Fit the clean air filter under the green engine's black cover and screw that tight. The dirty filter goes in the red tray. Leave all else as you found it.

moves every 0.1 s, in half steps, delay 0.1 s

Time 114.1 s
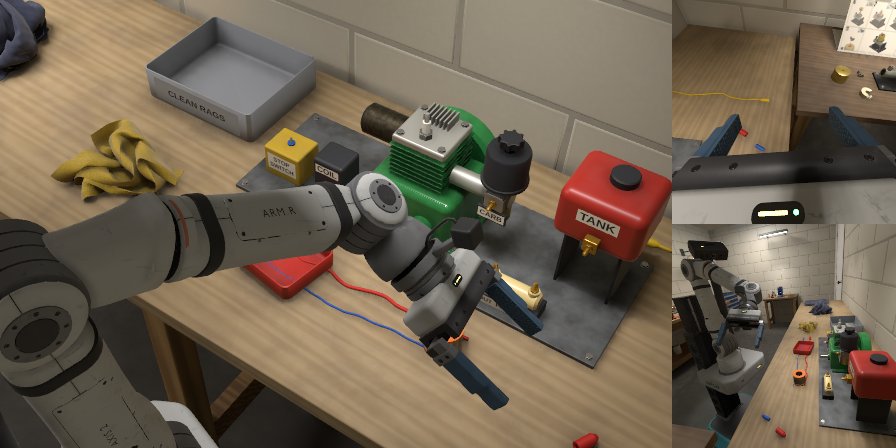C547 R546696378569554453453484413110e433633356

hold
R500496500
R500488500e500488500
R500478500e500476500
R500466500e502464501
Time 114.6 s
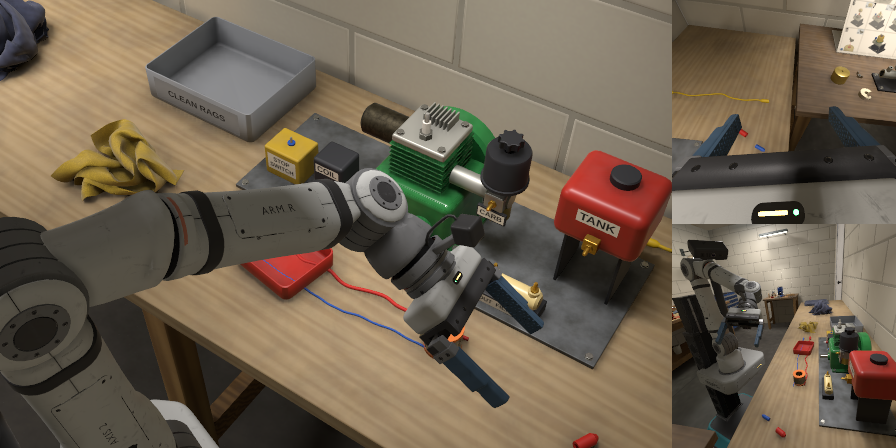C547 R546694378569554453453484413110e433631356

R500458500e500460500
R500448500e496458498
R500448500e496458498
R500450500e498458499
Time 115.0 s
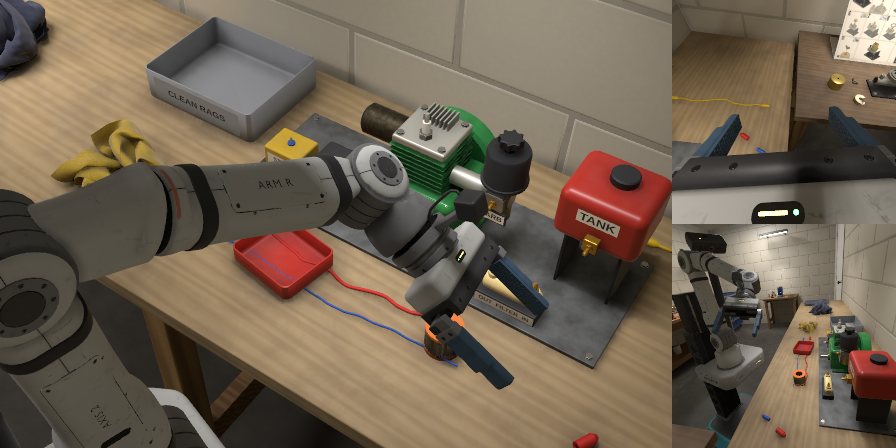C547 R546685378569554453453484413110e433624356

R500458500e500458500
R500460500e500458500
R500458500e500458500
R500458500e500458500
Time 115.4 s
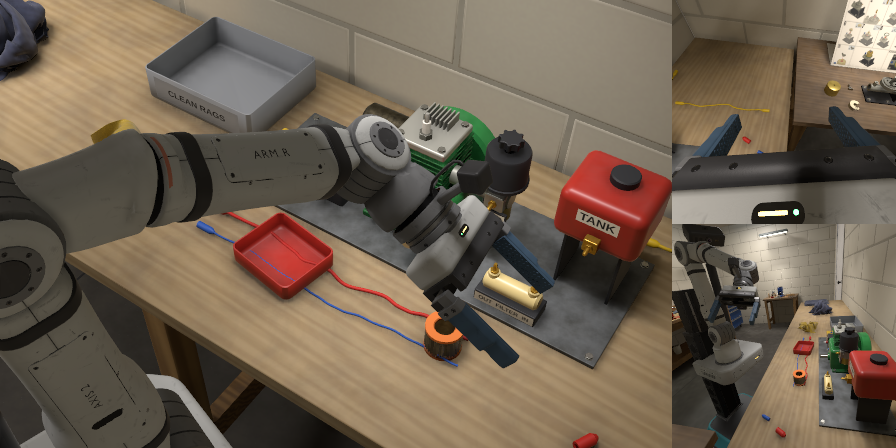C547 R546675378569554453453484413110e433613355

R500458500e500458500
R500460500e502458501
R500458500e500458500
R500458500e500458500
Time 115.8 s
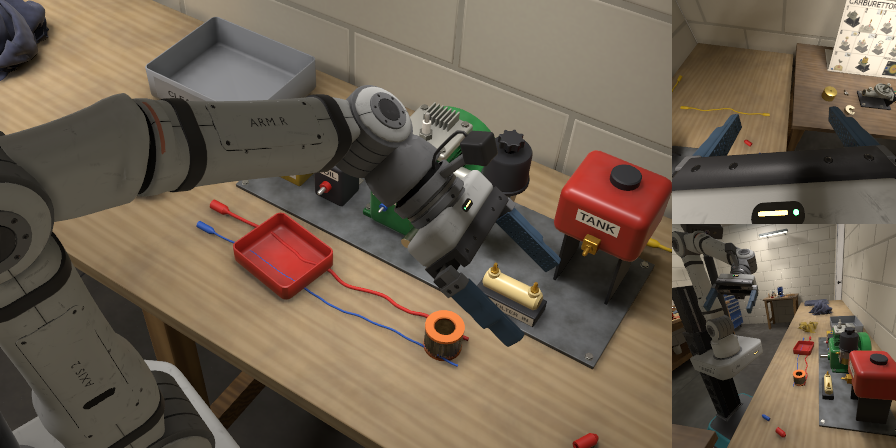C547 R546666378569554453453484413110e433605355

R500456500e500458500
R500458500e500458500
R500460500e502458501
R500460500e500458500
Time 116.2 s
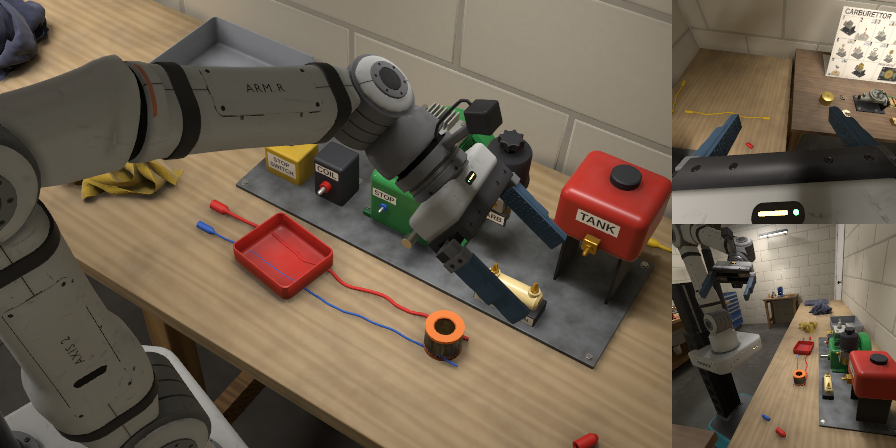C547 R546657378569554453453484413110e433596355

R500460500e502458501
R500458500e500458500
R500462500e502458501
R500470500e503458503
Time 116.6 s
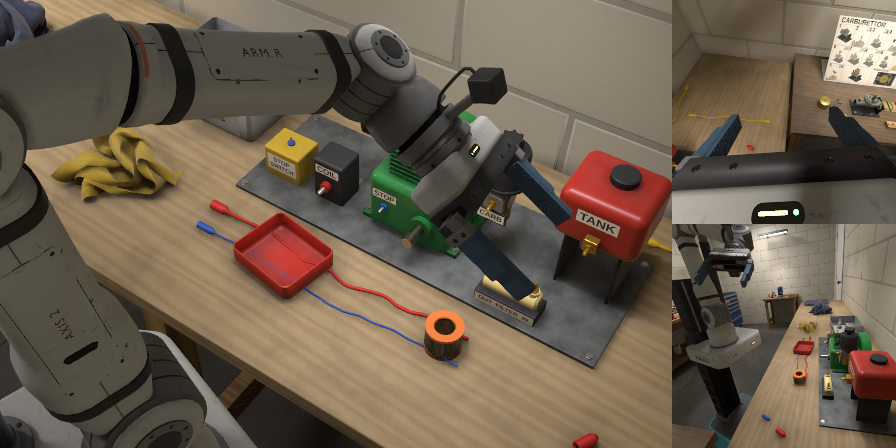C547 R546649378569554453453484413110e433587356

R500480500e503468503
hold
hold
hold
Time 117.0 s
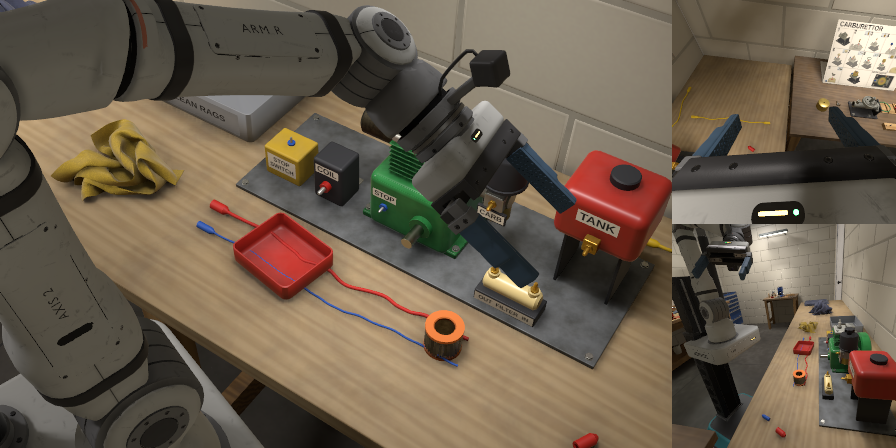C547 R546647378569554453453484413110e433583356

hold
R501498503502500501500
R505502519508504501500
R509504541516508502500
R515508564526514506500
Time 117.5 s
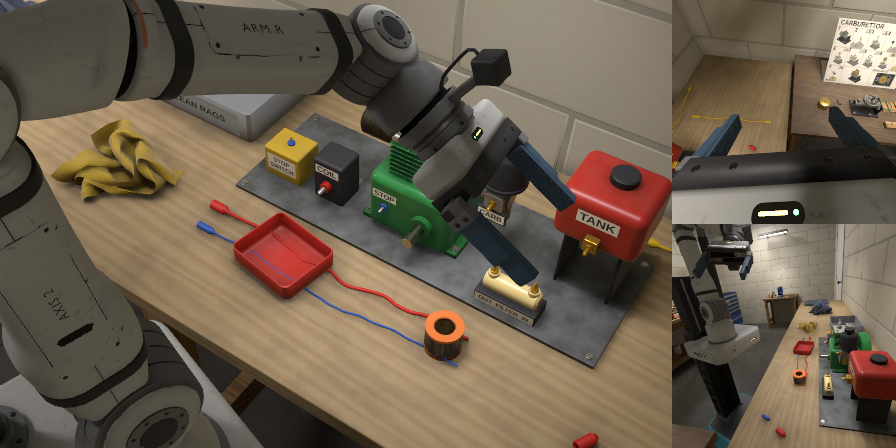C547 R546647381568556453451487414110e436583357

R518510578531516508500
R520514584533518509500
R517518585531520508500
R516520584531520508500
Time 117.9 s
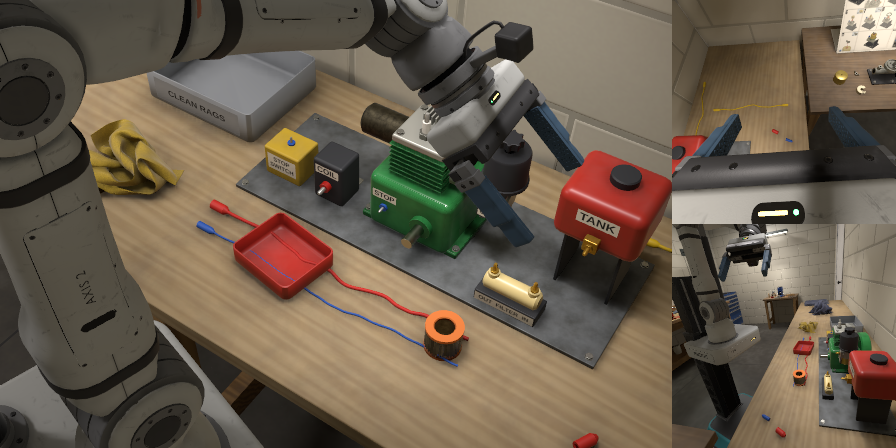C547 R550649397559569459441503419110e447582366

R515522586530520510500
R515526586530522510500
R514530588530524512500
R514534588528524511500
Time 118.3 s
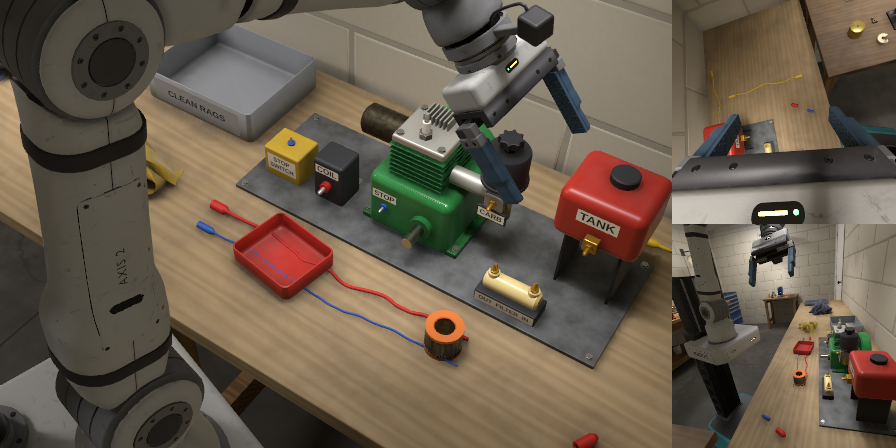C547 R553655415548581467428515432110e459583376

R514536588528524511500
R511538589527524513500
R509542590524526514500
R509546590524526514500
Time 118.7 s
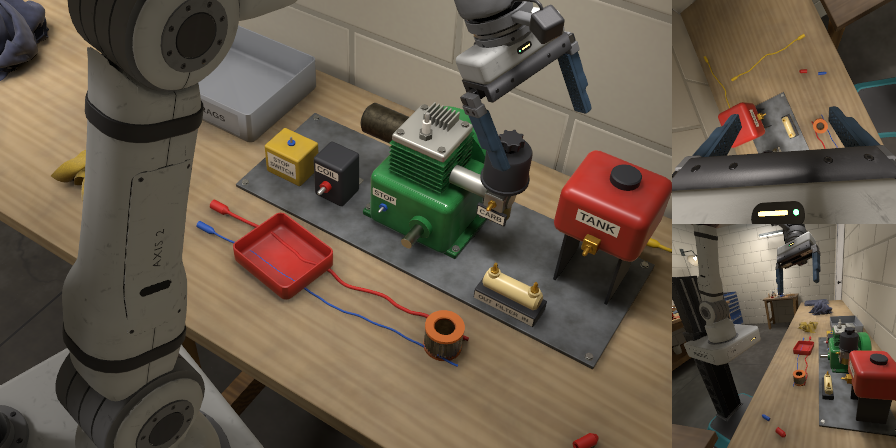C547 R556662433535590476416519449110e470587388

R509548590524526514500
R507550589522526515500
R506554591521528517500
R506558591521528517500
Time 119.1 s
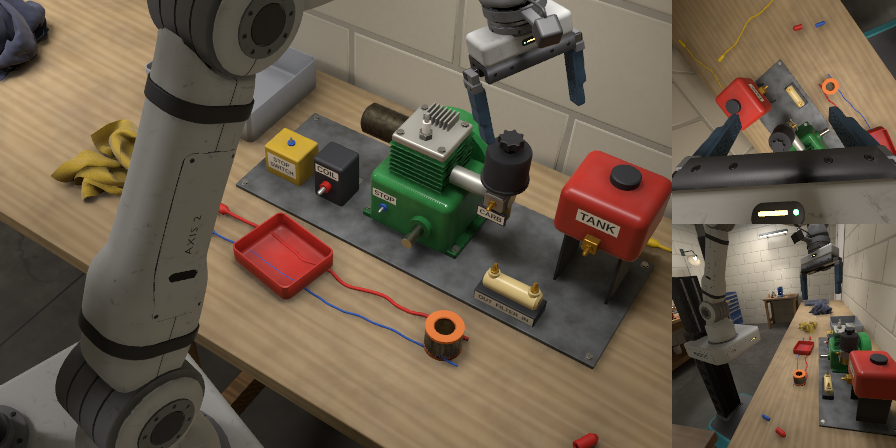C547 R557673452521597485406516470110e482595400

R504560590519528516491
R503560588517526518500
R503560583517526518480
R503550568514522514500
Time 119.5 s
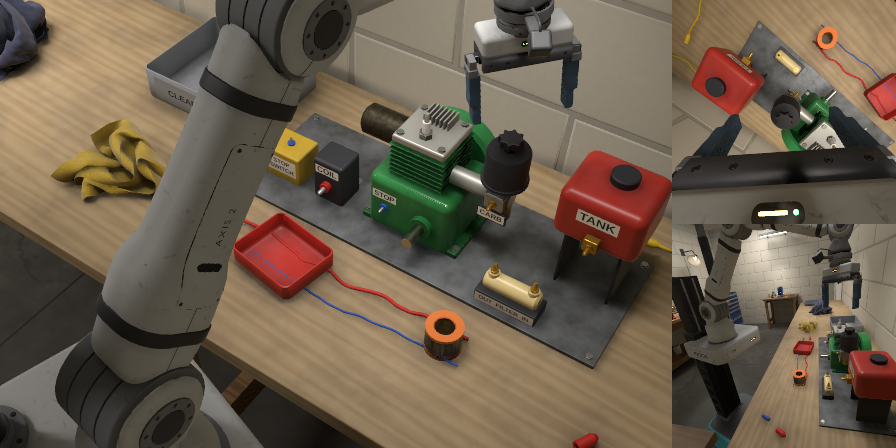C547 R558686471507600494401506491102e492606411

R500536548509522510500
R498518525507550505500
R501506509504582502500
R500500500502598501500
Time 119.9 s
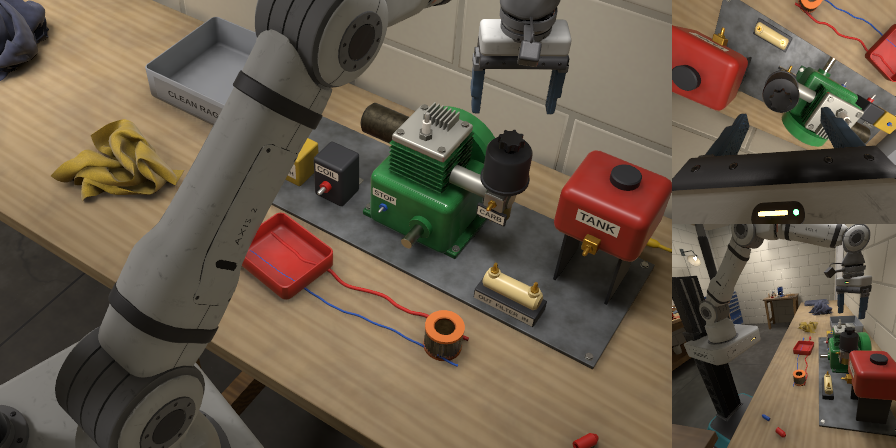C547 R559692480500600500402500521090e495611415

R499500497500602500500
R501502498499604502500
R500500500501604503500
R500502500502604501500
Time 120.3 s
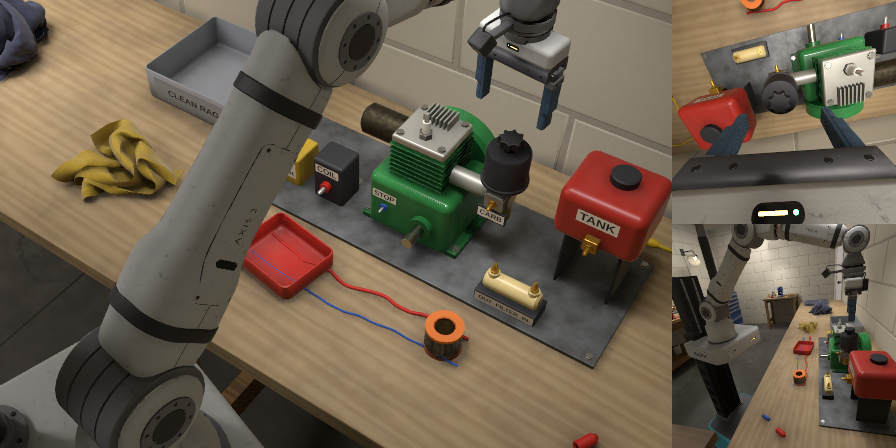C547 R559693480500600500442500581090e495611415

R498500499500602500500
R498500499500602500500
R500502500502604501500
R500502500501604503500
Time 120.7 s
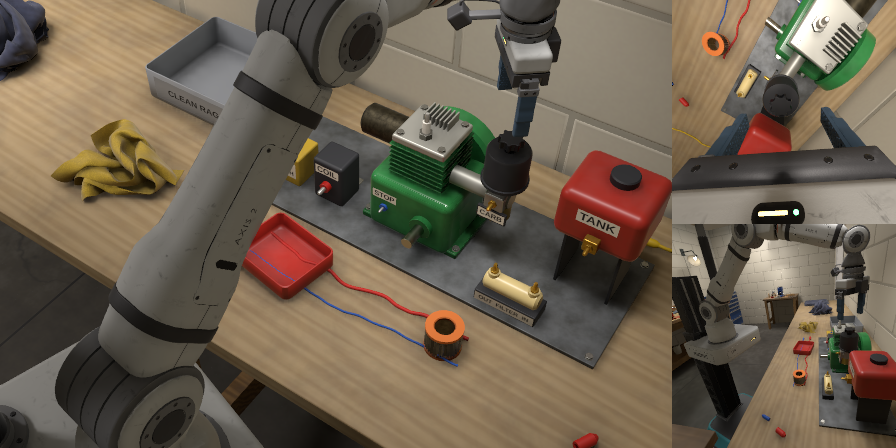C547 R559693480500600500503500600090e495611415

R500502500501604503500
R500502500500604500500
R501502498500596500500
R500500500500562500500
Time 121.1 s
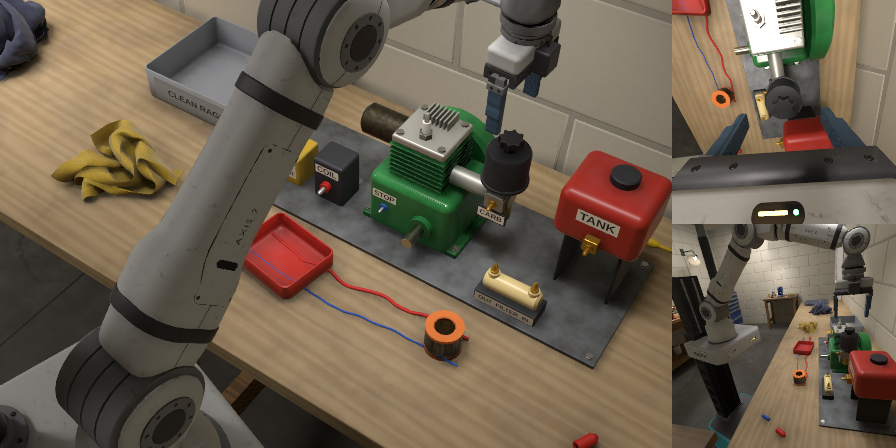C547 R559694480500600500576500565090e495611415

R500500500
hold
hold
hold
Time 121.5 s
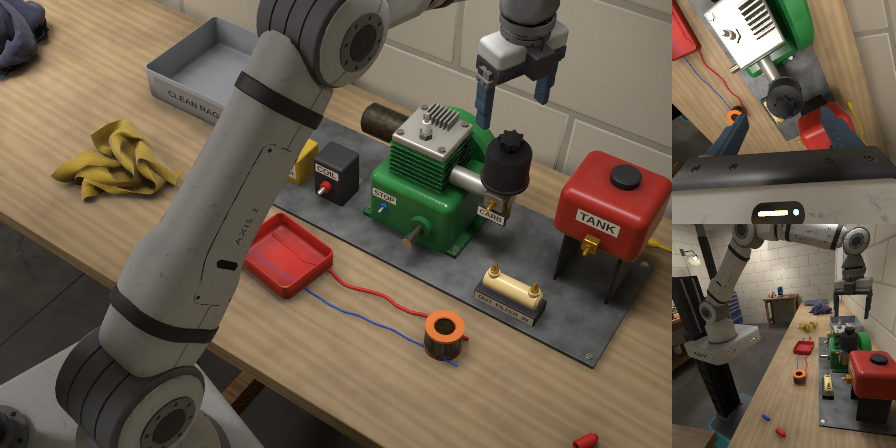C547 R559694480500600500587500549090e495611416

hold
R501512498500490500490
R502524496500480500475
R504536495500472500500
R504540495500468500475
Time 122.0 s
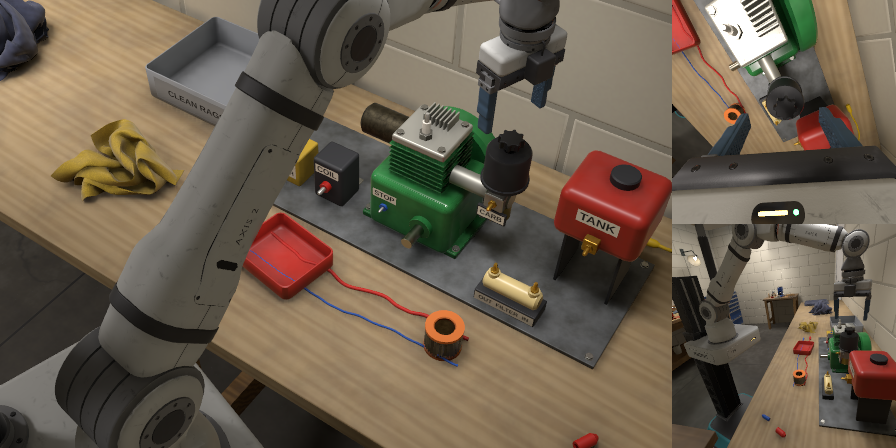C547 R559697479500600500582500557077e496612416

R504540495500470500500
R503536497500478500487
R502532496
R501530498
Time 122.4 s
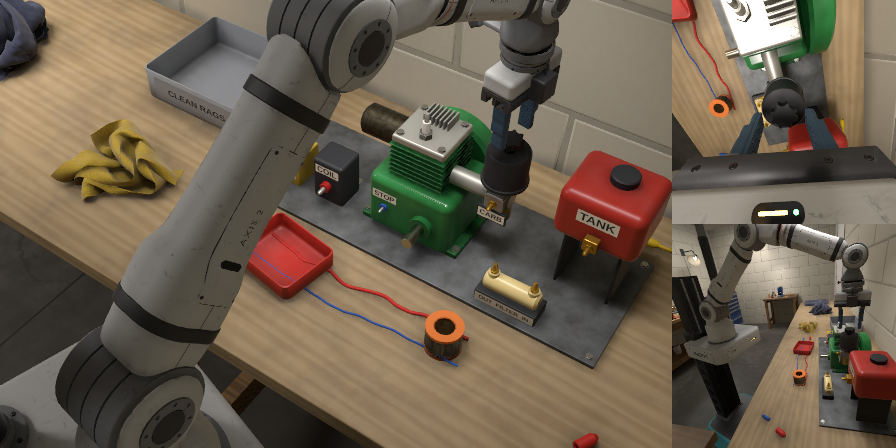C547 R560705479500600500570500572050e498614417

R501518498500500500500
R500506500
hold
R500498500500500500460
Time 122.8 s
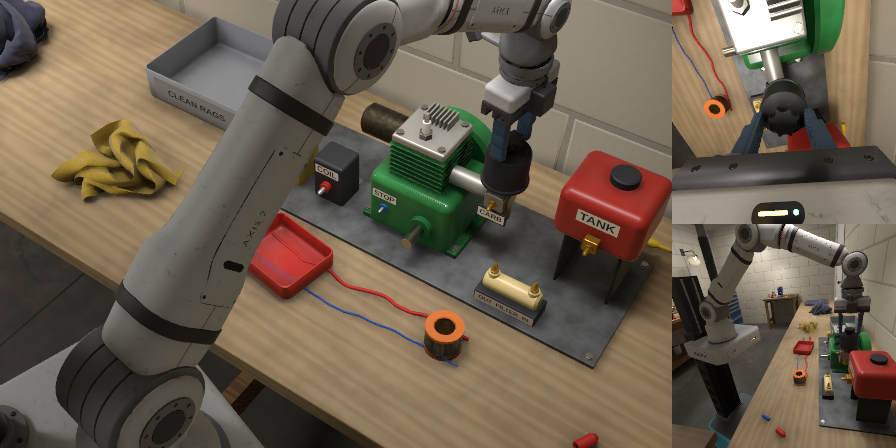C547 R560708478500600500570500572050e498615417

R500500500500500500460
R500500500500500500460
R498500499500500500460
hold
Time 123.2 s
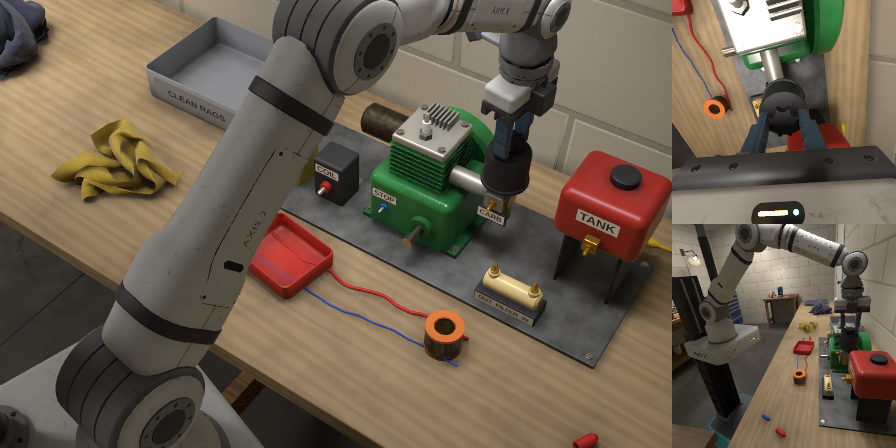C547 R560708479500600500570500572035e498615418

hold
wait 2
R498498499500486500500
R498498499500470500500
R498496499500450500500
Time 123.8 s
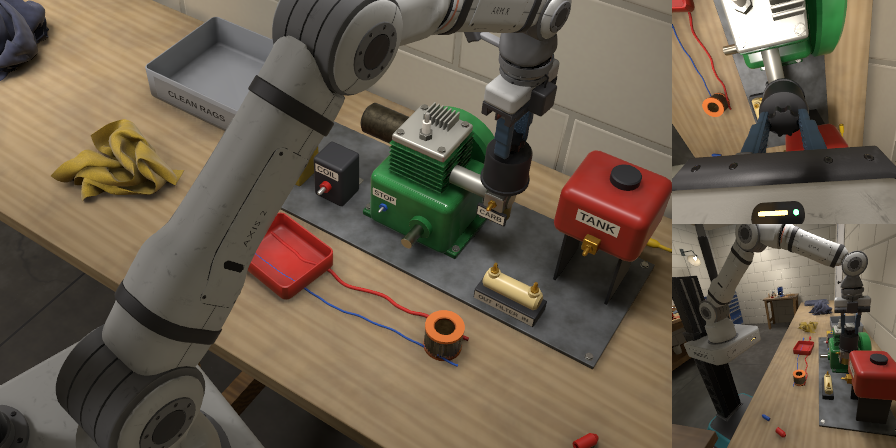C547 R560708479500600500563500578035e498615418

R498496499500432500500
R498494499501410498500
R498494499501398498500
R498494499501392498500
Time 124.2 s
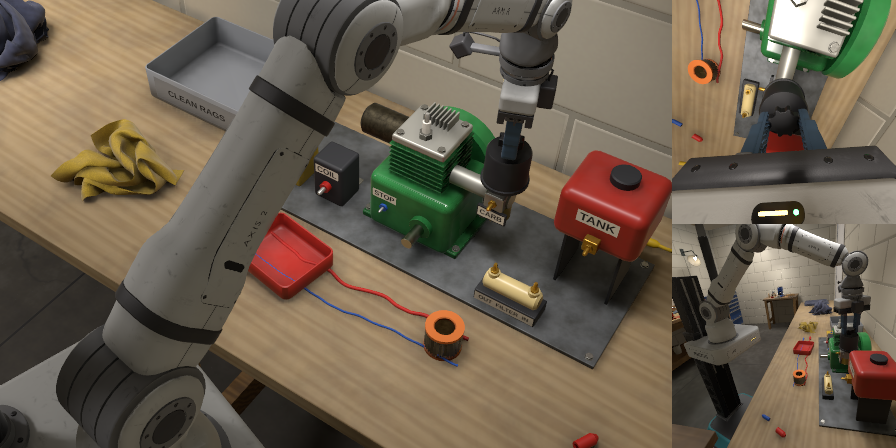C547 R560708479499600500508500600035e499615418

R498494499501392498500
R498494499501392498500
R499494497502392496500
R499494497502390496500
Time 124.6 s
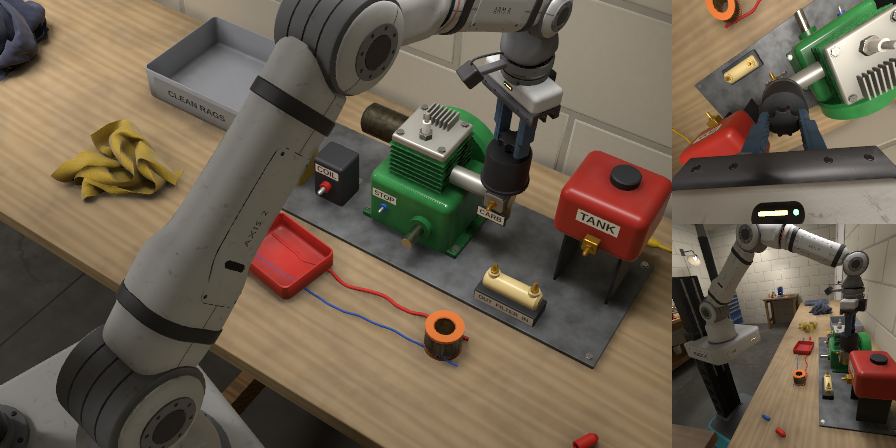C547 R560708479499600500436500577035e499615418

R499494497501390498500
R499494497501392498500
R499494497501392498500
R499494497501392498500
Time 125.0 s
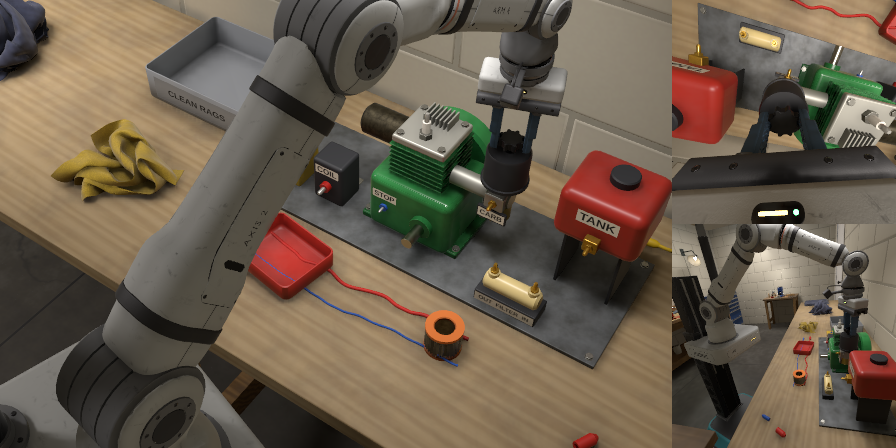C547 R560708479499600499400499509035e499615418

R499494497502392496500
R499494497502392496500
R501494498502392496500
R501494498502392496500
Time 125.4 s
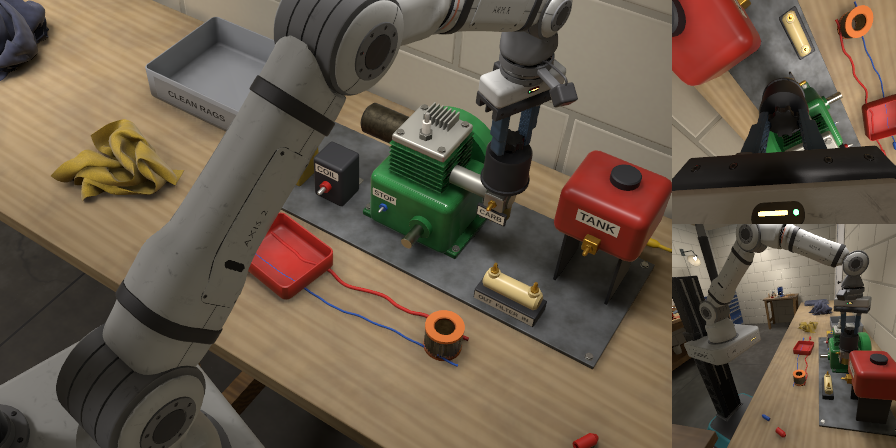C547 R560708479499600499423498437035e499615418

R501494498503390497500
R501494498503390497500
R501494498503392497500
R501494498503392497500
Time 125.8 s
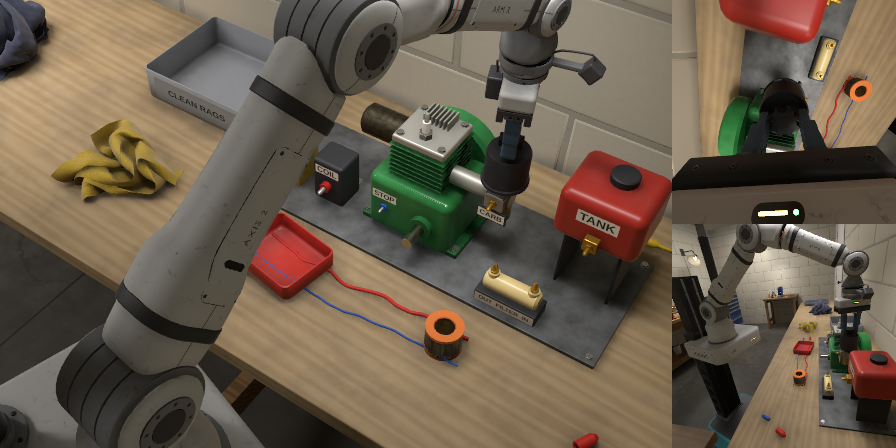C547 R560708479499600498490498401035e499615418

R501494498503398497500
R500494500503434499500
hold
hold
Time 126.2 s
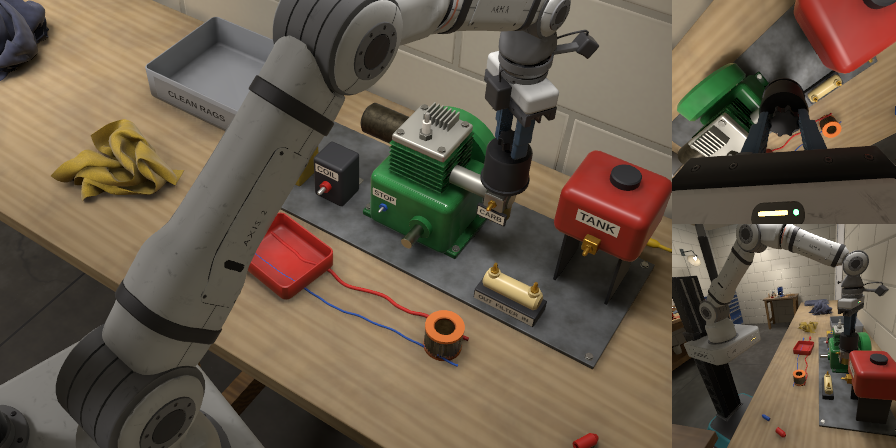C547 R560708479500600498538499407035e499615418

hold
R500496500503500499512
R500498500503508499500
R500498500504544500500
R499502497502584501500
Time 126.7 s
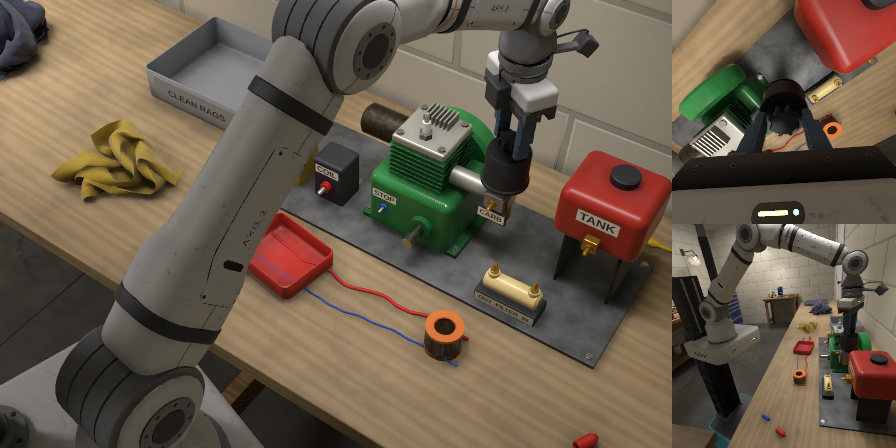C547 R560708479500600500526500403047e498615418

R501502498502604501500
R500500500500608500500
R500500500499608502500
R500500500501608503500
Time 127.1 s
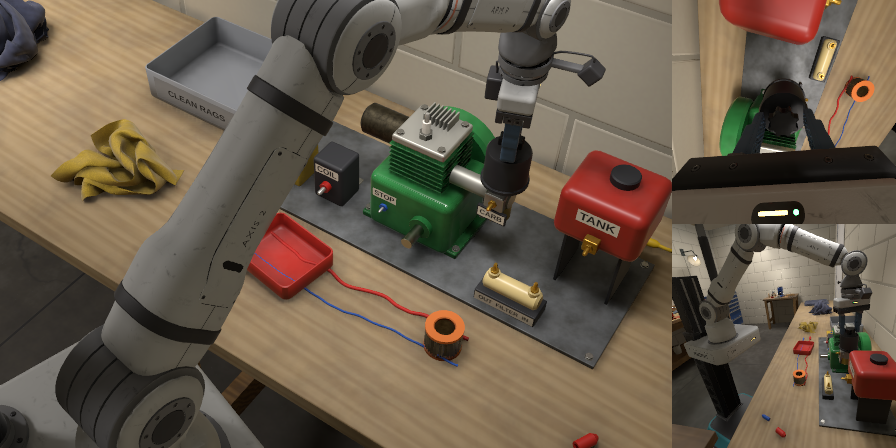C547 R560708479500600500452500412047e498615417

R500500500502610501500
R498498499500610500500
R498498499499608502500
R500500500499608502500
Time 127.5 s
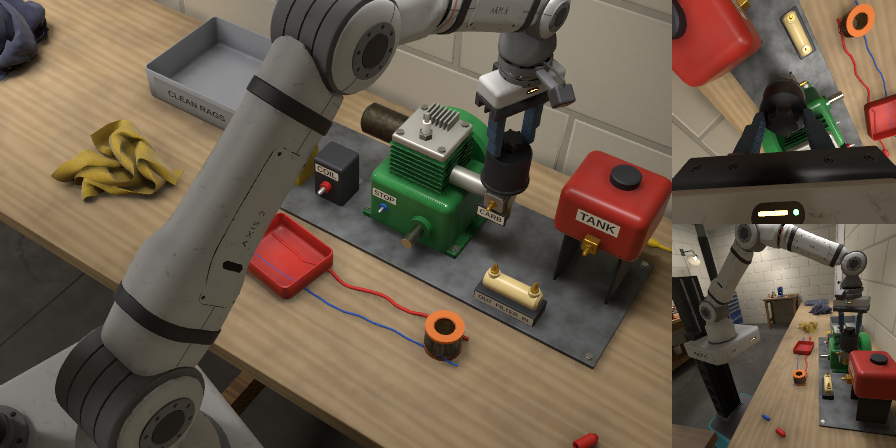C547 R559708479500600500404500472047e498614417

R500500500499610502500
R500500500502610501500
R500500500502608501500
R500500500499608502500
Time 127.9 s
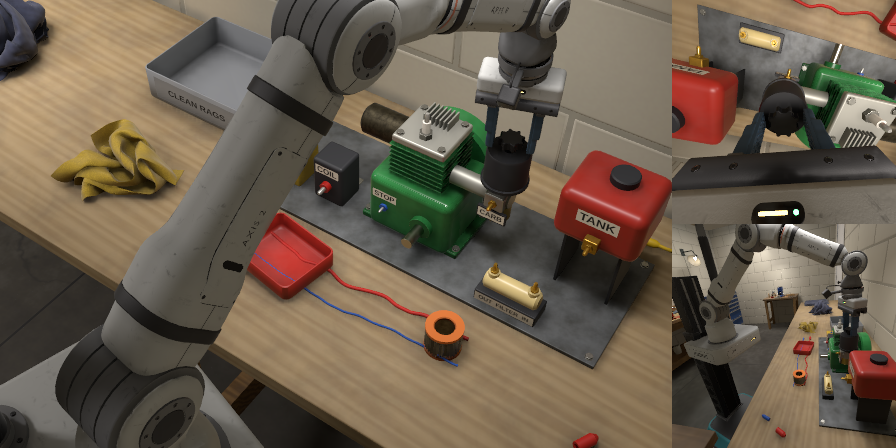C547 R560708479500600500412500548047e498614417

R500500500499610502500
R500500500500610500500
R498498499502608501500
R498498499502608501500
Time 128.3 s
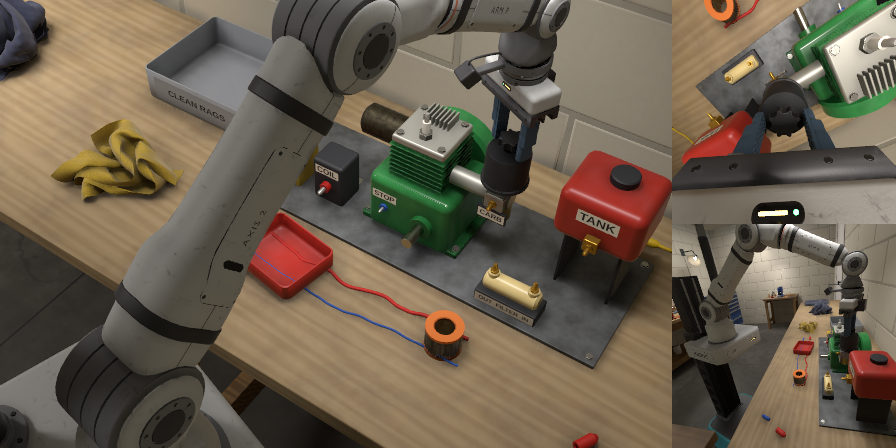C547 R560708479500600500472500596047e498614417

R500500500501610503500
R500500500499610502500
R500500500499608502500
R500498500500608500500
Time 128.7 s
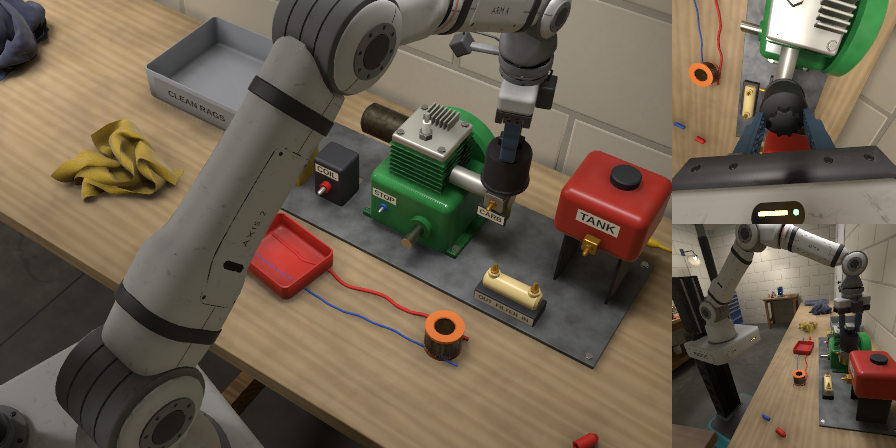C547 R560708479500600500548500588047e498615418

R500498500502610501500
R500498500502610501500
R500500500499608502500
R500500500499608502500
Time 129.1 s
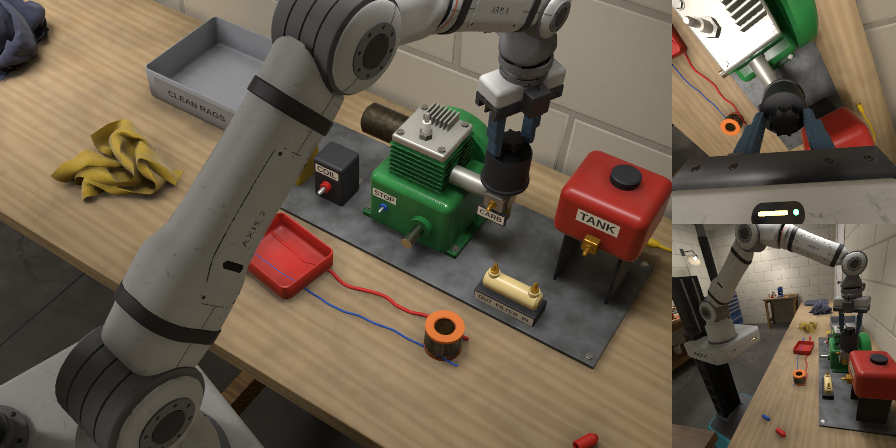C547 R560708479500600500596500528047e498615418

R500500500500608500500
R498500499500602500500
R498498499500566500500
R500500500500526500500
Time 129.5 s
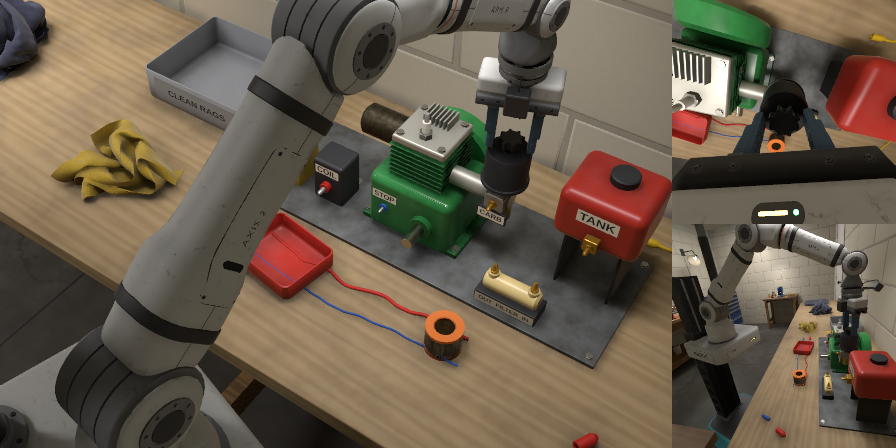C547 R560708479500600500593500463047e498615418

hold
R500500500500500500460
R500498500500500500460
R500500500500500500460
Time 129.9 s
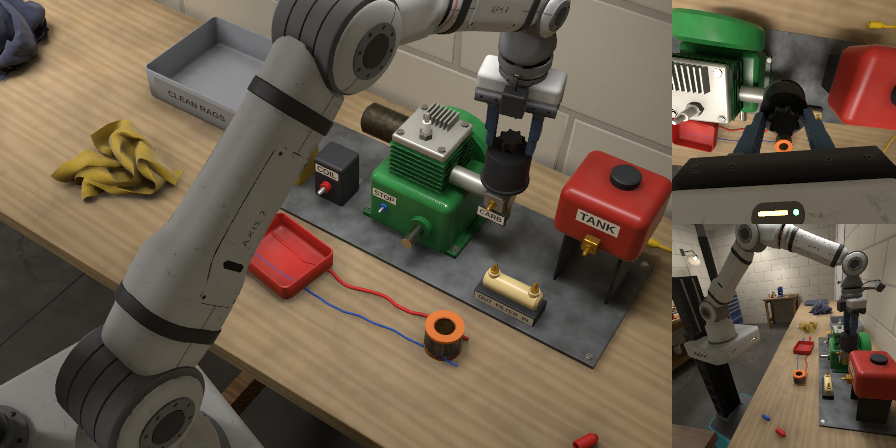C547 R560708479500600500592500461044e498615418

R500500500500500500460
R498500499500500500464
hold
R498500499500492500500
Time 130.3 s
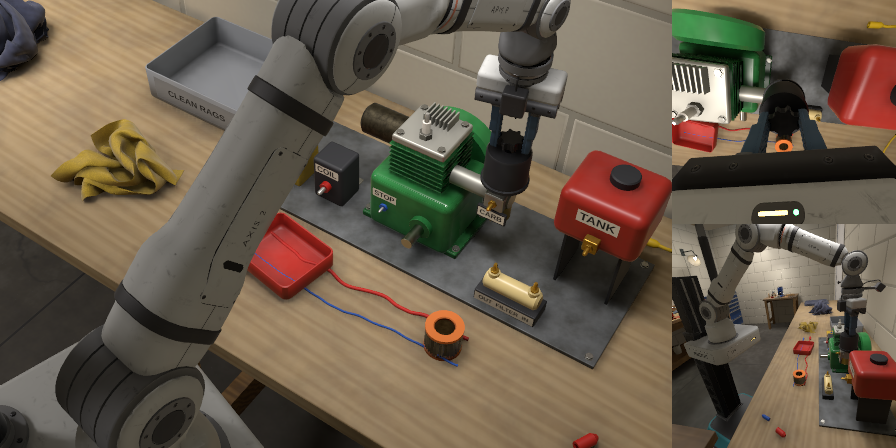C547 R560708479500600500592500461035e498615418

R498498499500456500500
R498498499500416500500
R498498499500394500500
R498496499501392498500
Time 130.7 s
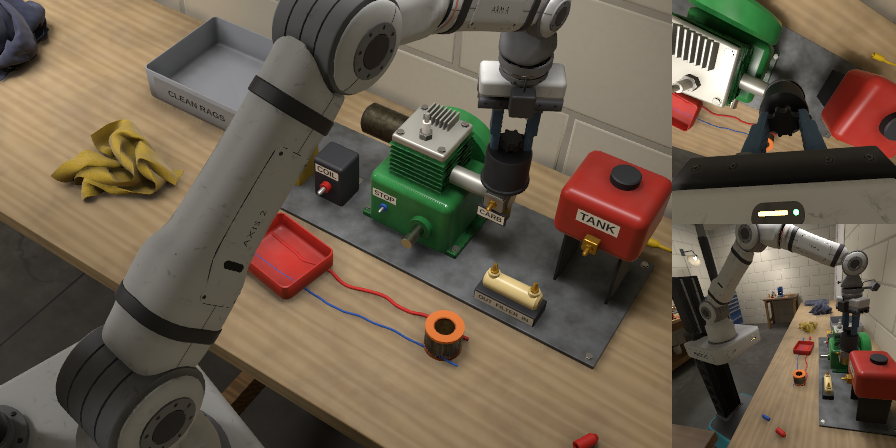C547 R560708479500600500600500500035e498615418

R498496499501392498500
R500494500501390498500
R500494500501390498500
R500494500501390498500
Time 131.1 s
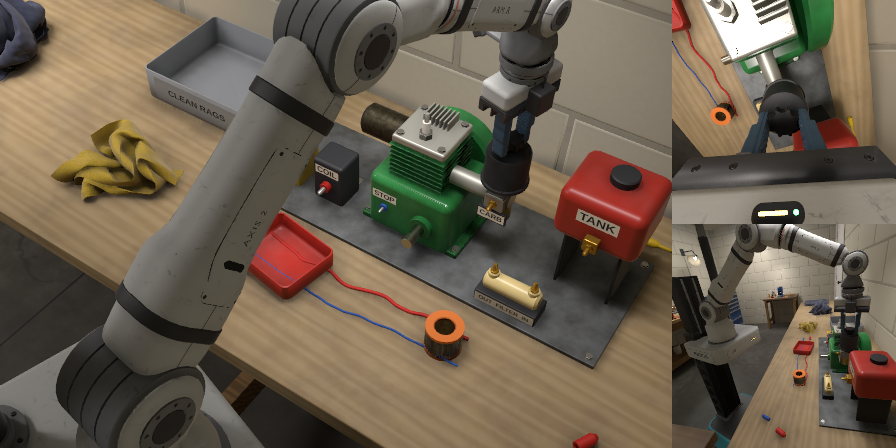C547 R560708479499600500564501577035e499615418

R500494500501392498500
R500494500502392496500
R500494500502390496500
R500494500502390496500
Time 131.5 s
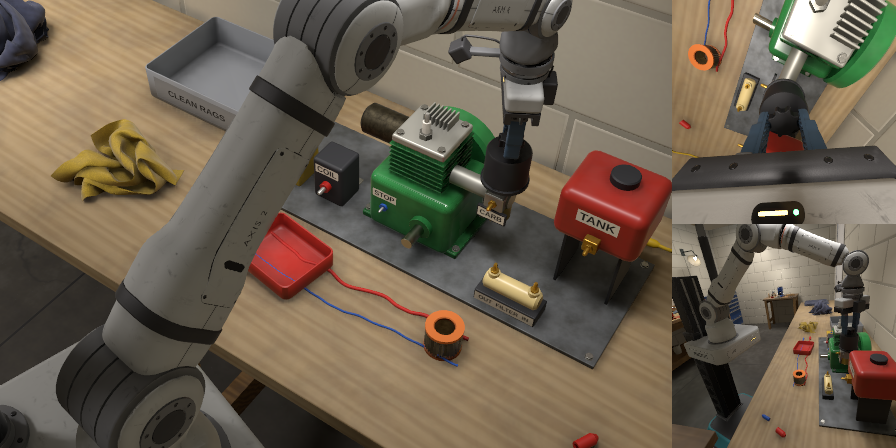C547 R560708479499600499491501600035e499615418

R500494500503390497500
R500494500503390497500
R500494500503392499500
R500494500503392499500
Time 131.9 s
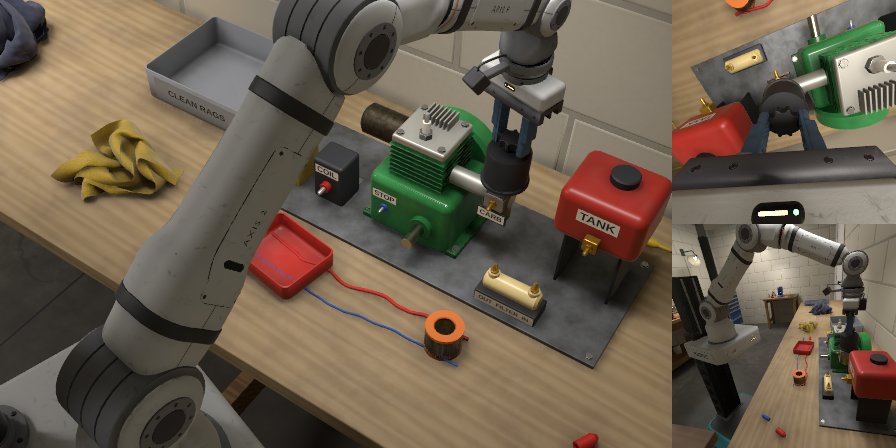C547 R560708479499600499423500564035e499615418

R500494500503390499500
R500494500503390499500
R500494500503392499500
R500494500503392499500
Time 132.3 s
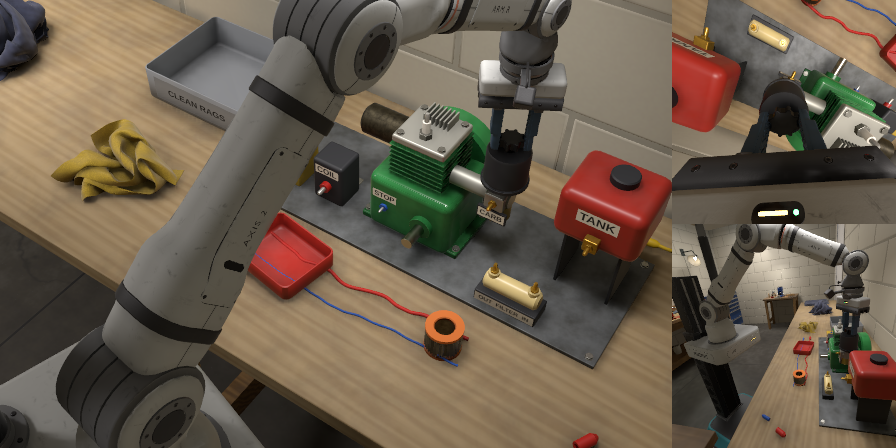C547 R560708479499600499400499490035e499615418

R500494500503390499500
R500494500503390499500
R500494500503390499500
R498494499503392499500
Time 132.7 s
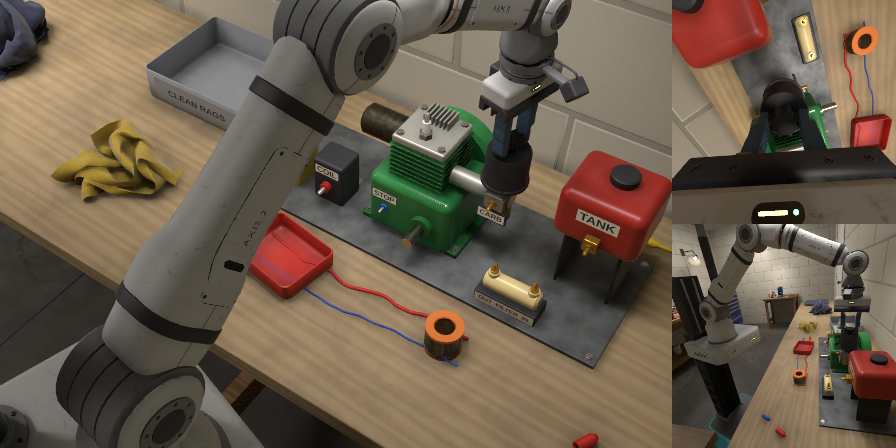C547 R560708479499600499437499423035e499615418

R498494499503392499500
R498494499503390499500
R498494499503390499500
R498494499503398499500
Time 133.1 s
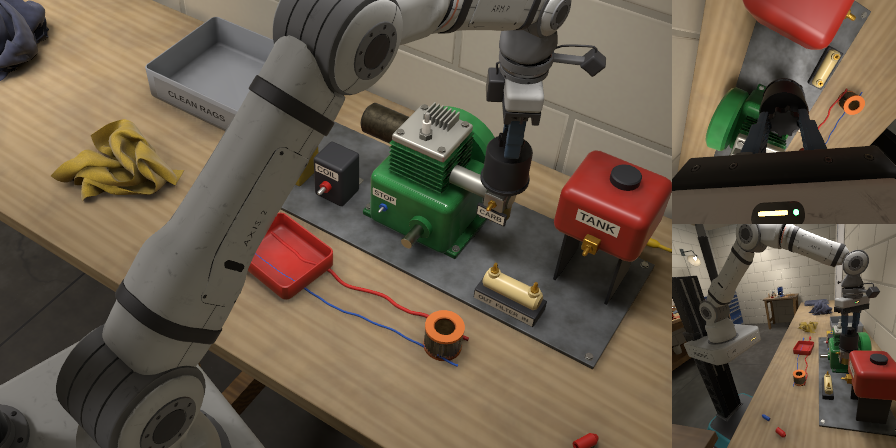C547 R560708479500600499510499401035e498615418

R498494499503434499500
hold
hold
hold
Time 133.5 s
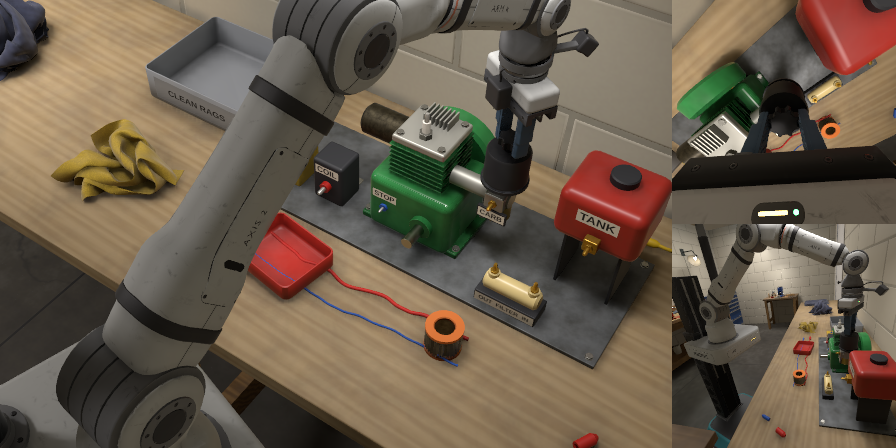C547 R560708479500600499538499408035e498615418

R498498499503500499512
R498500499503506499500
R498500499502544501500
R500502500502584501500
R502502501502604501500
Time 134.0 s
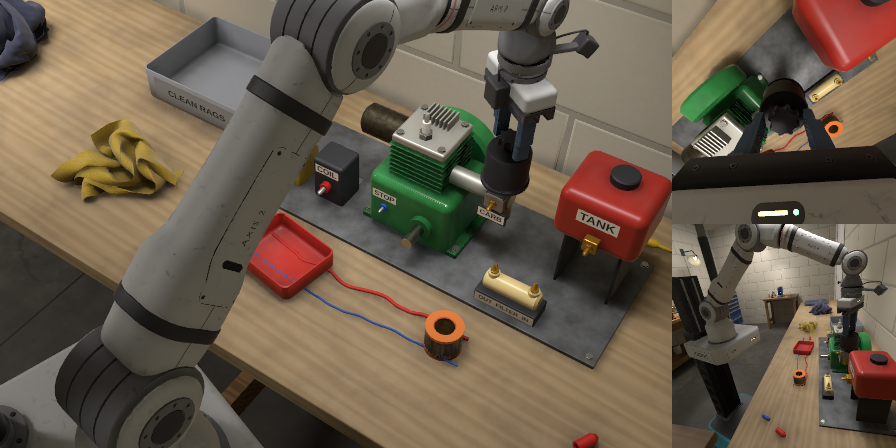C547 R560708479500600500518500402047e498614418

R500500500502608501500
R500498500499610502500
R500500500499610502500
R500500500500608500500
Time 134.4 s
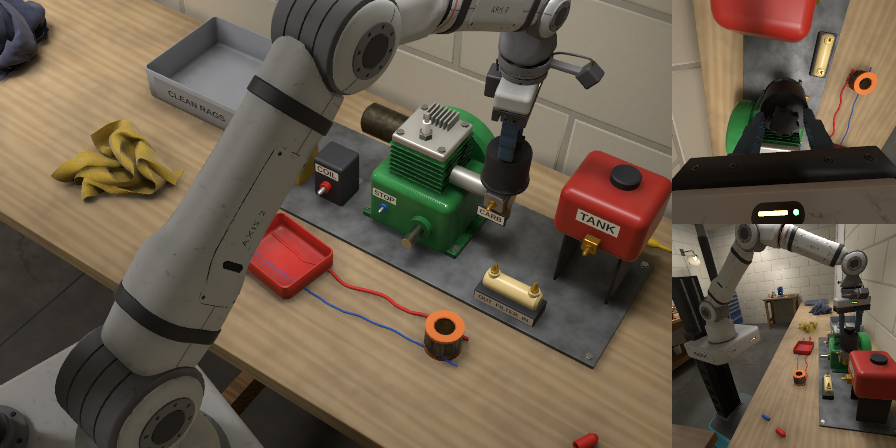C547 R560708479500600500444500417047e498615418

R499500497500608500500
R498498499501608503500
R500500500501610503500
R500500500499610502500
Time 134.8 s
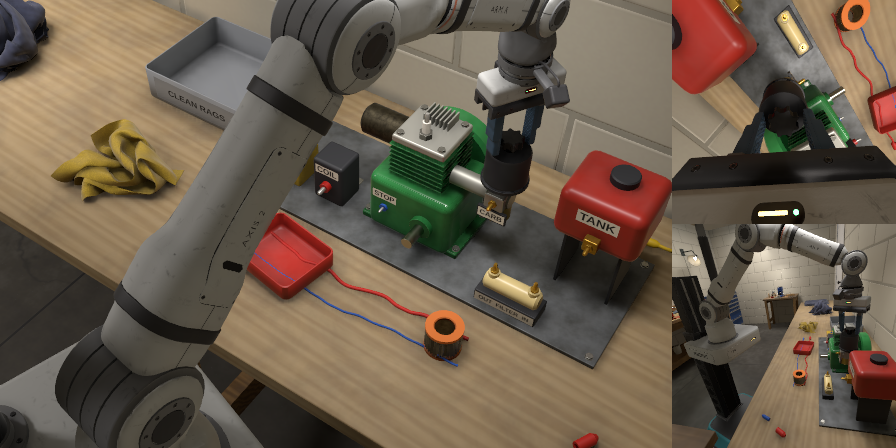C547 R560708479500600500402500481047e498614417

R500500500500608500500
R500498500500608500500
R500498500499610502500
R500500500501610503500
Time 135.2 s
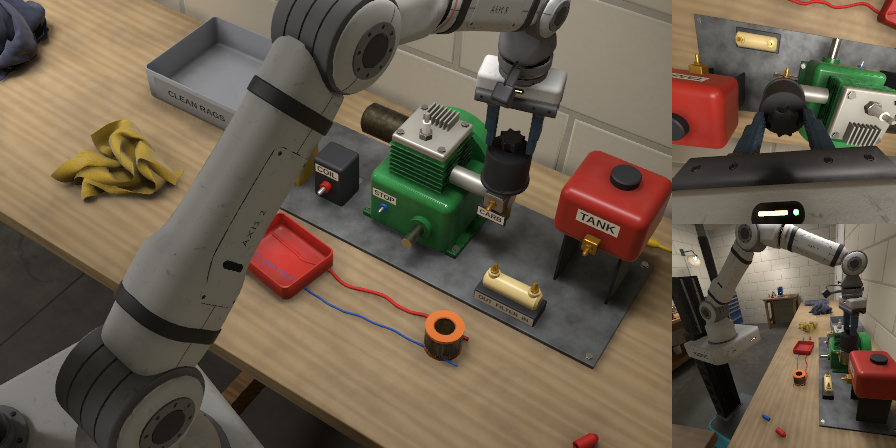C547 R560708479500600500417500556047e498615418

R500500500502608501500
R499498497500608500500
R498498499499610502500
R500500500501610503500
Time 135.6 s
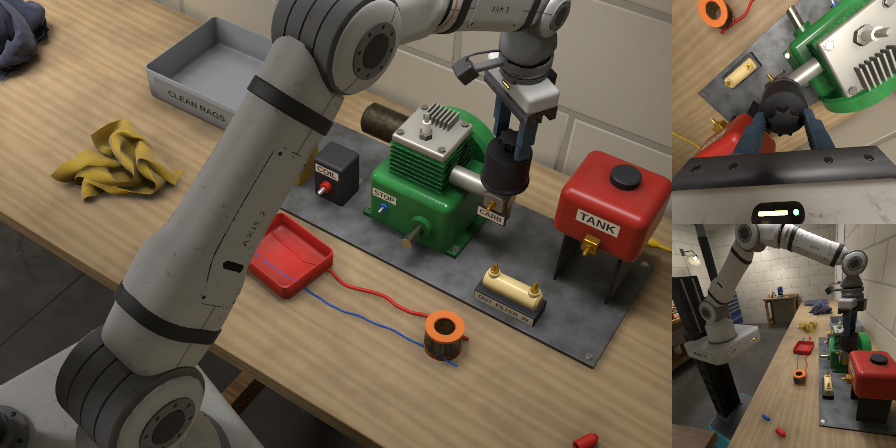C547 R560708479500600500481500598047e498614417

R500500500502608501500
R500500500500608500500
R500500500499608502500
R500500500499610502500
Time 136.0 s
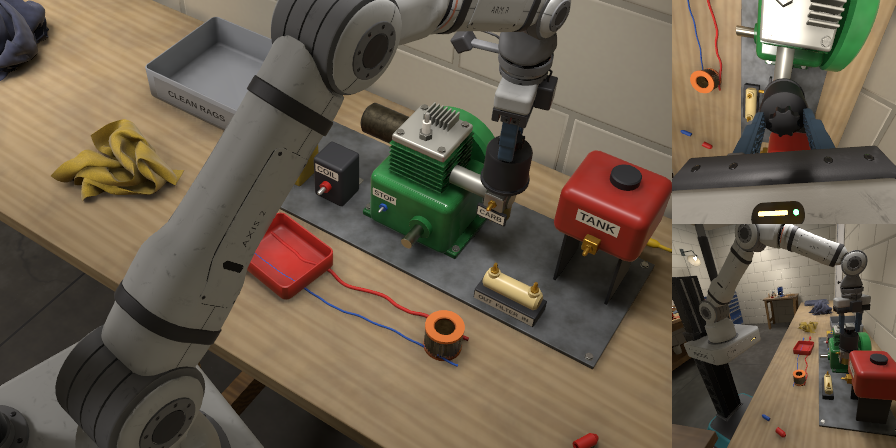C547 R560708479500600500556500583047e498615418

R501498498500610500500
R498498499500608500500
R498500499502608501500
R500500500502610501500
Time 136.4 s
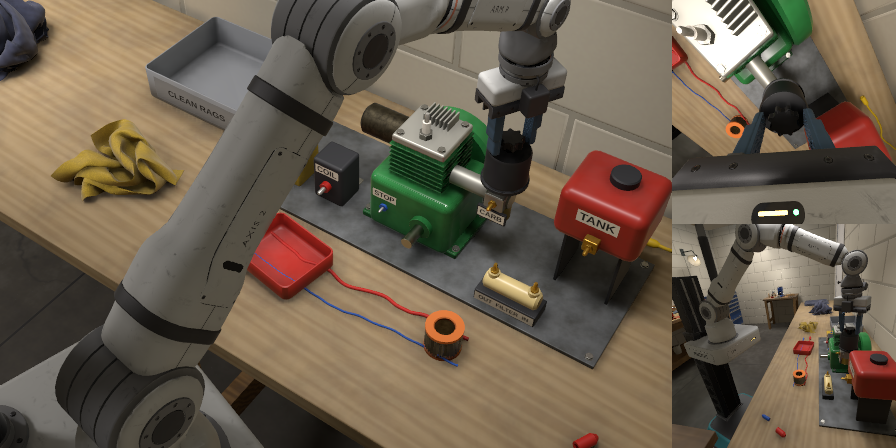C547 R560708479500600500598500520047e498614417

R500498500500602500500
R500498500500566500500
hold
hold
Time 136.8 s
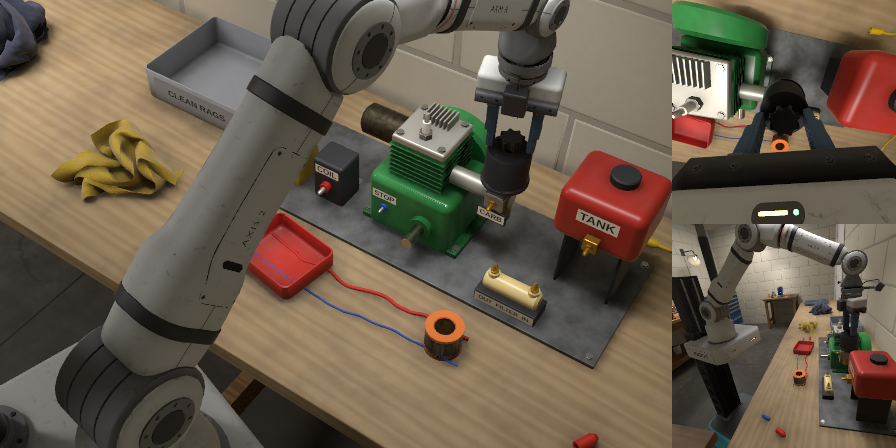C547 R560708479500600500592500462047e498614417

R500500500500500500460
R500500500500500500460
R500500500500500500460
R500500500500500500460
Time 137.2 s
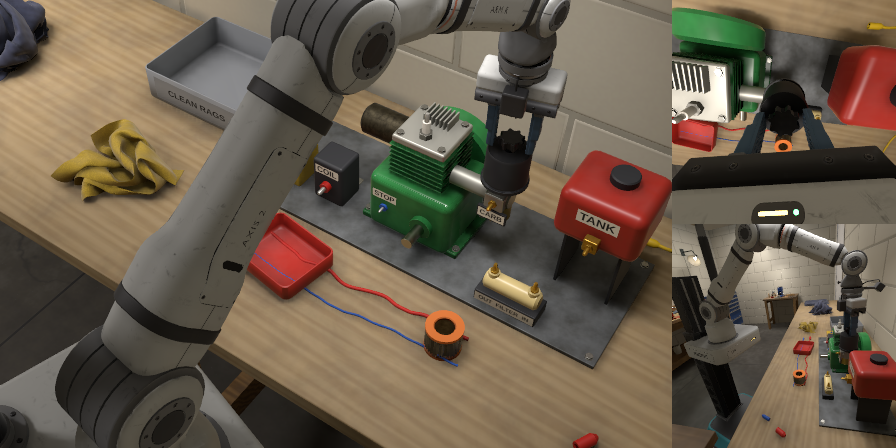C547 R560708479500600500592500461037e498614417

hold
hold
R500498500500492500500
R500498500500456500500
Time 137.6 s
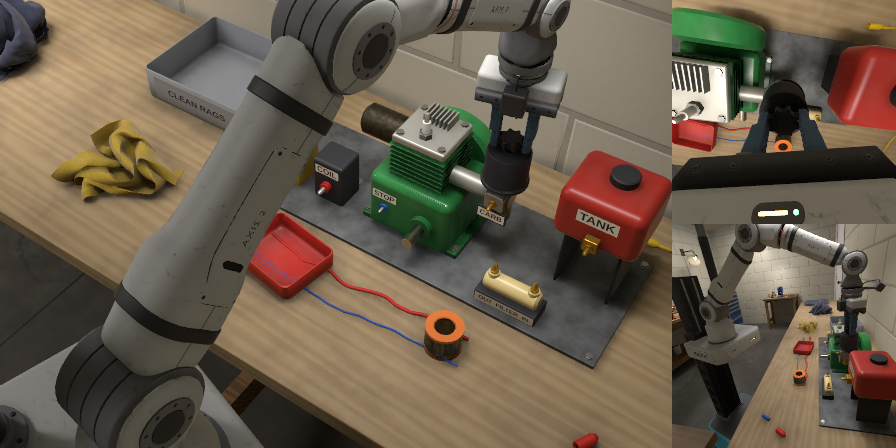C547 R560708479500600500593500463035e498614417

R500498500500416500500
R500496500500396500500
R500496500501392498500
R498494499501390498500
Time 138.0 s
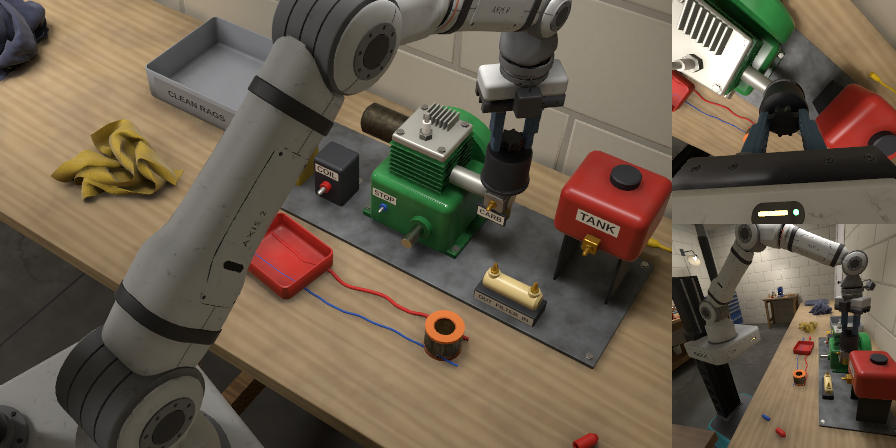C547 R560708479500600500596500529035e498615417

R500494500499390497500
R500494500501392498500
R500494500501392498500
R500494500502390496500
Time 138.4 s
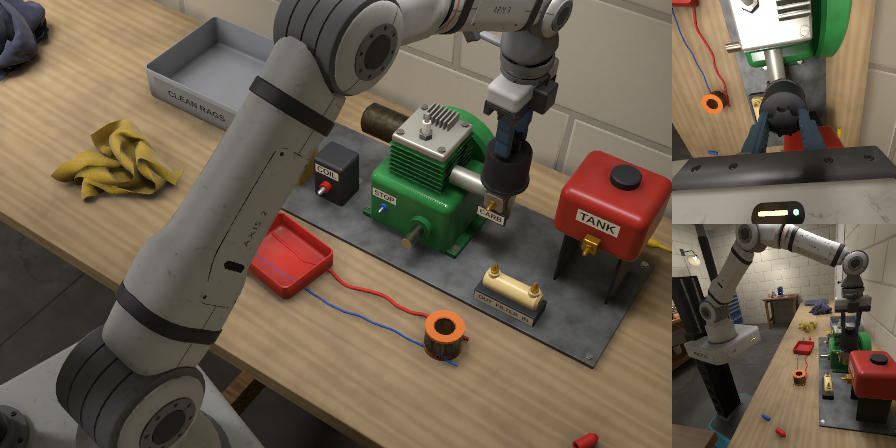C547 R560708479499600500547501588035e499615418

R500494500502390496500
R500494500502390496500
R500494500502392496500
R500494500503392497500
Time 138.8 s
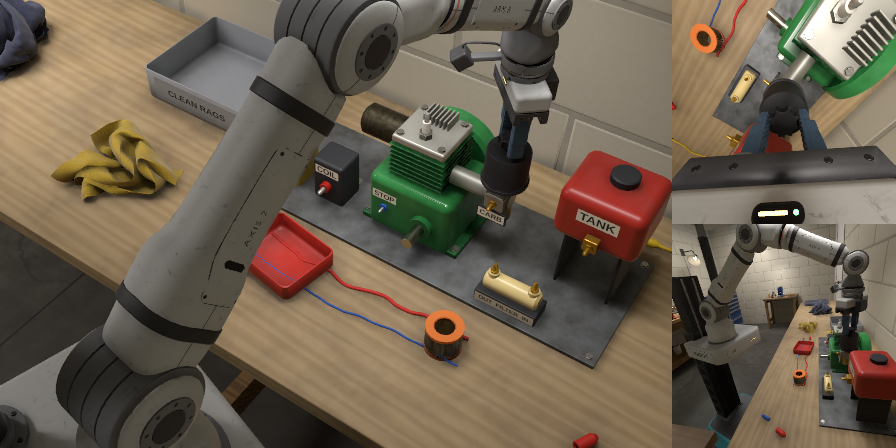C547 R560708479499600499471501596035e499615418

R500494500503390497500
R498494499503390497500
R498494499503392499500
R498494499501392498500
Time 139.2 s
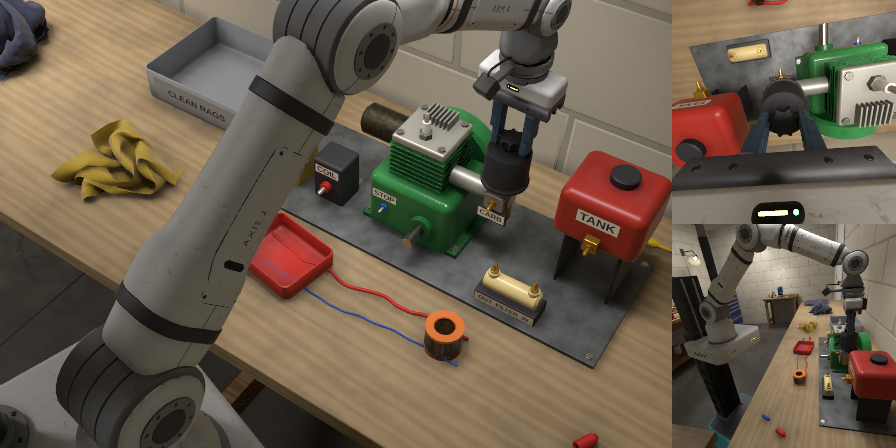C547 R560708479499600499412500547035e498615418

R498494499501390498500
R500494500501390498500
R500494500501392498500
R500494500503392499500
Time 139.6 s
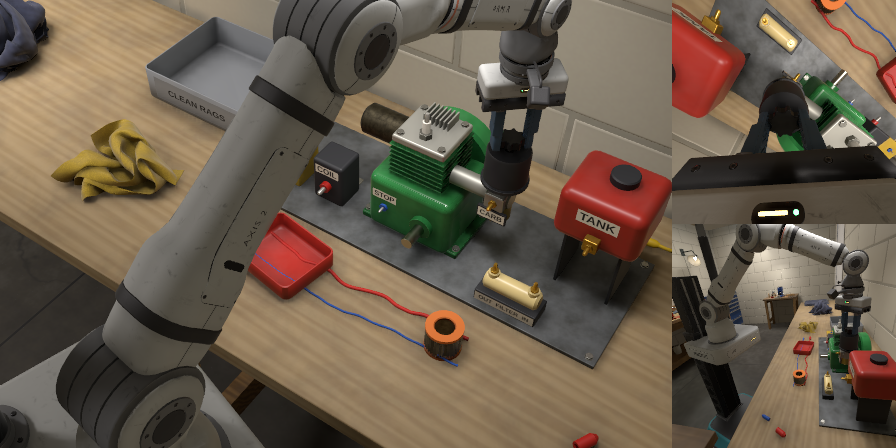C547 R560708479499600499404499471035e499615418

R500494500503390499500
R500494500503390499500
R500494500503392499500
R500494500503392499500
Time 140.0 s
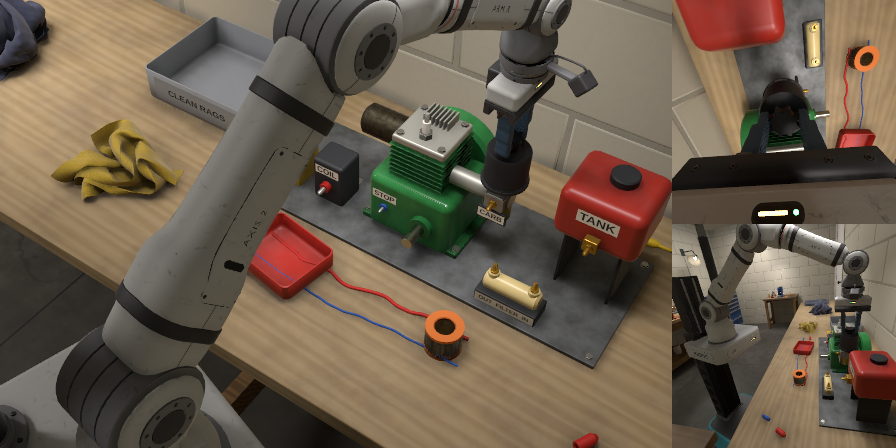C547 R560708479499600499453499412035e499615418

R500494500503390499500
R500494500503390499500
R500494500503398499500
R500494500503434499500
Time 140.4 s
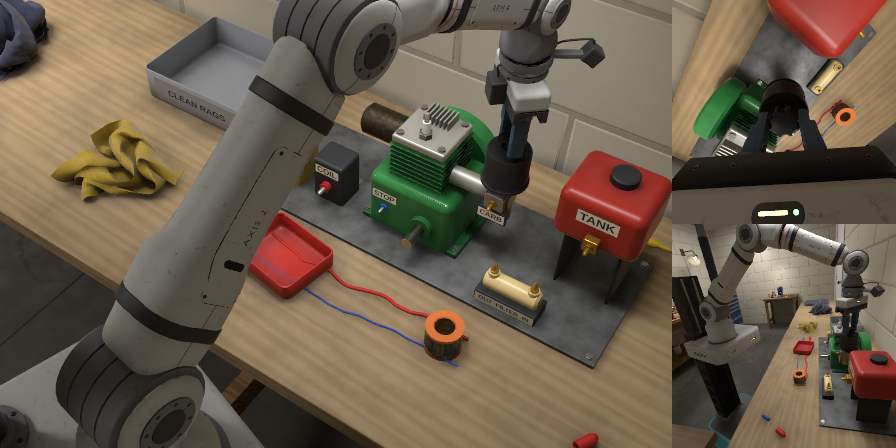C547 R560708479499600499528499404035e498615418

hold
hold
hold
R500496500503500499512
R500498500503508499500
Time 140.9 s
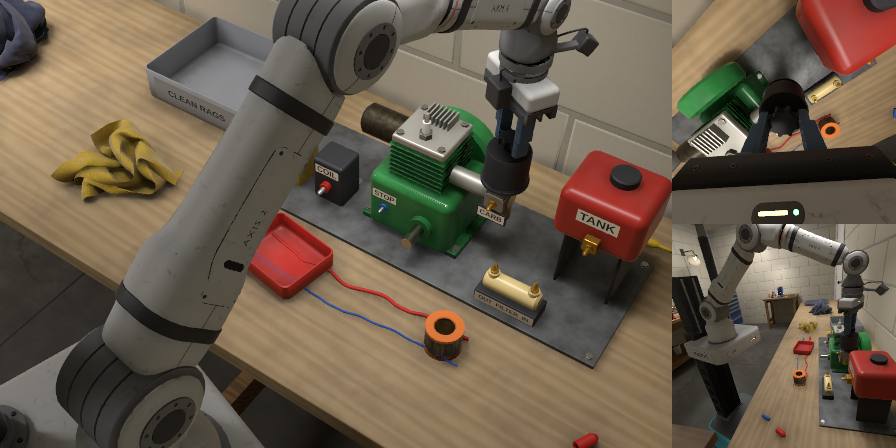C547 R560708479500600499538499408035e498615418

R500498500503544499500
R498502499502584501500
R498502499502604501500
R498502499502608501500
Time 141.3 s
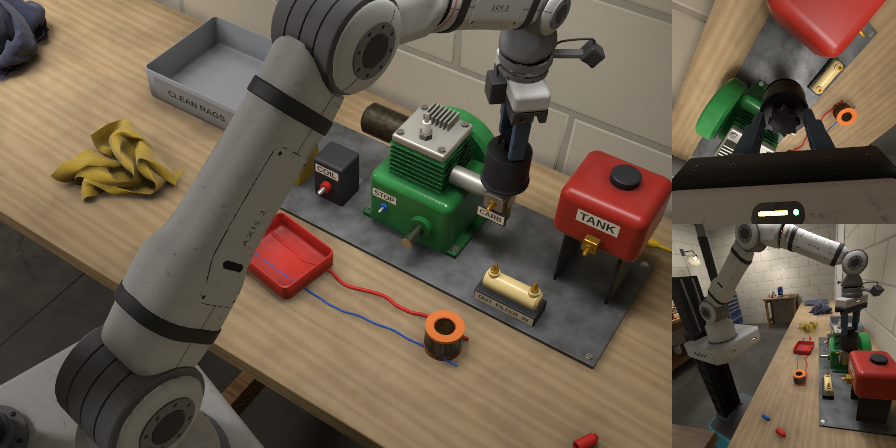C547 R560708479500600500490500401047e498614417

R498500499502608501500
R500500500499608502500
R500500500499610502500
R500500500499610502500
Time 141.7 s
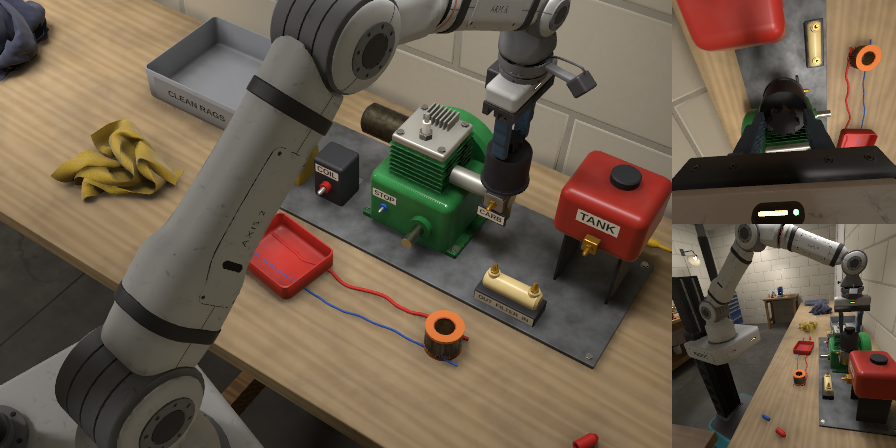C547 R560708479500600500422500437047e498614417

R500498500502608501500
R500498500502608501500
R501500498499610502500
R501500498499610502500
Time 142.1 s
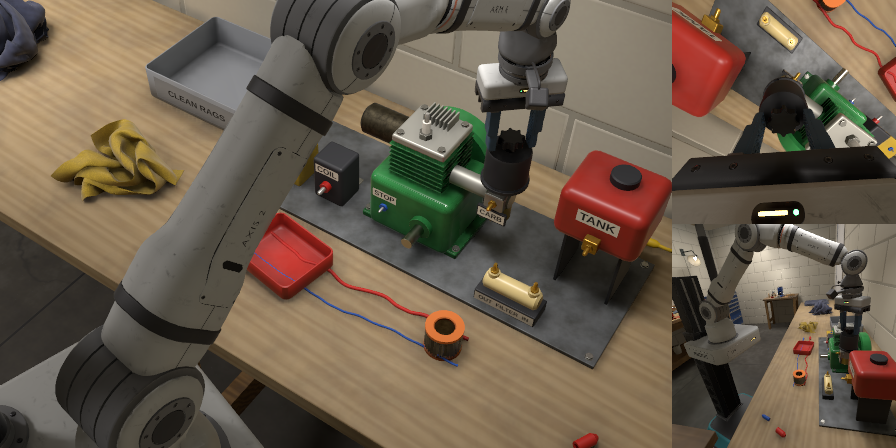C547 R560708479500600500401500510047e498614417

R500500500499608502500
R498498499502608501500
R498500499502610501500
R500500500499610502500
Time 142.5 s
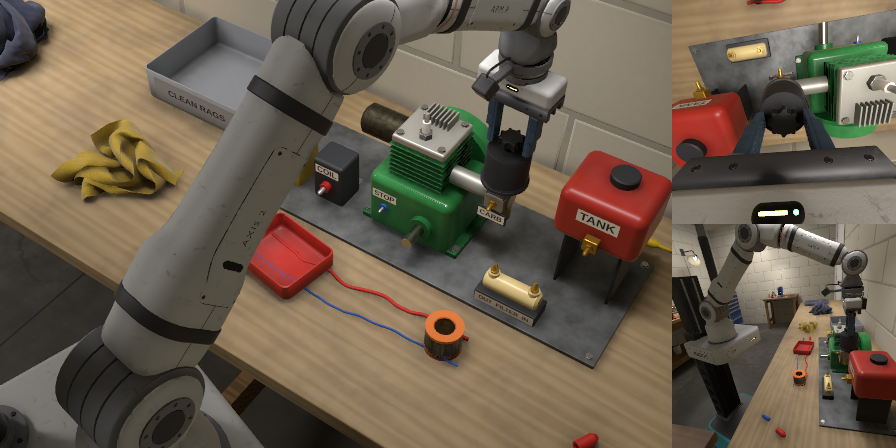C547 R560708479500600500429500571047e498614417

R500500500499608502500
R500500500499608502500
R498498499502608501500
R500498500502610501500
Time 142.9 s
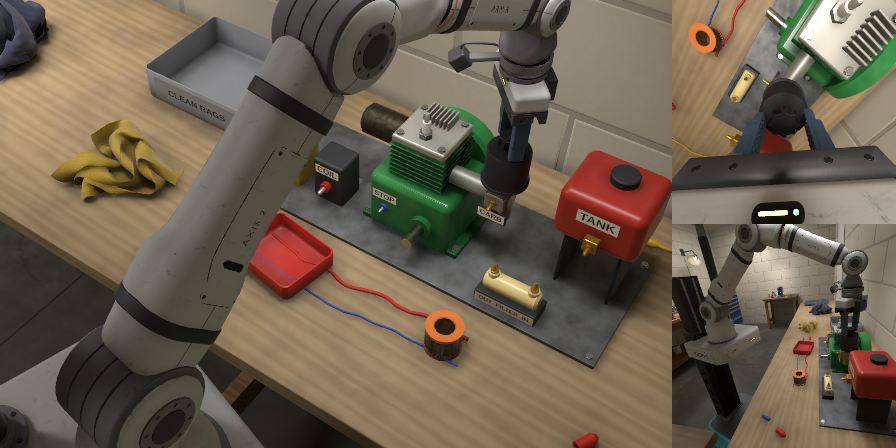C547 R560708479500600500510500600047e498614417

R500500500500610500500
R500500500499610502500
R500500500501608503500
R500498500502608501500
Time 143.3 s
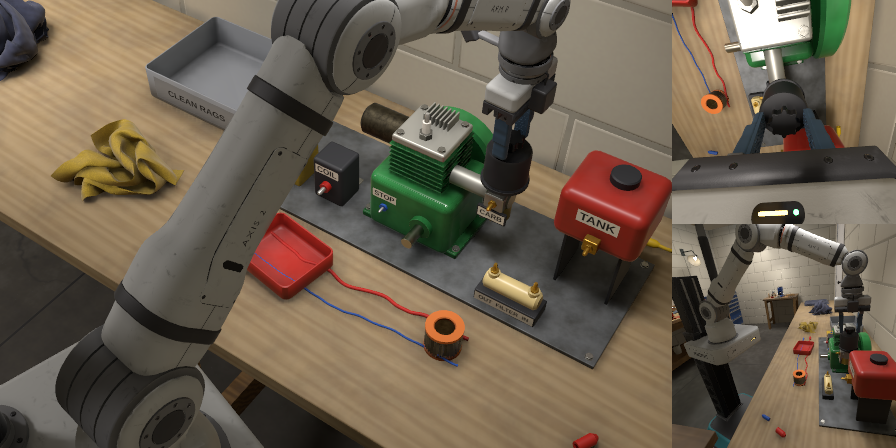C547 R560708479500600500578500563047e498615417

R501498498500608500500
R498498499499610502500
R500500500499610502500
R500500500500602500500
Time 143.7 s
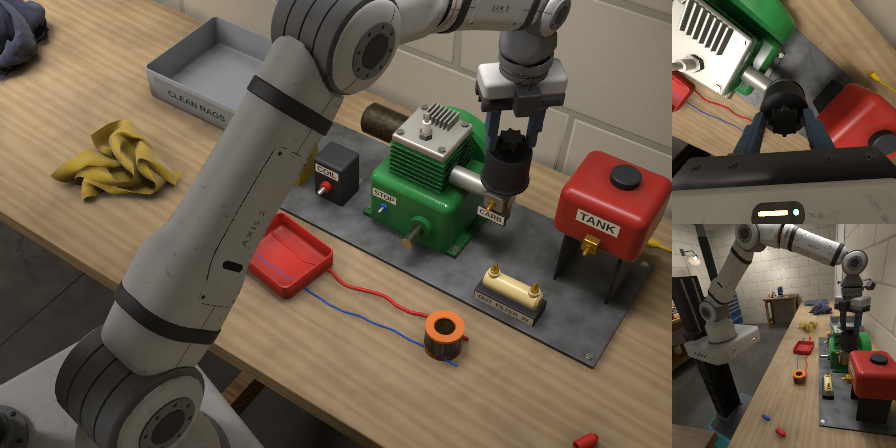C547 R560708479500600500599500490047e498615417

R500500500500564500500
R498500499500526500500
hold
R500500500500500500460
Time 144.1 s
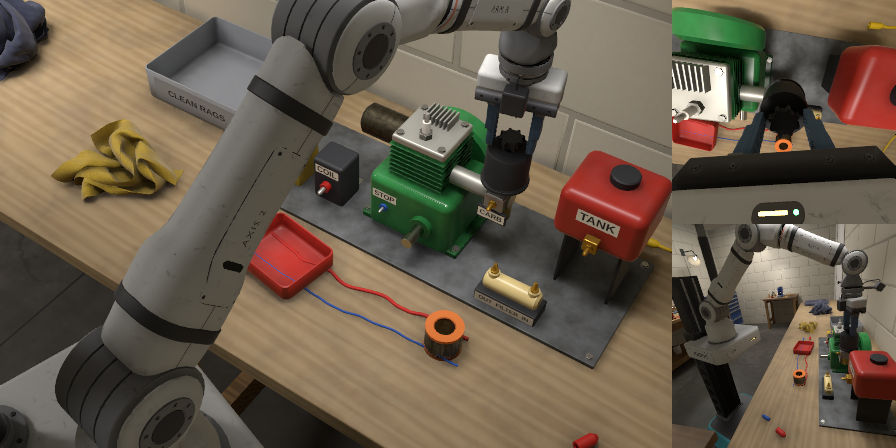C547 R560708479500600500592500461047e498615417

R500498500500498500460
R500498500500498500460
R500498500500500500460
R500500500500500500490
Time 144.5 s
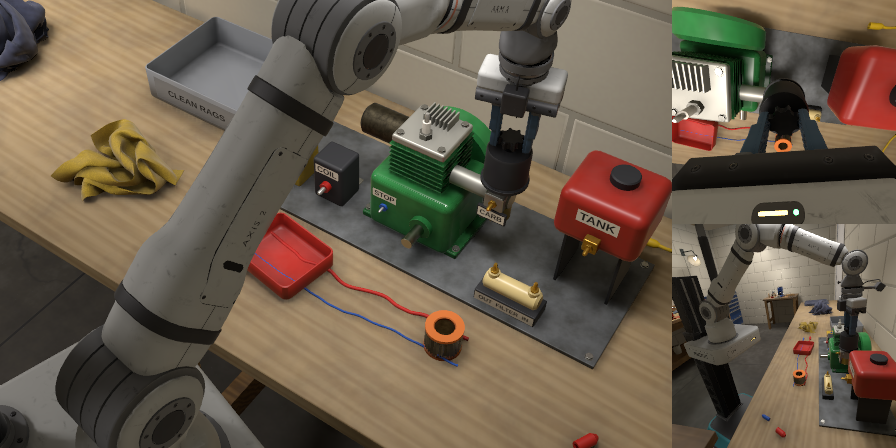C547 R560708479500600500592500462035e498615418

R500500500500500500490
R500500500500492500490
R500498500500456500500
R500498500501418498500
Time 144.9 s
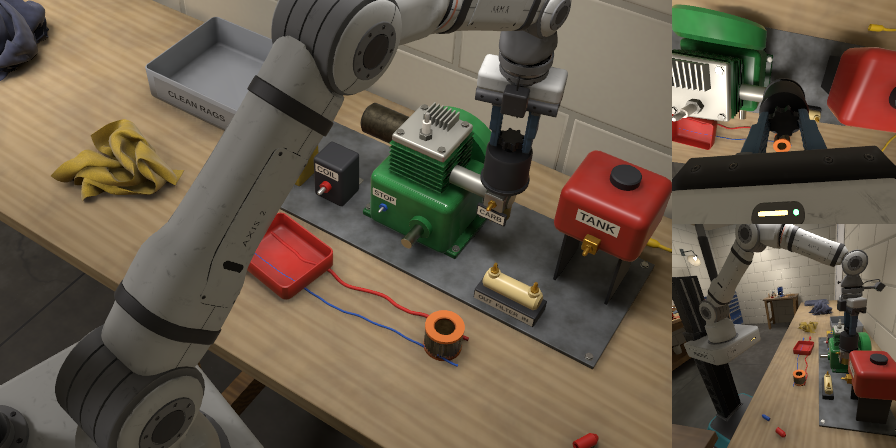C547 R560708479500600500594500467035e498615418

R500496500501396498500
R500496500501392498500
R500496500501390498500
R500494500501390498500
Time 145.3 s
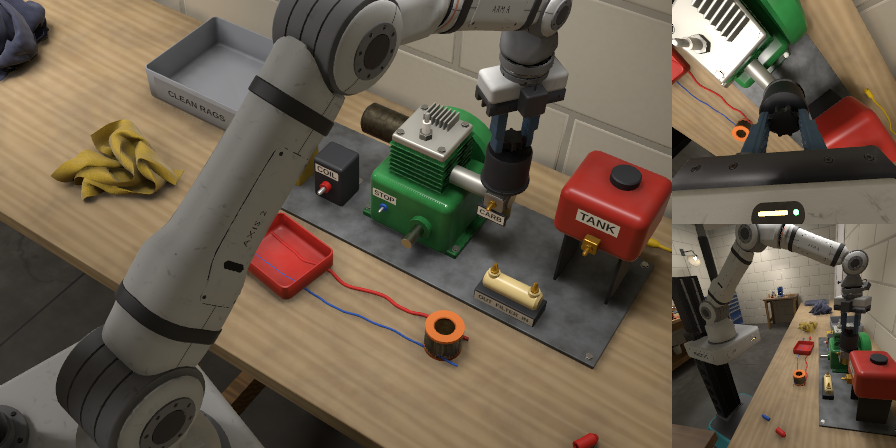C547 R560708479499600499588501547035e499615418

R500494500501392498500
R500494500501392498500
R500494500502390496500
R498494499502390496500
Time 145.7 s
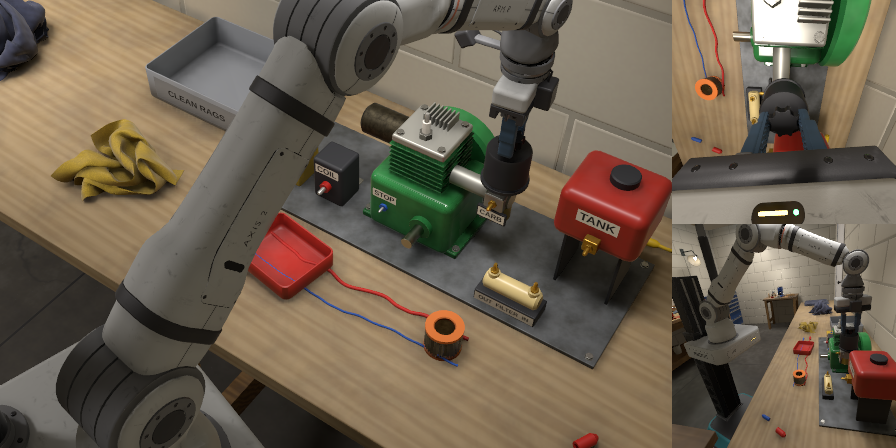C547 R560708479499600499529501596035e499615418

R498494499503392497500
R498494499503392499500
R498494499503390499500
R498494499503390499500
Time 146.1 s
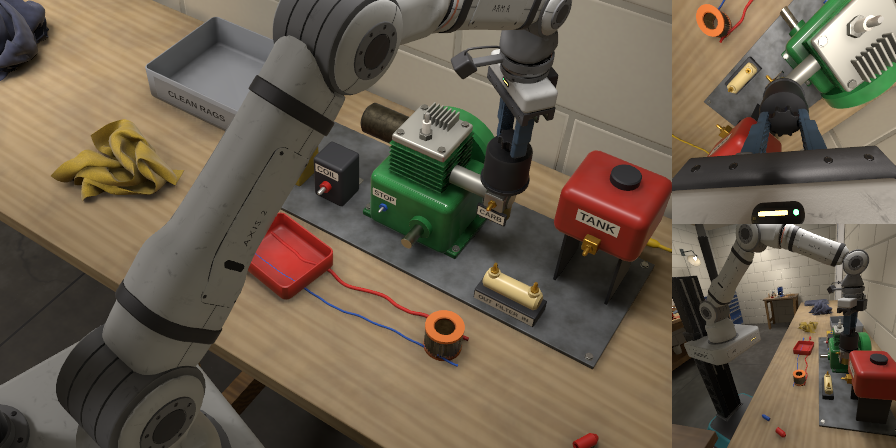C547 R560708479499600499453501588035e498615418

R498494499503392499500
R498494499503392499500
R498494499503390499500
R498494499503390499500
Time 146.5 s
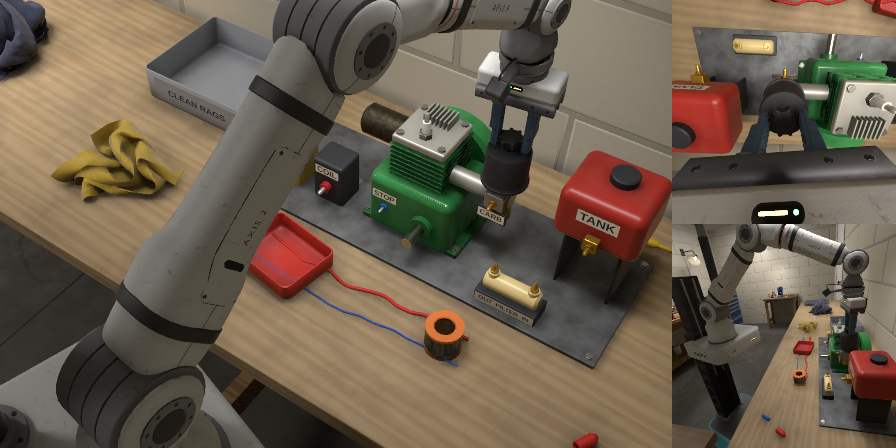C547 R560708479500600499404500529035e498615418

R498494499503390499500
R498494499503392499500
R500494500503392499500
R500494500503390499500
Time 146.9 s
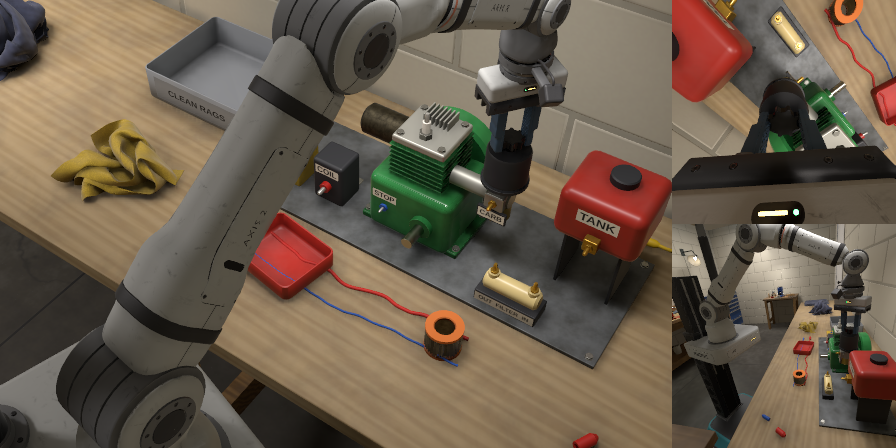C547 R560708479500600499412499453035e498615418

R500494500503390499500
R500494500503392499500
R500494500503392499500
R500494500503390499500
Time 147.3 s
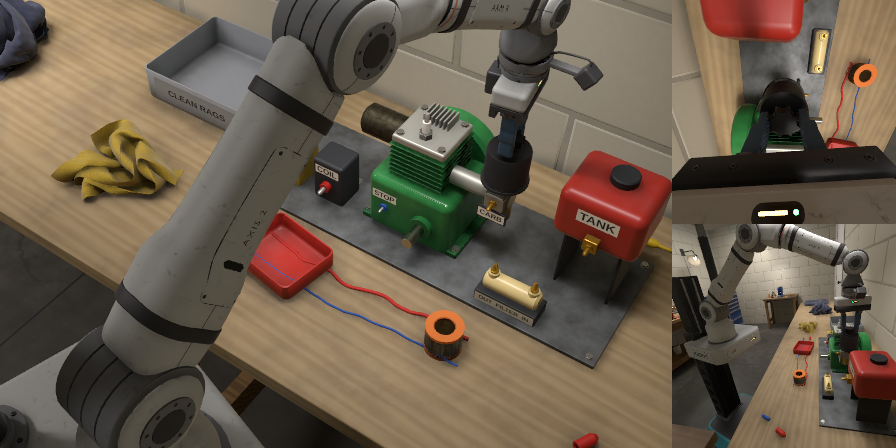C547 R560708479500600499471499404035e498615418

R500494500503390499500
R500494500503398499500
R500494500503434499500
hold
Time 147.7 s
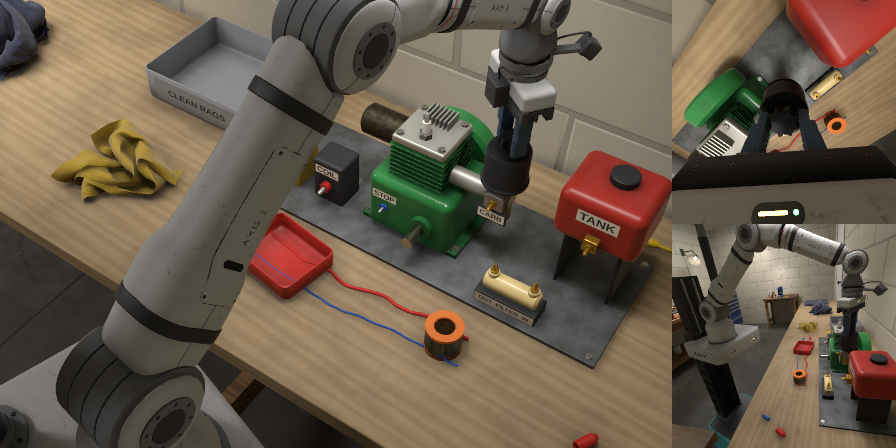C547 R560707479500600499537499407035e498615418

hold
hold
R500496500503500499512
R500498500503508499500
R500500500502544501500
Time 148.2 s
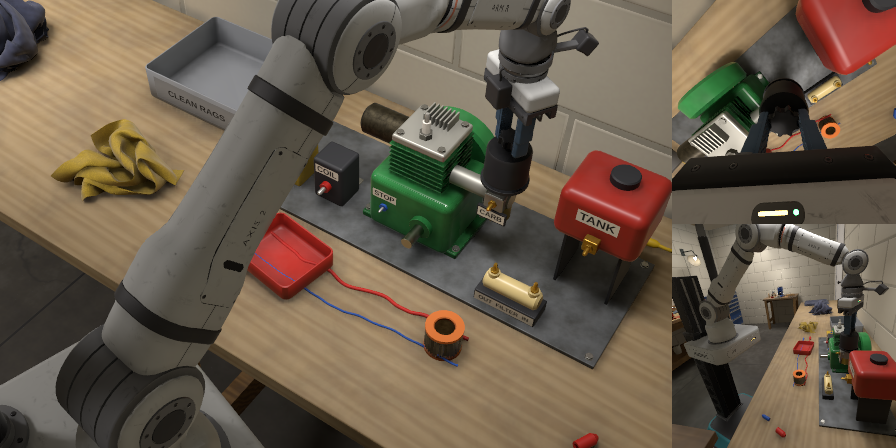C547 R560707479500600499536499407040e498614418

R498502499502584501500
R498502499502604501500
R498500499500608500500
R500498500499608502500
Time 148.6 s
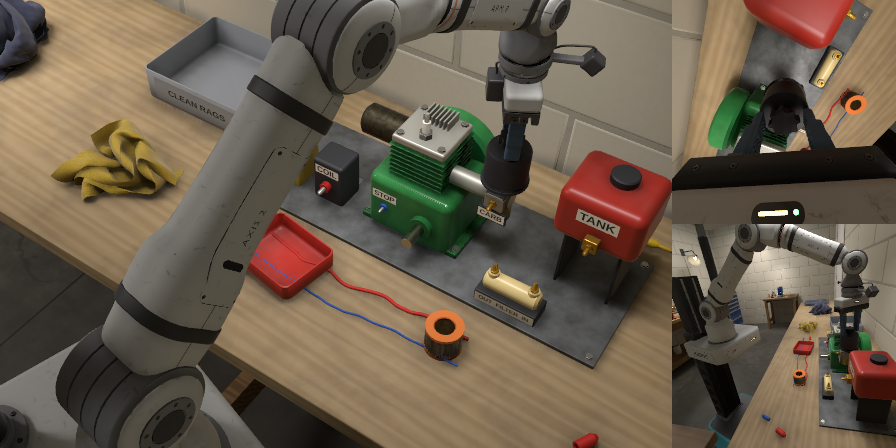C547 R560707479500600500470500404047e498614417

R500500500501608503500
R500500500502610501500
R499500497500610500500
R500500500499608502500
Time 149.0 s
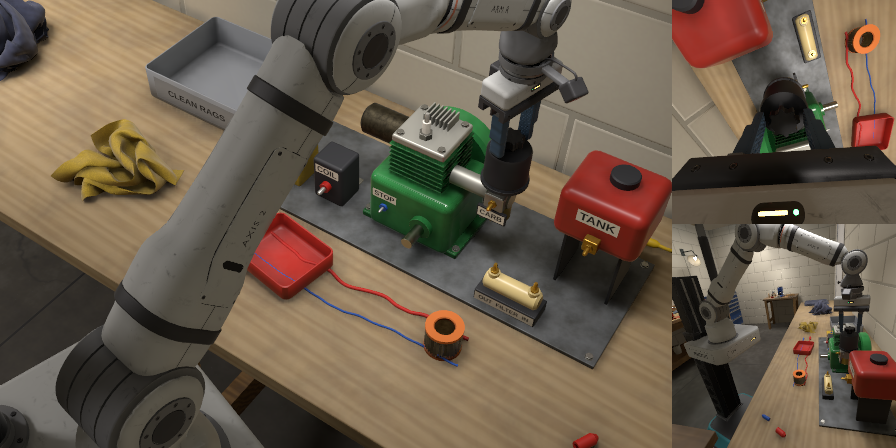C547 R560707479500600500411500453047e498614417

R500500500499608502500
R500500500499610502500
R498498499500610500500
R500500500502608501500
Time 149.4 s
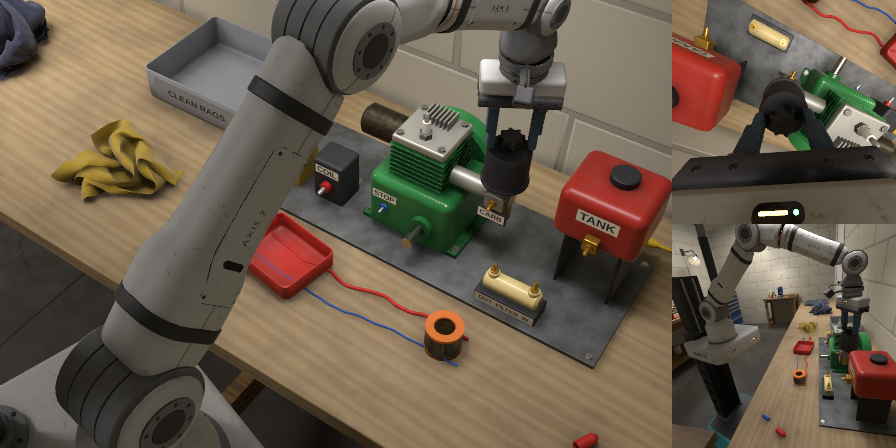C547 R560708479500600500402500520047e498614417

R500500500502608501500
R500500500501610503500
R500498500499610502500
R500498500499608502500
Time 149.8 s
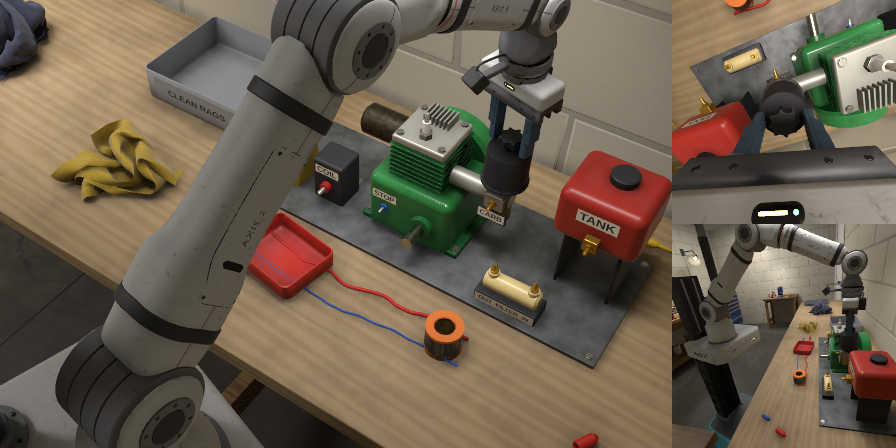C547 R560708479500600500454500589047e498614417

R498500499500608500500
R498500499502610501500
R500498500502610501500
R501498498501608503500
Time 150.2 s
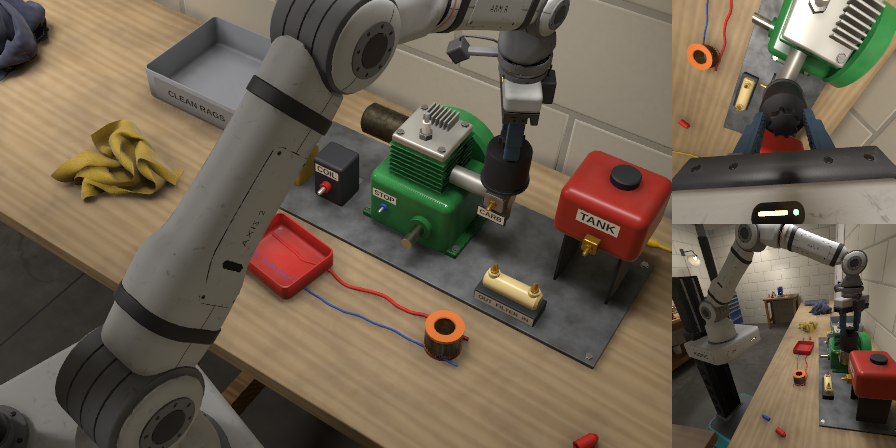C547 R560707479500600500530500595047e498614417

R500500500499608502500
R500500500499610502500
R500500500500610500500
R501500498500608500500
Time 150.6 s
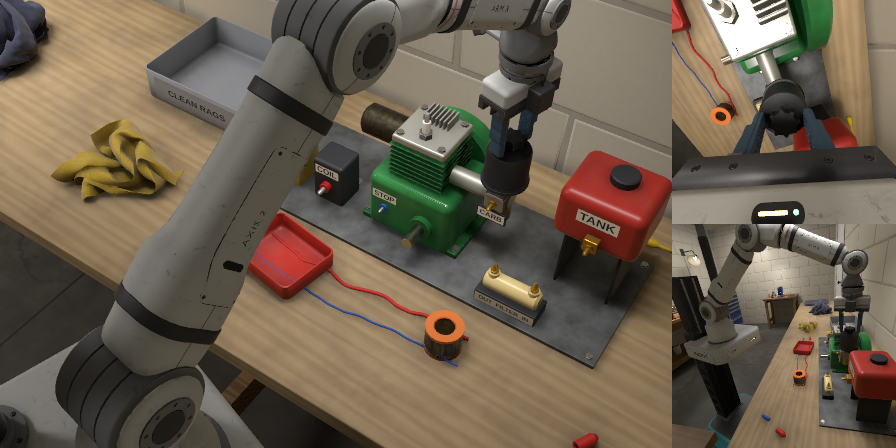C547 R560708479500600500589500546047e498614417

R498498499500608500500
R500498500502608501500
R500500500502602501500
R500500500499566502500
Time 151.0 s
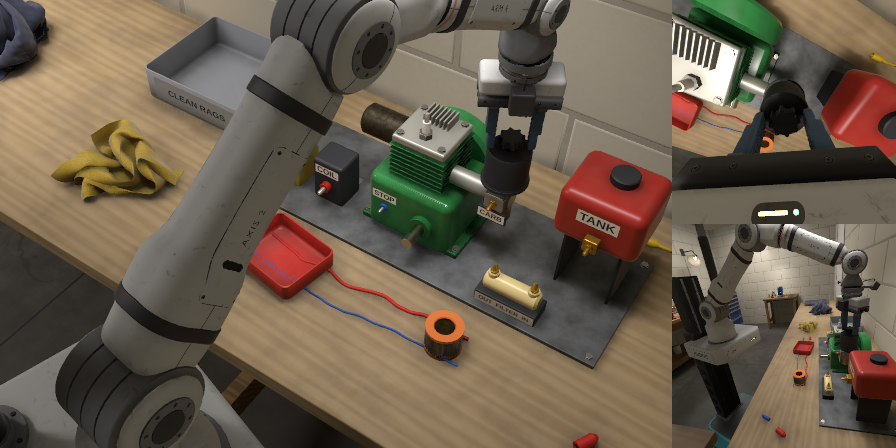C547 R560707479500600500596500472047e498614417

R500500500500526500500
R500500500500504500500
R498498499500500500460
R500498500500500500460
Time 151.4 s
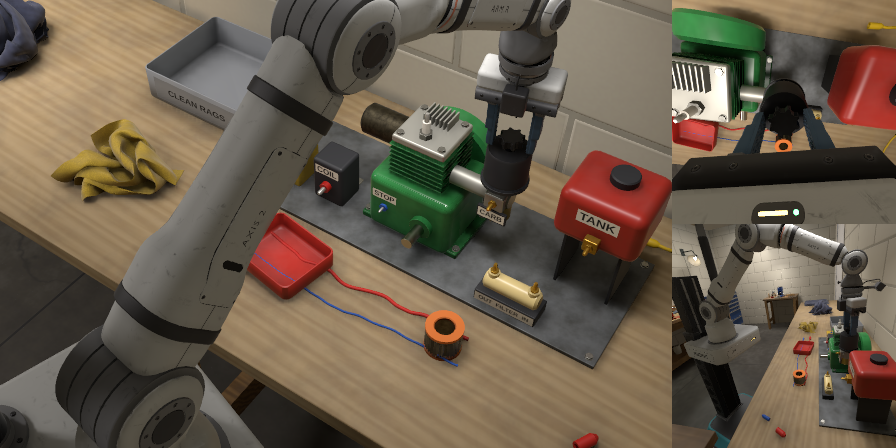C547 R560707479500600500592500461044e498614417

R500500500500500500460
R498500499500500500464
R498500499500492500500
R498500499500456500500
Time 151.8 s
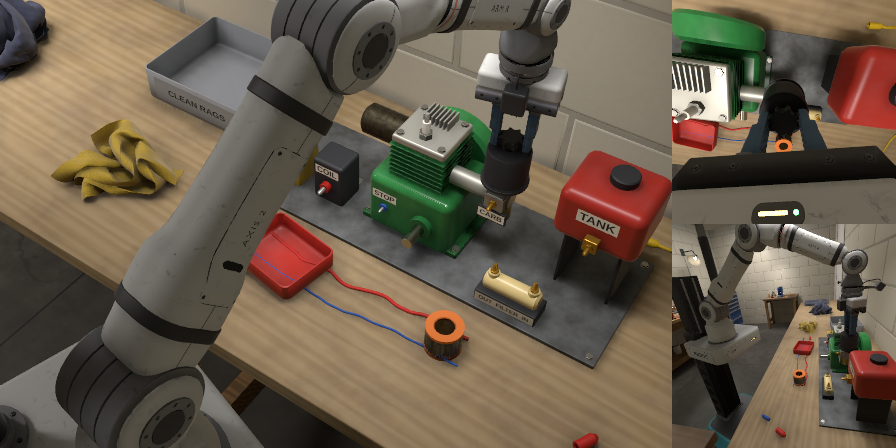C547 R560707479500600500593500463035e498614417

R498498499500416500500
R498498499501396498500
R498496499501392498500
R498496499501390498500
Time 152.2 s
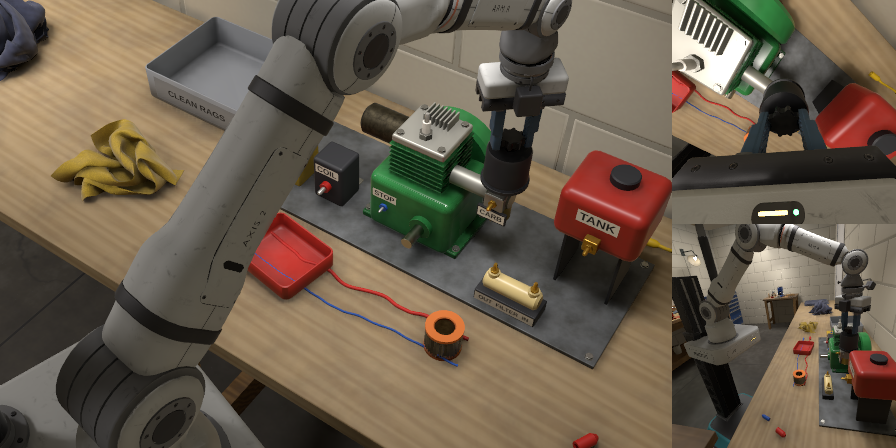C547 R560707479499600500596501529035e498614417

R498496499501390498500
R500496500501390498500
R500496500502392496500
R500496500502392496500
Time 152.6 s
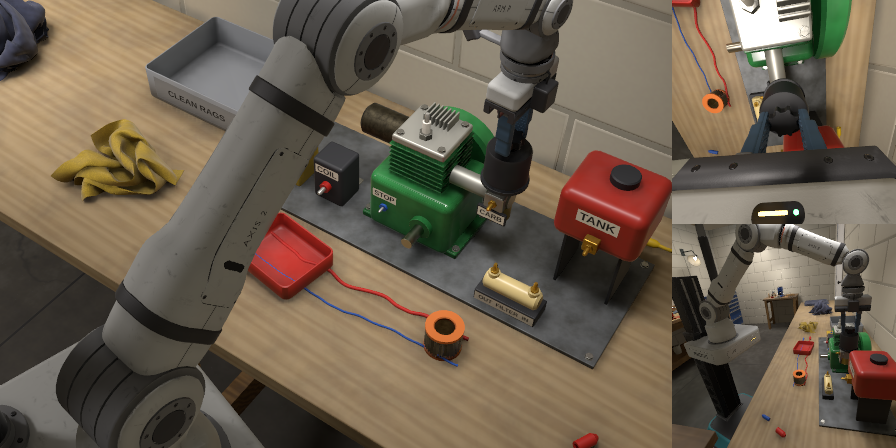C547 R560707479499600499547501588035e499615418

R500496500502390496500
R500494500502390496500
R500494500503392497500
R500496500503392497500
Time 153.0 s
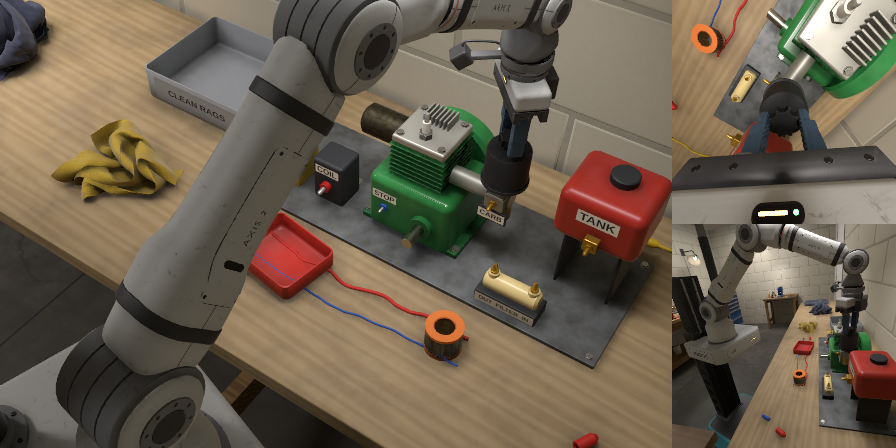C547 R560707479499600499471501596035e498615418

R500496500503390497500
R500496500503390499500
R500496500503392499500
R498494499503392499500
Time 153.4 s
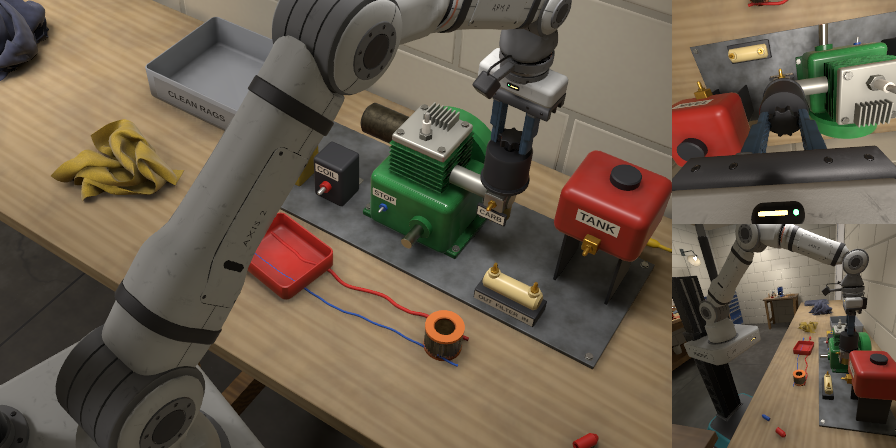C547 R560707479500600499412500547035e498615418

R500494500503390499500
R500496500503390499500
R498496499503392499500
R498496499503392499500
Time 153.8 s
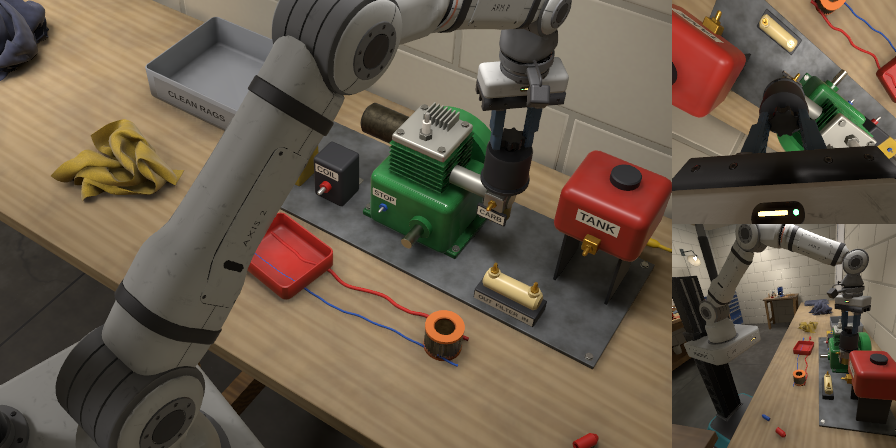C547 R560707479500600499404499471035e498615418

R498496499503390499500
R498494499503390499500
R498494499503392499500
R498494499503392499500
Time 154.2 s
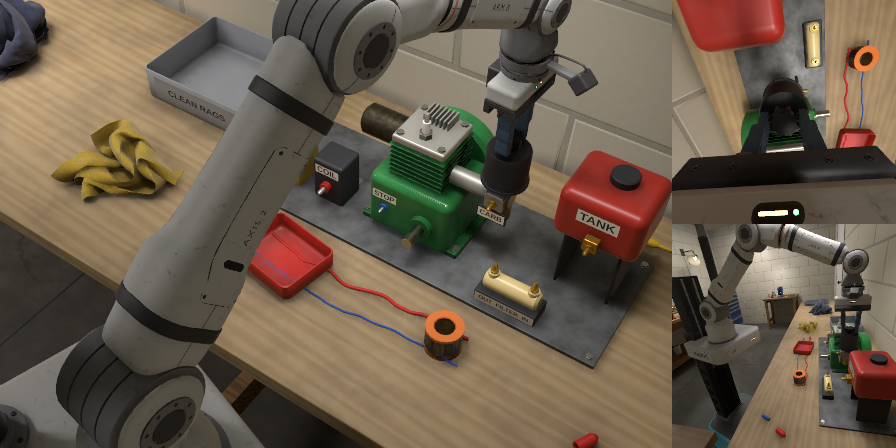C547 R560707479500600499452499412035e498615418

R498496499503390499500
R498496499503390499500
R498494499503398499500
R498496499503434499500
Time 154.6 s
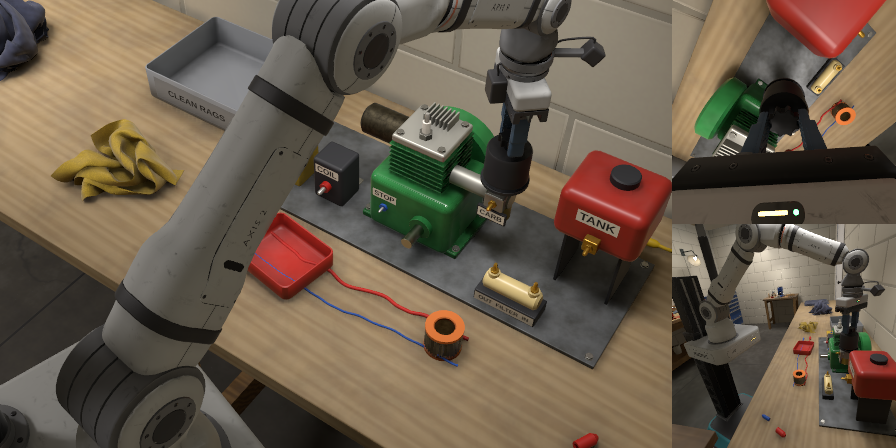C547 R560707479500600499527499404035e498615418

hold
hold
hold
R498498499503500499512
R498500499503508499500
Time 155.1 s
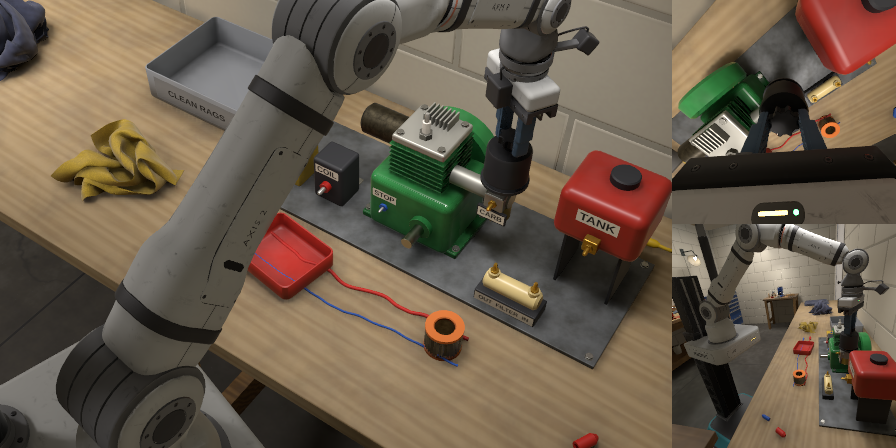C547 R560707479500600499538499408035e498615418

R498500499502544501500
R500500500502584501500
R502500501502604501500
R500500500502608501500
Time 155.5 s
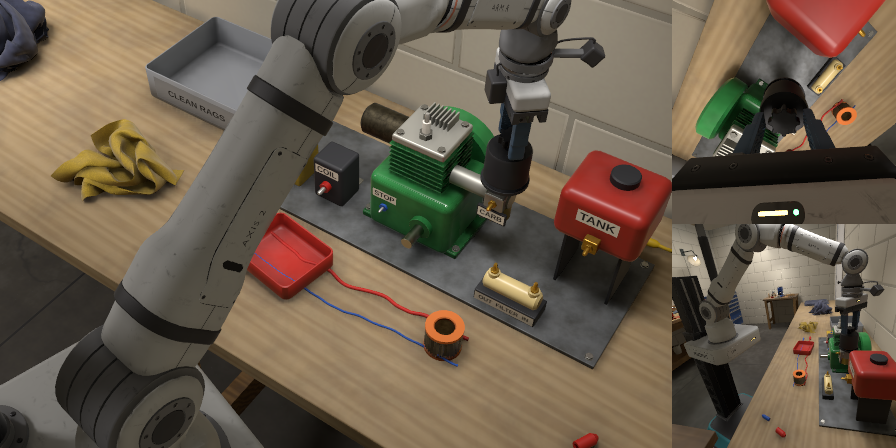C547 R560707479500600500490500401047e498614417

R498500499500610500500
R500500500499610502500
R500500500499610502500
R501500498499608502500
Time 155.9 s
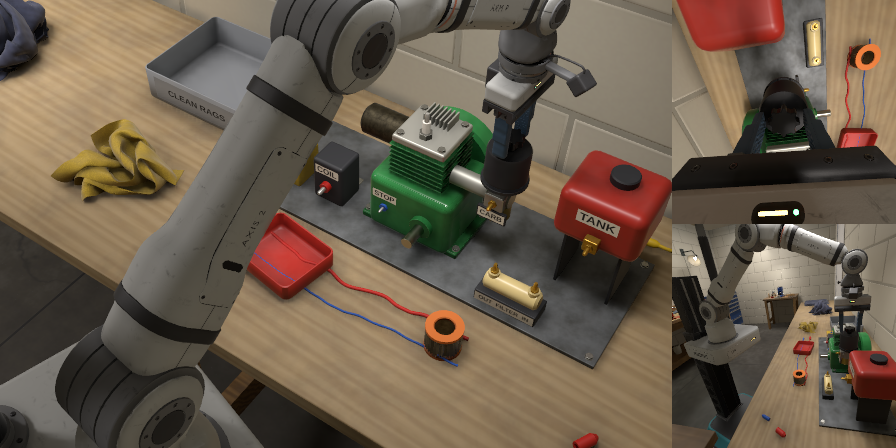C547 R560707479500600500422500437047e498614417

R498500499500608500500
R500498500500608500500
R500498500502610501500
R500500500501610503500
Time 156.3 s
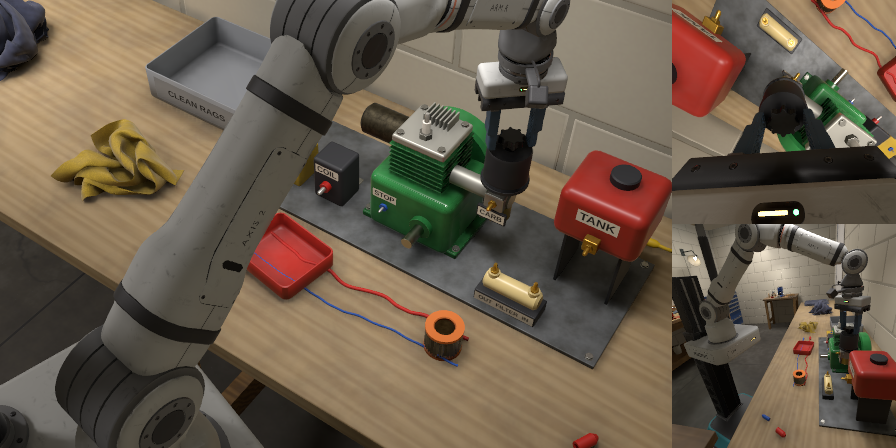C547 R560707479500600500401500510047e498614417

R498500499501610503500
R500500500499608502500
R500498500500608500500
R500500500500608500500
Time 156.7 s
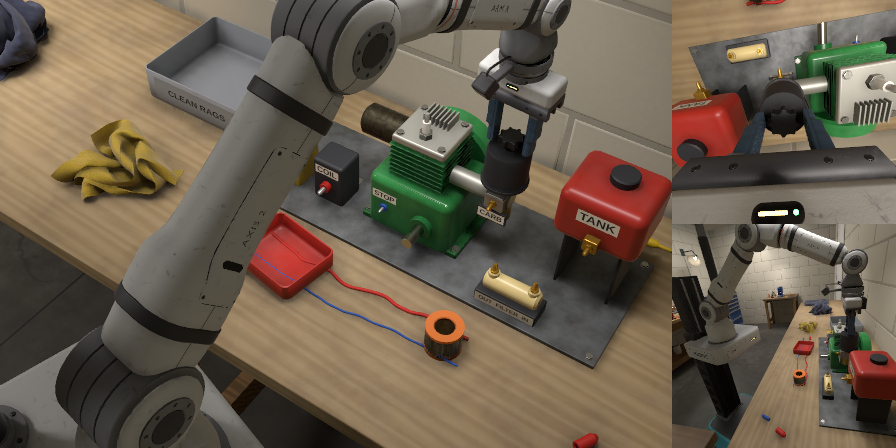C547 R560707479500600500437500578047e498614417

R498500499499610502500
R500500500501610503500
R500498500502608501500
R500498500500608500500
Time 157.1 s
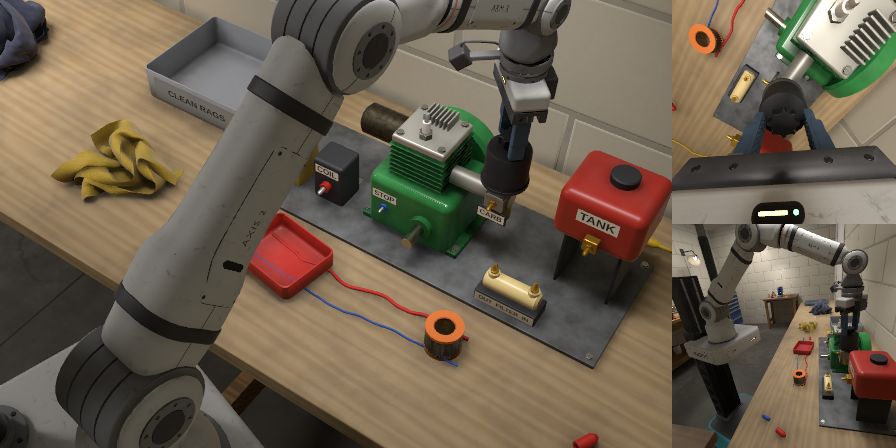C547 R560707479500600500510500599047e498614417

R498498499499610502500
R500500500501610503500
R501500498502608501500
R501500498500608500500
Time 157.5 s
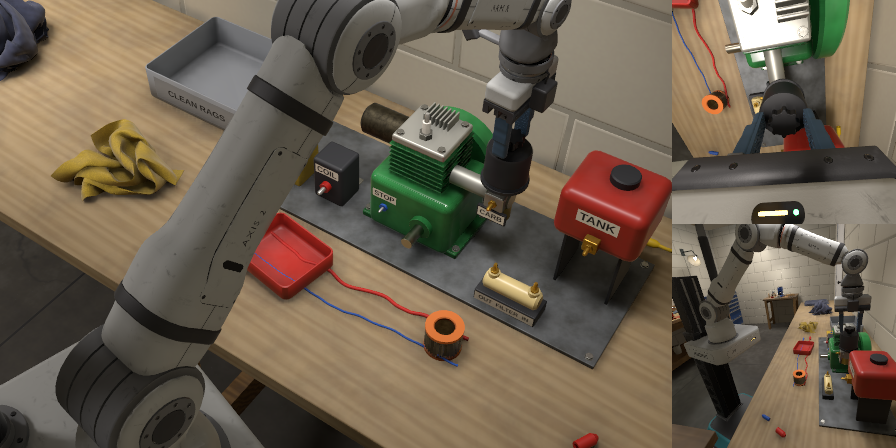C547 R560707479500600500578500563047e498614417

R500500500499608502500
R499500502499610502500
R500500500500610500500
R498498499500602500500
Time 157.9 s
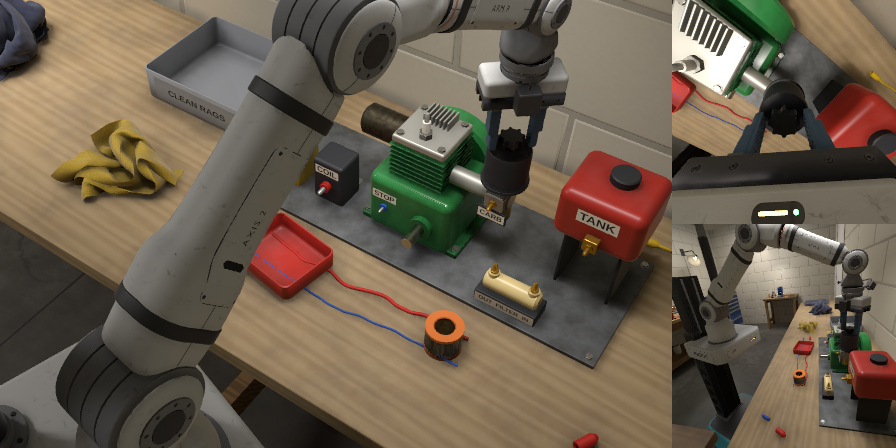C547 R560707479500600500599500489047e498614417

R498498499500564500500
R500500500500526500500
R500500500
R500500500500500500460
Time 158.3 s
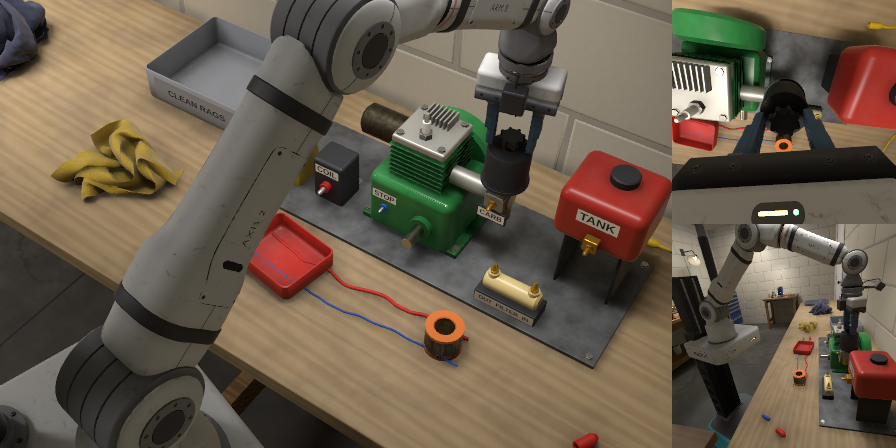C547 R560707479500600500592500461047e498614417

R500498500500498500460
R500500500500500500460
hold
R500500500500500500463
R498500499
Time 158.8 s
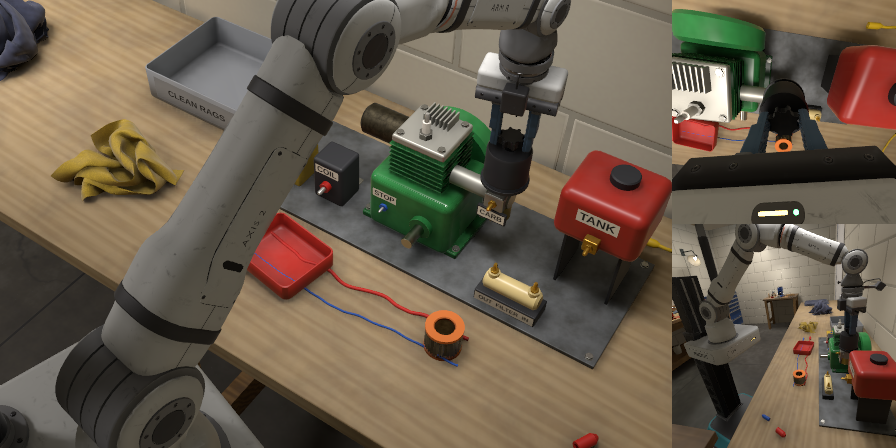C547 R560707479500600500592500461035e498614417

R498500499500492500500
R498498499500456500500
R498498499500418500500
R498498499500396500500
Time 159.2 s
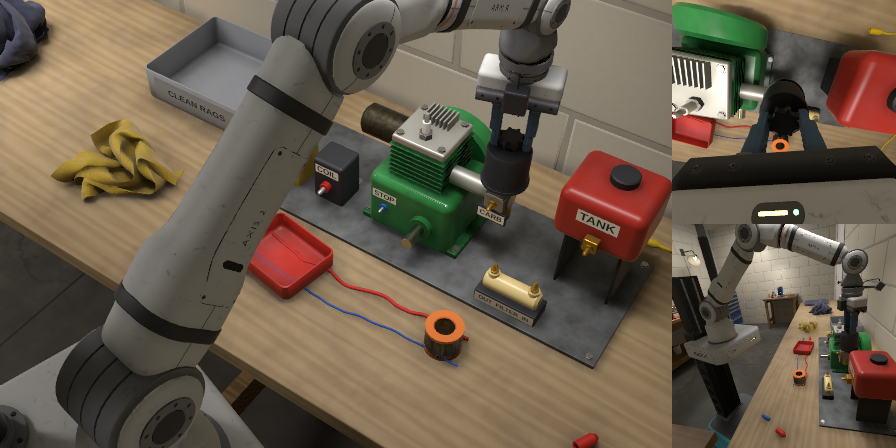C547 R560707479500600500598500481035e498614417

R498496499501392498500
R498496499501392498500
R498494499501394498500
R500494500501392498500
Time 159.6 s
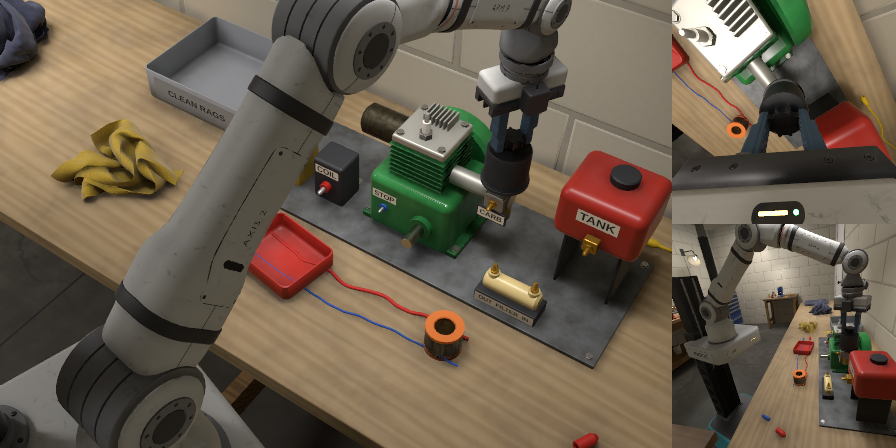C547 R560707479499600500584501554035e498614417

R500494500501392498500
R500494500501392498500
R500494500502392496500
R500494500502392496500
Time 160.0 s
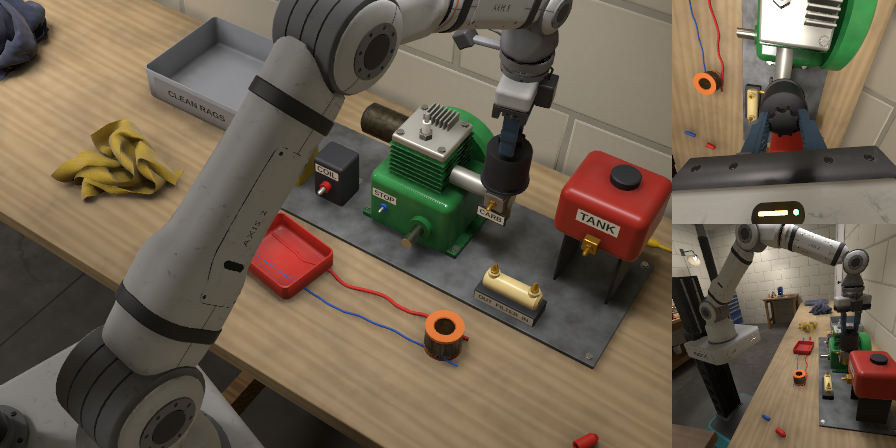C547 R560707479499600499522501598035e498615418

R500494500502392496500
R500494500503392497500
R500494500503394497500
R500494500503394499500
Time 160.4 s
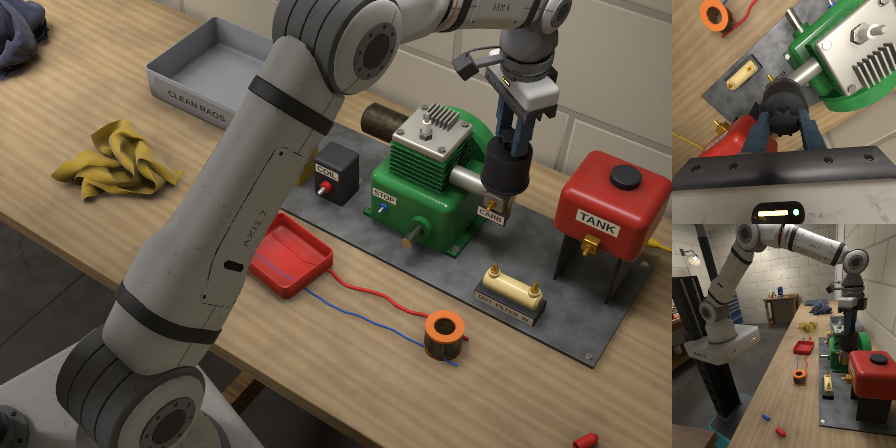C547 R560707479499600499447500585035e498615418

R500494500503392499500
R500494500503392499500
R499494502503392499500
R499494502503392499500
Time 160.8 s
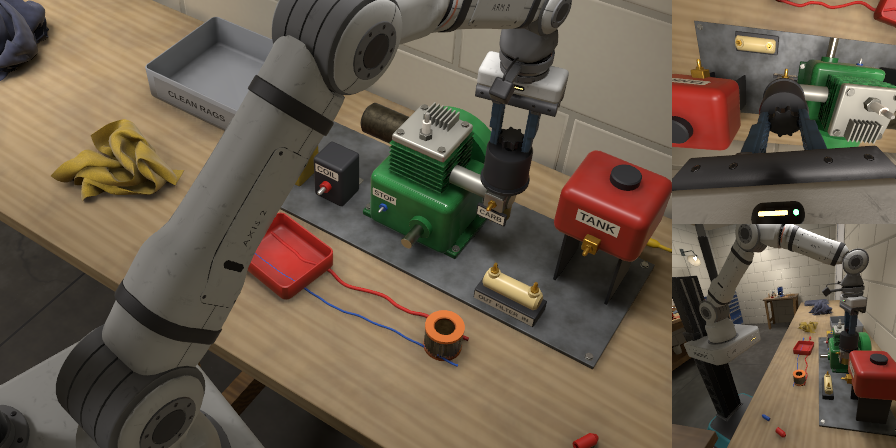C547 R560707479499600499403500524035e498615418

R499494502503392499500
R499494502503392499500
R497494501503392499500
R497494501503392499500
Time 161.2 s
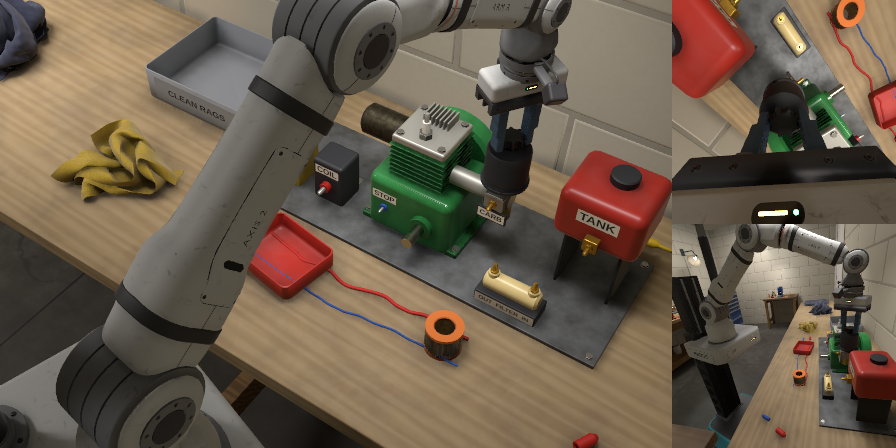C547 R560707479500600499414499449035e498615418

R497494501503392499500
R497494501503394499500
R497494501503394499500
R497494501503392499500
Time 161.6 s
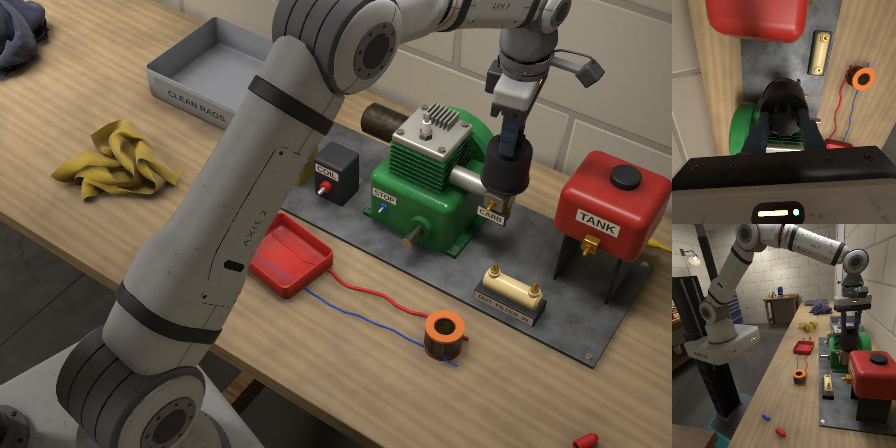C547 R560707479500600499474499404035e498615418

R497494501503398499500
R498494499503434499500
hold
hold
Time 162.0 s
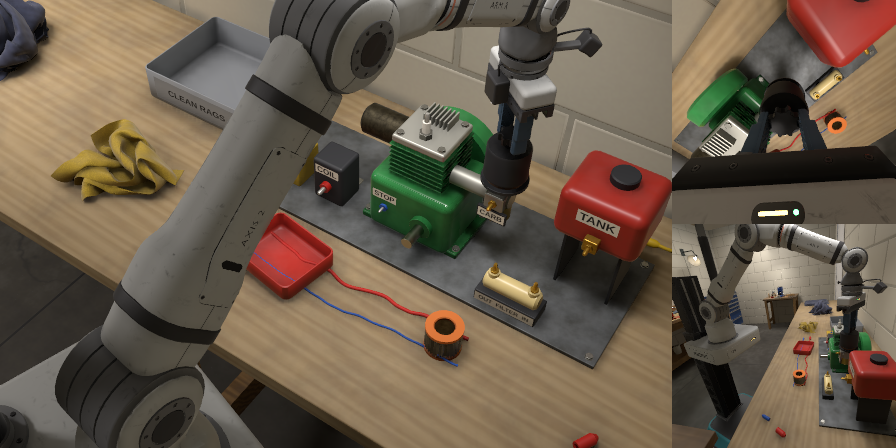C547 R560706479500600500531500405035e498614417

hold
R500492500
R500482500
R498464499
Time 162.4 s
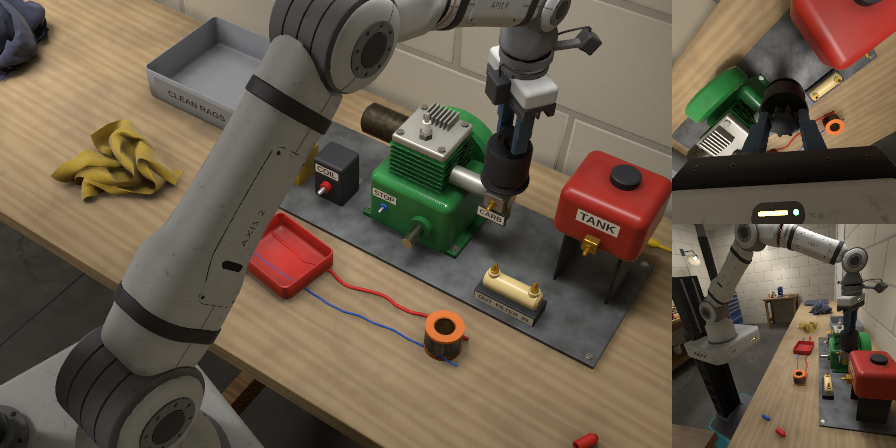C547 R560705479500600500531500405035e498614417

R498450499
R498434499
R500426496
R497432471500504500500
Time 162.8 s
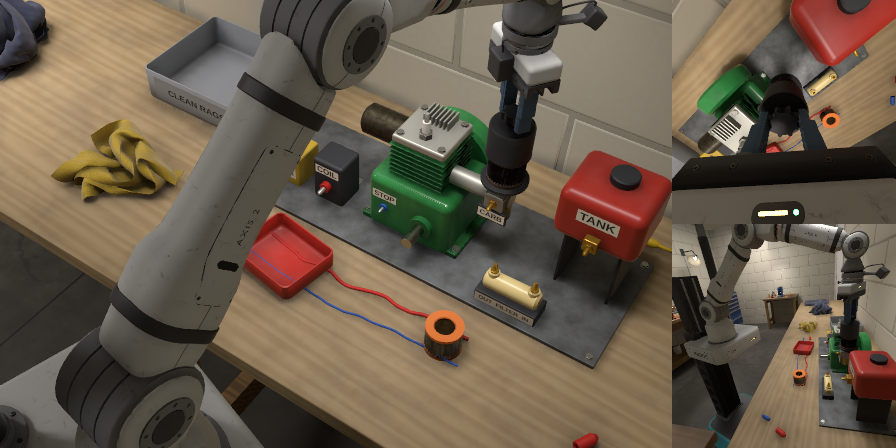C547 R559692479500600500531500405035e495610415

R492450441500510500500
R486476412499514502500
R485498399499516502500
R488518391500518500500
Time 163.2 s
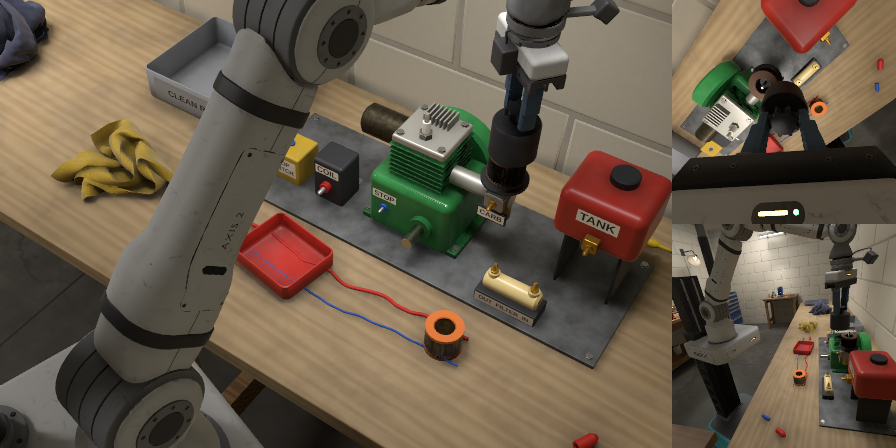C547 R557686463500600500522500403035e490601404

R492530393500520500500
R497546402498520499500
R503564413498520499500
R507578423500522500500
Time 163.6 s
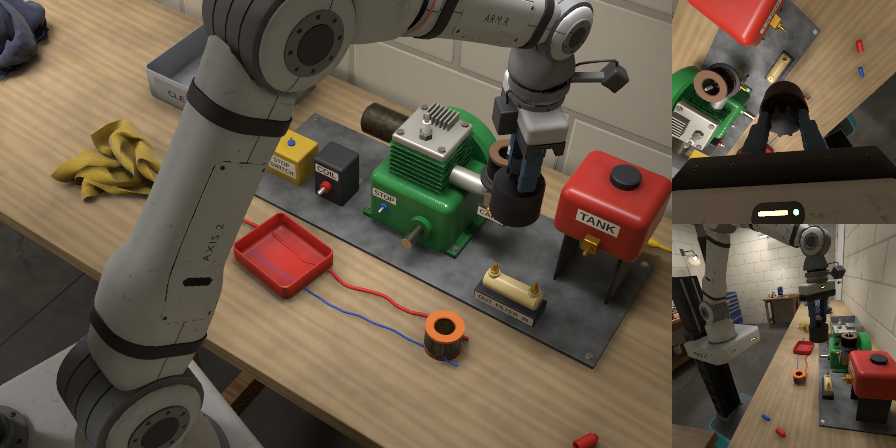C547 R556696442500600500508500400035e488596394

R513586432500522500500
R516592440500522500500
R517596447497520501500
R518598451498520499500
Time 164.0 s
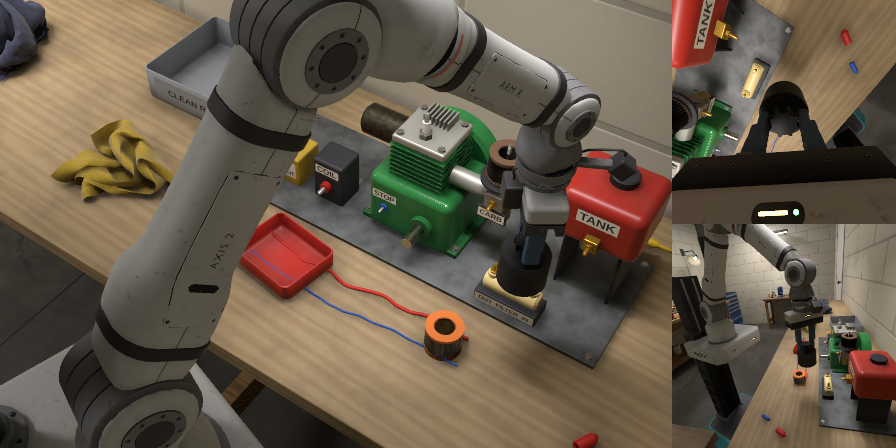C547 R559715429500600500492500400035e495599393

R516598455500518500500
R513592462500516500500
R509586471500512500500
R508580481500508500500
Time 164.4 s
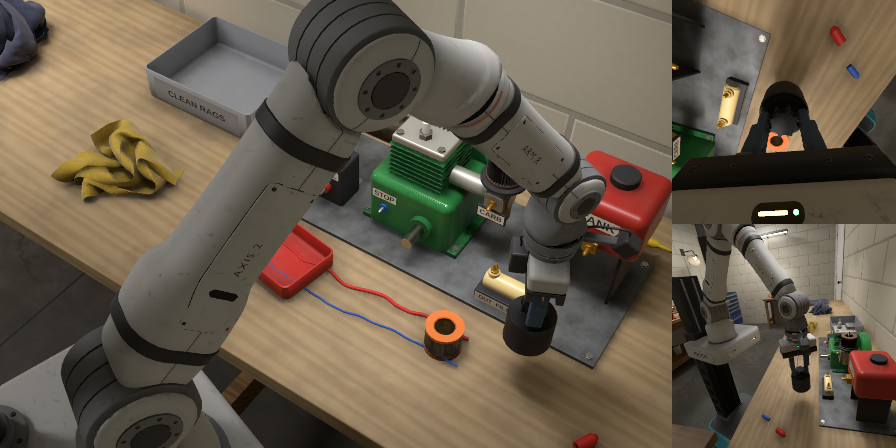C547 R562735421499600500481500402035e506607394

R505574489
R503564493
R502552496
R501530498
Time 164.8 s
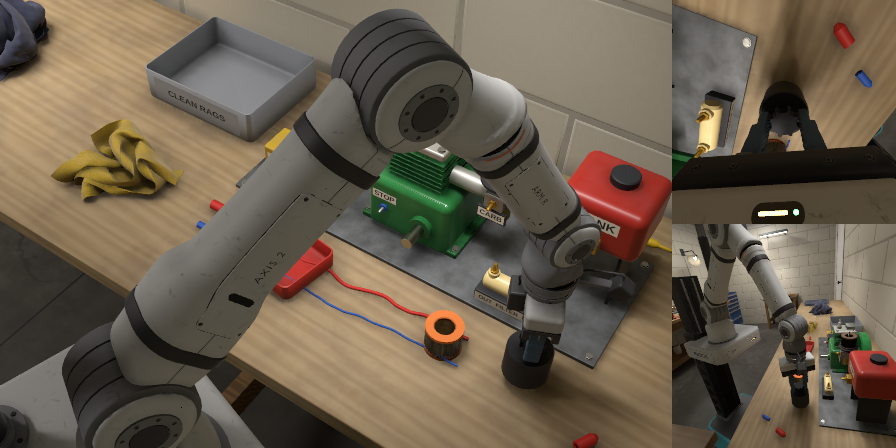C547 R563749419499600500479500402035e513614396

hold
hold
hold
hold
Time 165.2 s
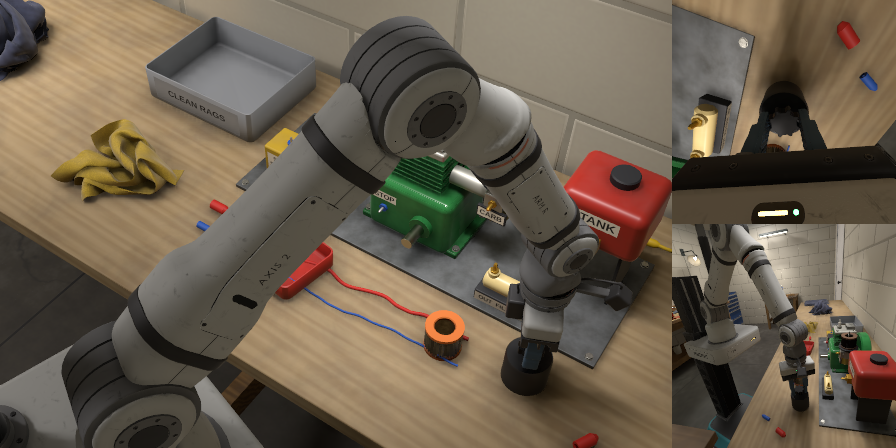C547 R563750419499600500479500402035e514615396

hold
R498504499
R498508499
R500512500
R502510501
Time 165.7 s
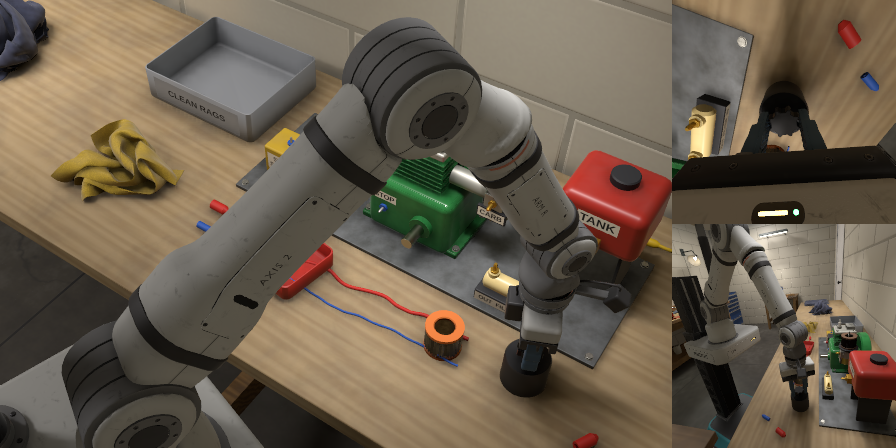C547 R562751419499600500479500402035e514616397

R500500500
hold
hold
hold
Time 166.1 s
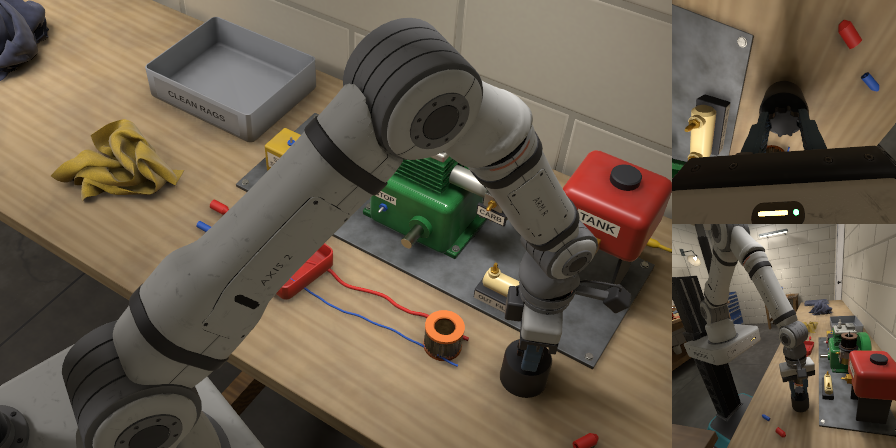C547 R562751419499600500479500402035e514616397

hold
hold
R500500500500500500519
hold
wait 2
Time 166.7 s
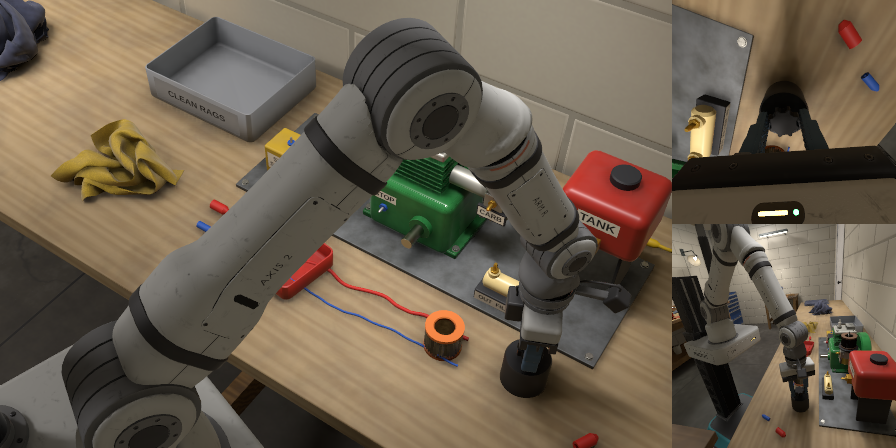C547 R562751419499600500479500402047e514616397

hold
hold
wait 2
R500472500501500498503
R499442502501500498508
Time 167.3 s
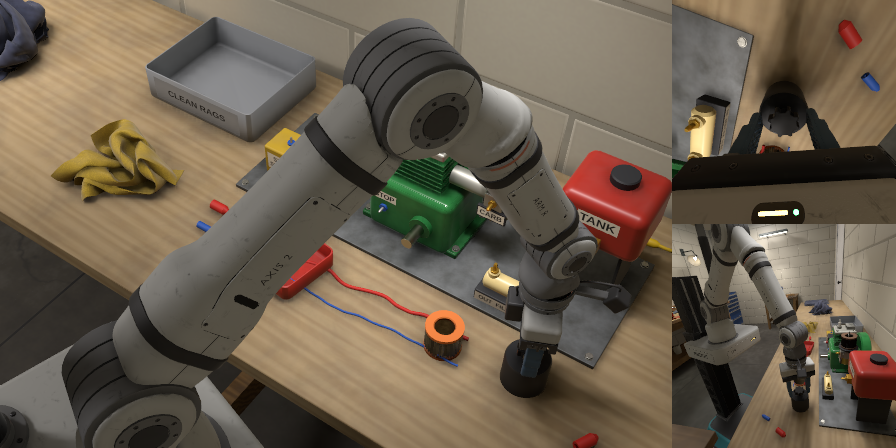C547 R562751419499600500479500402054e513615396

R494420510500496496500
R488418519499494493507
R484432528498486484500
R485450533497480475500
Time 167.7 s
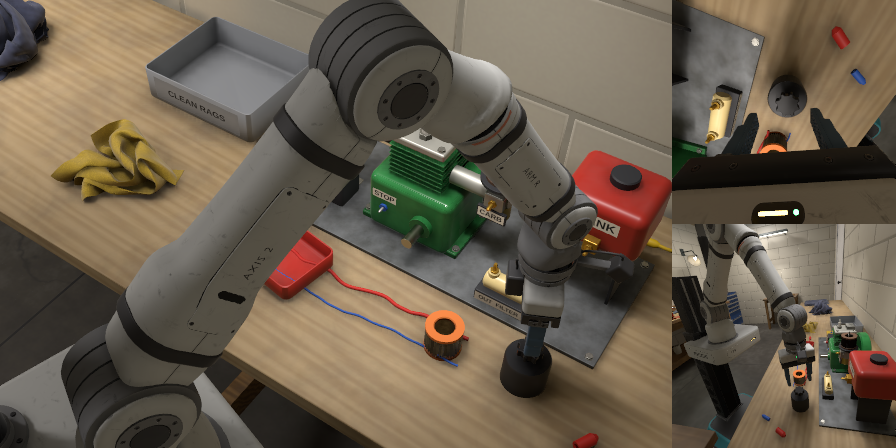C547 R561735422504600500483501402064e503605395

R482462540499476471500
R479466546499476471503
R477466547499476471500
R477466547499476471500
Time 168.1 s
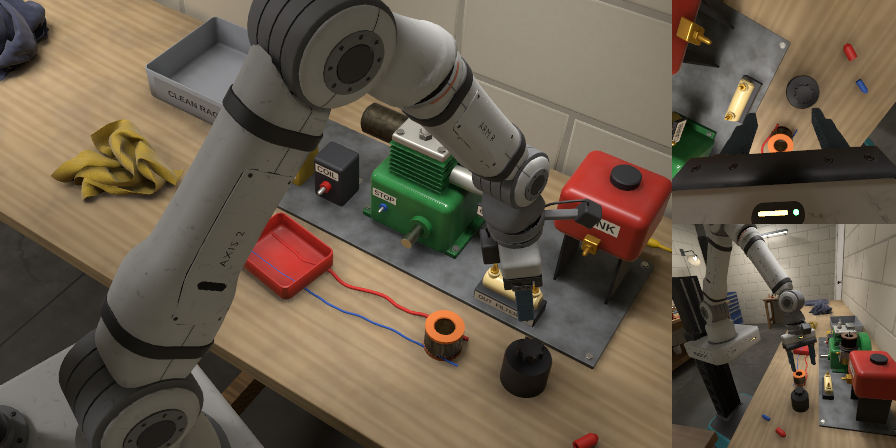C547 R557727430524597501500501400067e491598396

R477466547499476471500
R477466547497476471504
R476466549499476471500
R475464550502476473503
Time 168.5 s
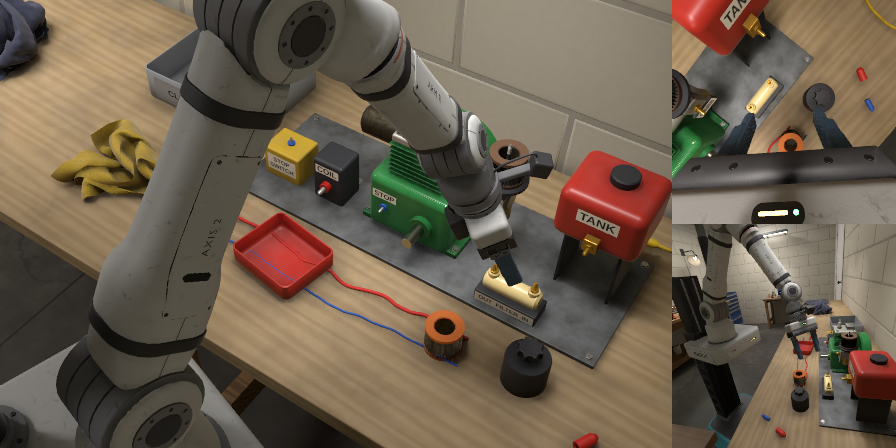C547 R553720440544590505517497402071e482594398

R474462554508474475500
R472460558512474477500
R472460558513472477500
R476462559513472477505
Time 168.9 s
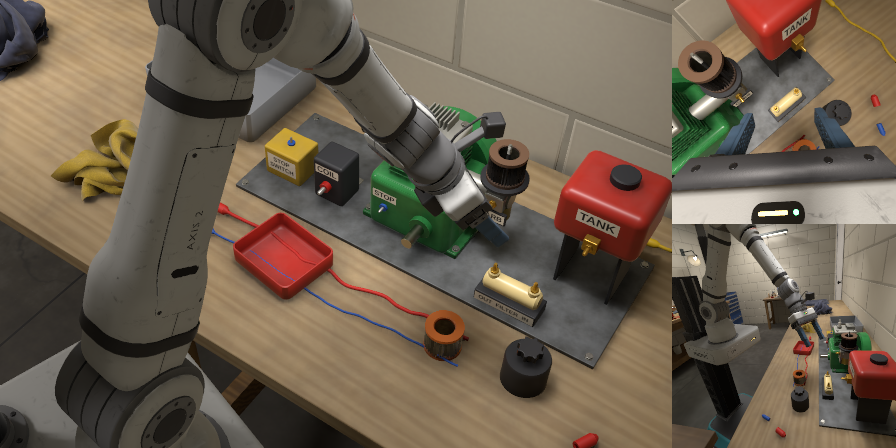C547 R547712452557580520535498406074e474591397

R485468559513472477500
R498476559513474479500
R522490567510480485500
R544502572506488491500
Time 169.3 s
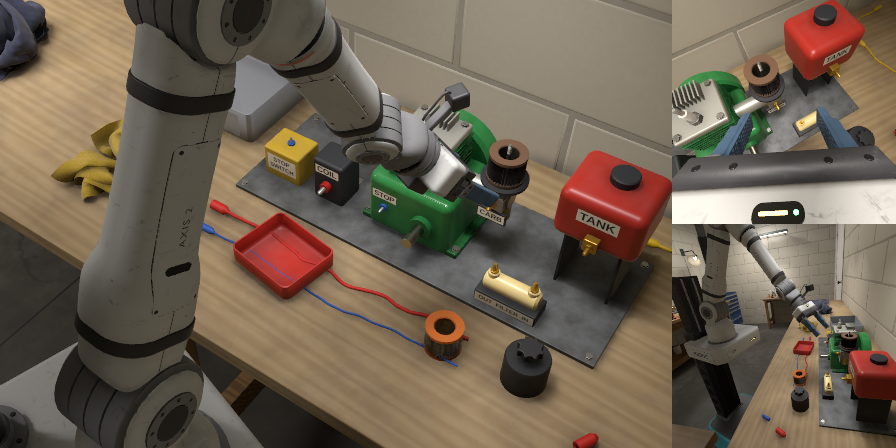C547 R545706464562568538552500415079e474592399

R550514559
R543514539
R524508516
R509502506
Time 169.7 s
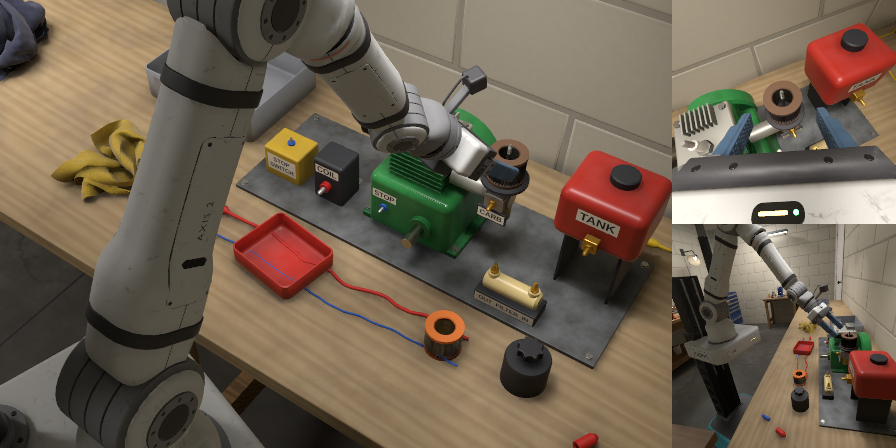C547 R554708475563566541555500416079e480597406

hold
hold
R510510506500500500497
R521522513500500500495
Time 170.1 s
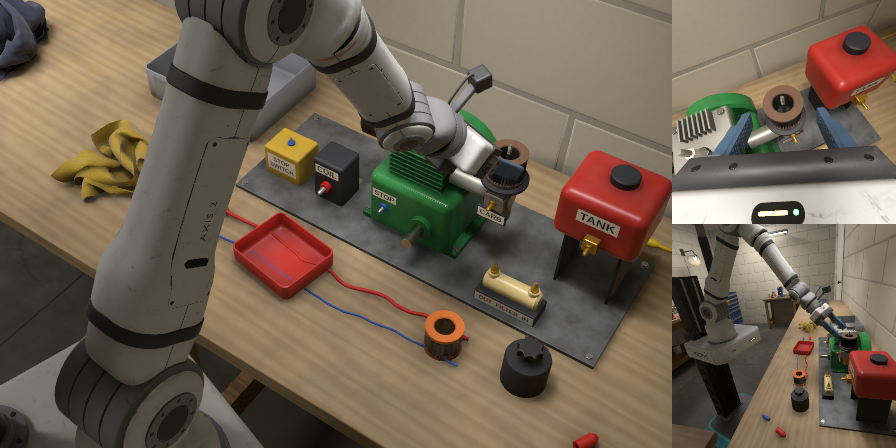C547 R555709475563566541555500416079e481598407

R527532519
R527532519
R523530518
R522524515
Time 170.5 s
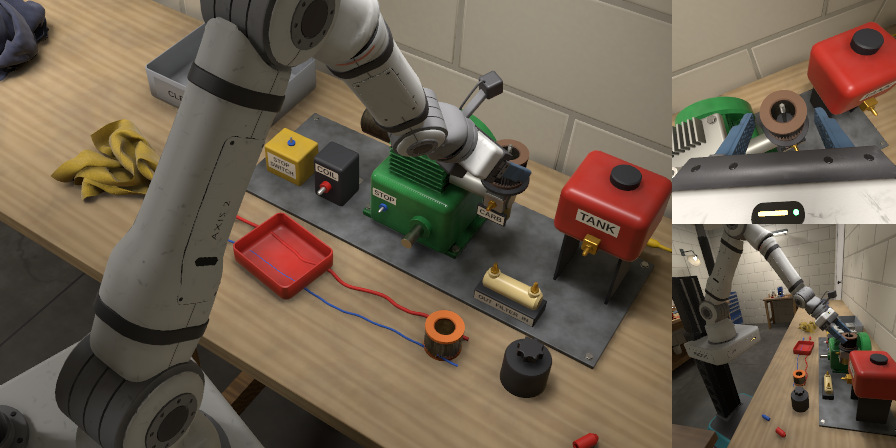C547 R560715479563566541555500416074e486603412

R513514510
R503504503500500500497
R498498499
R498498499500500500479
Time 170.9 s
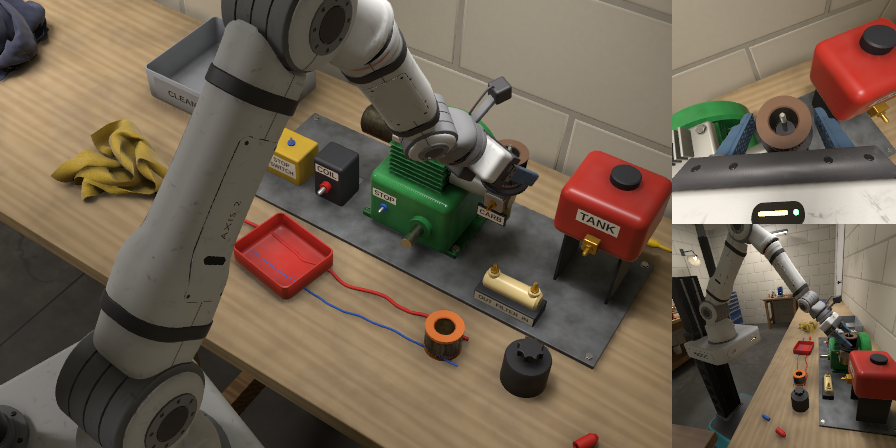C547 R562718481563566541555500416071e488605414

hold
hold
hold
hold
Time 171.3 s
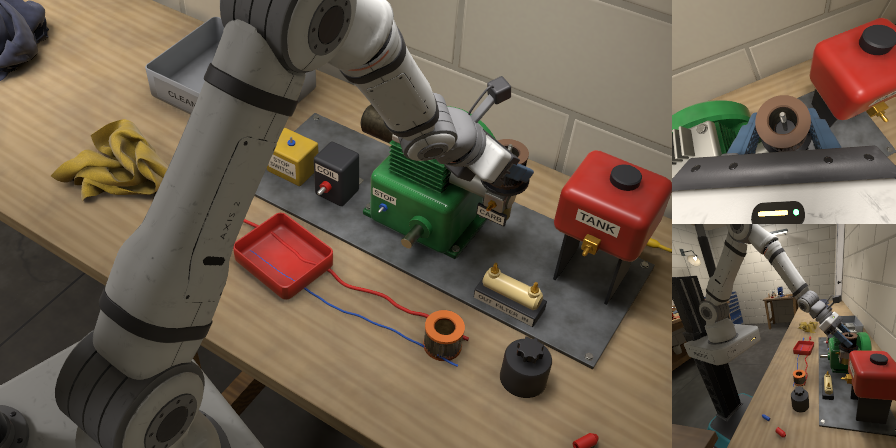C547 R562718481563566541555500416055e488605414

hold
R500478500
R500456500
R500434500
R498424499
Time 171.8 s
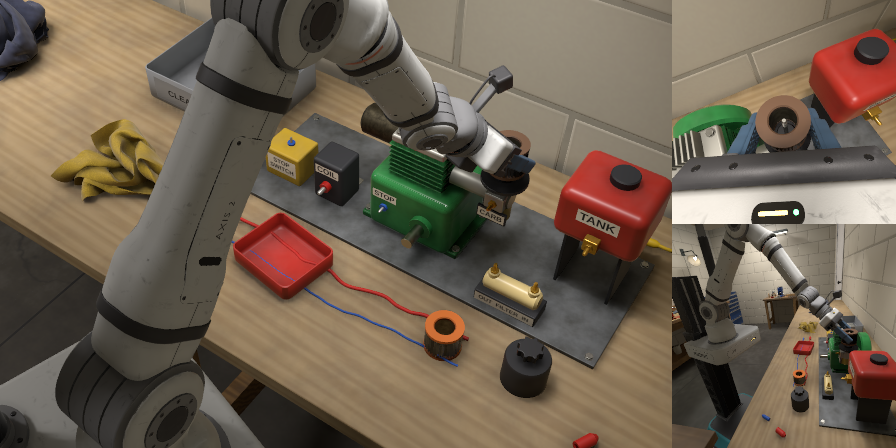C547 R562710481563566541555500416055e485601410

R490420498
R476424497
R444452490
R412484484500498500500
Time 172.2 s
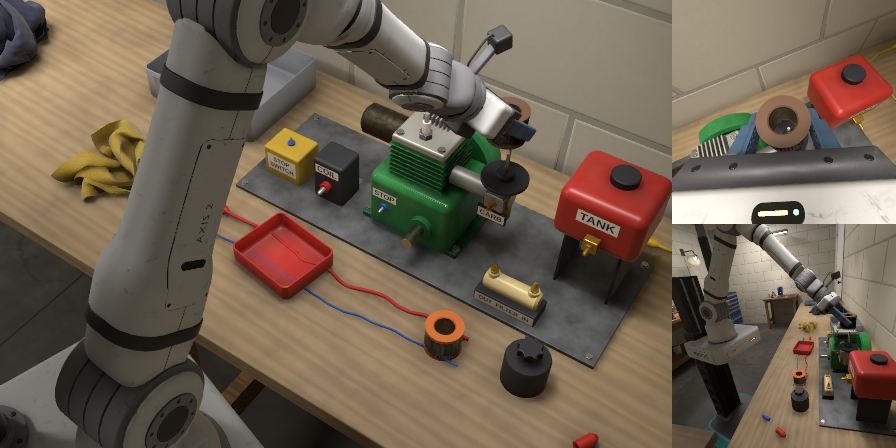C547 R557696480563566541555500416055e476594402

R396504479
R394508479
R395516481
R396524484500498500500
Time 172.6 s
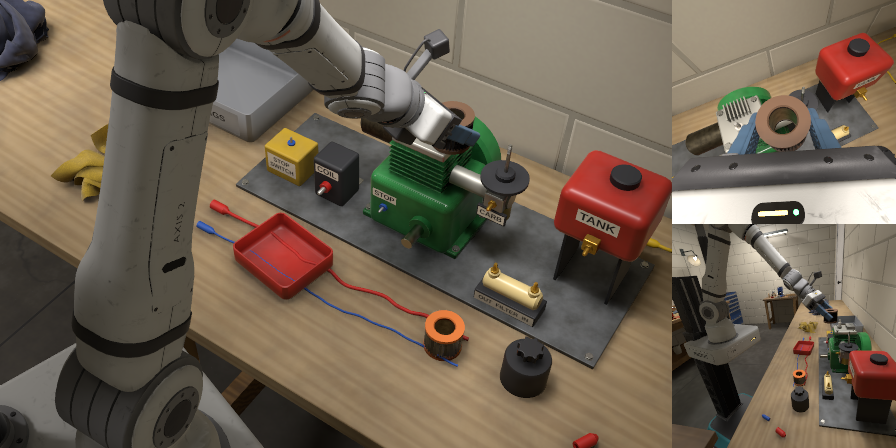C547 R535697476563566542555500417055e466589398

R399534489
R402540493
R406550497
R409556500499498502500
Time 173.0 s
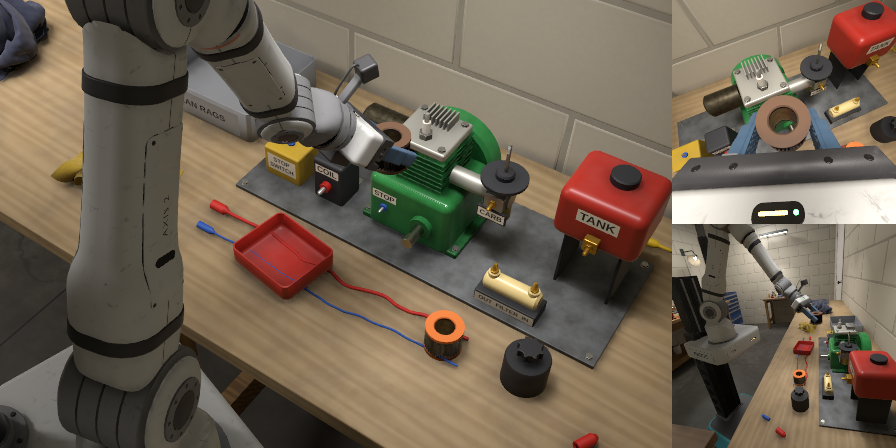C547 R517704474562566542556500417055e461589399

R412562503
R414566504
R416570505500498500500
R417570507
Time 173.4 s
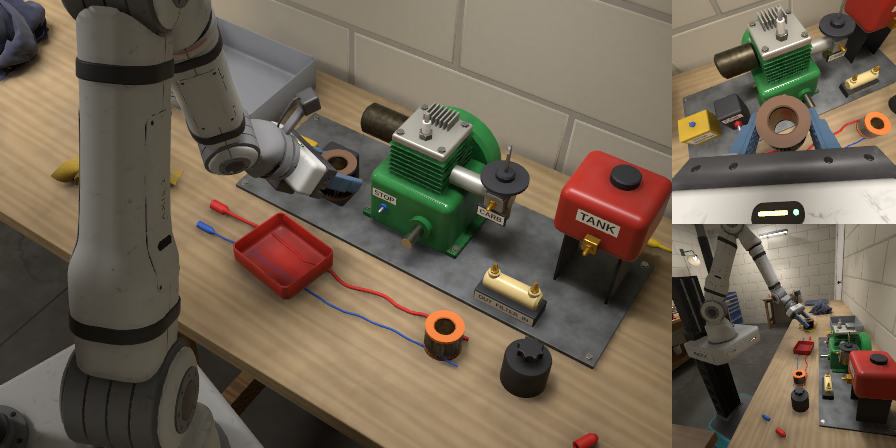C547 R496719475562566543557500418055e454594413

R420570506
R424574506
R437582507
R453588505
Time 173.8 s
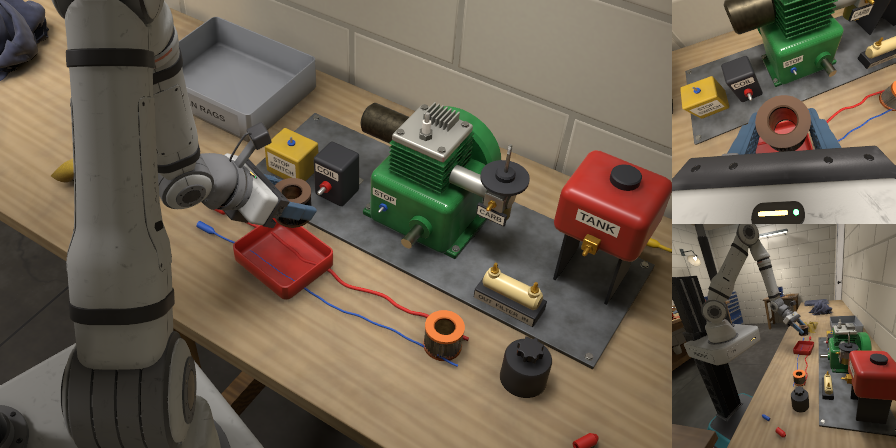C547 R481734476562566543558500418055e445605429

R473576502
R489558500
R498530499
R500510500500498500500
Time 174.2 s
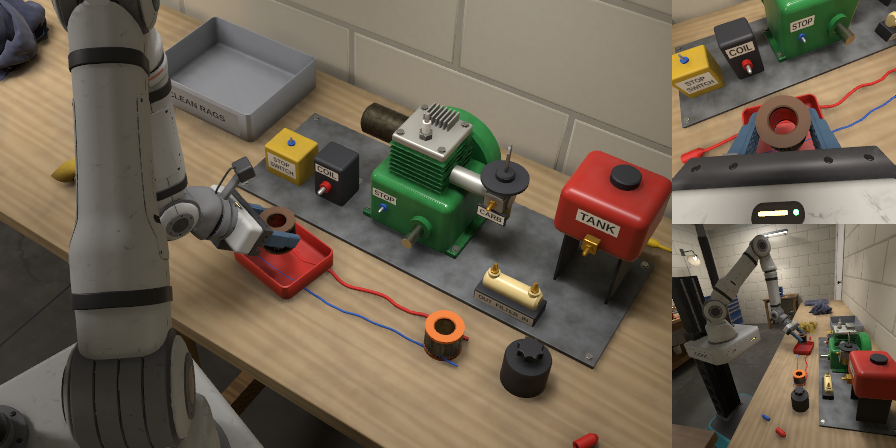C547 R477747476561566543558500418055e441616440

hold
hold
hold
hold
R505522504
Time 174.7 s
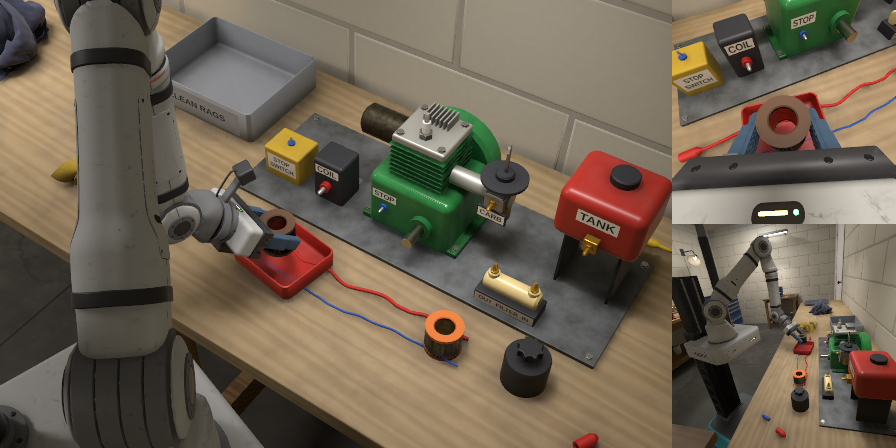C547 R477747476561566544558500419055e441616440

R509544510
R507556509
R502550505
R501536498
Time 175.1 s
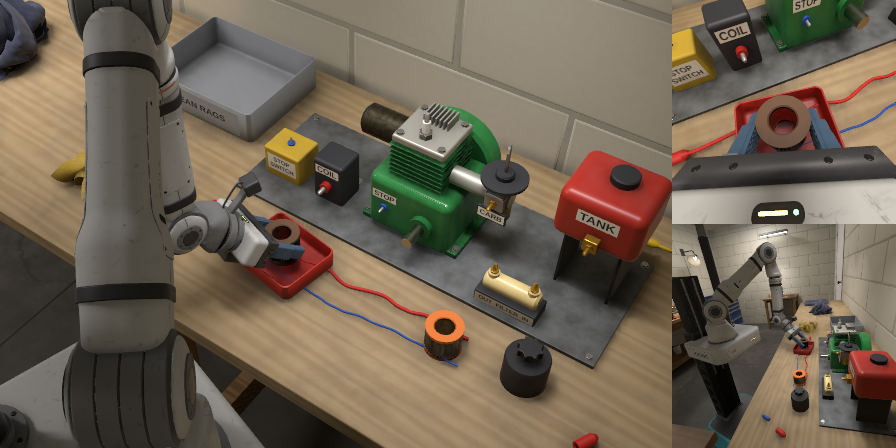C547 R478757478561566544558500419055e442625447

R500522500500500500511
R500510500
hold
hold
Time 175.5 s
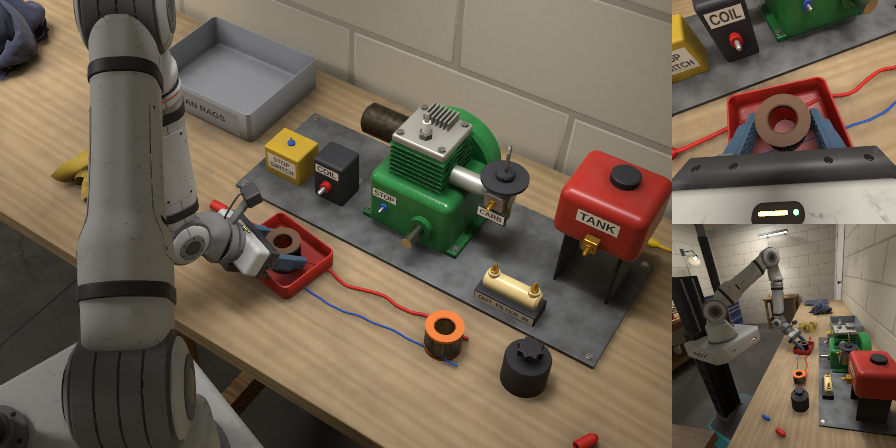C547 R478760478561566544558500419066e442628449

hold
hold
R491472494
R486442488
R489416474500502500500
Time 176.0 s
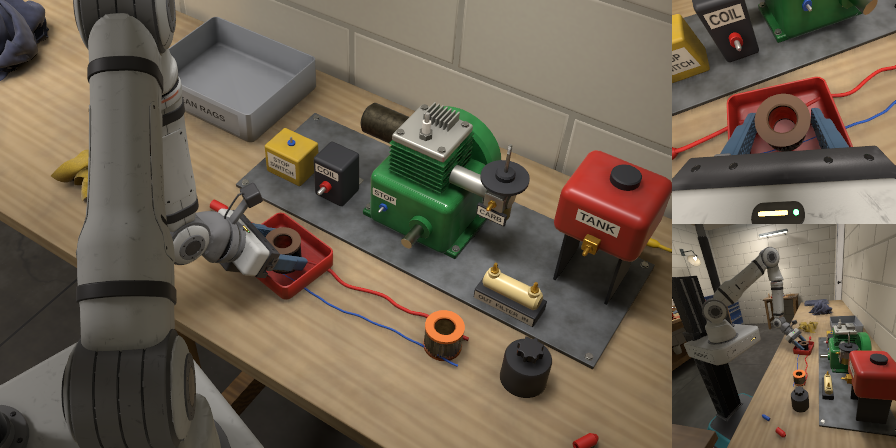C547 R477756477561566544558500419066e441623445

R503414460500506500504
R539438447500518500500
R574470435500528500506
R593494430500534500500
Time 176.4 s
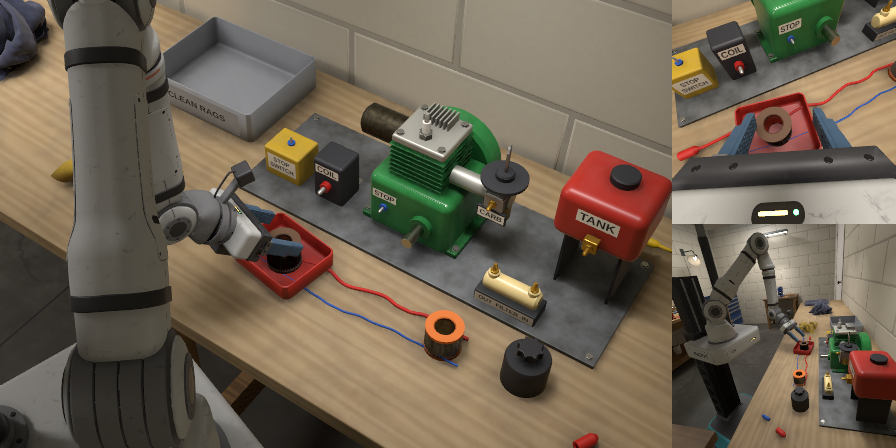C547 R481742468565566539551500414073e445610435

R598504429500532500503
R598506430500532500500
R598506429500532500503
R596506429498532499500
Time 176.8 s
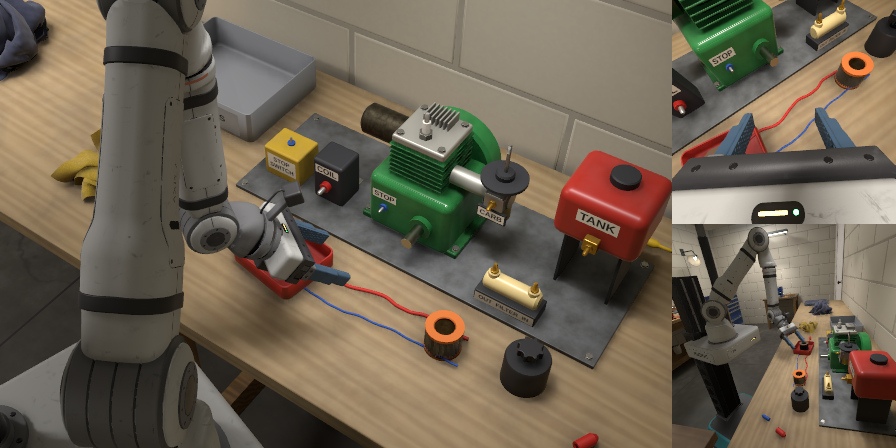C547 R502742454571566523530501405079e460610434

R594508428498530499500
R594512432500522500500
R591516435500512500500
R575516448
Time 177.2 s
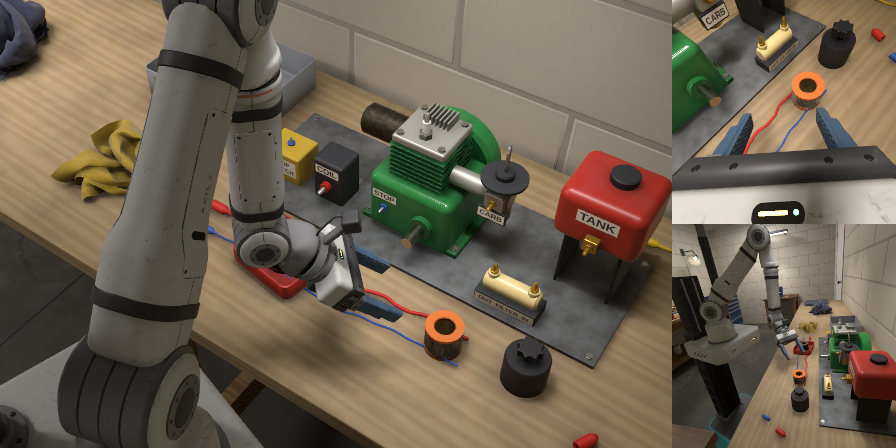C547 R521745439574567509512500401079e479613430

R552514463
R527506481
R509502493
hold
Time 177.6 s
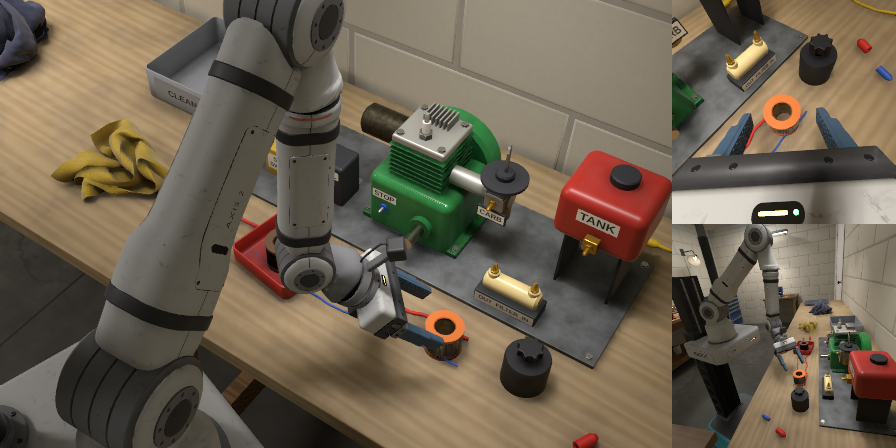C547 R531747432574567509511500401079e487614427

hold
hold
R509518506
R517536511500500500496
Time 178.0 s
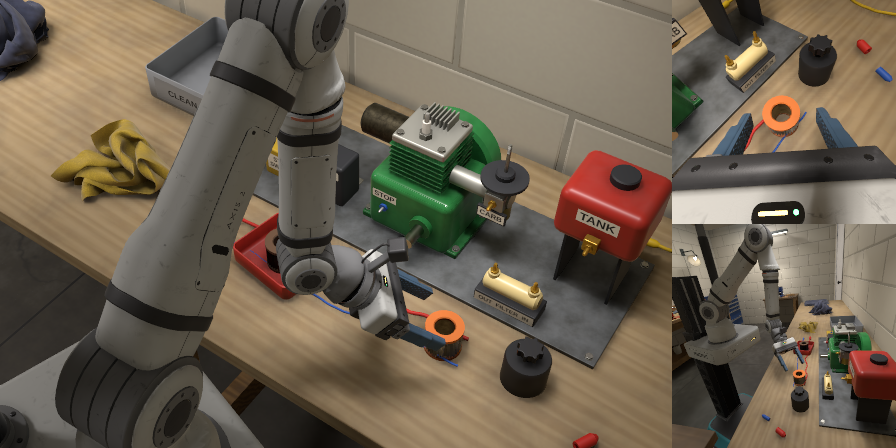C547 R531747433574567509512500401079e488616428

R524546510
R527546507500500500493
R524542503
R523536503
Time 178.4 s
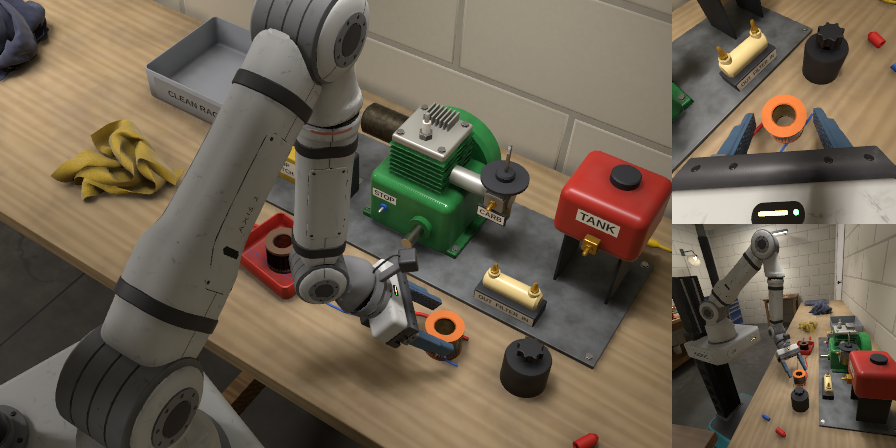C547 R536757434574567508511500401072e494625432

R513522501
hold
hold
R500498500501500498482
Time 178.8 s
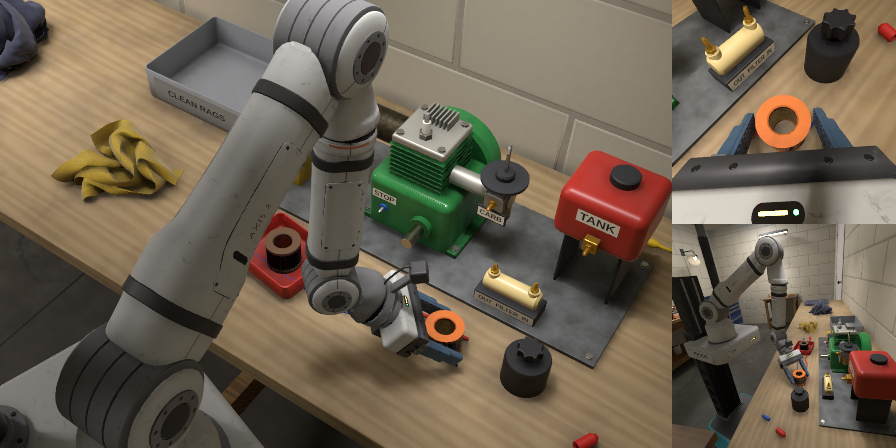C547 R538761435574567508511500401072e497628433

hold
R500500500500500500500
hold
hold
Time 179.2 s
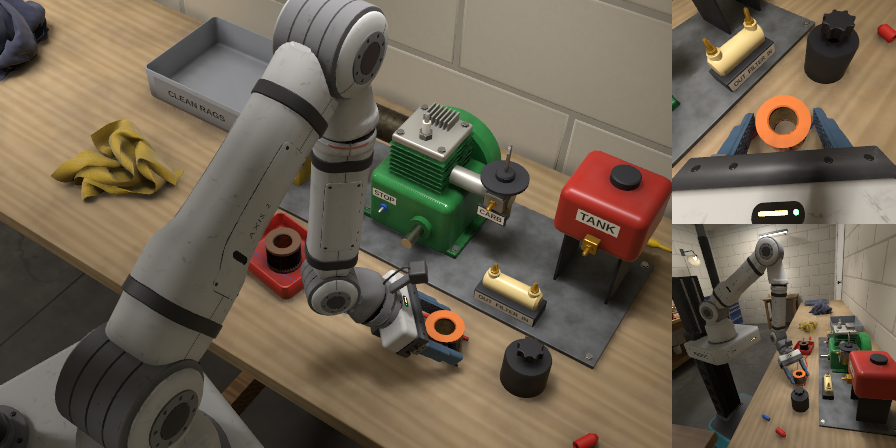C547 R538761435574566509511500401068e497628433

hold
hold
R500500500500500500496
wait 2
R500474500
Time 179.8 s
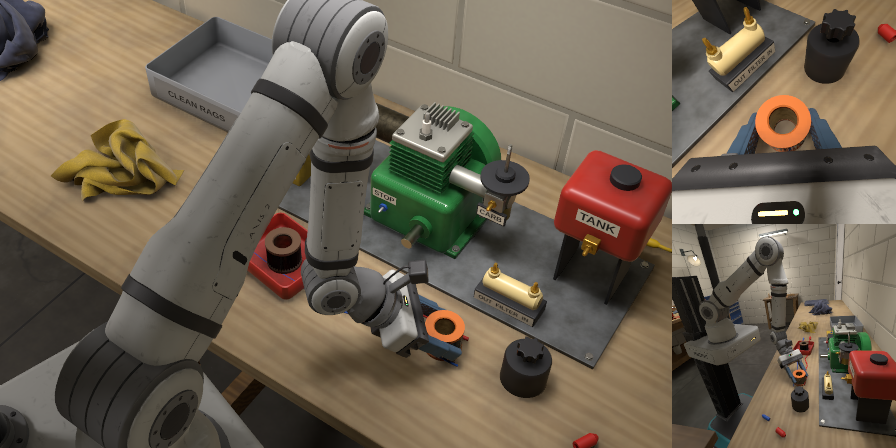C547 R538761435574566508511500401056e497628433

R500446500
R499418502
R500404504
R506396513500496500500
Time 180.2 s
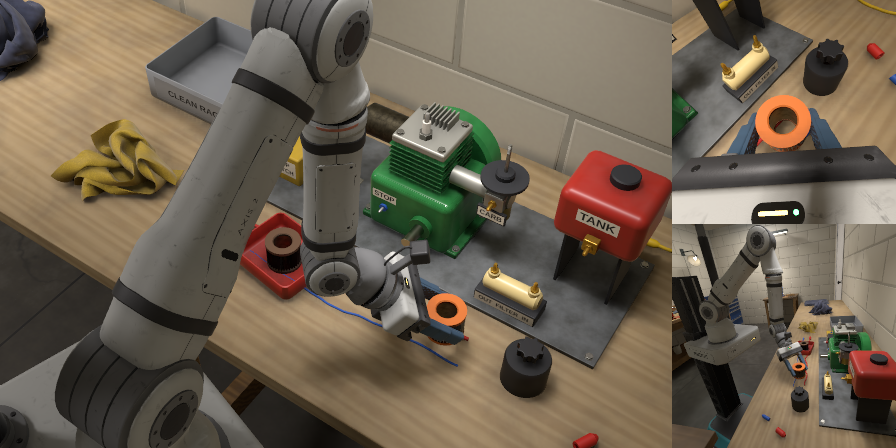C547 R539746435574566509511500401056e490614424

R508396518500490500500
R513398527500482500500
R516400535500476500500
R520404541500472500500
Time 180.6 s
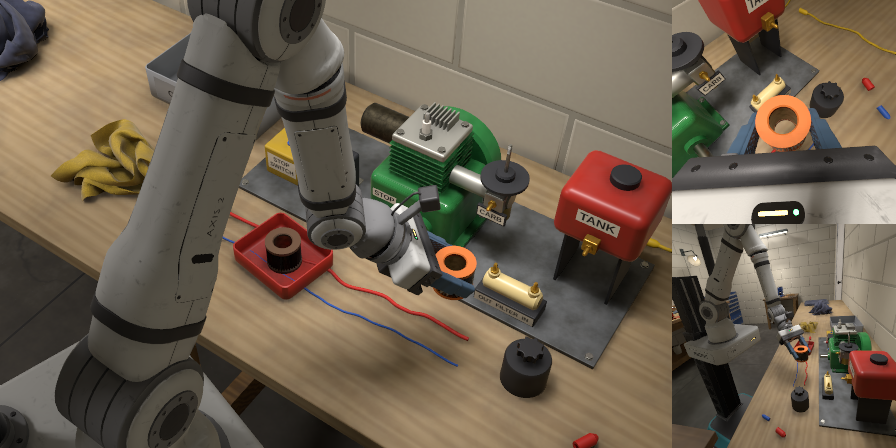C547 R541724441573566517523500403056e479597407

R522406546500472500500
R526410554500470500500
R529416561501468498500
R534430570503474499500
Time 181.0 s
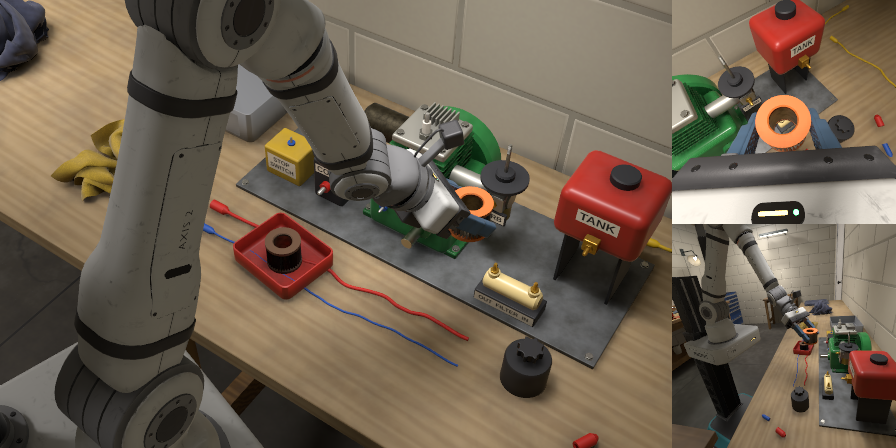C547 R546706452568566532543500410056e472590394

R540444577502482501500
R545464585500488500500
R548480590500490500500
R548492589500492500500
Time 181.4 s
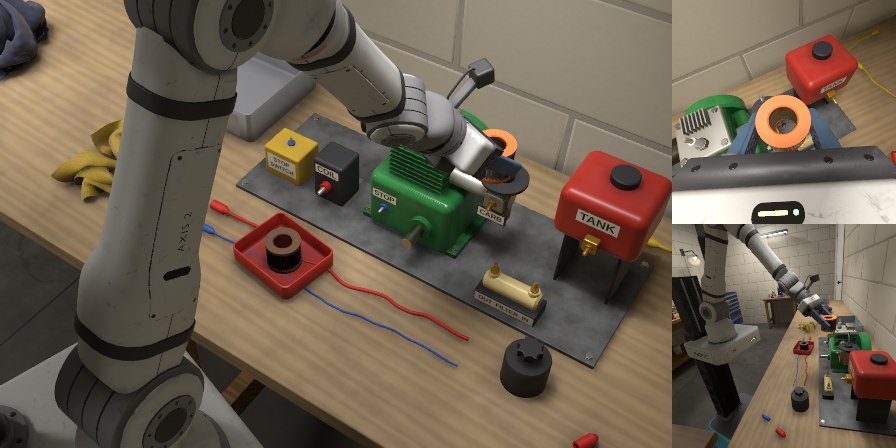C547 R555698469564567539552500415056e475592397

R545500581500494500500
R530514553501496498500
R515524528
R505518509
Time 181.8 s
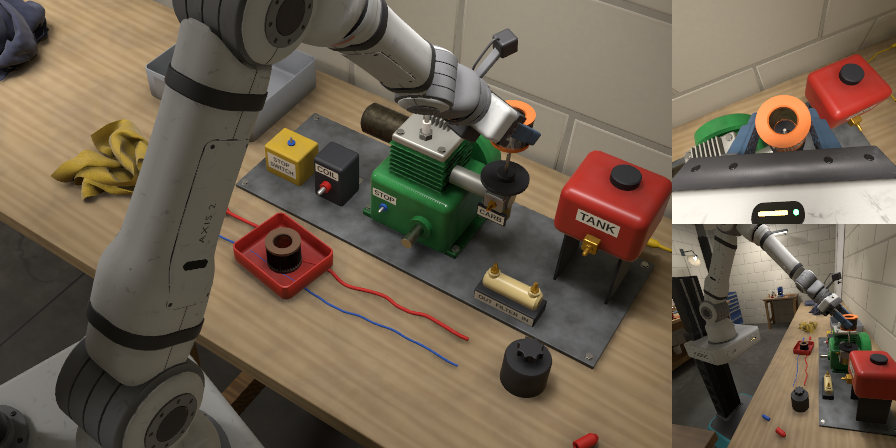C547 R562700481563566541555500416056e481597405

hold
R498500499
hold
hold
hold
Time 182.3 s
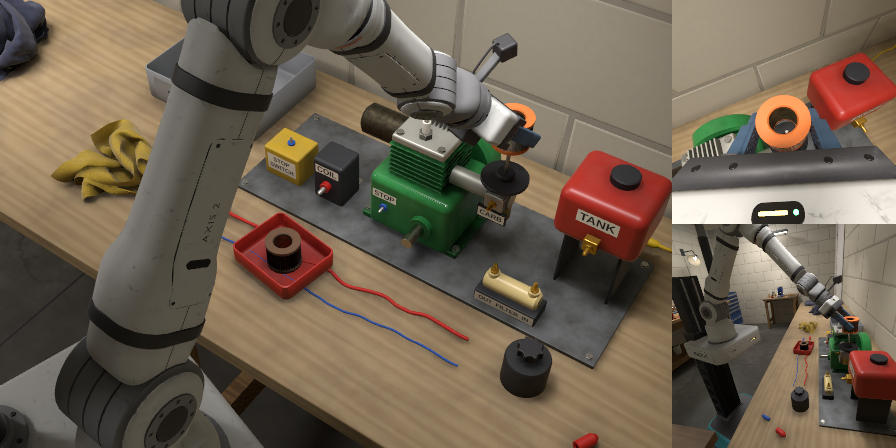C547 R562701481563566541555500416056e481598406

R500518500
R500538500
R500554500
R500554500
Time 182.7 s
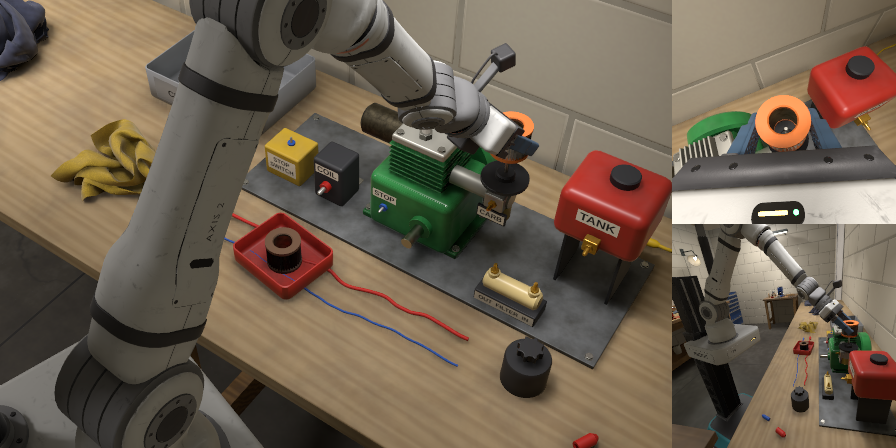C547 R562708481563566541555500416056e484600409

R501544498
R500532500
R500522500
R498516499
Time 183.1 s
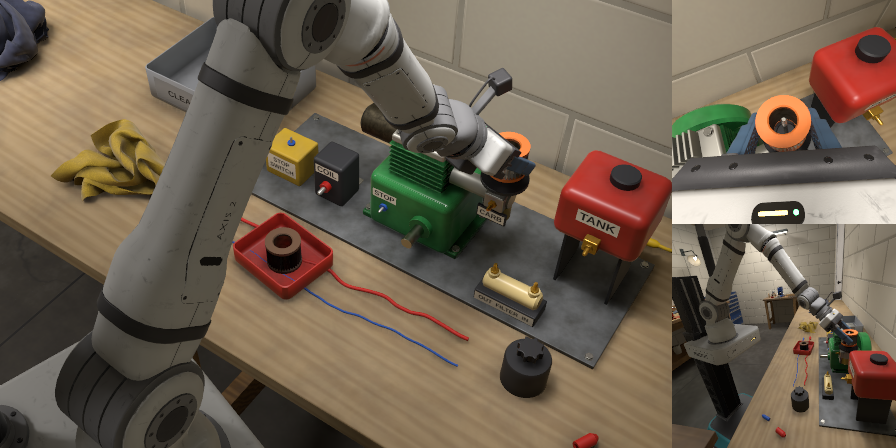C547 R562716481563566541555500416056e487604413

R499514497
R501512498
hold
R500500500
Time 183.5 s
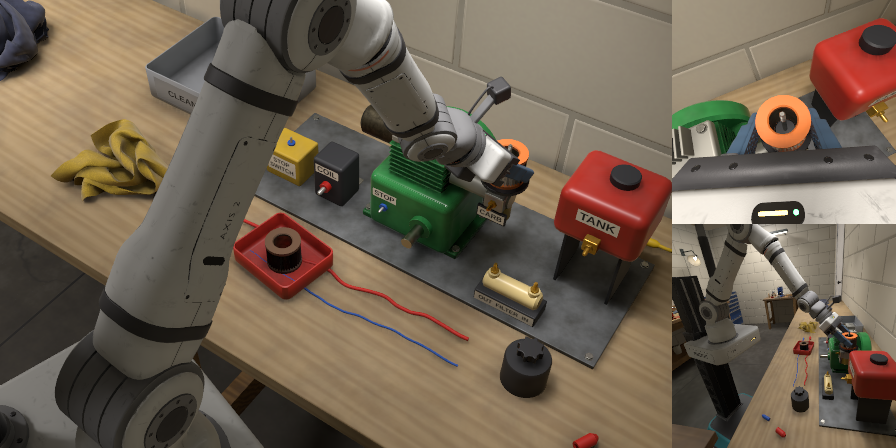C547 R562718481563566541555500416056e488605414

hold
hold
R500500500500500500516
hold
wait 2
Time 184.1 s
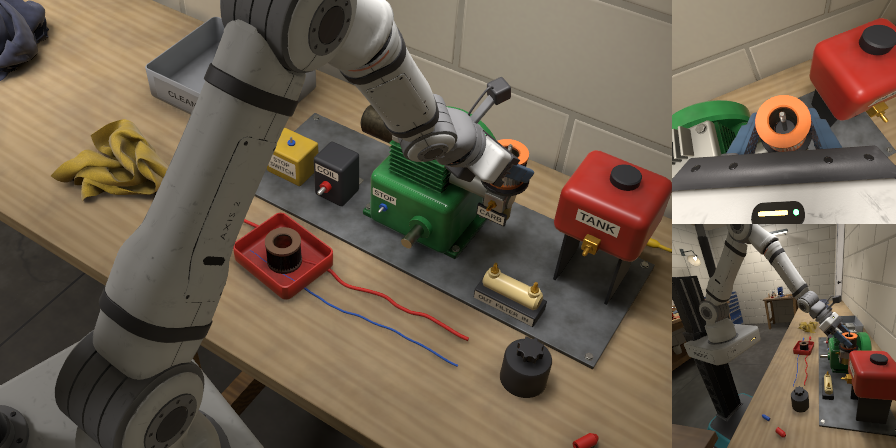C547 R562718481563566541555500416065e488605414

hold
hold
R491488494
R476468486
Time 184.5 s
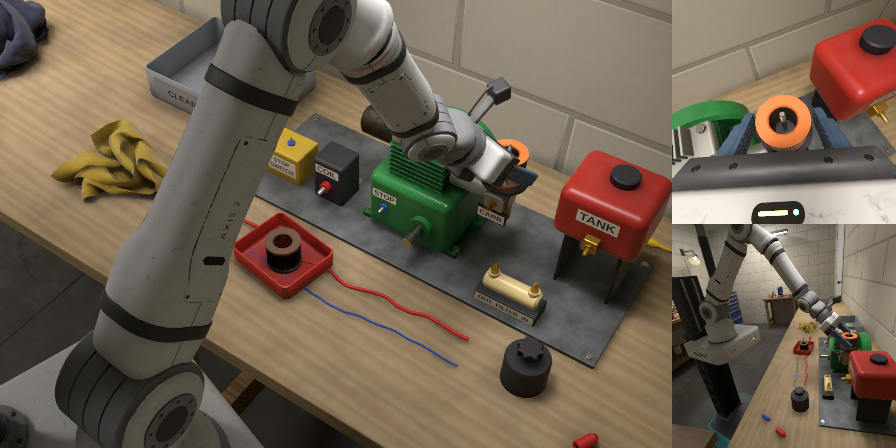C547 R562717481563566541555500416072e488605413

R465450469499502502500
R463444453498504504500
R472458446496510509500
R489484448492518514500
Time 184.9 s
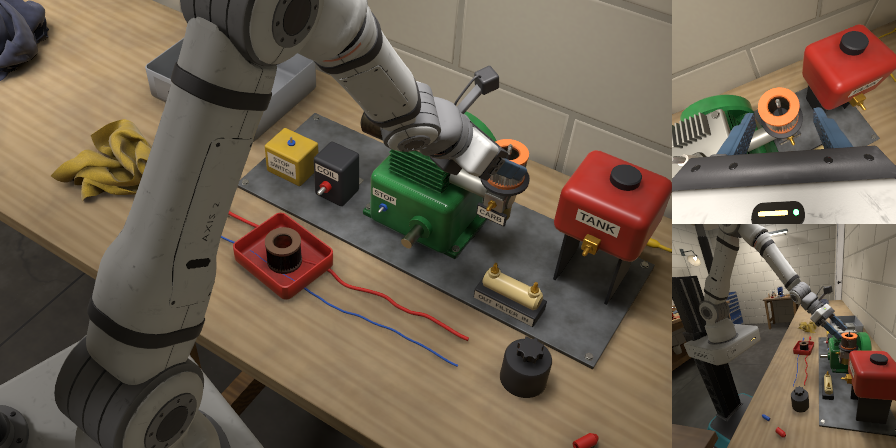C547 R555707472562568538552500414072e479596404

R501504455489522517497
R508514454488524519500
R511518446487526521500
R512522438487528521500
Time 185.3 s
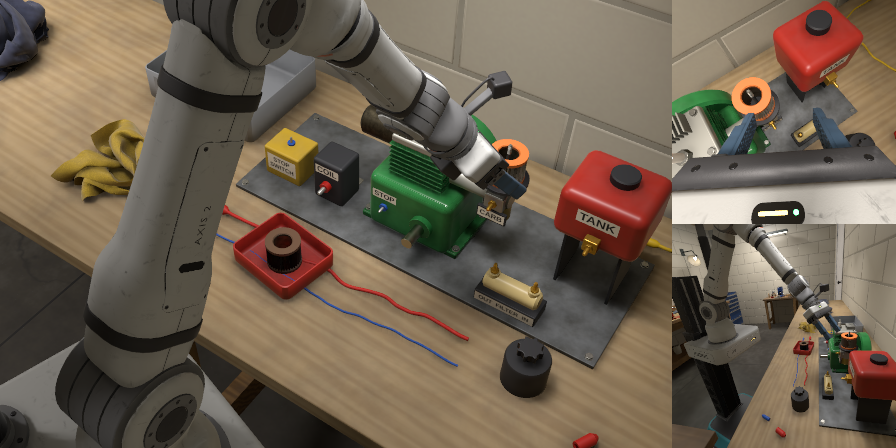C547 R556709461558579522537499407069e479595402

R512524438487528523500
R511524440491526527500
R510522444497526529500
R509520445499526530500
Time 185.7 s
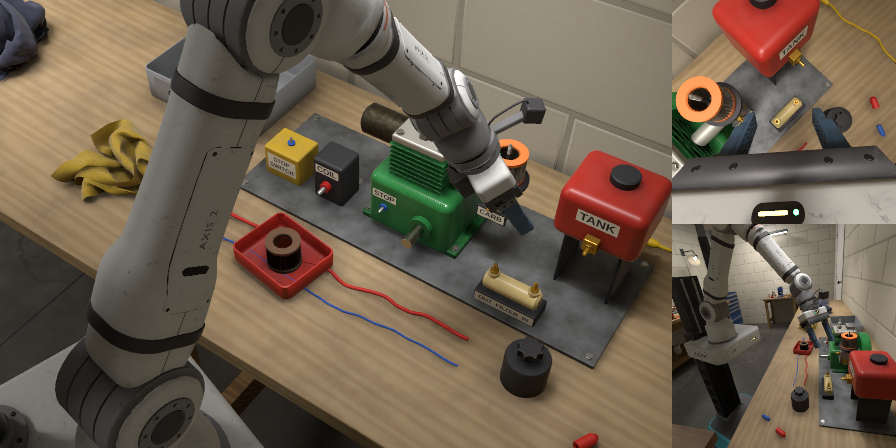C547 R559714449545589506518498402069e484596400

R508520449501524530497
R507520451502524531497
R507520451503524529500
R506522453501524529500
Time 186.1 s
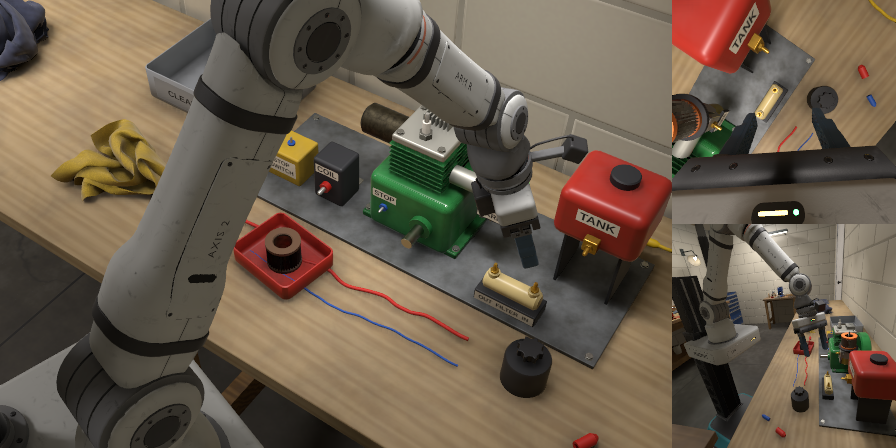C547 R560718438525597501501501400066e490598397

R505524457501524530500
R504530458502526531500
R504534458503524529500
R505552450501516520500
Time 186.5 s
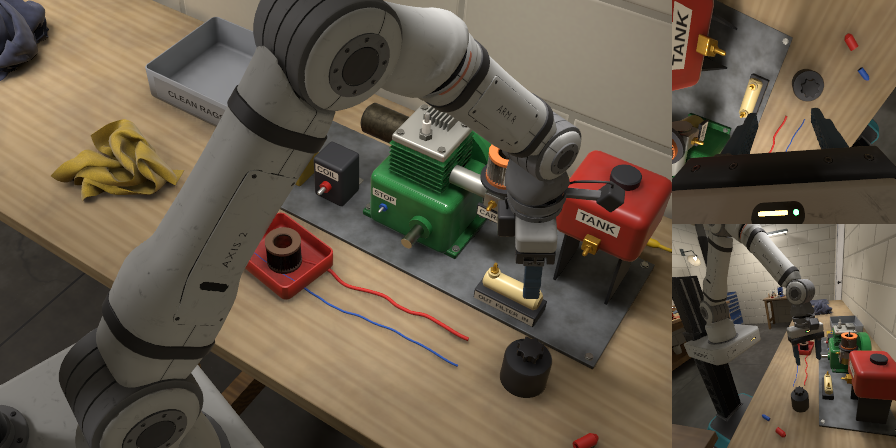C547 R561724429504600500483501402066e499602395

R508572443
R509574452499502502500
R505560465
R502534484
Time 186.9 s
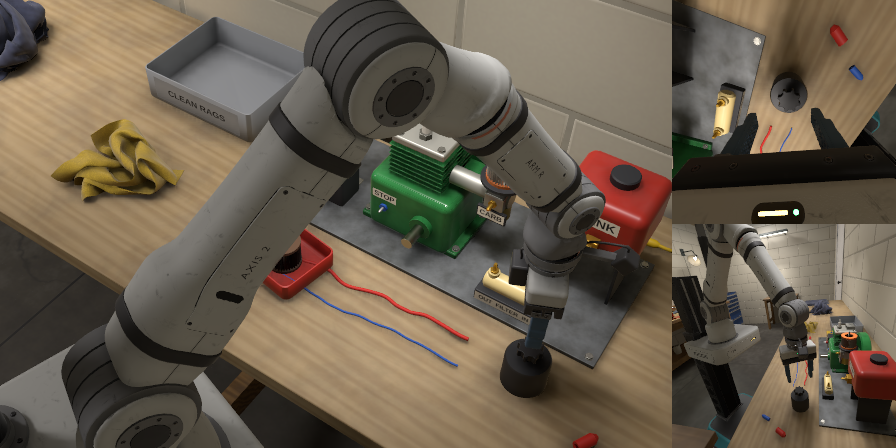C547 R562738420499600500479500402066e508609394

R500514494
hold
hold
R500516500500500500494
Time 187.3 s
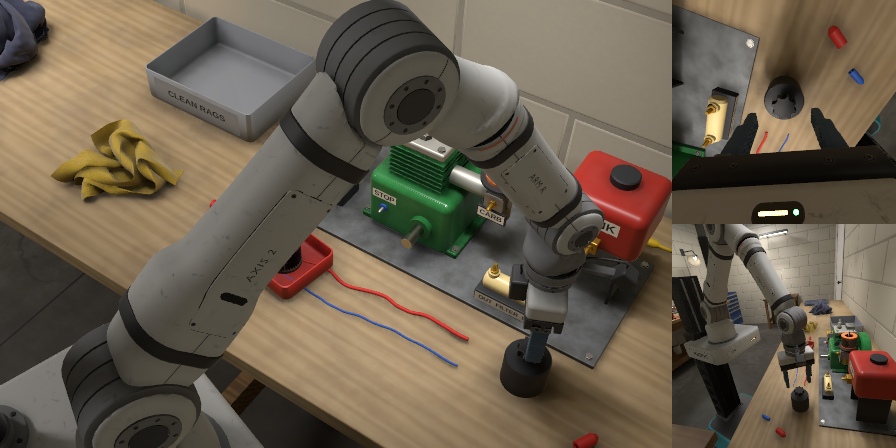C547 R562740419500600500480500402066e509609394

R498534499500498500489
R498542499
R500538500500500500495
R500530500
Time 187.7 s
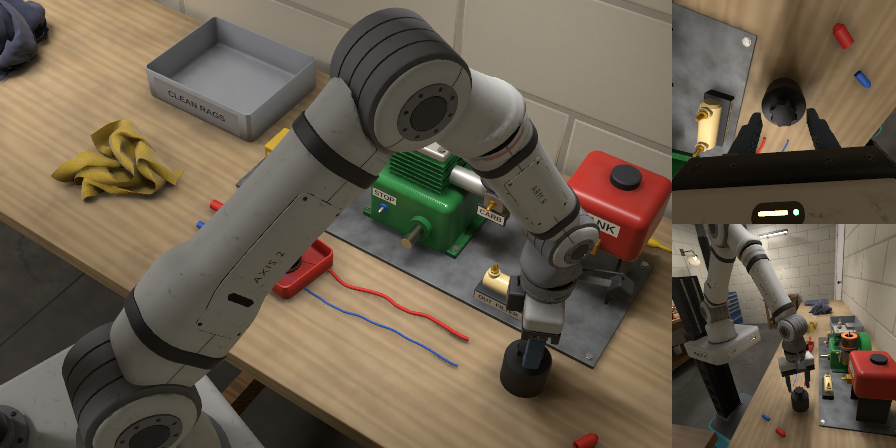C547 R562748419499600500480500402050e512614396

R500526500
hold
R500506500
hold
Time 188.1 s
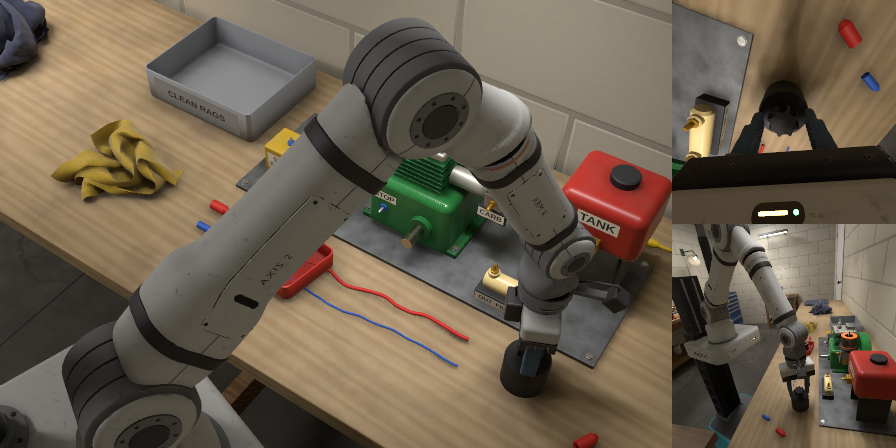C547 R562751419500600500480500402050e514616397

R500498500501500498460
R500498500501500498460
R498498499500500500460
hold
R500500500500500500460
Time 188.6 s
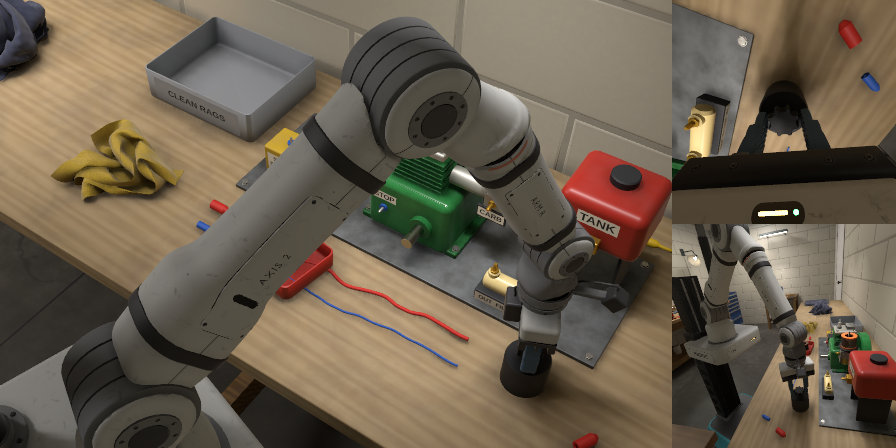C547 R562751419500600500480500402036e514615397

hold
hold
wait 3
R500474500
R500444500
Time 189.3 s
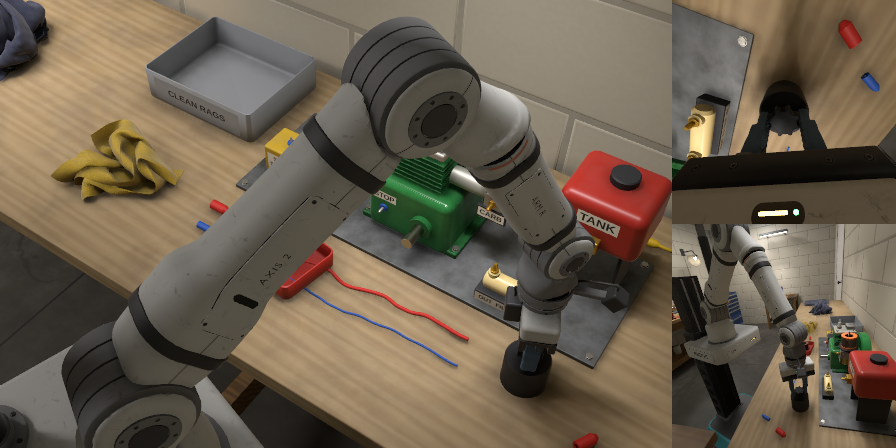C547 R562750419500600500480500402035e513614396

R497412503
R495398507500498500500
R493392517499492502500
R491394527499486502500
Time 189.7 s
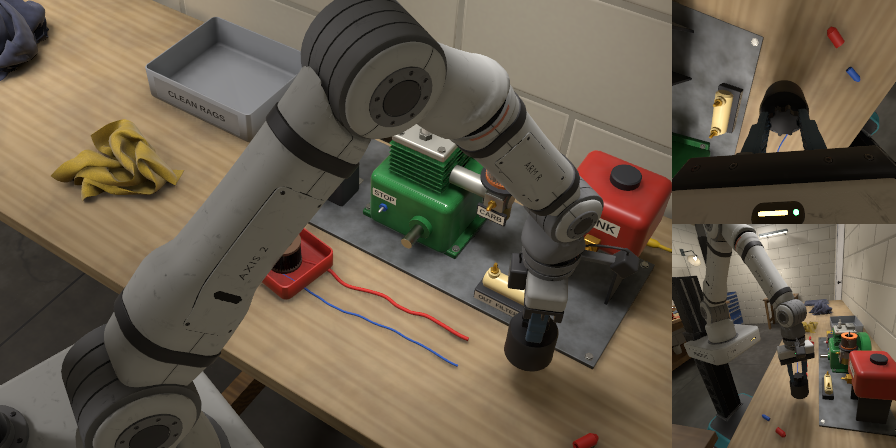C547 R562730421500600500482500402035e503604392

R487398538500478500500
R484400545500472500500
R482404551500468500500
R483408558500466500500
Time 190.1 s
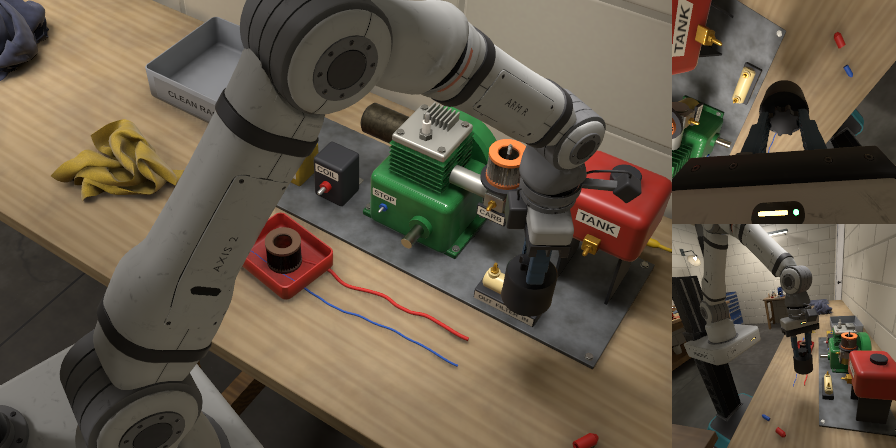C547 R559709430500600500501500400035e492597391

R484416567500464500500
R485424574500464500500
R490436582500472500500
R497450592502480501500
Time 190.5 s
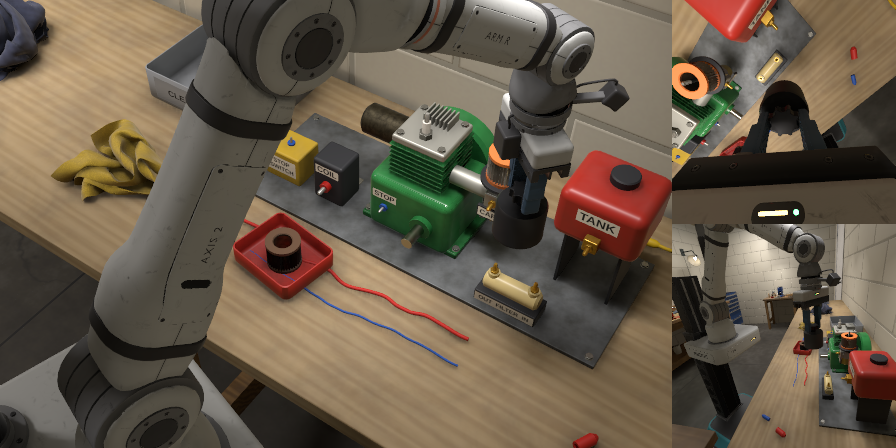C547 R556693445501600500525500403035e487595395

R504468601501486503500
R511482606500488500500
R513494607500490500500
R513500602502490501500
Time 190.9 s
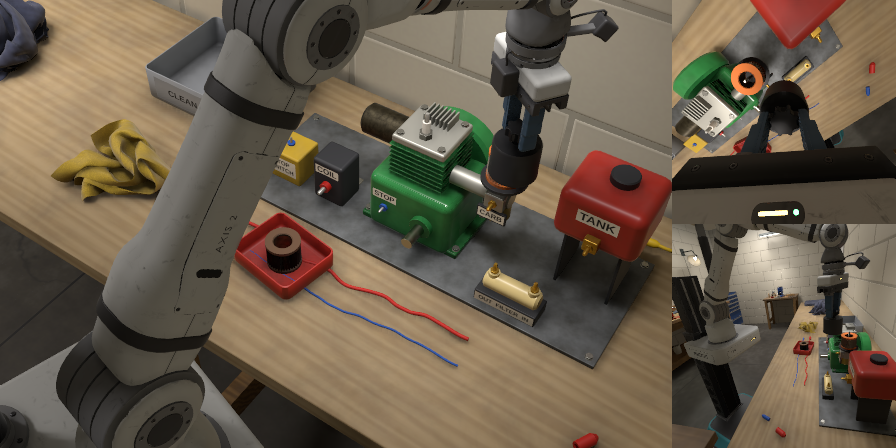C547 R558688466500600499534499406035e491603406

R511510580502492501500
R508522551
R503532525501498498500
R501532507
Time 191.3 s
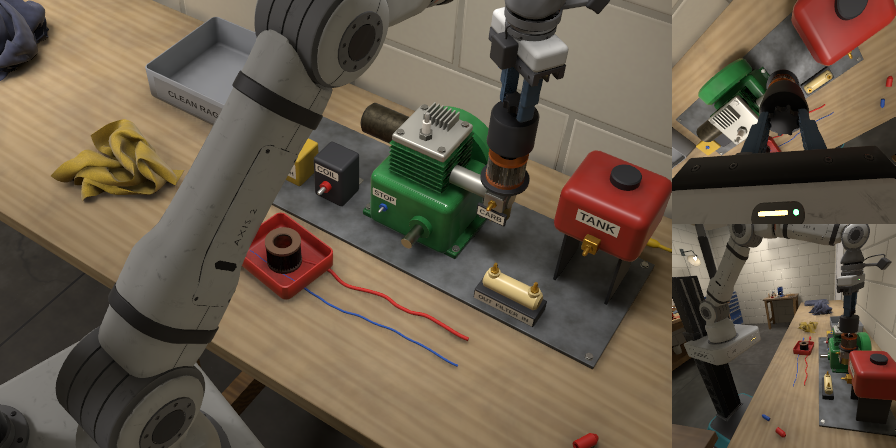C547 R559692479500600500537500407035e495610415

R500522500
R501508498
hold
hold
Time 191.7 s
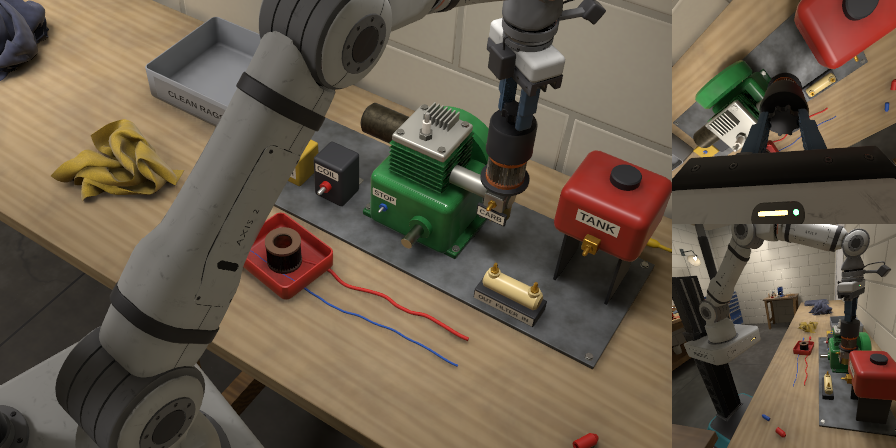C547 R559695479500600500538500407035e496611415

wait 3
R500502500
R500506500
R501510498
R501512498
R500512500
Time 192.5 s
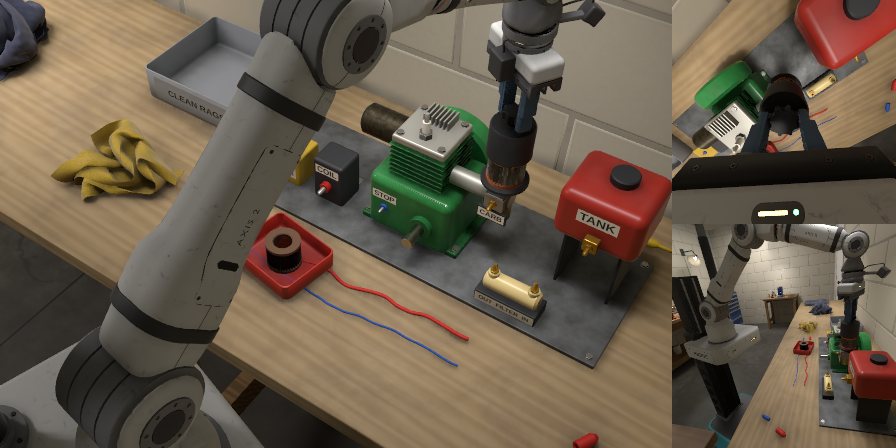C547 R560697479500600500538500407035e496611415

R500512500
R500510500
R498510499
R498512499
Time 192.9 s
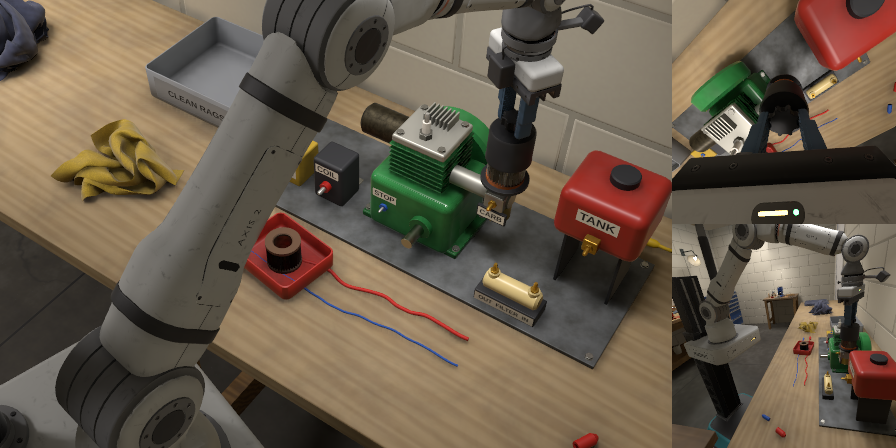C547 R560699479500600500538500407035e497612416

R500512500
R500510500
R500510500
R500512500
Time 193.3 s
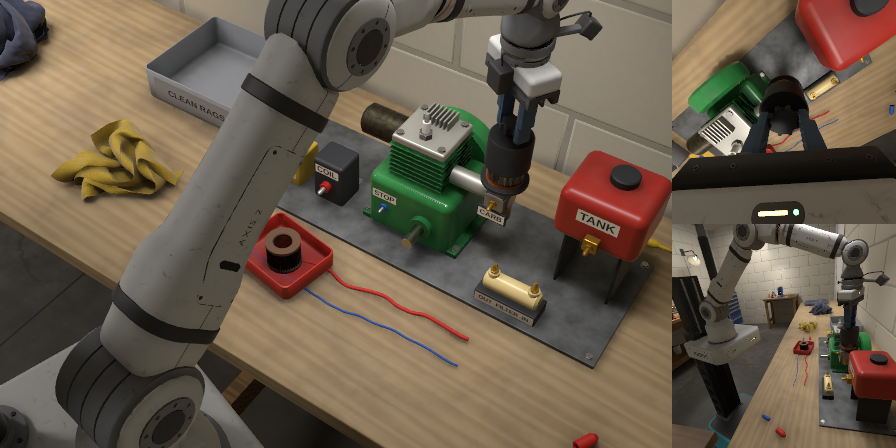C547 R559702479500600500538500407035e497613416

R500512500
R500512500
R498510499
R498510499
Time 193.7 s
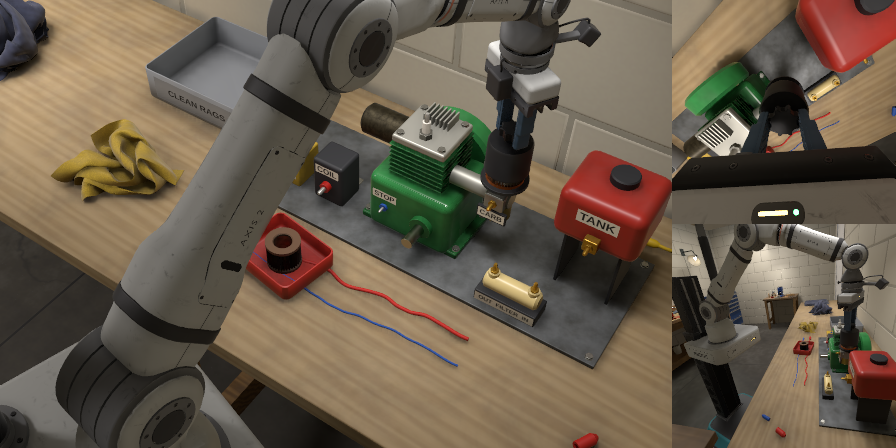C547 R559704479500600500538500407035e498613417

R500510500
R500510500
R500510500
R501510498
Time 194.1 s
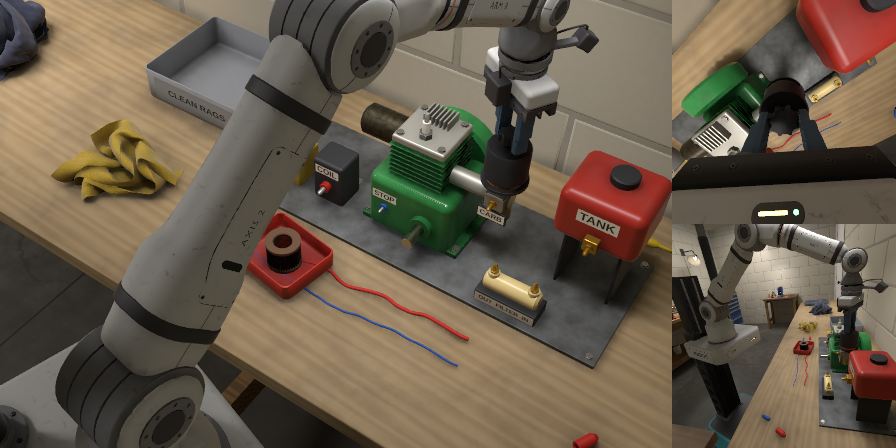C547 R559707479500600500538500407035e498614417

R500498500
hold
hold
hold
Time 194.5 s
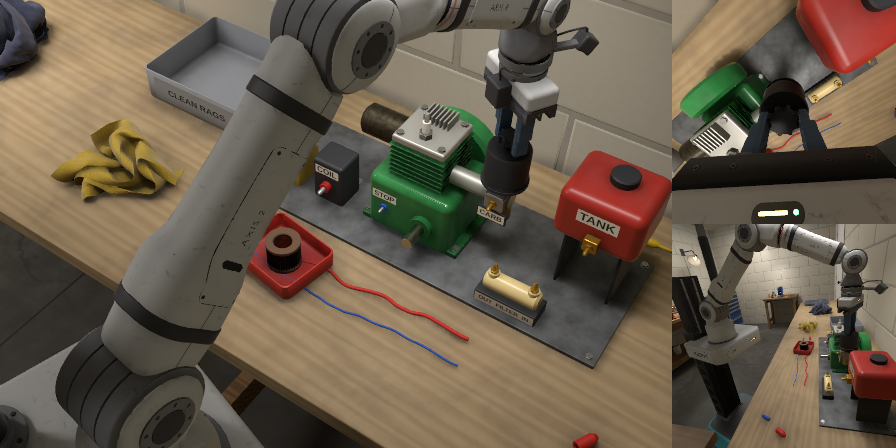C547 R560707479500600500538500407035e498614417

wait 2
R500500500500516500500
R500500500500536500500
R500500500500558500500
R500502500502576501500
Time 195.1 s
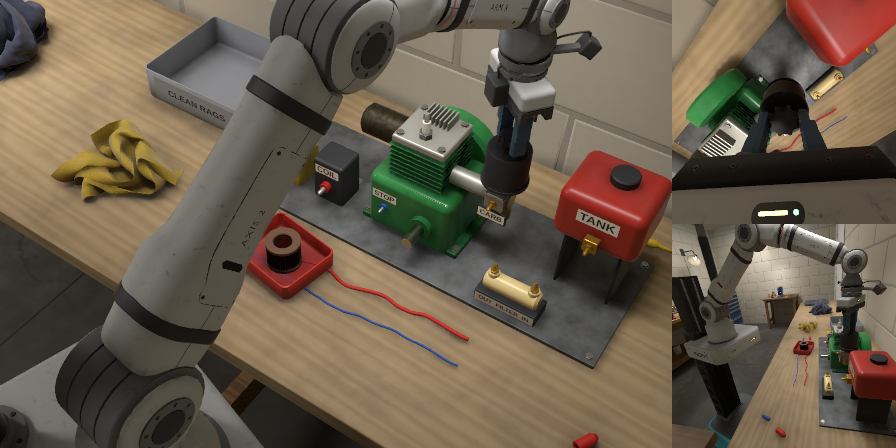C547 R560707479500600500515500401035e498614417

R500502500502592501500
R500502500501602503500
R498502499501606503500
R498502499501608503500
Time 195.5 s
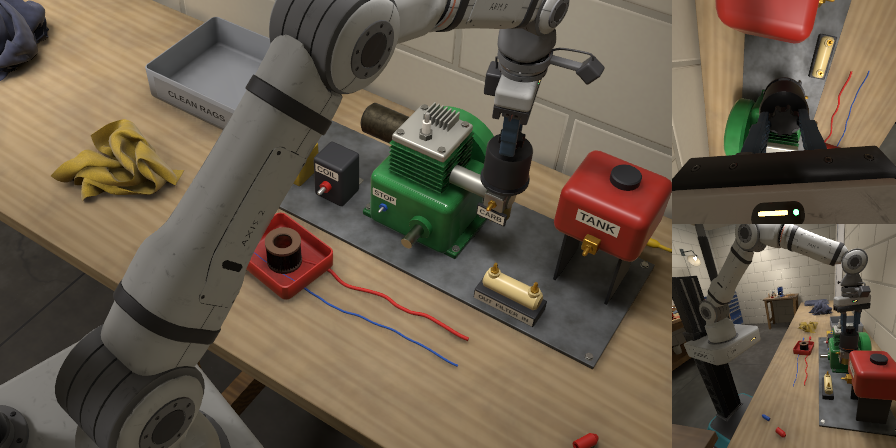C547 R560707479501600499447500415035e498614417

R499502497503608503500
R499502497504608502500
R499502497502608501500
R499502497501608503500
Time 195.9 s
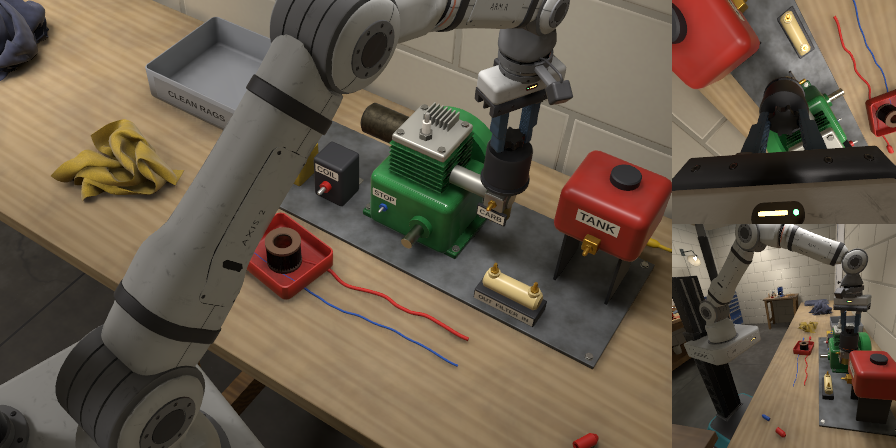C547 R560707479501600499403500476035e498614417

R499502497501608503500
R497502497502608501500
R497502497504608502500
R496502498504608502500
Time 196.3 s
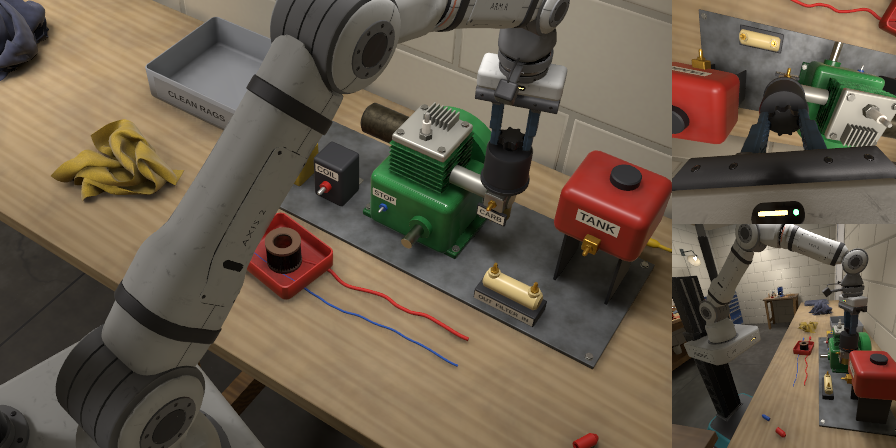C547 R560707479501600499414501551035e498614417

R496502498501608503500
R496502498501608503500
R496502498503608503500
R496502498503608503500
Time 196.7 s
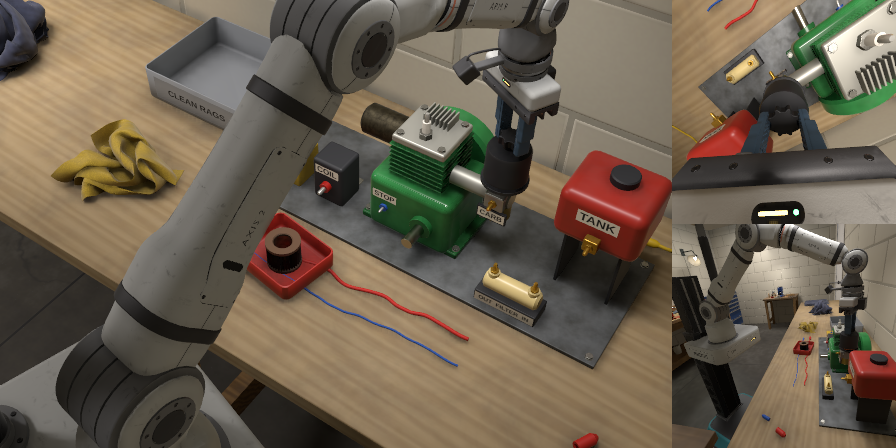C547 R560707479501600499475501597035e498614418

R496502498503608503500
R496502500504608502500
R496502500506608502500
R496502500506608502500
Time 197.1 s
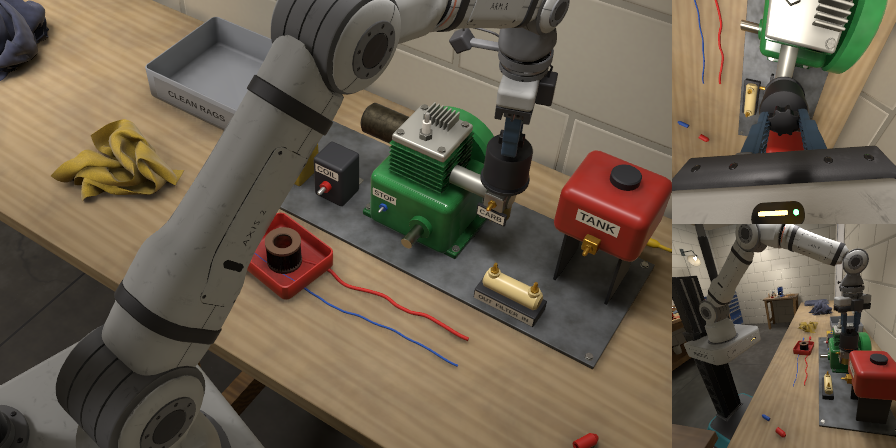C547 R560707479500600498550501587035e498615418

R496502500504608502500
R496502500504608502500
R497502501504608502500
R497502501504608502500
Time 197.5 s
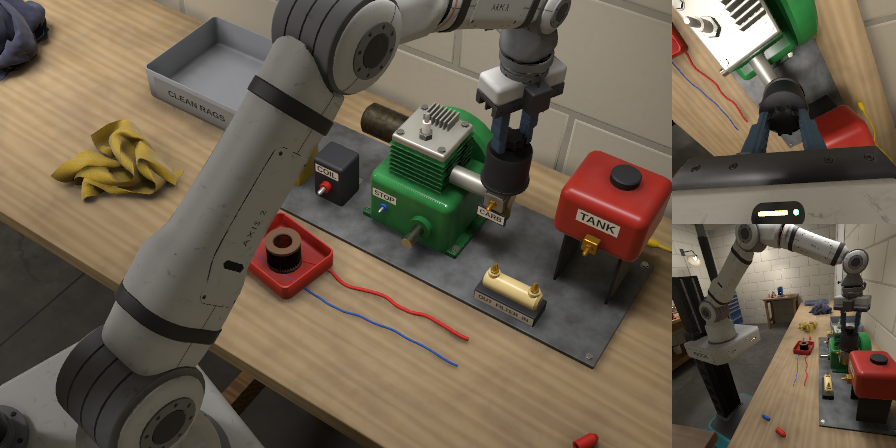C547 R560707478500600499596500527035e498615418

R497502501502608501500
R497502501502600501500
R497502501503564499500
R497502501503526499500
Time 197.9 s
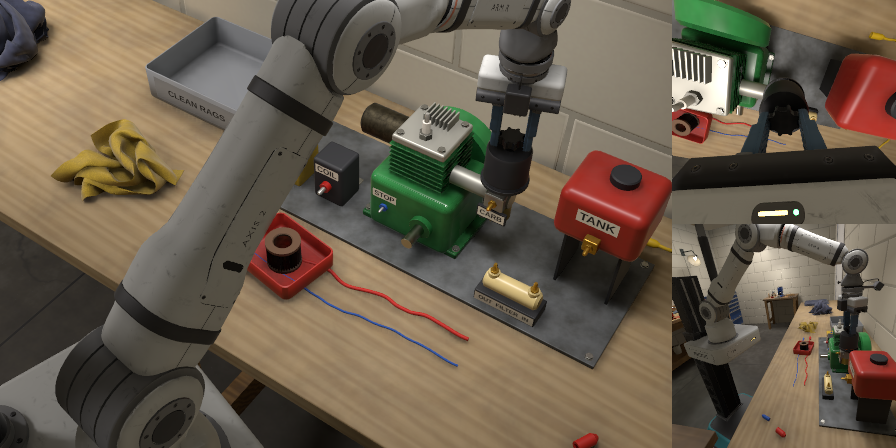C547 R560707478500600499593500463035e498614418

hold
hold
R497500501502498501512
R497500501502492501500
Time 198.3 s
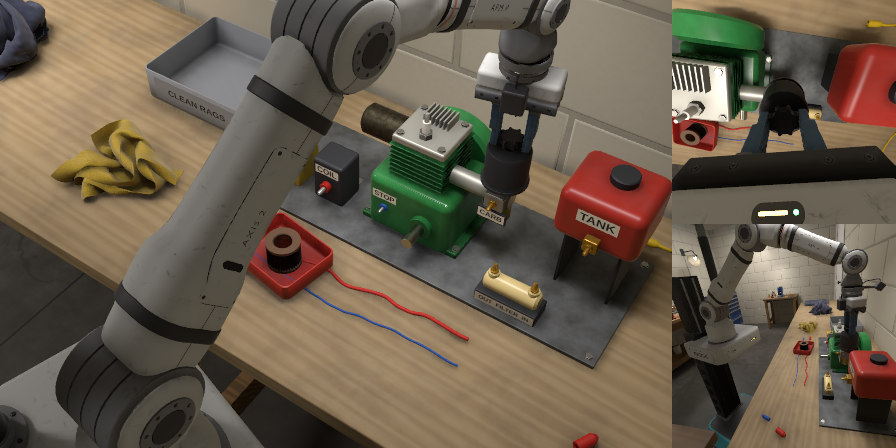C547 R559707478500600499592500460038e498614417

R500498500503456499500
R501498498501416498500
R500498500501394498500
R499500502501390498500
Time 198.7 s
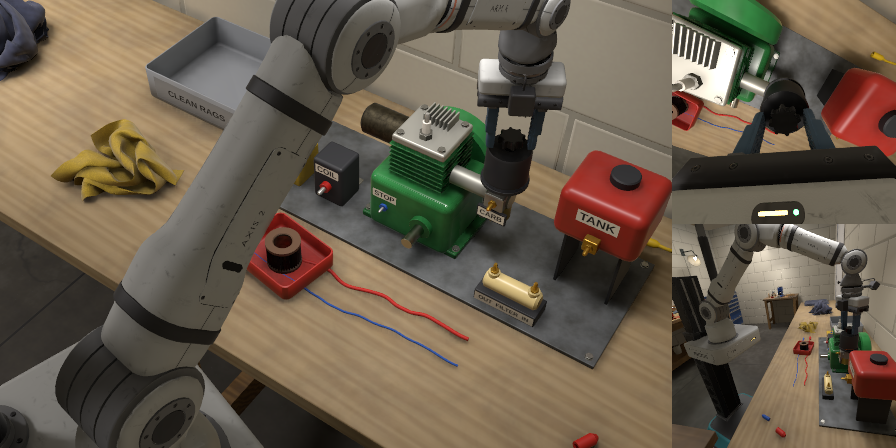C547 R559707479500600500600500509047e498614417

R500500500500392500500
R501498498498392499500
R500498500499392497500
R500500500501390498500
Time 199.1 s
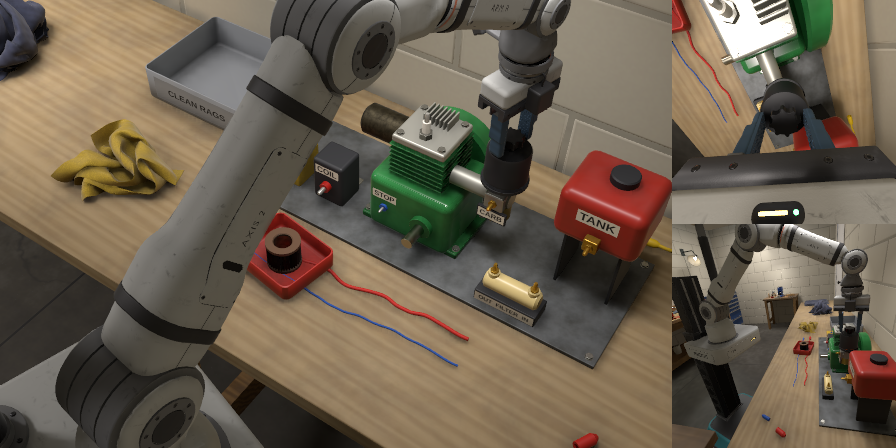C547 R559707479500600500564500577047e498614417

R500500500500390500500
R501500498500392500500
R500500500499392497500
R500498500499390497500
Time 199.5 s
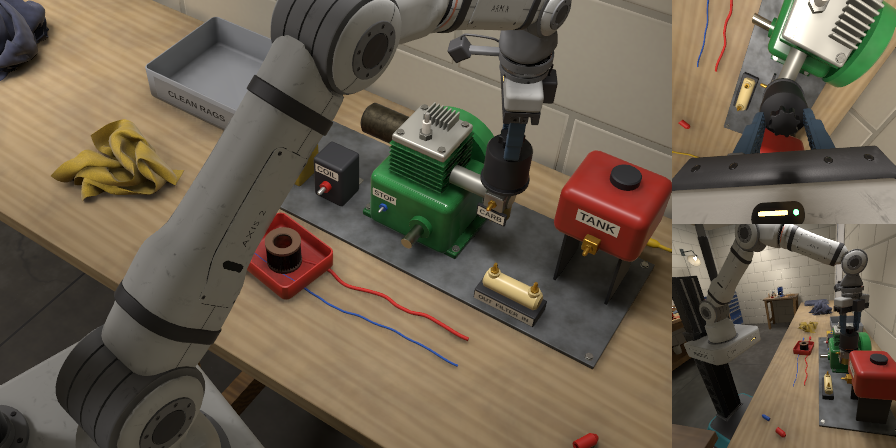C547 R560707479500600500491500600047e498614417

R500498500498390499500
R500500500500392500500
R500500500500392500500
R500500500501390498500
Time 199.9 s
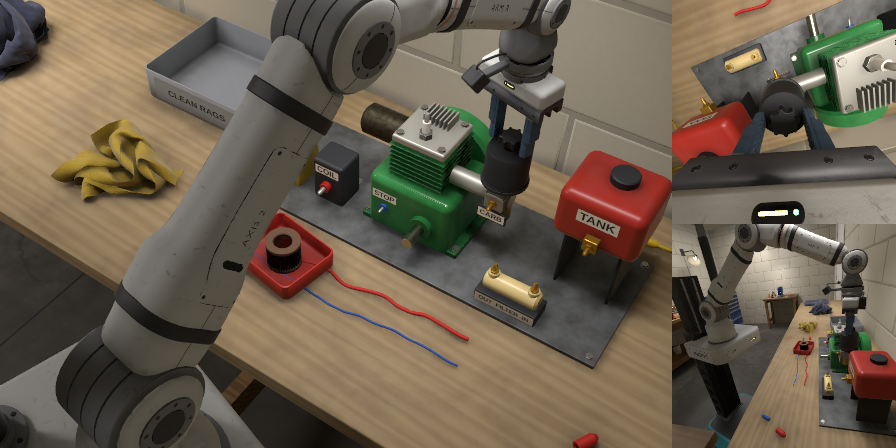C547 R560707479500600500423500564047e498614417

R500500500499390497500
R498500499499392497500
R498498499500392500500
R500498500500390500500
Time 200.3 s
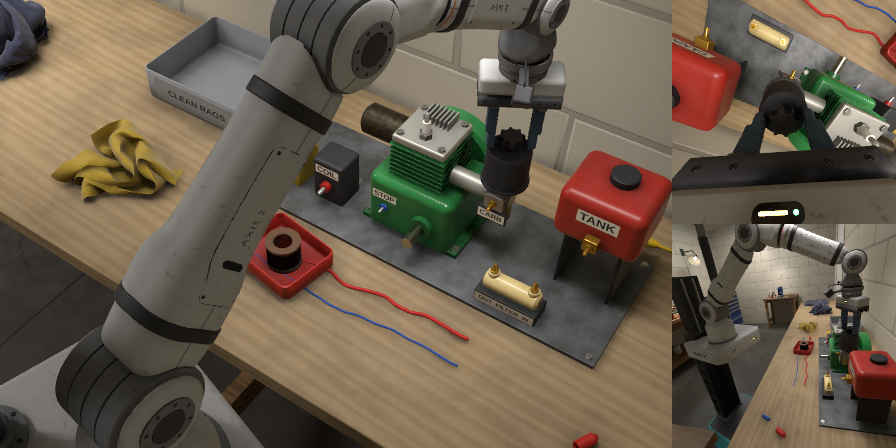C547 R559707479500600500400500491047e498614417

R503500499501390498500
R500500500499392497500
R498500499499392497500
R500500500499390497500
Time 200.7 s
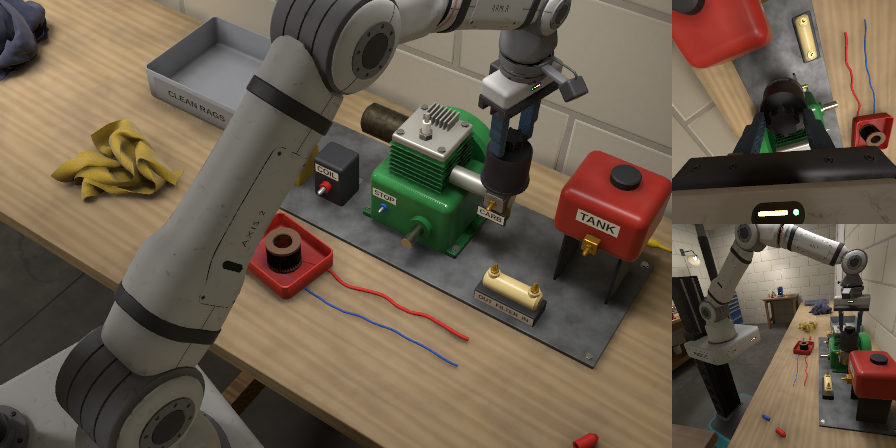C547 R560707479500600500436500423047e498614417

R500500500500390500500
R500498500500392500500
R500500500500392500500
R500500500501398498500
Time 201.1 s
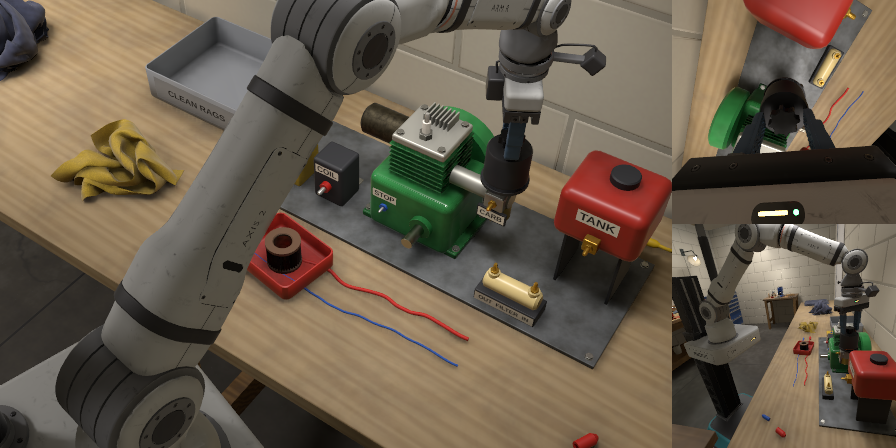C547 R560707479500600500509500400047e498614417

R500500500501434498500
hold
R498498499500496500500
R500498500500500500460
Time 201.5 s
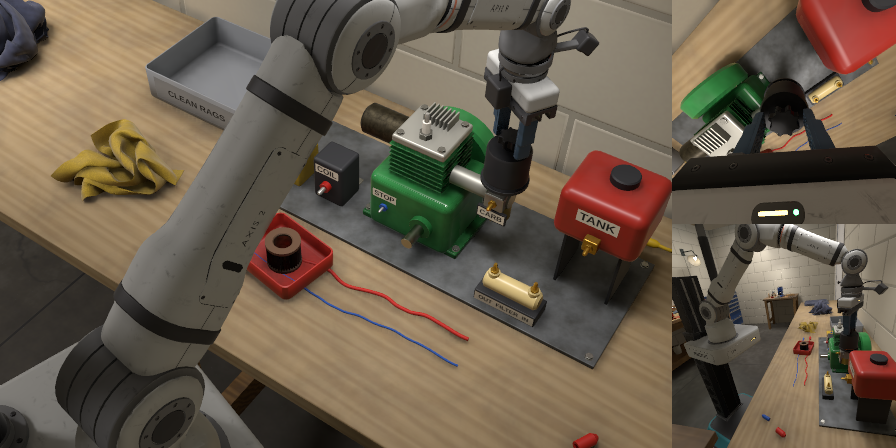C547 R560707479500600500538500407047e498614417

R501500498500500500460
R501500498500500500460
R500500500500500500462
hold
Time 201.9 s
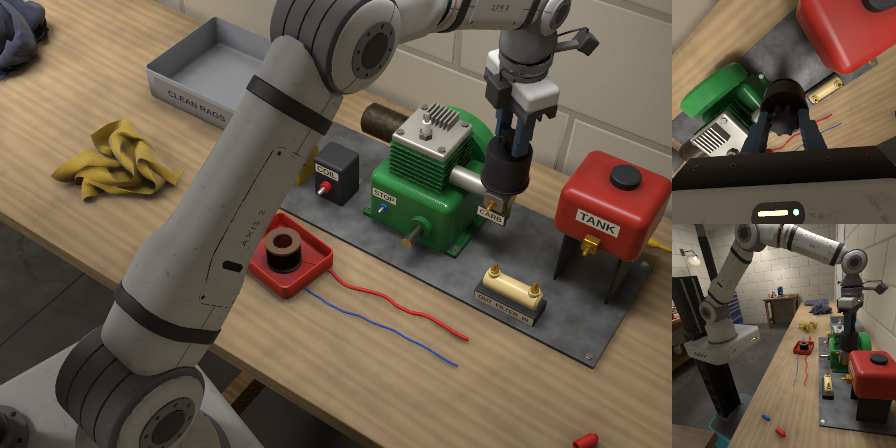C547 R560707479500600500538500407035e498614417

hold
R500500500500508500500
R500500500500544500500
R500500500499584502500
R500500500499604502500
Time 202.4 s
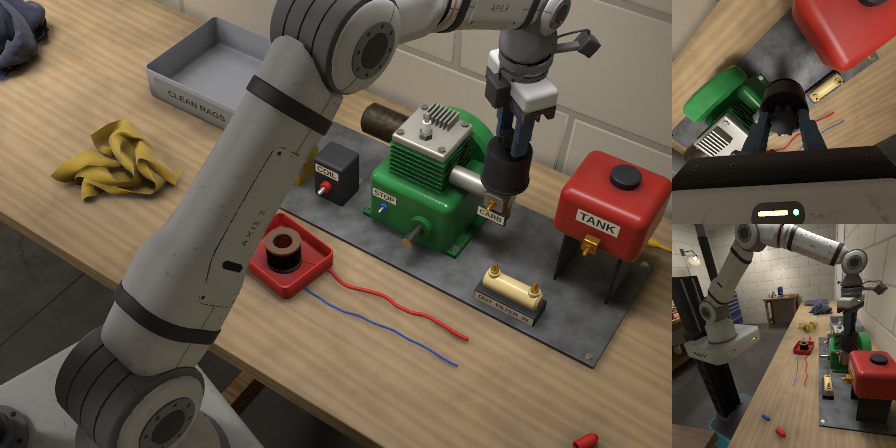C547 R560707479500600500518500402035e498614417

R500500500501608503500
R500500500501608503500
R500500500501610503500
R498500499501610503500
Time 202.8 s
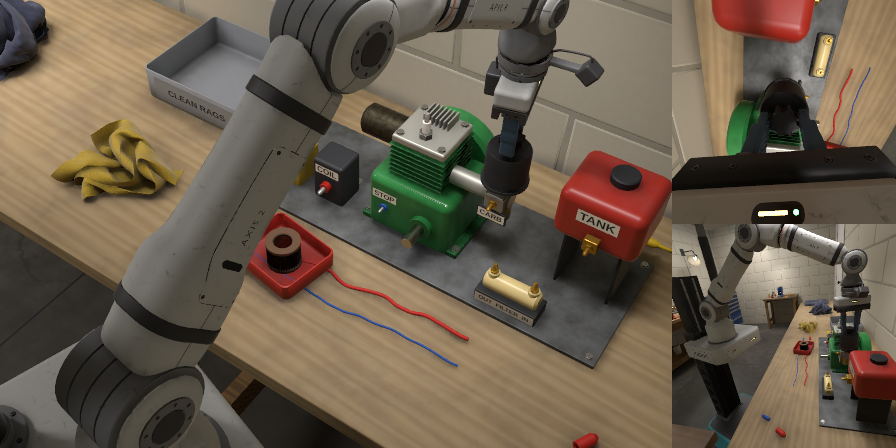C547 R560707479501600499444500417035e498614417

R498500499503608503500
R498500499503608503500
R498500499503610503500
R498500499501610503500
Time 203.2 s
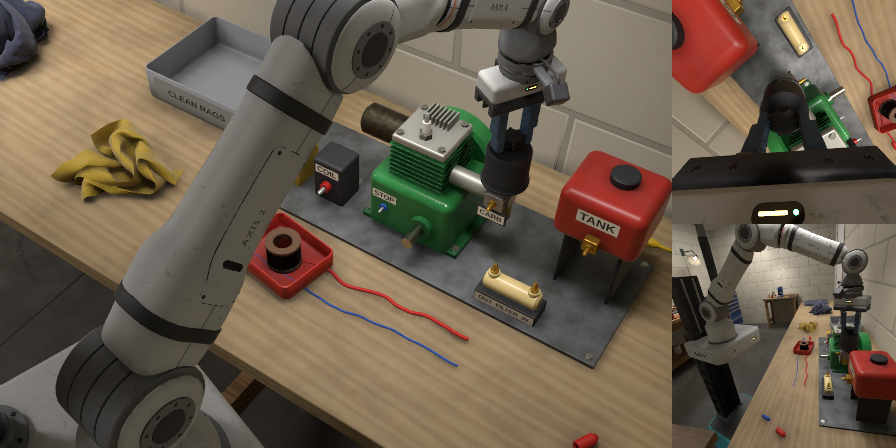C547 R560707479500600499402500481035e498614417

R498500499501608503500
R498500499501608503500
R498500499503610503500
R498500499504610502500
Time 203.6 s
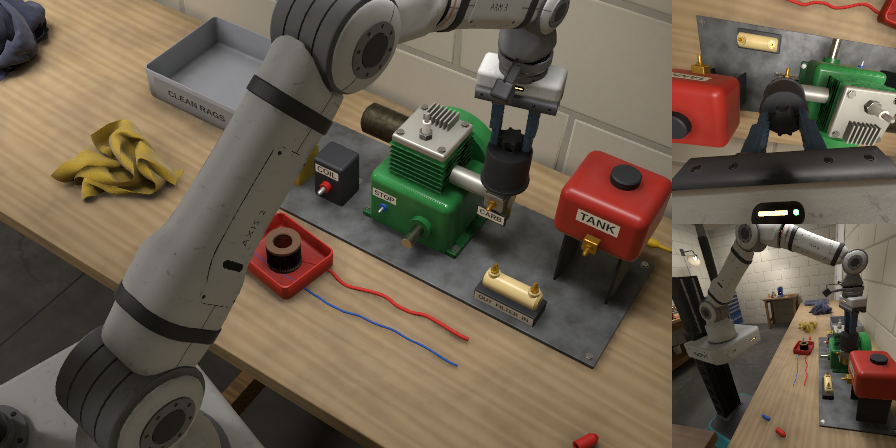C547 R560707479501600499417501556035e498614418

R498500499504608502500
R498500499503608503500
R498500499503608503500
R498500499504610502500
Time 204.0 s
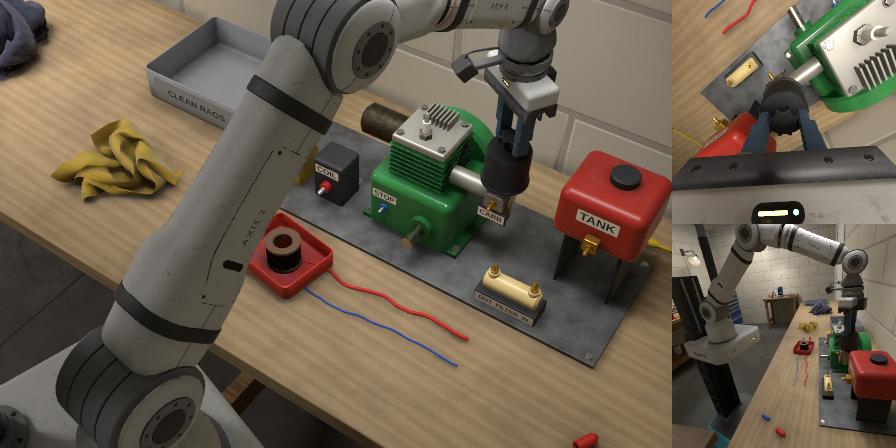C547 R560707479501600499481501598035e498615418

R498500499504610502500
R498500499504608502500
R498500499504608502500
R498500499504610500500
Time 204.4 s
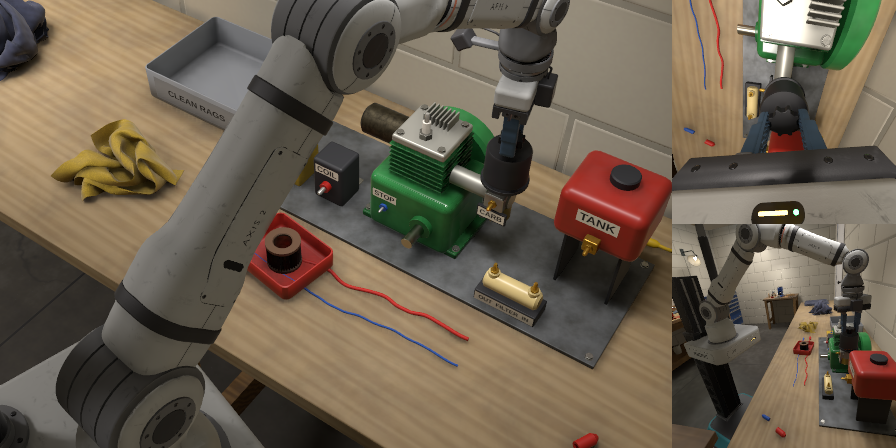C547 R560707479500600498556501583035e498615418

R498500499504610500500
R498500499504608500500
R498500499504608500500
R500500500504610500500
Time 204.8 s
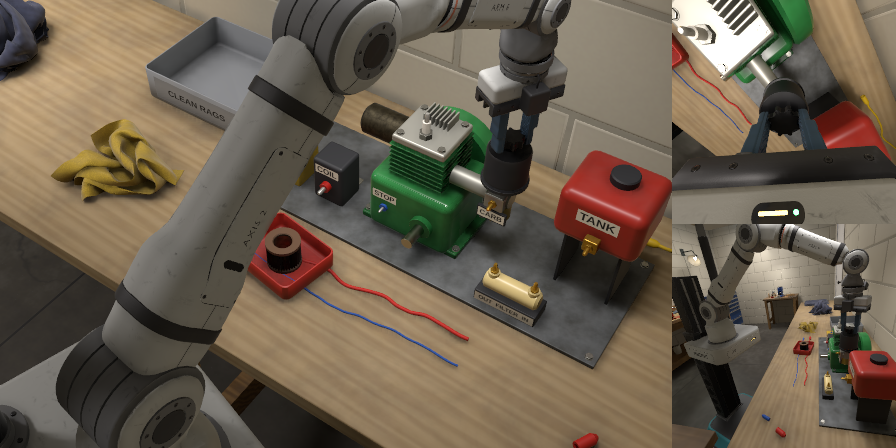C547 R560707479500600499598501520035e498615418

R500500500503602499500
R500500500503566499500
hold
hold
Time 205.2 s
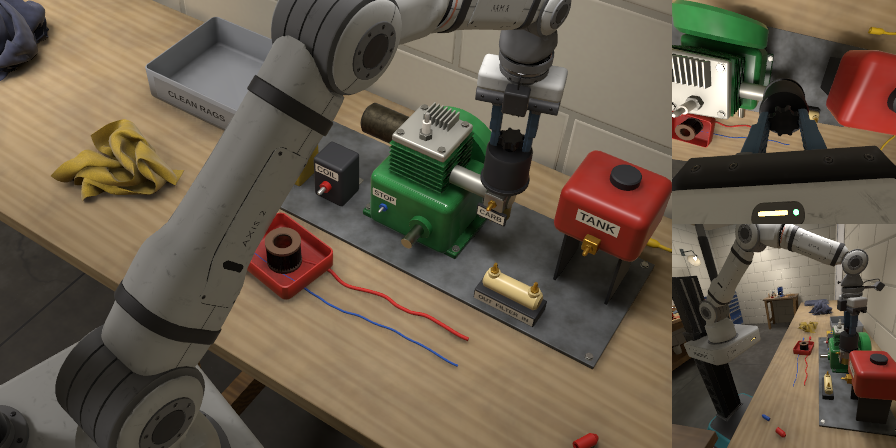C547 R560707479500600499593500464035e498614417

hold
R500500500503500499512
hold
hold
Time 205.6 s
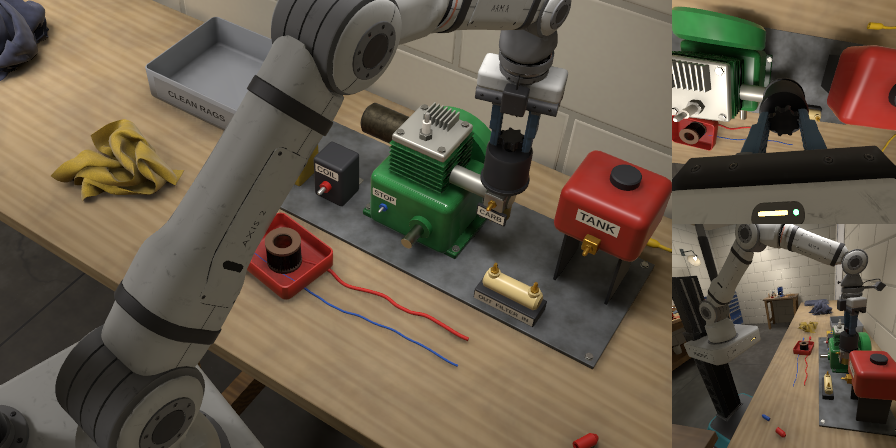C547 R560708479500600500592500462044e498614417

R500498500500500500500
R500498500500476500500
R500500500500434500500
R500500500501404498500
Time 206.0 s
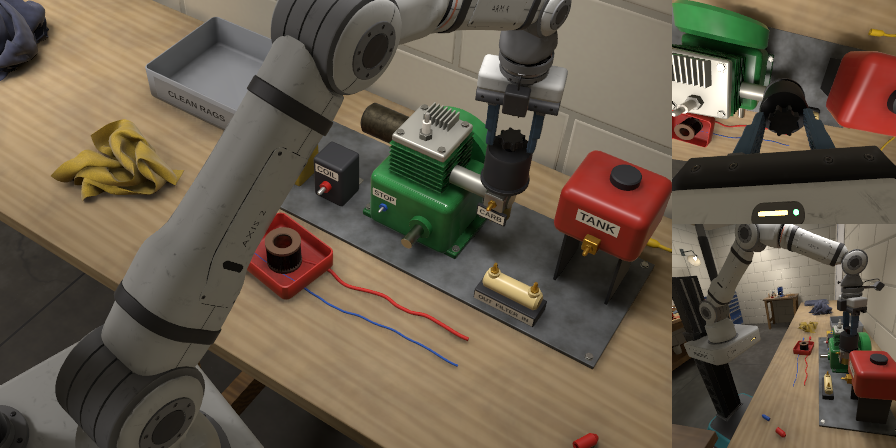C547 R560707479500600500598500482047e498614417

R500498500501394498500
R498498499499392497500
R500500500499390497500
R500500500500390500500
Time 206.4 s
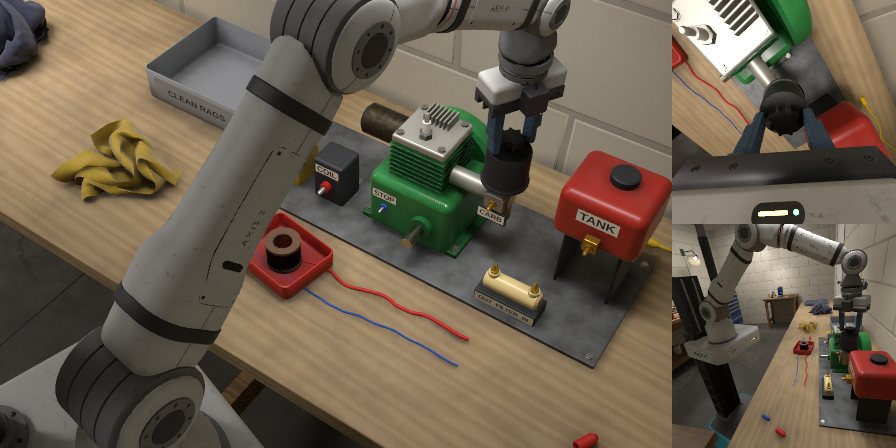C547 R560707479501600500583500556047e498614417

R500500500500390500500
R500500500498392499500
R498498499499392497500
R500498500501390498500
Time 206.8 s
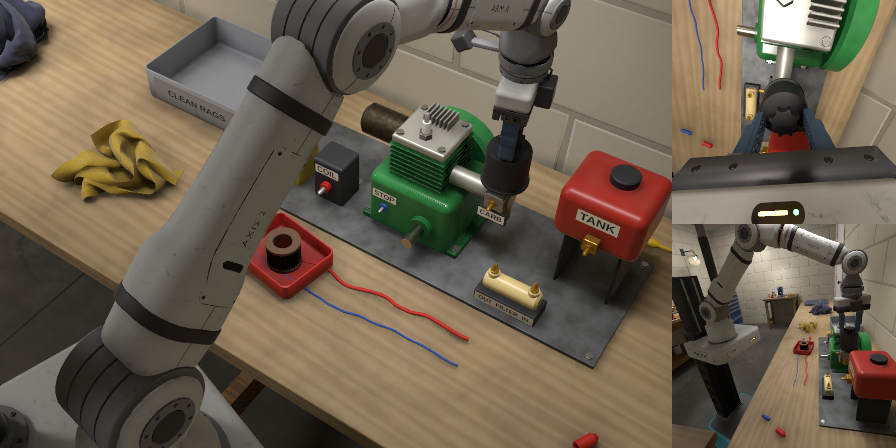C547 R560707479500600500519500598047e498614417

R500500500500390500500
R500500500498392499500
R500500500499392497500
R498498499501390498500
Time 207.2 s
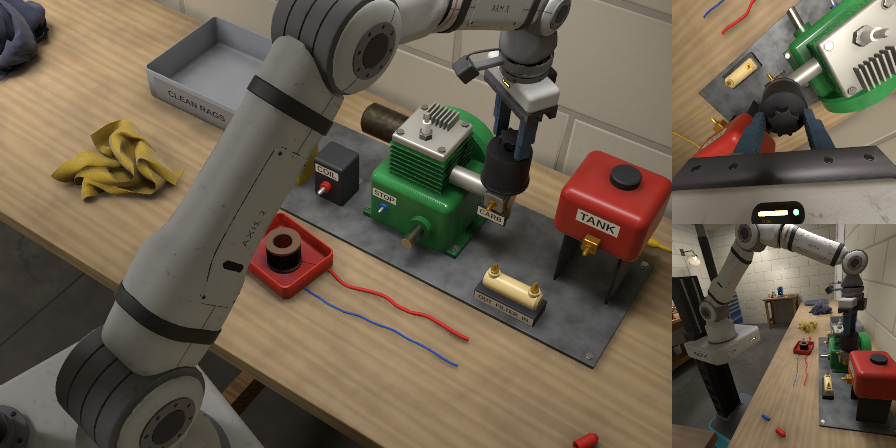C547 R560707479500600500444500583047e498614417

R498498499500390500500
R500500500498392499500
R500500500499392497500
R500500500501392498500
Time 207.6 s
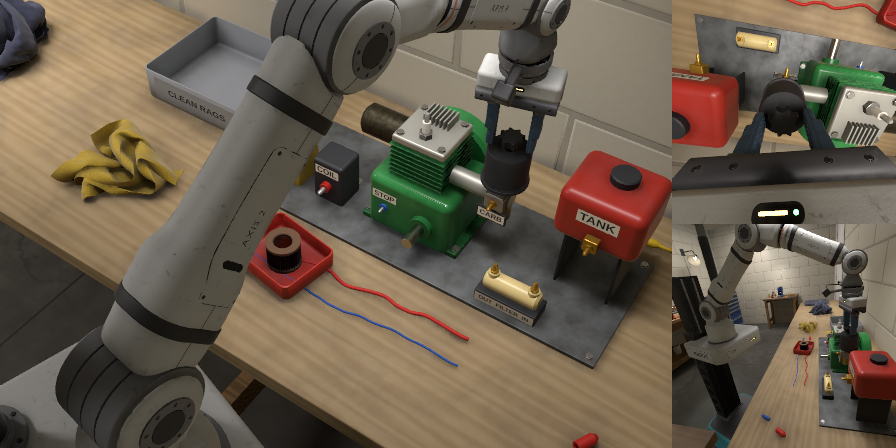C547 R560707479500600500402500519047e498614417

R500498500500390500500
R501500498498390499500
R500500500499392497500
R498500499501392498500
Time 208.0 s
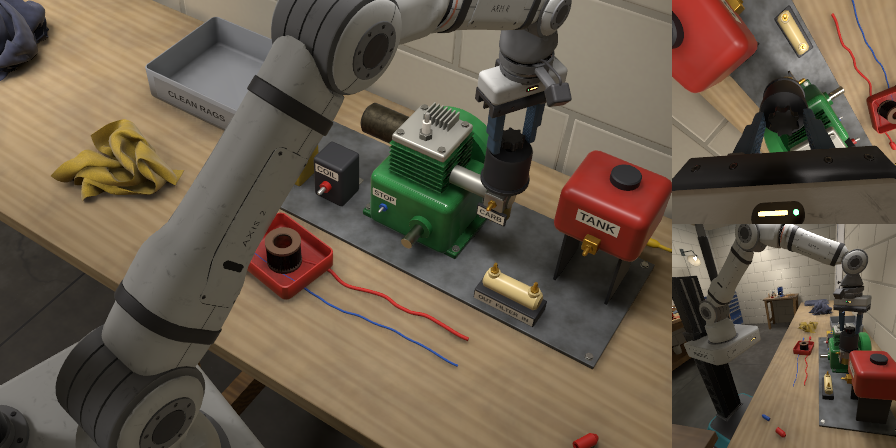C547 R560707479500600500417500444047e498614417

R500498500501390498500
R501500498500390500500
R500500500498392499500
R500500500499392497500
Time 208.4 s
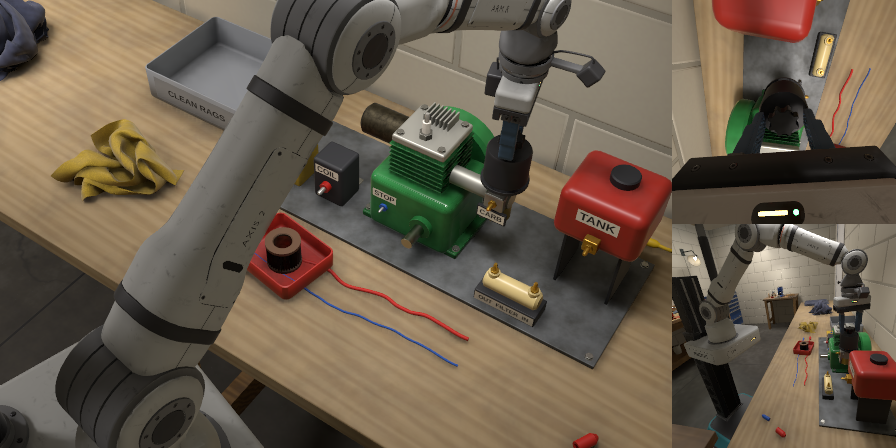C547 R560707479500600500481500402047e498614417

R500500500501390498500
R498498499500414500500
R500500500500456500500
R500500500
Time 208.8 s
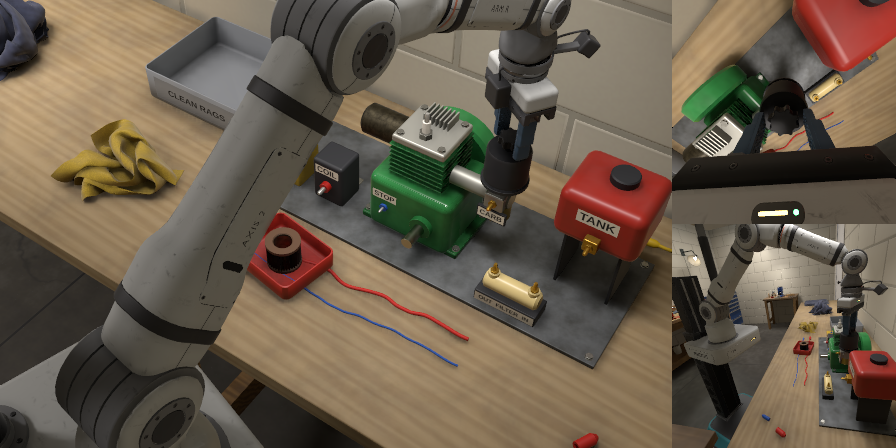C547 R560707479500600500538500408047e498614417

hold
R500498500500502500460
R500498500500500500460
R500500500500500500460
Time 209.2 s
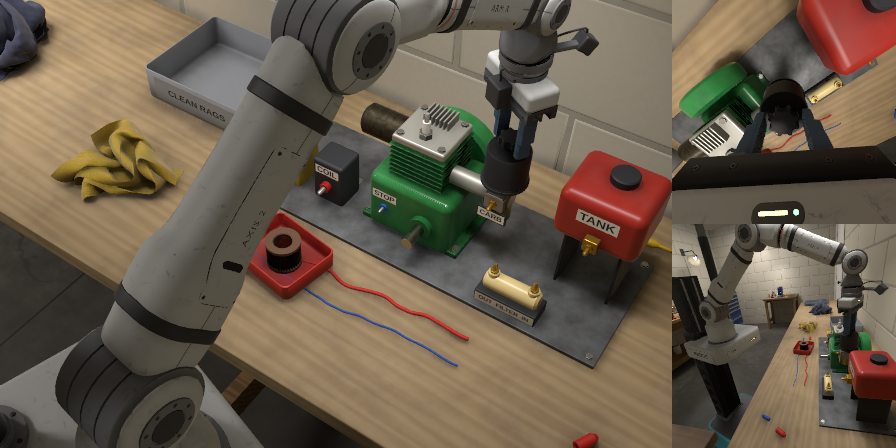C547 R560707479500600500539500408036e498614417

R500500500500500500464
hold
hold
R500500500500524500500
R500500500500566500500
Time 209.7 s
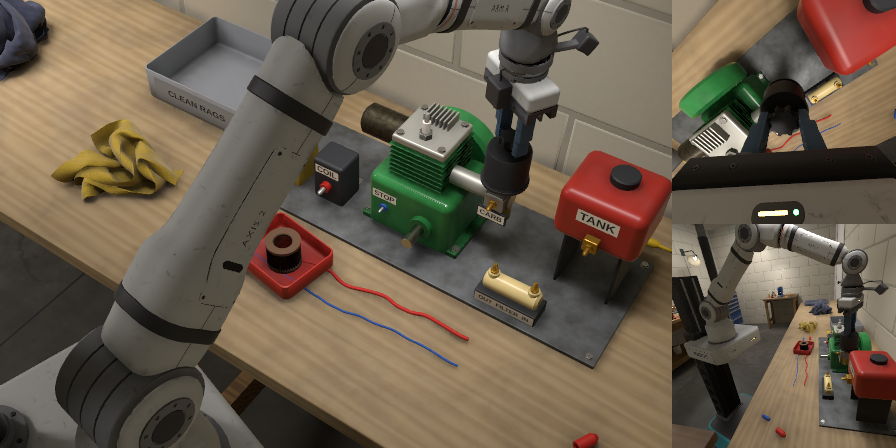C547 R560707479500600500533500406035e498614417

R500500500500596500500
R500500500502608501500
R498500499501610503500
R498502499501610503500
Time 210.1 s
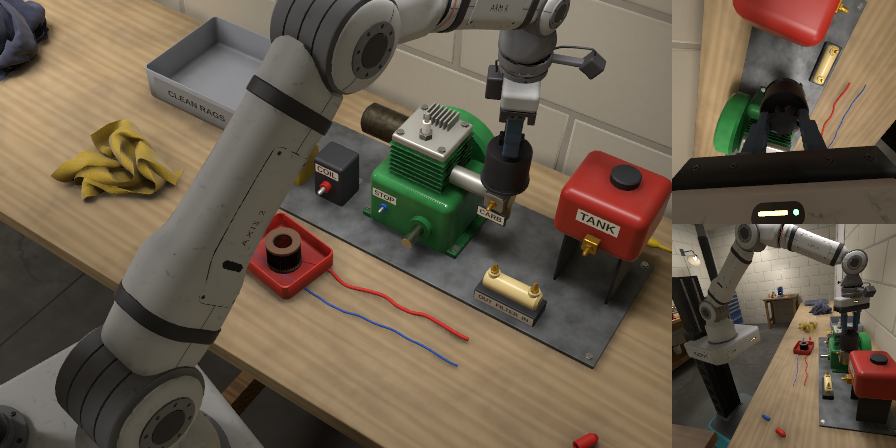C547 R560707479500600500461500408035e498614417

R498502499501608503500
R498500499501610503500
R498500499503610503500
R498500499504610502500
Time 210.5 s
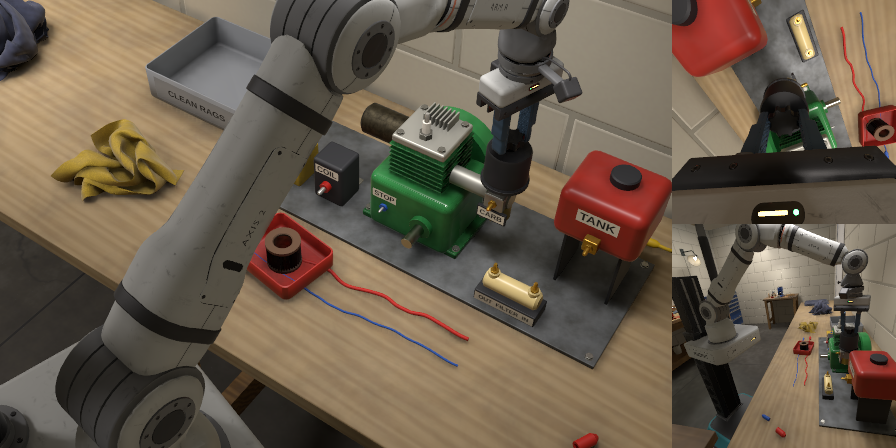C547 R560707479500600499407500462035e498614418

R498502499504608502500
R498502499502608501500
R498502499502610501500
R498500499502610501500
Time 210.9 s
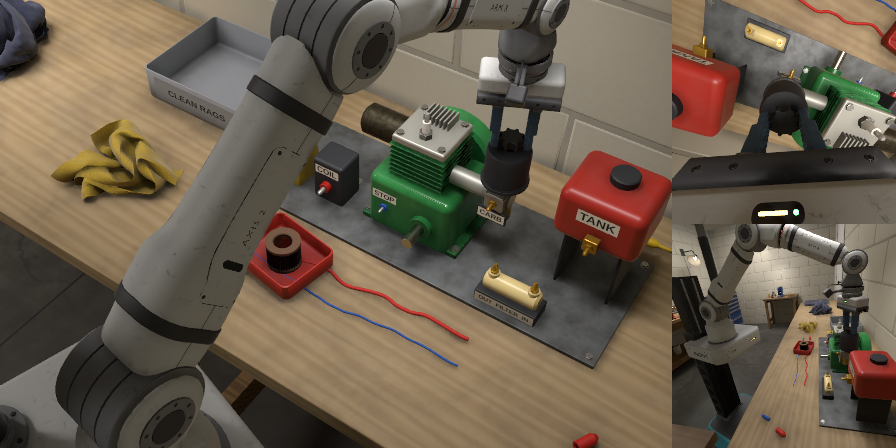C547 R560707479501600499408501539035e498614418

R498500499504610502500
R498500499504610502500
R498502499504610502500
R498502499503608503500
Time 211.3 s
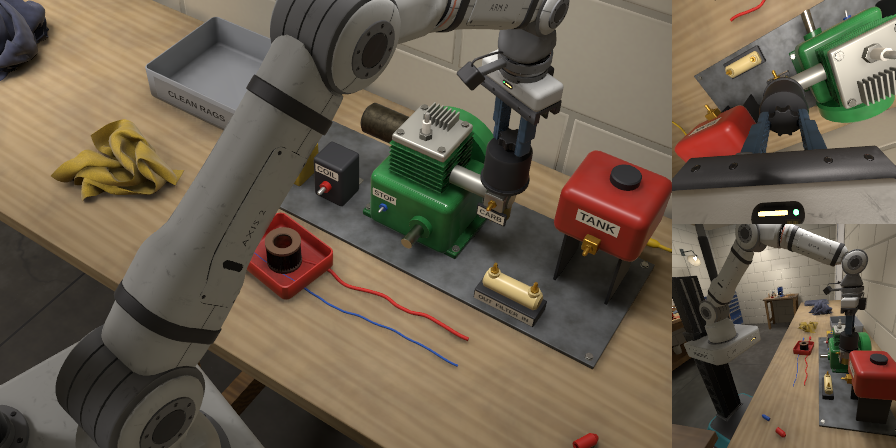C547 R560707479501600499463501593035e498614418

R498502499503608503500
R498500499504610502500
R498500499504610502500
R498502499504610502500
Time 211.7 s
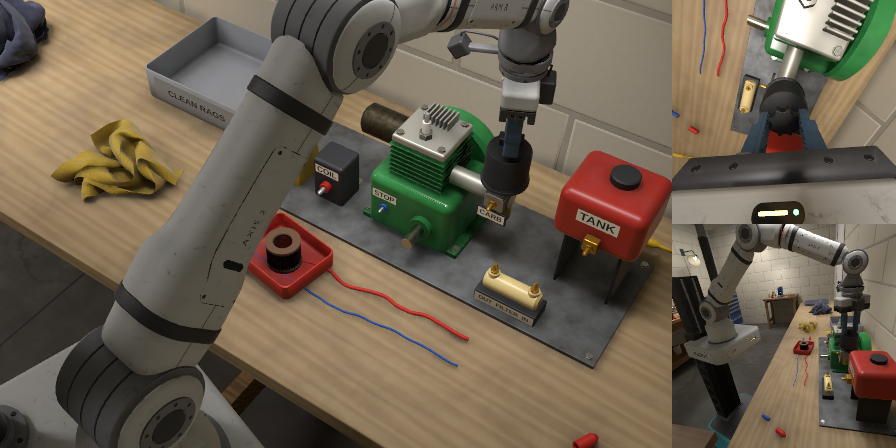C547 R560707479500600498539501592035e498615418

R498502499504610502500
R498502499504610500500
R498502499504608500500
R498500499504608500500
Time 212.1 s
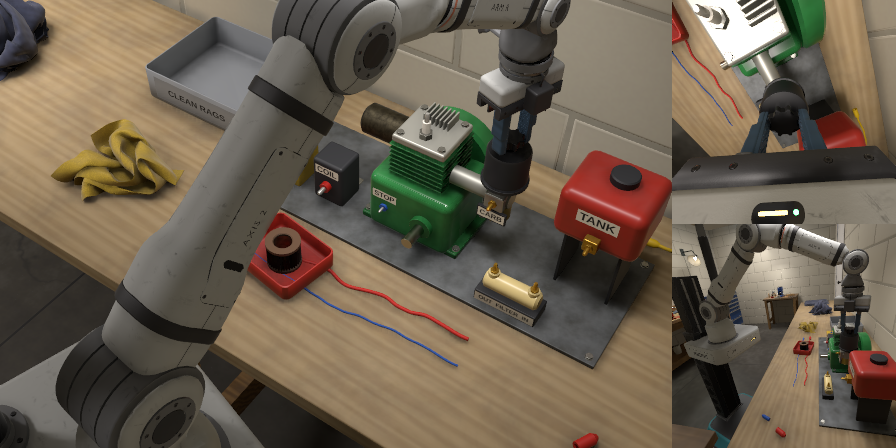C547 R560707479500600499593501538035e498615418

R498500499504610500500
R500500500503610499500
R500500500502586501500
R500500500502544501500
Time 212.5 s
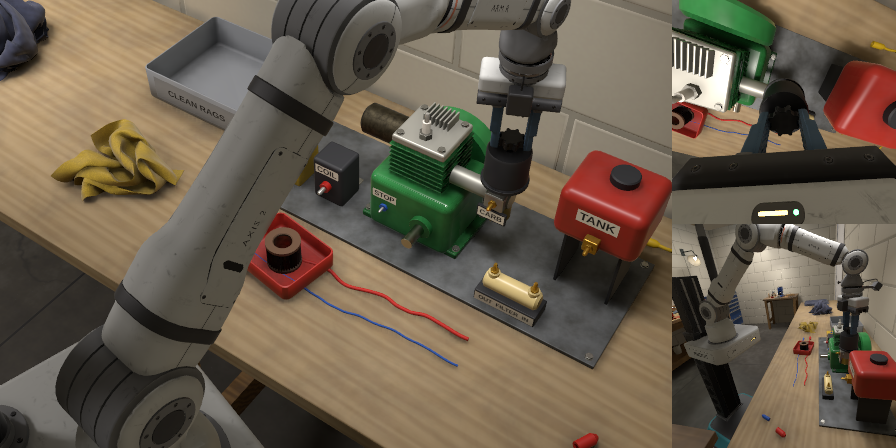C547 R560707479500600499594500466035e498615418

hold
hold
R498500499503500499512
hold
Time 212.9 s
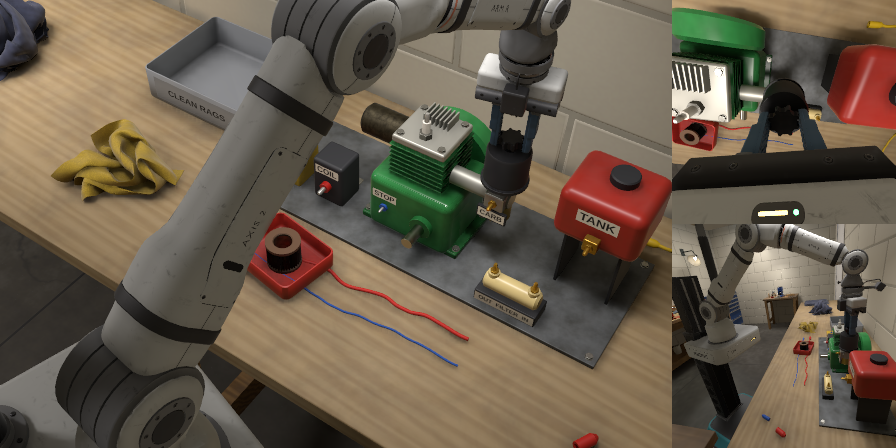C547 R560707479500600499592500461035e498614417

hold
hold
R502498501500492500500
R502500501500456500500
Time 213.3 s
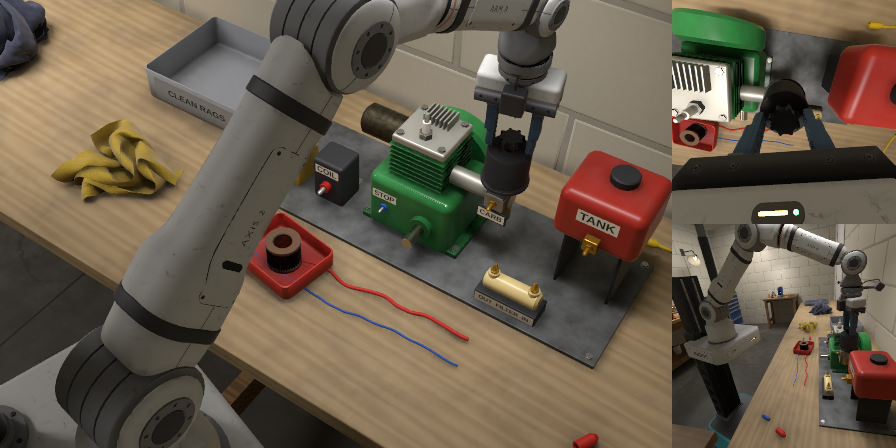C547 R560708479500600500593500463047e498614417

R500500500500418500500
R498500499501396498500
R500498500501392498500
R500498500499390497500
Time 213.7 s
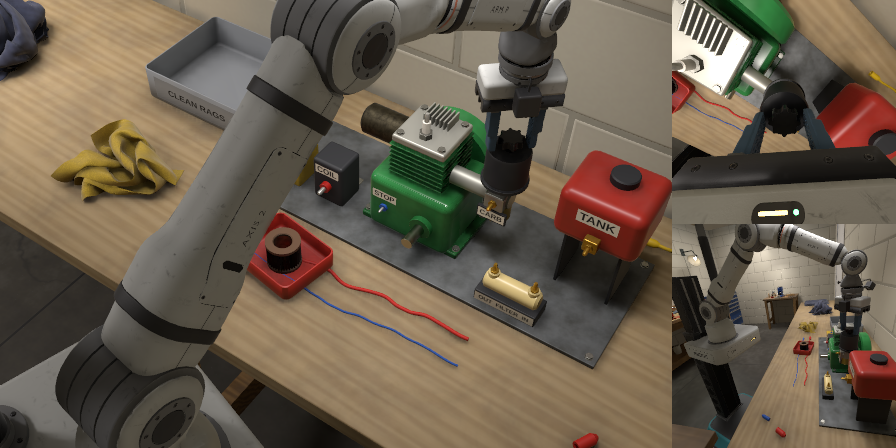C547 R560708479500600500596500528047e498614417

R500500500498390499500
R500500500498390499500
R500500500500392500500
R500500500501392498500
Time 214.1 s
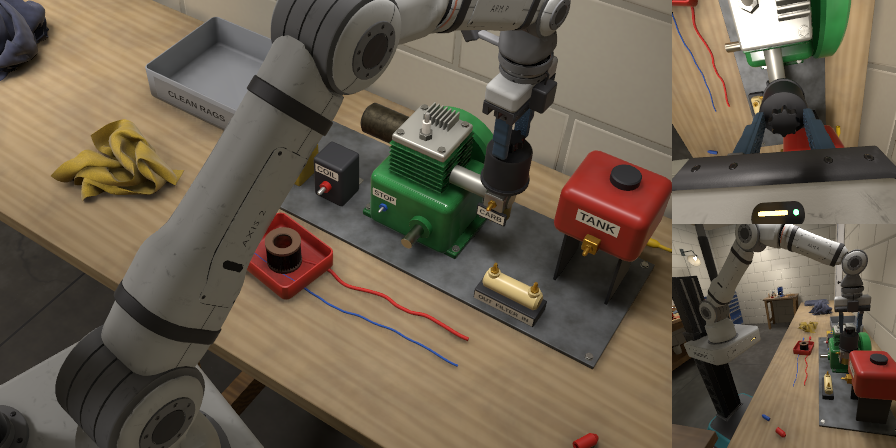C547 R560708479500600500548500588047e498614417

R498500499501392498500
R500498500498390499500
R500498500498390499500
R500500500500392500500
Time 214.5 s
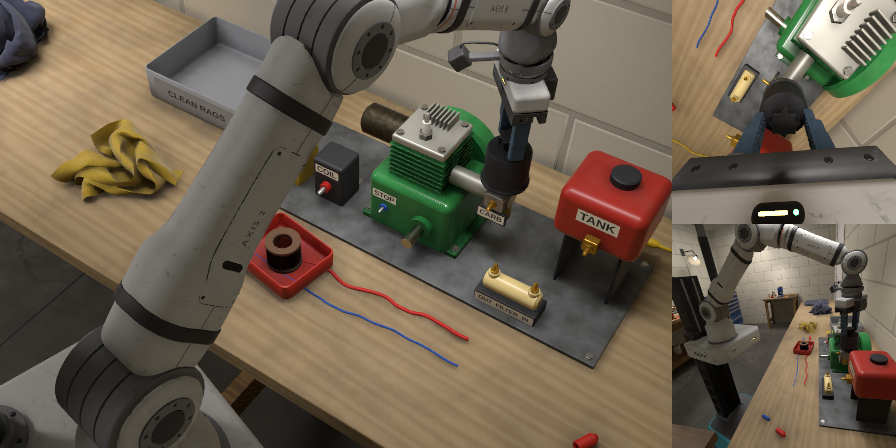C547 R560707479500600500471500596047e498614417

R498500499501392498500
R501500498501390498500
R500500500499390497500
R500500500498392499500
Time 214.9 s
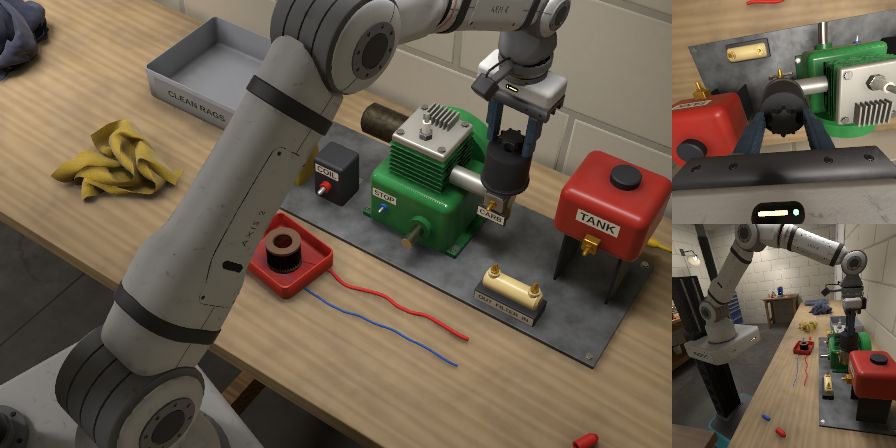C547 R560708479500600500412500547047e498614417

R500498500498392499500
R500498500501392498500
R501500498501390498500
R498500499500390500500
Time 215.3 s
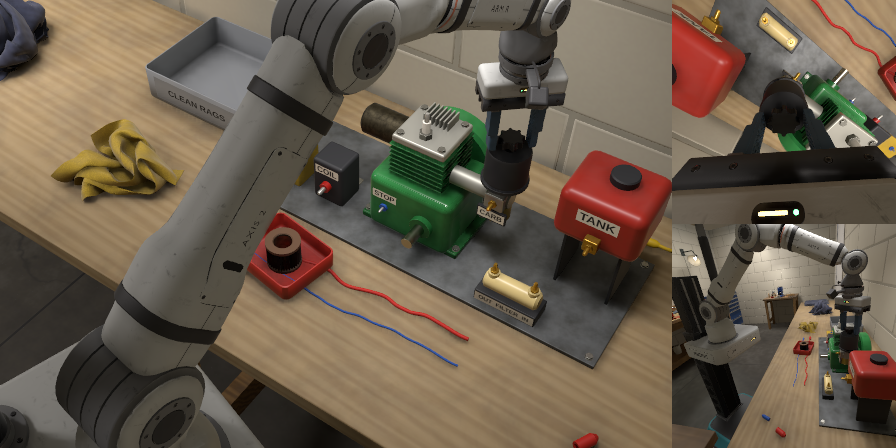C547 R560708479500600500404500472047e498614417

R500500500498392499500
R500500500499392497500
R500500500501390498500
R498498499501390498500
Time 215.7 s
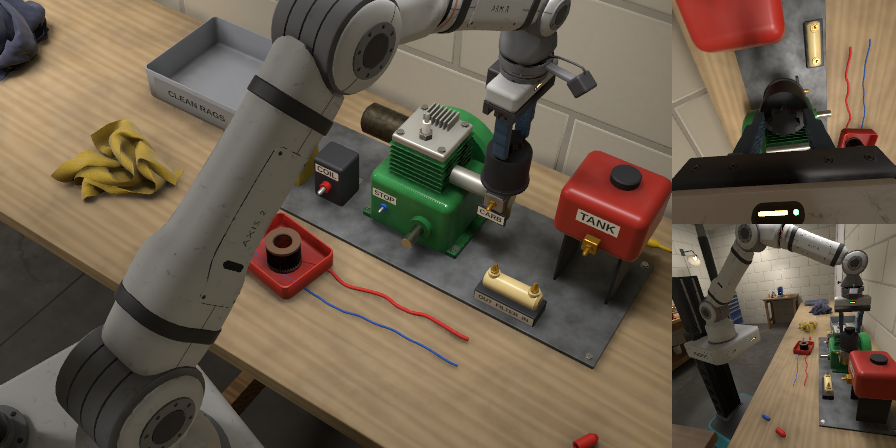C547 R560708479500600500452500412047e498614417

R500500500501392498500
R500500500498392499500
R500500500498398499500
R500498500500434500500
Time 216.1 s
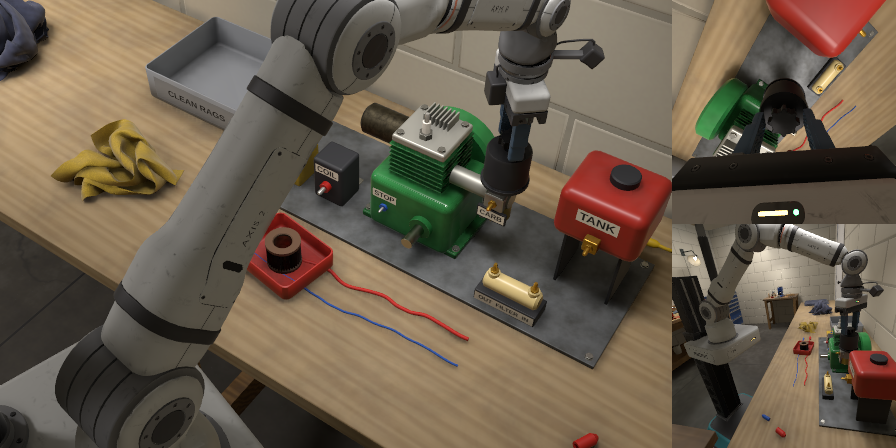C547 R560708479500600500527500404047e498615418

hold
R501498498500496500500
R500500500500500500460
R500500500500500500460
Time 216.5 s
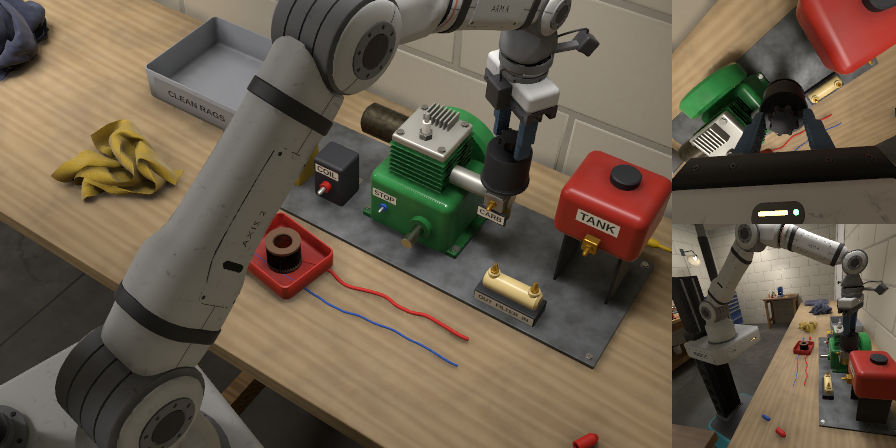C547 R560707479500600500538500407047e498614417

R498500499500500500460
R498500499500500500460
hold
hold
R500500500500508500500
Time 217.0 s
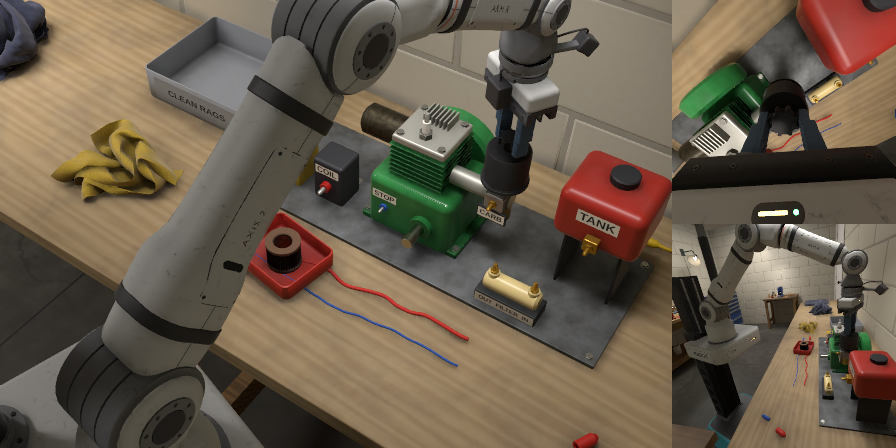C547 R560707479500600500538500407035e498614417

R500500500500544500500
R498500499500584500500
R498500499502604501500
R498502499502608501500
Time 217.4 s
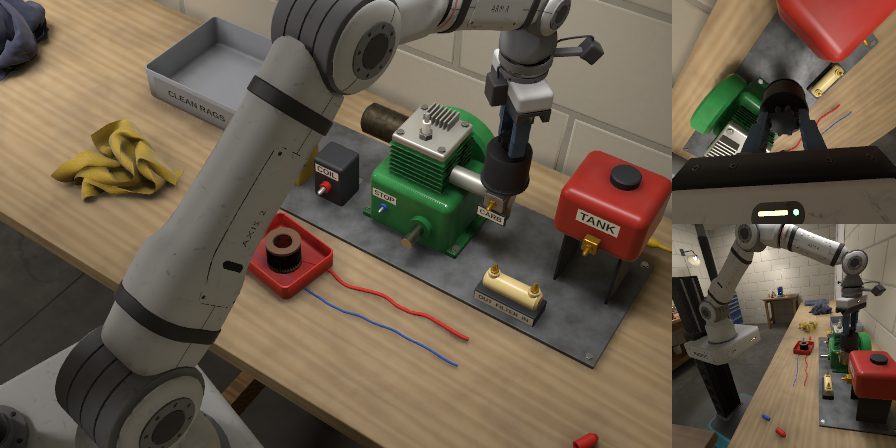C547 R560707479500600500499500400035e498614417

R498502499501610503500
R498502499501610503500
R498502499501608503500
R498502499501608503500
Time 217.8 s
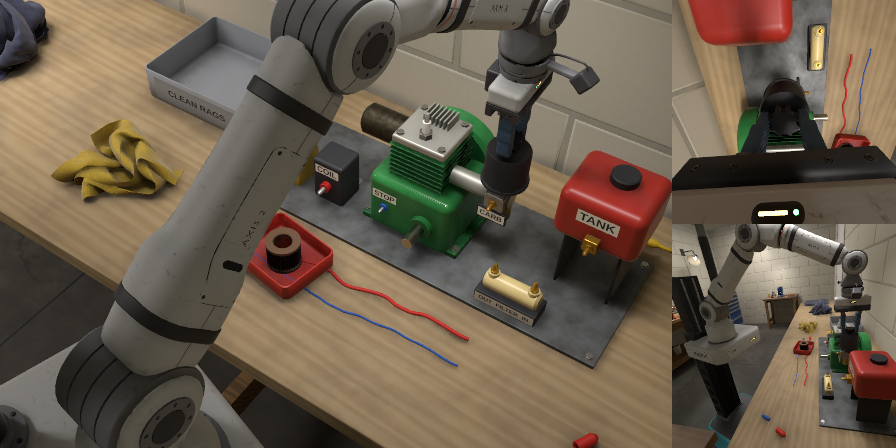C547 R560708479501600499428500430035e498614418

R498502499504610502500
R498502499504610502500
R498502499504610502500
R498502499501608503500
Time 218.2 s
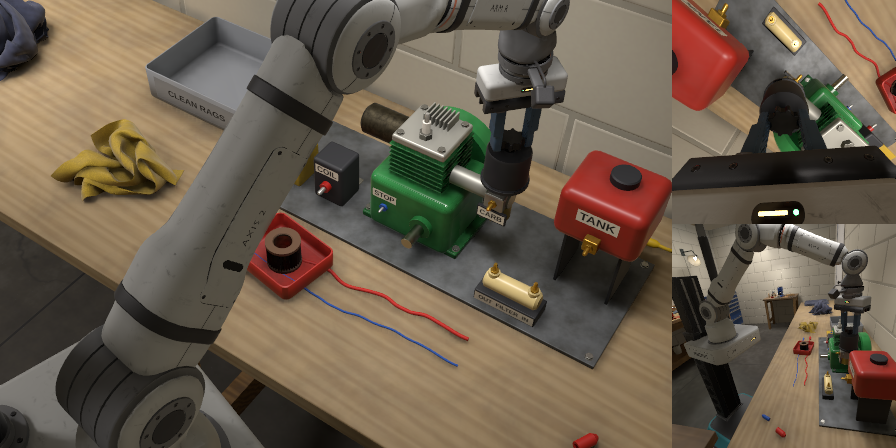C547 R560708479501600499400501501035e498614417

R498502499501608503500
R498502499501610503500
R498502499503610503500
R498502499504608502500
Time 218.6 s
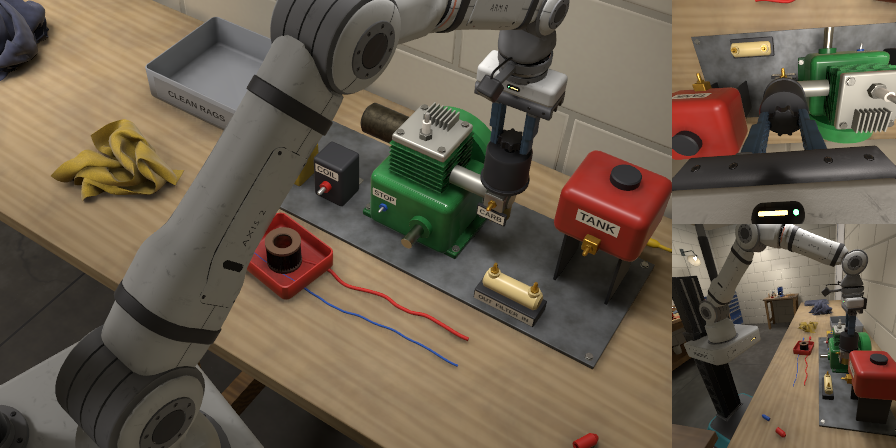C547 R560708479501600499430501572035e498615418

R498502499504608502500
R498502499503610503500
R498502499504610502500
R498502499504608502500
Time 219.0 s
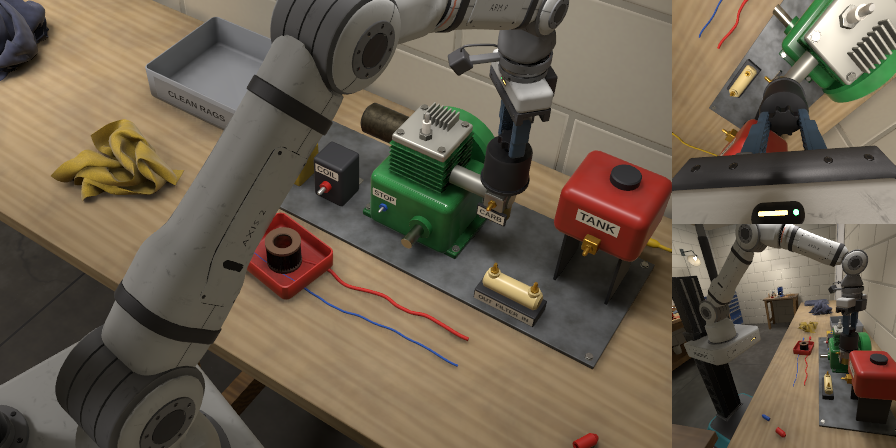C547 R560708479501600499501501600035e498615418

R498502499504608502500
R498502499504610502500
R498502499504610502500
R498502499504610500500
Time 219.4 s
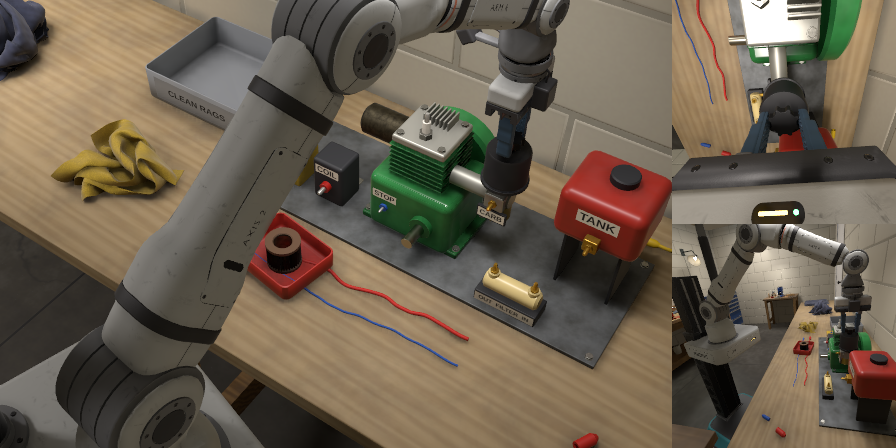C547 R560708479500600498571501570035e498615418

R500502500504608500500
R500502500504608500500
R500502500503610499500
R500502500502602501500
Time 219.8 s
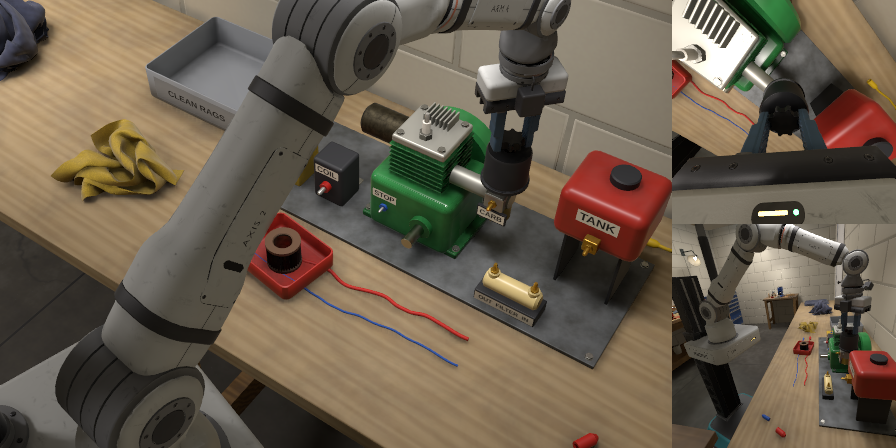C547 R560708479500600499600500499035e498615418

R500500500503566499500
R498500499503526499500
hold
hold
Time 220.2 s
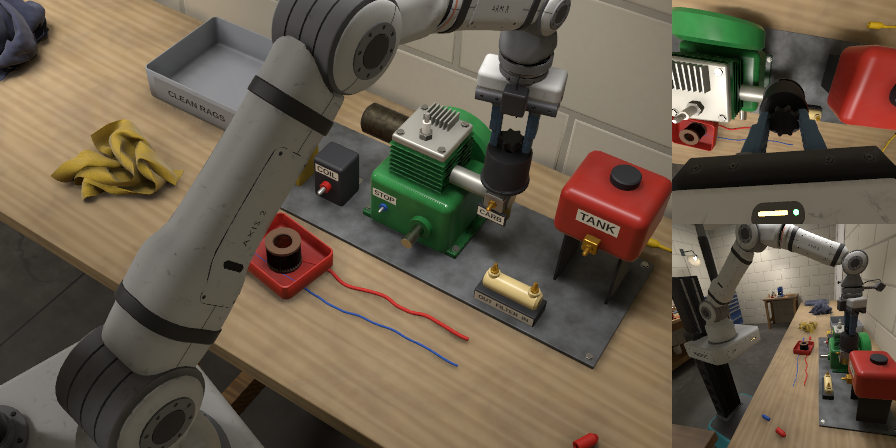C547 R560708479500600499592500461035e498615418

R500498500500500500500
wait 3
R498500499500500500512
hold
hold
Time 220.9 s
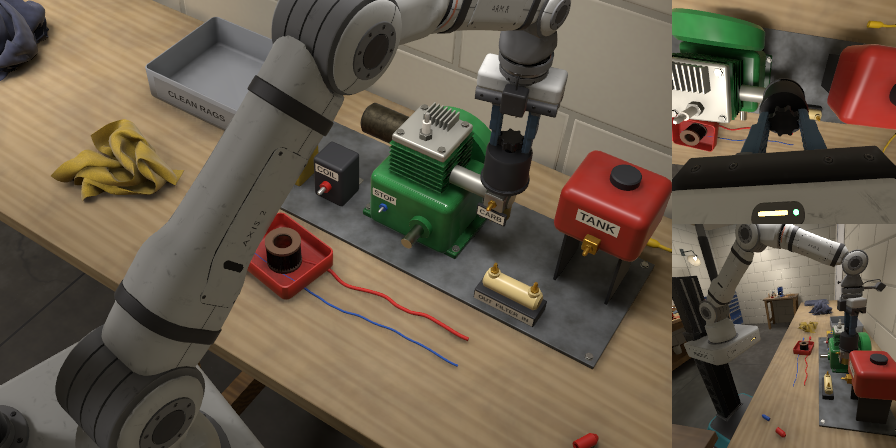C547 R560708479500600499592500461039e498615418

hold
R500500500503482499500
R500500500503442499500
R500498500500408500500
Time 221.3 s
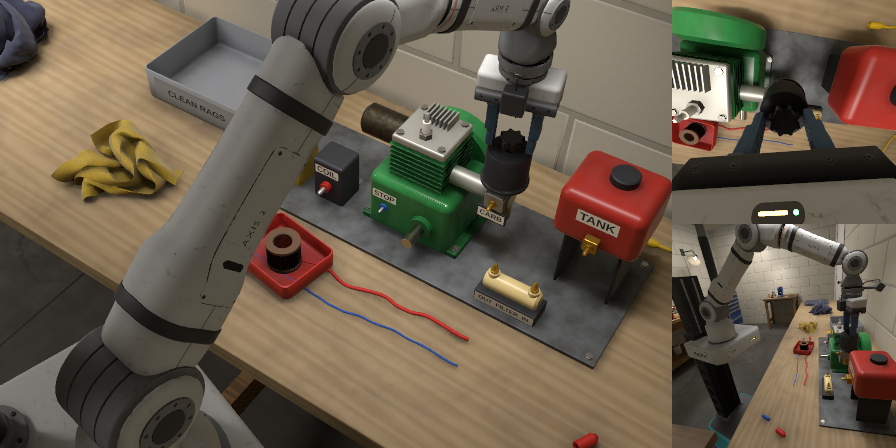C547 R559708479500600500595500470047e498614417

R500500500498394499500
R500500500499392497500
R501500498501392498500
R500498500500390500500
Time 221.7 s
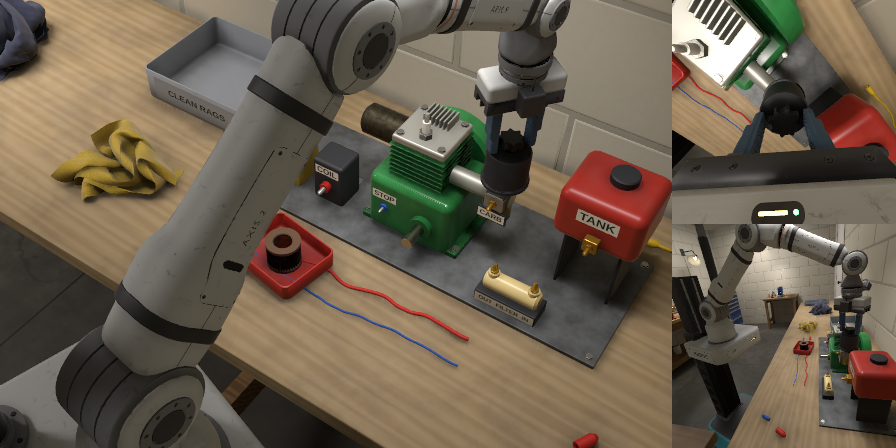C547 R560708479500600500590500543047e498614417

R500500500500390500500
R500500500499392497500
R501500498499392497500
R500498500500390500500
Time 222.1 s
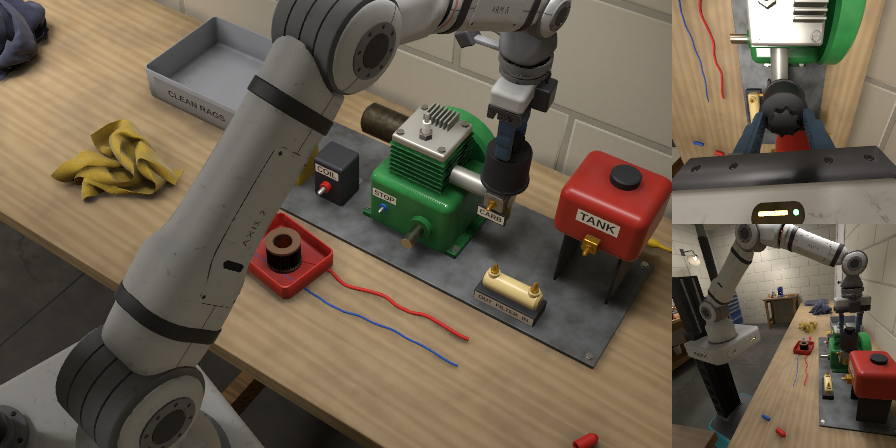C547 R560708479500600500534500594047e498614417

R500500500500390500500
R500500500501392498500
R498498499499392497500
R500498500499392497500
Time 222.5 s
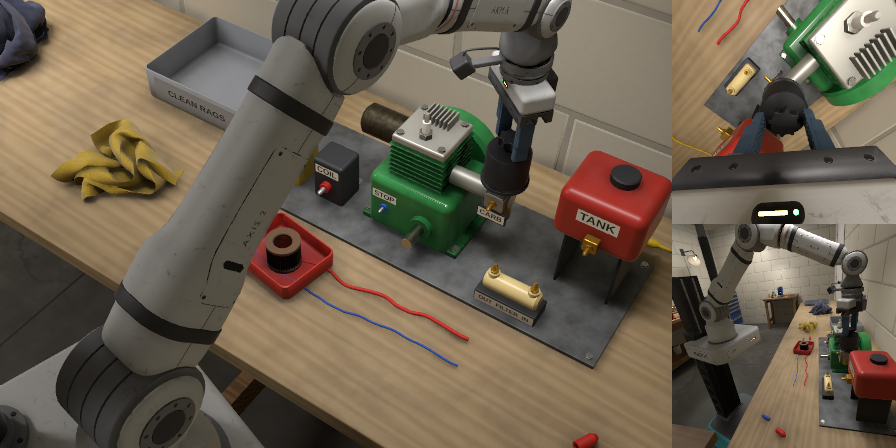C547 R560708479500600501457500590047e498614417

R500500500498390499500
R500500500500390500500
R500500500500392500500
R500500500501392498500
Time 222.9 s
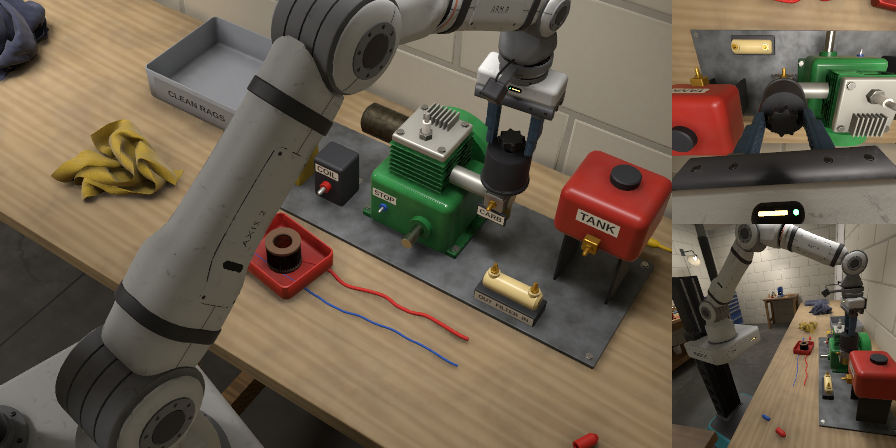C547 R560708479500600500406500533047e498614417

R500500500499390497500
R498498499499390497500
R498498499499392497500
R500500500500392500500
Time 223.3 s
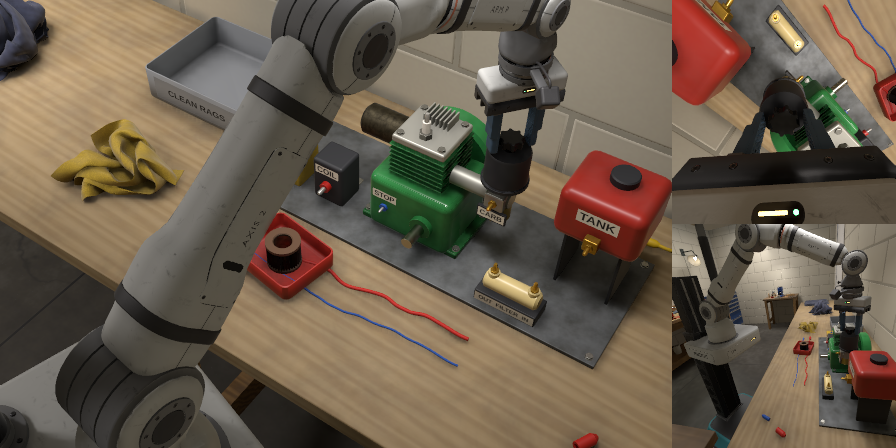C547 R560708479500600500410500457047e498614417

R500500500500390500500
R501500498501390498500
R499500497501392498500
R500498500499392497500
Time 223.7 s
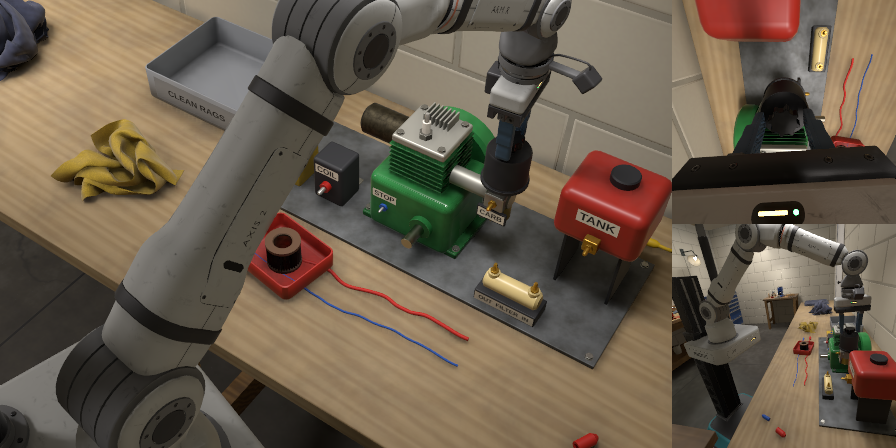C547 R560708479500600500467500406047e498614417

R502500501499392497500
R500500500500406500500
R498500499500446500500
hold
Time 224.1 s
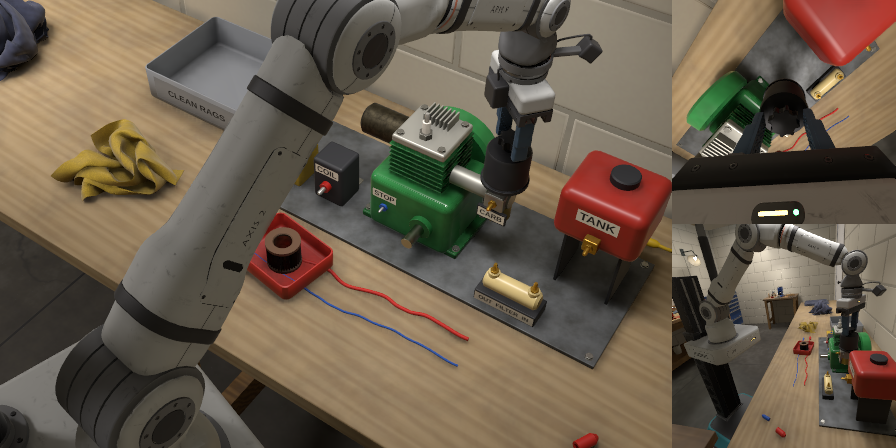C547 R560708479500600500535500406047e498614417

hold
R500498500500502500460
R501498498500502500460
R500500500500500500460
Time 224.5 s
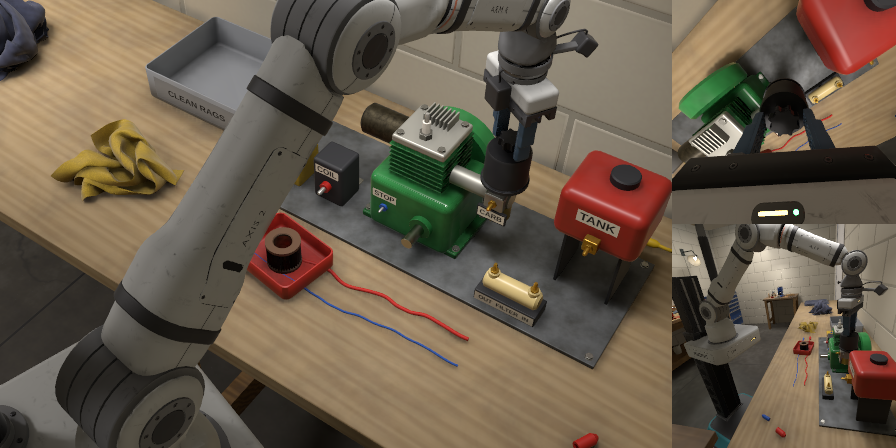C547 R560708479500600500538500407047e498614417

R500500500500500500460
R500500500500500500464
hold
R500500500500516500500
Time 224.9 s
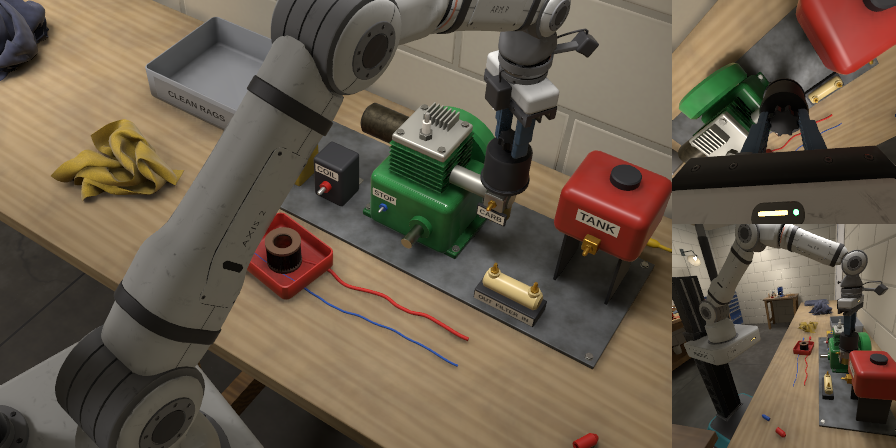C547 R560708479500600500538500407035e498614417

R500500500500556500500
R500500500500592500500
R500500500501606503500
R500500500501608503500
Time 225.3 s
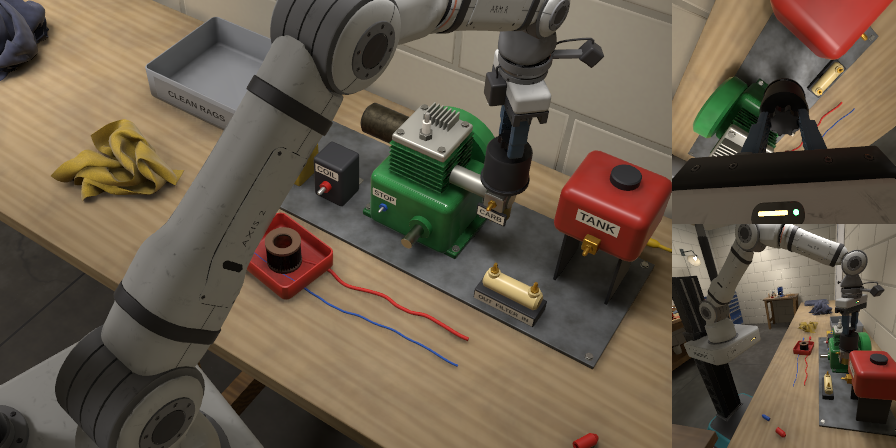C547 R560708479500600500493500400035e498614417

R500500500501610503500
R500500500501610503500
R500500500501610503500
R500500500503608503500
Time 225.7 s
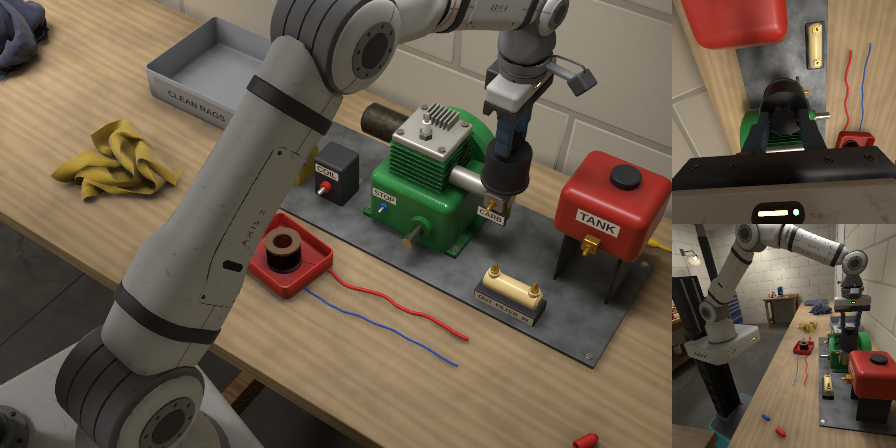C547 R560708479501600499425500434035e498615418

R498500499504608502500
R498500499504610502500
R498500499502610501500
R498500499502610501500
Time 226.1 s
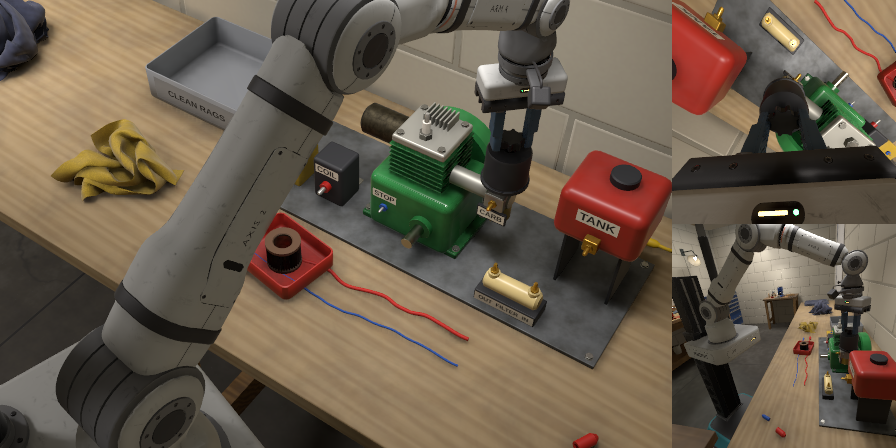C547 R560708479500600499400500507035e498615418

R498500499502608501500
R498500499504608502500
R498500499504610502500
R498500499504610502500
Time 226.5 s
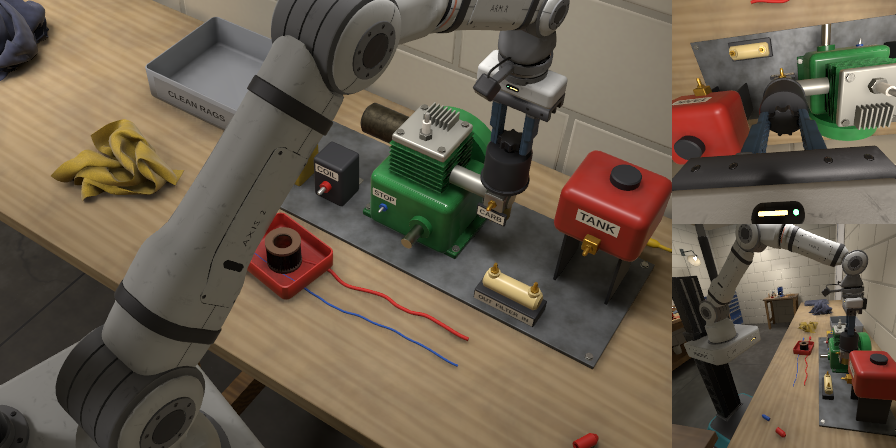C547 R560708479501600499434501575035e498614418

R498500499503608503500
R498500499503608503500
R498500499504610502500
R498500499504610502500
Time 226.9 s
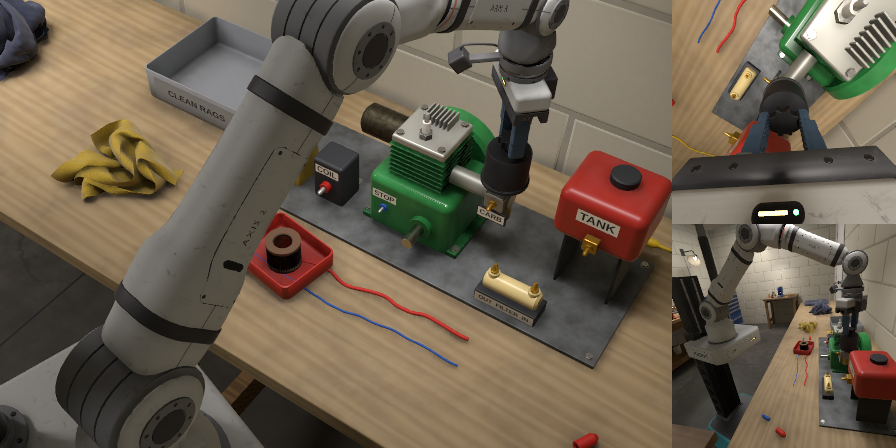C547 R560708479501600499507501600035e498615418

R498500499504608502500
R498500499504608502500
R498500499504610502500
R498500499504610500500
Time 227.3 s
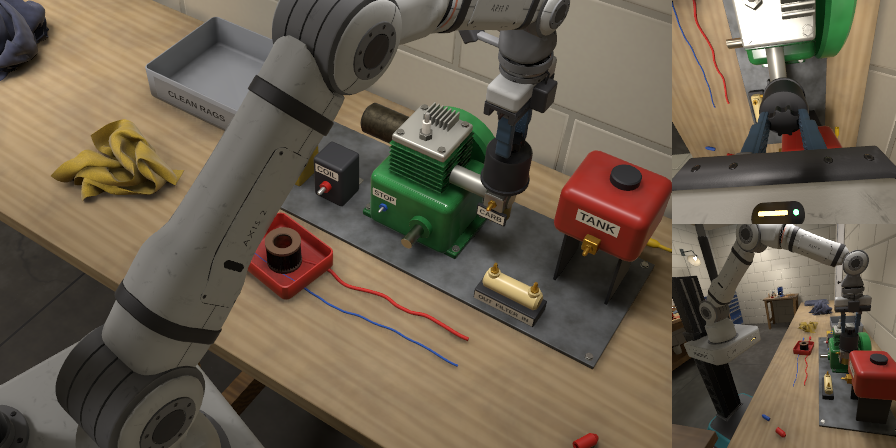C547 R560708479500600498575501566035e498615418

R498500499504610500500
R500500500504608500500
R500500500503608499500
R500500500503594499500
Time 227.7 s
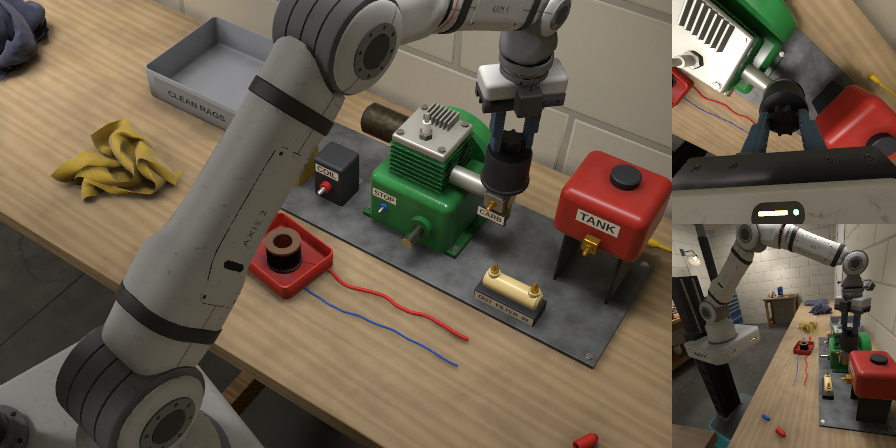C547 R560708479500600499600500494035e499615418

R500500500503554499500
hold
hold
R500500500503500499512
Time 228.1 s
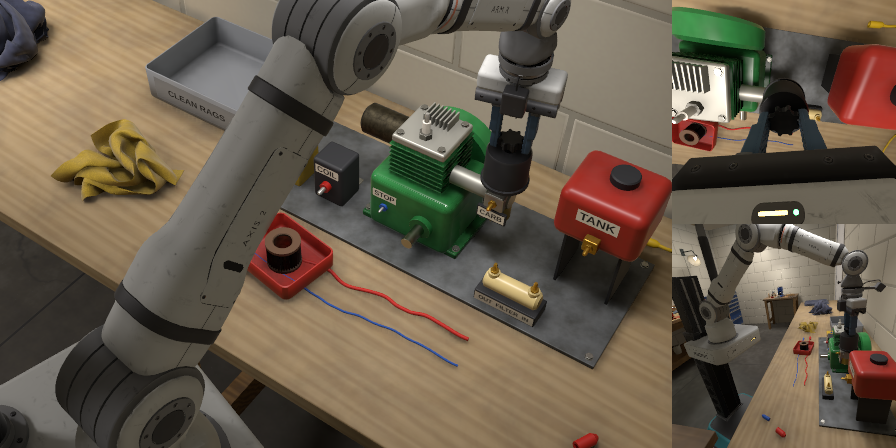C547 R560708479500600499592500461035e498615418

hold
hold
hold
R500498500500496500500
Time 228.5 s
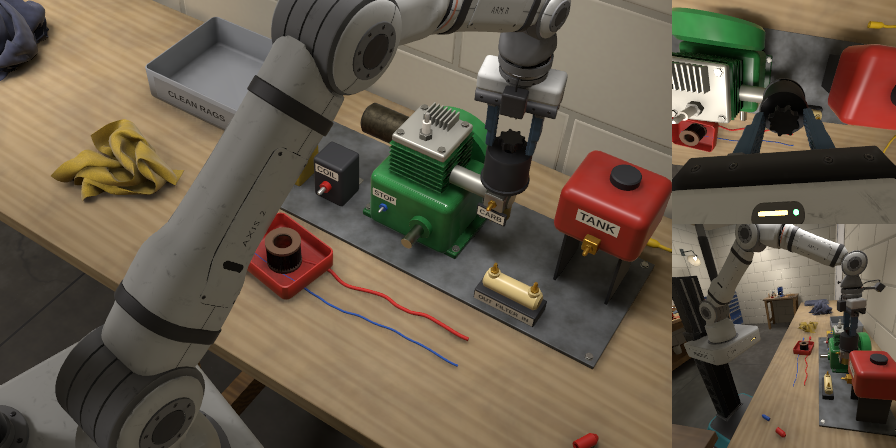C547 R560708479500600500592500461047e498614417

R500498500500464500500
R500500500500424500500
R500500500501398498500
R500500500499392497500
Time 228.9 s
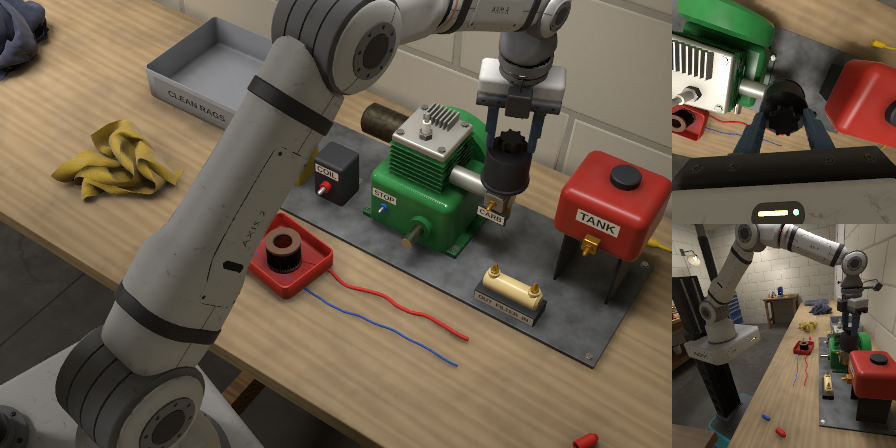C547 R560708479500600500600500496047e498614417

R500500500499392497500
R500500500500390500500
R500500500500390500500
R500498500500392500500
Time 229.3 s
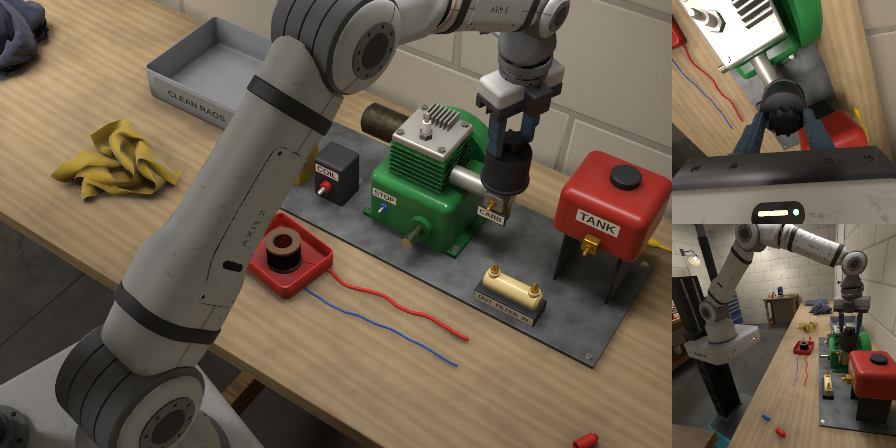C547 R560708479500600500574500568047e498615417

R498498499499392497500
R498500499499390497500
R498500499501390498500
R500500500500392500500
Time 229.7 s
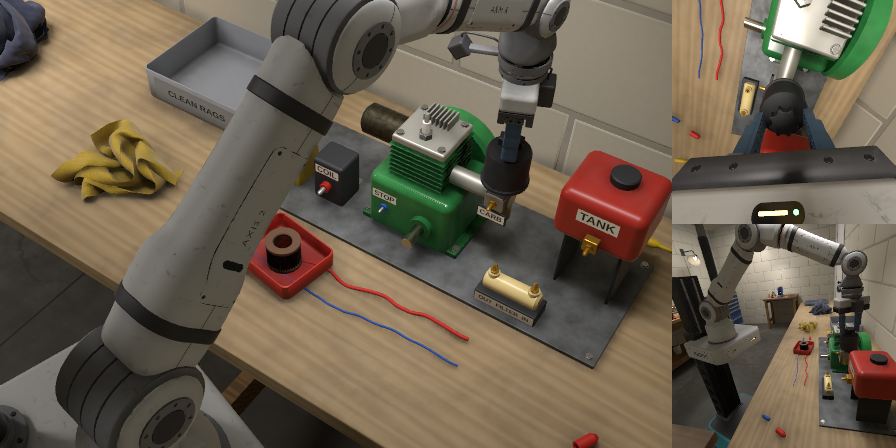C547 R560708479500600500504500600047e498614417

R500498500498392499500
R500500500499390497500
R500500500501390498500
R501500498500392500500
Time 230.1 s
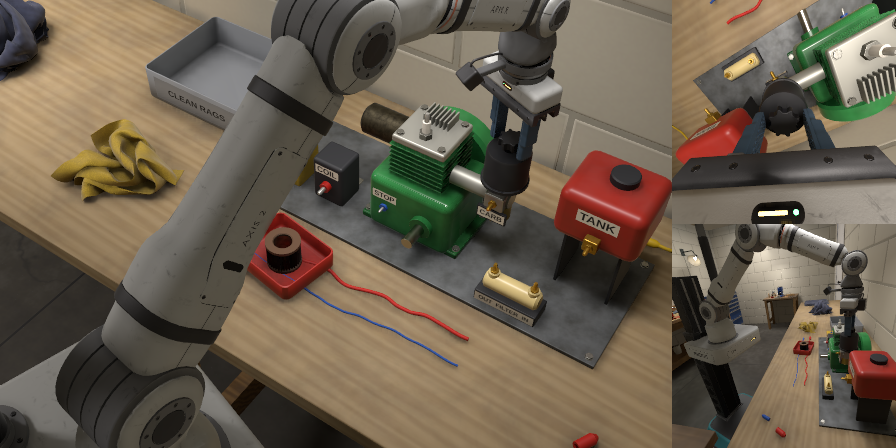C547 R560708479500600500432500573047e498614417

R500498500498392499500
R500500500499390497500
R500500500501390498500
R501500498500392500500
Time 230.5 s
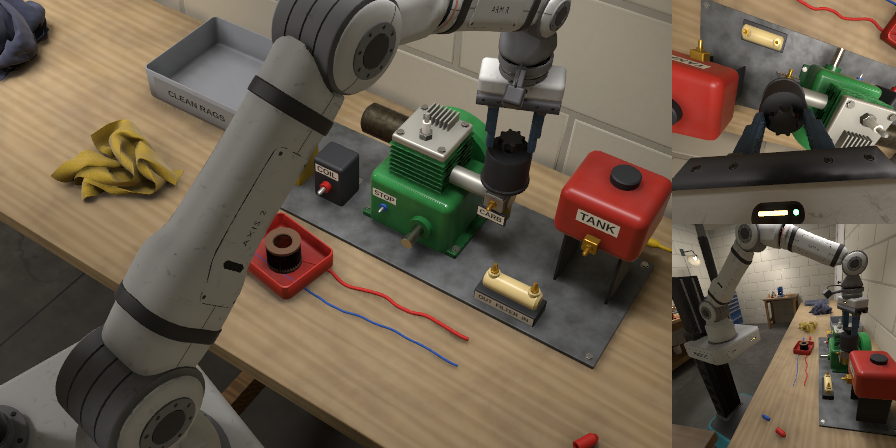C547 R560708479500600500400500504047e498614417

R500498500498392499500
R500500500499392497500
R498500499501390498500
R498500499501394498500
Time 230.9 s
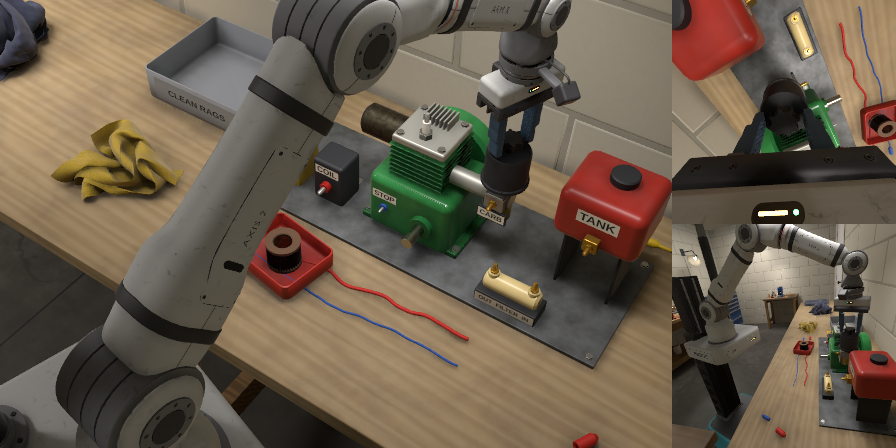C547 R560708479500600500426500433047e498615417

R500498500500426500500
R500498500500468500500
hold
R500500500500500500460
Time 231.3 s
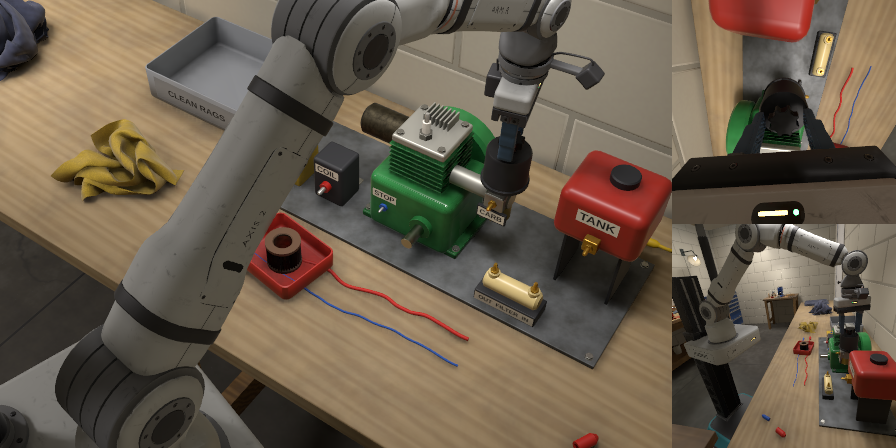C547 R560708479500600500461500408047e498614417

R500500500500500500460
R500500500500500500460
R500500500500500500464
R500500500500504500500
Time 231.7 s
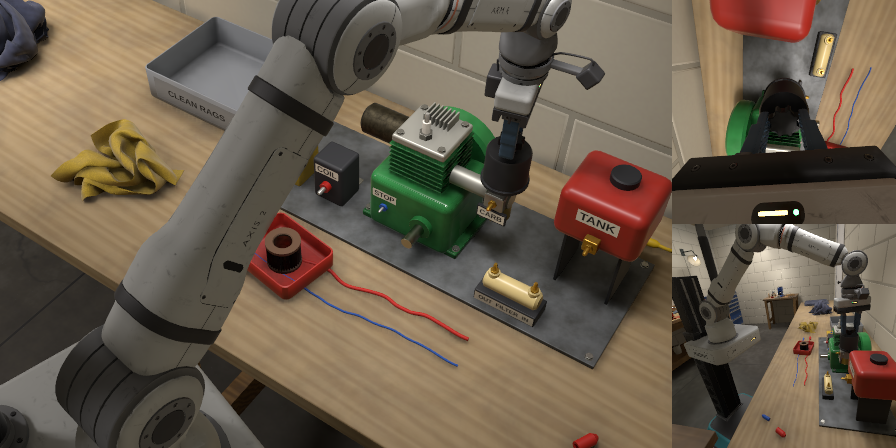C547 R560708479500600500461500408035e498615417

R500500500500536500500
R500500500500578500500
R500500500500604500500
R500500500499610502500
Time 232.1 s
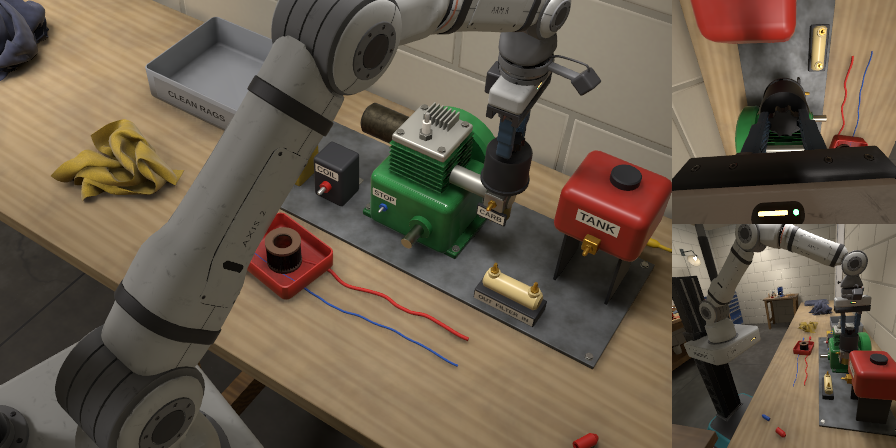C547 R560708479500600500431500428035e498615417

R498500499501610503500
R498500499501610503500
R498500499501610503500
R498500499501610503500
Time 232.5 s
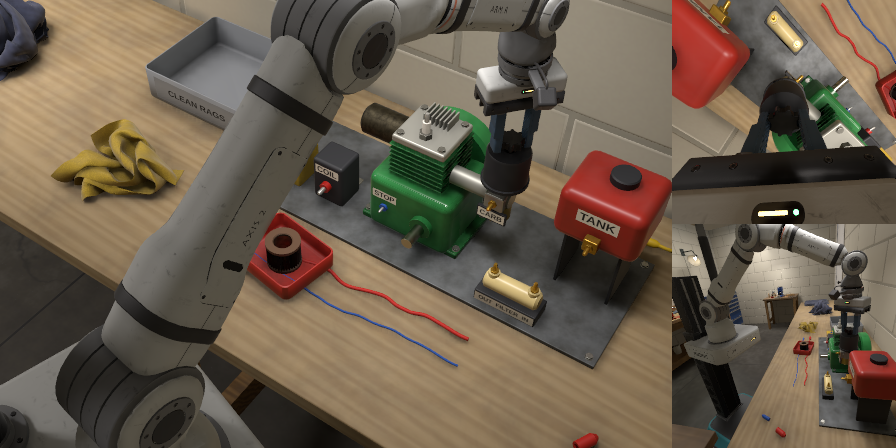C547 R560708479501600500400501498035e498614418

R498500499503610503500
R498500499503610503500
R498500499503610503500
R498500499503610503500
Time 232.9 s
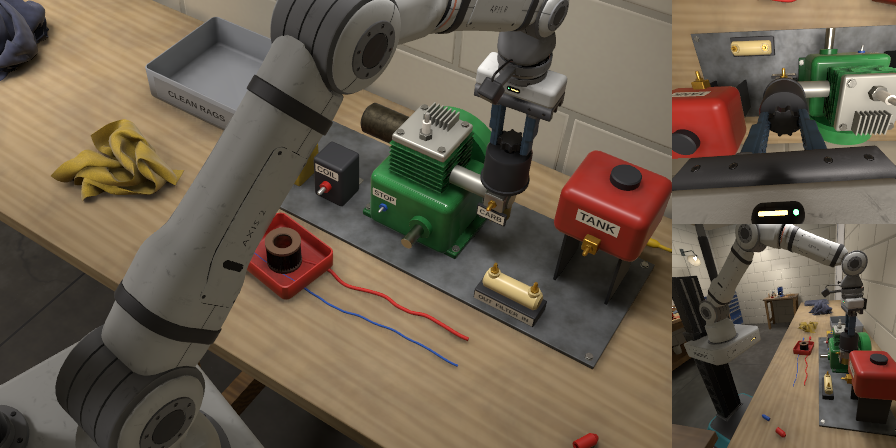C547 R560708479501600499422501562035e498614418

R498500499503610503500
R498500499503610503500
R498500499504610502500
R498500499506610502500
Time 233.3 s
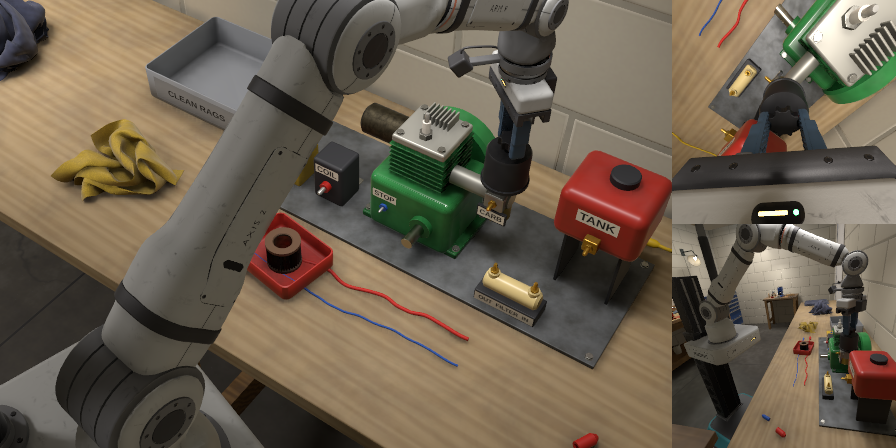C547 R560708479501600498499502600035e498615418

R498500499506600502500
R500500500504588502500
R500500500504572502500
R500500500504558500500
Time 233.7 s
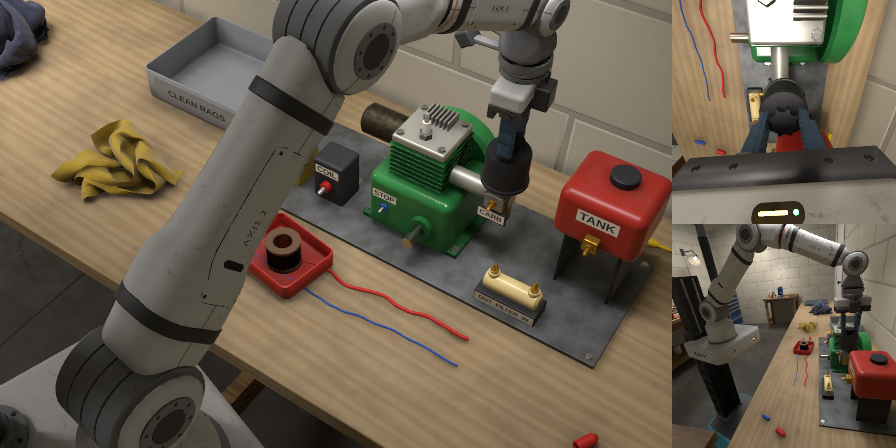C547 R560708479500600499563501578035e499615418

R500500500503546499500
R500500500503538499500
R500500500503532499500
R500500500503528499500
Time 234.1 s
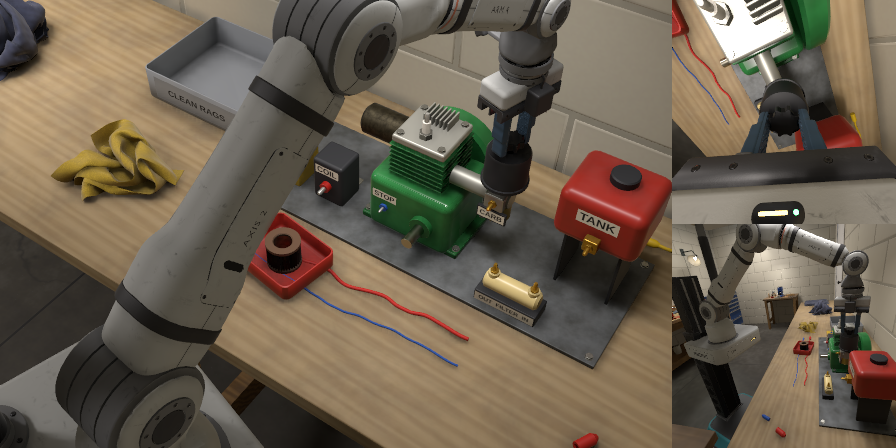C547 R560708479500600499584501554035e499615418

R500500500503526499500
R500500500503524499500
R500500500503518499500
R500500500503512499500
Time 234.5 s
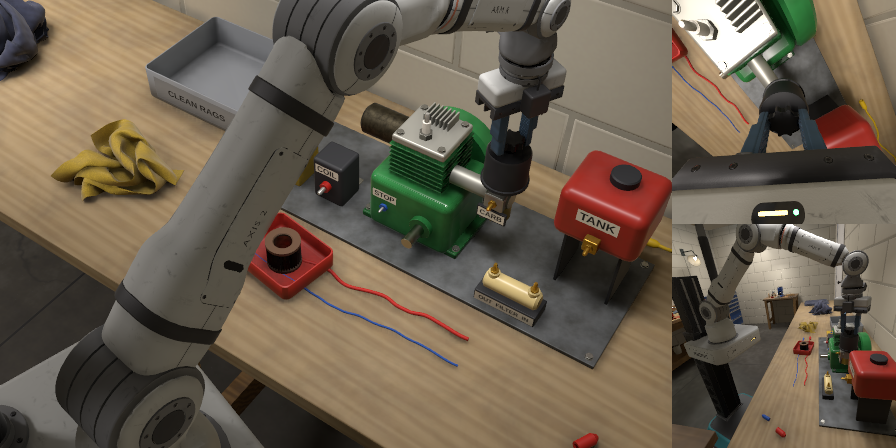C547 R560708479500600499592501539035e499615418

R500500500503510499500
R500500500503510499500
R500500500503510499500
R500500500500500500500
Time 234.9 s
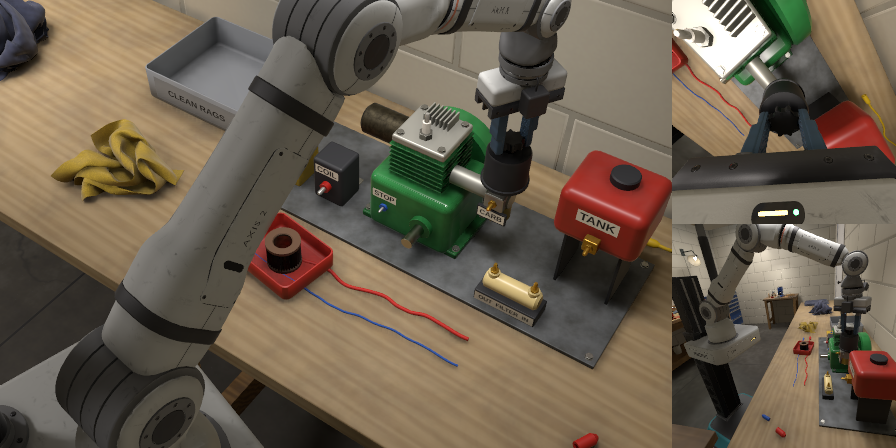C547 R560708479500600500594500535035e499615418

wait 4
R500500500500502500500
R500500500500504500521
R500500500500506500500
hold
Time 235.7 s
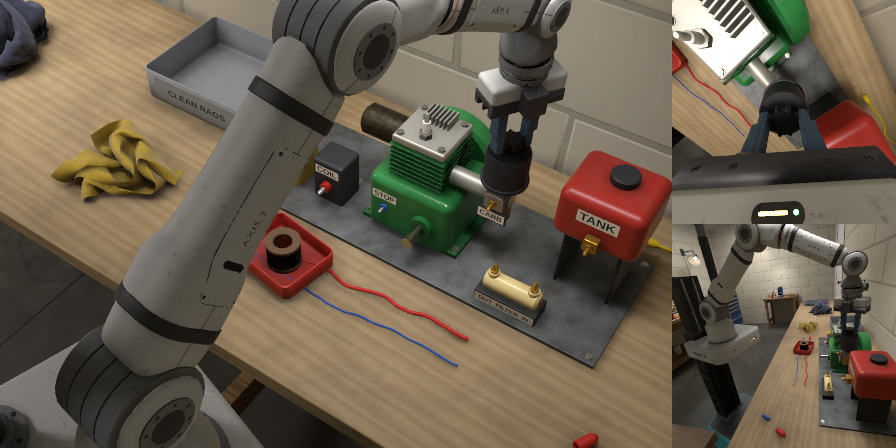C547 R560708479500600500594500534038e499615418

hold
hold
hold
R500496500500500500505
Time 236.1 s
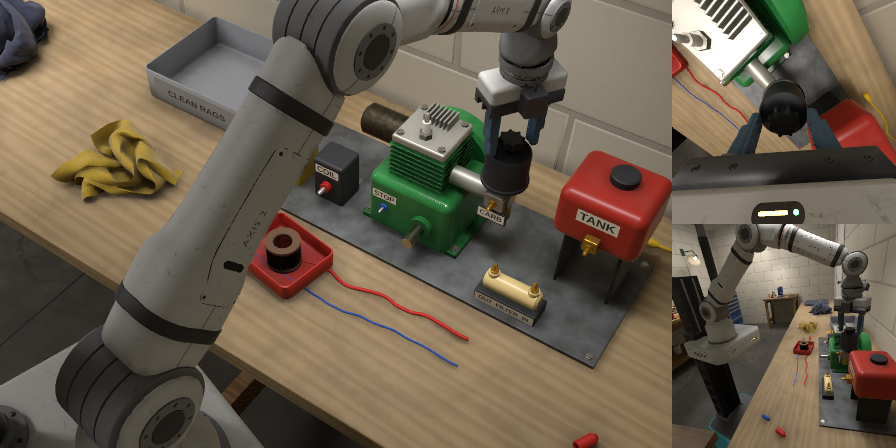C547 R560708479500600500595500533056e499615418

R498476499
R499454497500500500512
R493432491
R485422479500500500519
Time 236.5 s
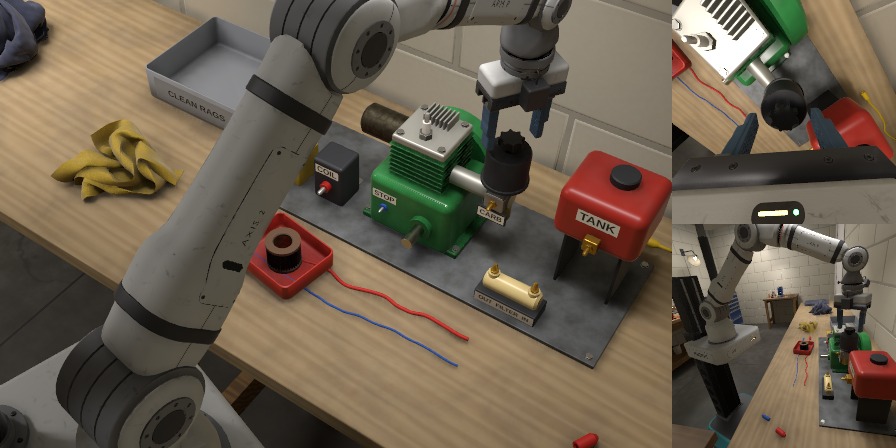C547 R560704479500600500595500533070e498613417

R470432458
R456452439500500500521
R451466430
R451472430497500501512
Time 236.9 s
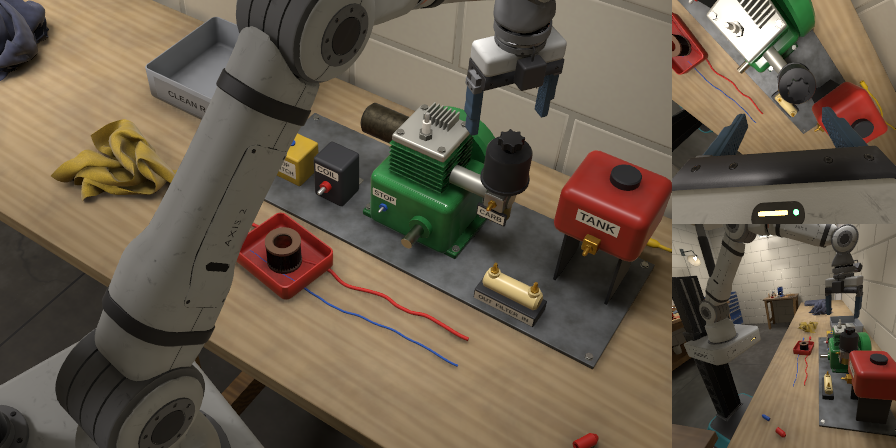C547 R553690469500600500595500532102e488600405

R461480443
R473486461
R487494480500500500500
hold
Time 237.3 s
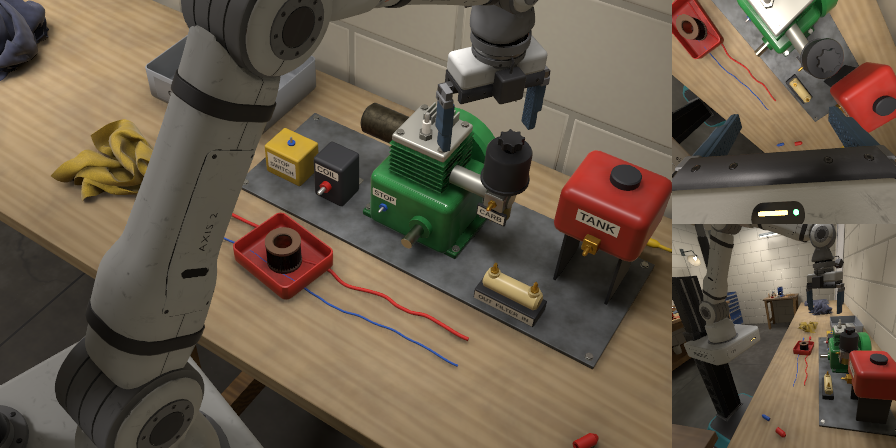C547 R545686458500600499595500533110e482594398

hold
hold
hold
hold
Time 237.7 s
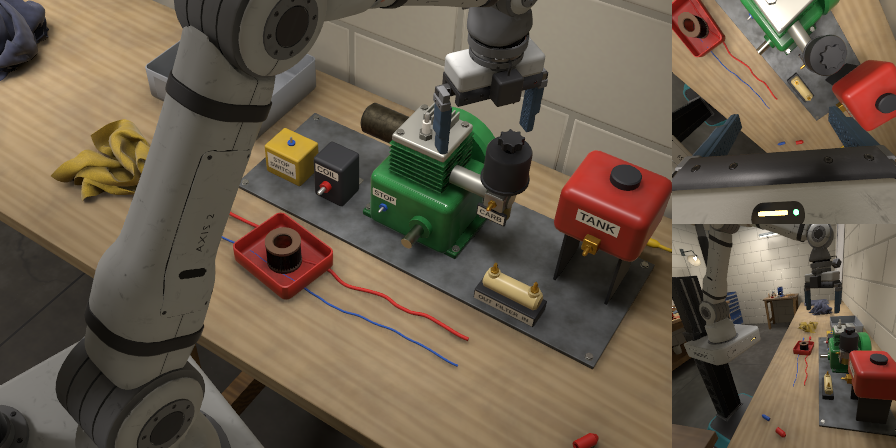C547 R545686458500600499595500533110e482594398

hold
hold
hold
hold
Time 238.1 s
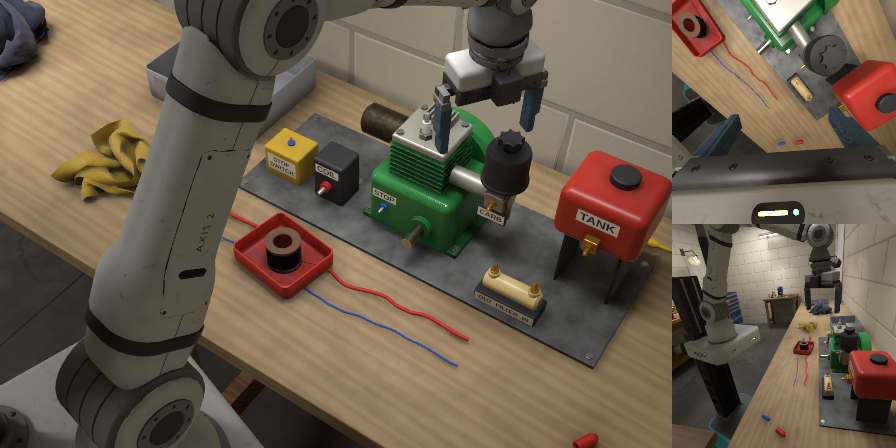C547 R545686458500600499595500533110e482594398

hold
hold
hold
hold
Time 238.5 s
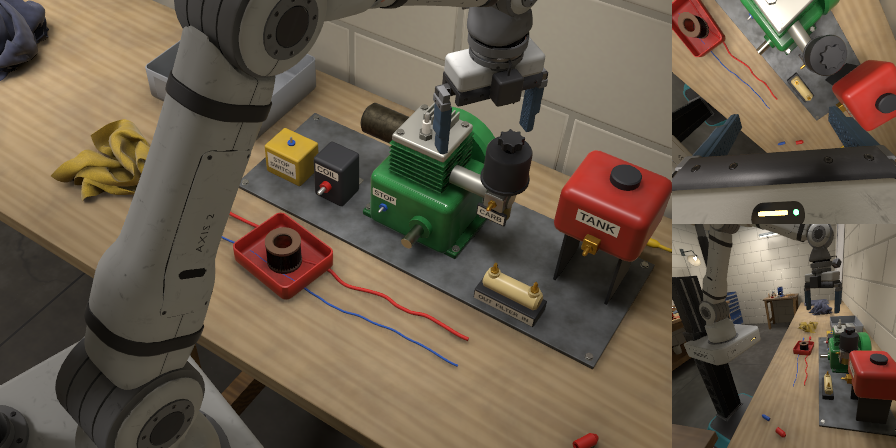C547 R545686458500600499595500533110e482594398

done
